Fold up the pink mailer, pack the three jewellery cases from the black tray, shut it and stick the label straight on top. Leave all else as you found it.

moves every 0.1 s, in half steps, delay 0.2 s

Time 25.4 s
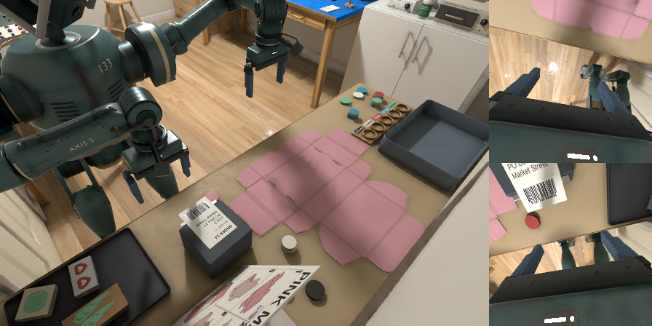C546 R456629353500600500423500436110e390585319 L517614434501600500423500436110e491572504

hold
B500501500
B500504500
B500508500
B500512501
B501516501
B501520501
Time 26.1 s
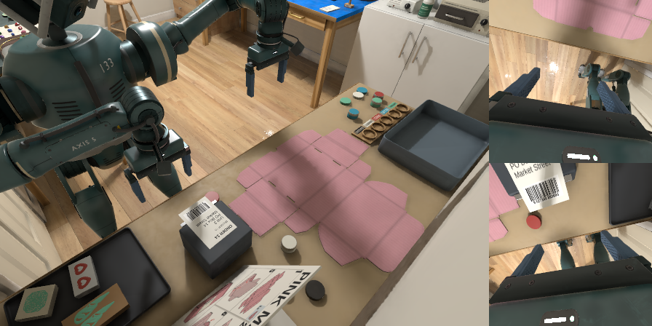C546 R457629355500600500423500436110e391585320 L518614435501600500423501436110e492572505

B500523500
B500526501
B501528501
B501531501
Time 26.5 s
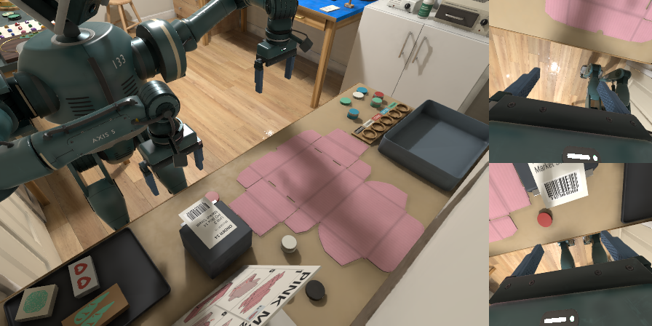C546 R464629360500600500423500436110e398585326 L525614441501600500424501435110e499572511

B501533501
B501535501
B501536501
B501536501
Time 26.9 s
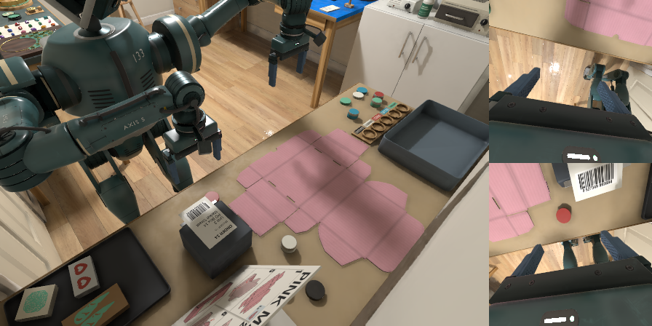C546 R475629369500600500423500436110e409585334 L535614450501600500424501435110e509572520

B501537502
B500538502
B500537501
B501536501
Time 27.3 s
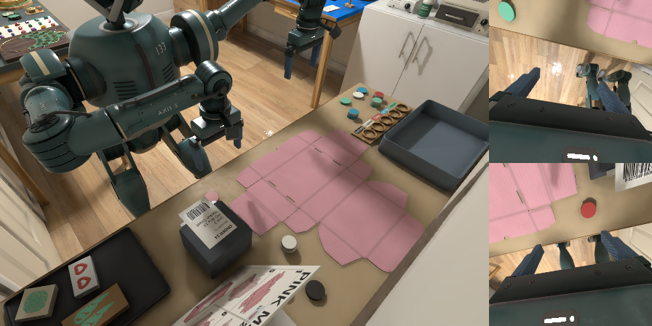C546 R487629379500600500424500435110e422585344 L548614461501600500424501435110e522572530

B501535501
B501533501
B501531501
B501529501
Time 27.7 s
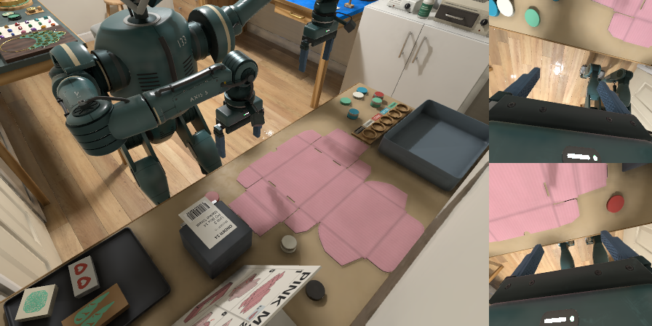C546 R500629390500600500424500435110e435585355 L561614472501600500424500435110e534572541

B500526501
B500523501
B500520501
B501517501
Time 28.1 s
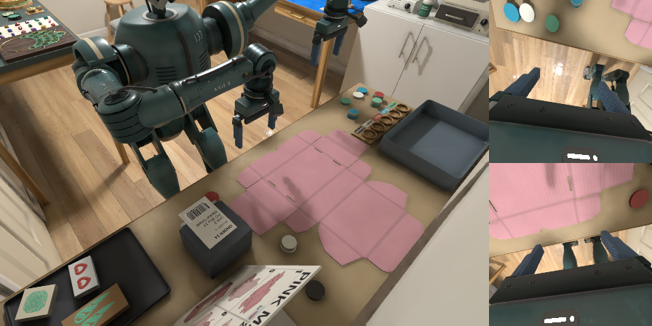C546 R511629399500600500424499435110e446585363 L571614481501600500425500434110e544572550

B501512500
B500508500
B500504500
hold
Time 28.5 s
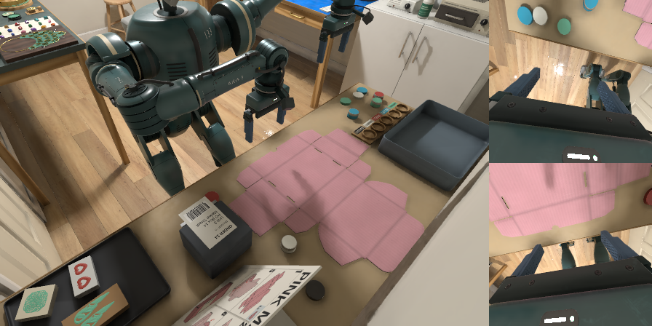C546 R517629404499600500424499435110e452585368 L577614486501600500425500434110e549572555

hold
hold
hold
hold
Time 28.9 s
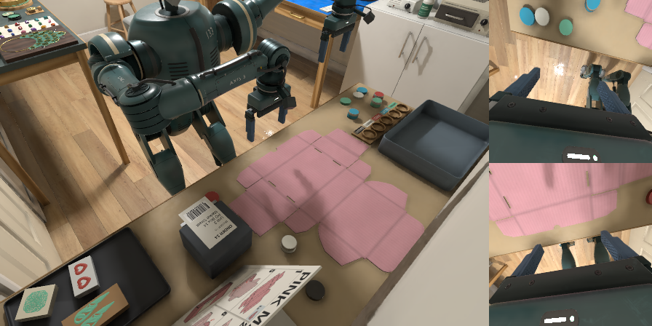C546 R517629404500600500424500435110e452585369 L577614486501600500425500434110e550572556

hold
L500502500498498500500
L500504502
L498504502496496503500
L498506502495494505500e498514511
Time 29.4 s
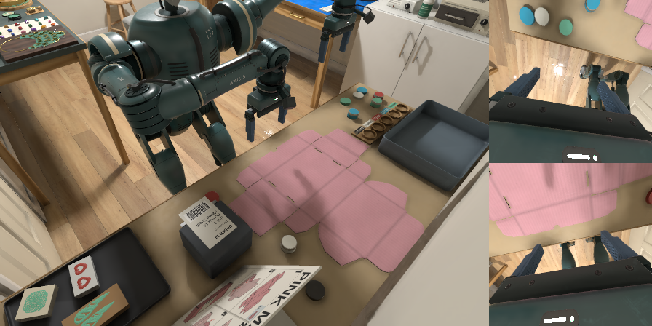C546 R517629404500600500424500435110e452585369 L577614487501600499425500434110e550573556

L498508502493492505500
L496510501491492506500
L496512499491492506500
L495514495491492506500
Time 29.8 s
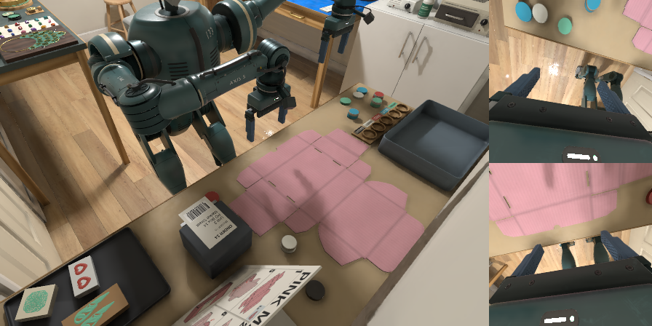C546 R517629404500600500424500435110e452585369 L577616487498600494429494430110e550576558

L492514491489494508500e503532508
L490514485487494508500e505536505
L489516480487494508500e507536503
L486516476487496510500e512538496
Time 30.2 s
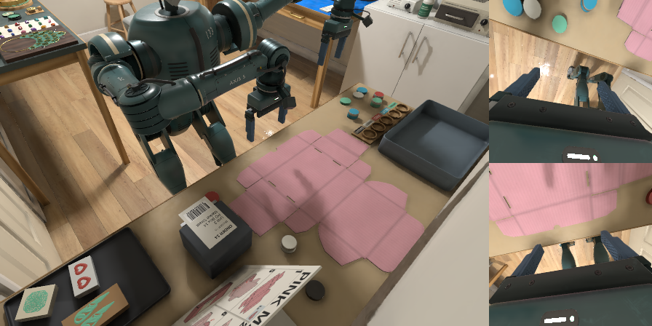C546 R517629404500600500424500435110e452585369 L575619486493599486433484427110e550583560

L483512470489498510500e515542493
L480510465489500508500e520536485
L479508459489502508500e521530480
L477504457491502508500
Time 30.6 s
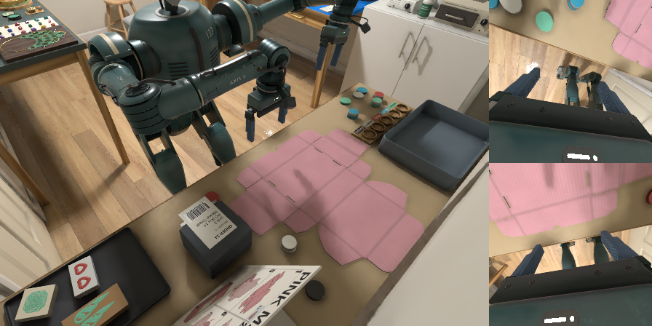C546 R517629404500600500424500435110e452585369 L572622480486596476437473428110e553592559

L474502454493504507500
Re500500502 L474498452493506505500e525520468
Re498500500 L472494452494506503500e523506466
L470488454496508501500e526502463
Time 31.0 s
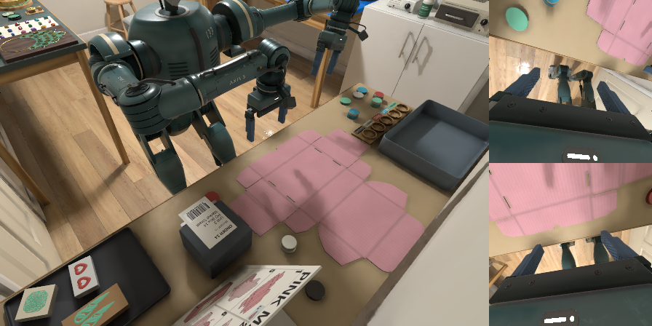C546 R517629404500600500424500435110e452585369 L567623470480594471436465431110e558599554

Re500502500 L471488456498508500500e522496462
L473490460500506498500e521488464
Re500500500 L474486464501506496500e519484465
L474486468501506496500e515480465
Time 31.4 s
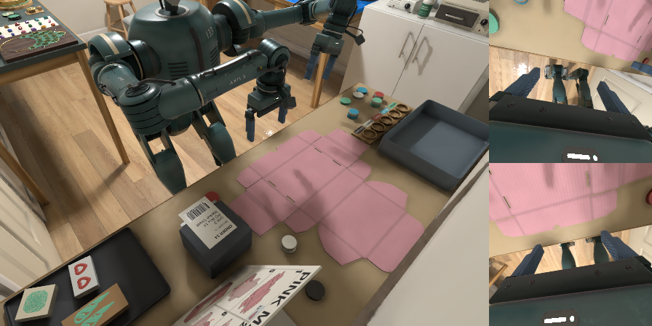C546 R517629404500600500424500435110e452585369 L560620459478593470433463436110e563599546

L477486471503506493500e513478469
L478488477503506493500e510474472
L481488481503504493500e508476474
L485488482503502491500e506476477
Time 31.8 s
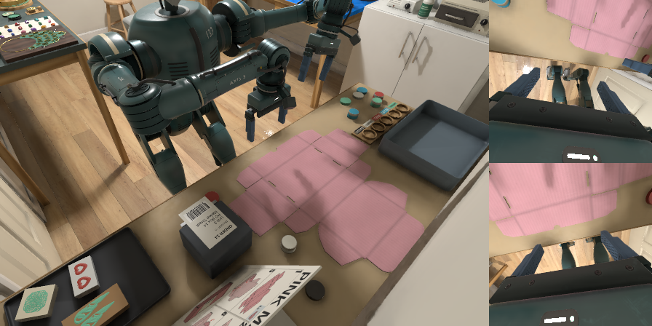C546 R517629404500600500424500435110e453585369 L555617453481594473428468438110e567595538

L490490485503502491500e503472481
L490492489503502493500e501474484
L491492493503500495500e500476488
L493494495503500495500
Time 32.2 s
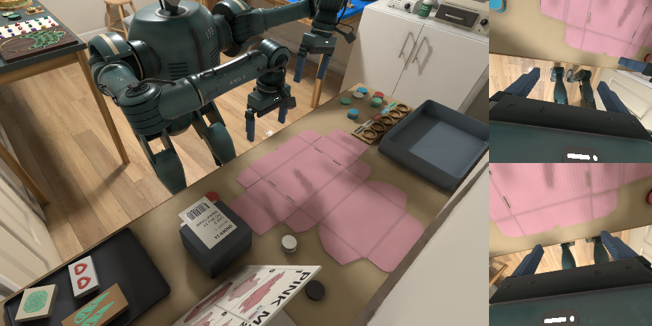C546 R517629404500600500424500435110e453585369 L551615449486596475426474439110e568589533

L497496496501500496500
L500498498
L498498500500500498500
hold
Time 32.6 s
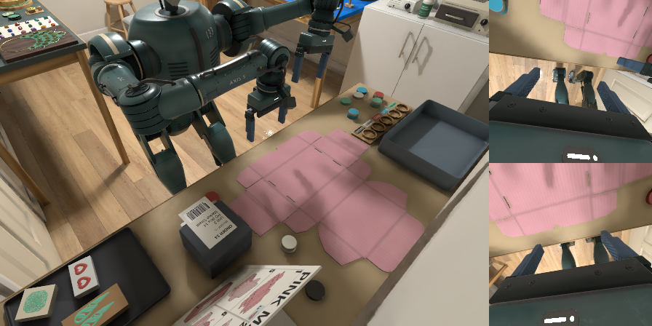C546 R517629404500600500424500435110e453585369 L550614448489597477425477438110e568586530

hold
hold
R522504484507500491482 L494506489498500502486
R543506467514500484464 L488512478496500503472
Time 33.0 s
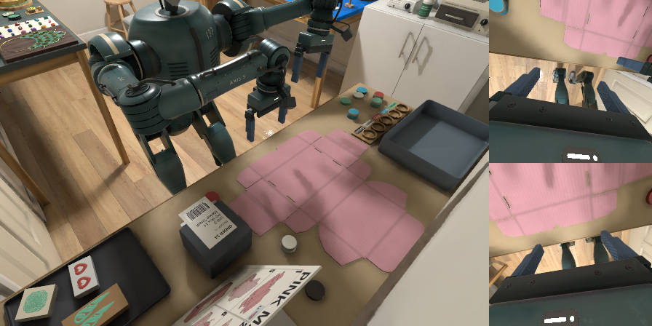C546 R517629404500600500424500435110e453585369 L550614448490597477425478438110e568585530

R548508460517500481500 L486514474496500503500
R548508462517500481460 L486514476494500503467
R549508464517500481500 L486514478494502503500
R549508464517500481460 L486514478494502503471e502498488
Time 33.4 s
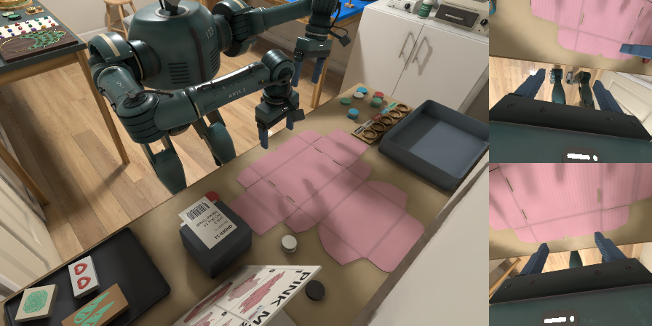C546 R526630397511599510425515435083e451589367 L547616444488596475425475439087e569586528

R550508461517500479500 L486514476494500503500e500492490
R548510462517500479460 L486514476494500503475e502498488
R548508462515500479500 L486512476494500503500
R549508464515500481464 L486512476494500503479
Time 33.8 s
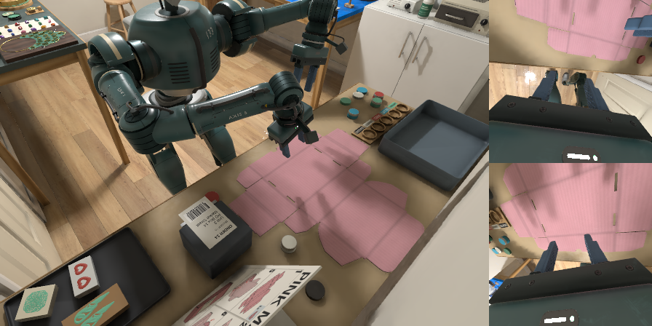C546 R537632389526594523429535439047e450596366 L544619438486595471425471441051e570585525

R549508464517500481500 L486514478
R547508464515500481475 L486514476496500501481
R531506477510500486500 L486514476494500503500
R515502490505500493500 L484518476494500503490
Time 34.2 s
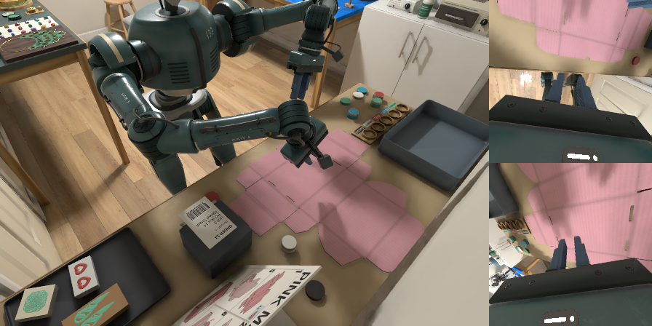C546 R548634381539585535436552444011e453602367 L541622433484593468426468442021e571586522

R505500495 L482524475494500503500
R502500500 L477534471496500501495
L471548470498500500500
L467554471
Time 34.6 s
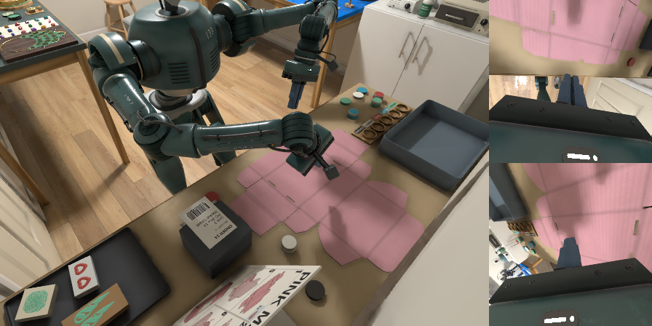C546 R551635378543582538438557446000e455604369 L537627427483592464426464443000e571587518

L479534481
hold
L500500500
hold
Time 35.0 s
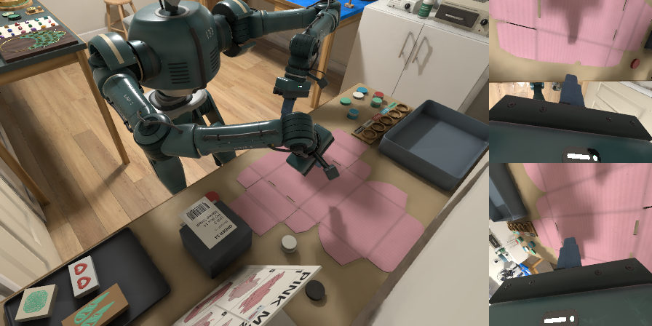C546 R551635378543582538438557446000e455604369 L532636422483592464426464443000e572590510

R500504500 L498502502
R498530500e493512497 L487508510
R498560500e491526497 L477514520498502502500
R498568500e494532499 L472518525
R498562502e494532501 L472518525498500502500
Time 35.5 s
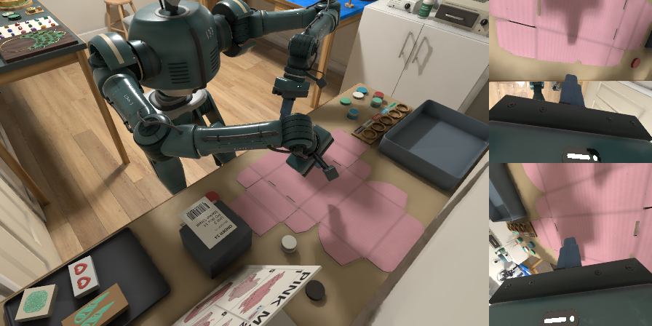C546 R551637378543582538438557446000e454605369 L531637423482592464426463443000e572590511

R498548500e494524501 L472516525
R498536500 L472518525
R495524505 L472518525e499498508
R492516511 L472518525498500502500
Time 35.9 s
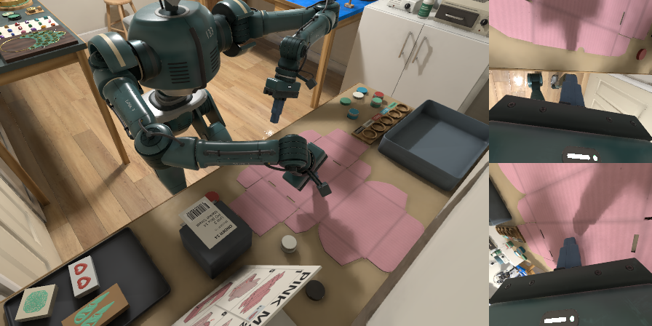C546 R551651379543582538438557446000e453612369 L525640429481591463426461444000e572592514

R483516521 L471518523
R475516530 L475516520
R471516535 L486510512
R471514535
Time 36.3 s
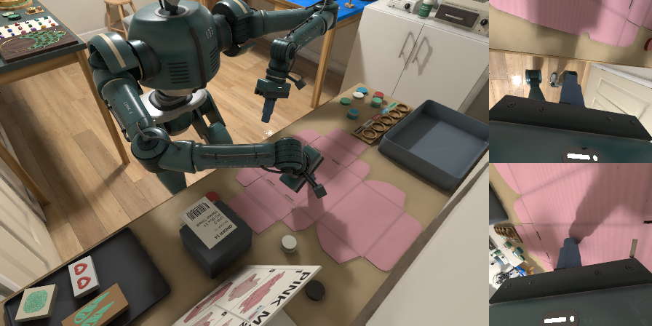C546 R549653380544582537439558446000e450613367 L518644434480590462427460445000e572592516

R471516535
R473514535
R471514535 L500500500
R471514535
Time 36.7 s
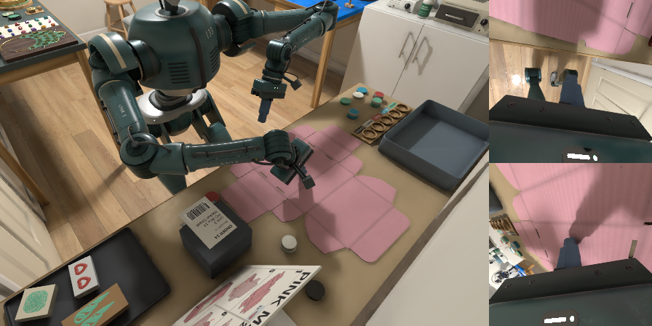C546 R544653387544582537439558446000e445615364 L516646436480590462427460445000e572593517

R471514535e483502493
R475516534e487498494
R483514523503498504500
hold
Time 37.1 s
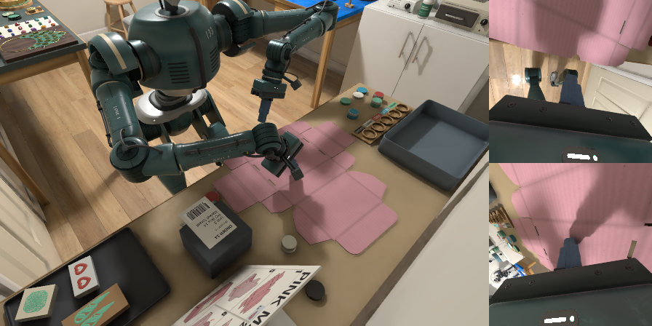C546 R538653393545582537439558446000e440615362 L516646436480590462427460445000e572593517

hold
hold
R497516505 L508528501500506500500
R499518504 L516554501498512500500
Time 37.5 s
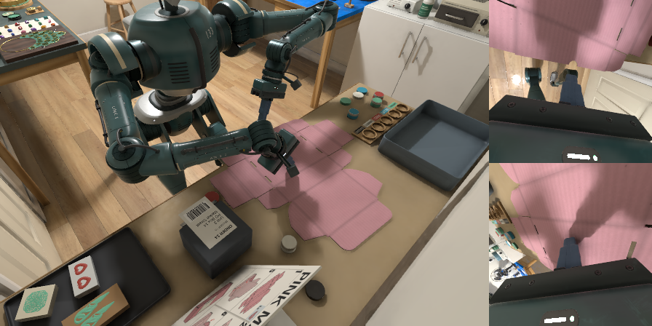C546 R537653395545581538439558446000e438615362 L516646436480590462427460445000e572593517

R498520502 L520556501498514502500
R498522502 L520546497500512502500
L518528489
L516508483
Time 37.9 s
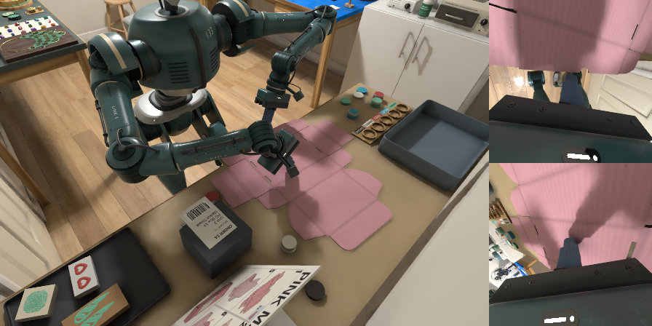C546 R537653395545581538439559446000e438615362 L520656436476590463423460451000e572598519

L512490486497500496500
L514476484493500495500
R499522504 L513468482
L513462480496498499500
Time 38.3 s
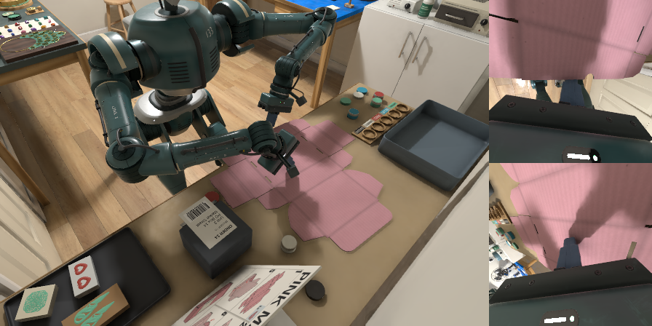C546 R537653395545581538439559446000e438615362 L522657434476590463421460453000e572599519

L516460473e500476488
L521460468
L529464467
L535468468
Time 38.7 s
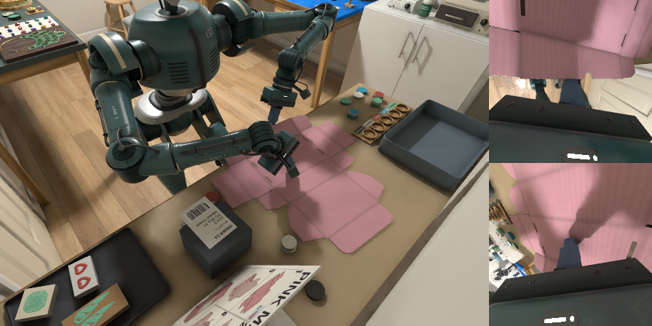C546 R537653395545581537439559446000e438615362 L524649431477590462421460454000e572596518

L535474468
L532478462500498500500
L532484458505500503500
L531490456509500505500
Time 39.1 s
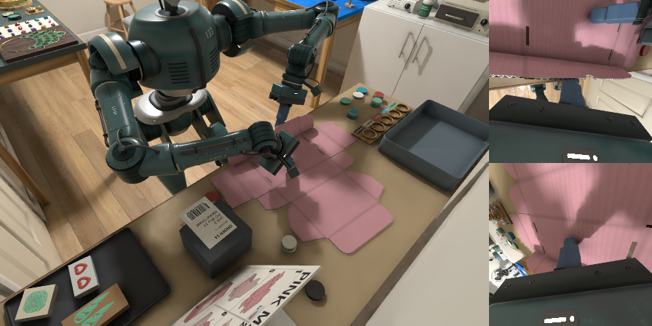C546 R537653395545581538439559446000e438616362 L530643425477589462421460454000e572593515

L530500459511498508500
L526508463512498510500
L520518472509498507500
L513526482507498505500
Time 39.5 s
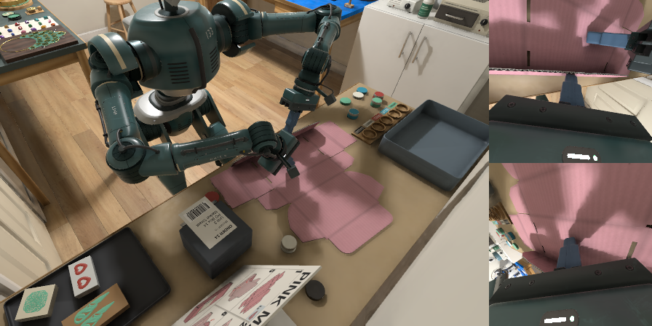C546 R537653395545581538439559446000e438616362 L536642417472591469423459450000e573593506

L508528489
L509534490502500502500e500508490
L507540493e498506490
L507546493
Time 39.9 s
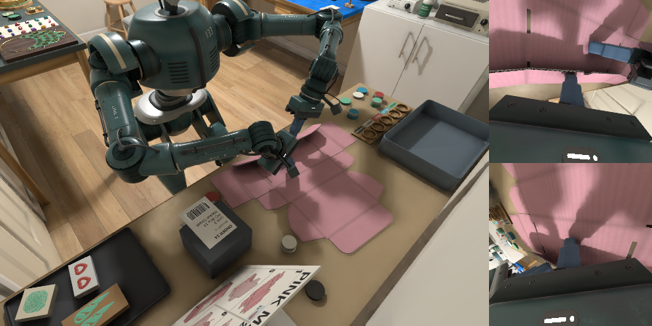C546 R537653395545581537440559446000e439616362 L538645414468591473425459449000e573594501

L505546495
hold
L502532500506498499500
L500516502
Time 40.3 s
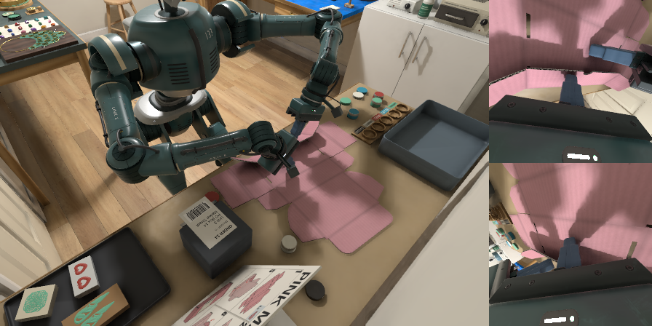C546 R537653395546581537440559446000e439616362 L538647413468590472425458450000e573595501

L495498509504498499500
L489482518500500498500
L477480534495500495500
L469486548492500491500
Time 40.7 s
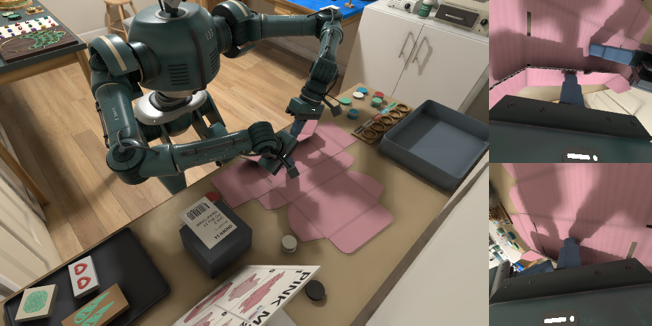C546 R537653395545581538439559446000e438616361 L538645414469591472425459449000e573594501

L470498553490500487500
L478508554492498485500
L499516555501496480500
L517520554510496474500
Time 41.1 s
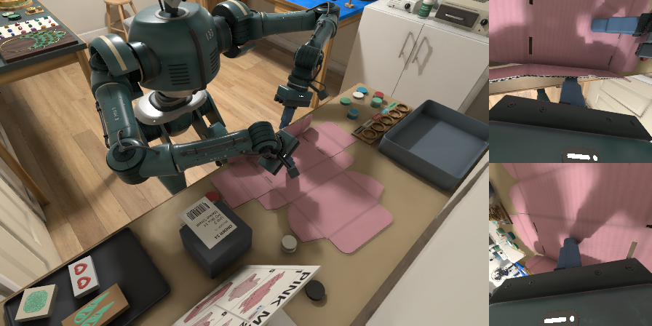C546 R537653395545581538439559446000e439616362 L532643424477591466421462451000e573593511

L529522552516494471500e498486512
L532522549516494471500e497486507
L537518541516494471500
L539514530516492473500
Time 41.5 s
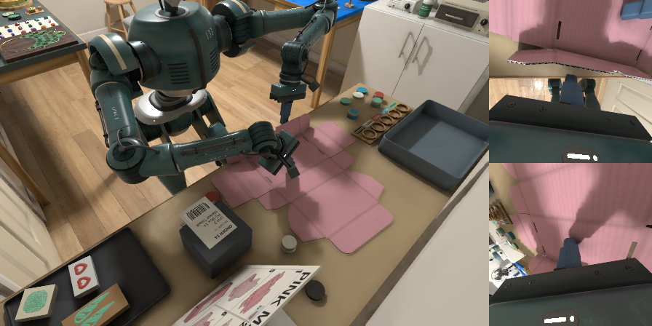C546 R537653395545581538439559446000e439616362 L536647436497596472418482446000e572592518

L527506518511494482500
hold
L502502500
hold
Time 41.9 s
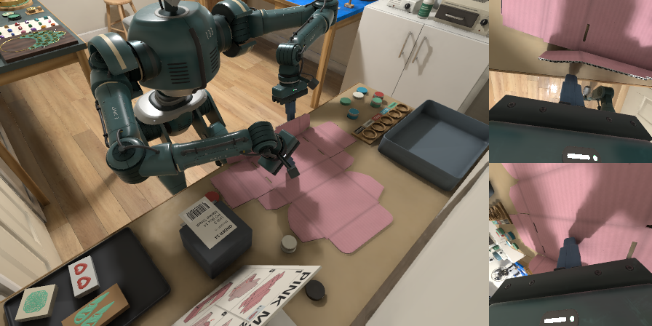C546 R537653395545581538439559446000e438616362 L542650442514597480419500441000e572590517

hold
hold
L502502498
hold
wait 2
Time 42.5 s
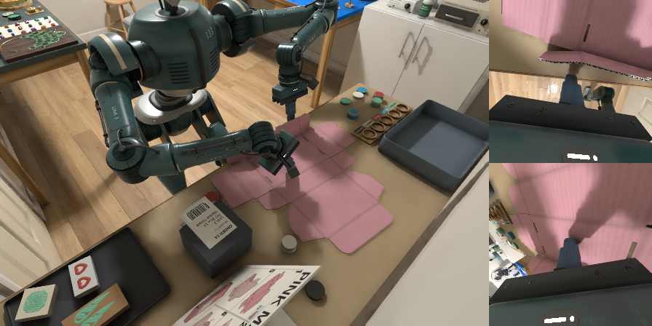C546 R537653395545581538439559446000e438616362 L542650442514597481419500442000e572590517

L528502499500502500500
L556504495500506500500
L559504488
L552502481498502502500
L543502475497502507500
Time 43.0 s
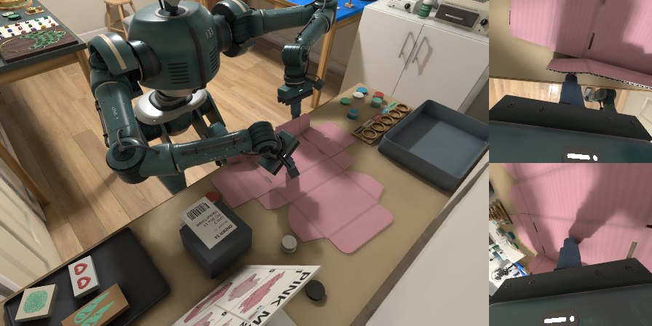C546 R537653395545581538439559446000e438616362 L548650441514597480418500443000e571591520

L535502468494504511500
L526500459492504513500e502498488
L515500453494502515500
L502500449503502516500
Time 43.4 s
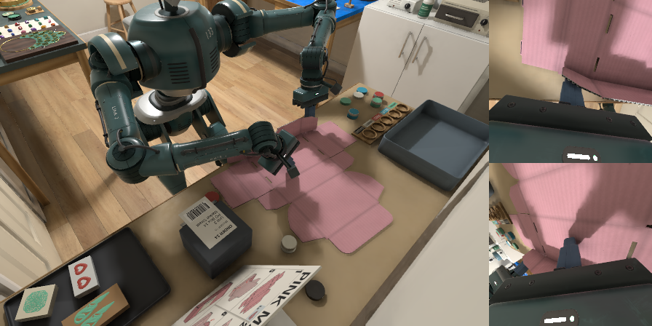C546 R537653395545581538439559446000e438616362 L558650436508597478416495445000e572592521

L490502449511502516500
L476502451517500516500
L463504457519500515500
L454504469520500511500
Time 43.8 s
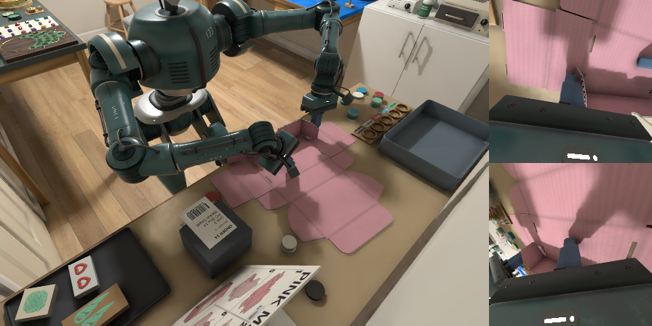C546 R537653395545581538439559446000e438615362 L558650425496598480417485447000e573592510

L451504484521500507500
L455502497514500502500e491486459
L463502508508500499500
L473502510504500497500
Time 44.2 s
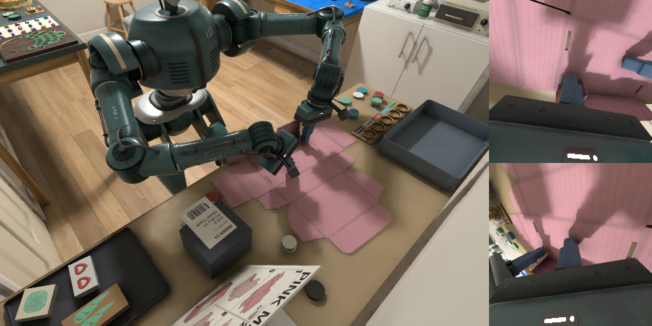C546 R537653395545581538439559446000e438615362 L548651419487599495418487444000e571591494

L485502507502500498500
L508500497500500500500
R497520507 L533500489495500505500
R497518507 L554500495486500502500
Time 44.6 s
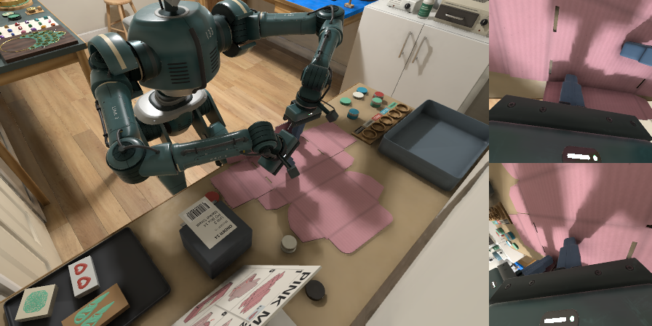C546 R537653395545581538439559446000e439616362 L542651420489599499418491444000e571589492

R497512505499500506510 L561500504481500497500
R494494499497500507507 L558498507486500490500
R490476489495500509517 L553496500498500486510
R480474467490502514500 L548494482512500486506
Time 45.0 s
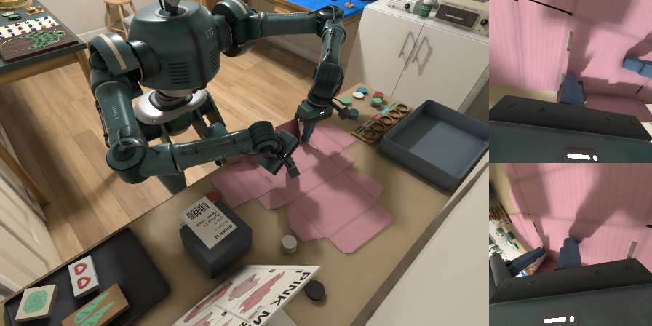C546 R537653395544581537439558446000e439615362 L552651419489599490418485445000e572591498

R474480450485506519527 L545496466520500489518
R467496434482508525500 L540498461515498493500e486486437
R464502429480508528526 L535500464506498499534
R464502429480508528500 L533498468500500502500
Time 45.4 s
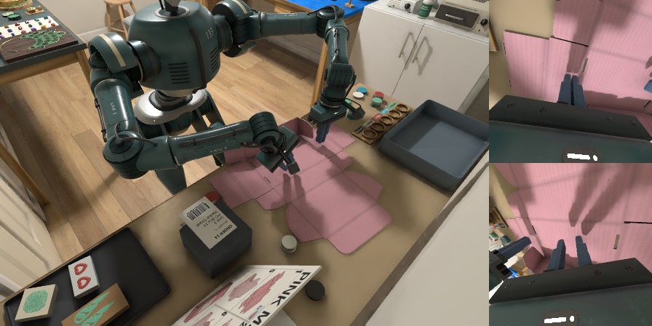C546 R533648388537588530432548444025e439609361 L563649416498600496417496445002e571589493

R461504425478508528526e502464500 L532500471498500502533
R461506425478506528500 L531502469496500503500
R464504431480506526510 L531502469496500503532
R477502457486504516500 L531502469496500503500
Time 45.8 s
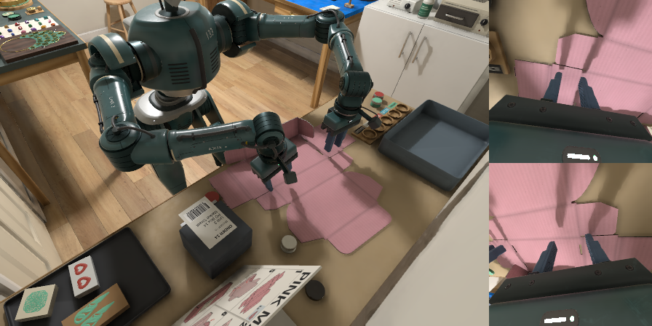C546 R524649372518597514421523443060e439602360 L571649409497600499417497444037e569589484

R491500483493502507500 L530500471496500503500
L517500483
hold
L500500500500500500500
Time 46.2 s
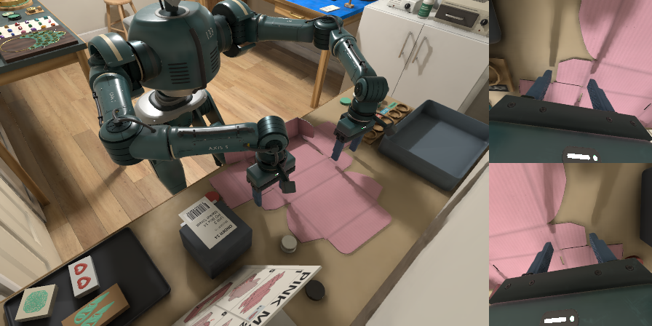C546 R519649362506600504417507444070e441599361 L577649402494600496417493444069e567591477

hold
hold
R498512498 L496510501
R495520497 L494520501
R498522498 L496522501
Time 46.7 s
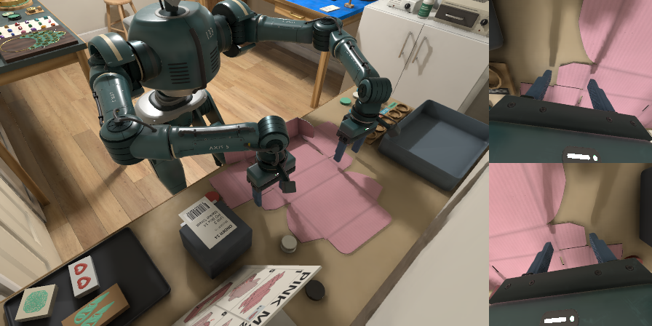C546 R519649362506600504417507444070e441599361 L578649401494600496417493444069e566592477

R500516500 L498518500
R500514500 L498514500
R500512500 L498514500
hold
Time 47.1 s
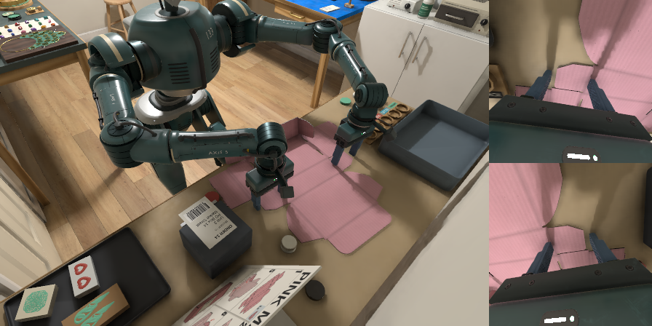C546 R518653362505600504417507444070e440601361 L577653401494600496417493444069e567594477

hold
R505504503 L494510499
R509502507 L489504496
R513500508502500498500 L483502493
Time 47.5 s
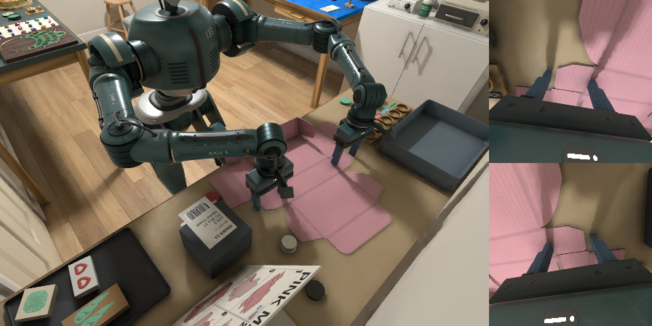C546 R518654362505600503417506444070e441601361 L577653401495600496417494444069e566594477

R513496508503500495500 L482500491497502507500
R509490505508502489500 L489494494492500513500
R505484503511500482500 L493486495489500518500e506502513
R505480505513500480500 L491480495485502521500e508500515
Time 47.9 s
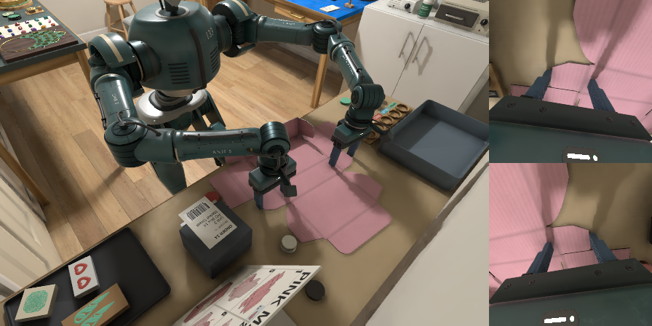C546 R520653363506600504417507444071e442601361 L575653400494600496417493444071e566594476

R505476505515500477500 L493476495483500523500
R507474507518498475500 L493476495482500525500
R507474507518498475500 L491474493482500525500
R512474510515500479500 L486476490485502523500
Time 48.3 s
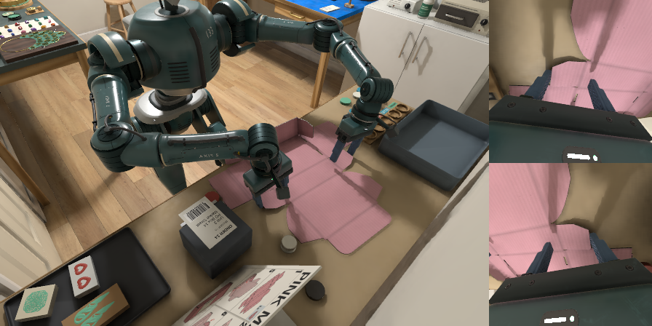C546 R520649363519597512419523446071e435602359 L575650400481597487420477445071e568594480

R518476513511500482487 L479476485489502518487
R526482520 L470480480
R537486526505498493475 L459486472495502507476
R546498535 L450498466
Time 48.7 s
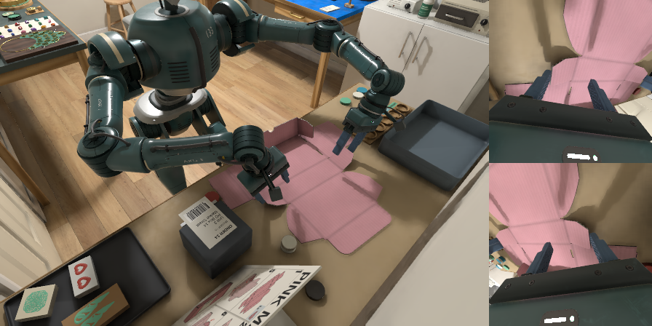C546 R521644363533592521423539449070e429604357 L575644400468592478424461448069e569596483

R549516537e532502511 L446516464
R546532533508498497500 L450534466498502511500
R541544530508500497500 L457548471498502511500e496518487
R534556525506500497500 L468560479499500508500e498524490
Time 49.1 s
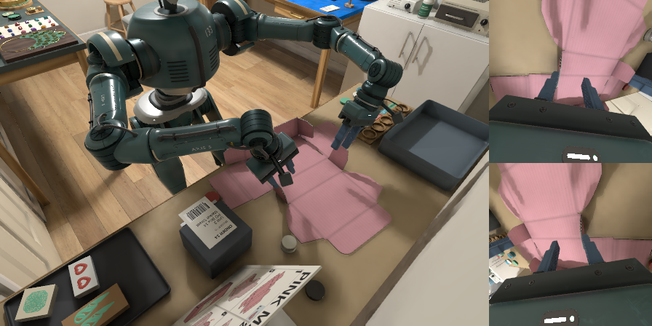C546 R528637368535591522425541449044e435601359 L568636395467591476424459449044e568593480

R533534519505500493500 L470534479495500509500e499522492
R521520517503500493500 L475520486495500505500e497514496
R514526512 L486524490
R509524505 L493524493
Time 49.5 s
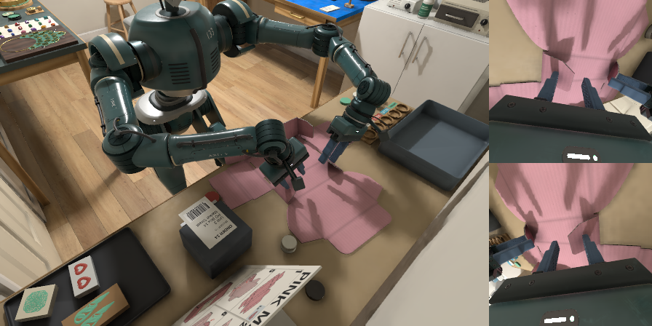C546 R536644373537589525426545450046e441605361 L560645390462589475426454450045e567597477

R504512501498500500494 L495514497500500500494
R493496497493500507500 L505496503505500491500
R484480488488500516491 L514482510513500482488
R477474483484500525500 L523472517517500477500
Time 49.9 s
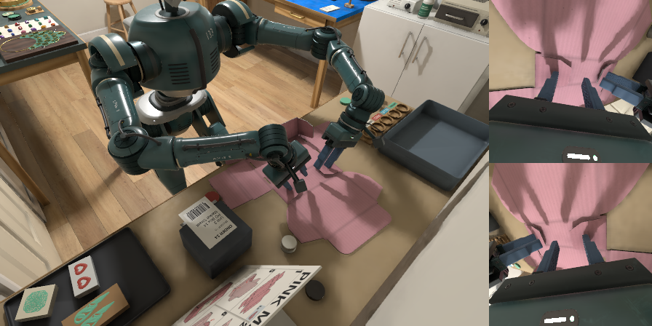C546 R538649375538589525426546450042e442608362 L558649389461588474427453450045e567599477

R471478482482500527497 L530478520518500473496
R465486483484500525500 L539486516516500471500
R460492492487500520497 L542490507510500474500
R456496517495500507500e473484486 L548496484498500478500
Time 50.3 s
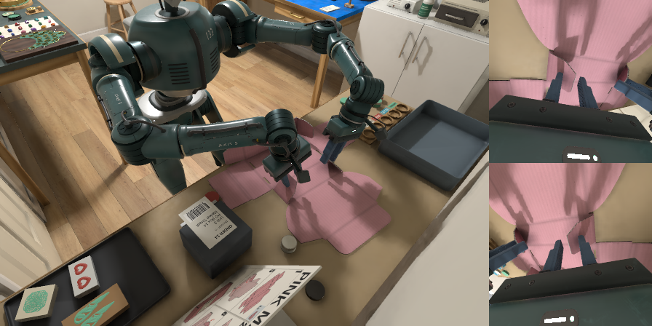C546 R533644372523596515420528446030e446600363 L562644392477596485421472446029e565592475

R456500542503500493495 L553502465487500482489
R473506555510500486500 L545506462484500488500
R496510559512500486492 L536512472487500492479
R522510561514500484500 L524516486493500495500
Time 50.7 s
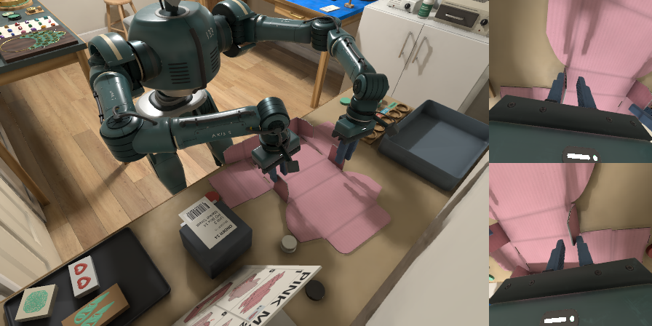C546 R524643375517598511419520445022e440597360 L573643389494599484417486446020e564590472

R536510561515500481495 L514518498
R543512562513500482500 L506512501
R544512562513500482492 L502504502
R544512562513500480500
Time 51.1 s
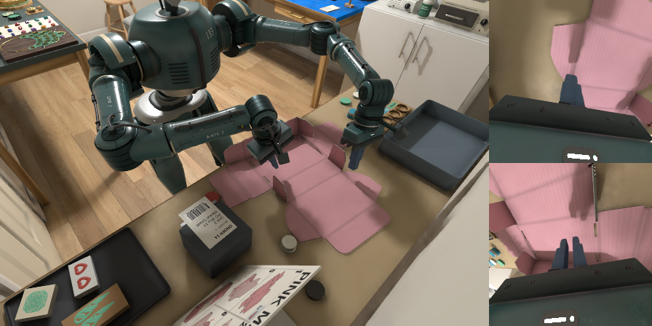C546 R527645389530593520422536448008e438603360 L578646385498598479417486447000e563592470

R542510556513500482500e518522511
R524506533508500489500
R508502511
hold
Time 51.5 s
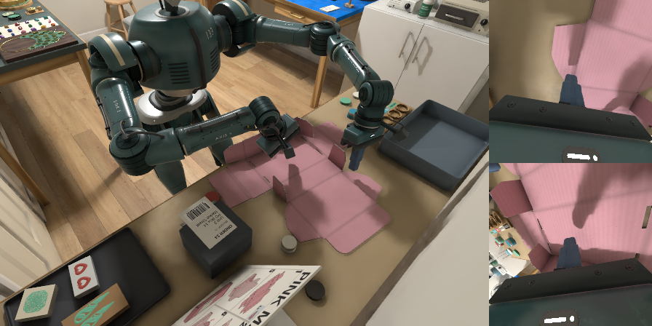C546 R537648402542586528428551452000e443609362 L579647385498598478417486447000e563592471

hold
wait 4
L498500500
hold
hold
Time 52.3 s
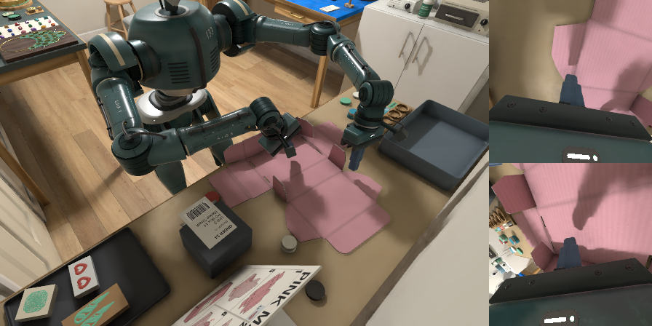C546 R538648403544585529429553453000e443609362 L579647385498598478417486447000e563592471

hold
R498514500 L497500505
R496528501 L493500507500502500500
R496532503 L491500508
R496530503 L489498508
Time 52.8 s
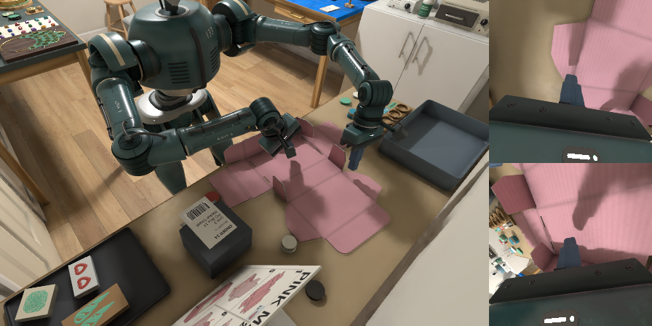C546 R537649403544585529429553453000e443610362 L578647386498598478417486447000e564592471

R498520502 L488496512
R498522500 L488494516e507486521
L489484518498500498500
R498520500 L485478521498502498500
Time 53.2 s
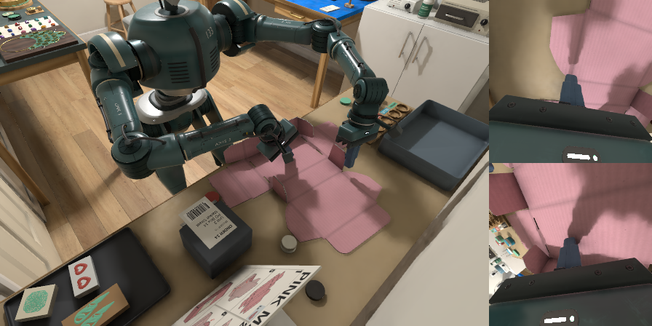C546 R537653403545584529430554453000e442612362 L575646388498598478416486447000e565592474

R498520500 L484478525495502497500
L482480529493500495500
L481482531491500495500
L479488532491500495500
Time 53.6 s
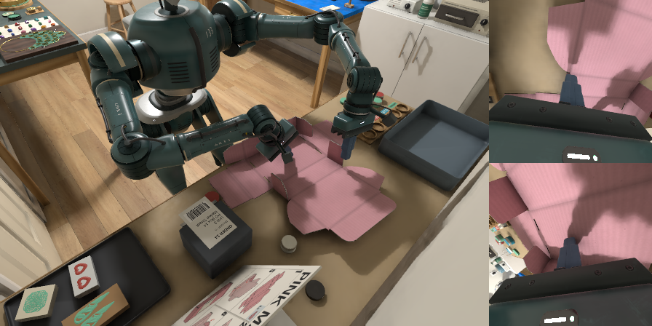C546 R537653404545584530430554453000e441613362 L573641392500597474415487448000e567588481

L477496532491500495500
L475502534491500495500
L476510536493500495500
L476516536493500497500
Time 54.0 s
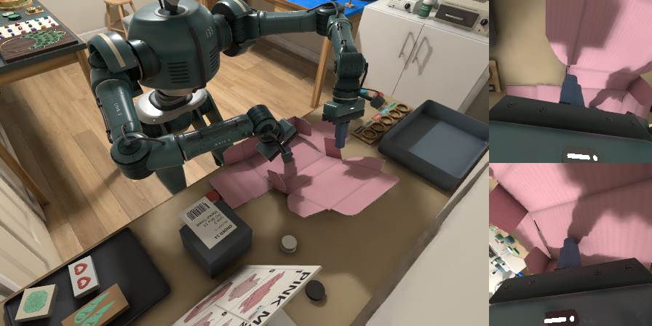C546 R537653404545584530430554453000e441613362 L569637398506594465415487449000e570586492

L479522534498500498500e504502536
R499518496 L482526529502500500500e502500524
R495506493497502507500 L489524520
R484490490495502509500 L496522511
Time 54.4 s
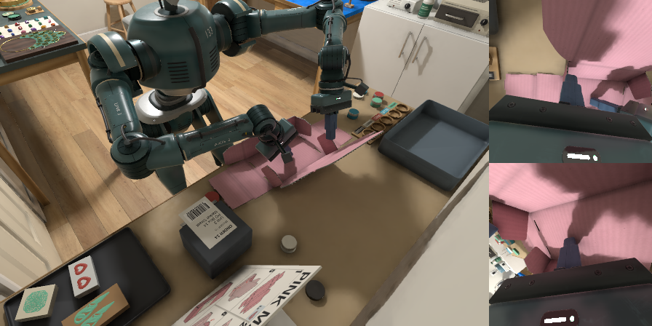C546 R537653404545584530430554453000e442613362 L564636405511590458414487450000e572586502

R471464486494502511500 L499520506
R469438487493500509500 L498518502
R467436485490500512500 L500518500502500502500
R467444481486502512510e493444493 L500518500
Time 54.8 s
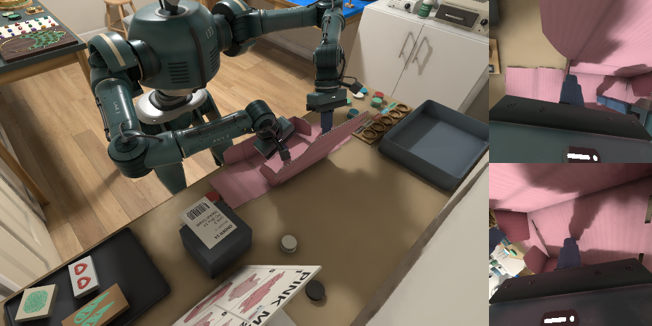C546 R533649402541587527427549452000e441609361 L562637408511590458414487450000e572586504

R467458473480502511509
R468472467471502511515
R468482465467502511500
R468486463465504512513
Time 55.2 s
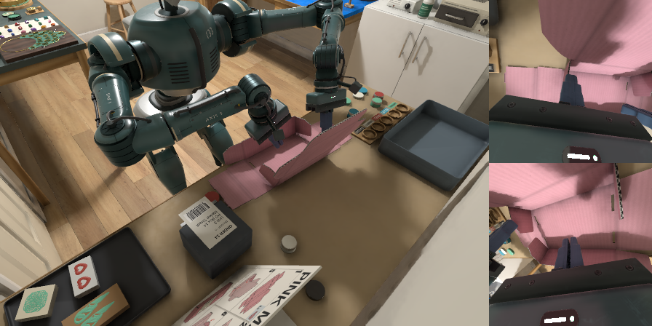C546 R525637398534593517423538448007e439598360 L562637408511590458414487450000e572586504

R473490458465504510500
R476496453465506510512
R481502448465506510500
R488506449467506507500
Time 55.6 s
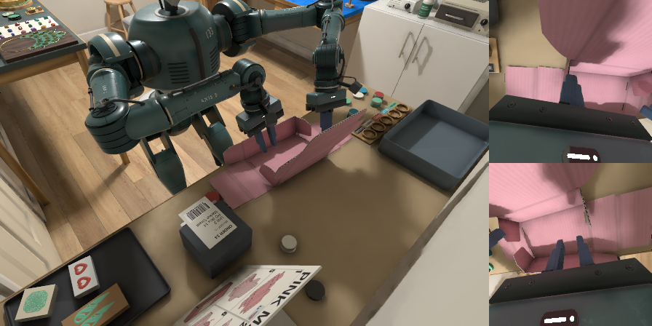C546 R518633390527596491420517443024e438590360 L562637408511590458414487450000e572586504

R495506468480504503500
R500504488494502501500
hold
hold
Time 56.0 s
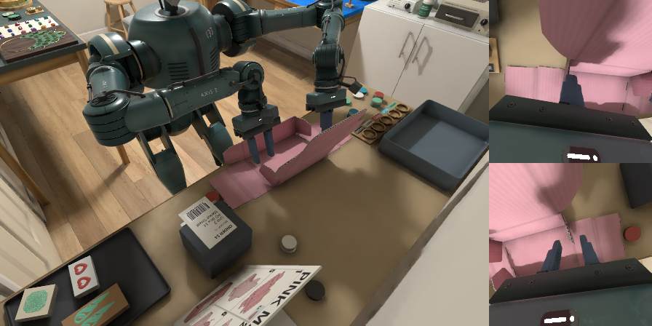C546 R515634380521593469417500444036e438586361 L562637408511590458414487450000e572586504

hold
R500500500
R503504495507498505500
R512510488516492512500
R517514483525488518500
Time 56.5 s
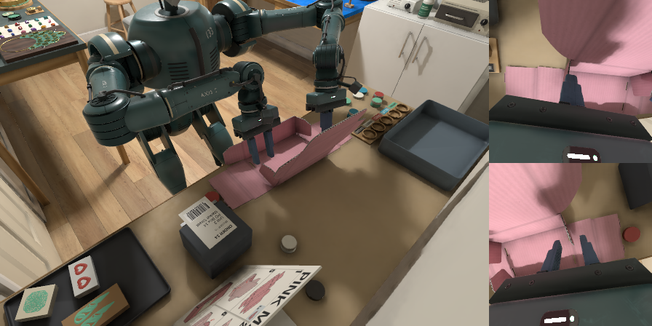C546 R515634380520593469417500444036e438586361 L562637408511590458414487450000e572586504

R517514481530488520500e513510504
R512518486525490514496
R505528495516492510500
R498538502509496507495
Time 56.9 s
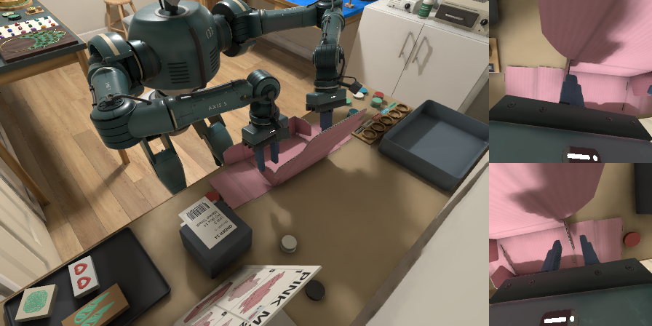C546 R518636377510599489422501438035e440589361 L562637408511590458414487450000e572586504

R495546507
R495542509
R497524505
R498510502
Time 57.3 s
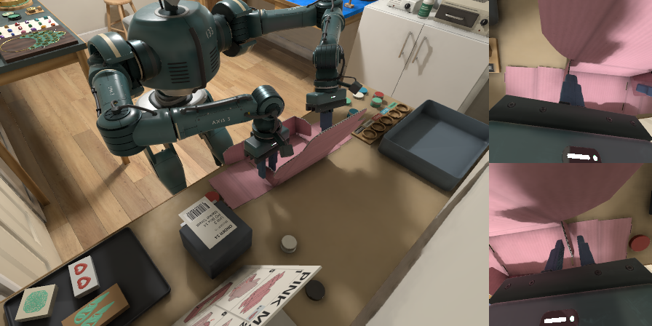C546 R517645378506600495423502436027e441593361 L562637408511590458414487450000e572586504

hold
hold
R502500498500500500482
hold
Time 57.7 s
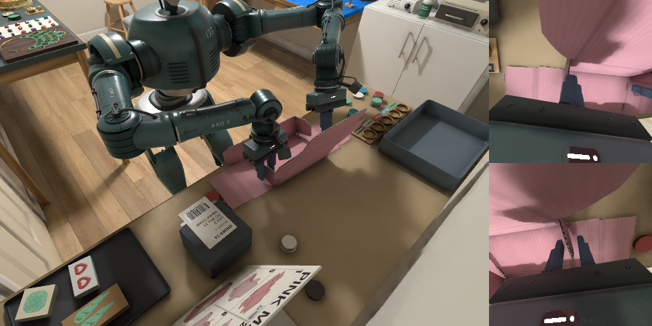C546 R517647378507600495423502436027e441595361 L562637408511590458414487450000e572586504

hold
R502502500
R502502500500500500493
hold
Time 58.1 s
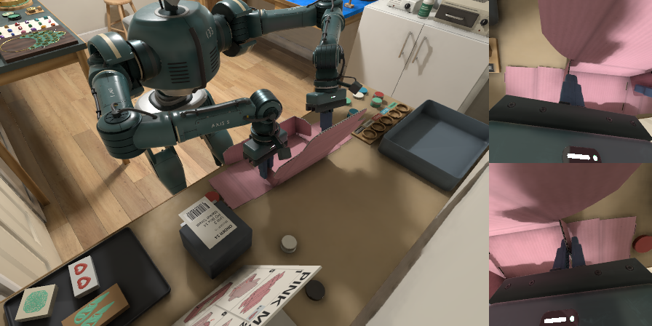C546 R517647378507600495423502436007e441595361 L562637408511590458414487450000e572586504

hold
hold
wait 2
R498506498491500493500 L497518505
R496508501482500487500 L493518509
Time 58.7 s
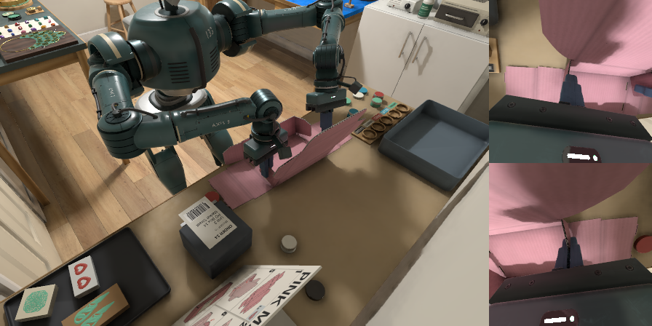C546 R517647379507600495424502435002e441595361 L562637408511590458414487450000e572586504

R496510501479502485500 L494516511
R496510503479502485500 L494514511
R494510503479502485500 L494512511
R495510505482500487500 L493510509
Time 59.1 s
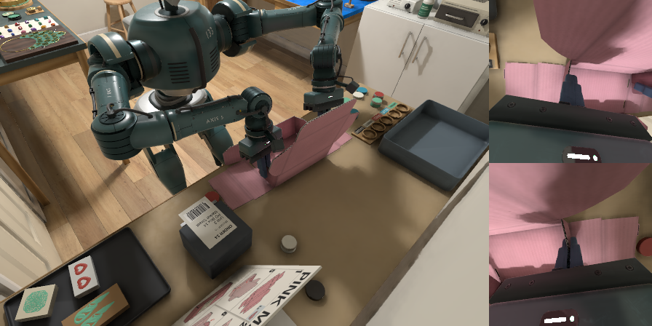C546 R517648379517597482424501435002e439595360 L561638410511590458414487451000e572586505

R498510502491500493500 L495504505
R500510500e500498500 L498500502
hold
hold
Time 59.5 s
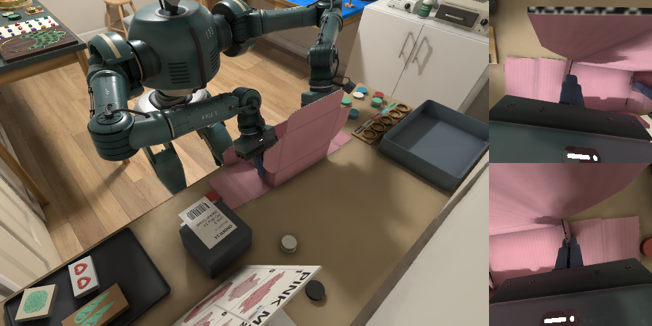C546 R516649380524592471424500436002e437594359 L559639412511591459414487450000e572587507

hold
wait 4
L502500498
hold
hold
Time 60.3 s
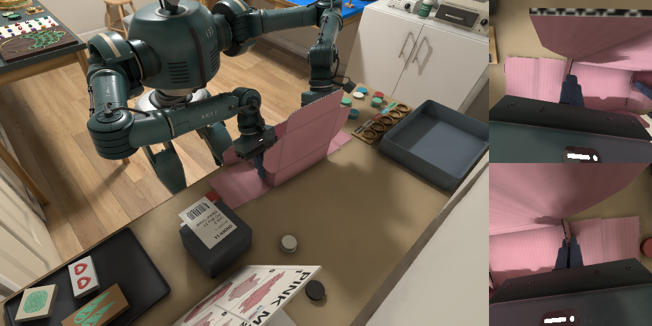C546 R516649380525592471424500436002e437594359 L559638412510591459414487450000e572586507

hold
L497486505
L492474511505500503500
L482480527515498506500
L472490541524494508500
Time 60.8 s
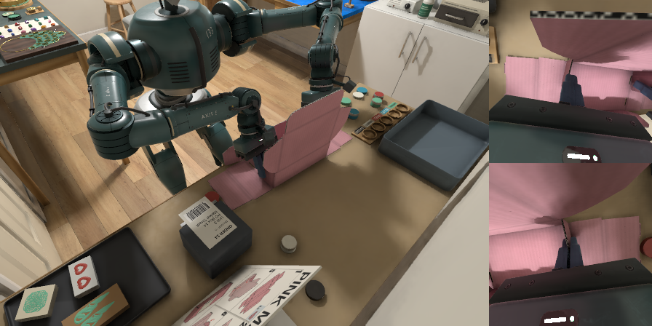C546 R516649380525592471424500436002e437594359 L559637412510591459414487450000e572586507

L465496548528494512500
L465500548531494513500e497484492
L472508539526496510500e496486490
L480514528517496507500
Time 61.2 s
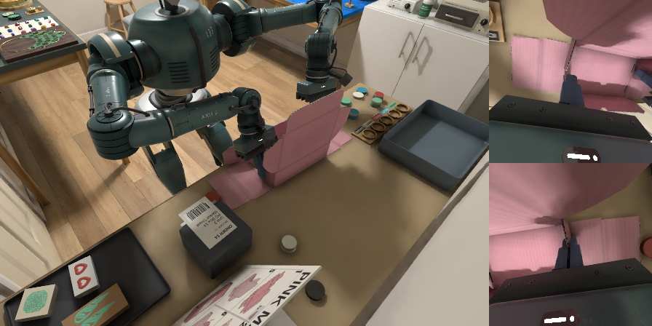C546 R516649380525592471424500436002e437594359 L553634420506596474417490446000e571583507

L492516511509498505500
L504518497
L510516488
L512514484
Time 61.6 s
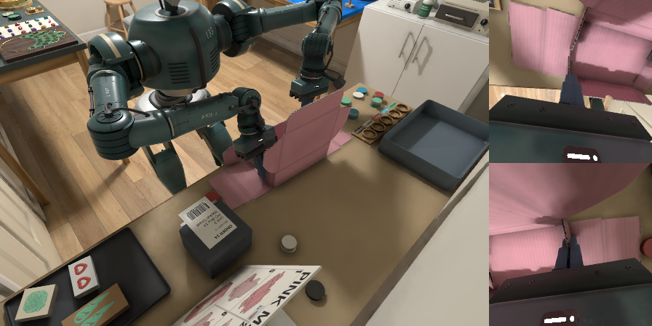C546 R516649380525592471424500436002e437594359 L549636427500599487419493442000e571582505

L510516484
L508514489
L503502495
L503490504
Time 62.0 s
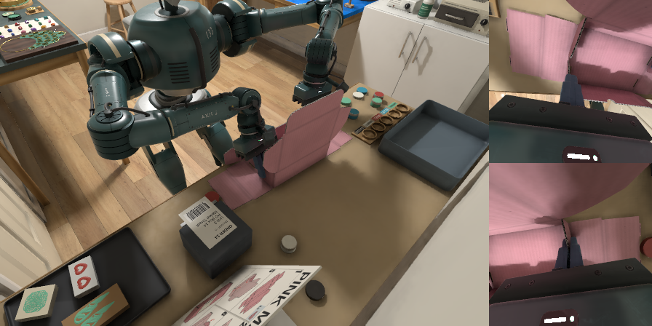C546 R516649380525592471424500436002e437594359 L551638424500599487419493442000e571583503

L520486511498500500500
L544490519496500499500
L569502525494500499500
L586512529491500497500e501516557
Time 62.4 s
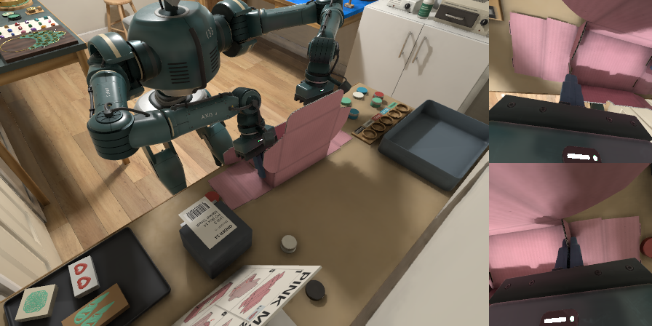C546 R516649380525592471424500435002e437594359 L553637424500599487418493443000e571583504

L590520530489500496500e499518555
R500510500502500500500 L588522530489500496500e497518553
R500508500504500497500 L584532531491498493500
R500508498505500495500 L578540532490496491500
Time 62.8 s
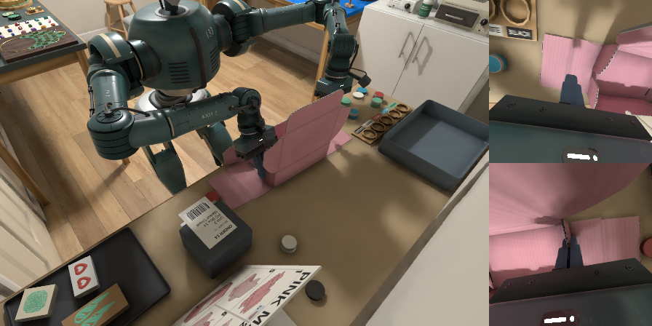C546 R516649380525592471424500436002e437594359 L570639431502598480418490443000e572587516

R500508498507500495500 L558536523492496491500
R500508498507500495500 L535522515495498495500
L515510506
R500508500
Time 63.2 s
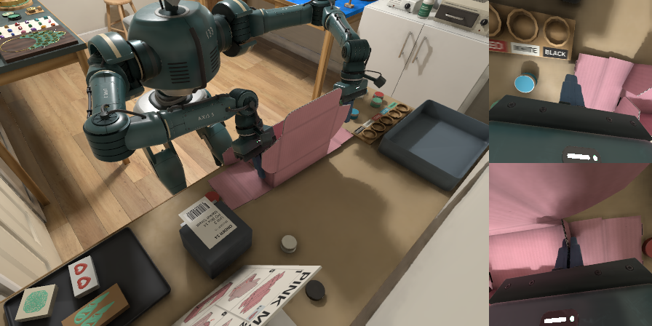C546 R516649379528592473424504436002e435595358 L587646437508596474419491442000e571591525

hold
hold
hold
L498518498
L493532497
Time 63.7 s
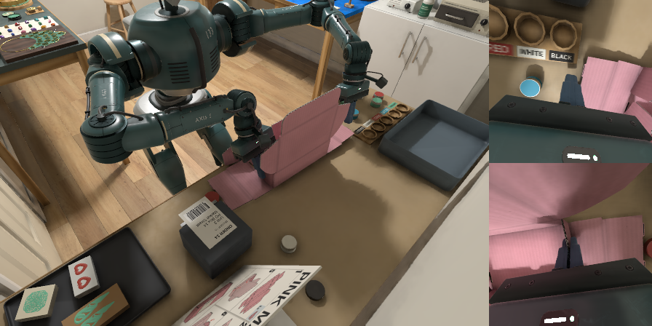C546 R516649379529592474424506436002e434595358 L589647438508596473419491442000e570592526

L489530496
L489518492
L486506490
L486496488498500502500
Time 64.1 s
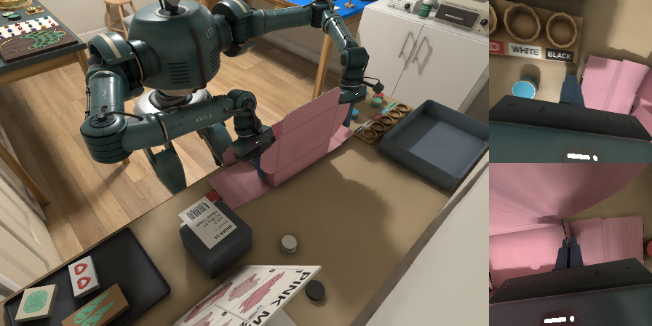C546 R516649379529592474424506436002e434595358 L587652437508596473419491442000e571594526

L488488490495500505500
L488484490493500509500
R500508502501498504500 L486478488490500514500
R503508504499498506500 L486472486486500516500
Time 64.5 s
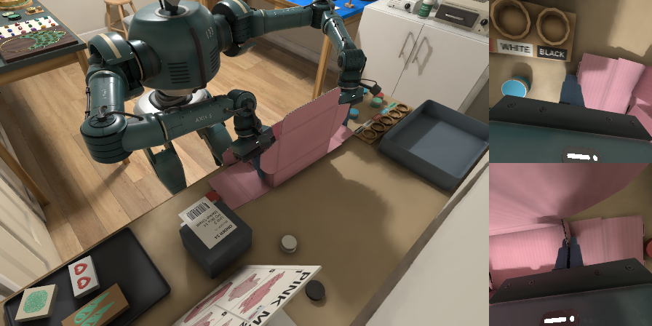C546 R516649379529592474423506436002e434595358 L585652436507596472419489442000e571594525

R503508506499498508500 L485468484485502521500
R503508506499498506500 L485464482483502523510
L486462476485500521508
L485462472487500518512
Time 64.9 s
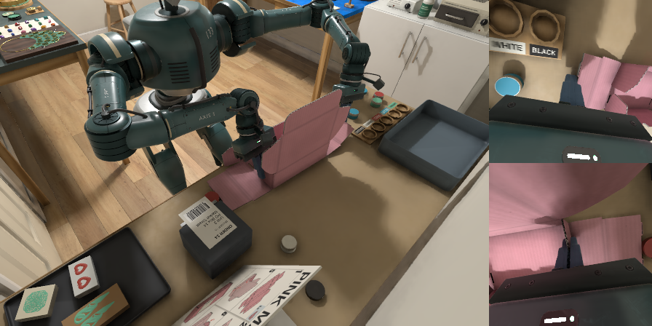C546 R516649379525592471423501436002e436594359 L582646433496593463422474443000e570594527

L480466467492500511500e503488483
L478470465497500505521e504480475
L474472468501500496500e504480473
L473474470504498489519
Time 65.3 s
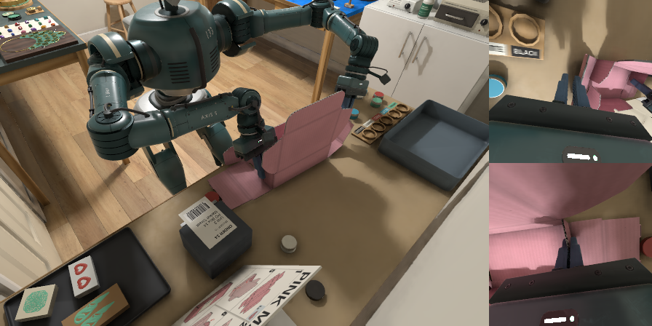C546 R516649379524592470423500437002e437594359 L578638428484588455426459447013e571593525

L471480472502498488500
L467488473498498490516
L463494470494496491500
L461500470490494491510
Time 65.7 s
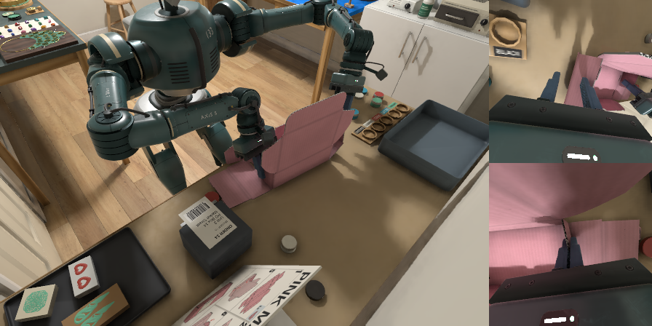C546 R516649379525592470423500436002e437594359 L572632421489589456424464446040e571589520

L461508472489496494500
L466516475491496493504
L473526482490494491500
L478528487490494491500
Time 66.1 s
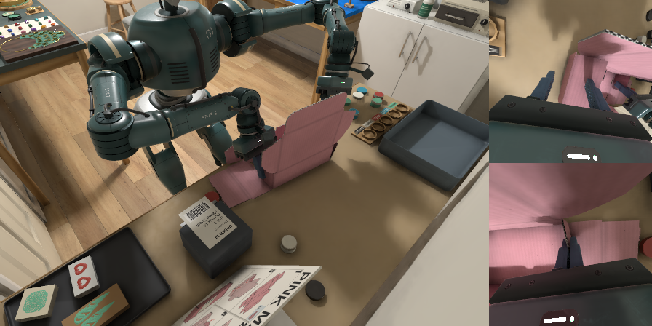C546 R516649379525592470423500436002e437594359 L564631415496587450424465446059e572588517

L487520494493498495500
hold
hold
hold
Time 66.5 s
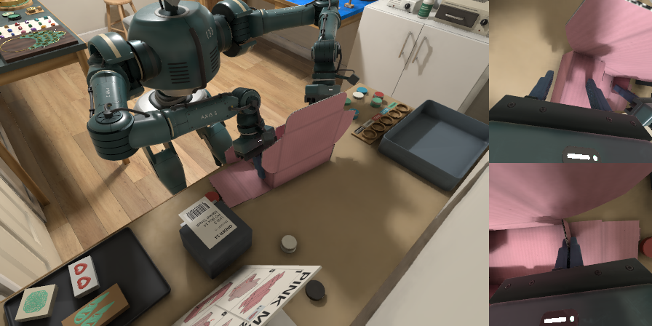C546 R516649379525592470423500436002e437594359 L559635412503583444424466445063e572589516

L500512488499504496500
L500518476498508490492
L498520476499506484500
L495522483501502480488e502492473
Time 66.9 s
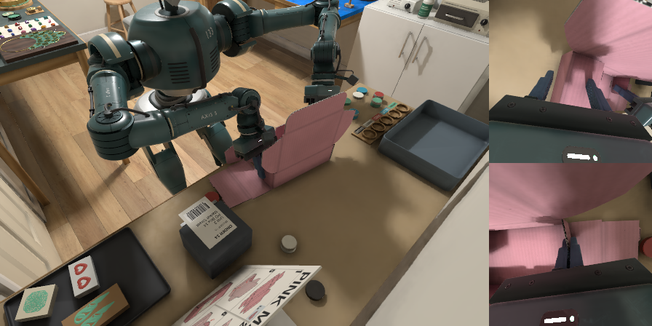C546 R516649379525592470423500436002e437594359 L559636411503582443423466446063e572589516

L494526491504500475500e501492469
L495530495505498471495e500496465
L498534498505498469500e498498462
L500542500505498469490
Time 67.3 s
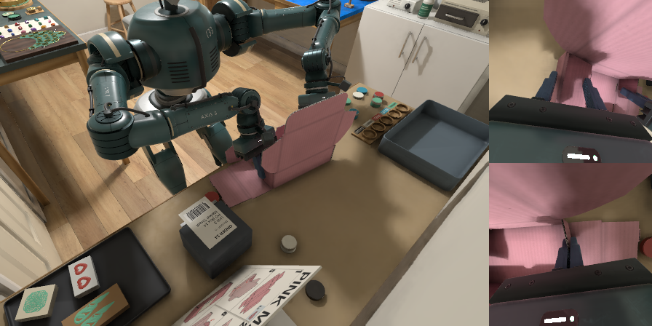C546 R516649379525592470423500436002e437594359 L557639407514581443417478449050e572588510

L505548503504498477500
L507552505506500485476
L511552508509500492500
L516552510512498498464
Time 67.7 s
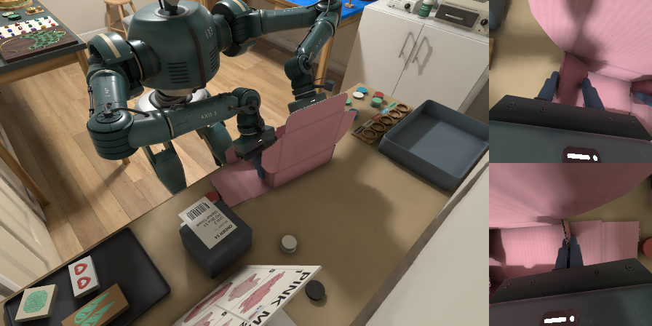C546 R516649379525592470423500436002e437594359 L557640407532574441415495447045e572588506

L520550513
L523548515512498500460
L525546514514498498460
R502508502 L525546516514496498460
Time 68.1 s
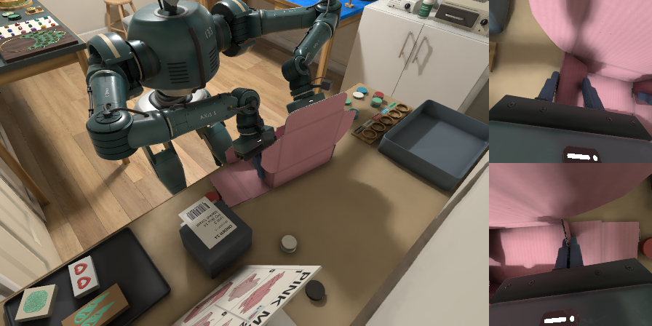C546 R516649379525592470423500436002e437594359 L557640407534571439415496448044e572589507

hold
L523544515
hold
hold
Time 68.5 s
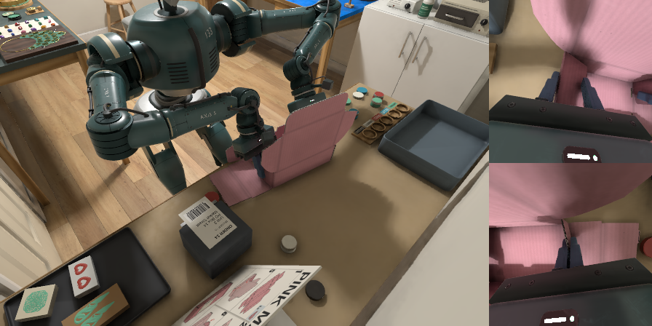C546 R516649380525592470424500435002e437594359 L558640408533571438414496449043e572589508

hold
hold
hold
hold
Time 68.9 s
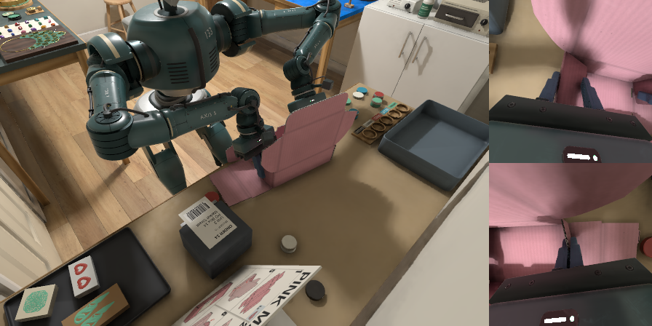C546 R516649380525592470424500435002e437594359 L558640408533571438414496449042e572589508

L523542515
L523540515
L520538513
L520538513
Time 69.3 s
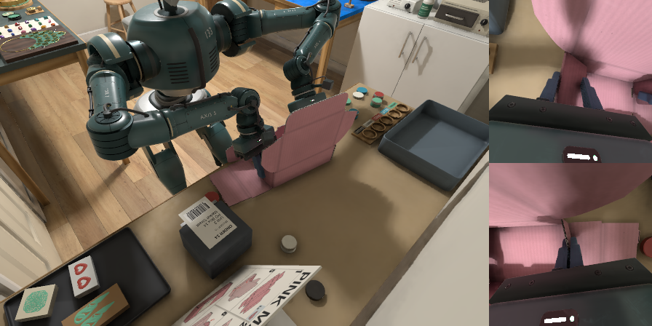C546 R516649380525592470424500435002e437594359 L558640408534571438414496449040e572589508

hold
hold
hold
L520536513
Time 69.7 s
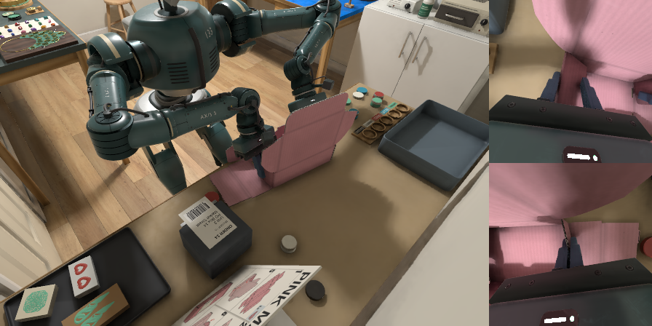C546 R516649380525592470424500436002e437594359 L558641408533571438414496449039e572589508

L520534513
L520532513
hold
L518530511
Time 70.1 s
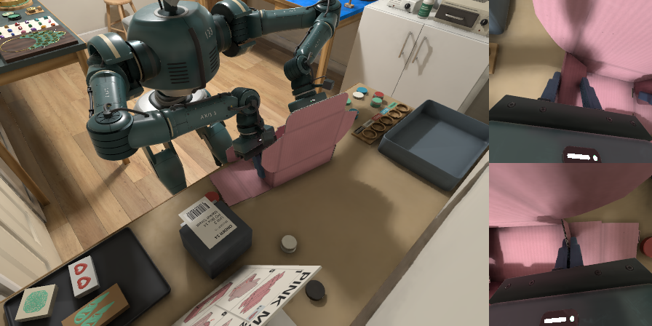C546 R516649380525592470424500436002e437594359 L558641408533571438414496449038e572589508

hold
hold
L518528511
hold
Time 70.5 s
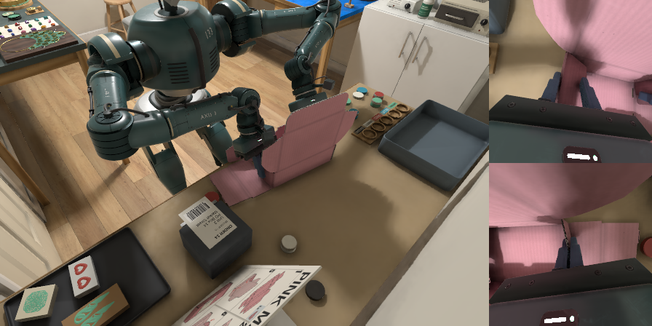C546 R516649380525592470424500435002e437594359 L558641408533572439414496449037e572589508

L516526512
L516524512
hold
hold
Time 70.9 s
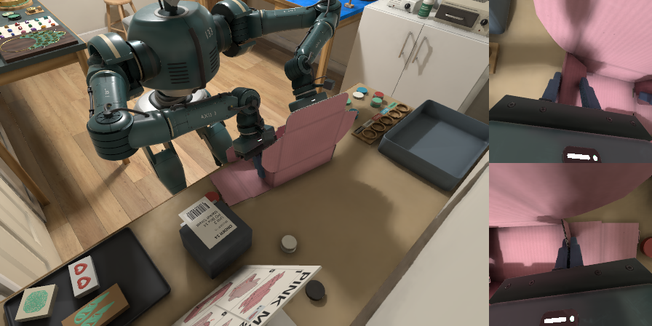C546 R516649380525592470424500435002e437594359 L559641408533572439414496449036e572589509

L516522510
L516520510
L516518510
L516516510
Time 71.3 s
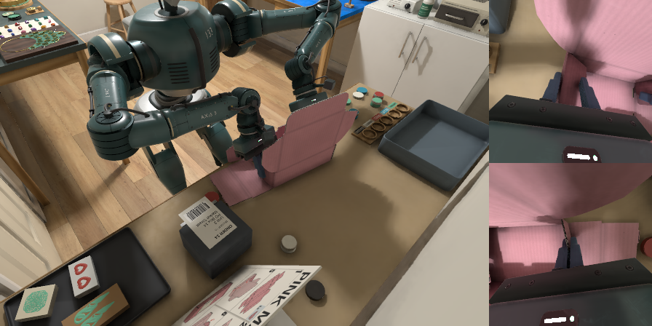C546 R516649380525592470424500435002e437594359 L559641408533572439414496448035e572589509

hold
L513516508
L513516508510496496500
hold
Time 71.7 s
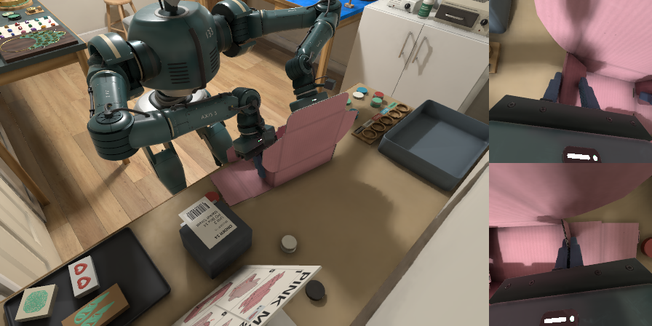C546 R516649380525592471424500435002e437594359 L559641409533573440415496448034e572589509

hold
L513514508
L511512506
L511510506
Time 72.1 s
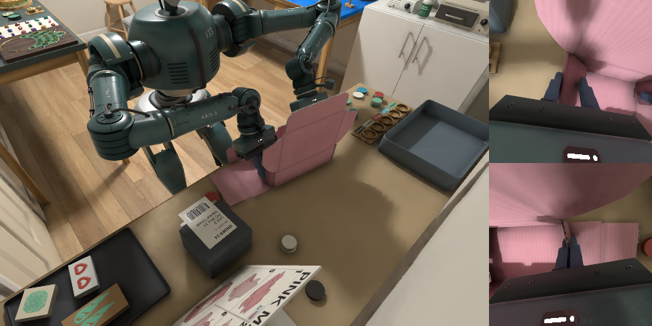C546 R516649380525592471424500435002e437594359 L559641409533573440415497448033e572589508

hold
L511508506
hold
hold
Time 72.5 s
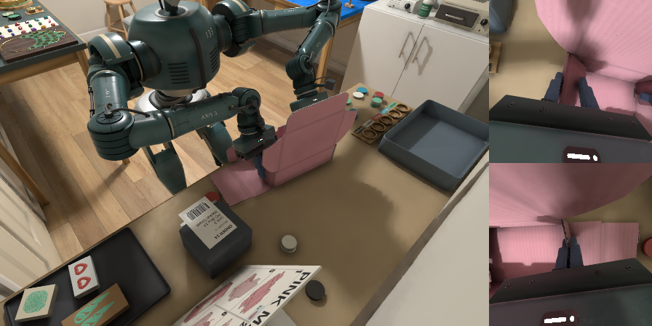C546 R516649380525592471424500435002e437594359 L559641409533573441415497448032e572588508

hold
L511506506
L511504504
L511502504
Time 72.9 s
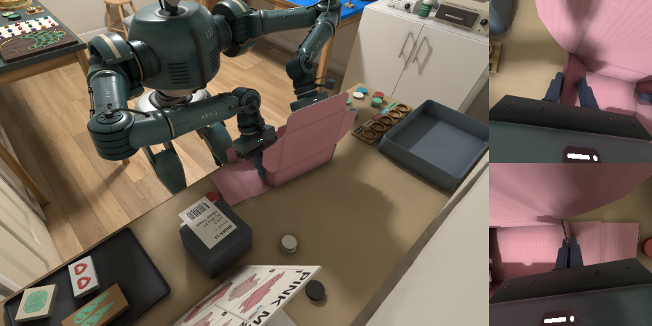C546 R516649380525592471424500435002e437594359 L559641409533574441415497448031e572588508

hold
hold
hold
R500506498502500502514 L507504503
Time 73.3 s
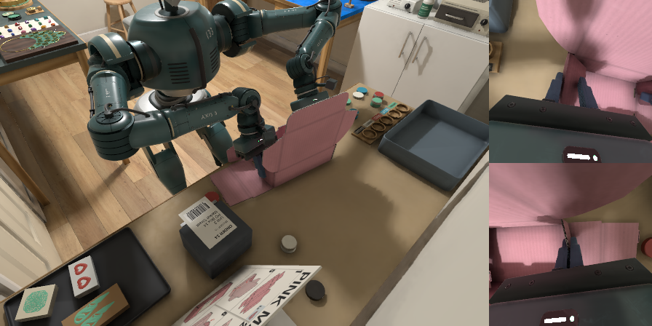C546 R516649380525592471424500435002e437594359 L560640409533574442415497447029e572588508

R498500498503502504521
R495480505505508505500 L504504501
R492454513509512507516 L502504500
R489438520512514510500e507462507
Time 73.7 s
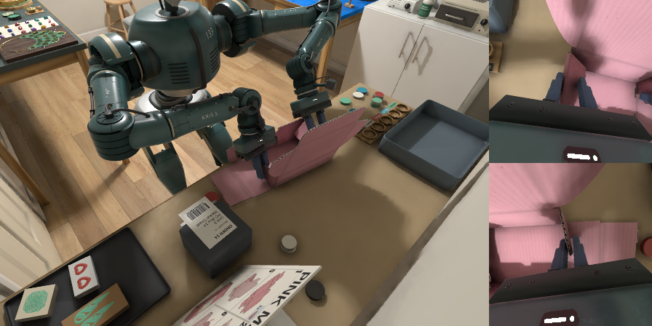C546 R516649380523593471423500436016e437594359 L560641409534574442415497447029e572588508

R487434522512510512509
R491448520508492513500
R492472515504472513513
R494488513500456512500
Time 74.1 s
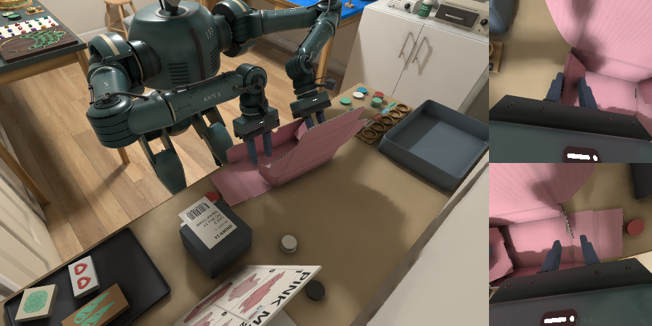C546 R513635384515596478419499442037e439587361 L559641409534574442415498447028e572588508

R494498511498446511516
R493504509498442511500
R494504511496442511516
R494502511496442511500
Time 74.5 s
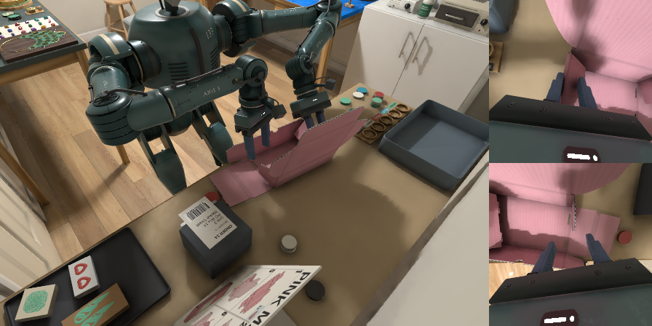C546 R512633387513598482444492417062e439586361 L560641409534574442415498447028e572588508

R496502511496442513516e502494502
R496502511496442513500
R496502511498444511515
R494502511498444511500
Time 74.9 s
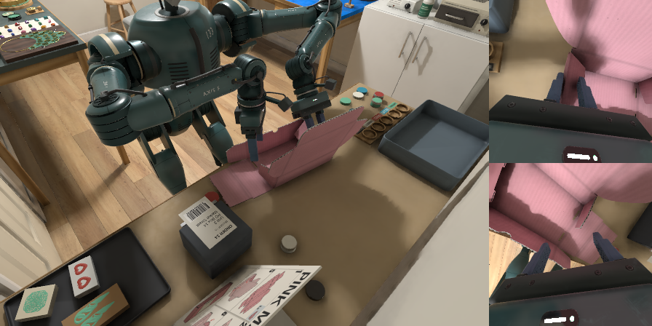C546 R510633390511598485487486402086e439586361 L560641409534574442415498447027e572588508

R493502509496442511515
R496502511496442513500
R496502511498446511500
R497502507499468506500
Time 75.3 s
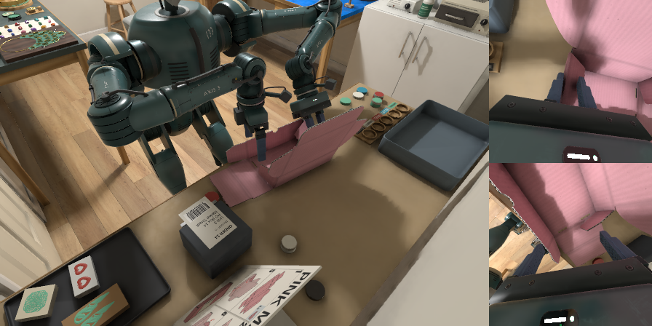C546 R509634392509599487532485406110e440587361 L560641409534574442415498447026e572588508

hold
hold
R500518500500512500500
R500534500500522500500
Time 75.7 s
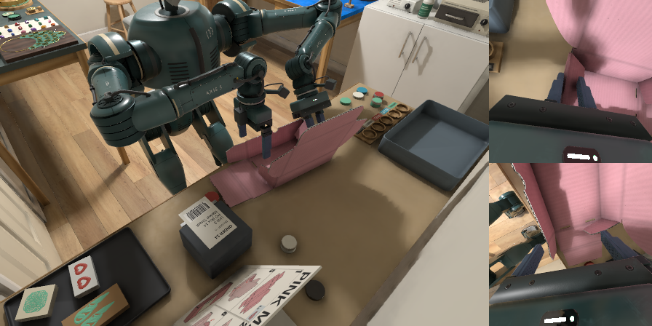C546 R509634393507599488550486415110e441587362 L560641409534574442415498447025e572588508

R500534500500518500500e502508500
R500524498500510500500
R500516498 L502502498503500506500
R500510498500500500493 L501496494502502512512
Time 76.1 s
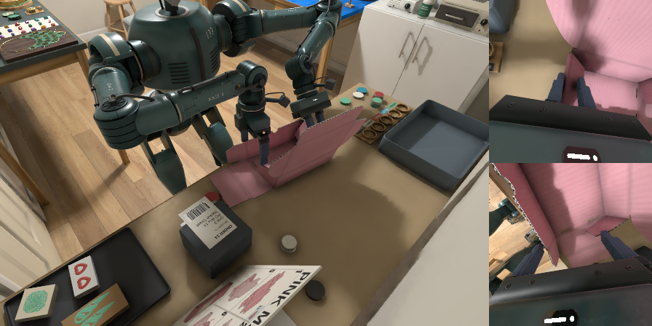C546 R509640393506599487540486409110e441589362 L560641409535574442415498447025e572588508

L499492492501504518500
R500504498500500500491 L496490490499504520521e500492510
R500506498 L499492492499502516500
R500508498502500500493 L501494496500500510500
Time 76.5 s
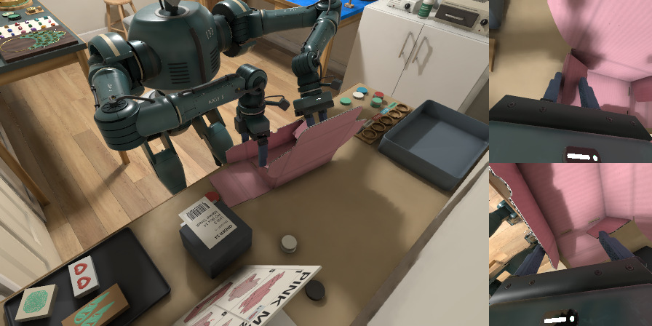C546 R509641393506599486539485409099e441590362 L559639408525577442415488449038e572588509

R500508498 L500496498
R500506498 L500496498500500502500
R500506500
R500506500
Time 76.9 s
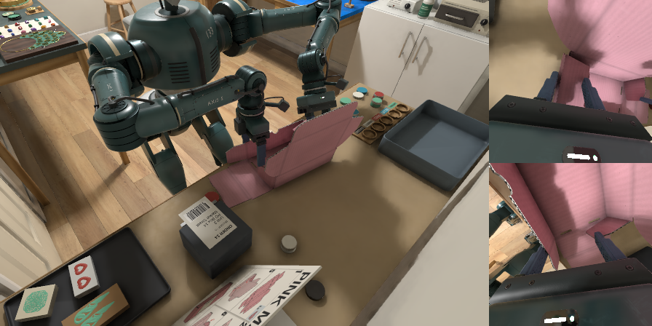C546 R508642393506599487539485409088e441590361 L559638407519579441416483449046e572587510

hold
R500504500500500502497
R500506500
hold
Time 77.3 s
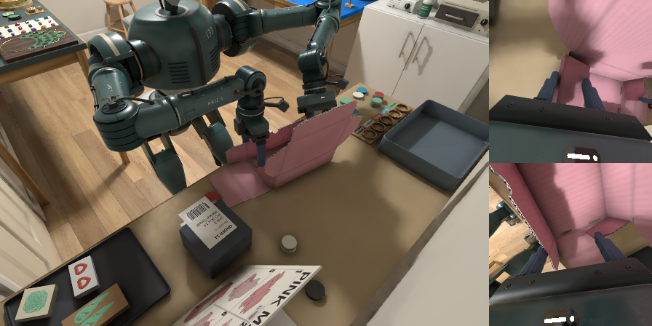C546 R508642393506599486539485409088e441590361 L559638407519579442416482449046e572587510

hold
R500504498
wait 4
R500506500502500500495 L500502498
R500510498502500500489 L500504498500502498500
R500510498 L499508496501502496500
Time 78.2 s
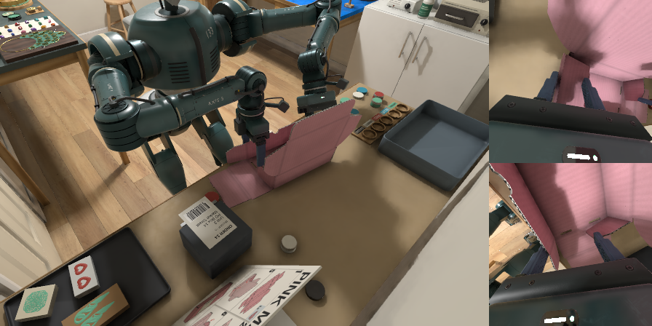C546 R508643393506599486539485409085e441590362 L559638407519579442416482449046e572587510

R502508498 L499510494501500494500
L499510492501500494500
R500506500 L499510492501502496500
R500504500 L499508496
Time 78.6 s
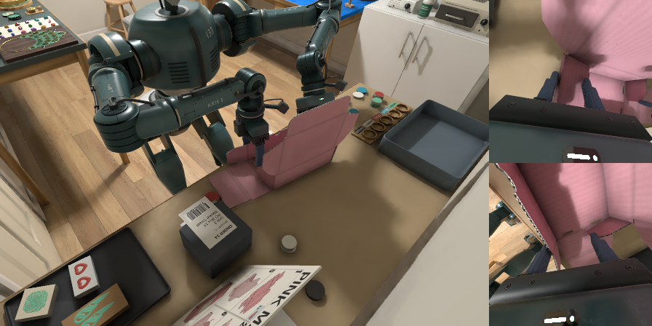C546 R508644393506599486539485409074e441591361 L559639406521578442415485450046e572587508

hold
L500502500502500500500
hold
hold
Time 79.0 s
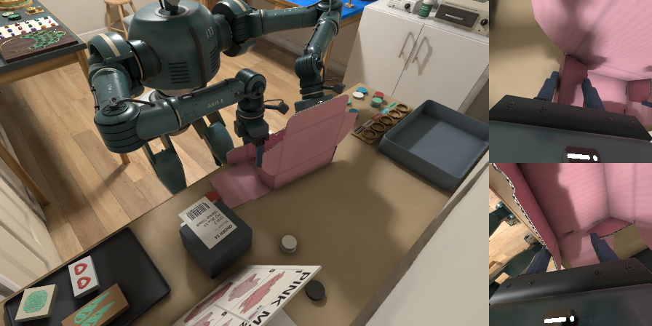C546 R508644393506599486539485409074e441591361 L558640405522578442414487450046e572588507

R502504498 L501514496501500492497
R501504496 L503528491501500484500
R501504496 L503532495501500482494
R501504496 L506528501499500484479
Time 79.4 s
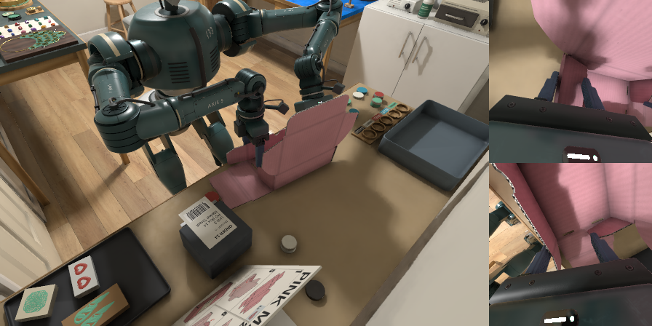C546 R508644393506599486539485409074e441591361 L559641405524578443414490450043e572588506

L507516505498500490500
L507506505499500496479
L511500506
R502502500 L511498506500500500491
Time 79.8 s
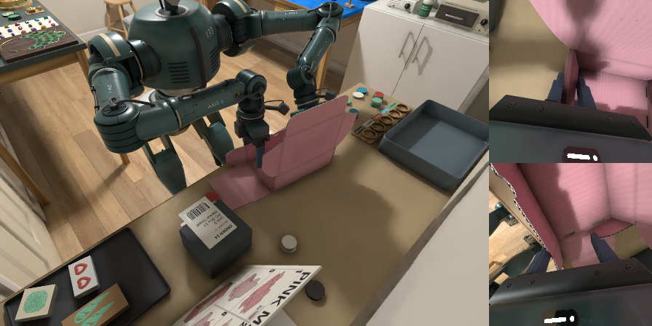C546 R509644392506599486539485409074e441591361 L560647405533575442413500450023e572590503

L509496505500500500493
L507496503500500500494
L504498501502500500494
L502500502502502500495
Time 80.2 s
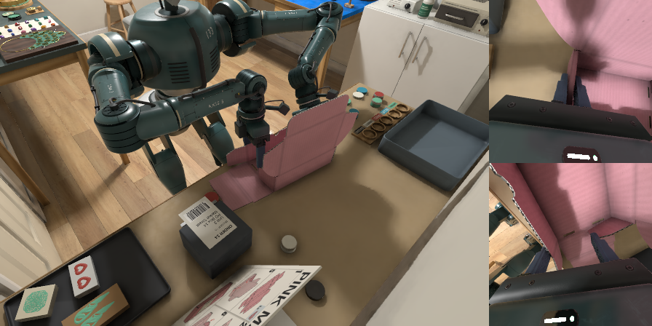C546 R509644392506599486539485409074e441591361 L562646406534574442414500450012e572590505

L500500502500502500495
L498500502500502502495
L498500500
hold
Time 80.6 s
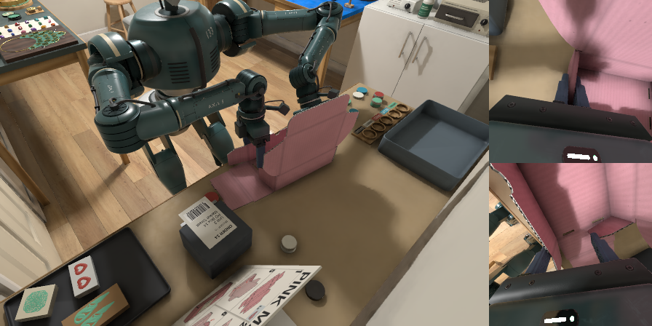C546 R509644392506599487539485409074e441591361 L563646406535574442414500449009e572590505

hold
hold
hold
L498502500502504500507
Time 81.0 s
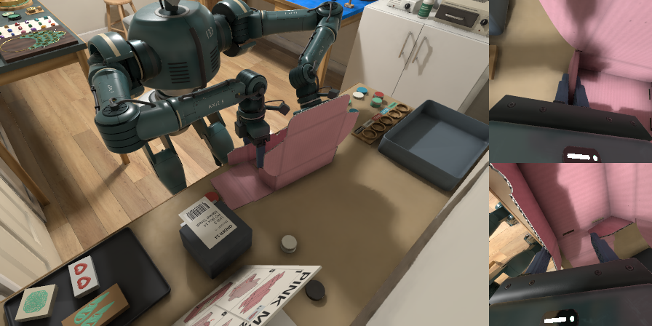C546 R509644392506599487539485409074e441591361 L563646406535574443414501449009e572590505

L498506500504504497500e499494496
L498512500504502497500e499494492
L498518500
L498528500
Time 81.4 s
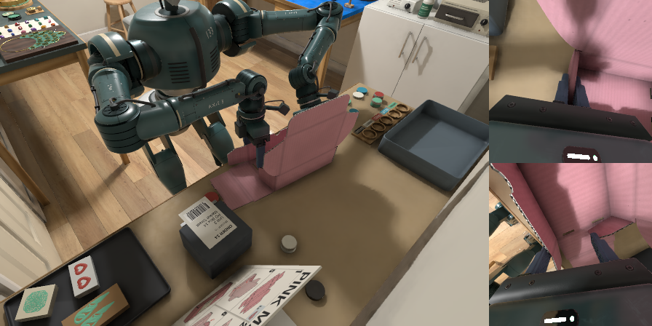C546 R509644392506599486539485409074e441591361 L563647406535574443414502449009e572590505

L498538500
L498540500
L498542502
L498542500
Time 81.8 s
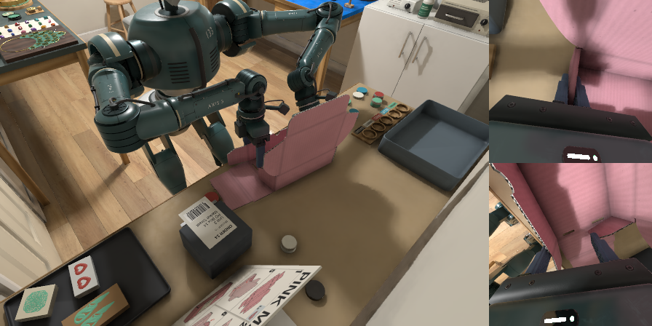C546 R509644392506599486539485409074e441591361 L563649406536573443414503449010e572591504

hold
hold
R502502498
hold
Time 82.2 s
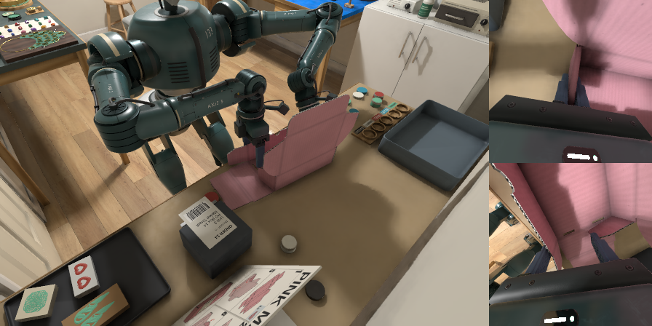C546 R509644392506599486539485409074e441591361 L562649406535575444414502449010e572591504

hold
hold
hold
L500538498
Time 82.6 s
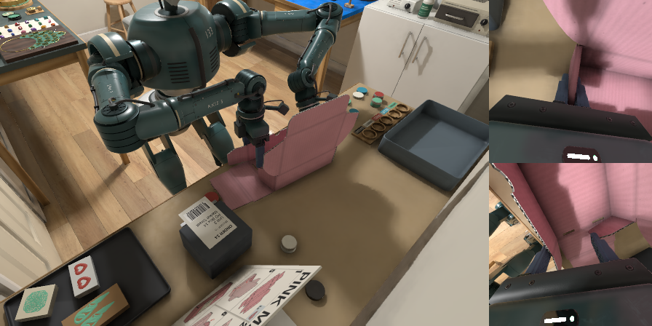C546 R509644392506599486539485409074e441591361 L562650406535575444414502449009e572591504

L500540498
L500542498
hold
hold
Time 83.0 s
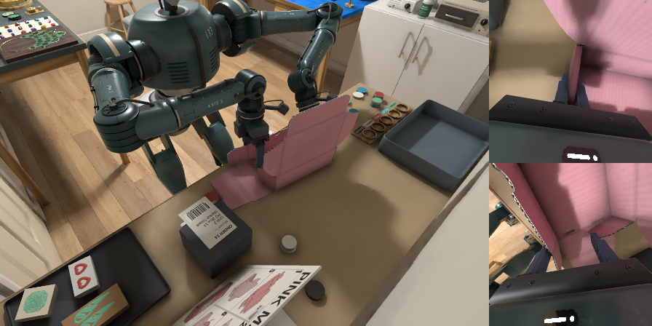C546 R508644392506599486539485409074e441591361 L562650406535575444414502449009e572591503

hold
hold
hold
hold
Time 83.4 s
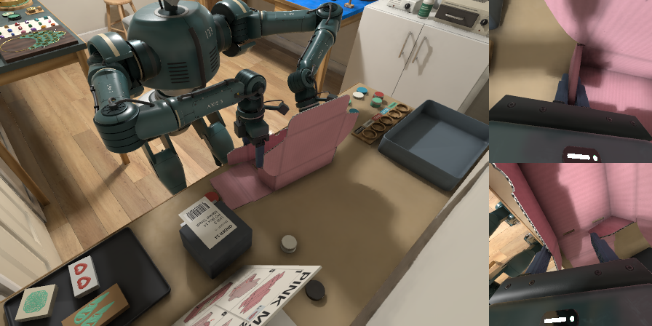C546 R508644392506599486539485409074e441591361 L562650406535575445414502449009e572591503

hold
hold
hold
hold
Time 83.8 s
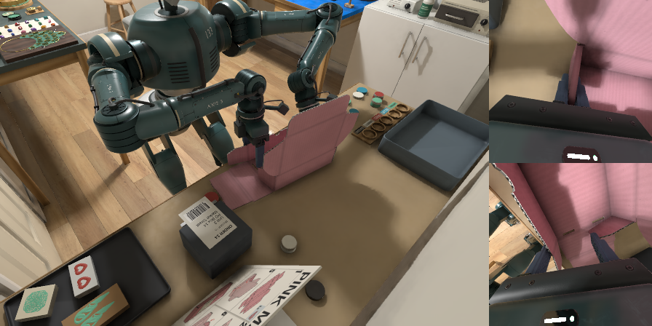C546 R508644392506599487539485409074e441591361 L562650406535576445414502449009e572591503

hold
hold
L500538498497504496500
hold
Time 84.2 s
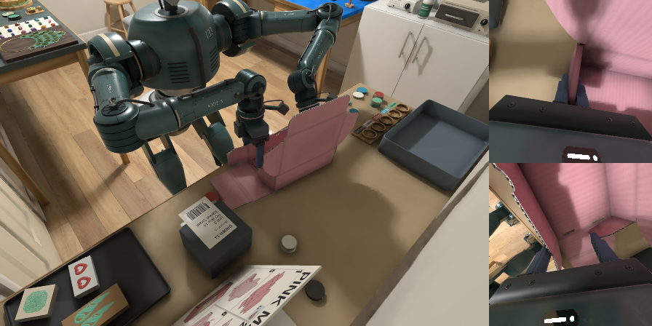C546 R508644392506599487539485409074e441591361 L562650406535576445414502449009e572591503

hold
hold
hold
hold
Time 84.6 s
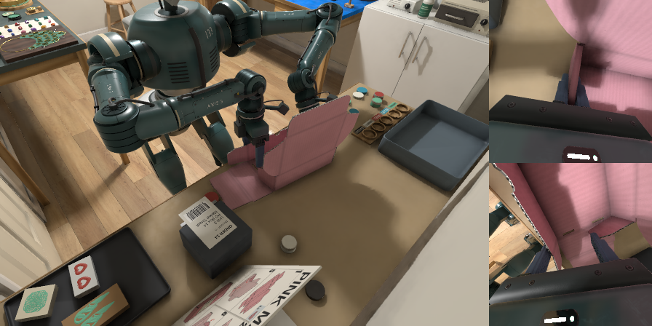C546 R508644392506599486539485409074e441591361 L562650406535576445414503449009e572591503

hold
R511500504511490506503
R518500513522482513507
R518506513524484512500
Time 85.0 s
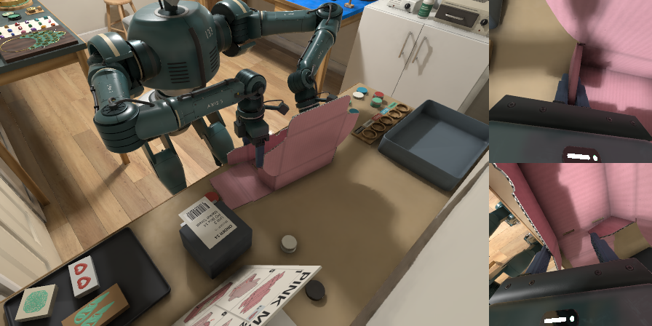C546 R508644392506599486539485409074e441591361 L562650406535576445414503449009e572591503

R517518507520486511505
R512538500511490508500 L500532498
R507558493505496505503 L502526498
R501564492 L502520498
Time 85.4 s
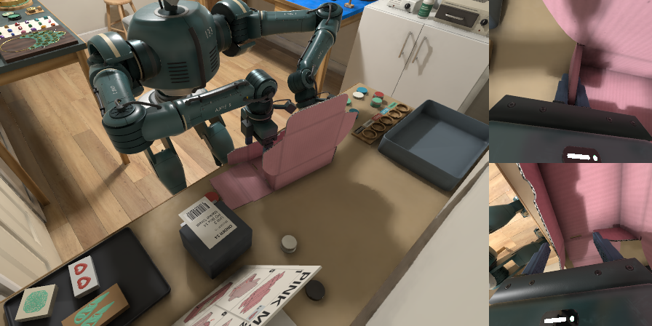C546 R511643396499600502550502413083e445594363 L562650406535576445414503449010e572591503

R503538493 L502512498
R499534494 L502508498
R497536494 L502502498
R497536492
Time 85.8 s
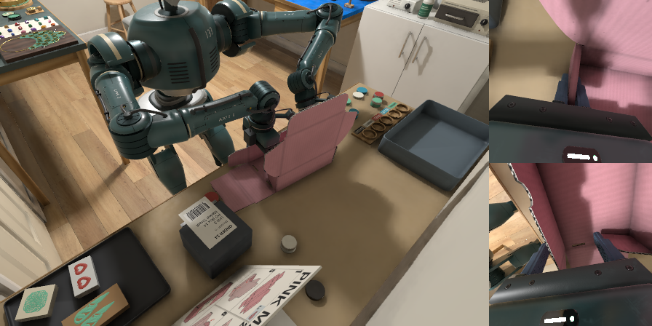C546 R513650396499600502552502415085e445598363 L562650406535576446414503448010e572591503

R499534492509502507490
R498532490509502507500
R500532488509502507487
R499530492
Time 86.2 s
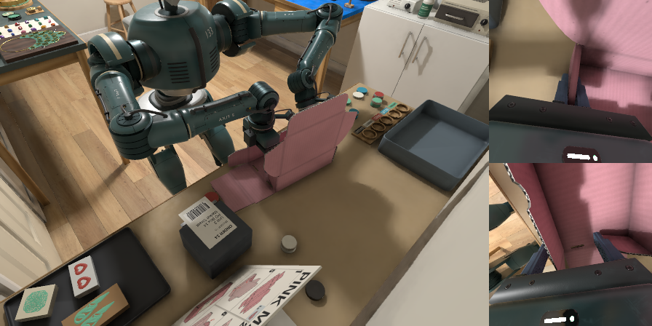C546 R513651395500600500552500415083e445598363 L562650406536576446414503448010e572591503

R499530494510500509500
hold
hold
hold
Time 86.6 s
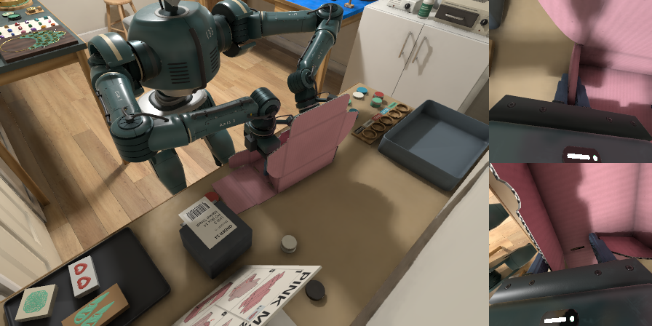C546 R513654394499600502552503414069e445599363 L563650406536576446415504448011e572591503

L500506500495500497500
L502510500495496497500
L502518500495494497500
L504526501
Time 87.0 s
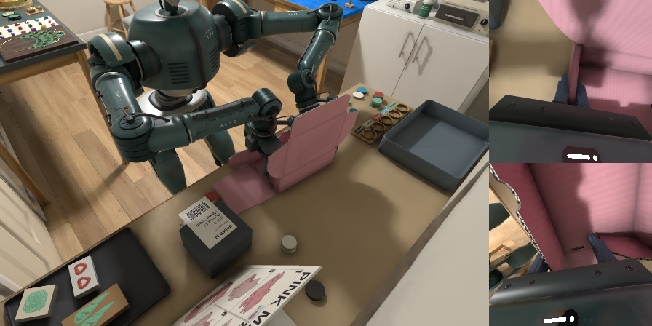C546 R513653394498600503552504414069e445599363 L563650406537576446415504447010e572591502

L504530501
L505534503
Le502510500
hold
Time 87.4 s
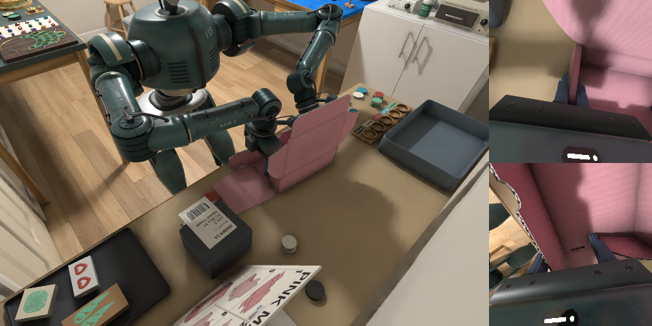C546 R513653394498600503552504414070e445599363 L563650406538575446416503445010e572591502

hold
hold
R498498498502500502503 L504530501498500498490
R498480500 L504526501
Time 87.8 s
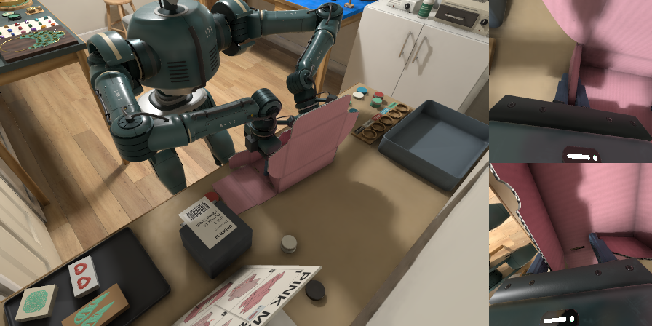C546 R513653394498600503552504414070e445599363 L563650406538575446416503445010e572591502

R500446500 L504522501498498498500
R500420502500502502500e498452502 L504518501
R497422505500512500500 L502514500496498499500
R493438507499524496500 L502510500496498501500
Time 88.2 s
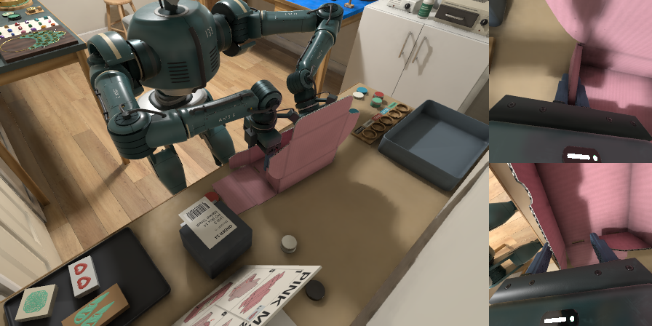C546 R513645394498600504552505414073e445597363 L563650406537576446417502445009e572591502

R489462510497538494500 L504508499496498501500
R484482515497550492494 L507506503
R482494515496558490500 L515506508496498499500
R482496515496560490484 L522506513
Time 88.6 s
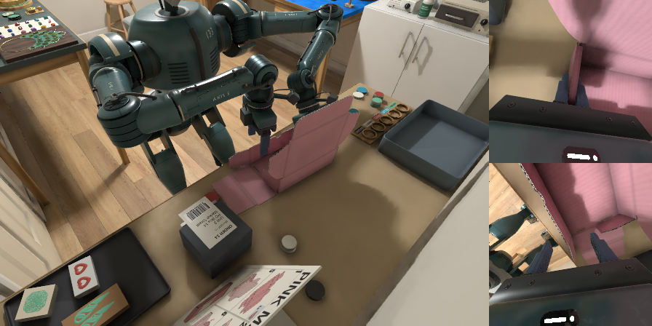C546 R511633396502600502531502405073e443589363 L563650406537576446417500444009e572591503

R484500517496560490500e485484496 L518506511
R484502515496562490483e488482498 L511506506
R482500515496560490500
R482500515496560490484
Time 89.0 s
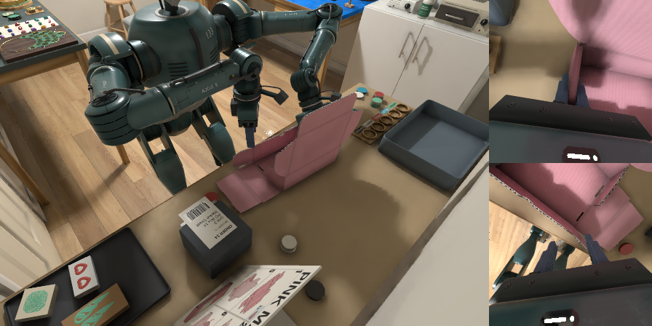C546 R507632400510599496485498401049e439586361 L565650408537575446417500444009e573592506

R483500517496562490500
R483502517496560490484
R484508515496554490500
R486516512497548492489
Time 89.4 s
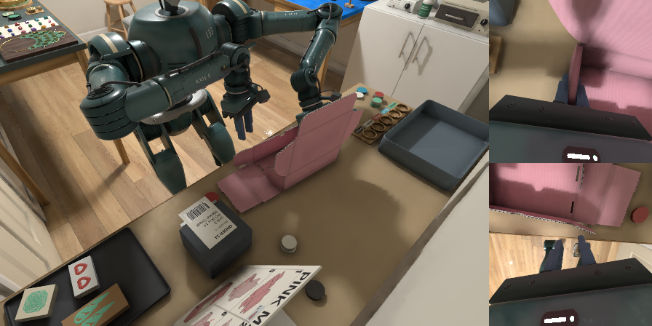C546 R503632403514598487442497419025e438582362 L566650408537575446417500444009e573592506

R491530510499536494500e511498506
R495546505500522498492
R498558502
R500562502500502500500
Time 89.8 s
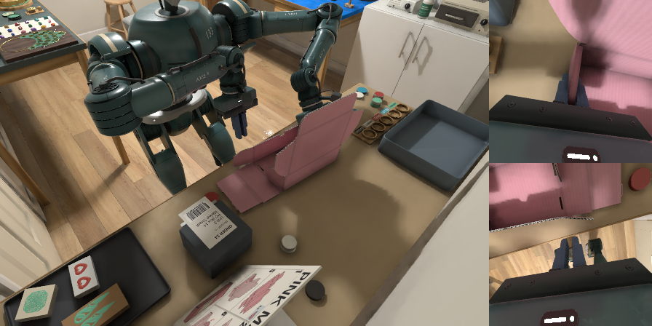C546 R500637406514597480419500441004e440581363 L566650408537575446417500444009e573592506

R500548500
R500530500
R500514500
hold
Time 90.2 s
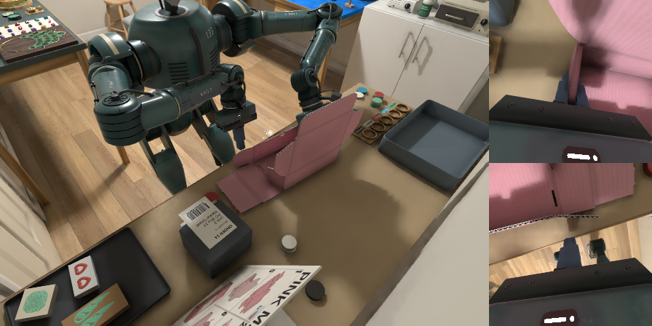C546 R500649406513597480418500443000e442587362 L566650408537575446417500444009e573592506

hold
hold
R488502476 L504508499
R478502451 L502510500
R485500444
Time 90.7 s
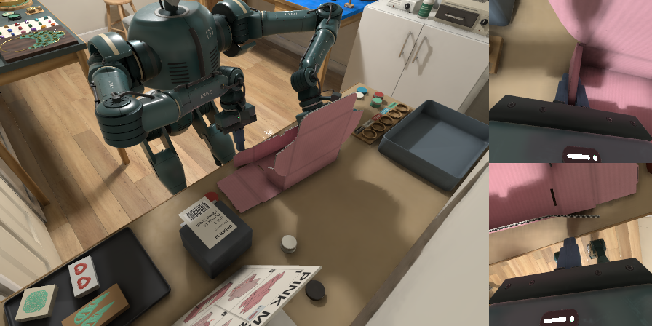C546 R500650406513597480418500443000e442588362 L566650408537575446417500444009e573592506

R500500447502498498500
R512500451505498493500 L504510499
R523500456508498489500
R535500466512496488500
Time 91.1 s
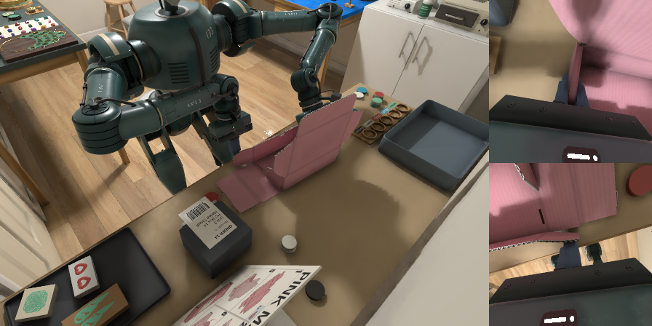C546 R497650395514597481418501443000e431589358 L565650408537576446417500444009e573592506

R544500475515496492500e496510499
R553500487518498499500e521506505
R557502499521500507500
R555504515522500513500
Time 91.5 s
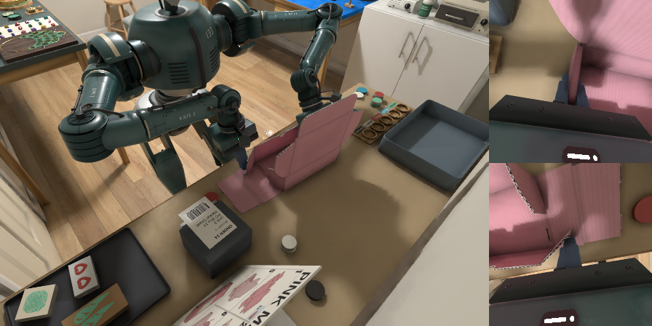C546 R503650387522597490420512441000e426592356 L566650408537576447418500443009e573592506

R551504526521500515500
R538502536515500516500
R525504544508500515500
R513504544502500512500
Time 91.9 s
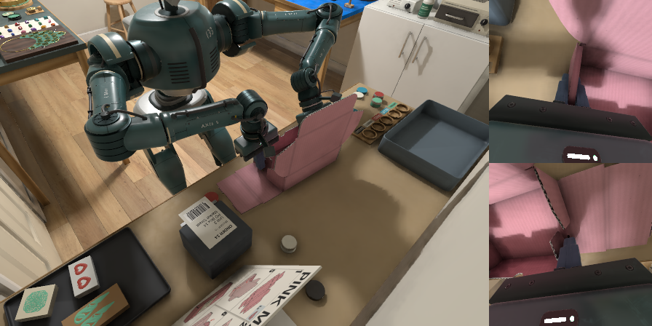C546 R515650390514599507419515443000e438595360 L566650408537576446418500443009e573592506

R504502536497500507500
R502500522498500502500
R501500504
R496500472501500494500
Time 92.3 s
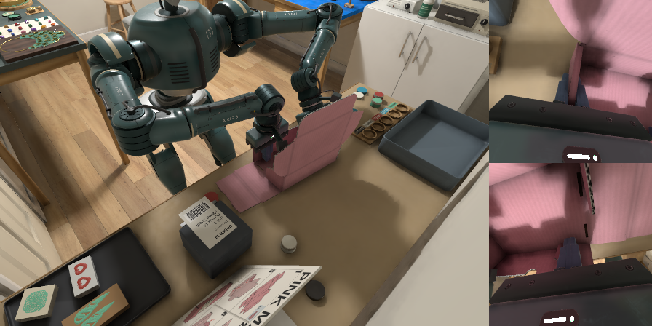C546 R519650399505599509418509444000e447595364 L565650408536576446417500444009e573592506

R489500443500500488500e451498475
R472498440491500483500
R457492446483500483500
R444482444484500490500
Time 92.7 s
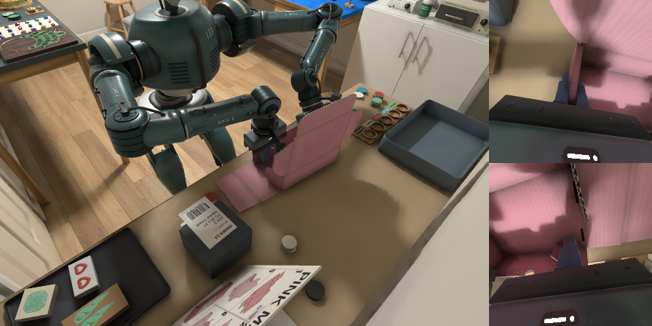C546 R517650393509599509418513444000e442595362 L565650408536576446417500444009e573592506

R439474437488500500500
R440474429488500504500
R443482422488502502500e434484491
R448494419488502498500
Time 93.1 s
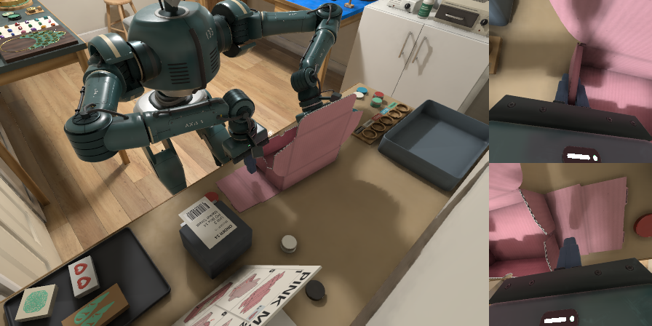C546 R506647381517599498419513442000e426592356 L565650408537576446417500444009e573592506

R452502417485502494500 L504510499496500499500
R460514426485504492500 L504510499494500501500
R470520440488504490500 L504510501492500503500
R482516464 L504510501491500506500
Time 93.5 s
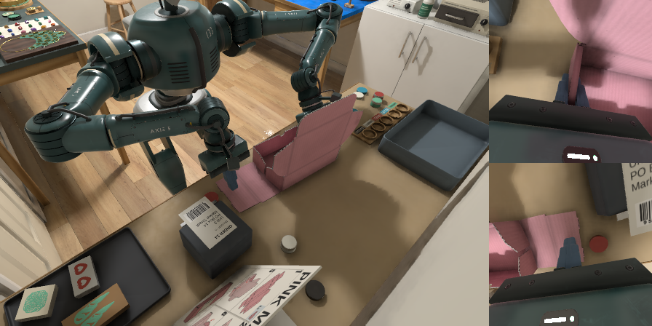C546 R493644363518598488419508442000e410591355 L565650408536576446417500444009e573592506

R494506489498500498500 L504510501493498505500
hold
L504510499496500499500
hold
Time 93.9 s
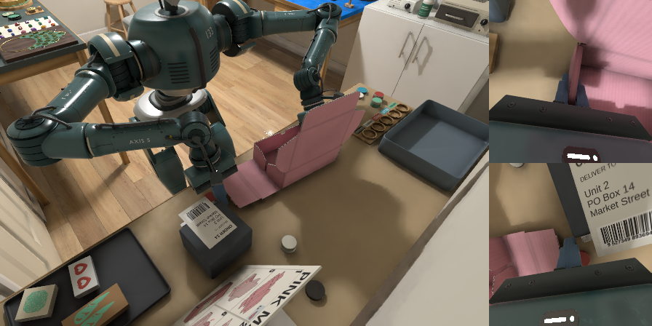C546 R489647355523596482418509443000e402594355 L566650408533576443417494444009e573592509

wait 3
R502500500
R504500499
hold
hold
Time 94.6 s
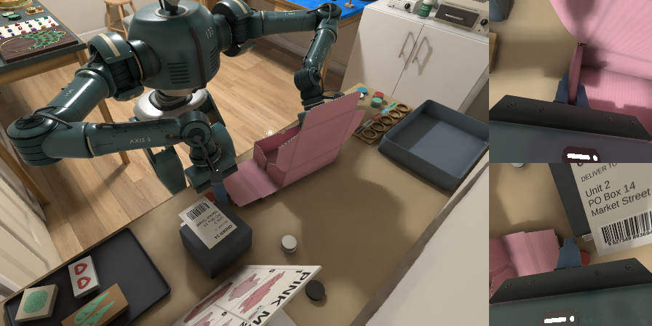C546 R489647355523596482418509443000e402593355 L566650408532576443417493445009e573592509

R500502498
hold
R500510502500502500500
R501526506
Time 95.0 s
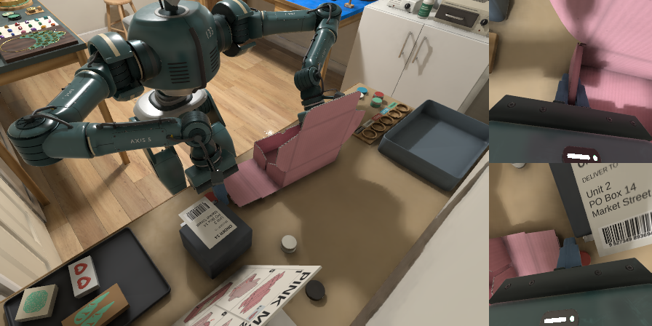C546 R489647355523596482418509443000e402593355 L566650408532576443417493445009e573592509

R503532508500502500500
R508524509
R512512510500502500500
R514502510e516494499
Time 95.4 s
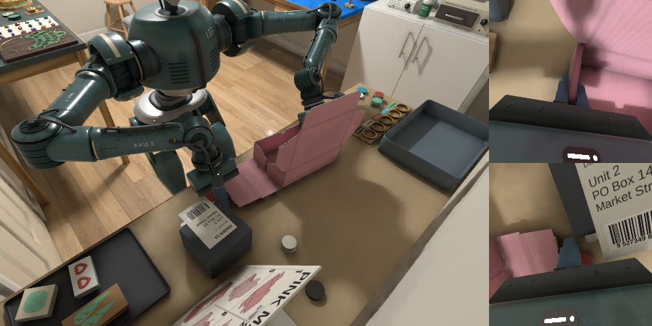C546 R490652356523596482418509444000e403595355 L566650408532576443417493445009e573592509

R514492510504500497500e510490500
R513486508505500493500
R513482508508500489500 L504510499499498494500
R516476512512498484500 L502510500501500492500
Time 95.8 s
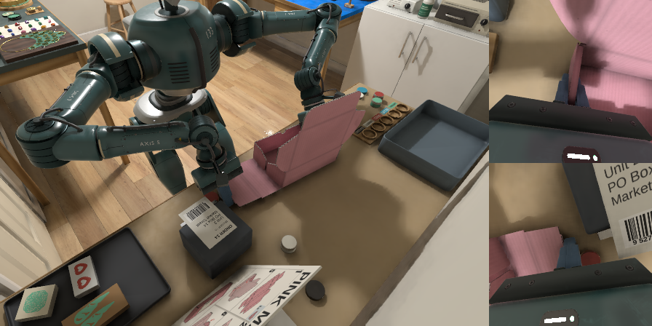C546 R492652358524596483417511445000e406595354 L566650408532576443417493444009e573592509

R516470514513498480500 L502510498501500492500
R518466513515500477500 L502510498499500492500
R520464513515500479510 L502510498499500494500e501498496
R523464515515498479508
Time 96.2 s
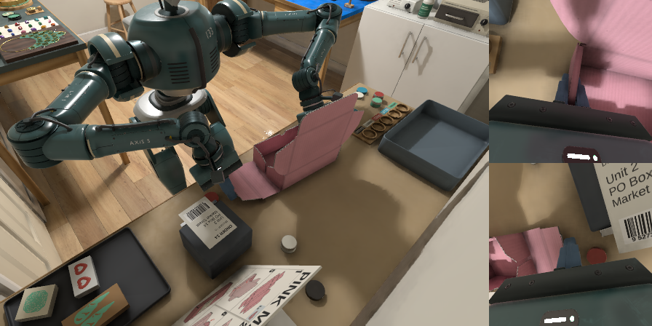C546 R495646360536593490419526447000e402595355 L566650409536576445417499444009e573592507

R527464518512498484513
R532466521505500491500
R536468522498500500521
R536474524493500507500
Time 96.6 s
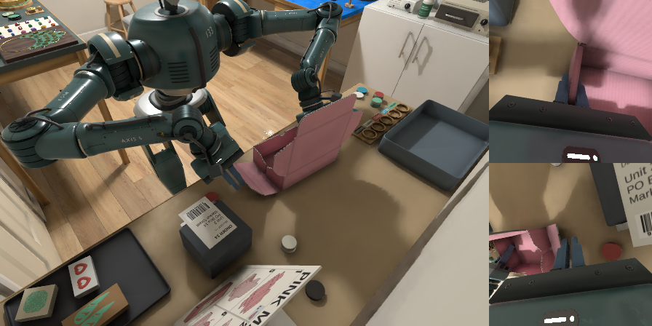C546 R500638363548588499424541449011e399595355 L566650408537576446417500444009e573591506

R536478524491502508518
R538484524490504504500
R541492526490504500516
R541496528489504496500e548484506
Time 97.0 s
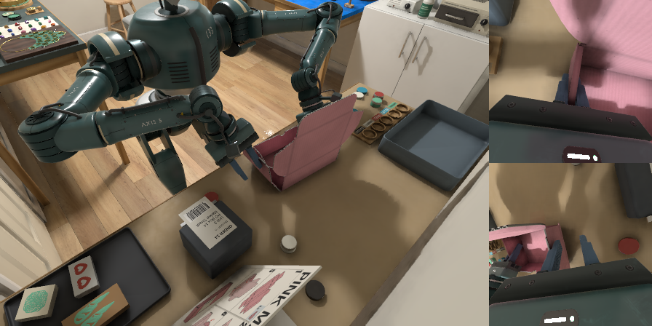C546 R508632369545589494422535448040e409591355 L566650408536576446417500444009e573591506

R541504526491504493509e542484507
R539512526491504493500e539496506
R534518523489504494505e539504506
R528526520489504492500e531508505
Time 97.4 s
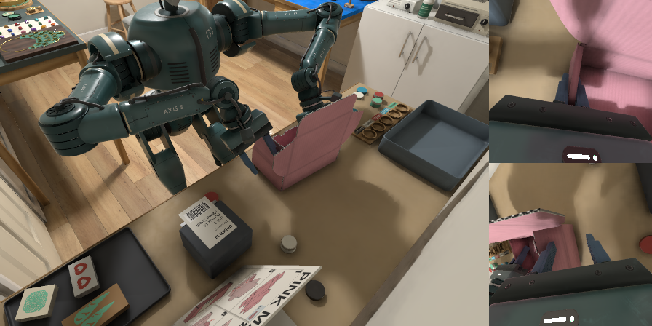C546 R517631374548587485422534448058e419588356 L566650408536576446417500444009e573591506

R518524513493502493500
R509512507497500496500
hold
hold
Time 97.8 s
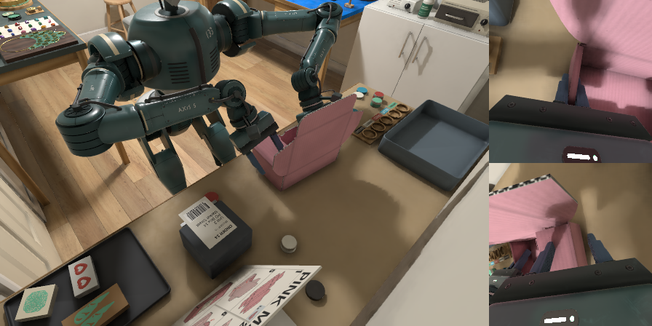C546 R521636378551583478422534448063e426589357 L566650408536576446417500444009e573591506

hold
R507514507492502501497
R514522512485504505490
R516524512483502507500
R511522506480502511496
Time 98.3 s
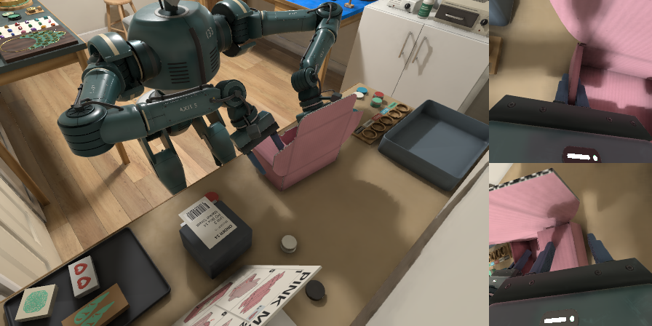C546 R522636378551582475422533448062e428589357 L566650408536576446417500444009e573591506

R507522505476504514500
R507524503474502514495
R502530500474502514500
R498532498476502512490e540496520
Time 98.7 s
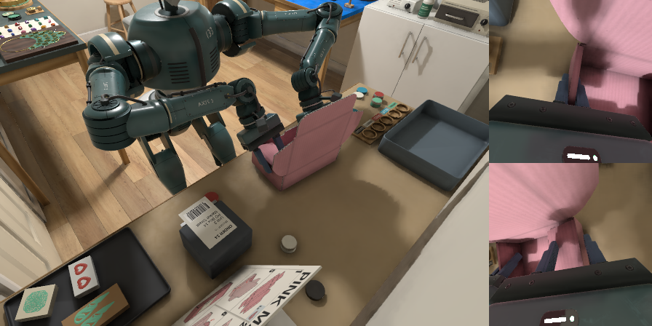C546 R525641380545581461418519445049e438588361 L566650408536576446417500444009e573591506

R495526497481500507500e527494516
R495518497488500504490e511500506
R493512495496500501490
R495504495500500500490
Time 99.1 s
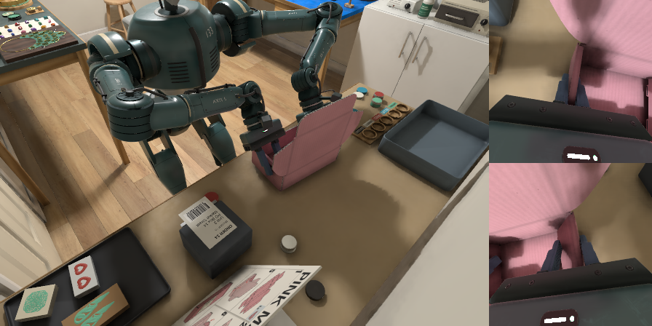C546 R524646380538575446417502445035e447587365 L566650408536576446417500444009e573591506

R493500493502500500490
R490498491502500500490
R490500491500500502490
R492500491499500504490
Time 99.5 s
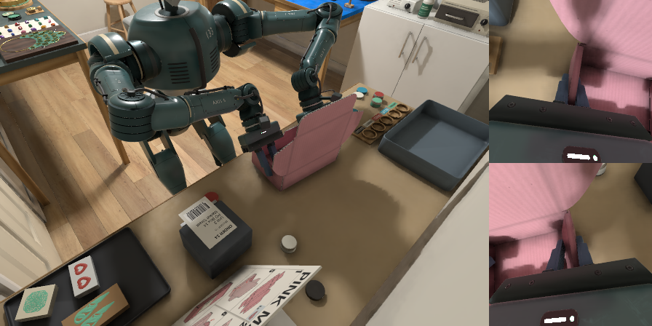C546 R523646379538574444417501445022e446587364 L566650408536576446417500444009e573591506

R495500493499500504491
R497502494499500504492
R497502496499500504492
R497502496498500502493
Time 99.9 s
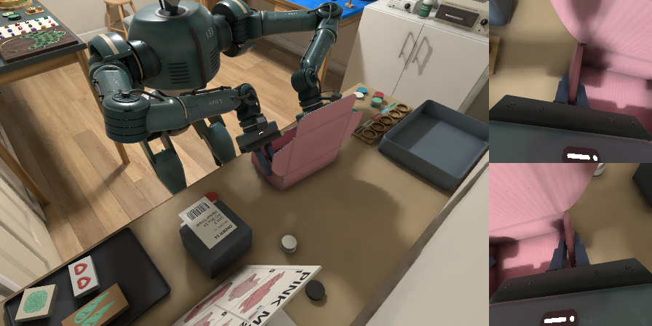C546 R522646379538574445417502444015e444587363 L565650408536576446417500445009e573591506

R500504498498500502495
R500504498498500502495
hold
R502504498500498500507
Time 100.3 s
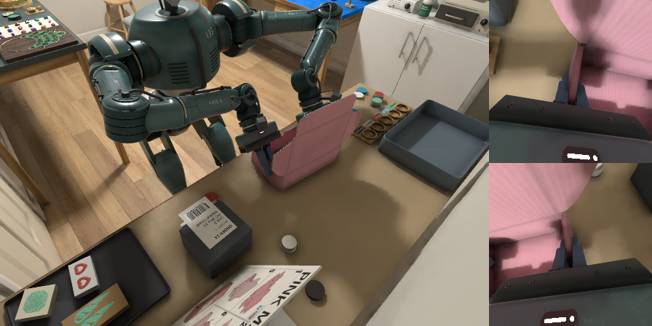C546 R521646378537574444417500445009e444587364 L565650408536576446417500444009e573591506

R502506498498498502500
R502510498497500505500
R500516498497500505500
R500526500
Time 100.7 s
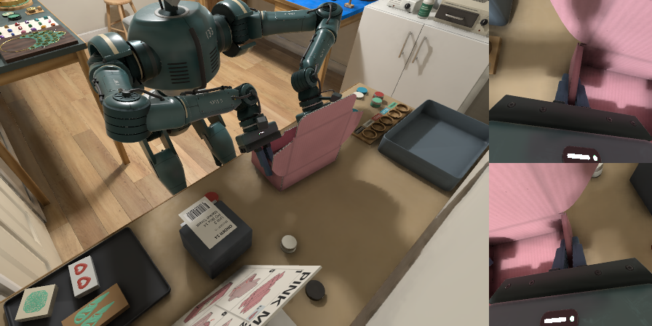C546 R521646378537574444417499445009e445587364 L565650408536576446417500444009e573591506

R500534500
R500536498501500504500
R500536498
R500536498
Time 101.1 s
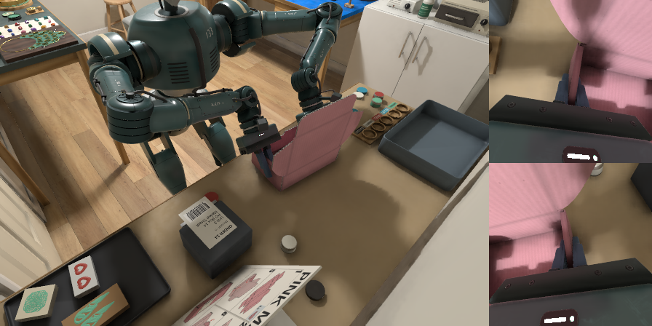C546 R521648378536573442417498445010e446588364 L565650408536576446417500444009e573591506

R500534498
hold
hold
hold
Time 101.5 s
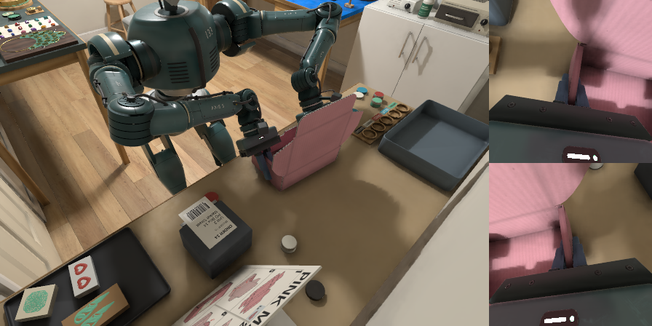C546 R521650379535575444417498445010e446590364 L565650408536576446417500444009e573591506

hold
R501514496498500498510e505498503 L504502497495502497510
R502496498500500498515 L503490495498502498515
R498468500511500506500 L502466500511502506500
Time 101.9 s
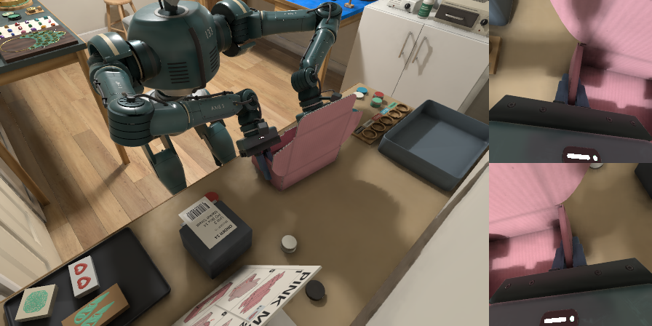C546 R521650379535575444417498445010e446590364 L565650408536576446417500444009e573591506

R493438507525502514505 L499444506525502516500
R482424515538504522500 L498430514532500525500
R469426523547508529508 L503430520536498533500
R448436529549514528500 L516442524526498536500e493470495
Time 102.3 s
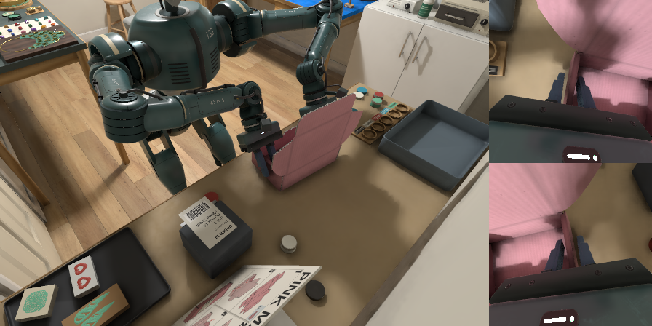C546 R520644379531583453416499445026e443585363 L565644409531583453416500445024e572586505

R430450530547522525509 L532458525514496534500
R419458513540528520500e451490484 L547470527505492534500
R414468492531528515508 L551478526502490534500
R411474462518528509500 L553478528502490534500
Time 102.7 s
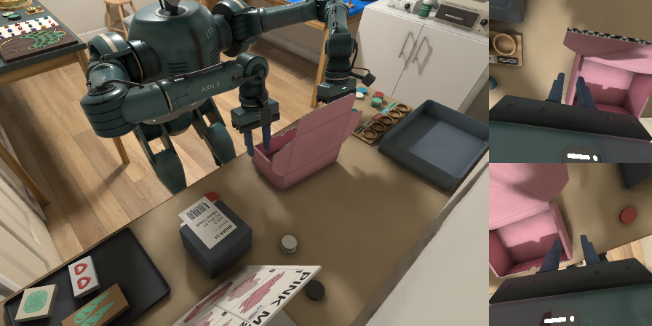C546 R509629386509598485411501454043e437581362 L569630414508595471418490443024e571580505

R413478437509526505508 L553478528502490534500
R416482422503524504500 L553478528500490535500
R415482415500524502507 L551480526499490533500
R417482414500524500500e407502501 L535486519500494522500
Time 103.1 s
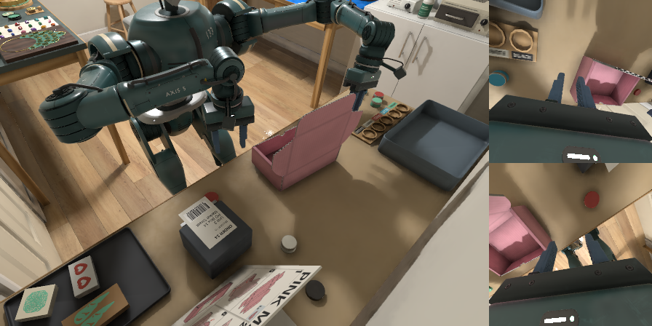C546 R490623379501600500404501473059e419581357 L581625420484595472428469437024e571583508

R417482414500524500508 L520492509502496512500
R417482416498524502500
R417482416498524502508
R417482414498524500500
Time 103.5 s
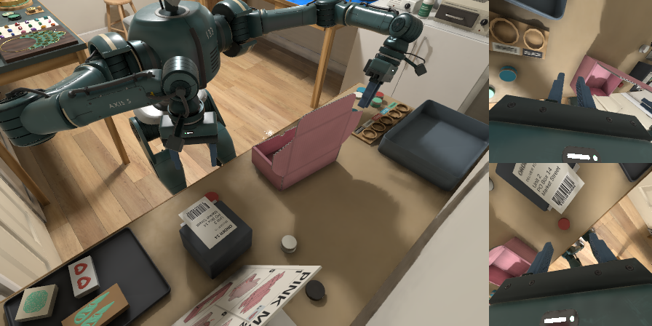C546 R472619360501600500400501491074e399583357 L589622425468590471439457434024e572585506

R415480415500524500507
R417480414500524502500
R419482416498522502507e464498514
R422482419498522500500
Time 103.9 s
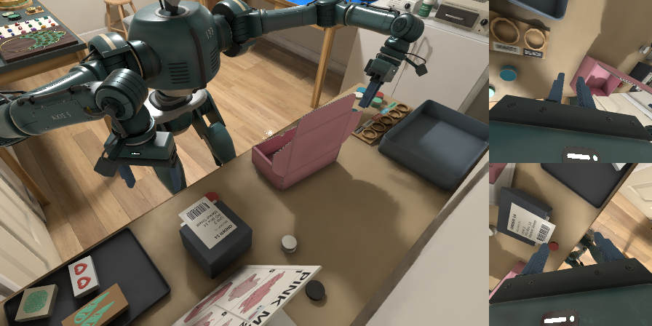C546 R453614341501600500401501510089e385586359 L589622424469590471439457433024e572585506

R425482425498522500504
R441488439498518502500
R461492458498512502500
R480494477
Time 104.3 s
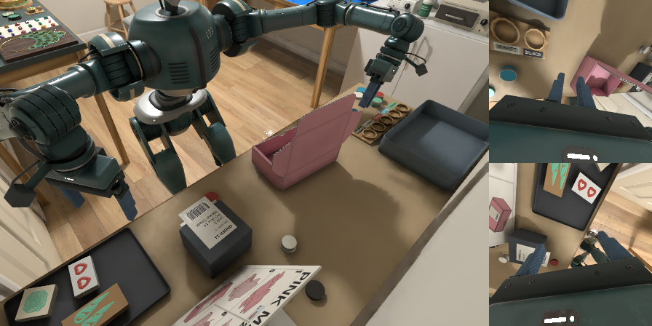C546 R435610324501600500404501527100e378586362 L589622424469590471439457433024e572585506

hold
hold
hold
R501530469500518500490
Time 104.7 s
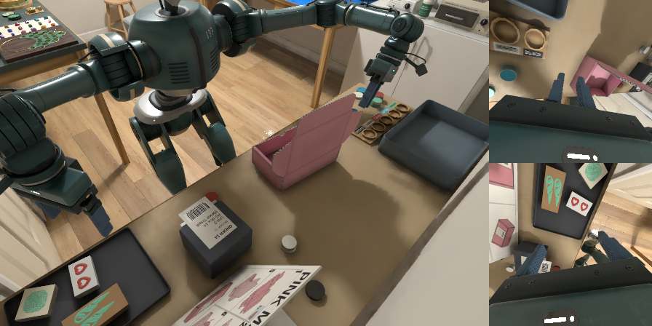C546 R429609318500600500405500532100e378586362 L589622424469590471439457433024e572585506

R500560439500536500481
R499572429500540500500
R499572429500540500487
R499568431498540498500
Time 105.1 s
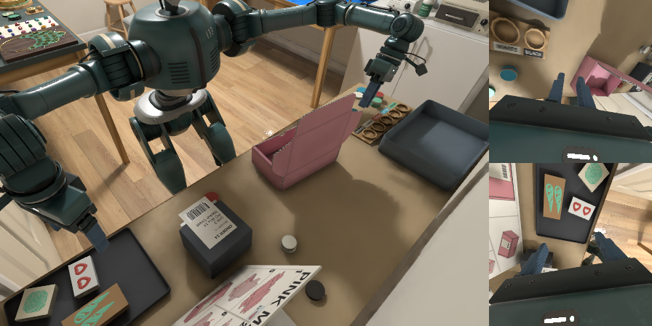C546 R429615311500600500410500544085e380587361 L589622424469590471439457433024e572585506

R499566433498538498495
R498554448498530500500e540506485
R498540462498522500500
R501518480498512500500
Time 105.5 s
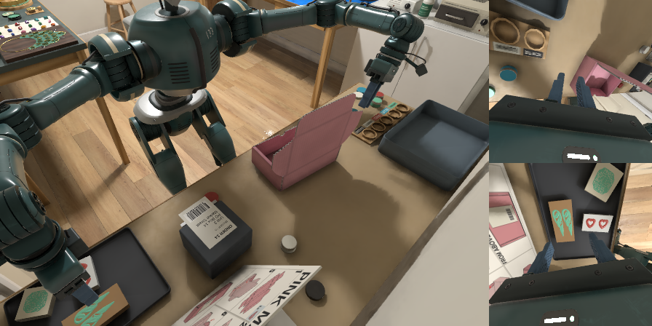C546 R429630296500600500427500569068e388591358 L589622424469590471439457433024e572585506

R501506494
hold
hold
hold
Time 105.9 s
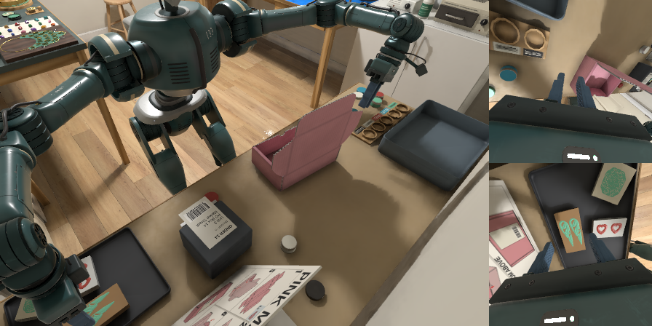C546 R429635291500600500435500576068e393591356 L589622424469590471439457433024e572585506

hold
hold
R498500500
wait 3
R505524503500500500497
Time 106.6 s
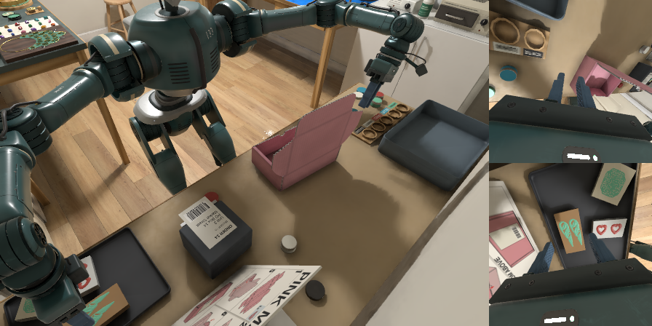C546 R428636291500600500435500576068e393591356 L589622424469590471439457433024e572585506

R509548507
R509554507
R507548505
R502538502
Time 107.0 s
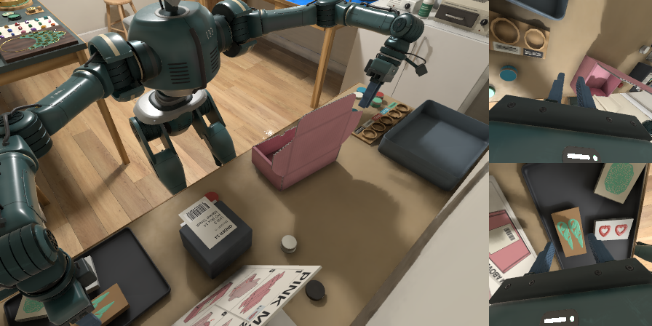C546 R430642292499600500435500576065e392593356 L589622424469590471439457433024e572585506

R500530500
R500520500
R500512500
hold
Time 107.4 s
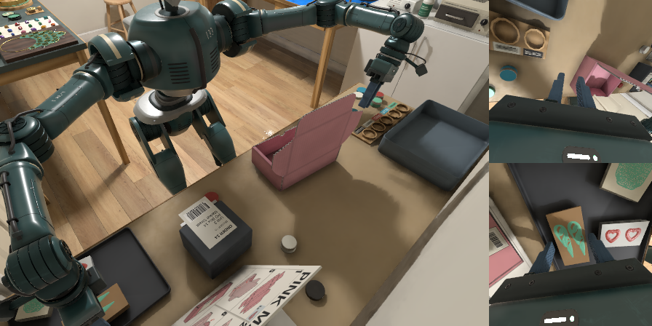C546 R430650292499600499435500576065e391597356 L589622424469590471439457433024e572585506

R500500500
R500498500500500500477
hold
R500500500
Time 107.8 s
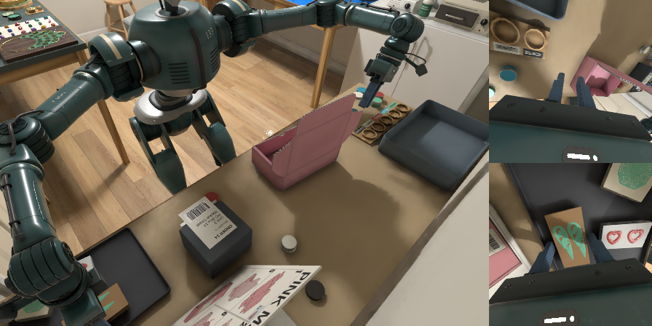C546 R430651292499600500435500576065e391598356 L589622424469590471439457433024e572585506

hold
hold
hold
R500454500
R502410502500498500500e506460501
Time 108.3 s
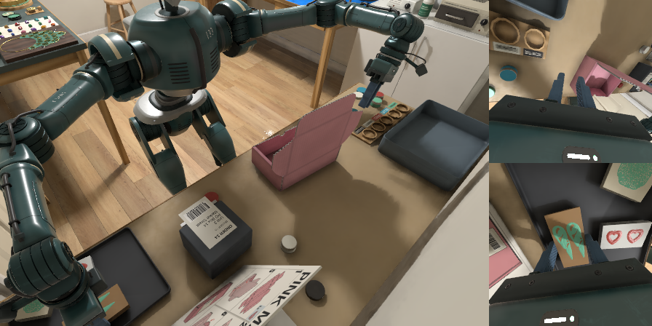C546 R430651292499600500435500576053e391597356 L589622424469590471439457433024e572585506

R510402513500494500500
R516416526500492500500
R529436540500486500500
R540450556502480500500
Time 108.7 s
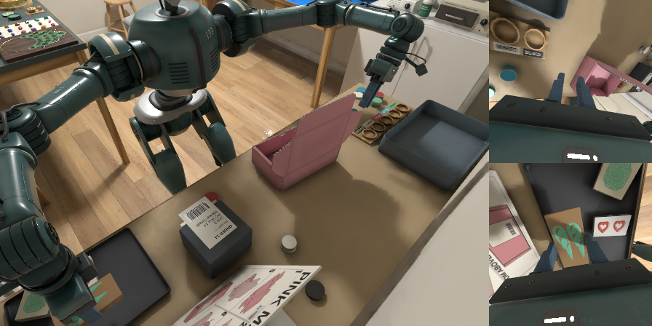C546 R431636294500600499433500575053e391591357 L589622425469590471439457433024e572585506

R553468575502476500500
R563484589500470500500
R571496598502466500500e498494500
R576502603502464500500
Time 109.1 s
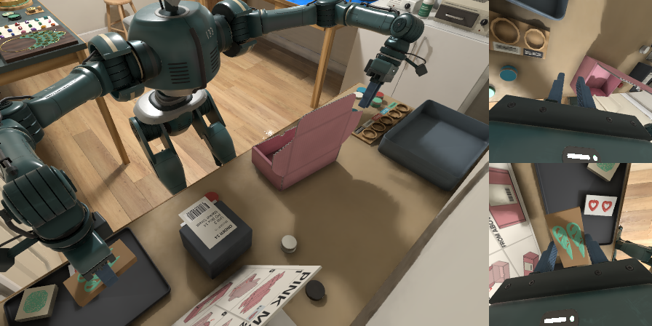C546 R440625306500600499424500565053e389588358 L589622424469590471439457433024e572585506

R578502607502462500500
R576502607502464500500
R576504607502464500500
R578504607502462500500e547490492
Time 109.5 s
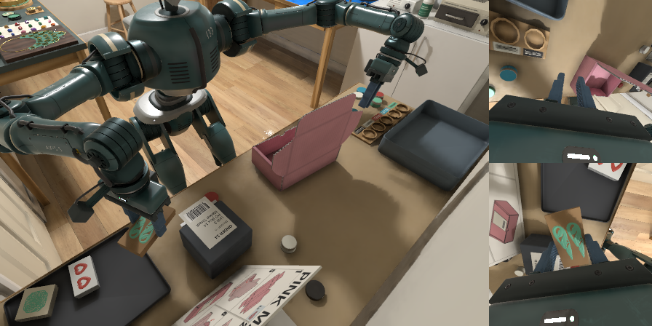C546 R456624328500600499409500541053e390588358 L589622424469590471439457433024e572585506

R578504607502462500500e560482494
R576502607502464500500
R576502605502464500500
R578502605502464500500
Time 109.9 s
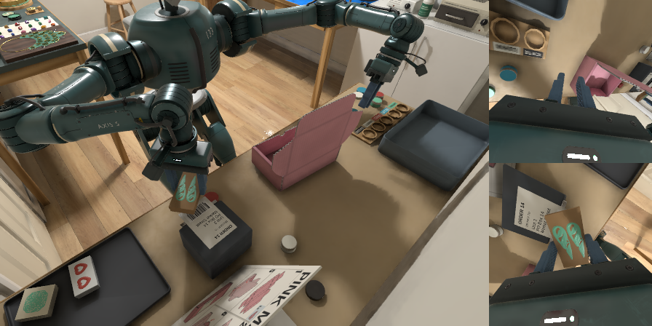C546 R473625351500600499401500514053e400585356 L589622424469590471439457433024e572585506

R575504601502466500500
R576504595502466500500
R576504583502470498500e591486522
R579506574500474498500
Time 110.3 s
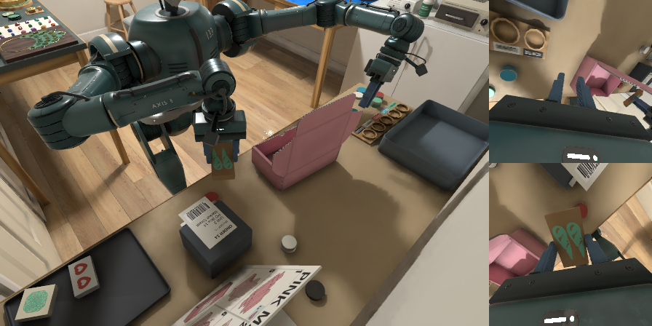C546 R490625374499600499401499487053e419584356 L589622424469590471439457433024e572585506

R577508560500478498500
R579510550500480500500
R579510538500484500500
R578512532500488498500
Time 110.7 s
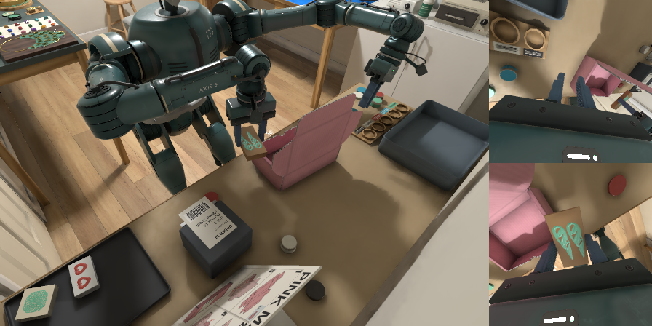C546 R507627391500600500406500466053e439582362 L589622424469590471439457433024e572585506

R578512530500488498500
R580512530500488500500
R580512530500488500500
R579512528500486498500e563502565
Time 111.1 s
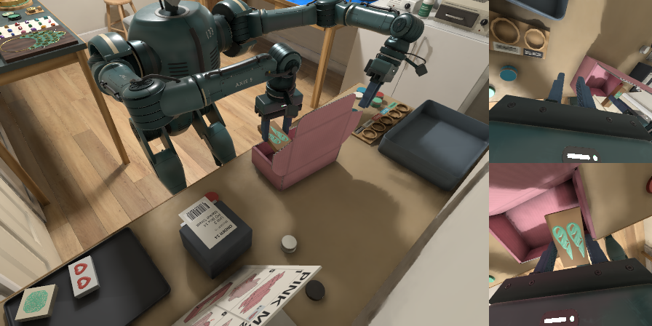C546 R525629399500600500410499456053e456584372 L589622424469590471439458433024e572585506

R579512528500486498500
R575510526500490498500
R545508515498494498500
R515502504
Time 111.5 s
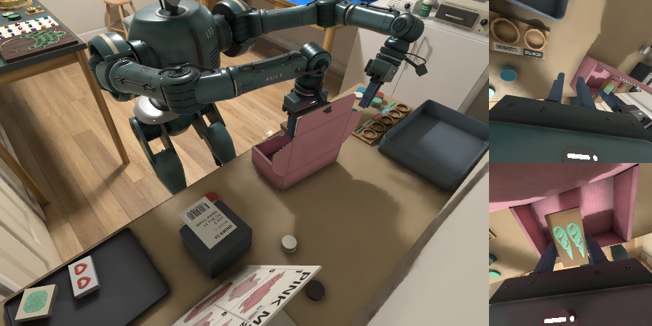C546 R543632406499600500415499447053e471585387 L589622424469590471439457433024e572585506

R501498496500500498500
L500500500
R502504498
R509520490
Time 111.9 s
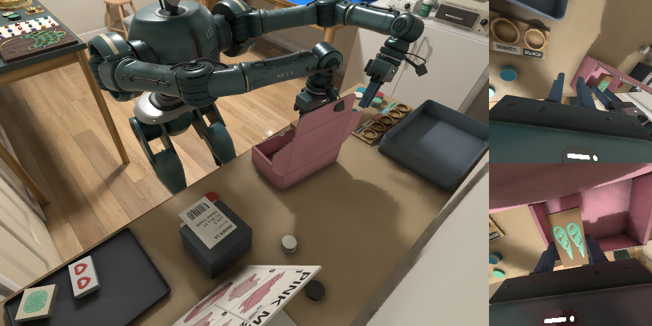C546 R549633408500600500417500445053e476586394 L589622424469590471439457433024e572585506

R514538486500498500500
R512550488
R505554493
R502552498
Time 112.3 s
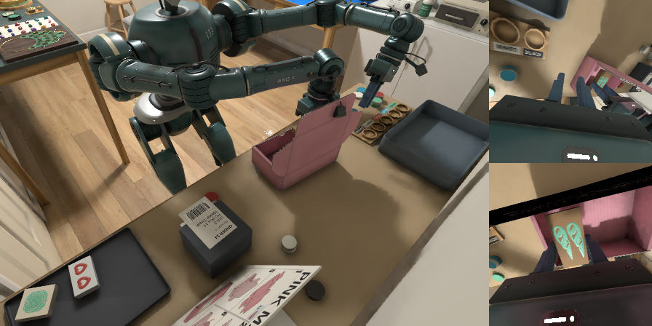C546 R550637406500600500417500444053e477589394 L589622424469590471439457433024e572585506

R500546500
R500536500
R500526500
R500514500
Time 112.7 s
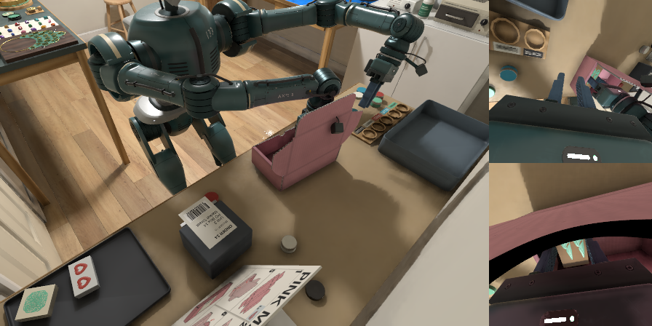C546 R551648405500600500417500444053e477595394 L589622424469590471439457433024e572585506

R500510498500500500510e498498498
R500510498500500500509
hold
hold
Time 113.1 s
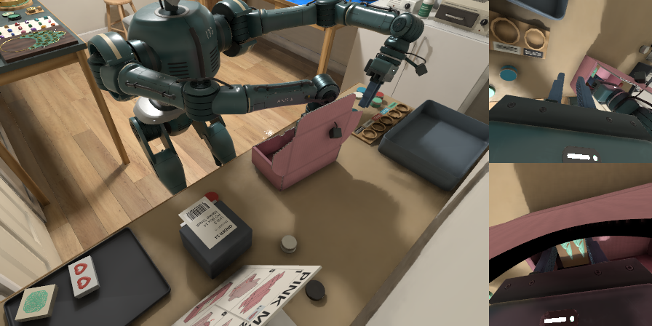C546 R551651405500600500417500444053e477596394 L589622425469590471439457433024e572585506

hold
hold
hold
R498460502
R495424505
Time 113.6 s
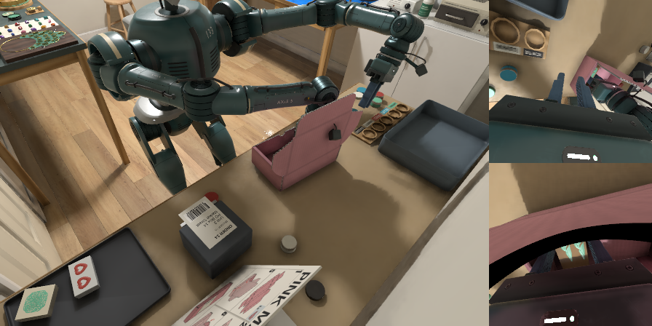C546 R551653405500600500417500444062e477596394 L589622424469590471439457433024e572585506

R488414504
R477424498500496500503
R455442487500492502500e463462457
R434460478500488502503
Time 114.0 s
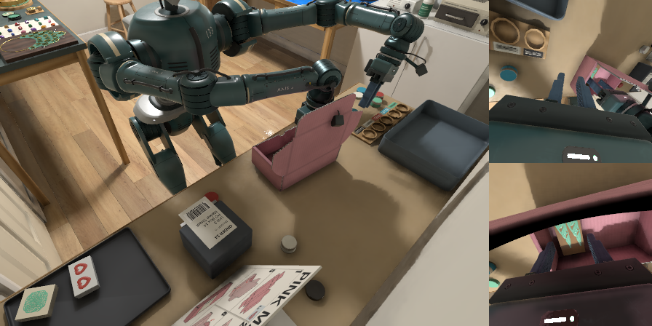C546 R550640406500600500417500444062e476590393 L589622425469590471439457433024e572585506

R414474469500484500500
R399482464500482500504
R394486460500482502500
R394488459500482502500e406496432
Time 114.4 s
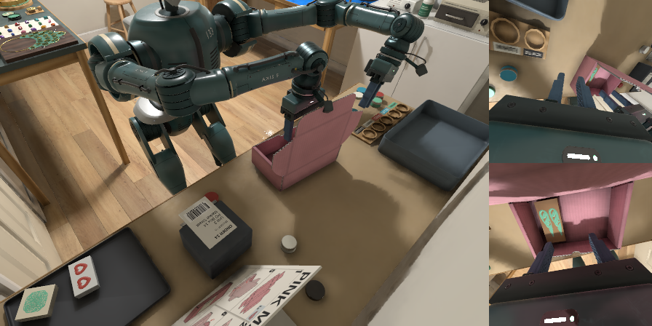C546 R536630401501600499423500437068e465584380 L589622424469590471439457433024e572585506

R396490456502478502500e406496442
R397492450502474502505
R397492440500470502500
R398494432500468502500
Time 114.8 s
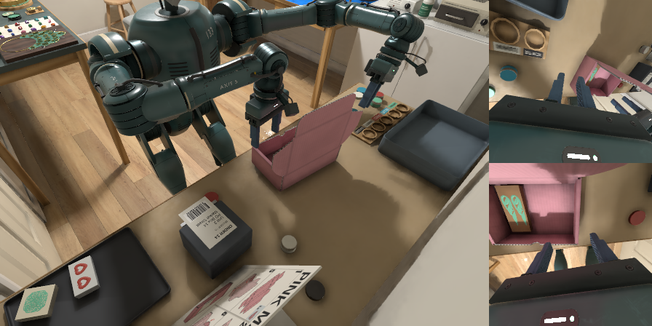C546 R513627392501600499433500426072e444583364 L589622424469590471439457433024e572585506

R400496421500464502500
R401498413498458502504e386516482
R402500409498456502500e387514492
R402500407500456502500e395518501
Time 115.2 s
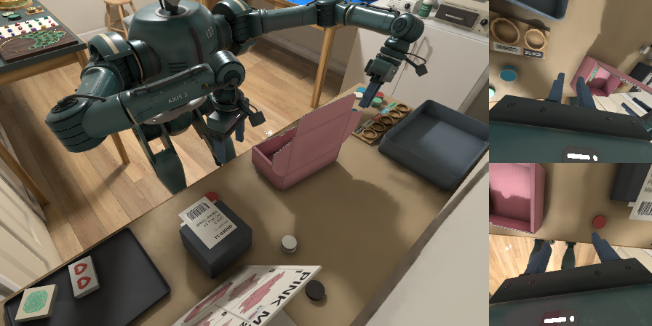C546 R490625378501600500453500412077e420586356 L589622425469590471439457433024e572585506

R401500405500454502500e400518508
R402498407498454502504e409514515
R402496407498456502500e418510519
R401498405498456502500
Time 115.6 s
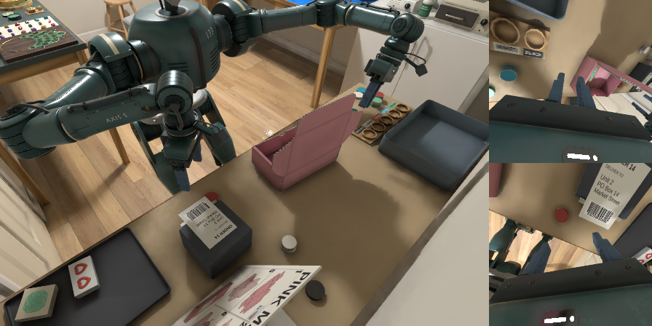C546 R468625357501600500486500401081e396590356 L589622424469590471439457433024e572585506

R404498406498454502500
R406498408500454502504
R406502410500458502500
R409508414498462500500
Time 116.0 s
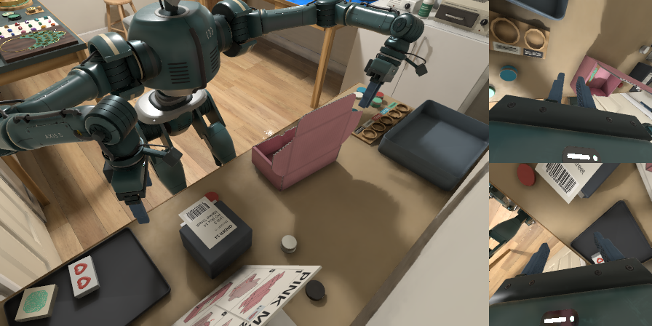C546 R447624337500600500520500402085e379593361 L589622424469590471439457433024e572585506

R419518426498470500500
R433530440498478502500
R446546452498488502500
R456550467
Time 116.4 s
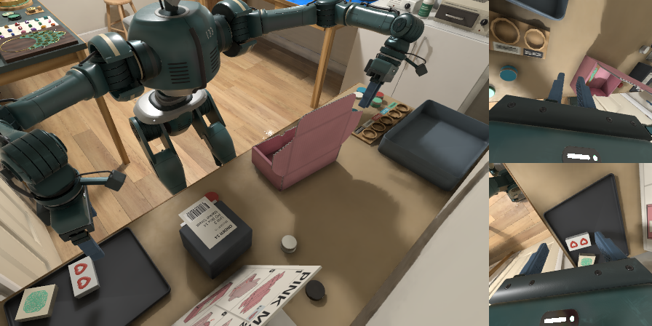C546 R427626319501600500547500412089e372595364 L589622424469590471439457433024e572585506

R475534482
R493512495
hold
hold
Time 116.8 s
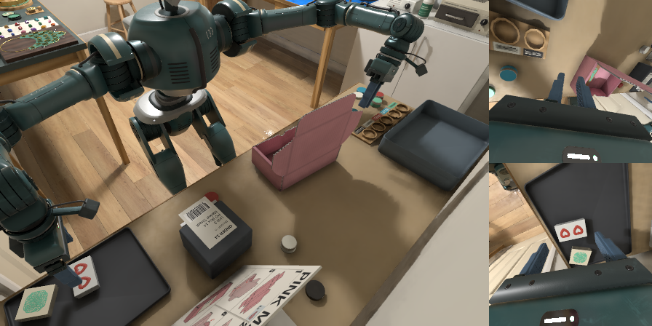C546 R417635311500600500552500414089e369597366 L589622424469590471439457433024e572585506

R497524494
R494550491
R495556493500498500500
R497548496
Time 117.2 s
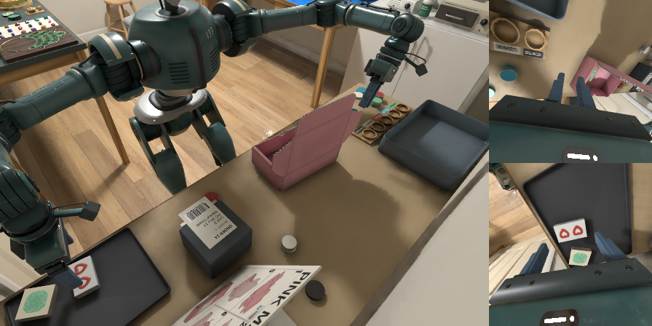C546 R417637311500600500552500414089e368598366 L589622425469590471439457433024e572585506

R498538498e496500503
R500530500
R500520500
R500510500
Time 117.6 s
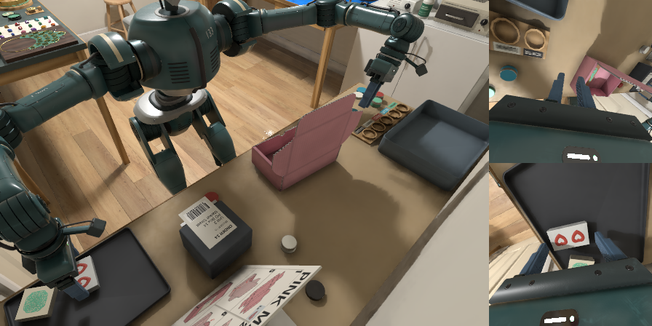C546 R416648310499600500552500415089e367599366 L589622424469590471439457433024e572585506

R500502500
R500500500500500500472
hold
hold
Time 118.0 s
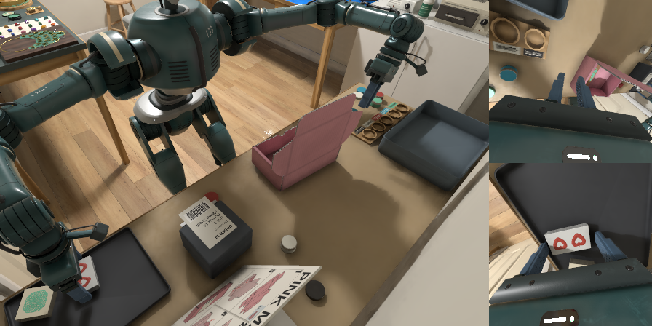C546 R416651310500600500552500415089e367599367 L589622424469590471439457433024e572584506

hold
hold
hold
hold
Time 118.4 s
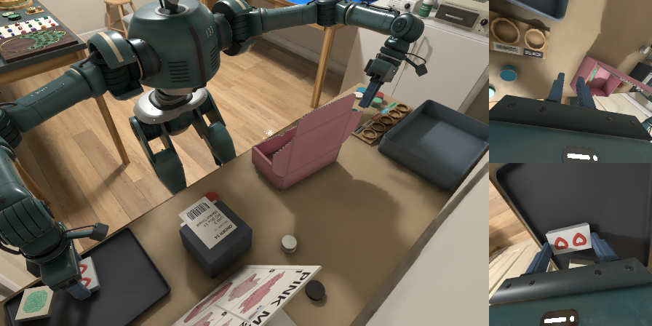C546 R416651310499600500552500415073e367599367 L589622424469590471439457433024e572584506

hold
R500452502
R503408504500502500500
R512400512500506500500
R524416522500510500500
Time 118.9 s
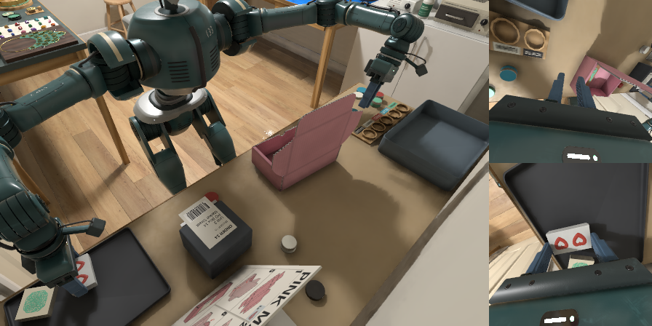C546 R416643310500600499552500415073e367599367 L589622424469590471439457433024e572584506

R540436536500516500500
R555452550502524500500e517482493
R572472567502530500500
R584486578500536500500
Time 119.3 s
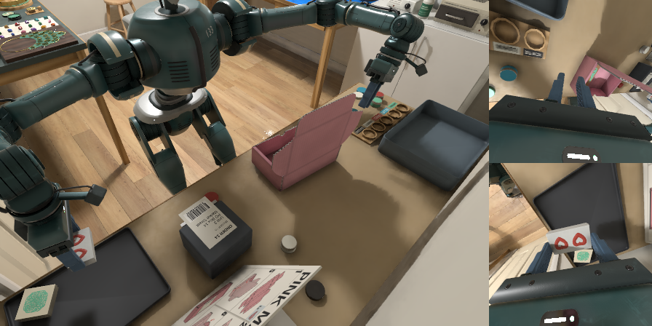C546 R423626316500600499543499410073e370596365 L589622424469590471439457433024e572584506

R593498586502538500500
R596502590502540498500
R600504593502542498500
R598504591502542498500e563486478
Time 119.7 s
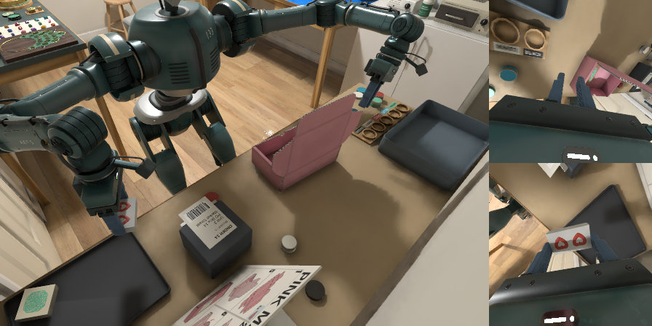C546 R442624334499600499517499401073e376593362 L589622424469590471439457433024e572585506

R600504593502542498500e573484478
R598504591502540500500e584486480
R598504591502540500500e595484485
R598502591502542498500e600482492
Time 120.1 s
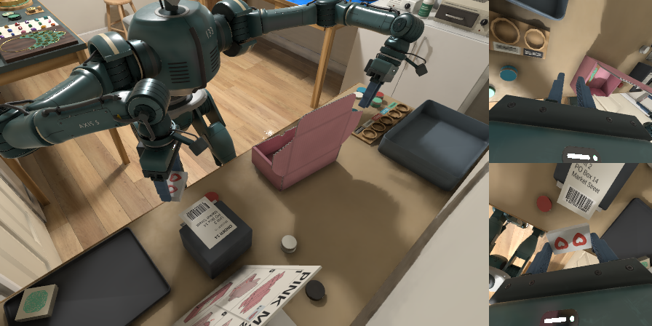C546 R464624354500600499485499401073e390591357 L589622424469590471439457433024e572585506

R600504591502542498500e605482499
R600504589500542498500
R596504582500540498500
R593508574502538498500
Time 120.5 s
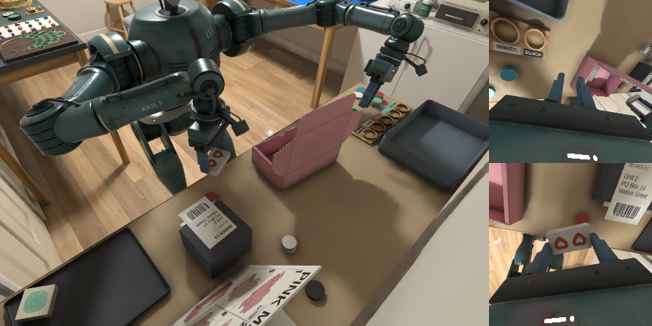C546 R486625374499600500455499411073e412587355 L589622424469590471439457433024e572585506

R590512564502534500500
R588514557500530500500e591492536
R586514545500528498500e579494538
R583516537500526498500e573500541
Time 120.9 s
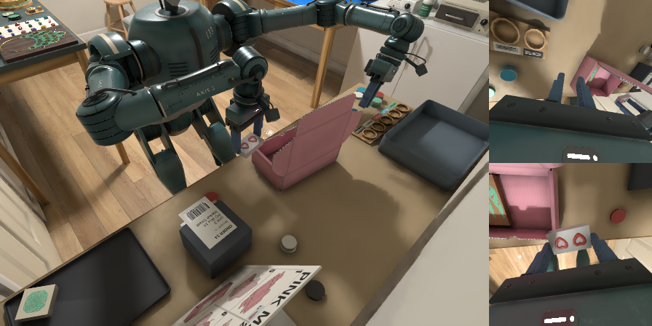C546 R506627390499600500433499426073e436585360 L589622424469590471439457433024e572585506

R582518533500524498500e572504545
R576516528500522498500e564506544
R547510515500514498500e539506528
R515504504e509504507
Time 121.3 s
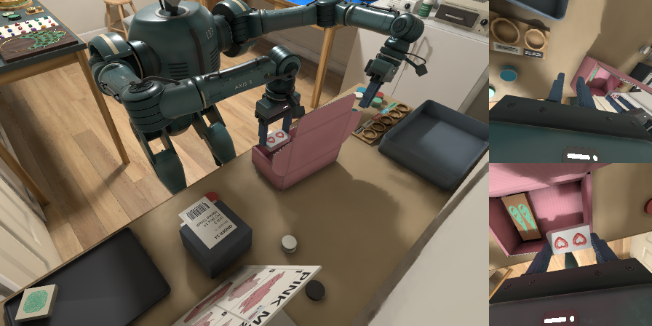C546 R524630398499600500420499441073e454584370 L589622424469590471439457433024e572585506

Re498500498
R500500498
R502504498
R500528500500502500500
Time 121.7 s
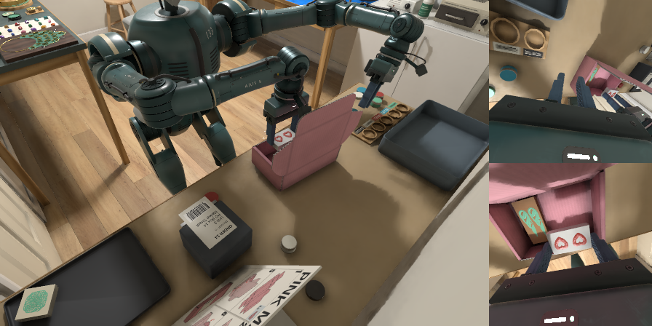C546 R528631400500600499417500444073e459585374 L589622424469590471439457433024e572585506

R498556502502504500500
R498568500
R500564500
R500550500
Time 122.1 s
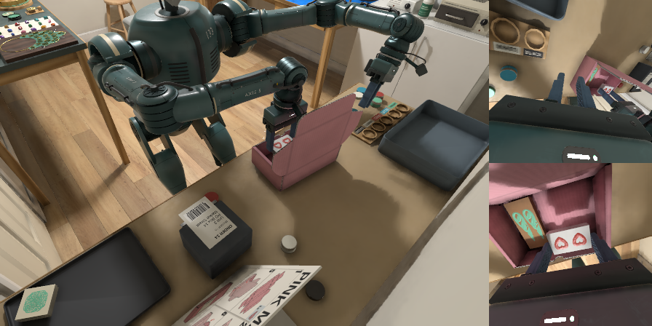C546 R528640400500600500416500445073e459588373 L589622424469590471439457433024e572585506

R500538500e502512500
R500524500
R500512500500500500510
R500506500500500500509
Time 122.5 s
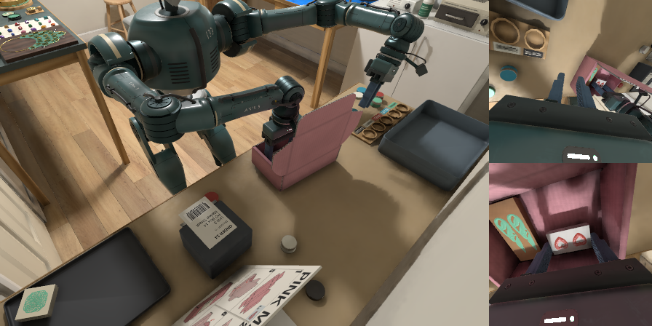C546 R528650400500600500416500445073e459594372 L589622424469590471439457433024e572585506

hold
R500500500
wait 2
R500460500
R498424498
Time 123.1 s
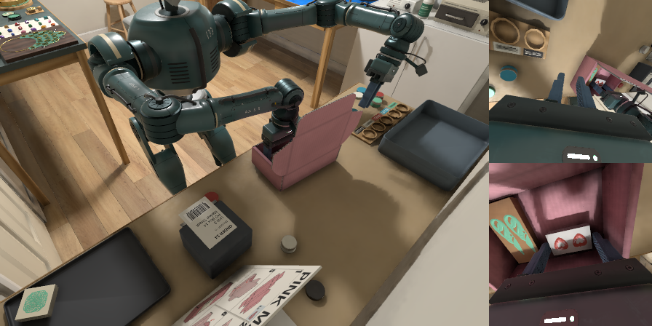C546 R528651400500600500416500445082e459595372 L589622424469590471439457433024e572585506

R491416497
R483426493500502500497
R461442484500504500497
R437454476498506500500e446472468
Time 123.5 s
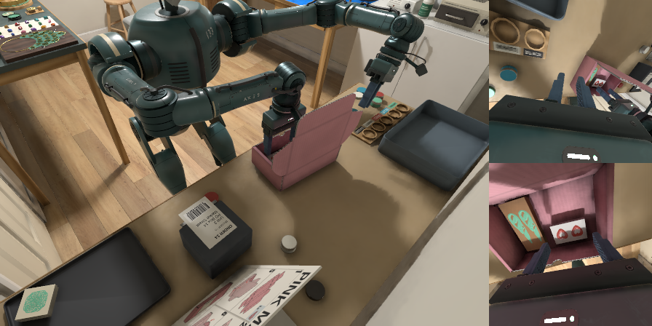C546 R527638399500600500416500445082e458589372 L589622425469590471439457433024e572585506

R418468467500508502500e427478459
R406480459500508502500
R400488445498508500500
R398492436496510499497
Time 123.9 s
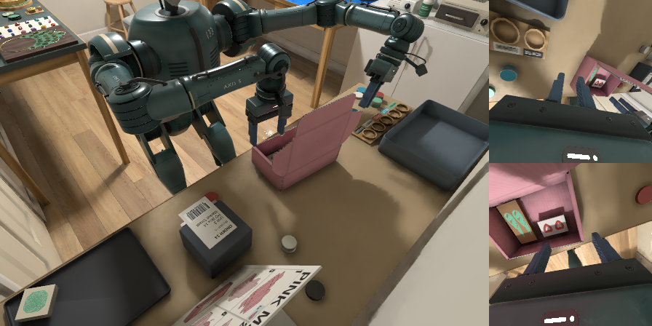C546 R515628395500600500414500449079e446583365 L589622425469590471439457433024e572585506

R399494425496510499500
R402498419494510499500e385504480
R401500413492510499500
R402500409492510499500
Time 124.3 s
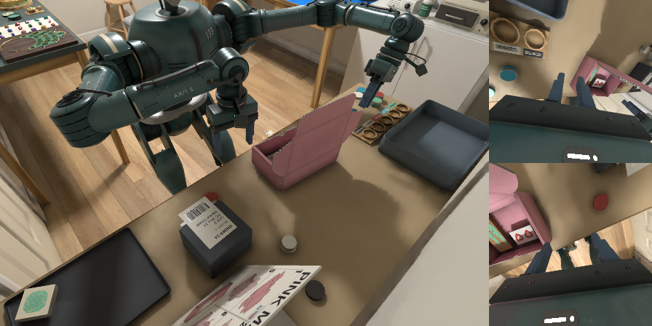C546 R492625381502600497411500455076e422584357 L589622424469590471439457433024e572585506

R404500410494510499500
R402500411492508499497
R402498409492508499497
R402498409492510499500e409512529
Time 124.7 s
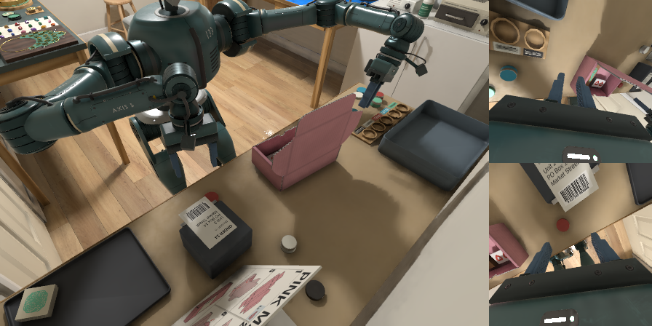C546 R471625361503600492407500462076e396587356 L589622424469590471439457433024e572585506

R402500409492510499500
R404498410491510497500
R402498409491510497500
R404498410492510499500
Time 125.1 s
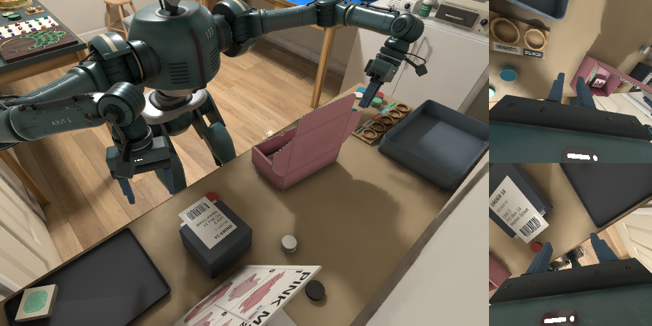C546 R449625341504599485405499469073e376591362 L589622424469590471439457433024e572585506

R404498408492510499500
R406500410489510498500
R407502414489510498500
R410506417492508499500
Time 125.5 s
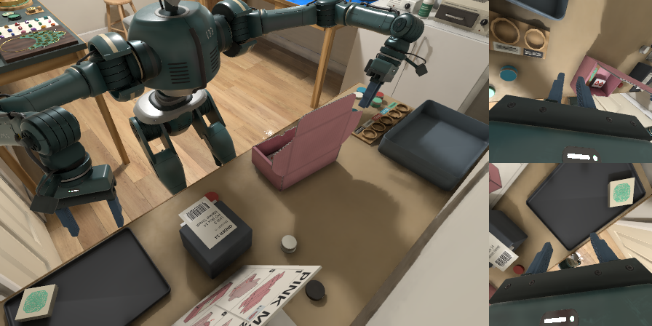C546 R427624321504598480403499476073e364595369 L589622424469590471439457433024e572585506

R422518430494506499500
R436532444496504499500
R446544456
R458550466
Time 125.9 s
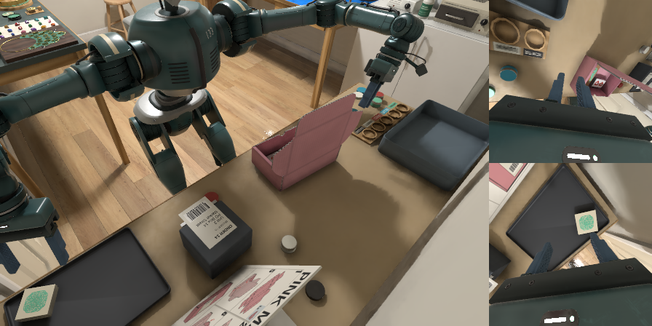C546 R407626304505597474402500482073e359597373 L589622424469590471439457433024e572585506

R477532481
R493510495
hold
hold
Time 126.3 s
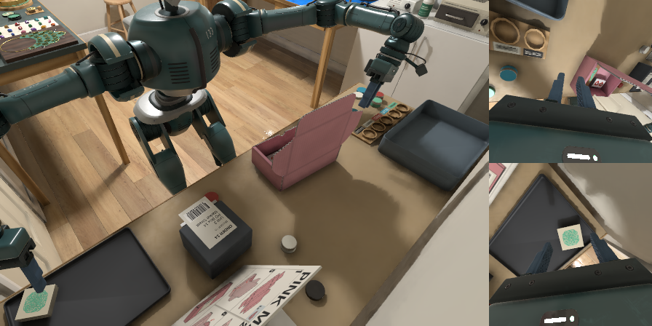C546 R398635297505596473402500483073e357598374 L589622424469590471439457433024e572585506

R501526506500502500496
R502552510500502500494
R502556510
R503548508
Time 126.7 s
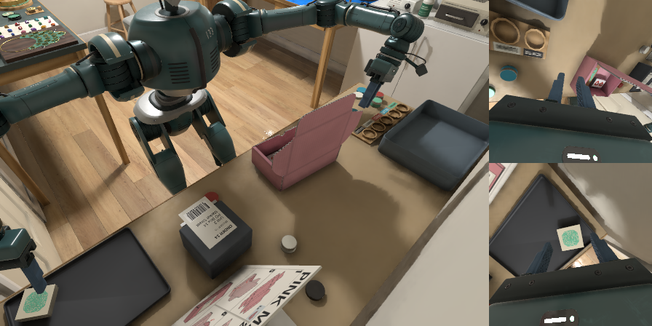C546 R398638297504596473401500483073e357598375 L589622424469590471439457433024e572585506

R503540504
R500532500
R500520500
R500508500
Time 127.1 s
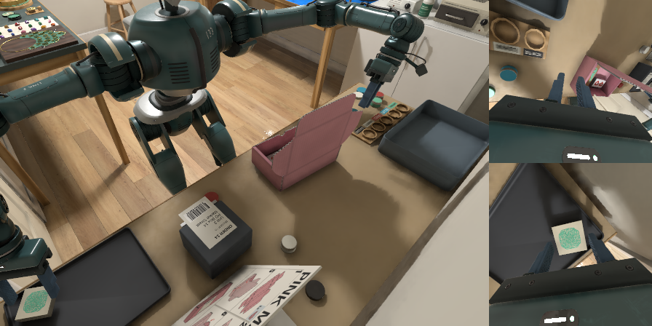C546 R398649299504596473401500484067e355599376 L589622424469590471439457433024e572585506

hold
R500502500
R500502500500500500477
hold
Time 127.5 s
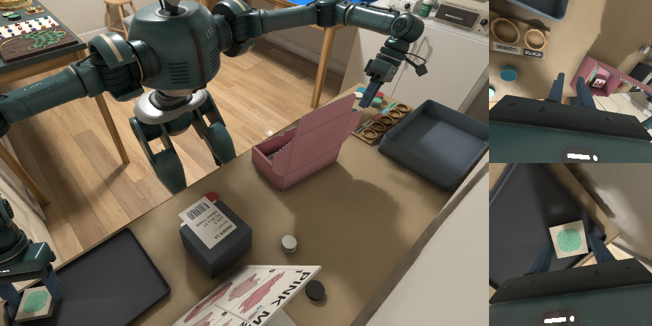C546 R398651299504596473401500484067e355599376 L589622424469590471439457433024e572585506

hold
hold
hold
hold
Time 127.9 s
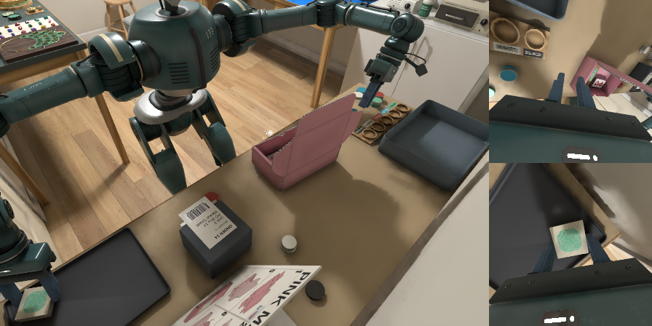C546 R398652299504596473401500484057e355599376 L589622424469590471439457433024e572585506

R500454500
R502408502
R512402510
R521418519500498500500
R536434533500496500500
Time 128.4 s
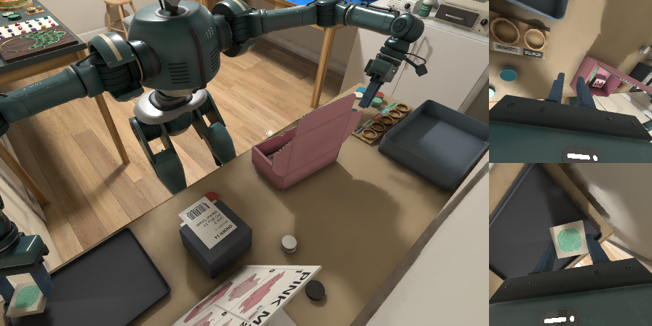C546 R398641299505596473401500484056e355599376 L589622424469590471439457433024e572585506

R552452546500494500500
R568470560500494500500
R580484570500492500500
R590494579502492500500e514490488
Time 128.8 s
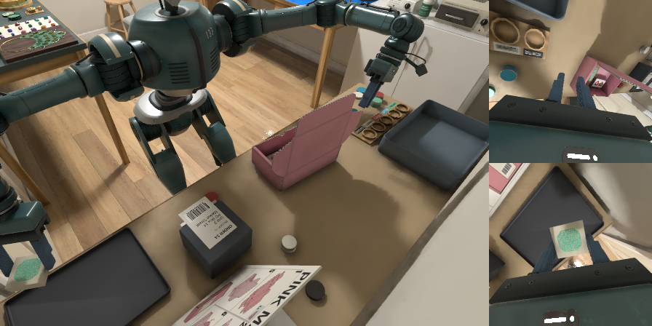C546 R406626306505596473402500481056e357597375 L589622424469590471439457433024e572585506

R595502584502492500500e521486482 Le498494502
R597504586502490500500e531488477
R597502586502490500500e538488472
R597502587502490500500
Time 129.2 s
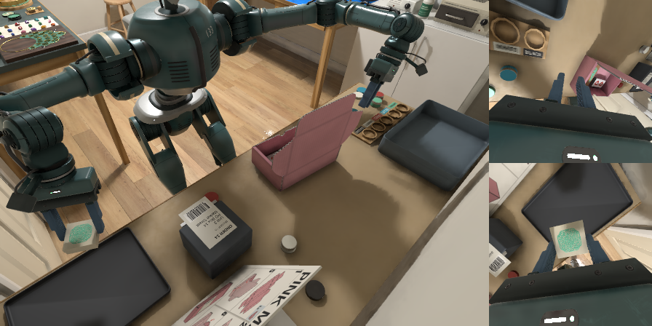C546 R426624323506596473403499475056e360596372 L589622424469590471439457433024e572584506

R595502586502490500500
R595502586502490498500
R597504586502490498500
R597502586502492500500e596474466
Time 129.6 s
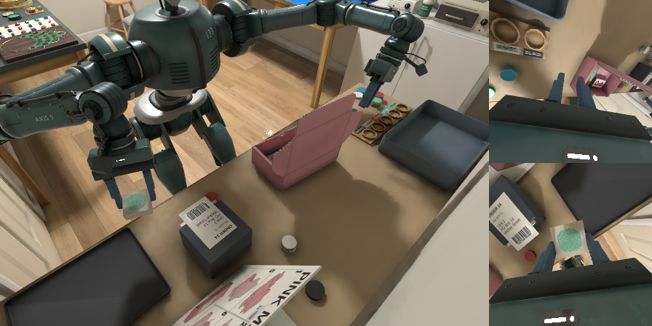C546 R447625342508596474405499468056e371592365 L589622424469590471439457433024e572585506

R599502587500492500500e605470471
R597500586500490498500e610474480
R597502586502490498500e616476489
R596502582502490500500
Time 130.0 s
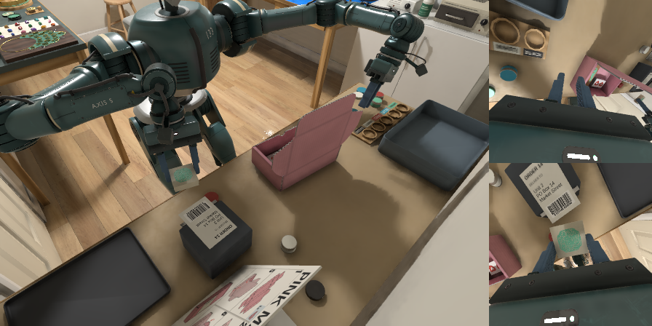C546 R469625361510596474407499462056e392587357 L589622424469590471439457433024e572585506

R594502578500490500500
R592504570500492498500
R591508562500492498500
R587512549502492500500
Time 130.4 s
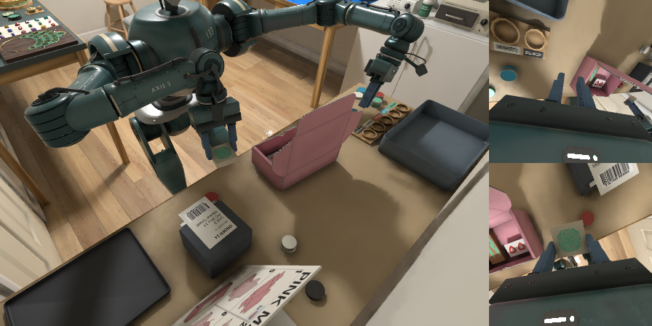C546 R490625379511596475411499455056e419582357 L589622424469590471439457433024e572584506

R587514538502492498500e582496533
R585514527500492498500
R584516519500492498500
R581518515500494498500
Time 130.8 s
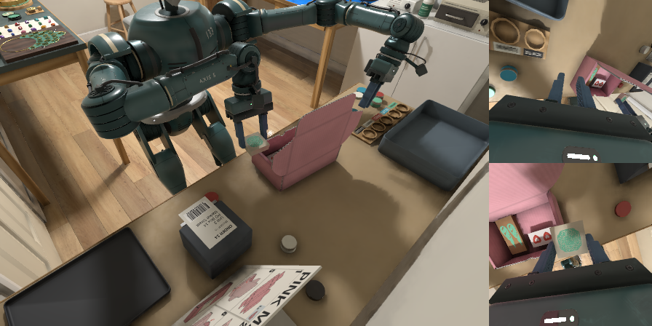C546 R510628391513596476413499450056e441582363 L589622424469590471439457433024e572584506

R577518512500494498500
R547512504
hold
hold
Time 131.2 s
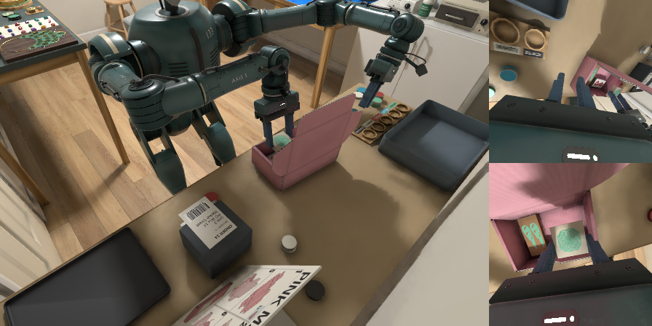C546 R528632395514596477416500446056e455584371 L589622424469590471439457433024e572584506

hold
R513510480500498500500
R524522460
R522536462
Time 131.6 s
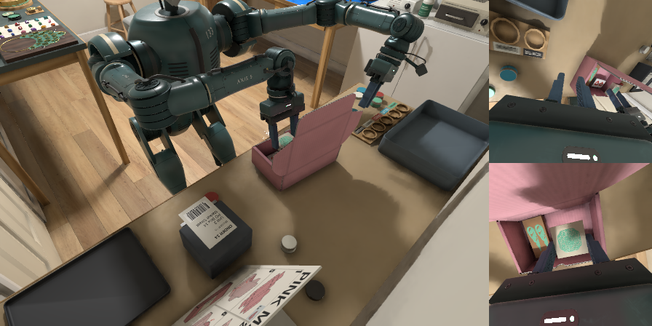C546 R530632395515596477416500446056e456584372 L589622424469590471439457433024e572585506

R516544475498498500500
R508552489
R501554496e502522498
R500546500e497520496
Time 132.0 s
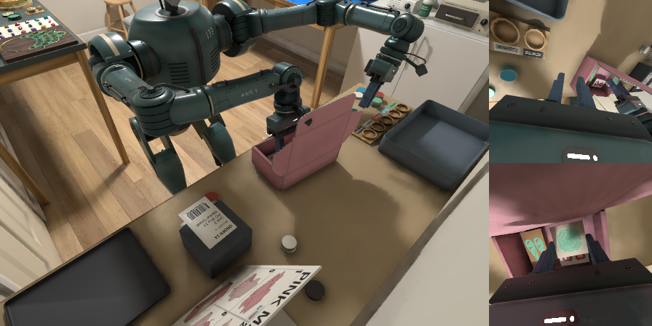C546 R535640388515596477417500444056e457589371 L589622424469590471439457433024e572585506

R500534500e500518498
R500522500e498508498
R500510500502500500510
R500504500
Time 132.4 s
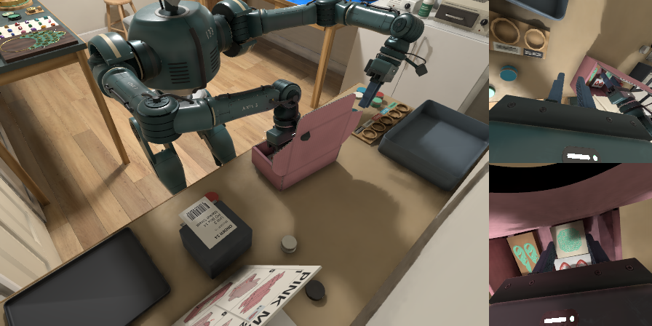C546 R535650387515596477417499444056e458594371 L589622424469590471439457433024e572584506

hold
hold
hold
hold
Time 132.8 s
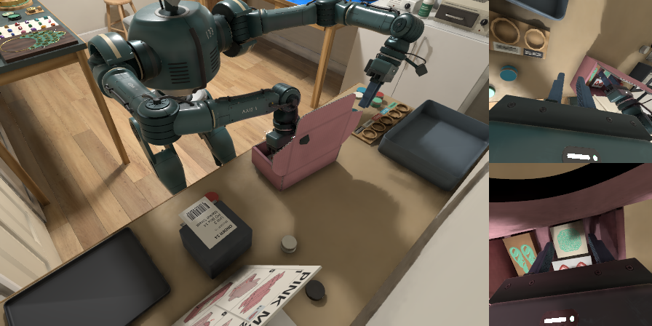C546 R535651387515596477417500444066e457594371 L589622424469590471439457433024e572585506

R495468507
R490438514
R488428514498500500500
R486434512498500500491
R477448510498500498500
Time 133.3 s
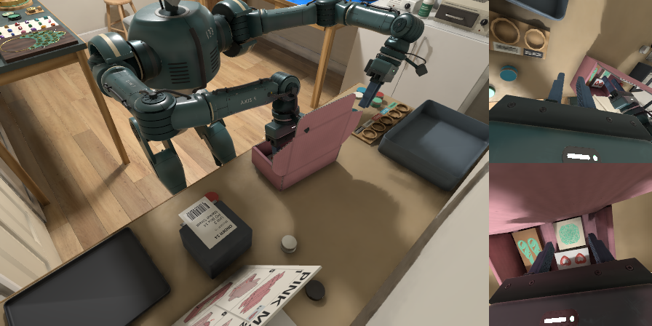C546 R533642389515596477417500444066e457591371 L589622424469590471439457433024e572585506

R466464505493500495480
R454482501491500493500e464480479
R445496497489500494478e455484475
R436508494489500492500e451492474
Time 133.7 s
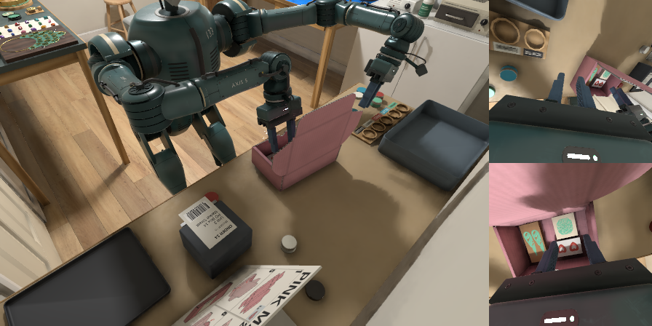C546 R527632391518595473417500444044e453585369 L589622424469590471439457433024e572585506

R436512494489500492500
R461508496491500495500
R488504498
hold
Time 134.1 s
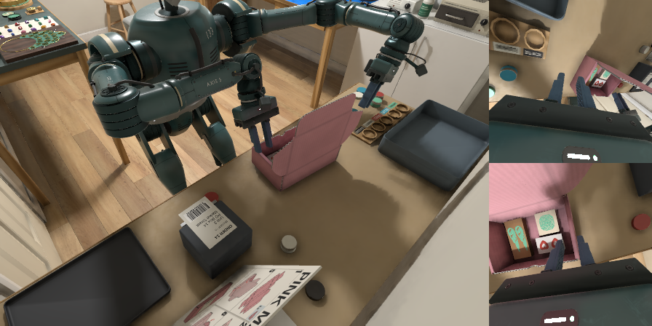C546 R514634390524591465417500444026e443583364 L589622424469590471439457433024e572585506

hold
R502524498 L499512468498496514490
R501546494 L498524436498490527483
R502554489 L497530421499490531500
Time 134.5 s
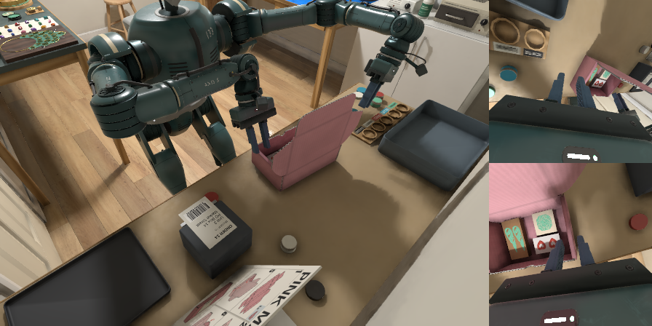C546 R514634390524590464417500444026e442583363 L589622424468590470440456433024e572585506

R501548492500502500500 L494526426497490531486
R499530496 L484520438496492525500
R500512500502500500481 L476516449496496515500
L466508463497500507500
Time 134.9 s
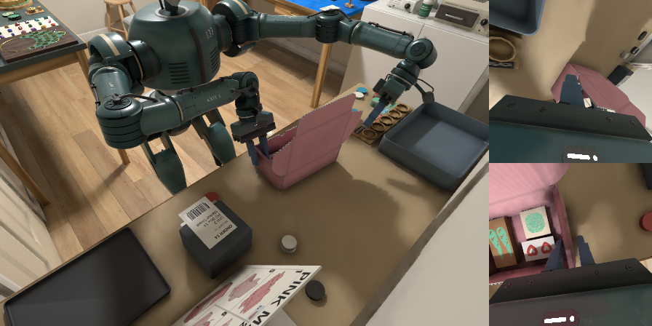C546 R514645388523591464417499445026e442589362 L588628407449579466457443430000e570590487

L464502476498502500500e500496502
L476500488498502498500
hold
hold
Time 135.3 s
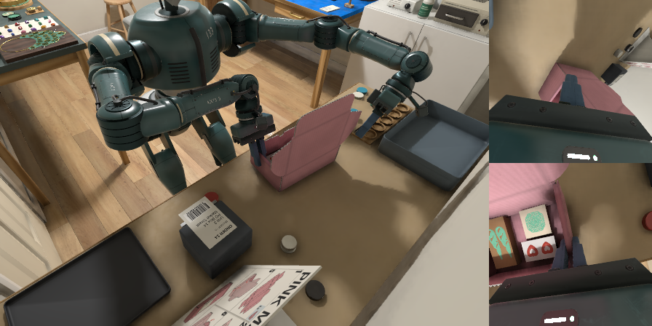C546 R514646388523591465417500445009e442590362 L580629400446577465459440431000e568593481

R502500500498500500495
hold
hold
hold
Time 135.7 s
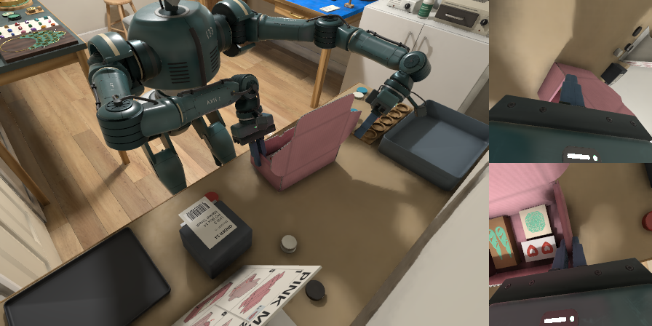C546 R514646388523591465417499445009e442590362 L580629400446576465459440432000e568592482

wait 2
R500502500 L490500516
R500504500 L479500532
L476500538
R500506498 L474500537496500501500
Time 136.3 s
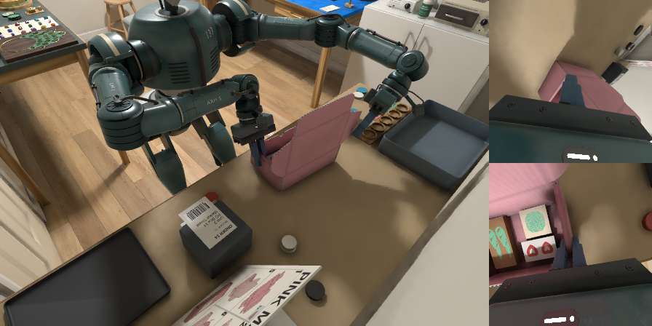C546 R514646388523591465417499445009e442590362 L579630402446577465459440432000e569592484

L471498533490500500500
L468498529483500497500
L465496520475502496500e504506572
L461492510469506497500
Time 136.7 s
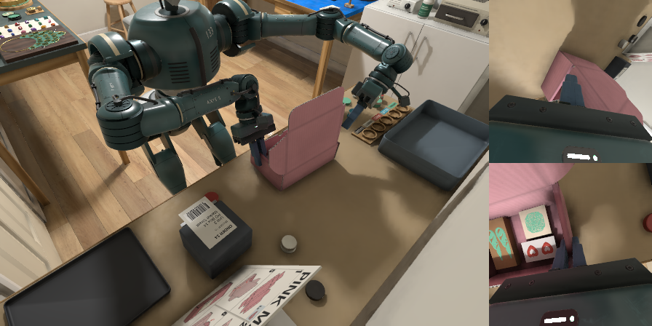C546 R514646388524591465418500443009e442590362 L573629410448575460459436435000e572593499

R497506496 L463488496465506498500
L463486484463506496500
L467488473465508494500
L474494464466508493500
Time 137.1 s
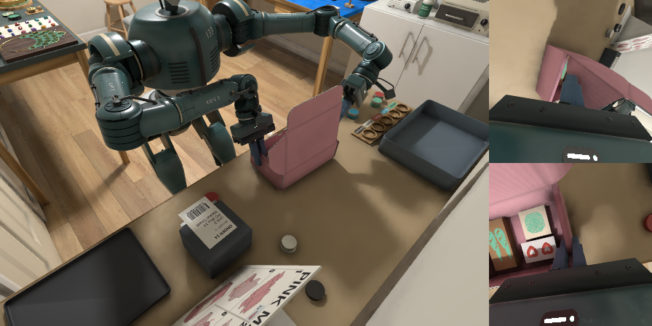C546 R514646388525590465418500443009e442590362 L565627411449565444454424453000e573596513

L479498457470506493500
L482498452476504492500
R502506500500500500500 L492500453
L503502457496502499500
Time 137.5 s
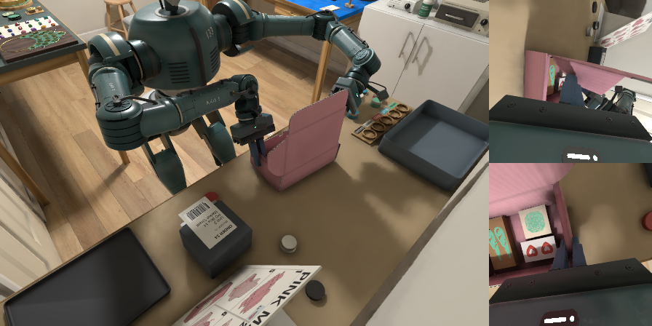C546 R514646388523591464416500445009e442590362 L560626403450554432448419474000e573600515

L506502465
L506502477e500494478
L504502501
L500500526502498500500
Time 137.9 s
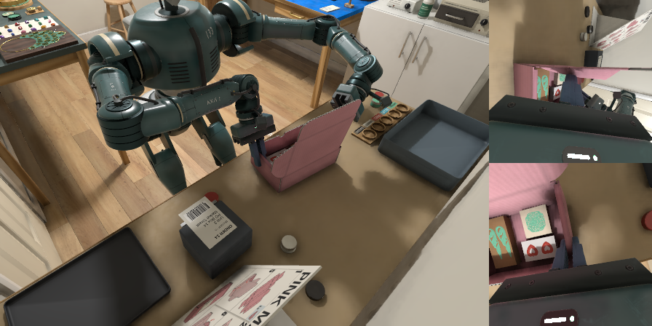C546 R514646388523590464416500446009e442590362 L560626395449552431446419478000e573602507

L503500544509498503500
L510502551519498507500
L524504545530496509500
L532506535535494506510
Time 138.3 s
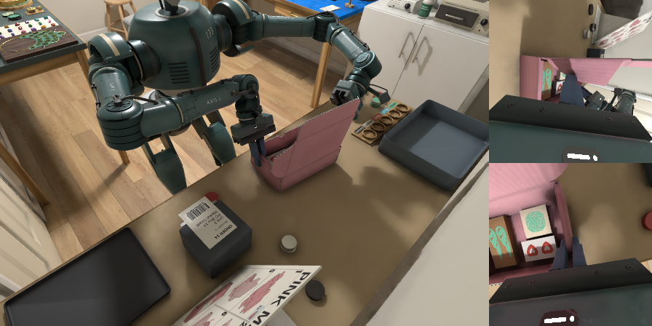C546 R514646388523590464416500446009e442590362 L561626402450554433448419473000e573600511

L525506530529496489508
L513506528517500469514
L503506528509504456500
L497504529504508449512e494468527
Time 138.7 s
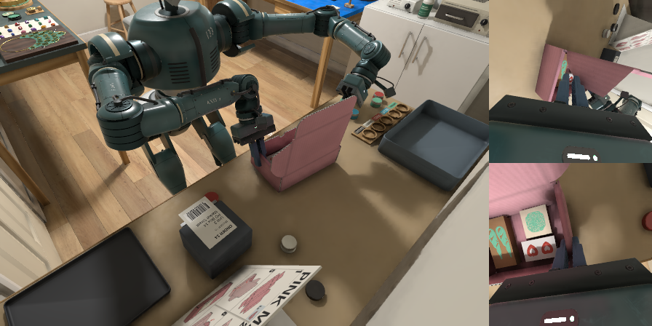C546 R514646388523590464416500445009e442590362 L566627410454570445447429455010e573596513

L495504529502508447500
L493504530503508447506
L486512525510502452500
L477518518515496453500
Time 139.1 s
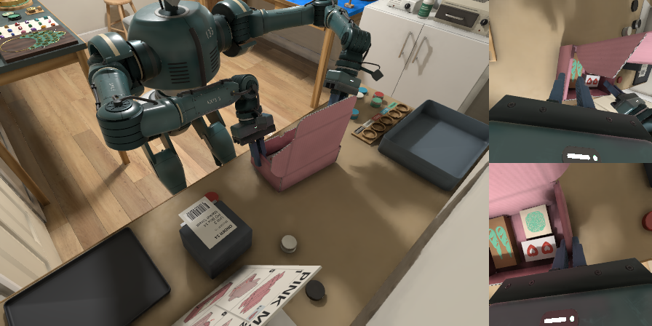C546 R514646388523590464416500445009e442590362 L565628417482584449422456456026e572590519

L463526510521488456500
L461526506524482462500
L476516502515488477500
L494506501505496493500
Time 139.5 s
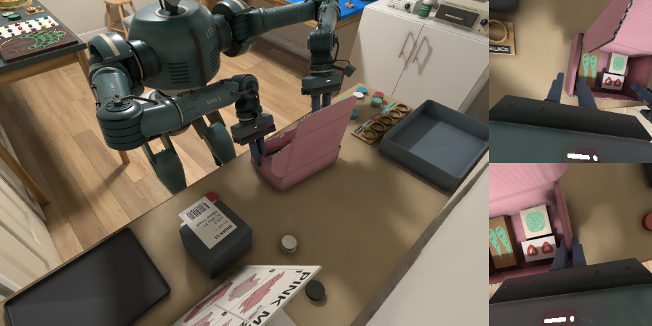C546 R514646388523590464416500445009e442590362 L559633420515590460415492448026e571585516

hold
hold
R500502502500498500510 L501524494500500500500e501502494
R498498502500498500515 L504546487e501508484
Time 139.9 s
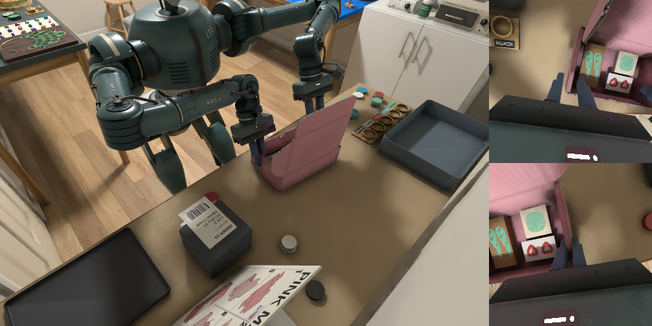C546 R514646388523590464416500445009e442590362 L557634421523591465417500445026e571582510

R497480505 L506554487
R495458505e494474501 L504548489500500500497
R492446501506500497500e481470497 L503530493500500500497
R489446492513498494500 L502510498500500500480
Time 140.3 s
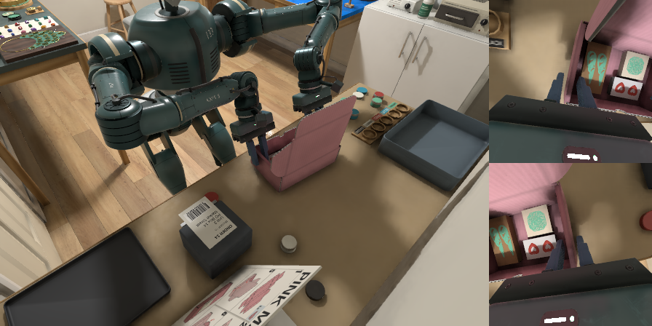C546 R514643388524590464417500444024e442589362 L558643418523591465417500445026e572584507

R483456470525494490500 L500502500
R480470453534490484500 L500500500500500500485
R477480443541488479500
R478484439545488478496
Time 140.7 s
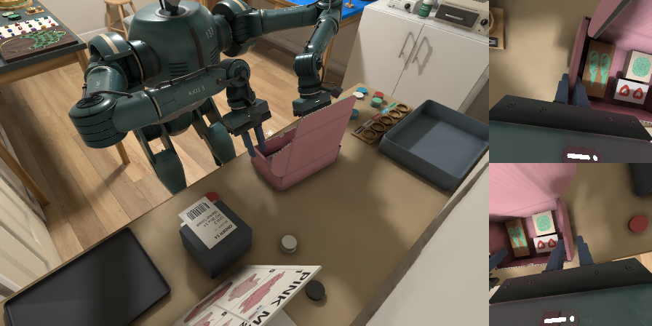C546 R511632384530593478419513443024e432586359 L558646418523591465417500445009e572586506

R487486433543490479500
R501490433540492481488
R521496430538494484500
R539502431534496486489
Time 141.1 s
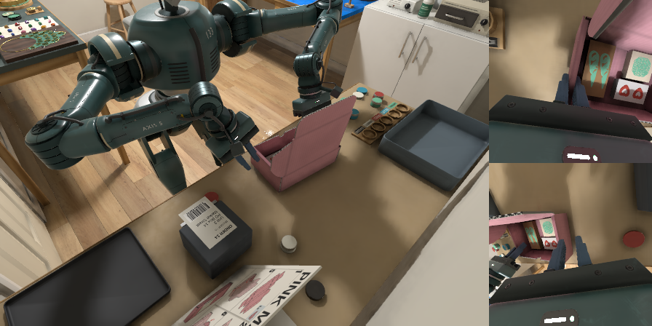C546 R507629370546588512429544446016e410595354 L558646418523591465417500445009e572586506

R549504452525496490500e543518501
R549504478517498493500e549510502 L500500500
R544504507508500497500e539506504
R538502524e529498503
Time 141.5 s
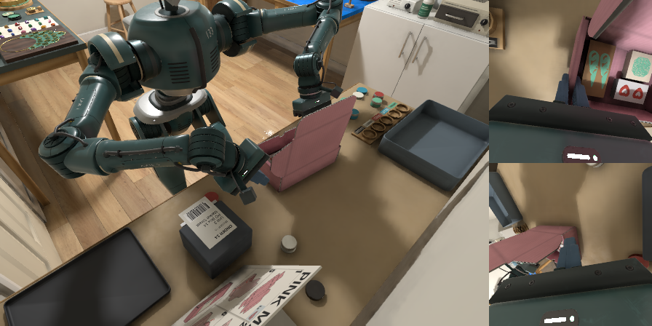C546 R515629358553578533436563456000e413602354 L558646417523591465417500445009e572586506

R524500520
R507500507500500500500
hold
hold
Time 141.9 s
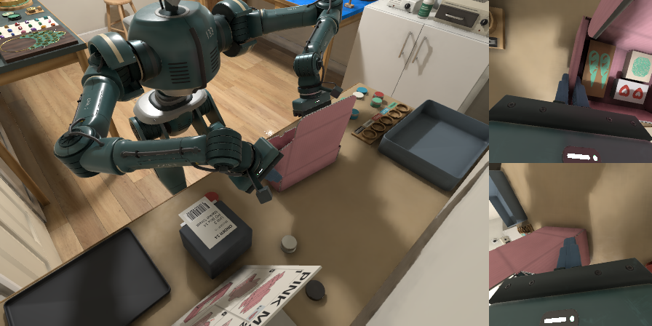C546 R522629361554577535436564457000e420602355 L558646418523591465417500445009e572586506

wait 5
R486500514 L498502500
R475500530 L498504502
R474500537500500498500
R478500538497500494500 L500506500
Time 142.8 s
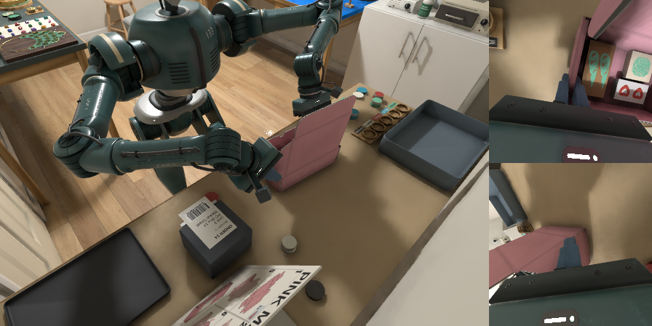C546 R521629362554577535436564458000e419602355 L558646418523591465417500445009e572586506

R482498541492500487500 L502506500
R489496544489498480500
R503492544486496474500
R515486540485496470500
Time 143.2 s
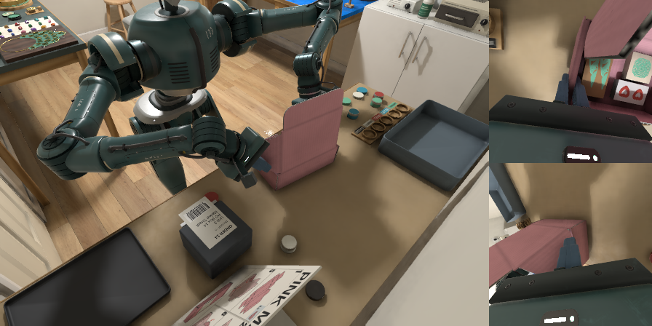C546 R516629370558575532439566456000e410603354 L557646418522591464415500447009e572586507

R528484534485494468500
R537486526483494468500e506510501
R545492515481494471500e514504500
R550496506481494473500e522508500
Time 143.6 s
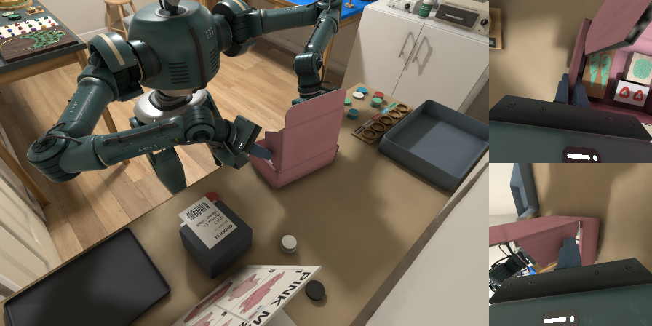C546 R518627378572565525455571446000e406606354 L558646418522591464416499446009e572586507

R548496498485496482500e531512501
R547498492490498489500e539506502
R542500485e531504501
R531500479
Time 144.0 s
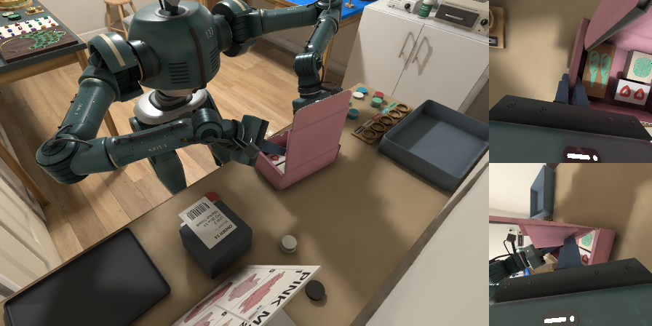C546 R528626379582554519470570435000e410607355 L558646418523591465417499444009e572586507

R516502485
R499502496
R473500508503500504500
R450502514508502509500
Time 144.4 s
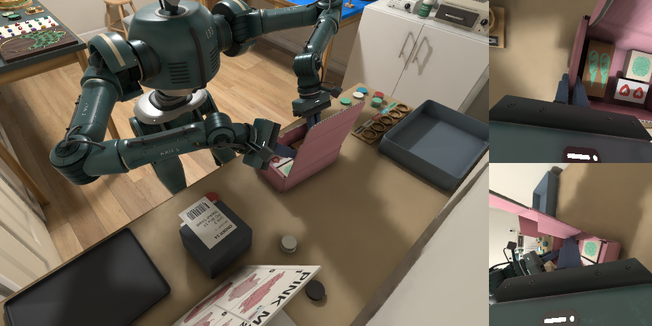C546 R534626377583552519472569434000e415608355 L558646418524591465418500443009e572586506

R442504503515504520500
R444502491519504531510
R443488501506498536509
R442472520487490534520
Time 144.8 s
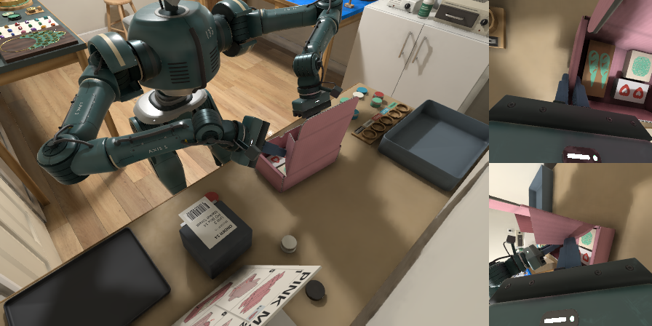C546 R525626378579557521465571439000e408607355 L558646418524591465417500444009e572586506

R445458535469480531500
R456448540456472529520
R478446528454466526500e552426508
R503448516453462524511e565428514
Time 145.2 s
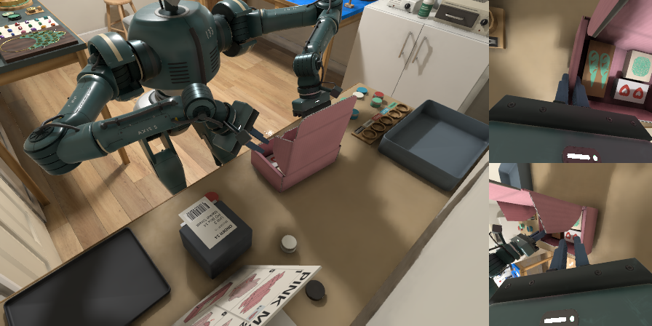C546 R513621382561576520453556431019e408597354 L558646418524591465417500444009e572586506

R517450505455458522500e574436520
R524452500457458519510e571444525
R526452498456458517500e564444530
R528454497456458517510
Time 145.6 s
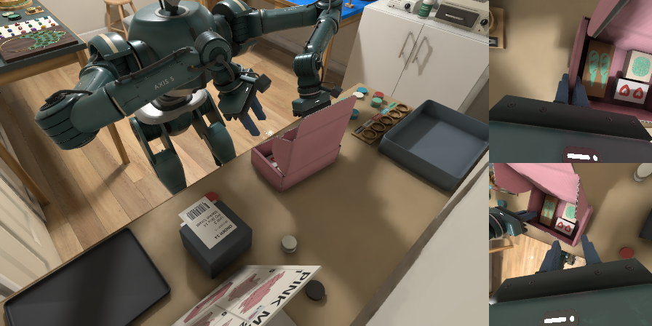C546 R512609386543590505470519406039e422582357 L558646418523591465417500444009e572586506

R530456497456458517500
R534458495456456517509
R539466492456458517500
R546474486456458515509
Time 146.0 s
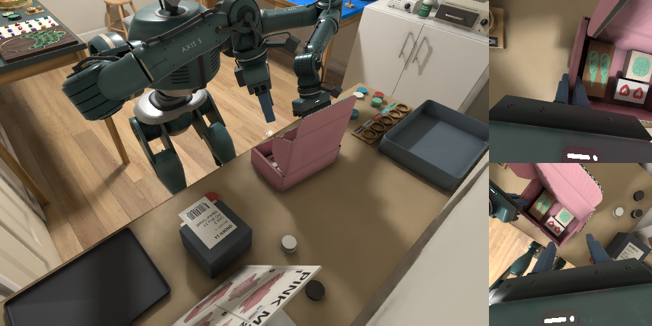C546 R518598385531594486502485401058e435571364 L558646418523591465417500444009e572586506

R552480483456456515500
R552488481460460515500
R533492489475476510500
hold
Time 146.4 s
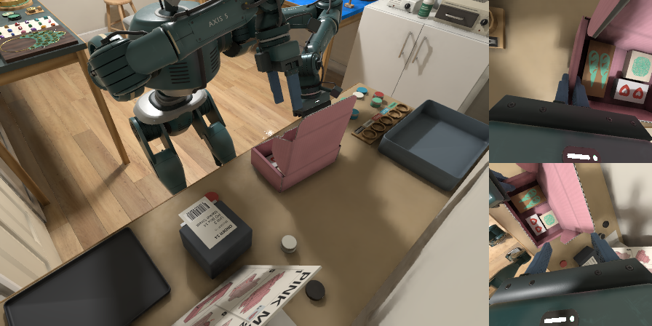C546 R527592383527590465537457418075e447564373 L558646418523591465417500444009e572586506

hold
hold
R479506506519518491492e479502483
R456512513536534484483e460510466
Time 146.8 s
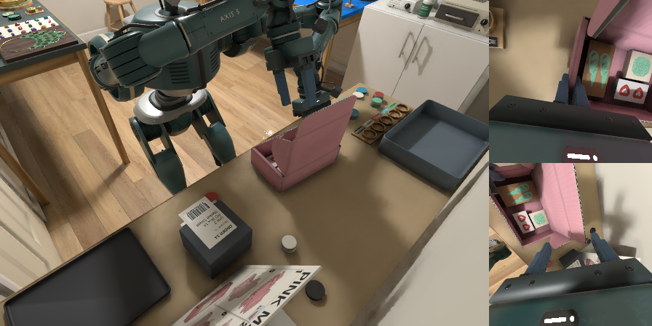C546 R531591381527587458548450428075e450563376 L558646418523591465417500444009e572586506

R448518515542540483500e453522459
R453524512544540485480e453530459
R461530506544540485500e451536459
R464538504544540485486e447544458
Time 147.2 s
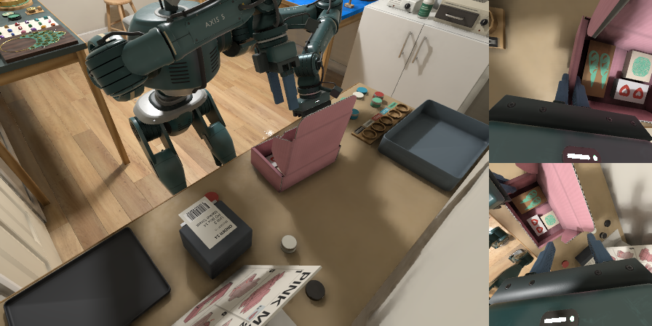C546 R524593383528592471526464411058e443565370 L558646418523591465417500445009e572586506

R468544501542540485500e445548460
R469546499542540485487e442550465
R469546499542540485500e436550470
R471546497542540485487
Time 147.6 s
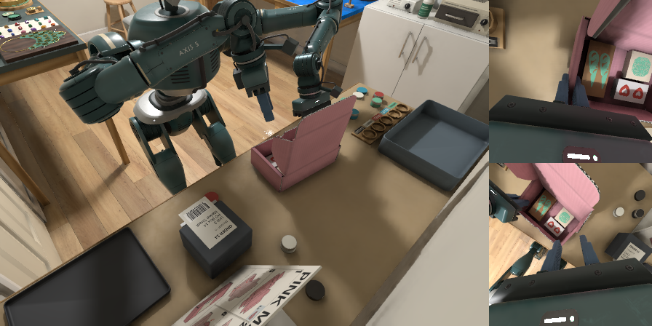C546 R515601384535594492494494400036e431575361 L558646418523591465417500445009e572586506

R475546496542538485500
R482546491542538485492
R494546479542534485500
R511546468538530486500
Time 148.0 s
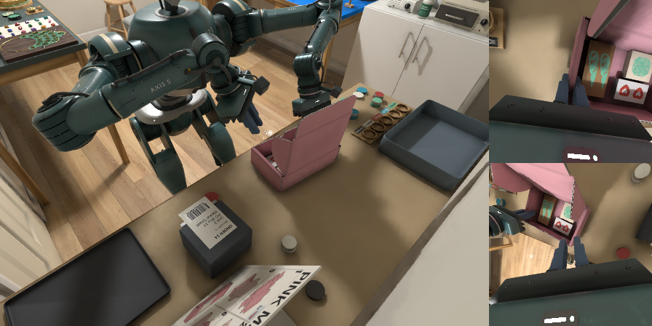C546 R509612384546588509465528410014e416586356 L558646418523591465417500445009e572586506

R527546457538526484500
R537544451534520484493
R539534463526516486500
R538522486518510487500
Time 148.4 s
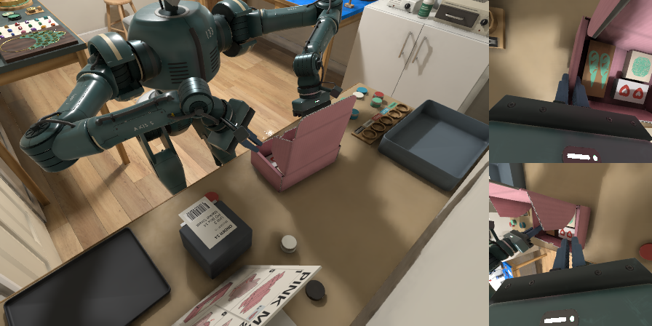C546 R511622377560577522451557434007e406599354 L558646418523591465417500445009e572586506

R534508513505504483500e508512501
R531498529493500481500
R531492531486496476500
R534494525483494472500
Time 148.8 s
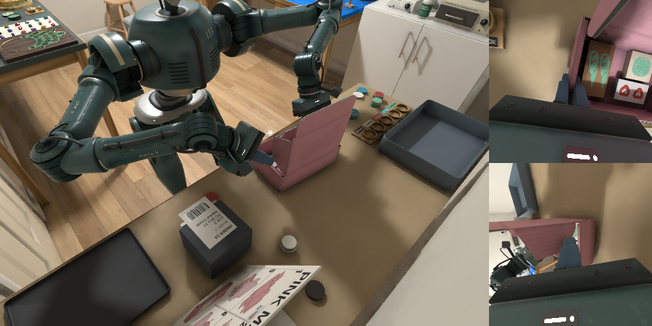C546 R519627373570566527454571447000e407605354 L558646418523591465417500444009e572586506

R539496516482496477500
R546498507483498481500
R542500495488498490500
R534502484495500497500
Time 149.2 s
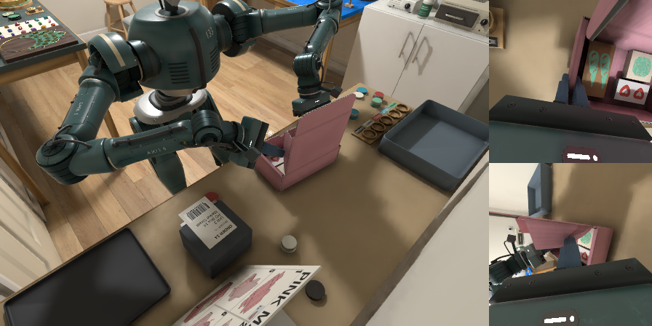C546 R527626379580555522469571437000e410608355 L558646418523591465417500445009e572586506

R529500477
R523500478
R514500486
hold
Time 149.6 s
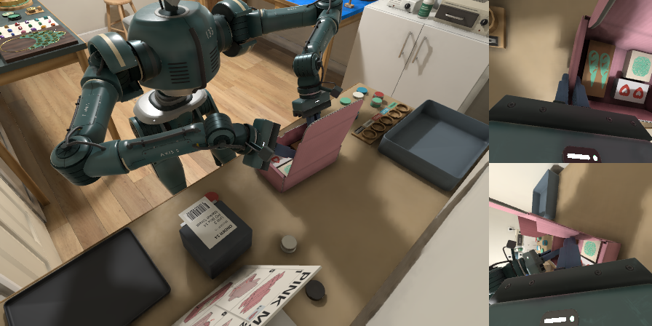C546 R535626376583552520473569433000e416609355 L558646418524591465418500443009e572586506

hold
hold
R476500514
R450500526503502504500e453492496
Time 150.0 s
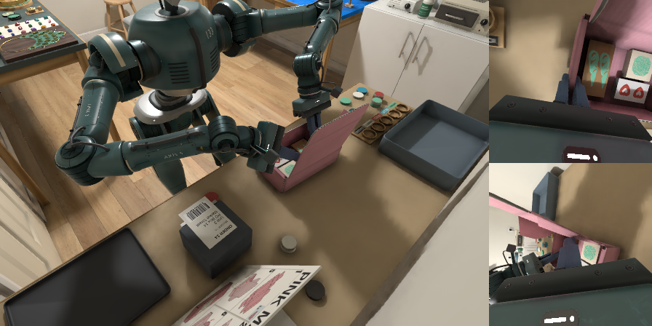C546 R536626375583552520473569433000e417609355 L558646418524591465418500443009e572586506

R440502516512502514500e457486497
R441502499520502525510e465482498
R444498495515502532507
R447490500502498536514
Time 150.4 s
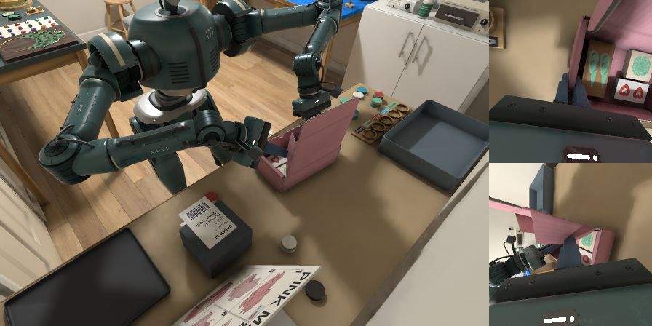C546 R526626378579557522467571438000e410608355 L558646418524591465417500444009e572586506

R443470521481488535500
R442452540463476532523
R461446537454468528500
R486448525453464524514
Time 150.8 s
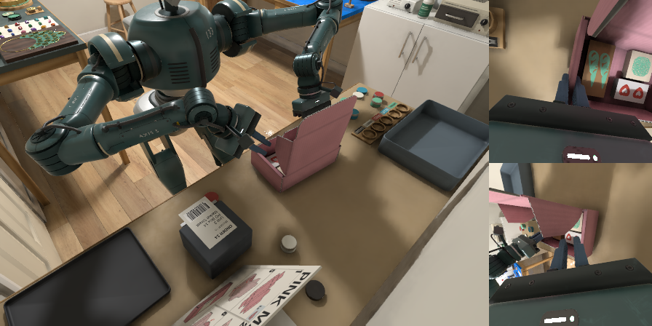C546 R514621381562576522454557432018e408600354 L558646418523591465417500444009e572586506

R506450511453460522500
R519452503454458518510e566436522
R526452500456458517500e563438526
R526452500456458517510e564442532
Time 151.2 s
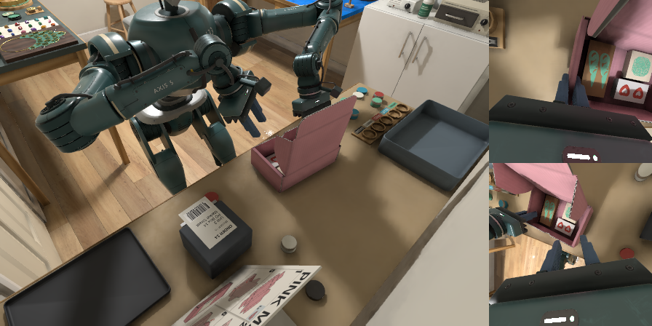C546 R512609385543590506471521407041e419585356 L558646418523591465417500444009e572586506

R528454499456458517500
R528456497458458515509
R534460495456458515500
R541466491456458515508
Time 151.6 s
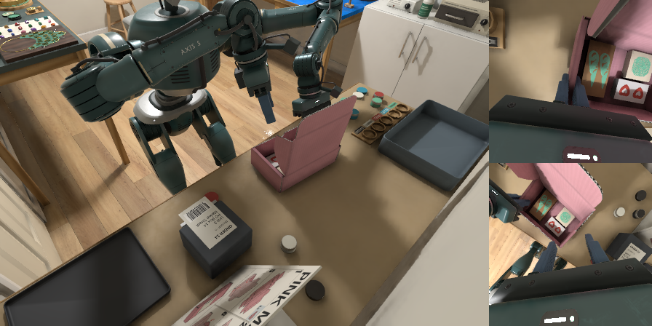C546 R518599385532594488502487401059e433573363 L558646418523591465417500444009e572586506

R548478486458460515500
R550486482458460515503
R542490485467468511500
R529494491479480507500
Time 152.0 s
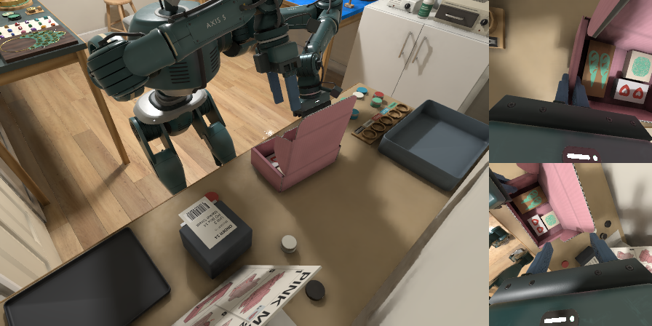C546 R527592382527590467536458416075e444565372 L558646418523591465417500444009e572586506

R515498495488490504500
hold
R500500498
hold
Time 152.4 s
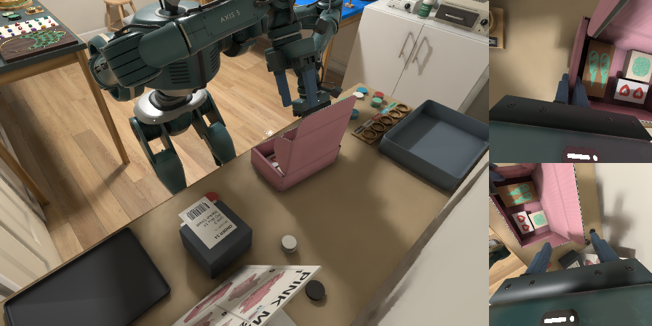C546 R532591381527587458549450428075e450563376 L558646418523591465417500444009e572586506

R502502498
R505514491
R510526484
R513530480e501510494 L500508500
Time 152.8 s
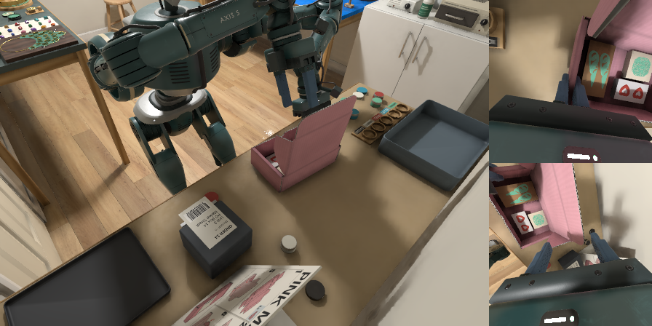C546 R532591380528586458549450428075e450563376 L558646418523591465417500444009e572586506

R513530482
R511530482
R511530482 L500510500
R508518487
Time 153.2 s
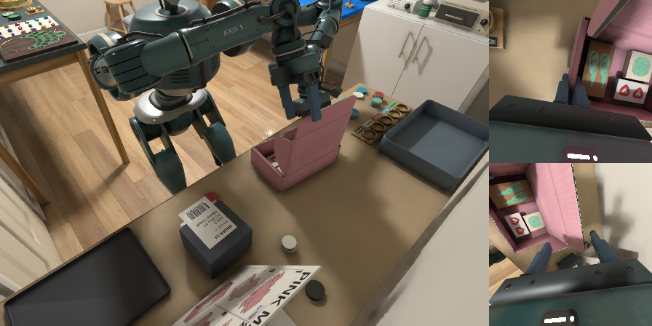C546 R535598376528587458549450428075e450566375 L558646418523591465417500444009e572586506

hold
hold
R500500500500500500460
R500500500500500500460
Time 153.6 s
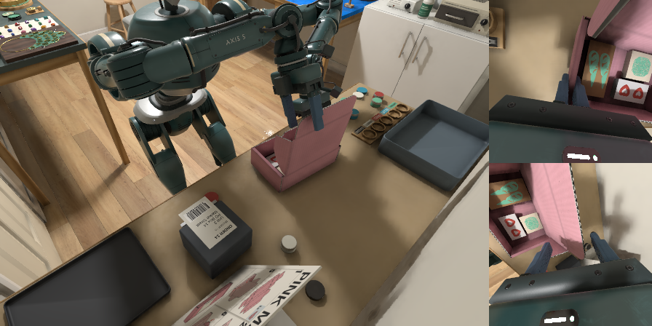C546 R536601374528587458548450428075e451568374 L558646418523591465417500444009e572586506

R502500500500500500460
R502502500500500500460
R502502500500500500460
R500502500500500500460
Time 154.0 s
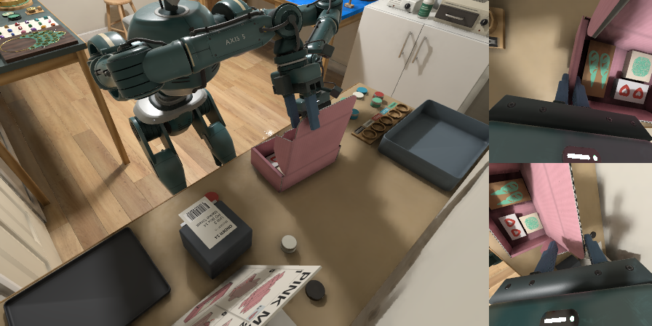C546 R536601374528586458548450428047e451568374 L558646418523591465417500444009e572586506

R500502500500500500466
hold
R502502498
hold
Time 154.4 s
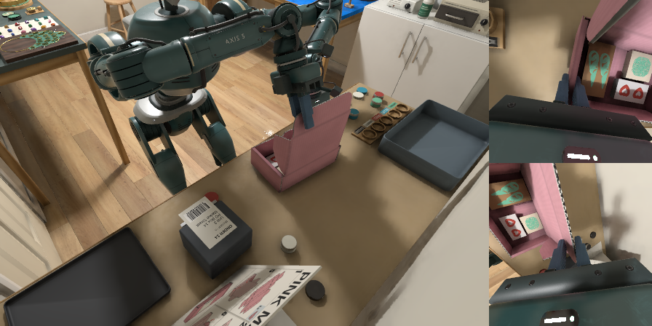C546 R536601374528586458548450428015e451568374 L558646418524591465417500444009e572586506

hold
hold
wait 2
R495498505482500487500
R490498514464500476500
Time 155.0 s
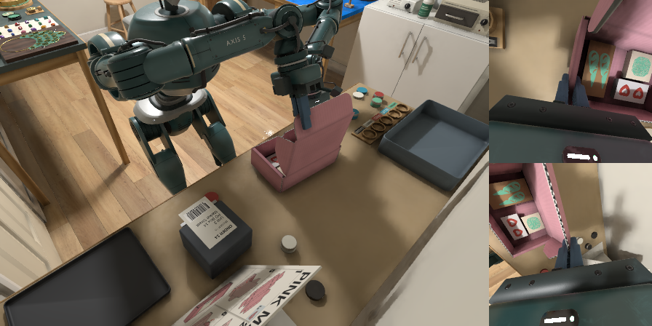C546 R536602374527587459549451428002e451568374 L558646417523591465417500444009e572586506

R490500514459500470500
R495502507459500472500
R498504502459500472500e497488507
R500506498459500472500
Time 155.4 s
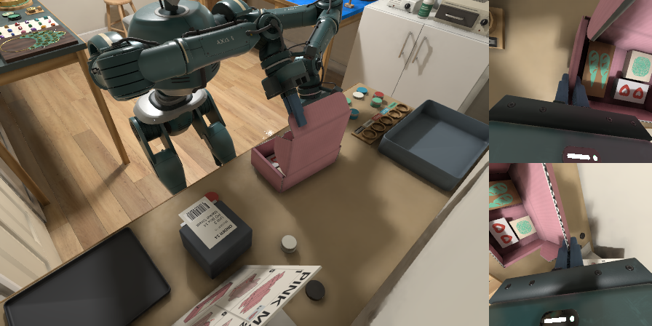C546 R534602377541569440538427443002e447567372 L558646417523591465417500444009e572586506

R500506498459500472500
R502508498459502474500
R502508498459502474500
R502510498462502476500
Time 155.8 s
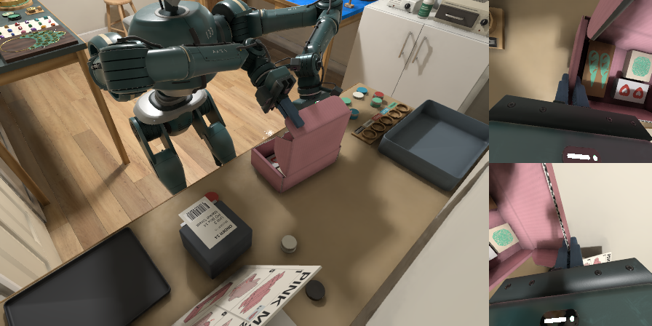C546 R534604377552537423521407469002e448566373 L558646417523591465417500444009e572586506

R502508498470500480500e530506520
R502506500480500487500
R502504500489502494500
R502502500496502499514
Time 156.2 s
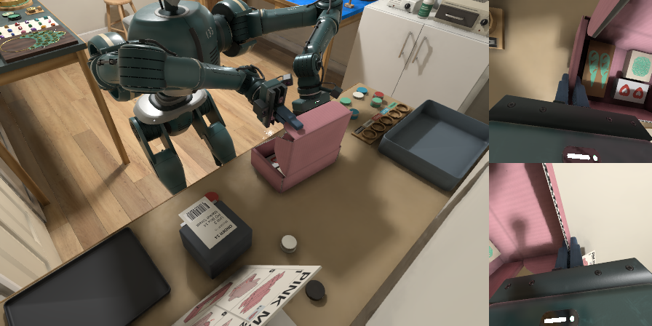C546 R534605377556507417504400494002e454568376 L558646417523591465417500444009e572586506

R500496500
R498490502500500502526 L501510504500502500510
R495486509 L501508504500502500506
R490482516502502500518 L500498500500502500510
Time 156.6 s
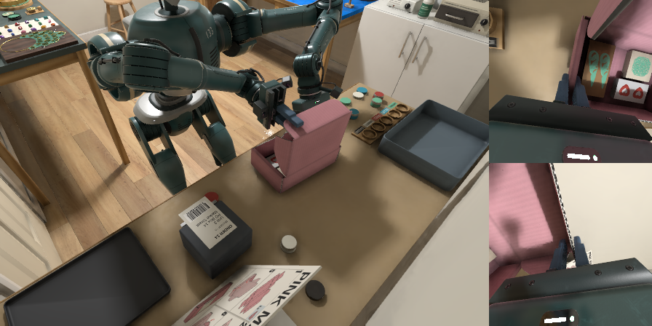C546 R534604377556503417502400498019e455568377 L558646417523591465417500444009e572586506

R485476523505502503500 L498478502
R482472527511500508500 L497462505
R477464532525500516500 L499450508499498506500
R479458534534500525500 L508448509498498514500
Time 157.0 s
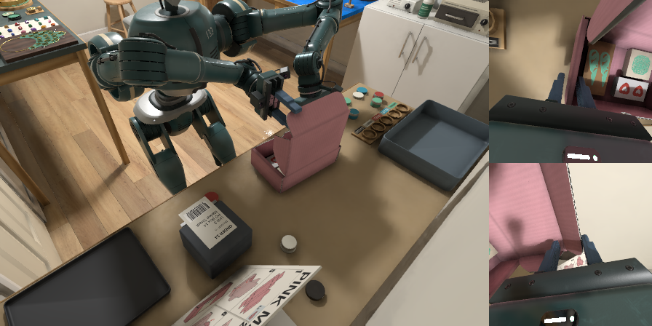C546 R531600381555507417504400495042e454565378 L558644418523591465416500445024e572586507

R495460529537500526500 L523462506499496529500
R516464524539500526500 L539478502497494545500
R541472514536500524500 L550490496495492556500
R562480508536500524500 L553494489495490558493
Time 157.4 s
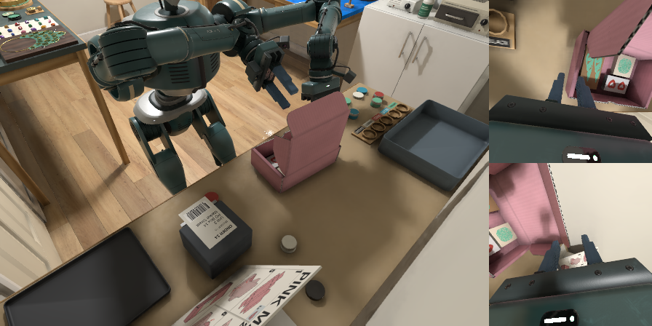C546 R529591388552538423521407469042e449560377 L561634420508593465419486443024e571584512

R568486505534500523500 L548492470499488557500
R565490504532500521500 L541488451505484556485
R559498504528500520500 L536486433508480551500e497508409
R554504505525500516500 L531488428510480547492e491510392
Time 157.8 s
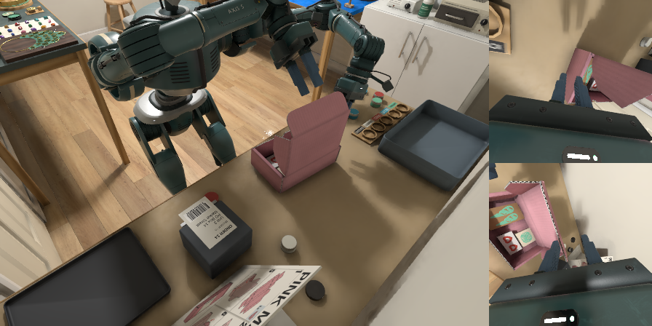C546 R541587390542566438537425445042e455561382 L572632415471588462438452437013e572590511

R546504507523500515500 L521492428507480543500e483514395
R541504505520500513500 L511498431504482540500
R529504505513500508500 L495508444501488532500
L477524457498492523500
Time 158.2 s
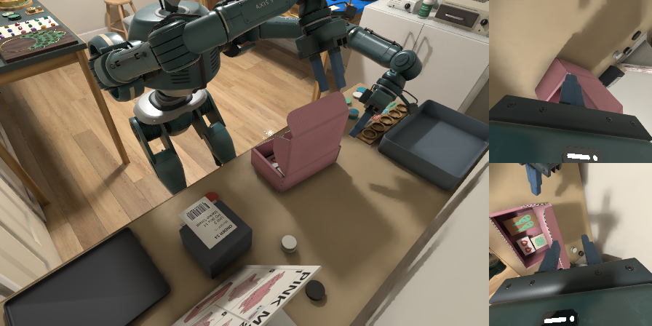C546 R553587392532582452546443432042e466564393 L577630400446575462468439427000e570592489

L464532467494496515500
L457536471492498513500
L453538473492498513500
L453538475492500511500
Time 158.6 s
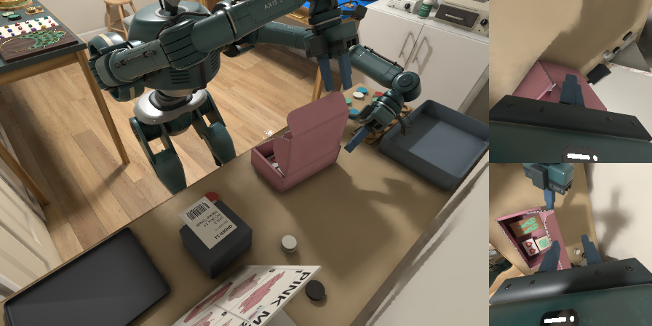C546 R555588392530585456548447430042e470565398 L571635390435564458482433428000e567599477

L467526481493500509500
hold
L498502498498500500500
hold
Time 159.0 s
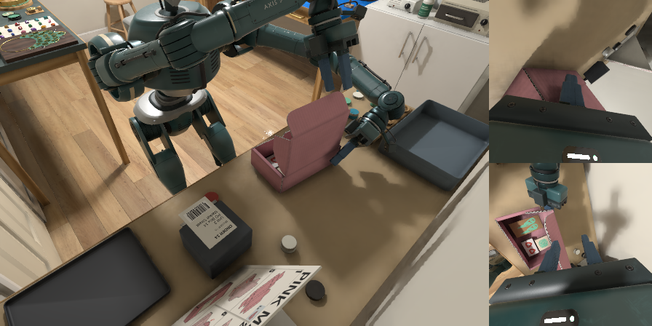C546 R555588392530585456547447430042e470565398 L563642386431556455488429431000e567606477

hold
R507510491502500502500 L499500504
R515526479505500503500 L492500511500498500500
R514532484505500503500 L492500511
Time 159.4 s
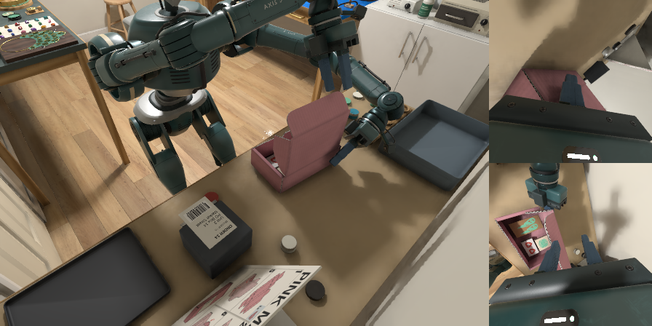C546 R555588392530585456547447430042e470565398 L563642386431556454488428431000e567607478

R502524502502498502500
R490518514e493498485
R487514518
R485516521
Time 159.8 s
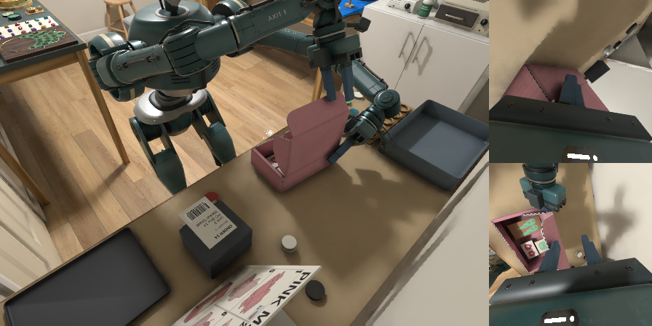C546 R557594390528586459549450429042e472569397 L562642387431556453488428431000e568607481

R483518523
R482520525
R480520528
R480526528
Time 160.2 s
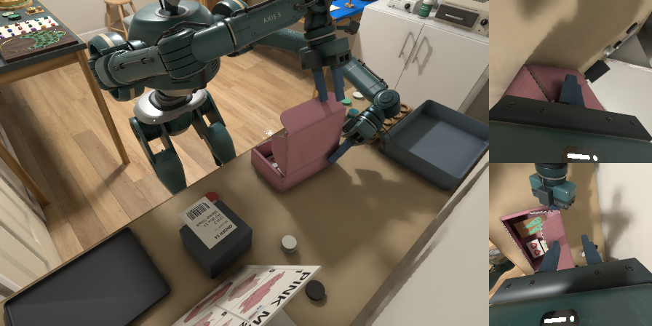C546 R553597395529586458549449429042e470568394 L561642387431556454488428431000e568607481

R482530527
R482534525
R482536525
R485538523
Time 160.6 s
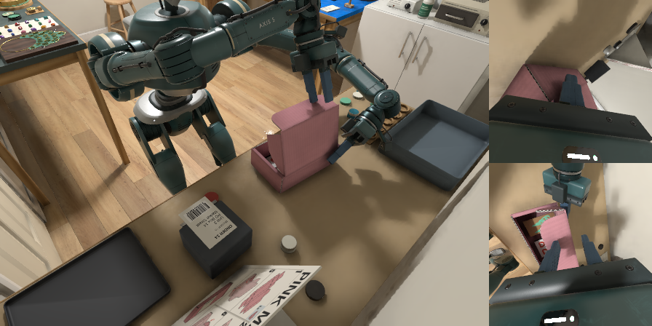C546 R549603401529586458549449429042e468570391 L561642387431556454488428431000e568607481

R487542518e499510492
R490544514
R492546513
R493548509
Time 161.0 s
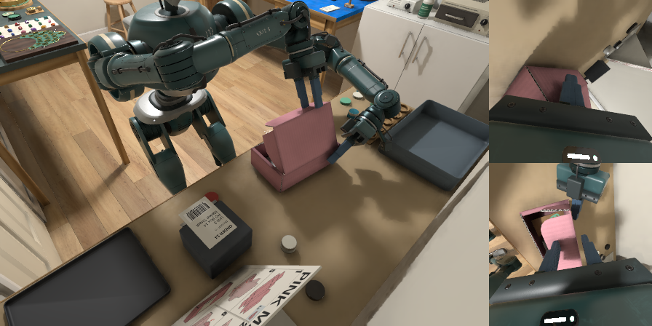C546 R546611406529586458549449429041e468572389 L561642387431556454488428431000e568607481

R499562504503500504500
R505568493
R510572484
R515570479
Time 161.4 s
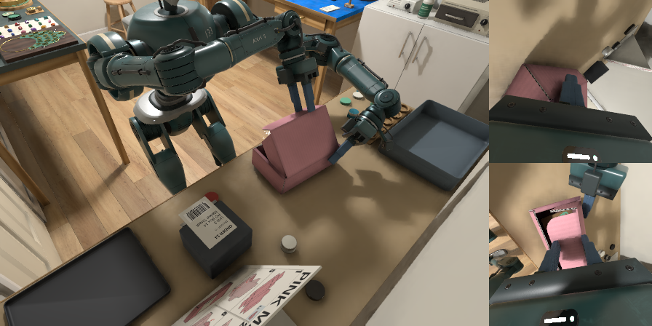C546 R543617410529585457548448430041e468575388 L562642387432556452488428432000e568607481

R515564479
R502534500
R495528505502500500497
R498522502
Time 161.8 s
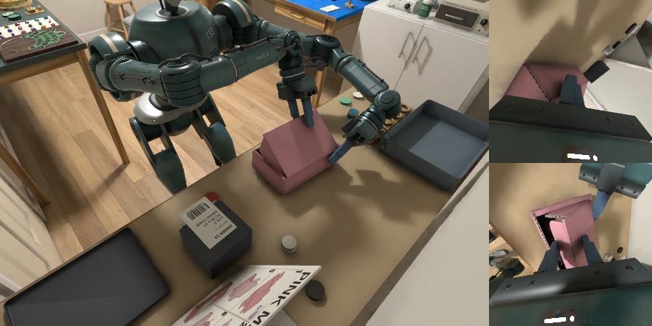C546 R544629409528586458549450429043e469581386 L562642387431556453488428432000e568607481

R500512500
R502506498500500500500
hold
hold
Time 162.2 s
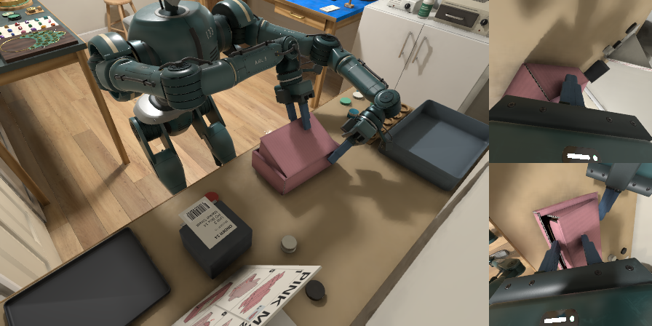C546 R543632410528587459549450429041e470583386 L562642387431556453488428431000e568607481

hold
R498506502505498503512
R493510509509498507523e497500496
R490512514509496507500 Le500506500
R492514513507496505511
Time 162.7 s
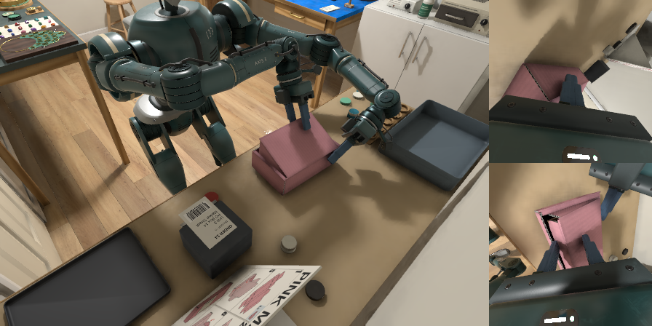C546 R543632411527588461551452428049e469583385 L562642387431556453488428431000e568607481

R495520509507498505500
R499528504
R500532500502500502500 L500500500
R500532500502500502500
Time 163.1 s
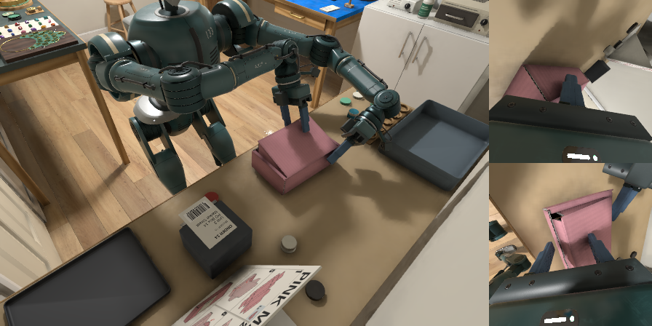C546 R541636413525591466554458427065e469584385 L561642387431556454488428431000e568607481

R502528500
R502522500
hold
hold
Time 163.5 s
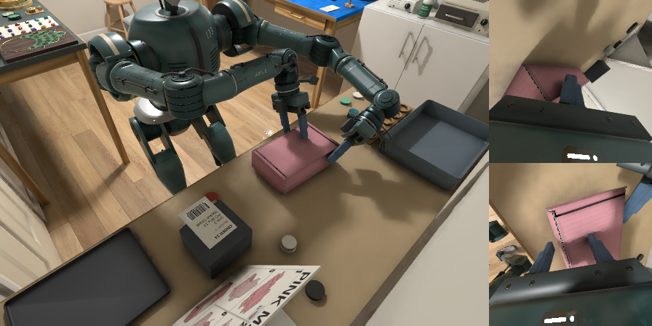C546 R541642413524591466554459426065e470588384 L561642388431556454488428431000e568607481

R494478503502500502500 L519480505
R488450504504504499500 L534460511
R481442497510512496500 L535454519501502494500
R471452486517520493500 L530460523502506488500
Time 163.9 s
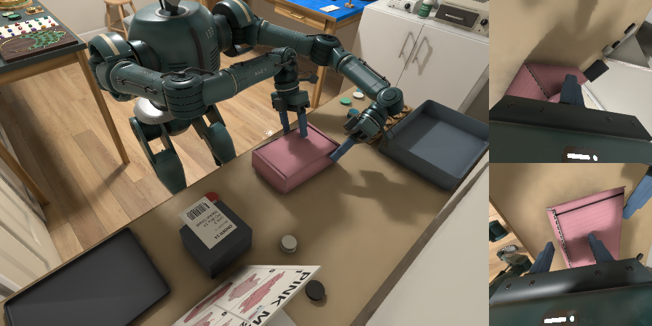C546 R540639414524591467553459426065e470587384 L564639388431556453488428431000e568607481

R461470474525530490500e454492453 L523466531501510480500
R455484463531538489500 L514468538502512473500
R451488457534542486500 L513468542503514469500
R448492456534544486497 L511470543503514469500
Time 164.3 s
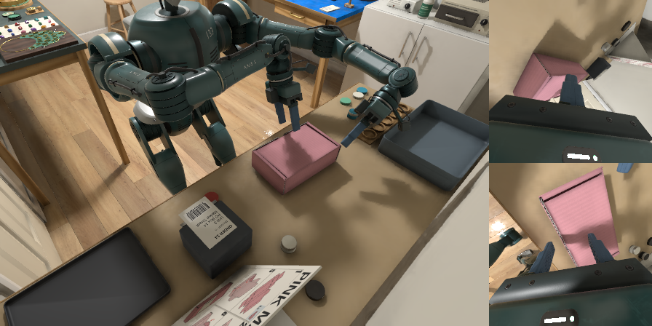C546 R533630410525594476535468412065e463584378 L570630394436564457476431432000e569601483

R446492454536546486500 L511470543501514469500
R448492456536546486500 L511472541501514471500
R448494454536544486500 L506482527503510479500
R448494454536544486500 L504492510
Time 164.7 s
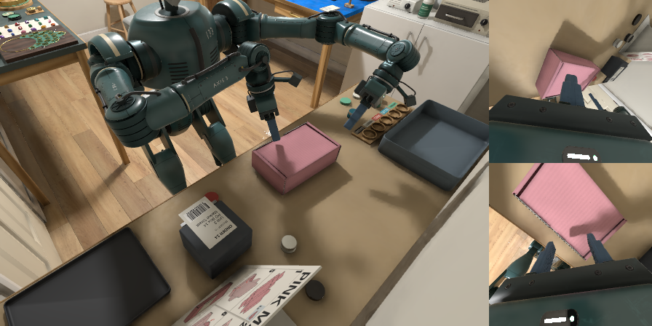C546 R521628400531595493500492400062e446589364 L573623404449578464454440435000e571593491

R448494454536546486500
R448492456534546486500e397524478 L500500500
R448492456534544486497e395518487
R448494456536544486500
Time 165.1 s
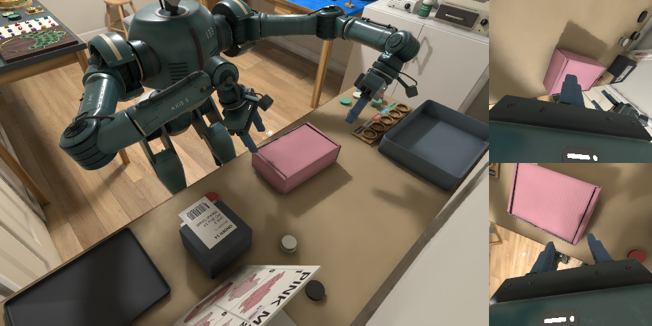C546 R510626389542591506466522408062e425597356 L573622406453582467448444435000e571590493

R446494454536544486500
R446492456534544484500
R448492456534546484500
R448494454536544486500
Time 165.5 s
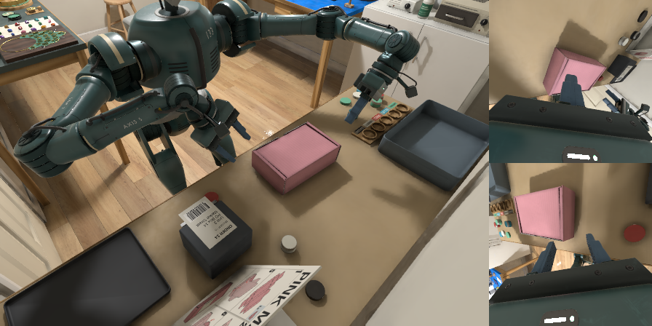C546 R498625380555582513443549434059e401602355 L573622406453582467448444435000e571590493

R448494454536544486500 L500500500500500498500
R448492456534544486497
R450494455534544486500
R452498457534542484500
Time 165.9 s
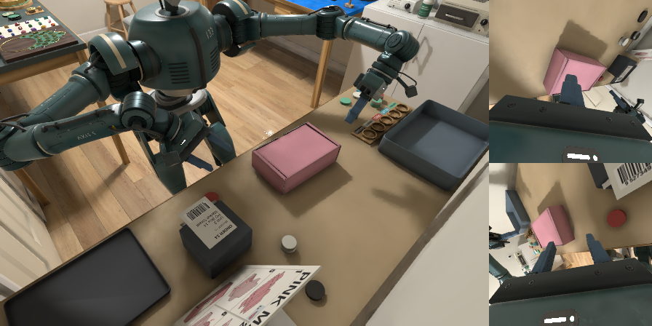C546 R486623369569571512433569473059e378604361 L573622406454582467448444436000e571590493

R456504456532540487500
R463510457530538487500
R471518460528536487500
R475526461525532490500
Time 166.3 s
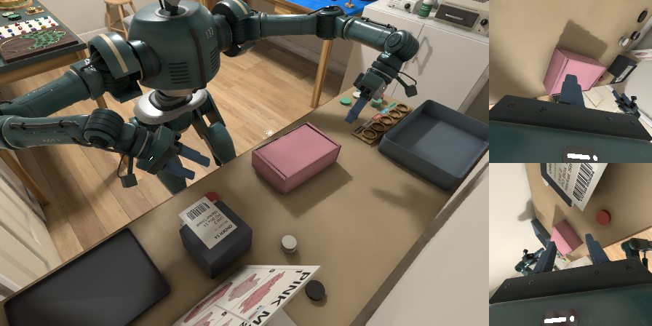C546 R476623360579561505439578513056e361601371 L573622406454582466448444436000e571590493

R482534462523530490500
R488536465521526493500
R493522479512516496500
hold
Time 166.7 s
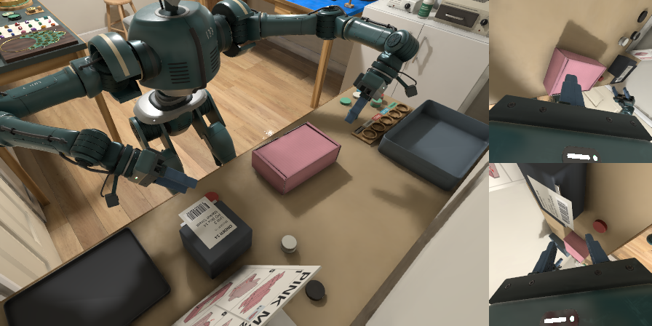C546 R471629351584554496453578542056e354599378 L573622406454582466448444436000e571590493

hold
R500500502500500500500
hold
R502500498
R511500490
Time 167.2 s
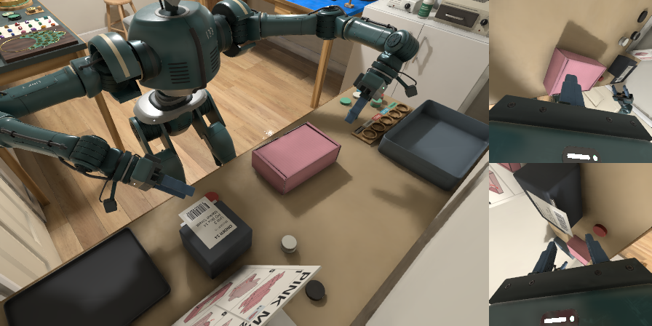C546 R470631350585553493456577547056e353598379 L573622406454582466448444436000e571590493

R519500483
R524500476
R524500474500500500484
R515500481
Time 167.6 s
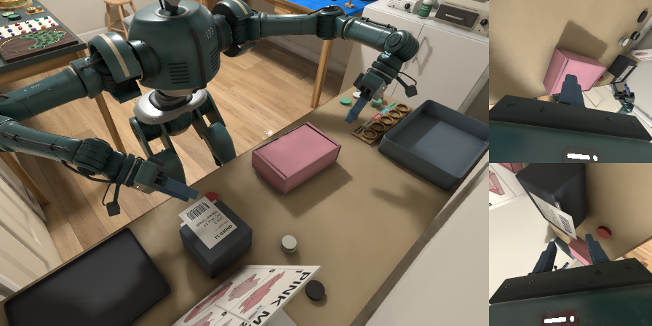C546 R473631347585553494456577547056e355600376 L573622406454582466448444436000e571590493

R505500493
hold
R506500497500502500483
hold
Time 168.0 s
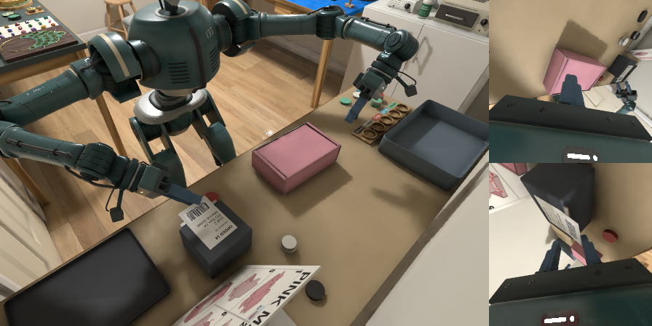C546 R475631344585553494456576547040e358602373 L573622406454582466448444436000e571590493

hold
R498500500
R498500500500500500485
hold
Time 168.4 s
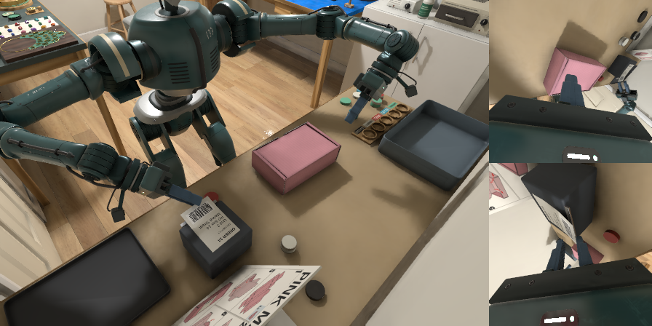C546 R476631344585553493456576547023e359602373 L573622406454582466448444436000e571590493

hold
hold
R500500500500500500495
hold
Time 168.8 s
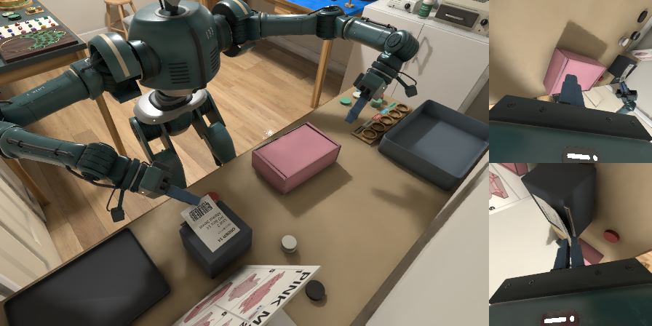C546 R476631344585553493456576547005e359602373 L573622406454582466448444436000e571590493

hold
hold
hold
hold
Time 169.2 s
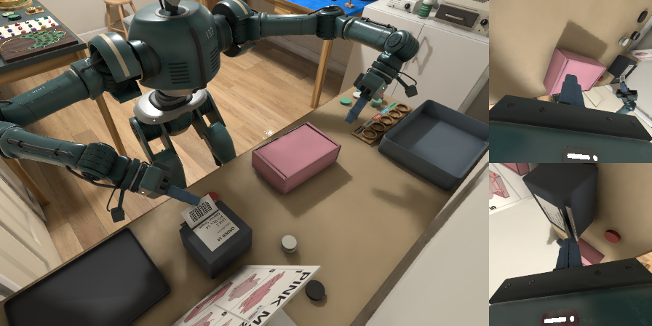C546 R476630344585552493456577547000e359602373 L573622406454582466448444436000e571590493

R500490500
R502478498
R503464495
R505460495
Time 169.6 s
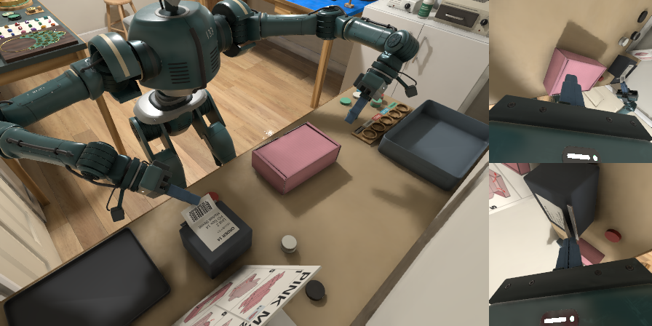C546 R476629344585553493456577547000e359602373 L573622406454582467448444436000e571590493

R505452495
R505446495
R511442502
R519446515e517494483
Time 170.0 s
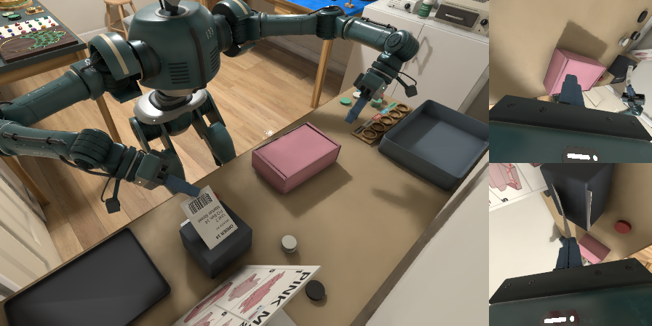C546 R477619343585553493456576547000e360602372 L573622406454582466448444436000e571590493

R540464534498502498500e529494479
R562482555
R574496567500504500500
R581500572
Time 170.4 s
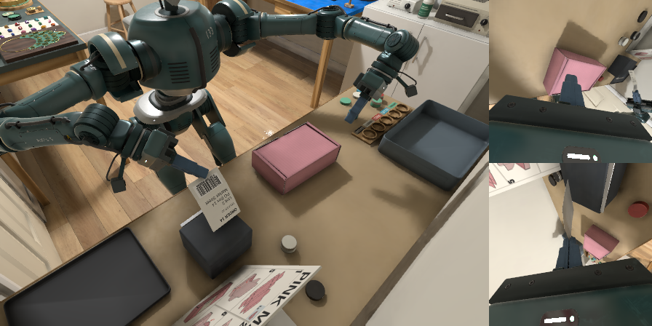C546 R484610348585553492457577547000e365601368 L573622406454582466448444436000e571590493

R581500572500504500500
R581500574502506498500e598502466
R581502572e603498473
R581502572500504500500
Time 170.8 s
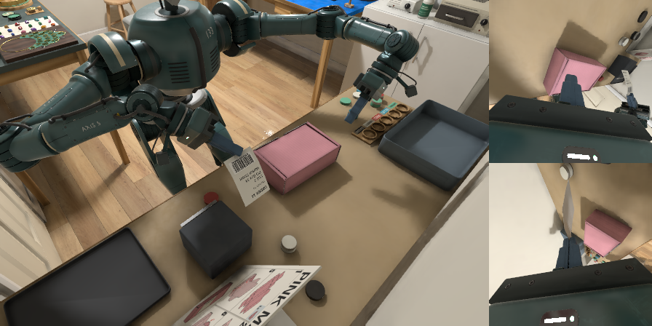C546 R502609364584553490458577548000e382603359 L573622406454582467448444436000e571590493

R583500574500504500500
R581502572500504500500
R581502572500504500500
R578502568500504498500e621530521
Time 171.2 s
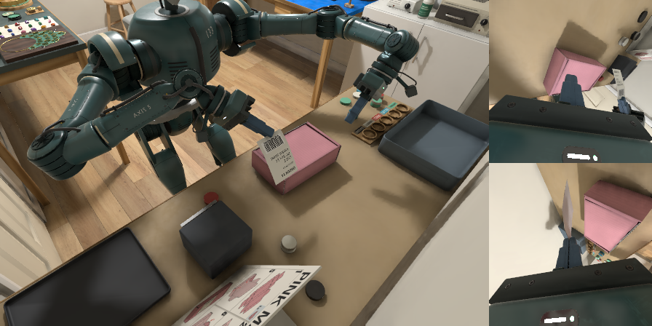C546 R520610380584553487460577550000e407603354 L573622406454582467448444436000e571590493

R559512553500504498500e596550527
R538520534e561548525
R519514517
hold
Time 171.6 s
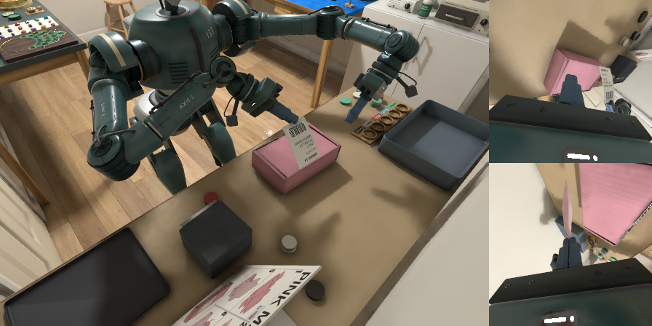C546 R535612393584553484461577551000e432609358 L573622406454582467448444436000e571590493

hold
hold
R499504504e505508503
R499508508e507520507
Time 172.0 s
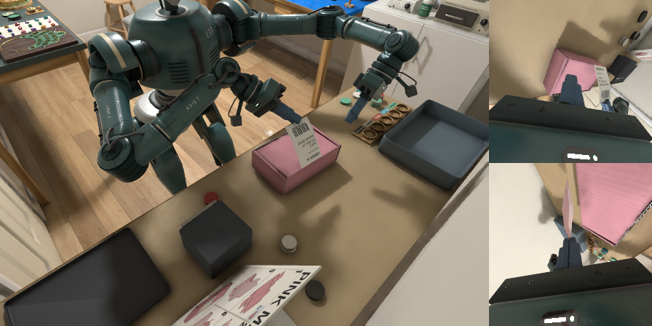C546 R537613394584552484462577551000e436612360 L573622406454582466448444436000e571590493

Re507520507
hold
Re503512504
R500500500
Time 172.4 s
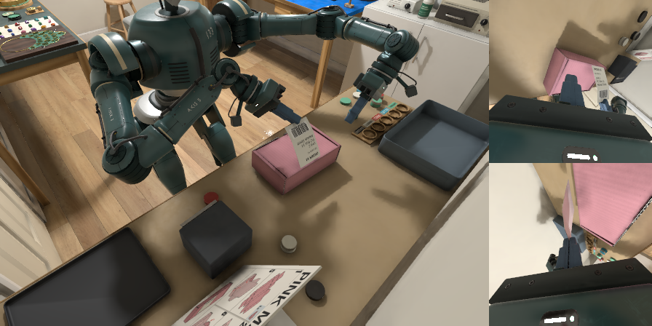C546 R537614395584552484461577551000e437615361 L573622406454582466448444436000e571590493

hold
hold
R493512505e499518504
R485524508e496542511 L498500498
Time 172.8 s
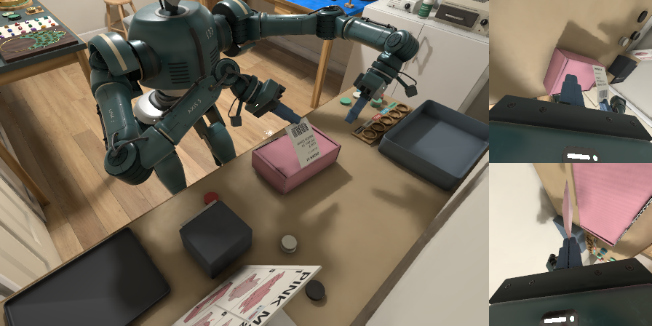C546 R537614395584552484461577551000e437617361 L573622406454582466448444436000e571590493

R482528513e497552517 L484504488498502500500
R483530517500502500500e499552520 L468506479498504498500
R485530519e502552522 L455510471497506496500
R487528518e500552524 L450512468495508497500e495498485
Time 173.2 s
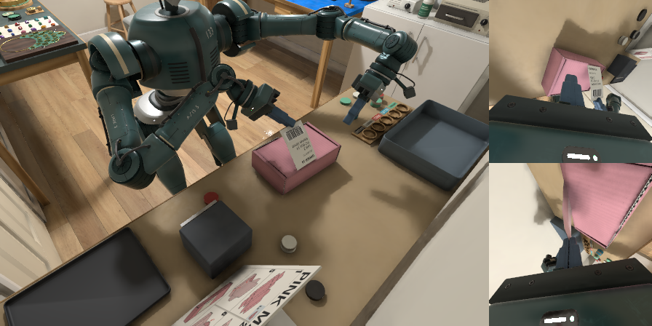C546 R533619398584553484461577551000e436624363 L571622405453582466447444437000e571590493

R490528514e498550527 L446512466496508499500e495498481
R492530511e494548525 L446510464495508497500e494500479
R493530509e492542524 L446512464495508497500e494504477
R495526507e491534520 L448512466495506497500e494504475
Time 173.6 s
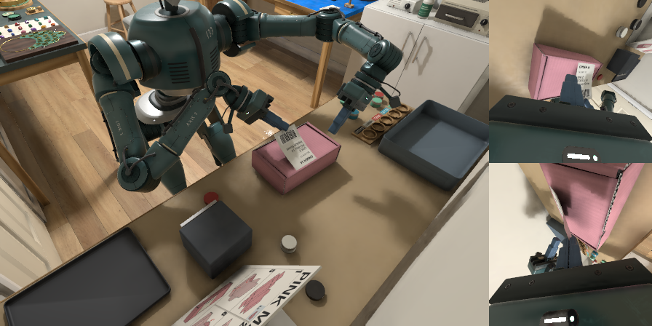C546 R531626401584553484461577551000e436636369 L559625397454582467442443441000e570590489

R497524507e490528516 L448512466495506497500e492502473
R499522504e490526516 L448514466495508497500e491504471
R498516502e494524515 L448516466495508497500e489506471
R500508500e498518512 L457520471496506499500e492506475
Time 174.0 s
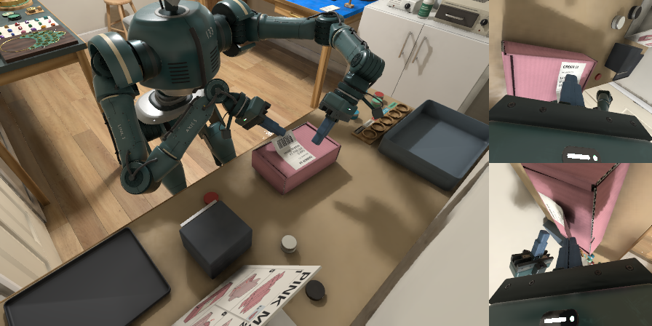C546 R530632403584553484461577551000e434644373 L547627389454582466437443447000e569591483

Re499510508 L473532484
L491540495
L500538500
L500526500
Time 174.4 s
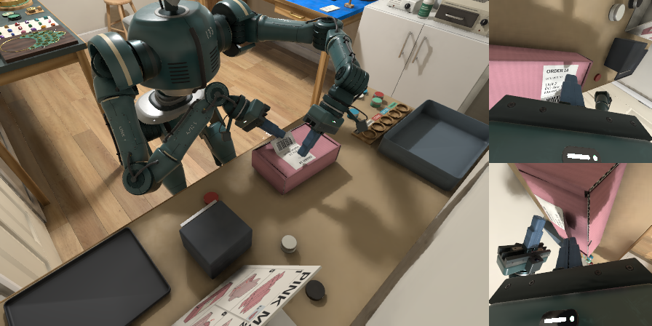C546 R530633403584553484461577551000e433648376 L540633384454582466435443450000e567592478

L500518500
hold
L500502500
L498486502
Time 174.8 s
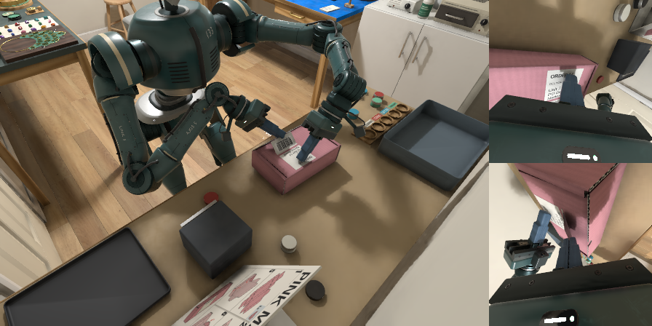C546 R530634403583553484461577551000e433648376 L540637384453581465435442451000e567595478

L488482516
L480488530
L479502530
L480514526
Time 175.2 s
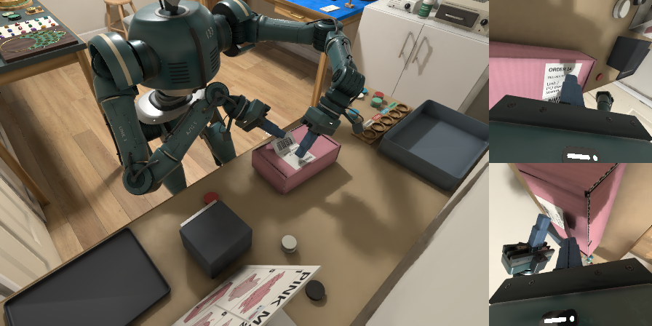C546 R530633403583553484461577551000e434648376 L538634387454582466435443450000e568594479

L488520516
L497522507
L500516500
L500518500
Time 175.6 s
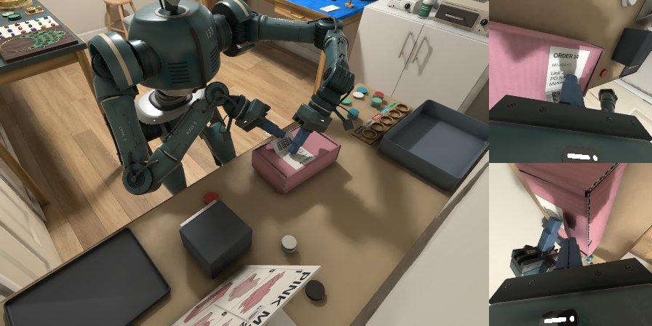C546 R530633403583553484461577551000e434648376 L535637391454582466435442451000e569595484

hold
hold
R500498498502500500510
R502494498502500500516
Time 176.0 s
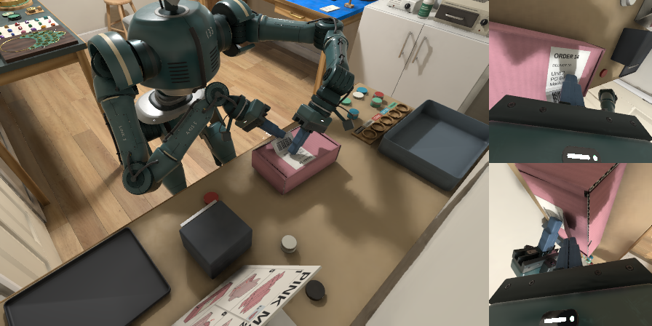C546 R530634403583553484461577551000e433648376 L535637391453581465435442451000e570595485

R498492498
R490492502500500500509e501508508
R477492510
R469496511500500500505
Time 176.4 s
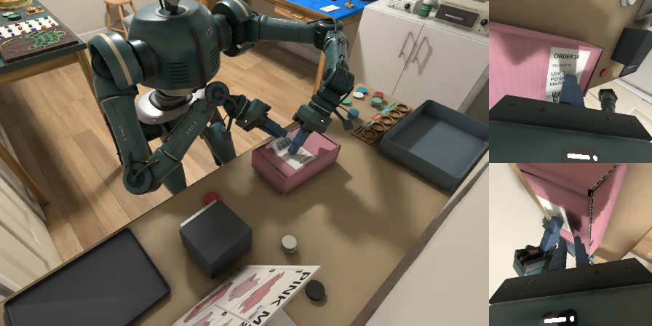C546 R530632403583553484462577552020e434647376 L535637391453581465435442451000e570596485

R462494506496498503500
R459492499495496507507
R451486488490492514500 L500516500
R443482475485486519507 L500512500
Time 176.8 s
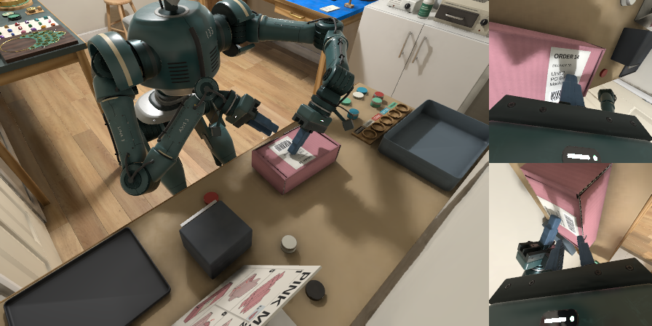C546 R522631405583553484460577550030e431649377 L535637391453581465435442451000e570596485

R438480466481484523500e470452454 L500496500e498488498
R437478462482484525507 L498482502
R437478464482484525500 L488480516
R435478462480482526508 L479488530
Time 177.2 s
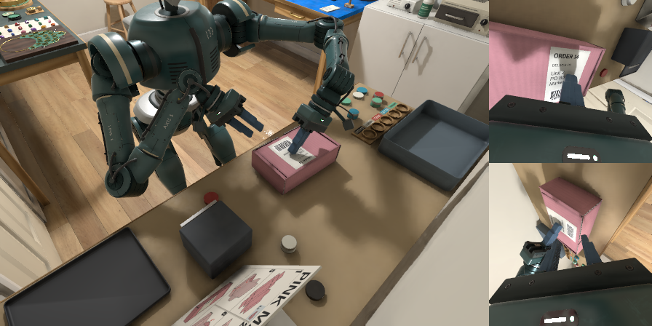C546 R509626399576563485445575536044e426642369 L535636391454582466435443450000e569595484

R435478462480482526500e449432460 L474500537
R437478464480484524504e436416458 L473510535
R444480467483486521500e438422470 L483518523
R457486475487488518500e450440482 L493520507
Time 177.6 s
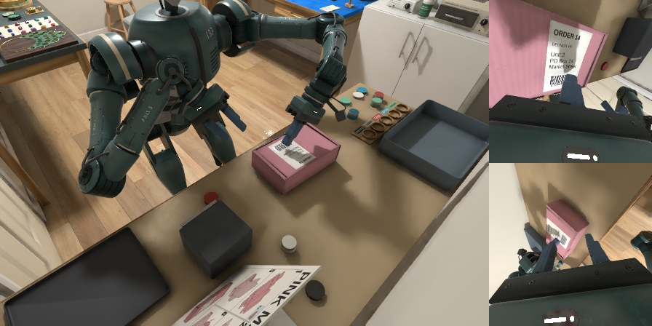C546 R494621391565574484428567517059e417630361 L530634398454582466435443450000e571593489

R477492483e472468492 L498520500
Re489490498 L500514500
L500506500
R502502500 L502494502502500500510
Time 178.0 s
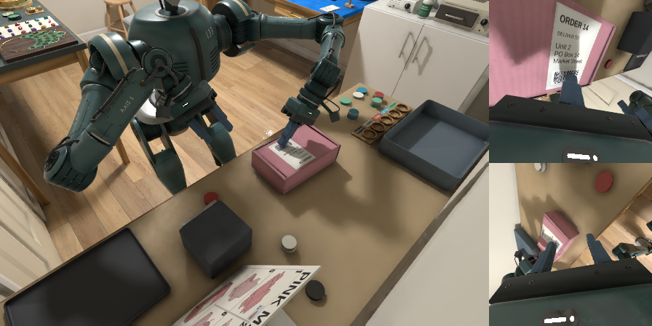C546 R486618386559579482421560507060e406617356 L528637400454582465435442451000e571594491

L507478505502500498507
L516462510502500498517
L539454526503500495500e502474524
L561454541505502493523e504474536
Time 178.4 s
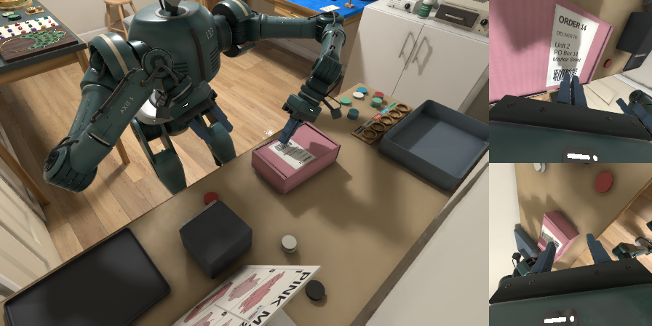C546 R487618386559579483421560507060e406617356 L529634400455582466434443450004e571593492

L569456548507502493500e502476538
L569456548507500491520
L571454547507500491500
L571454547507500491520
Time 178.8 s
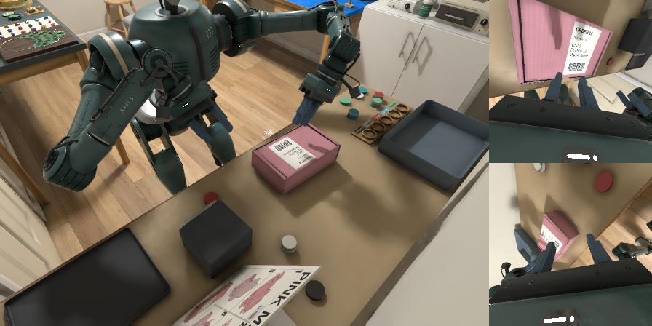C546 R487619386559579483420560507060e406617356 L542624409459586470431449448035e572588499

L571456547507500491500
L564458542507500493500
L539474526505500495500
L511494508
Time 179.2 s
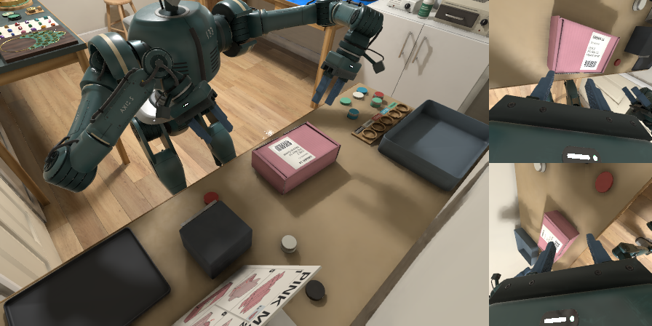C546 R487618386559579483421560507060e406617356 L558614420465590473428456446060e572585506

hold
hold
hold
hold
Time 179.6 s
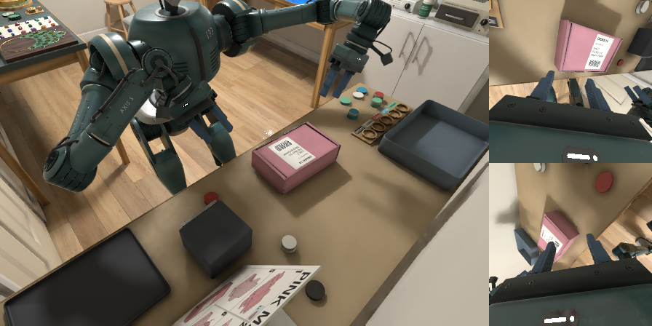C546 R487618386559579483421560507060e406617356 L561612422466591475428458446060e571584507

hold
hold
hold
hold
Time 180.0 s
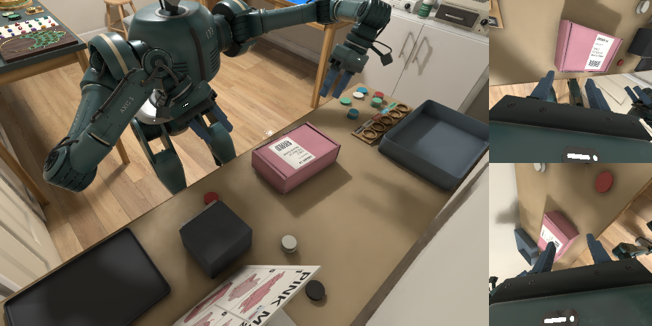C546 R487618386559579483421560507060e406617356 L561612422466591475428458445060e571584507

hold
hold
hold
hold
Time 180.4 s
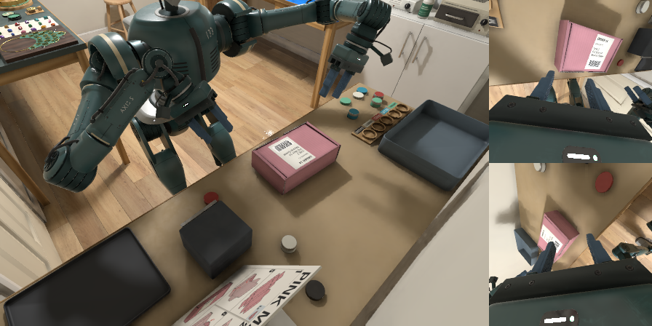C546 R487618386559579483421560507060e406617356 L561612422466591475428458445060e571584507

done
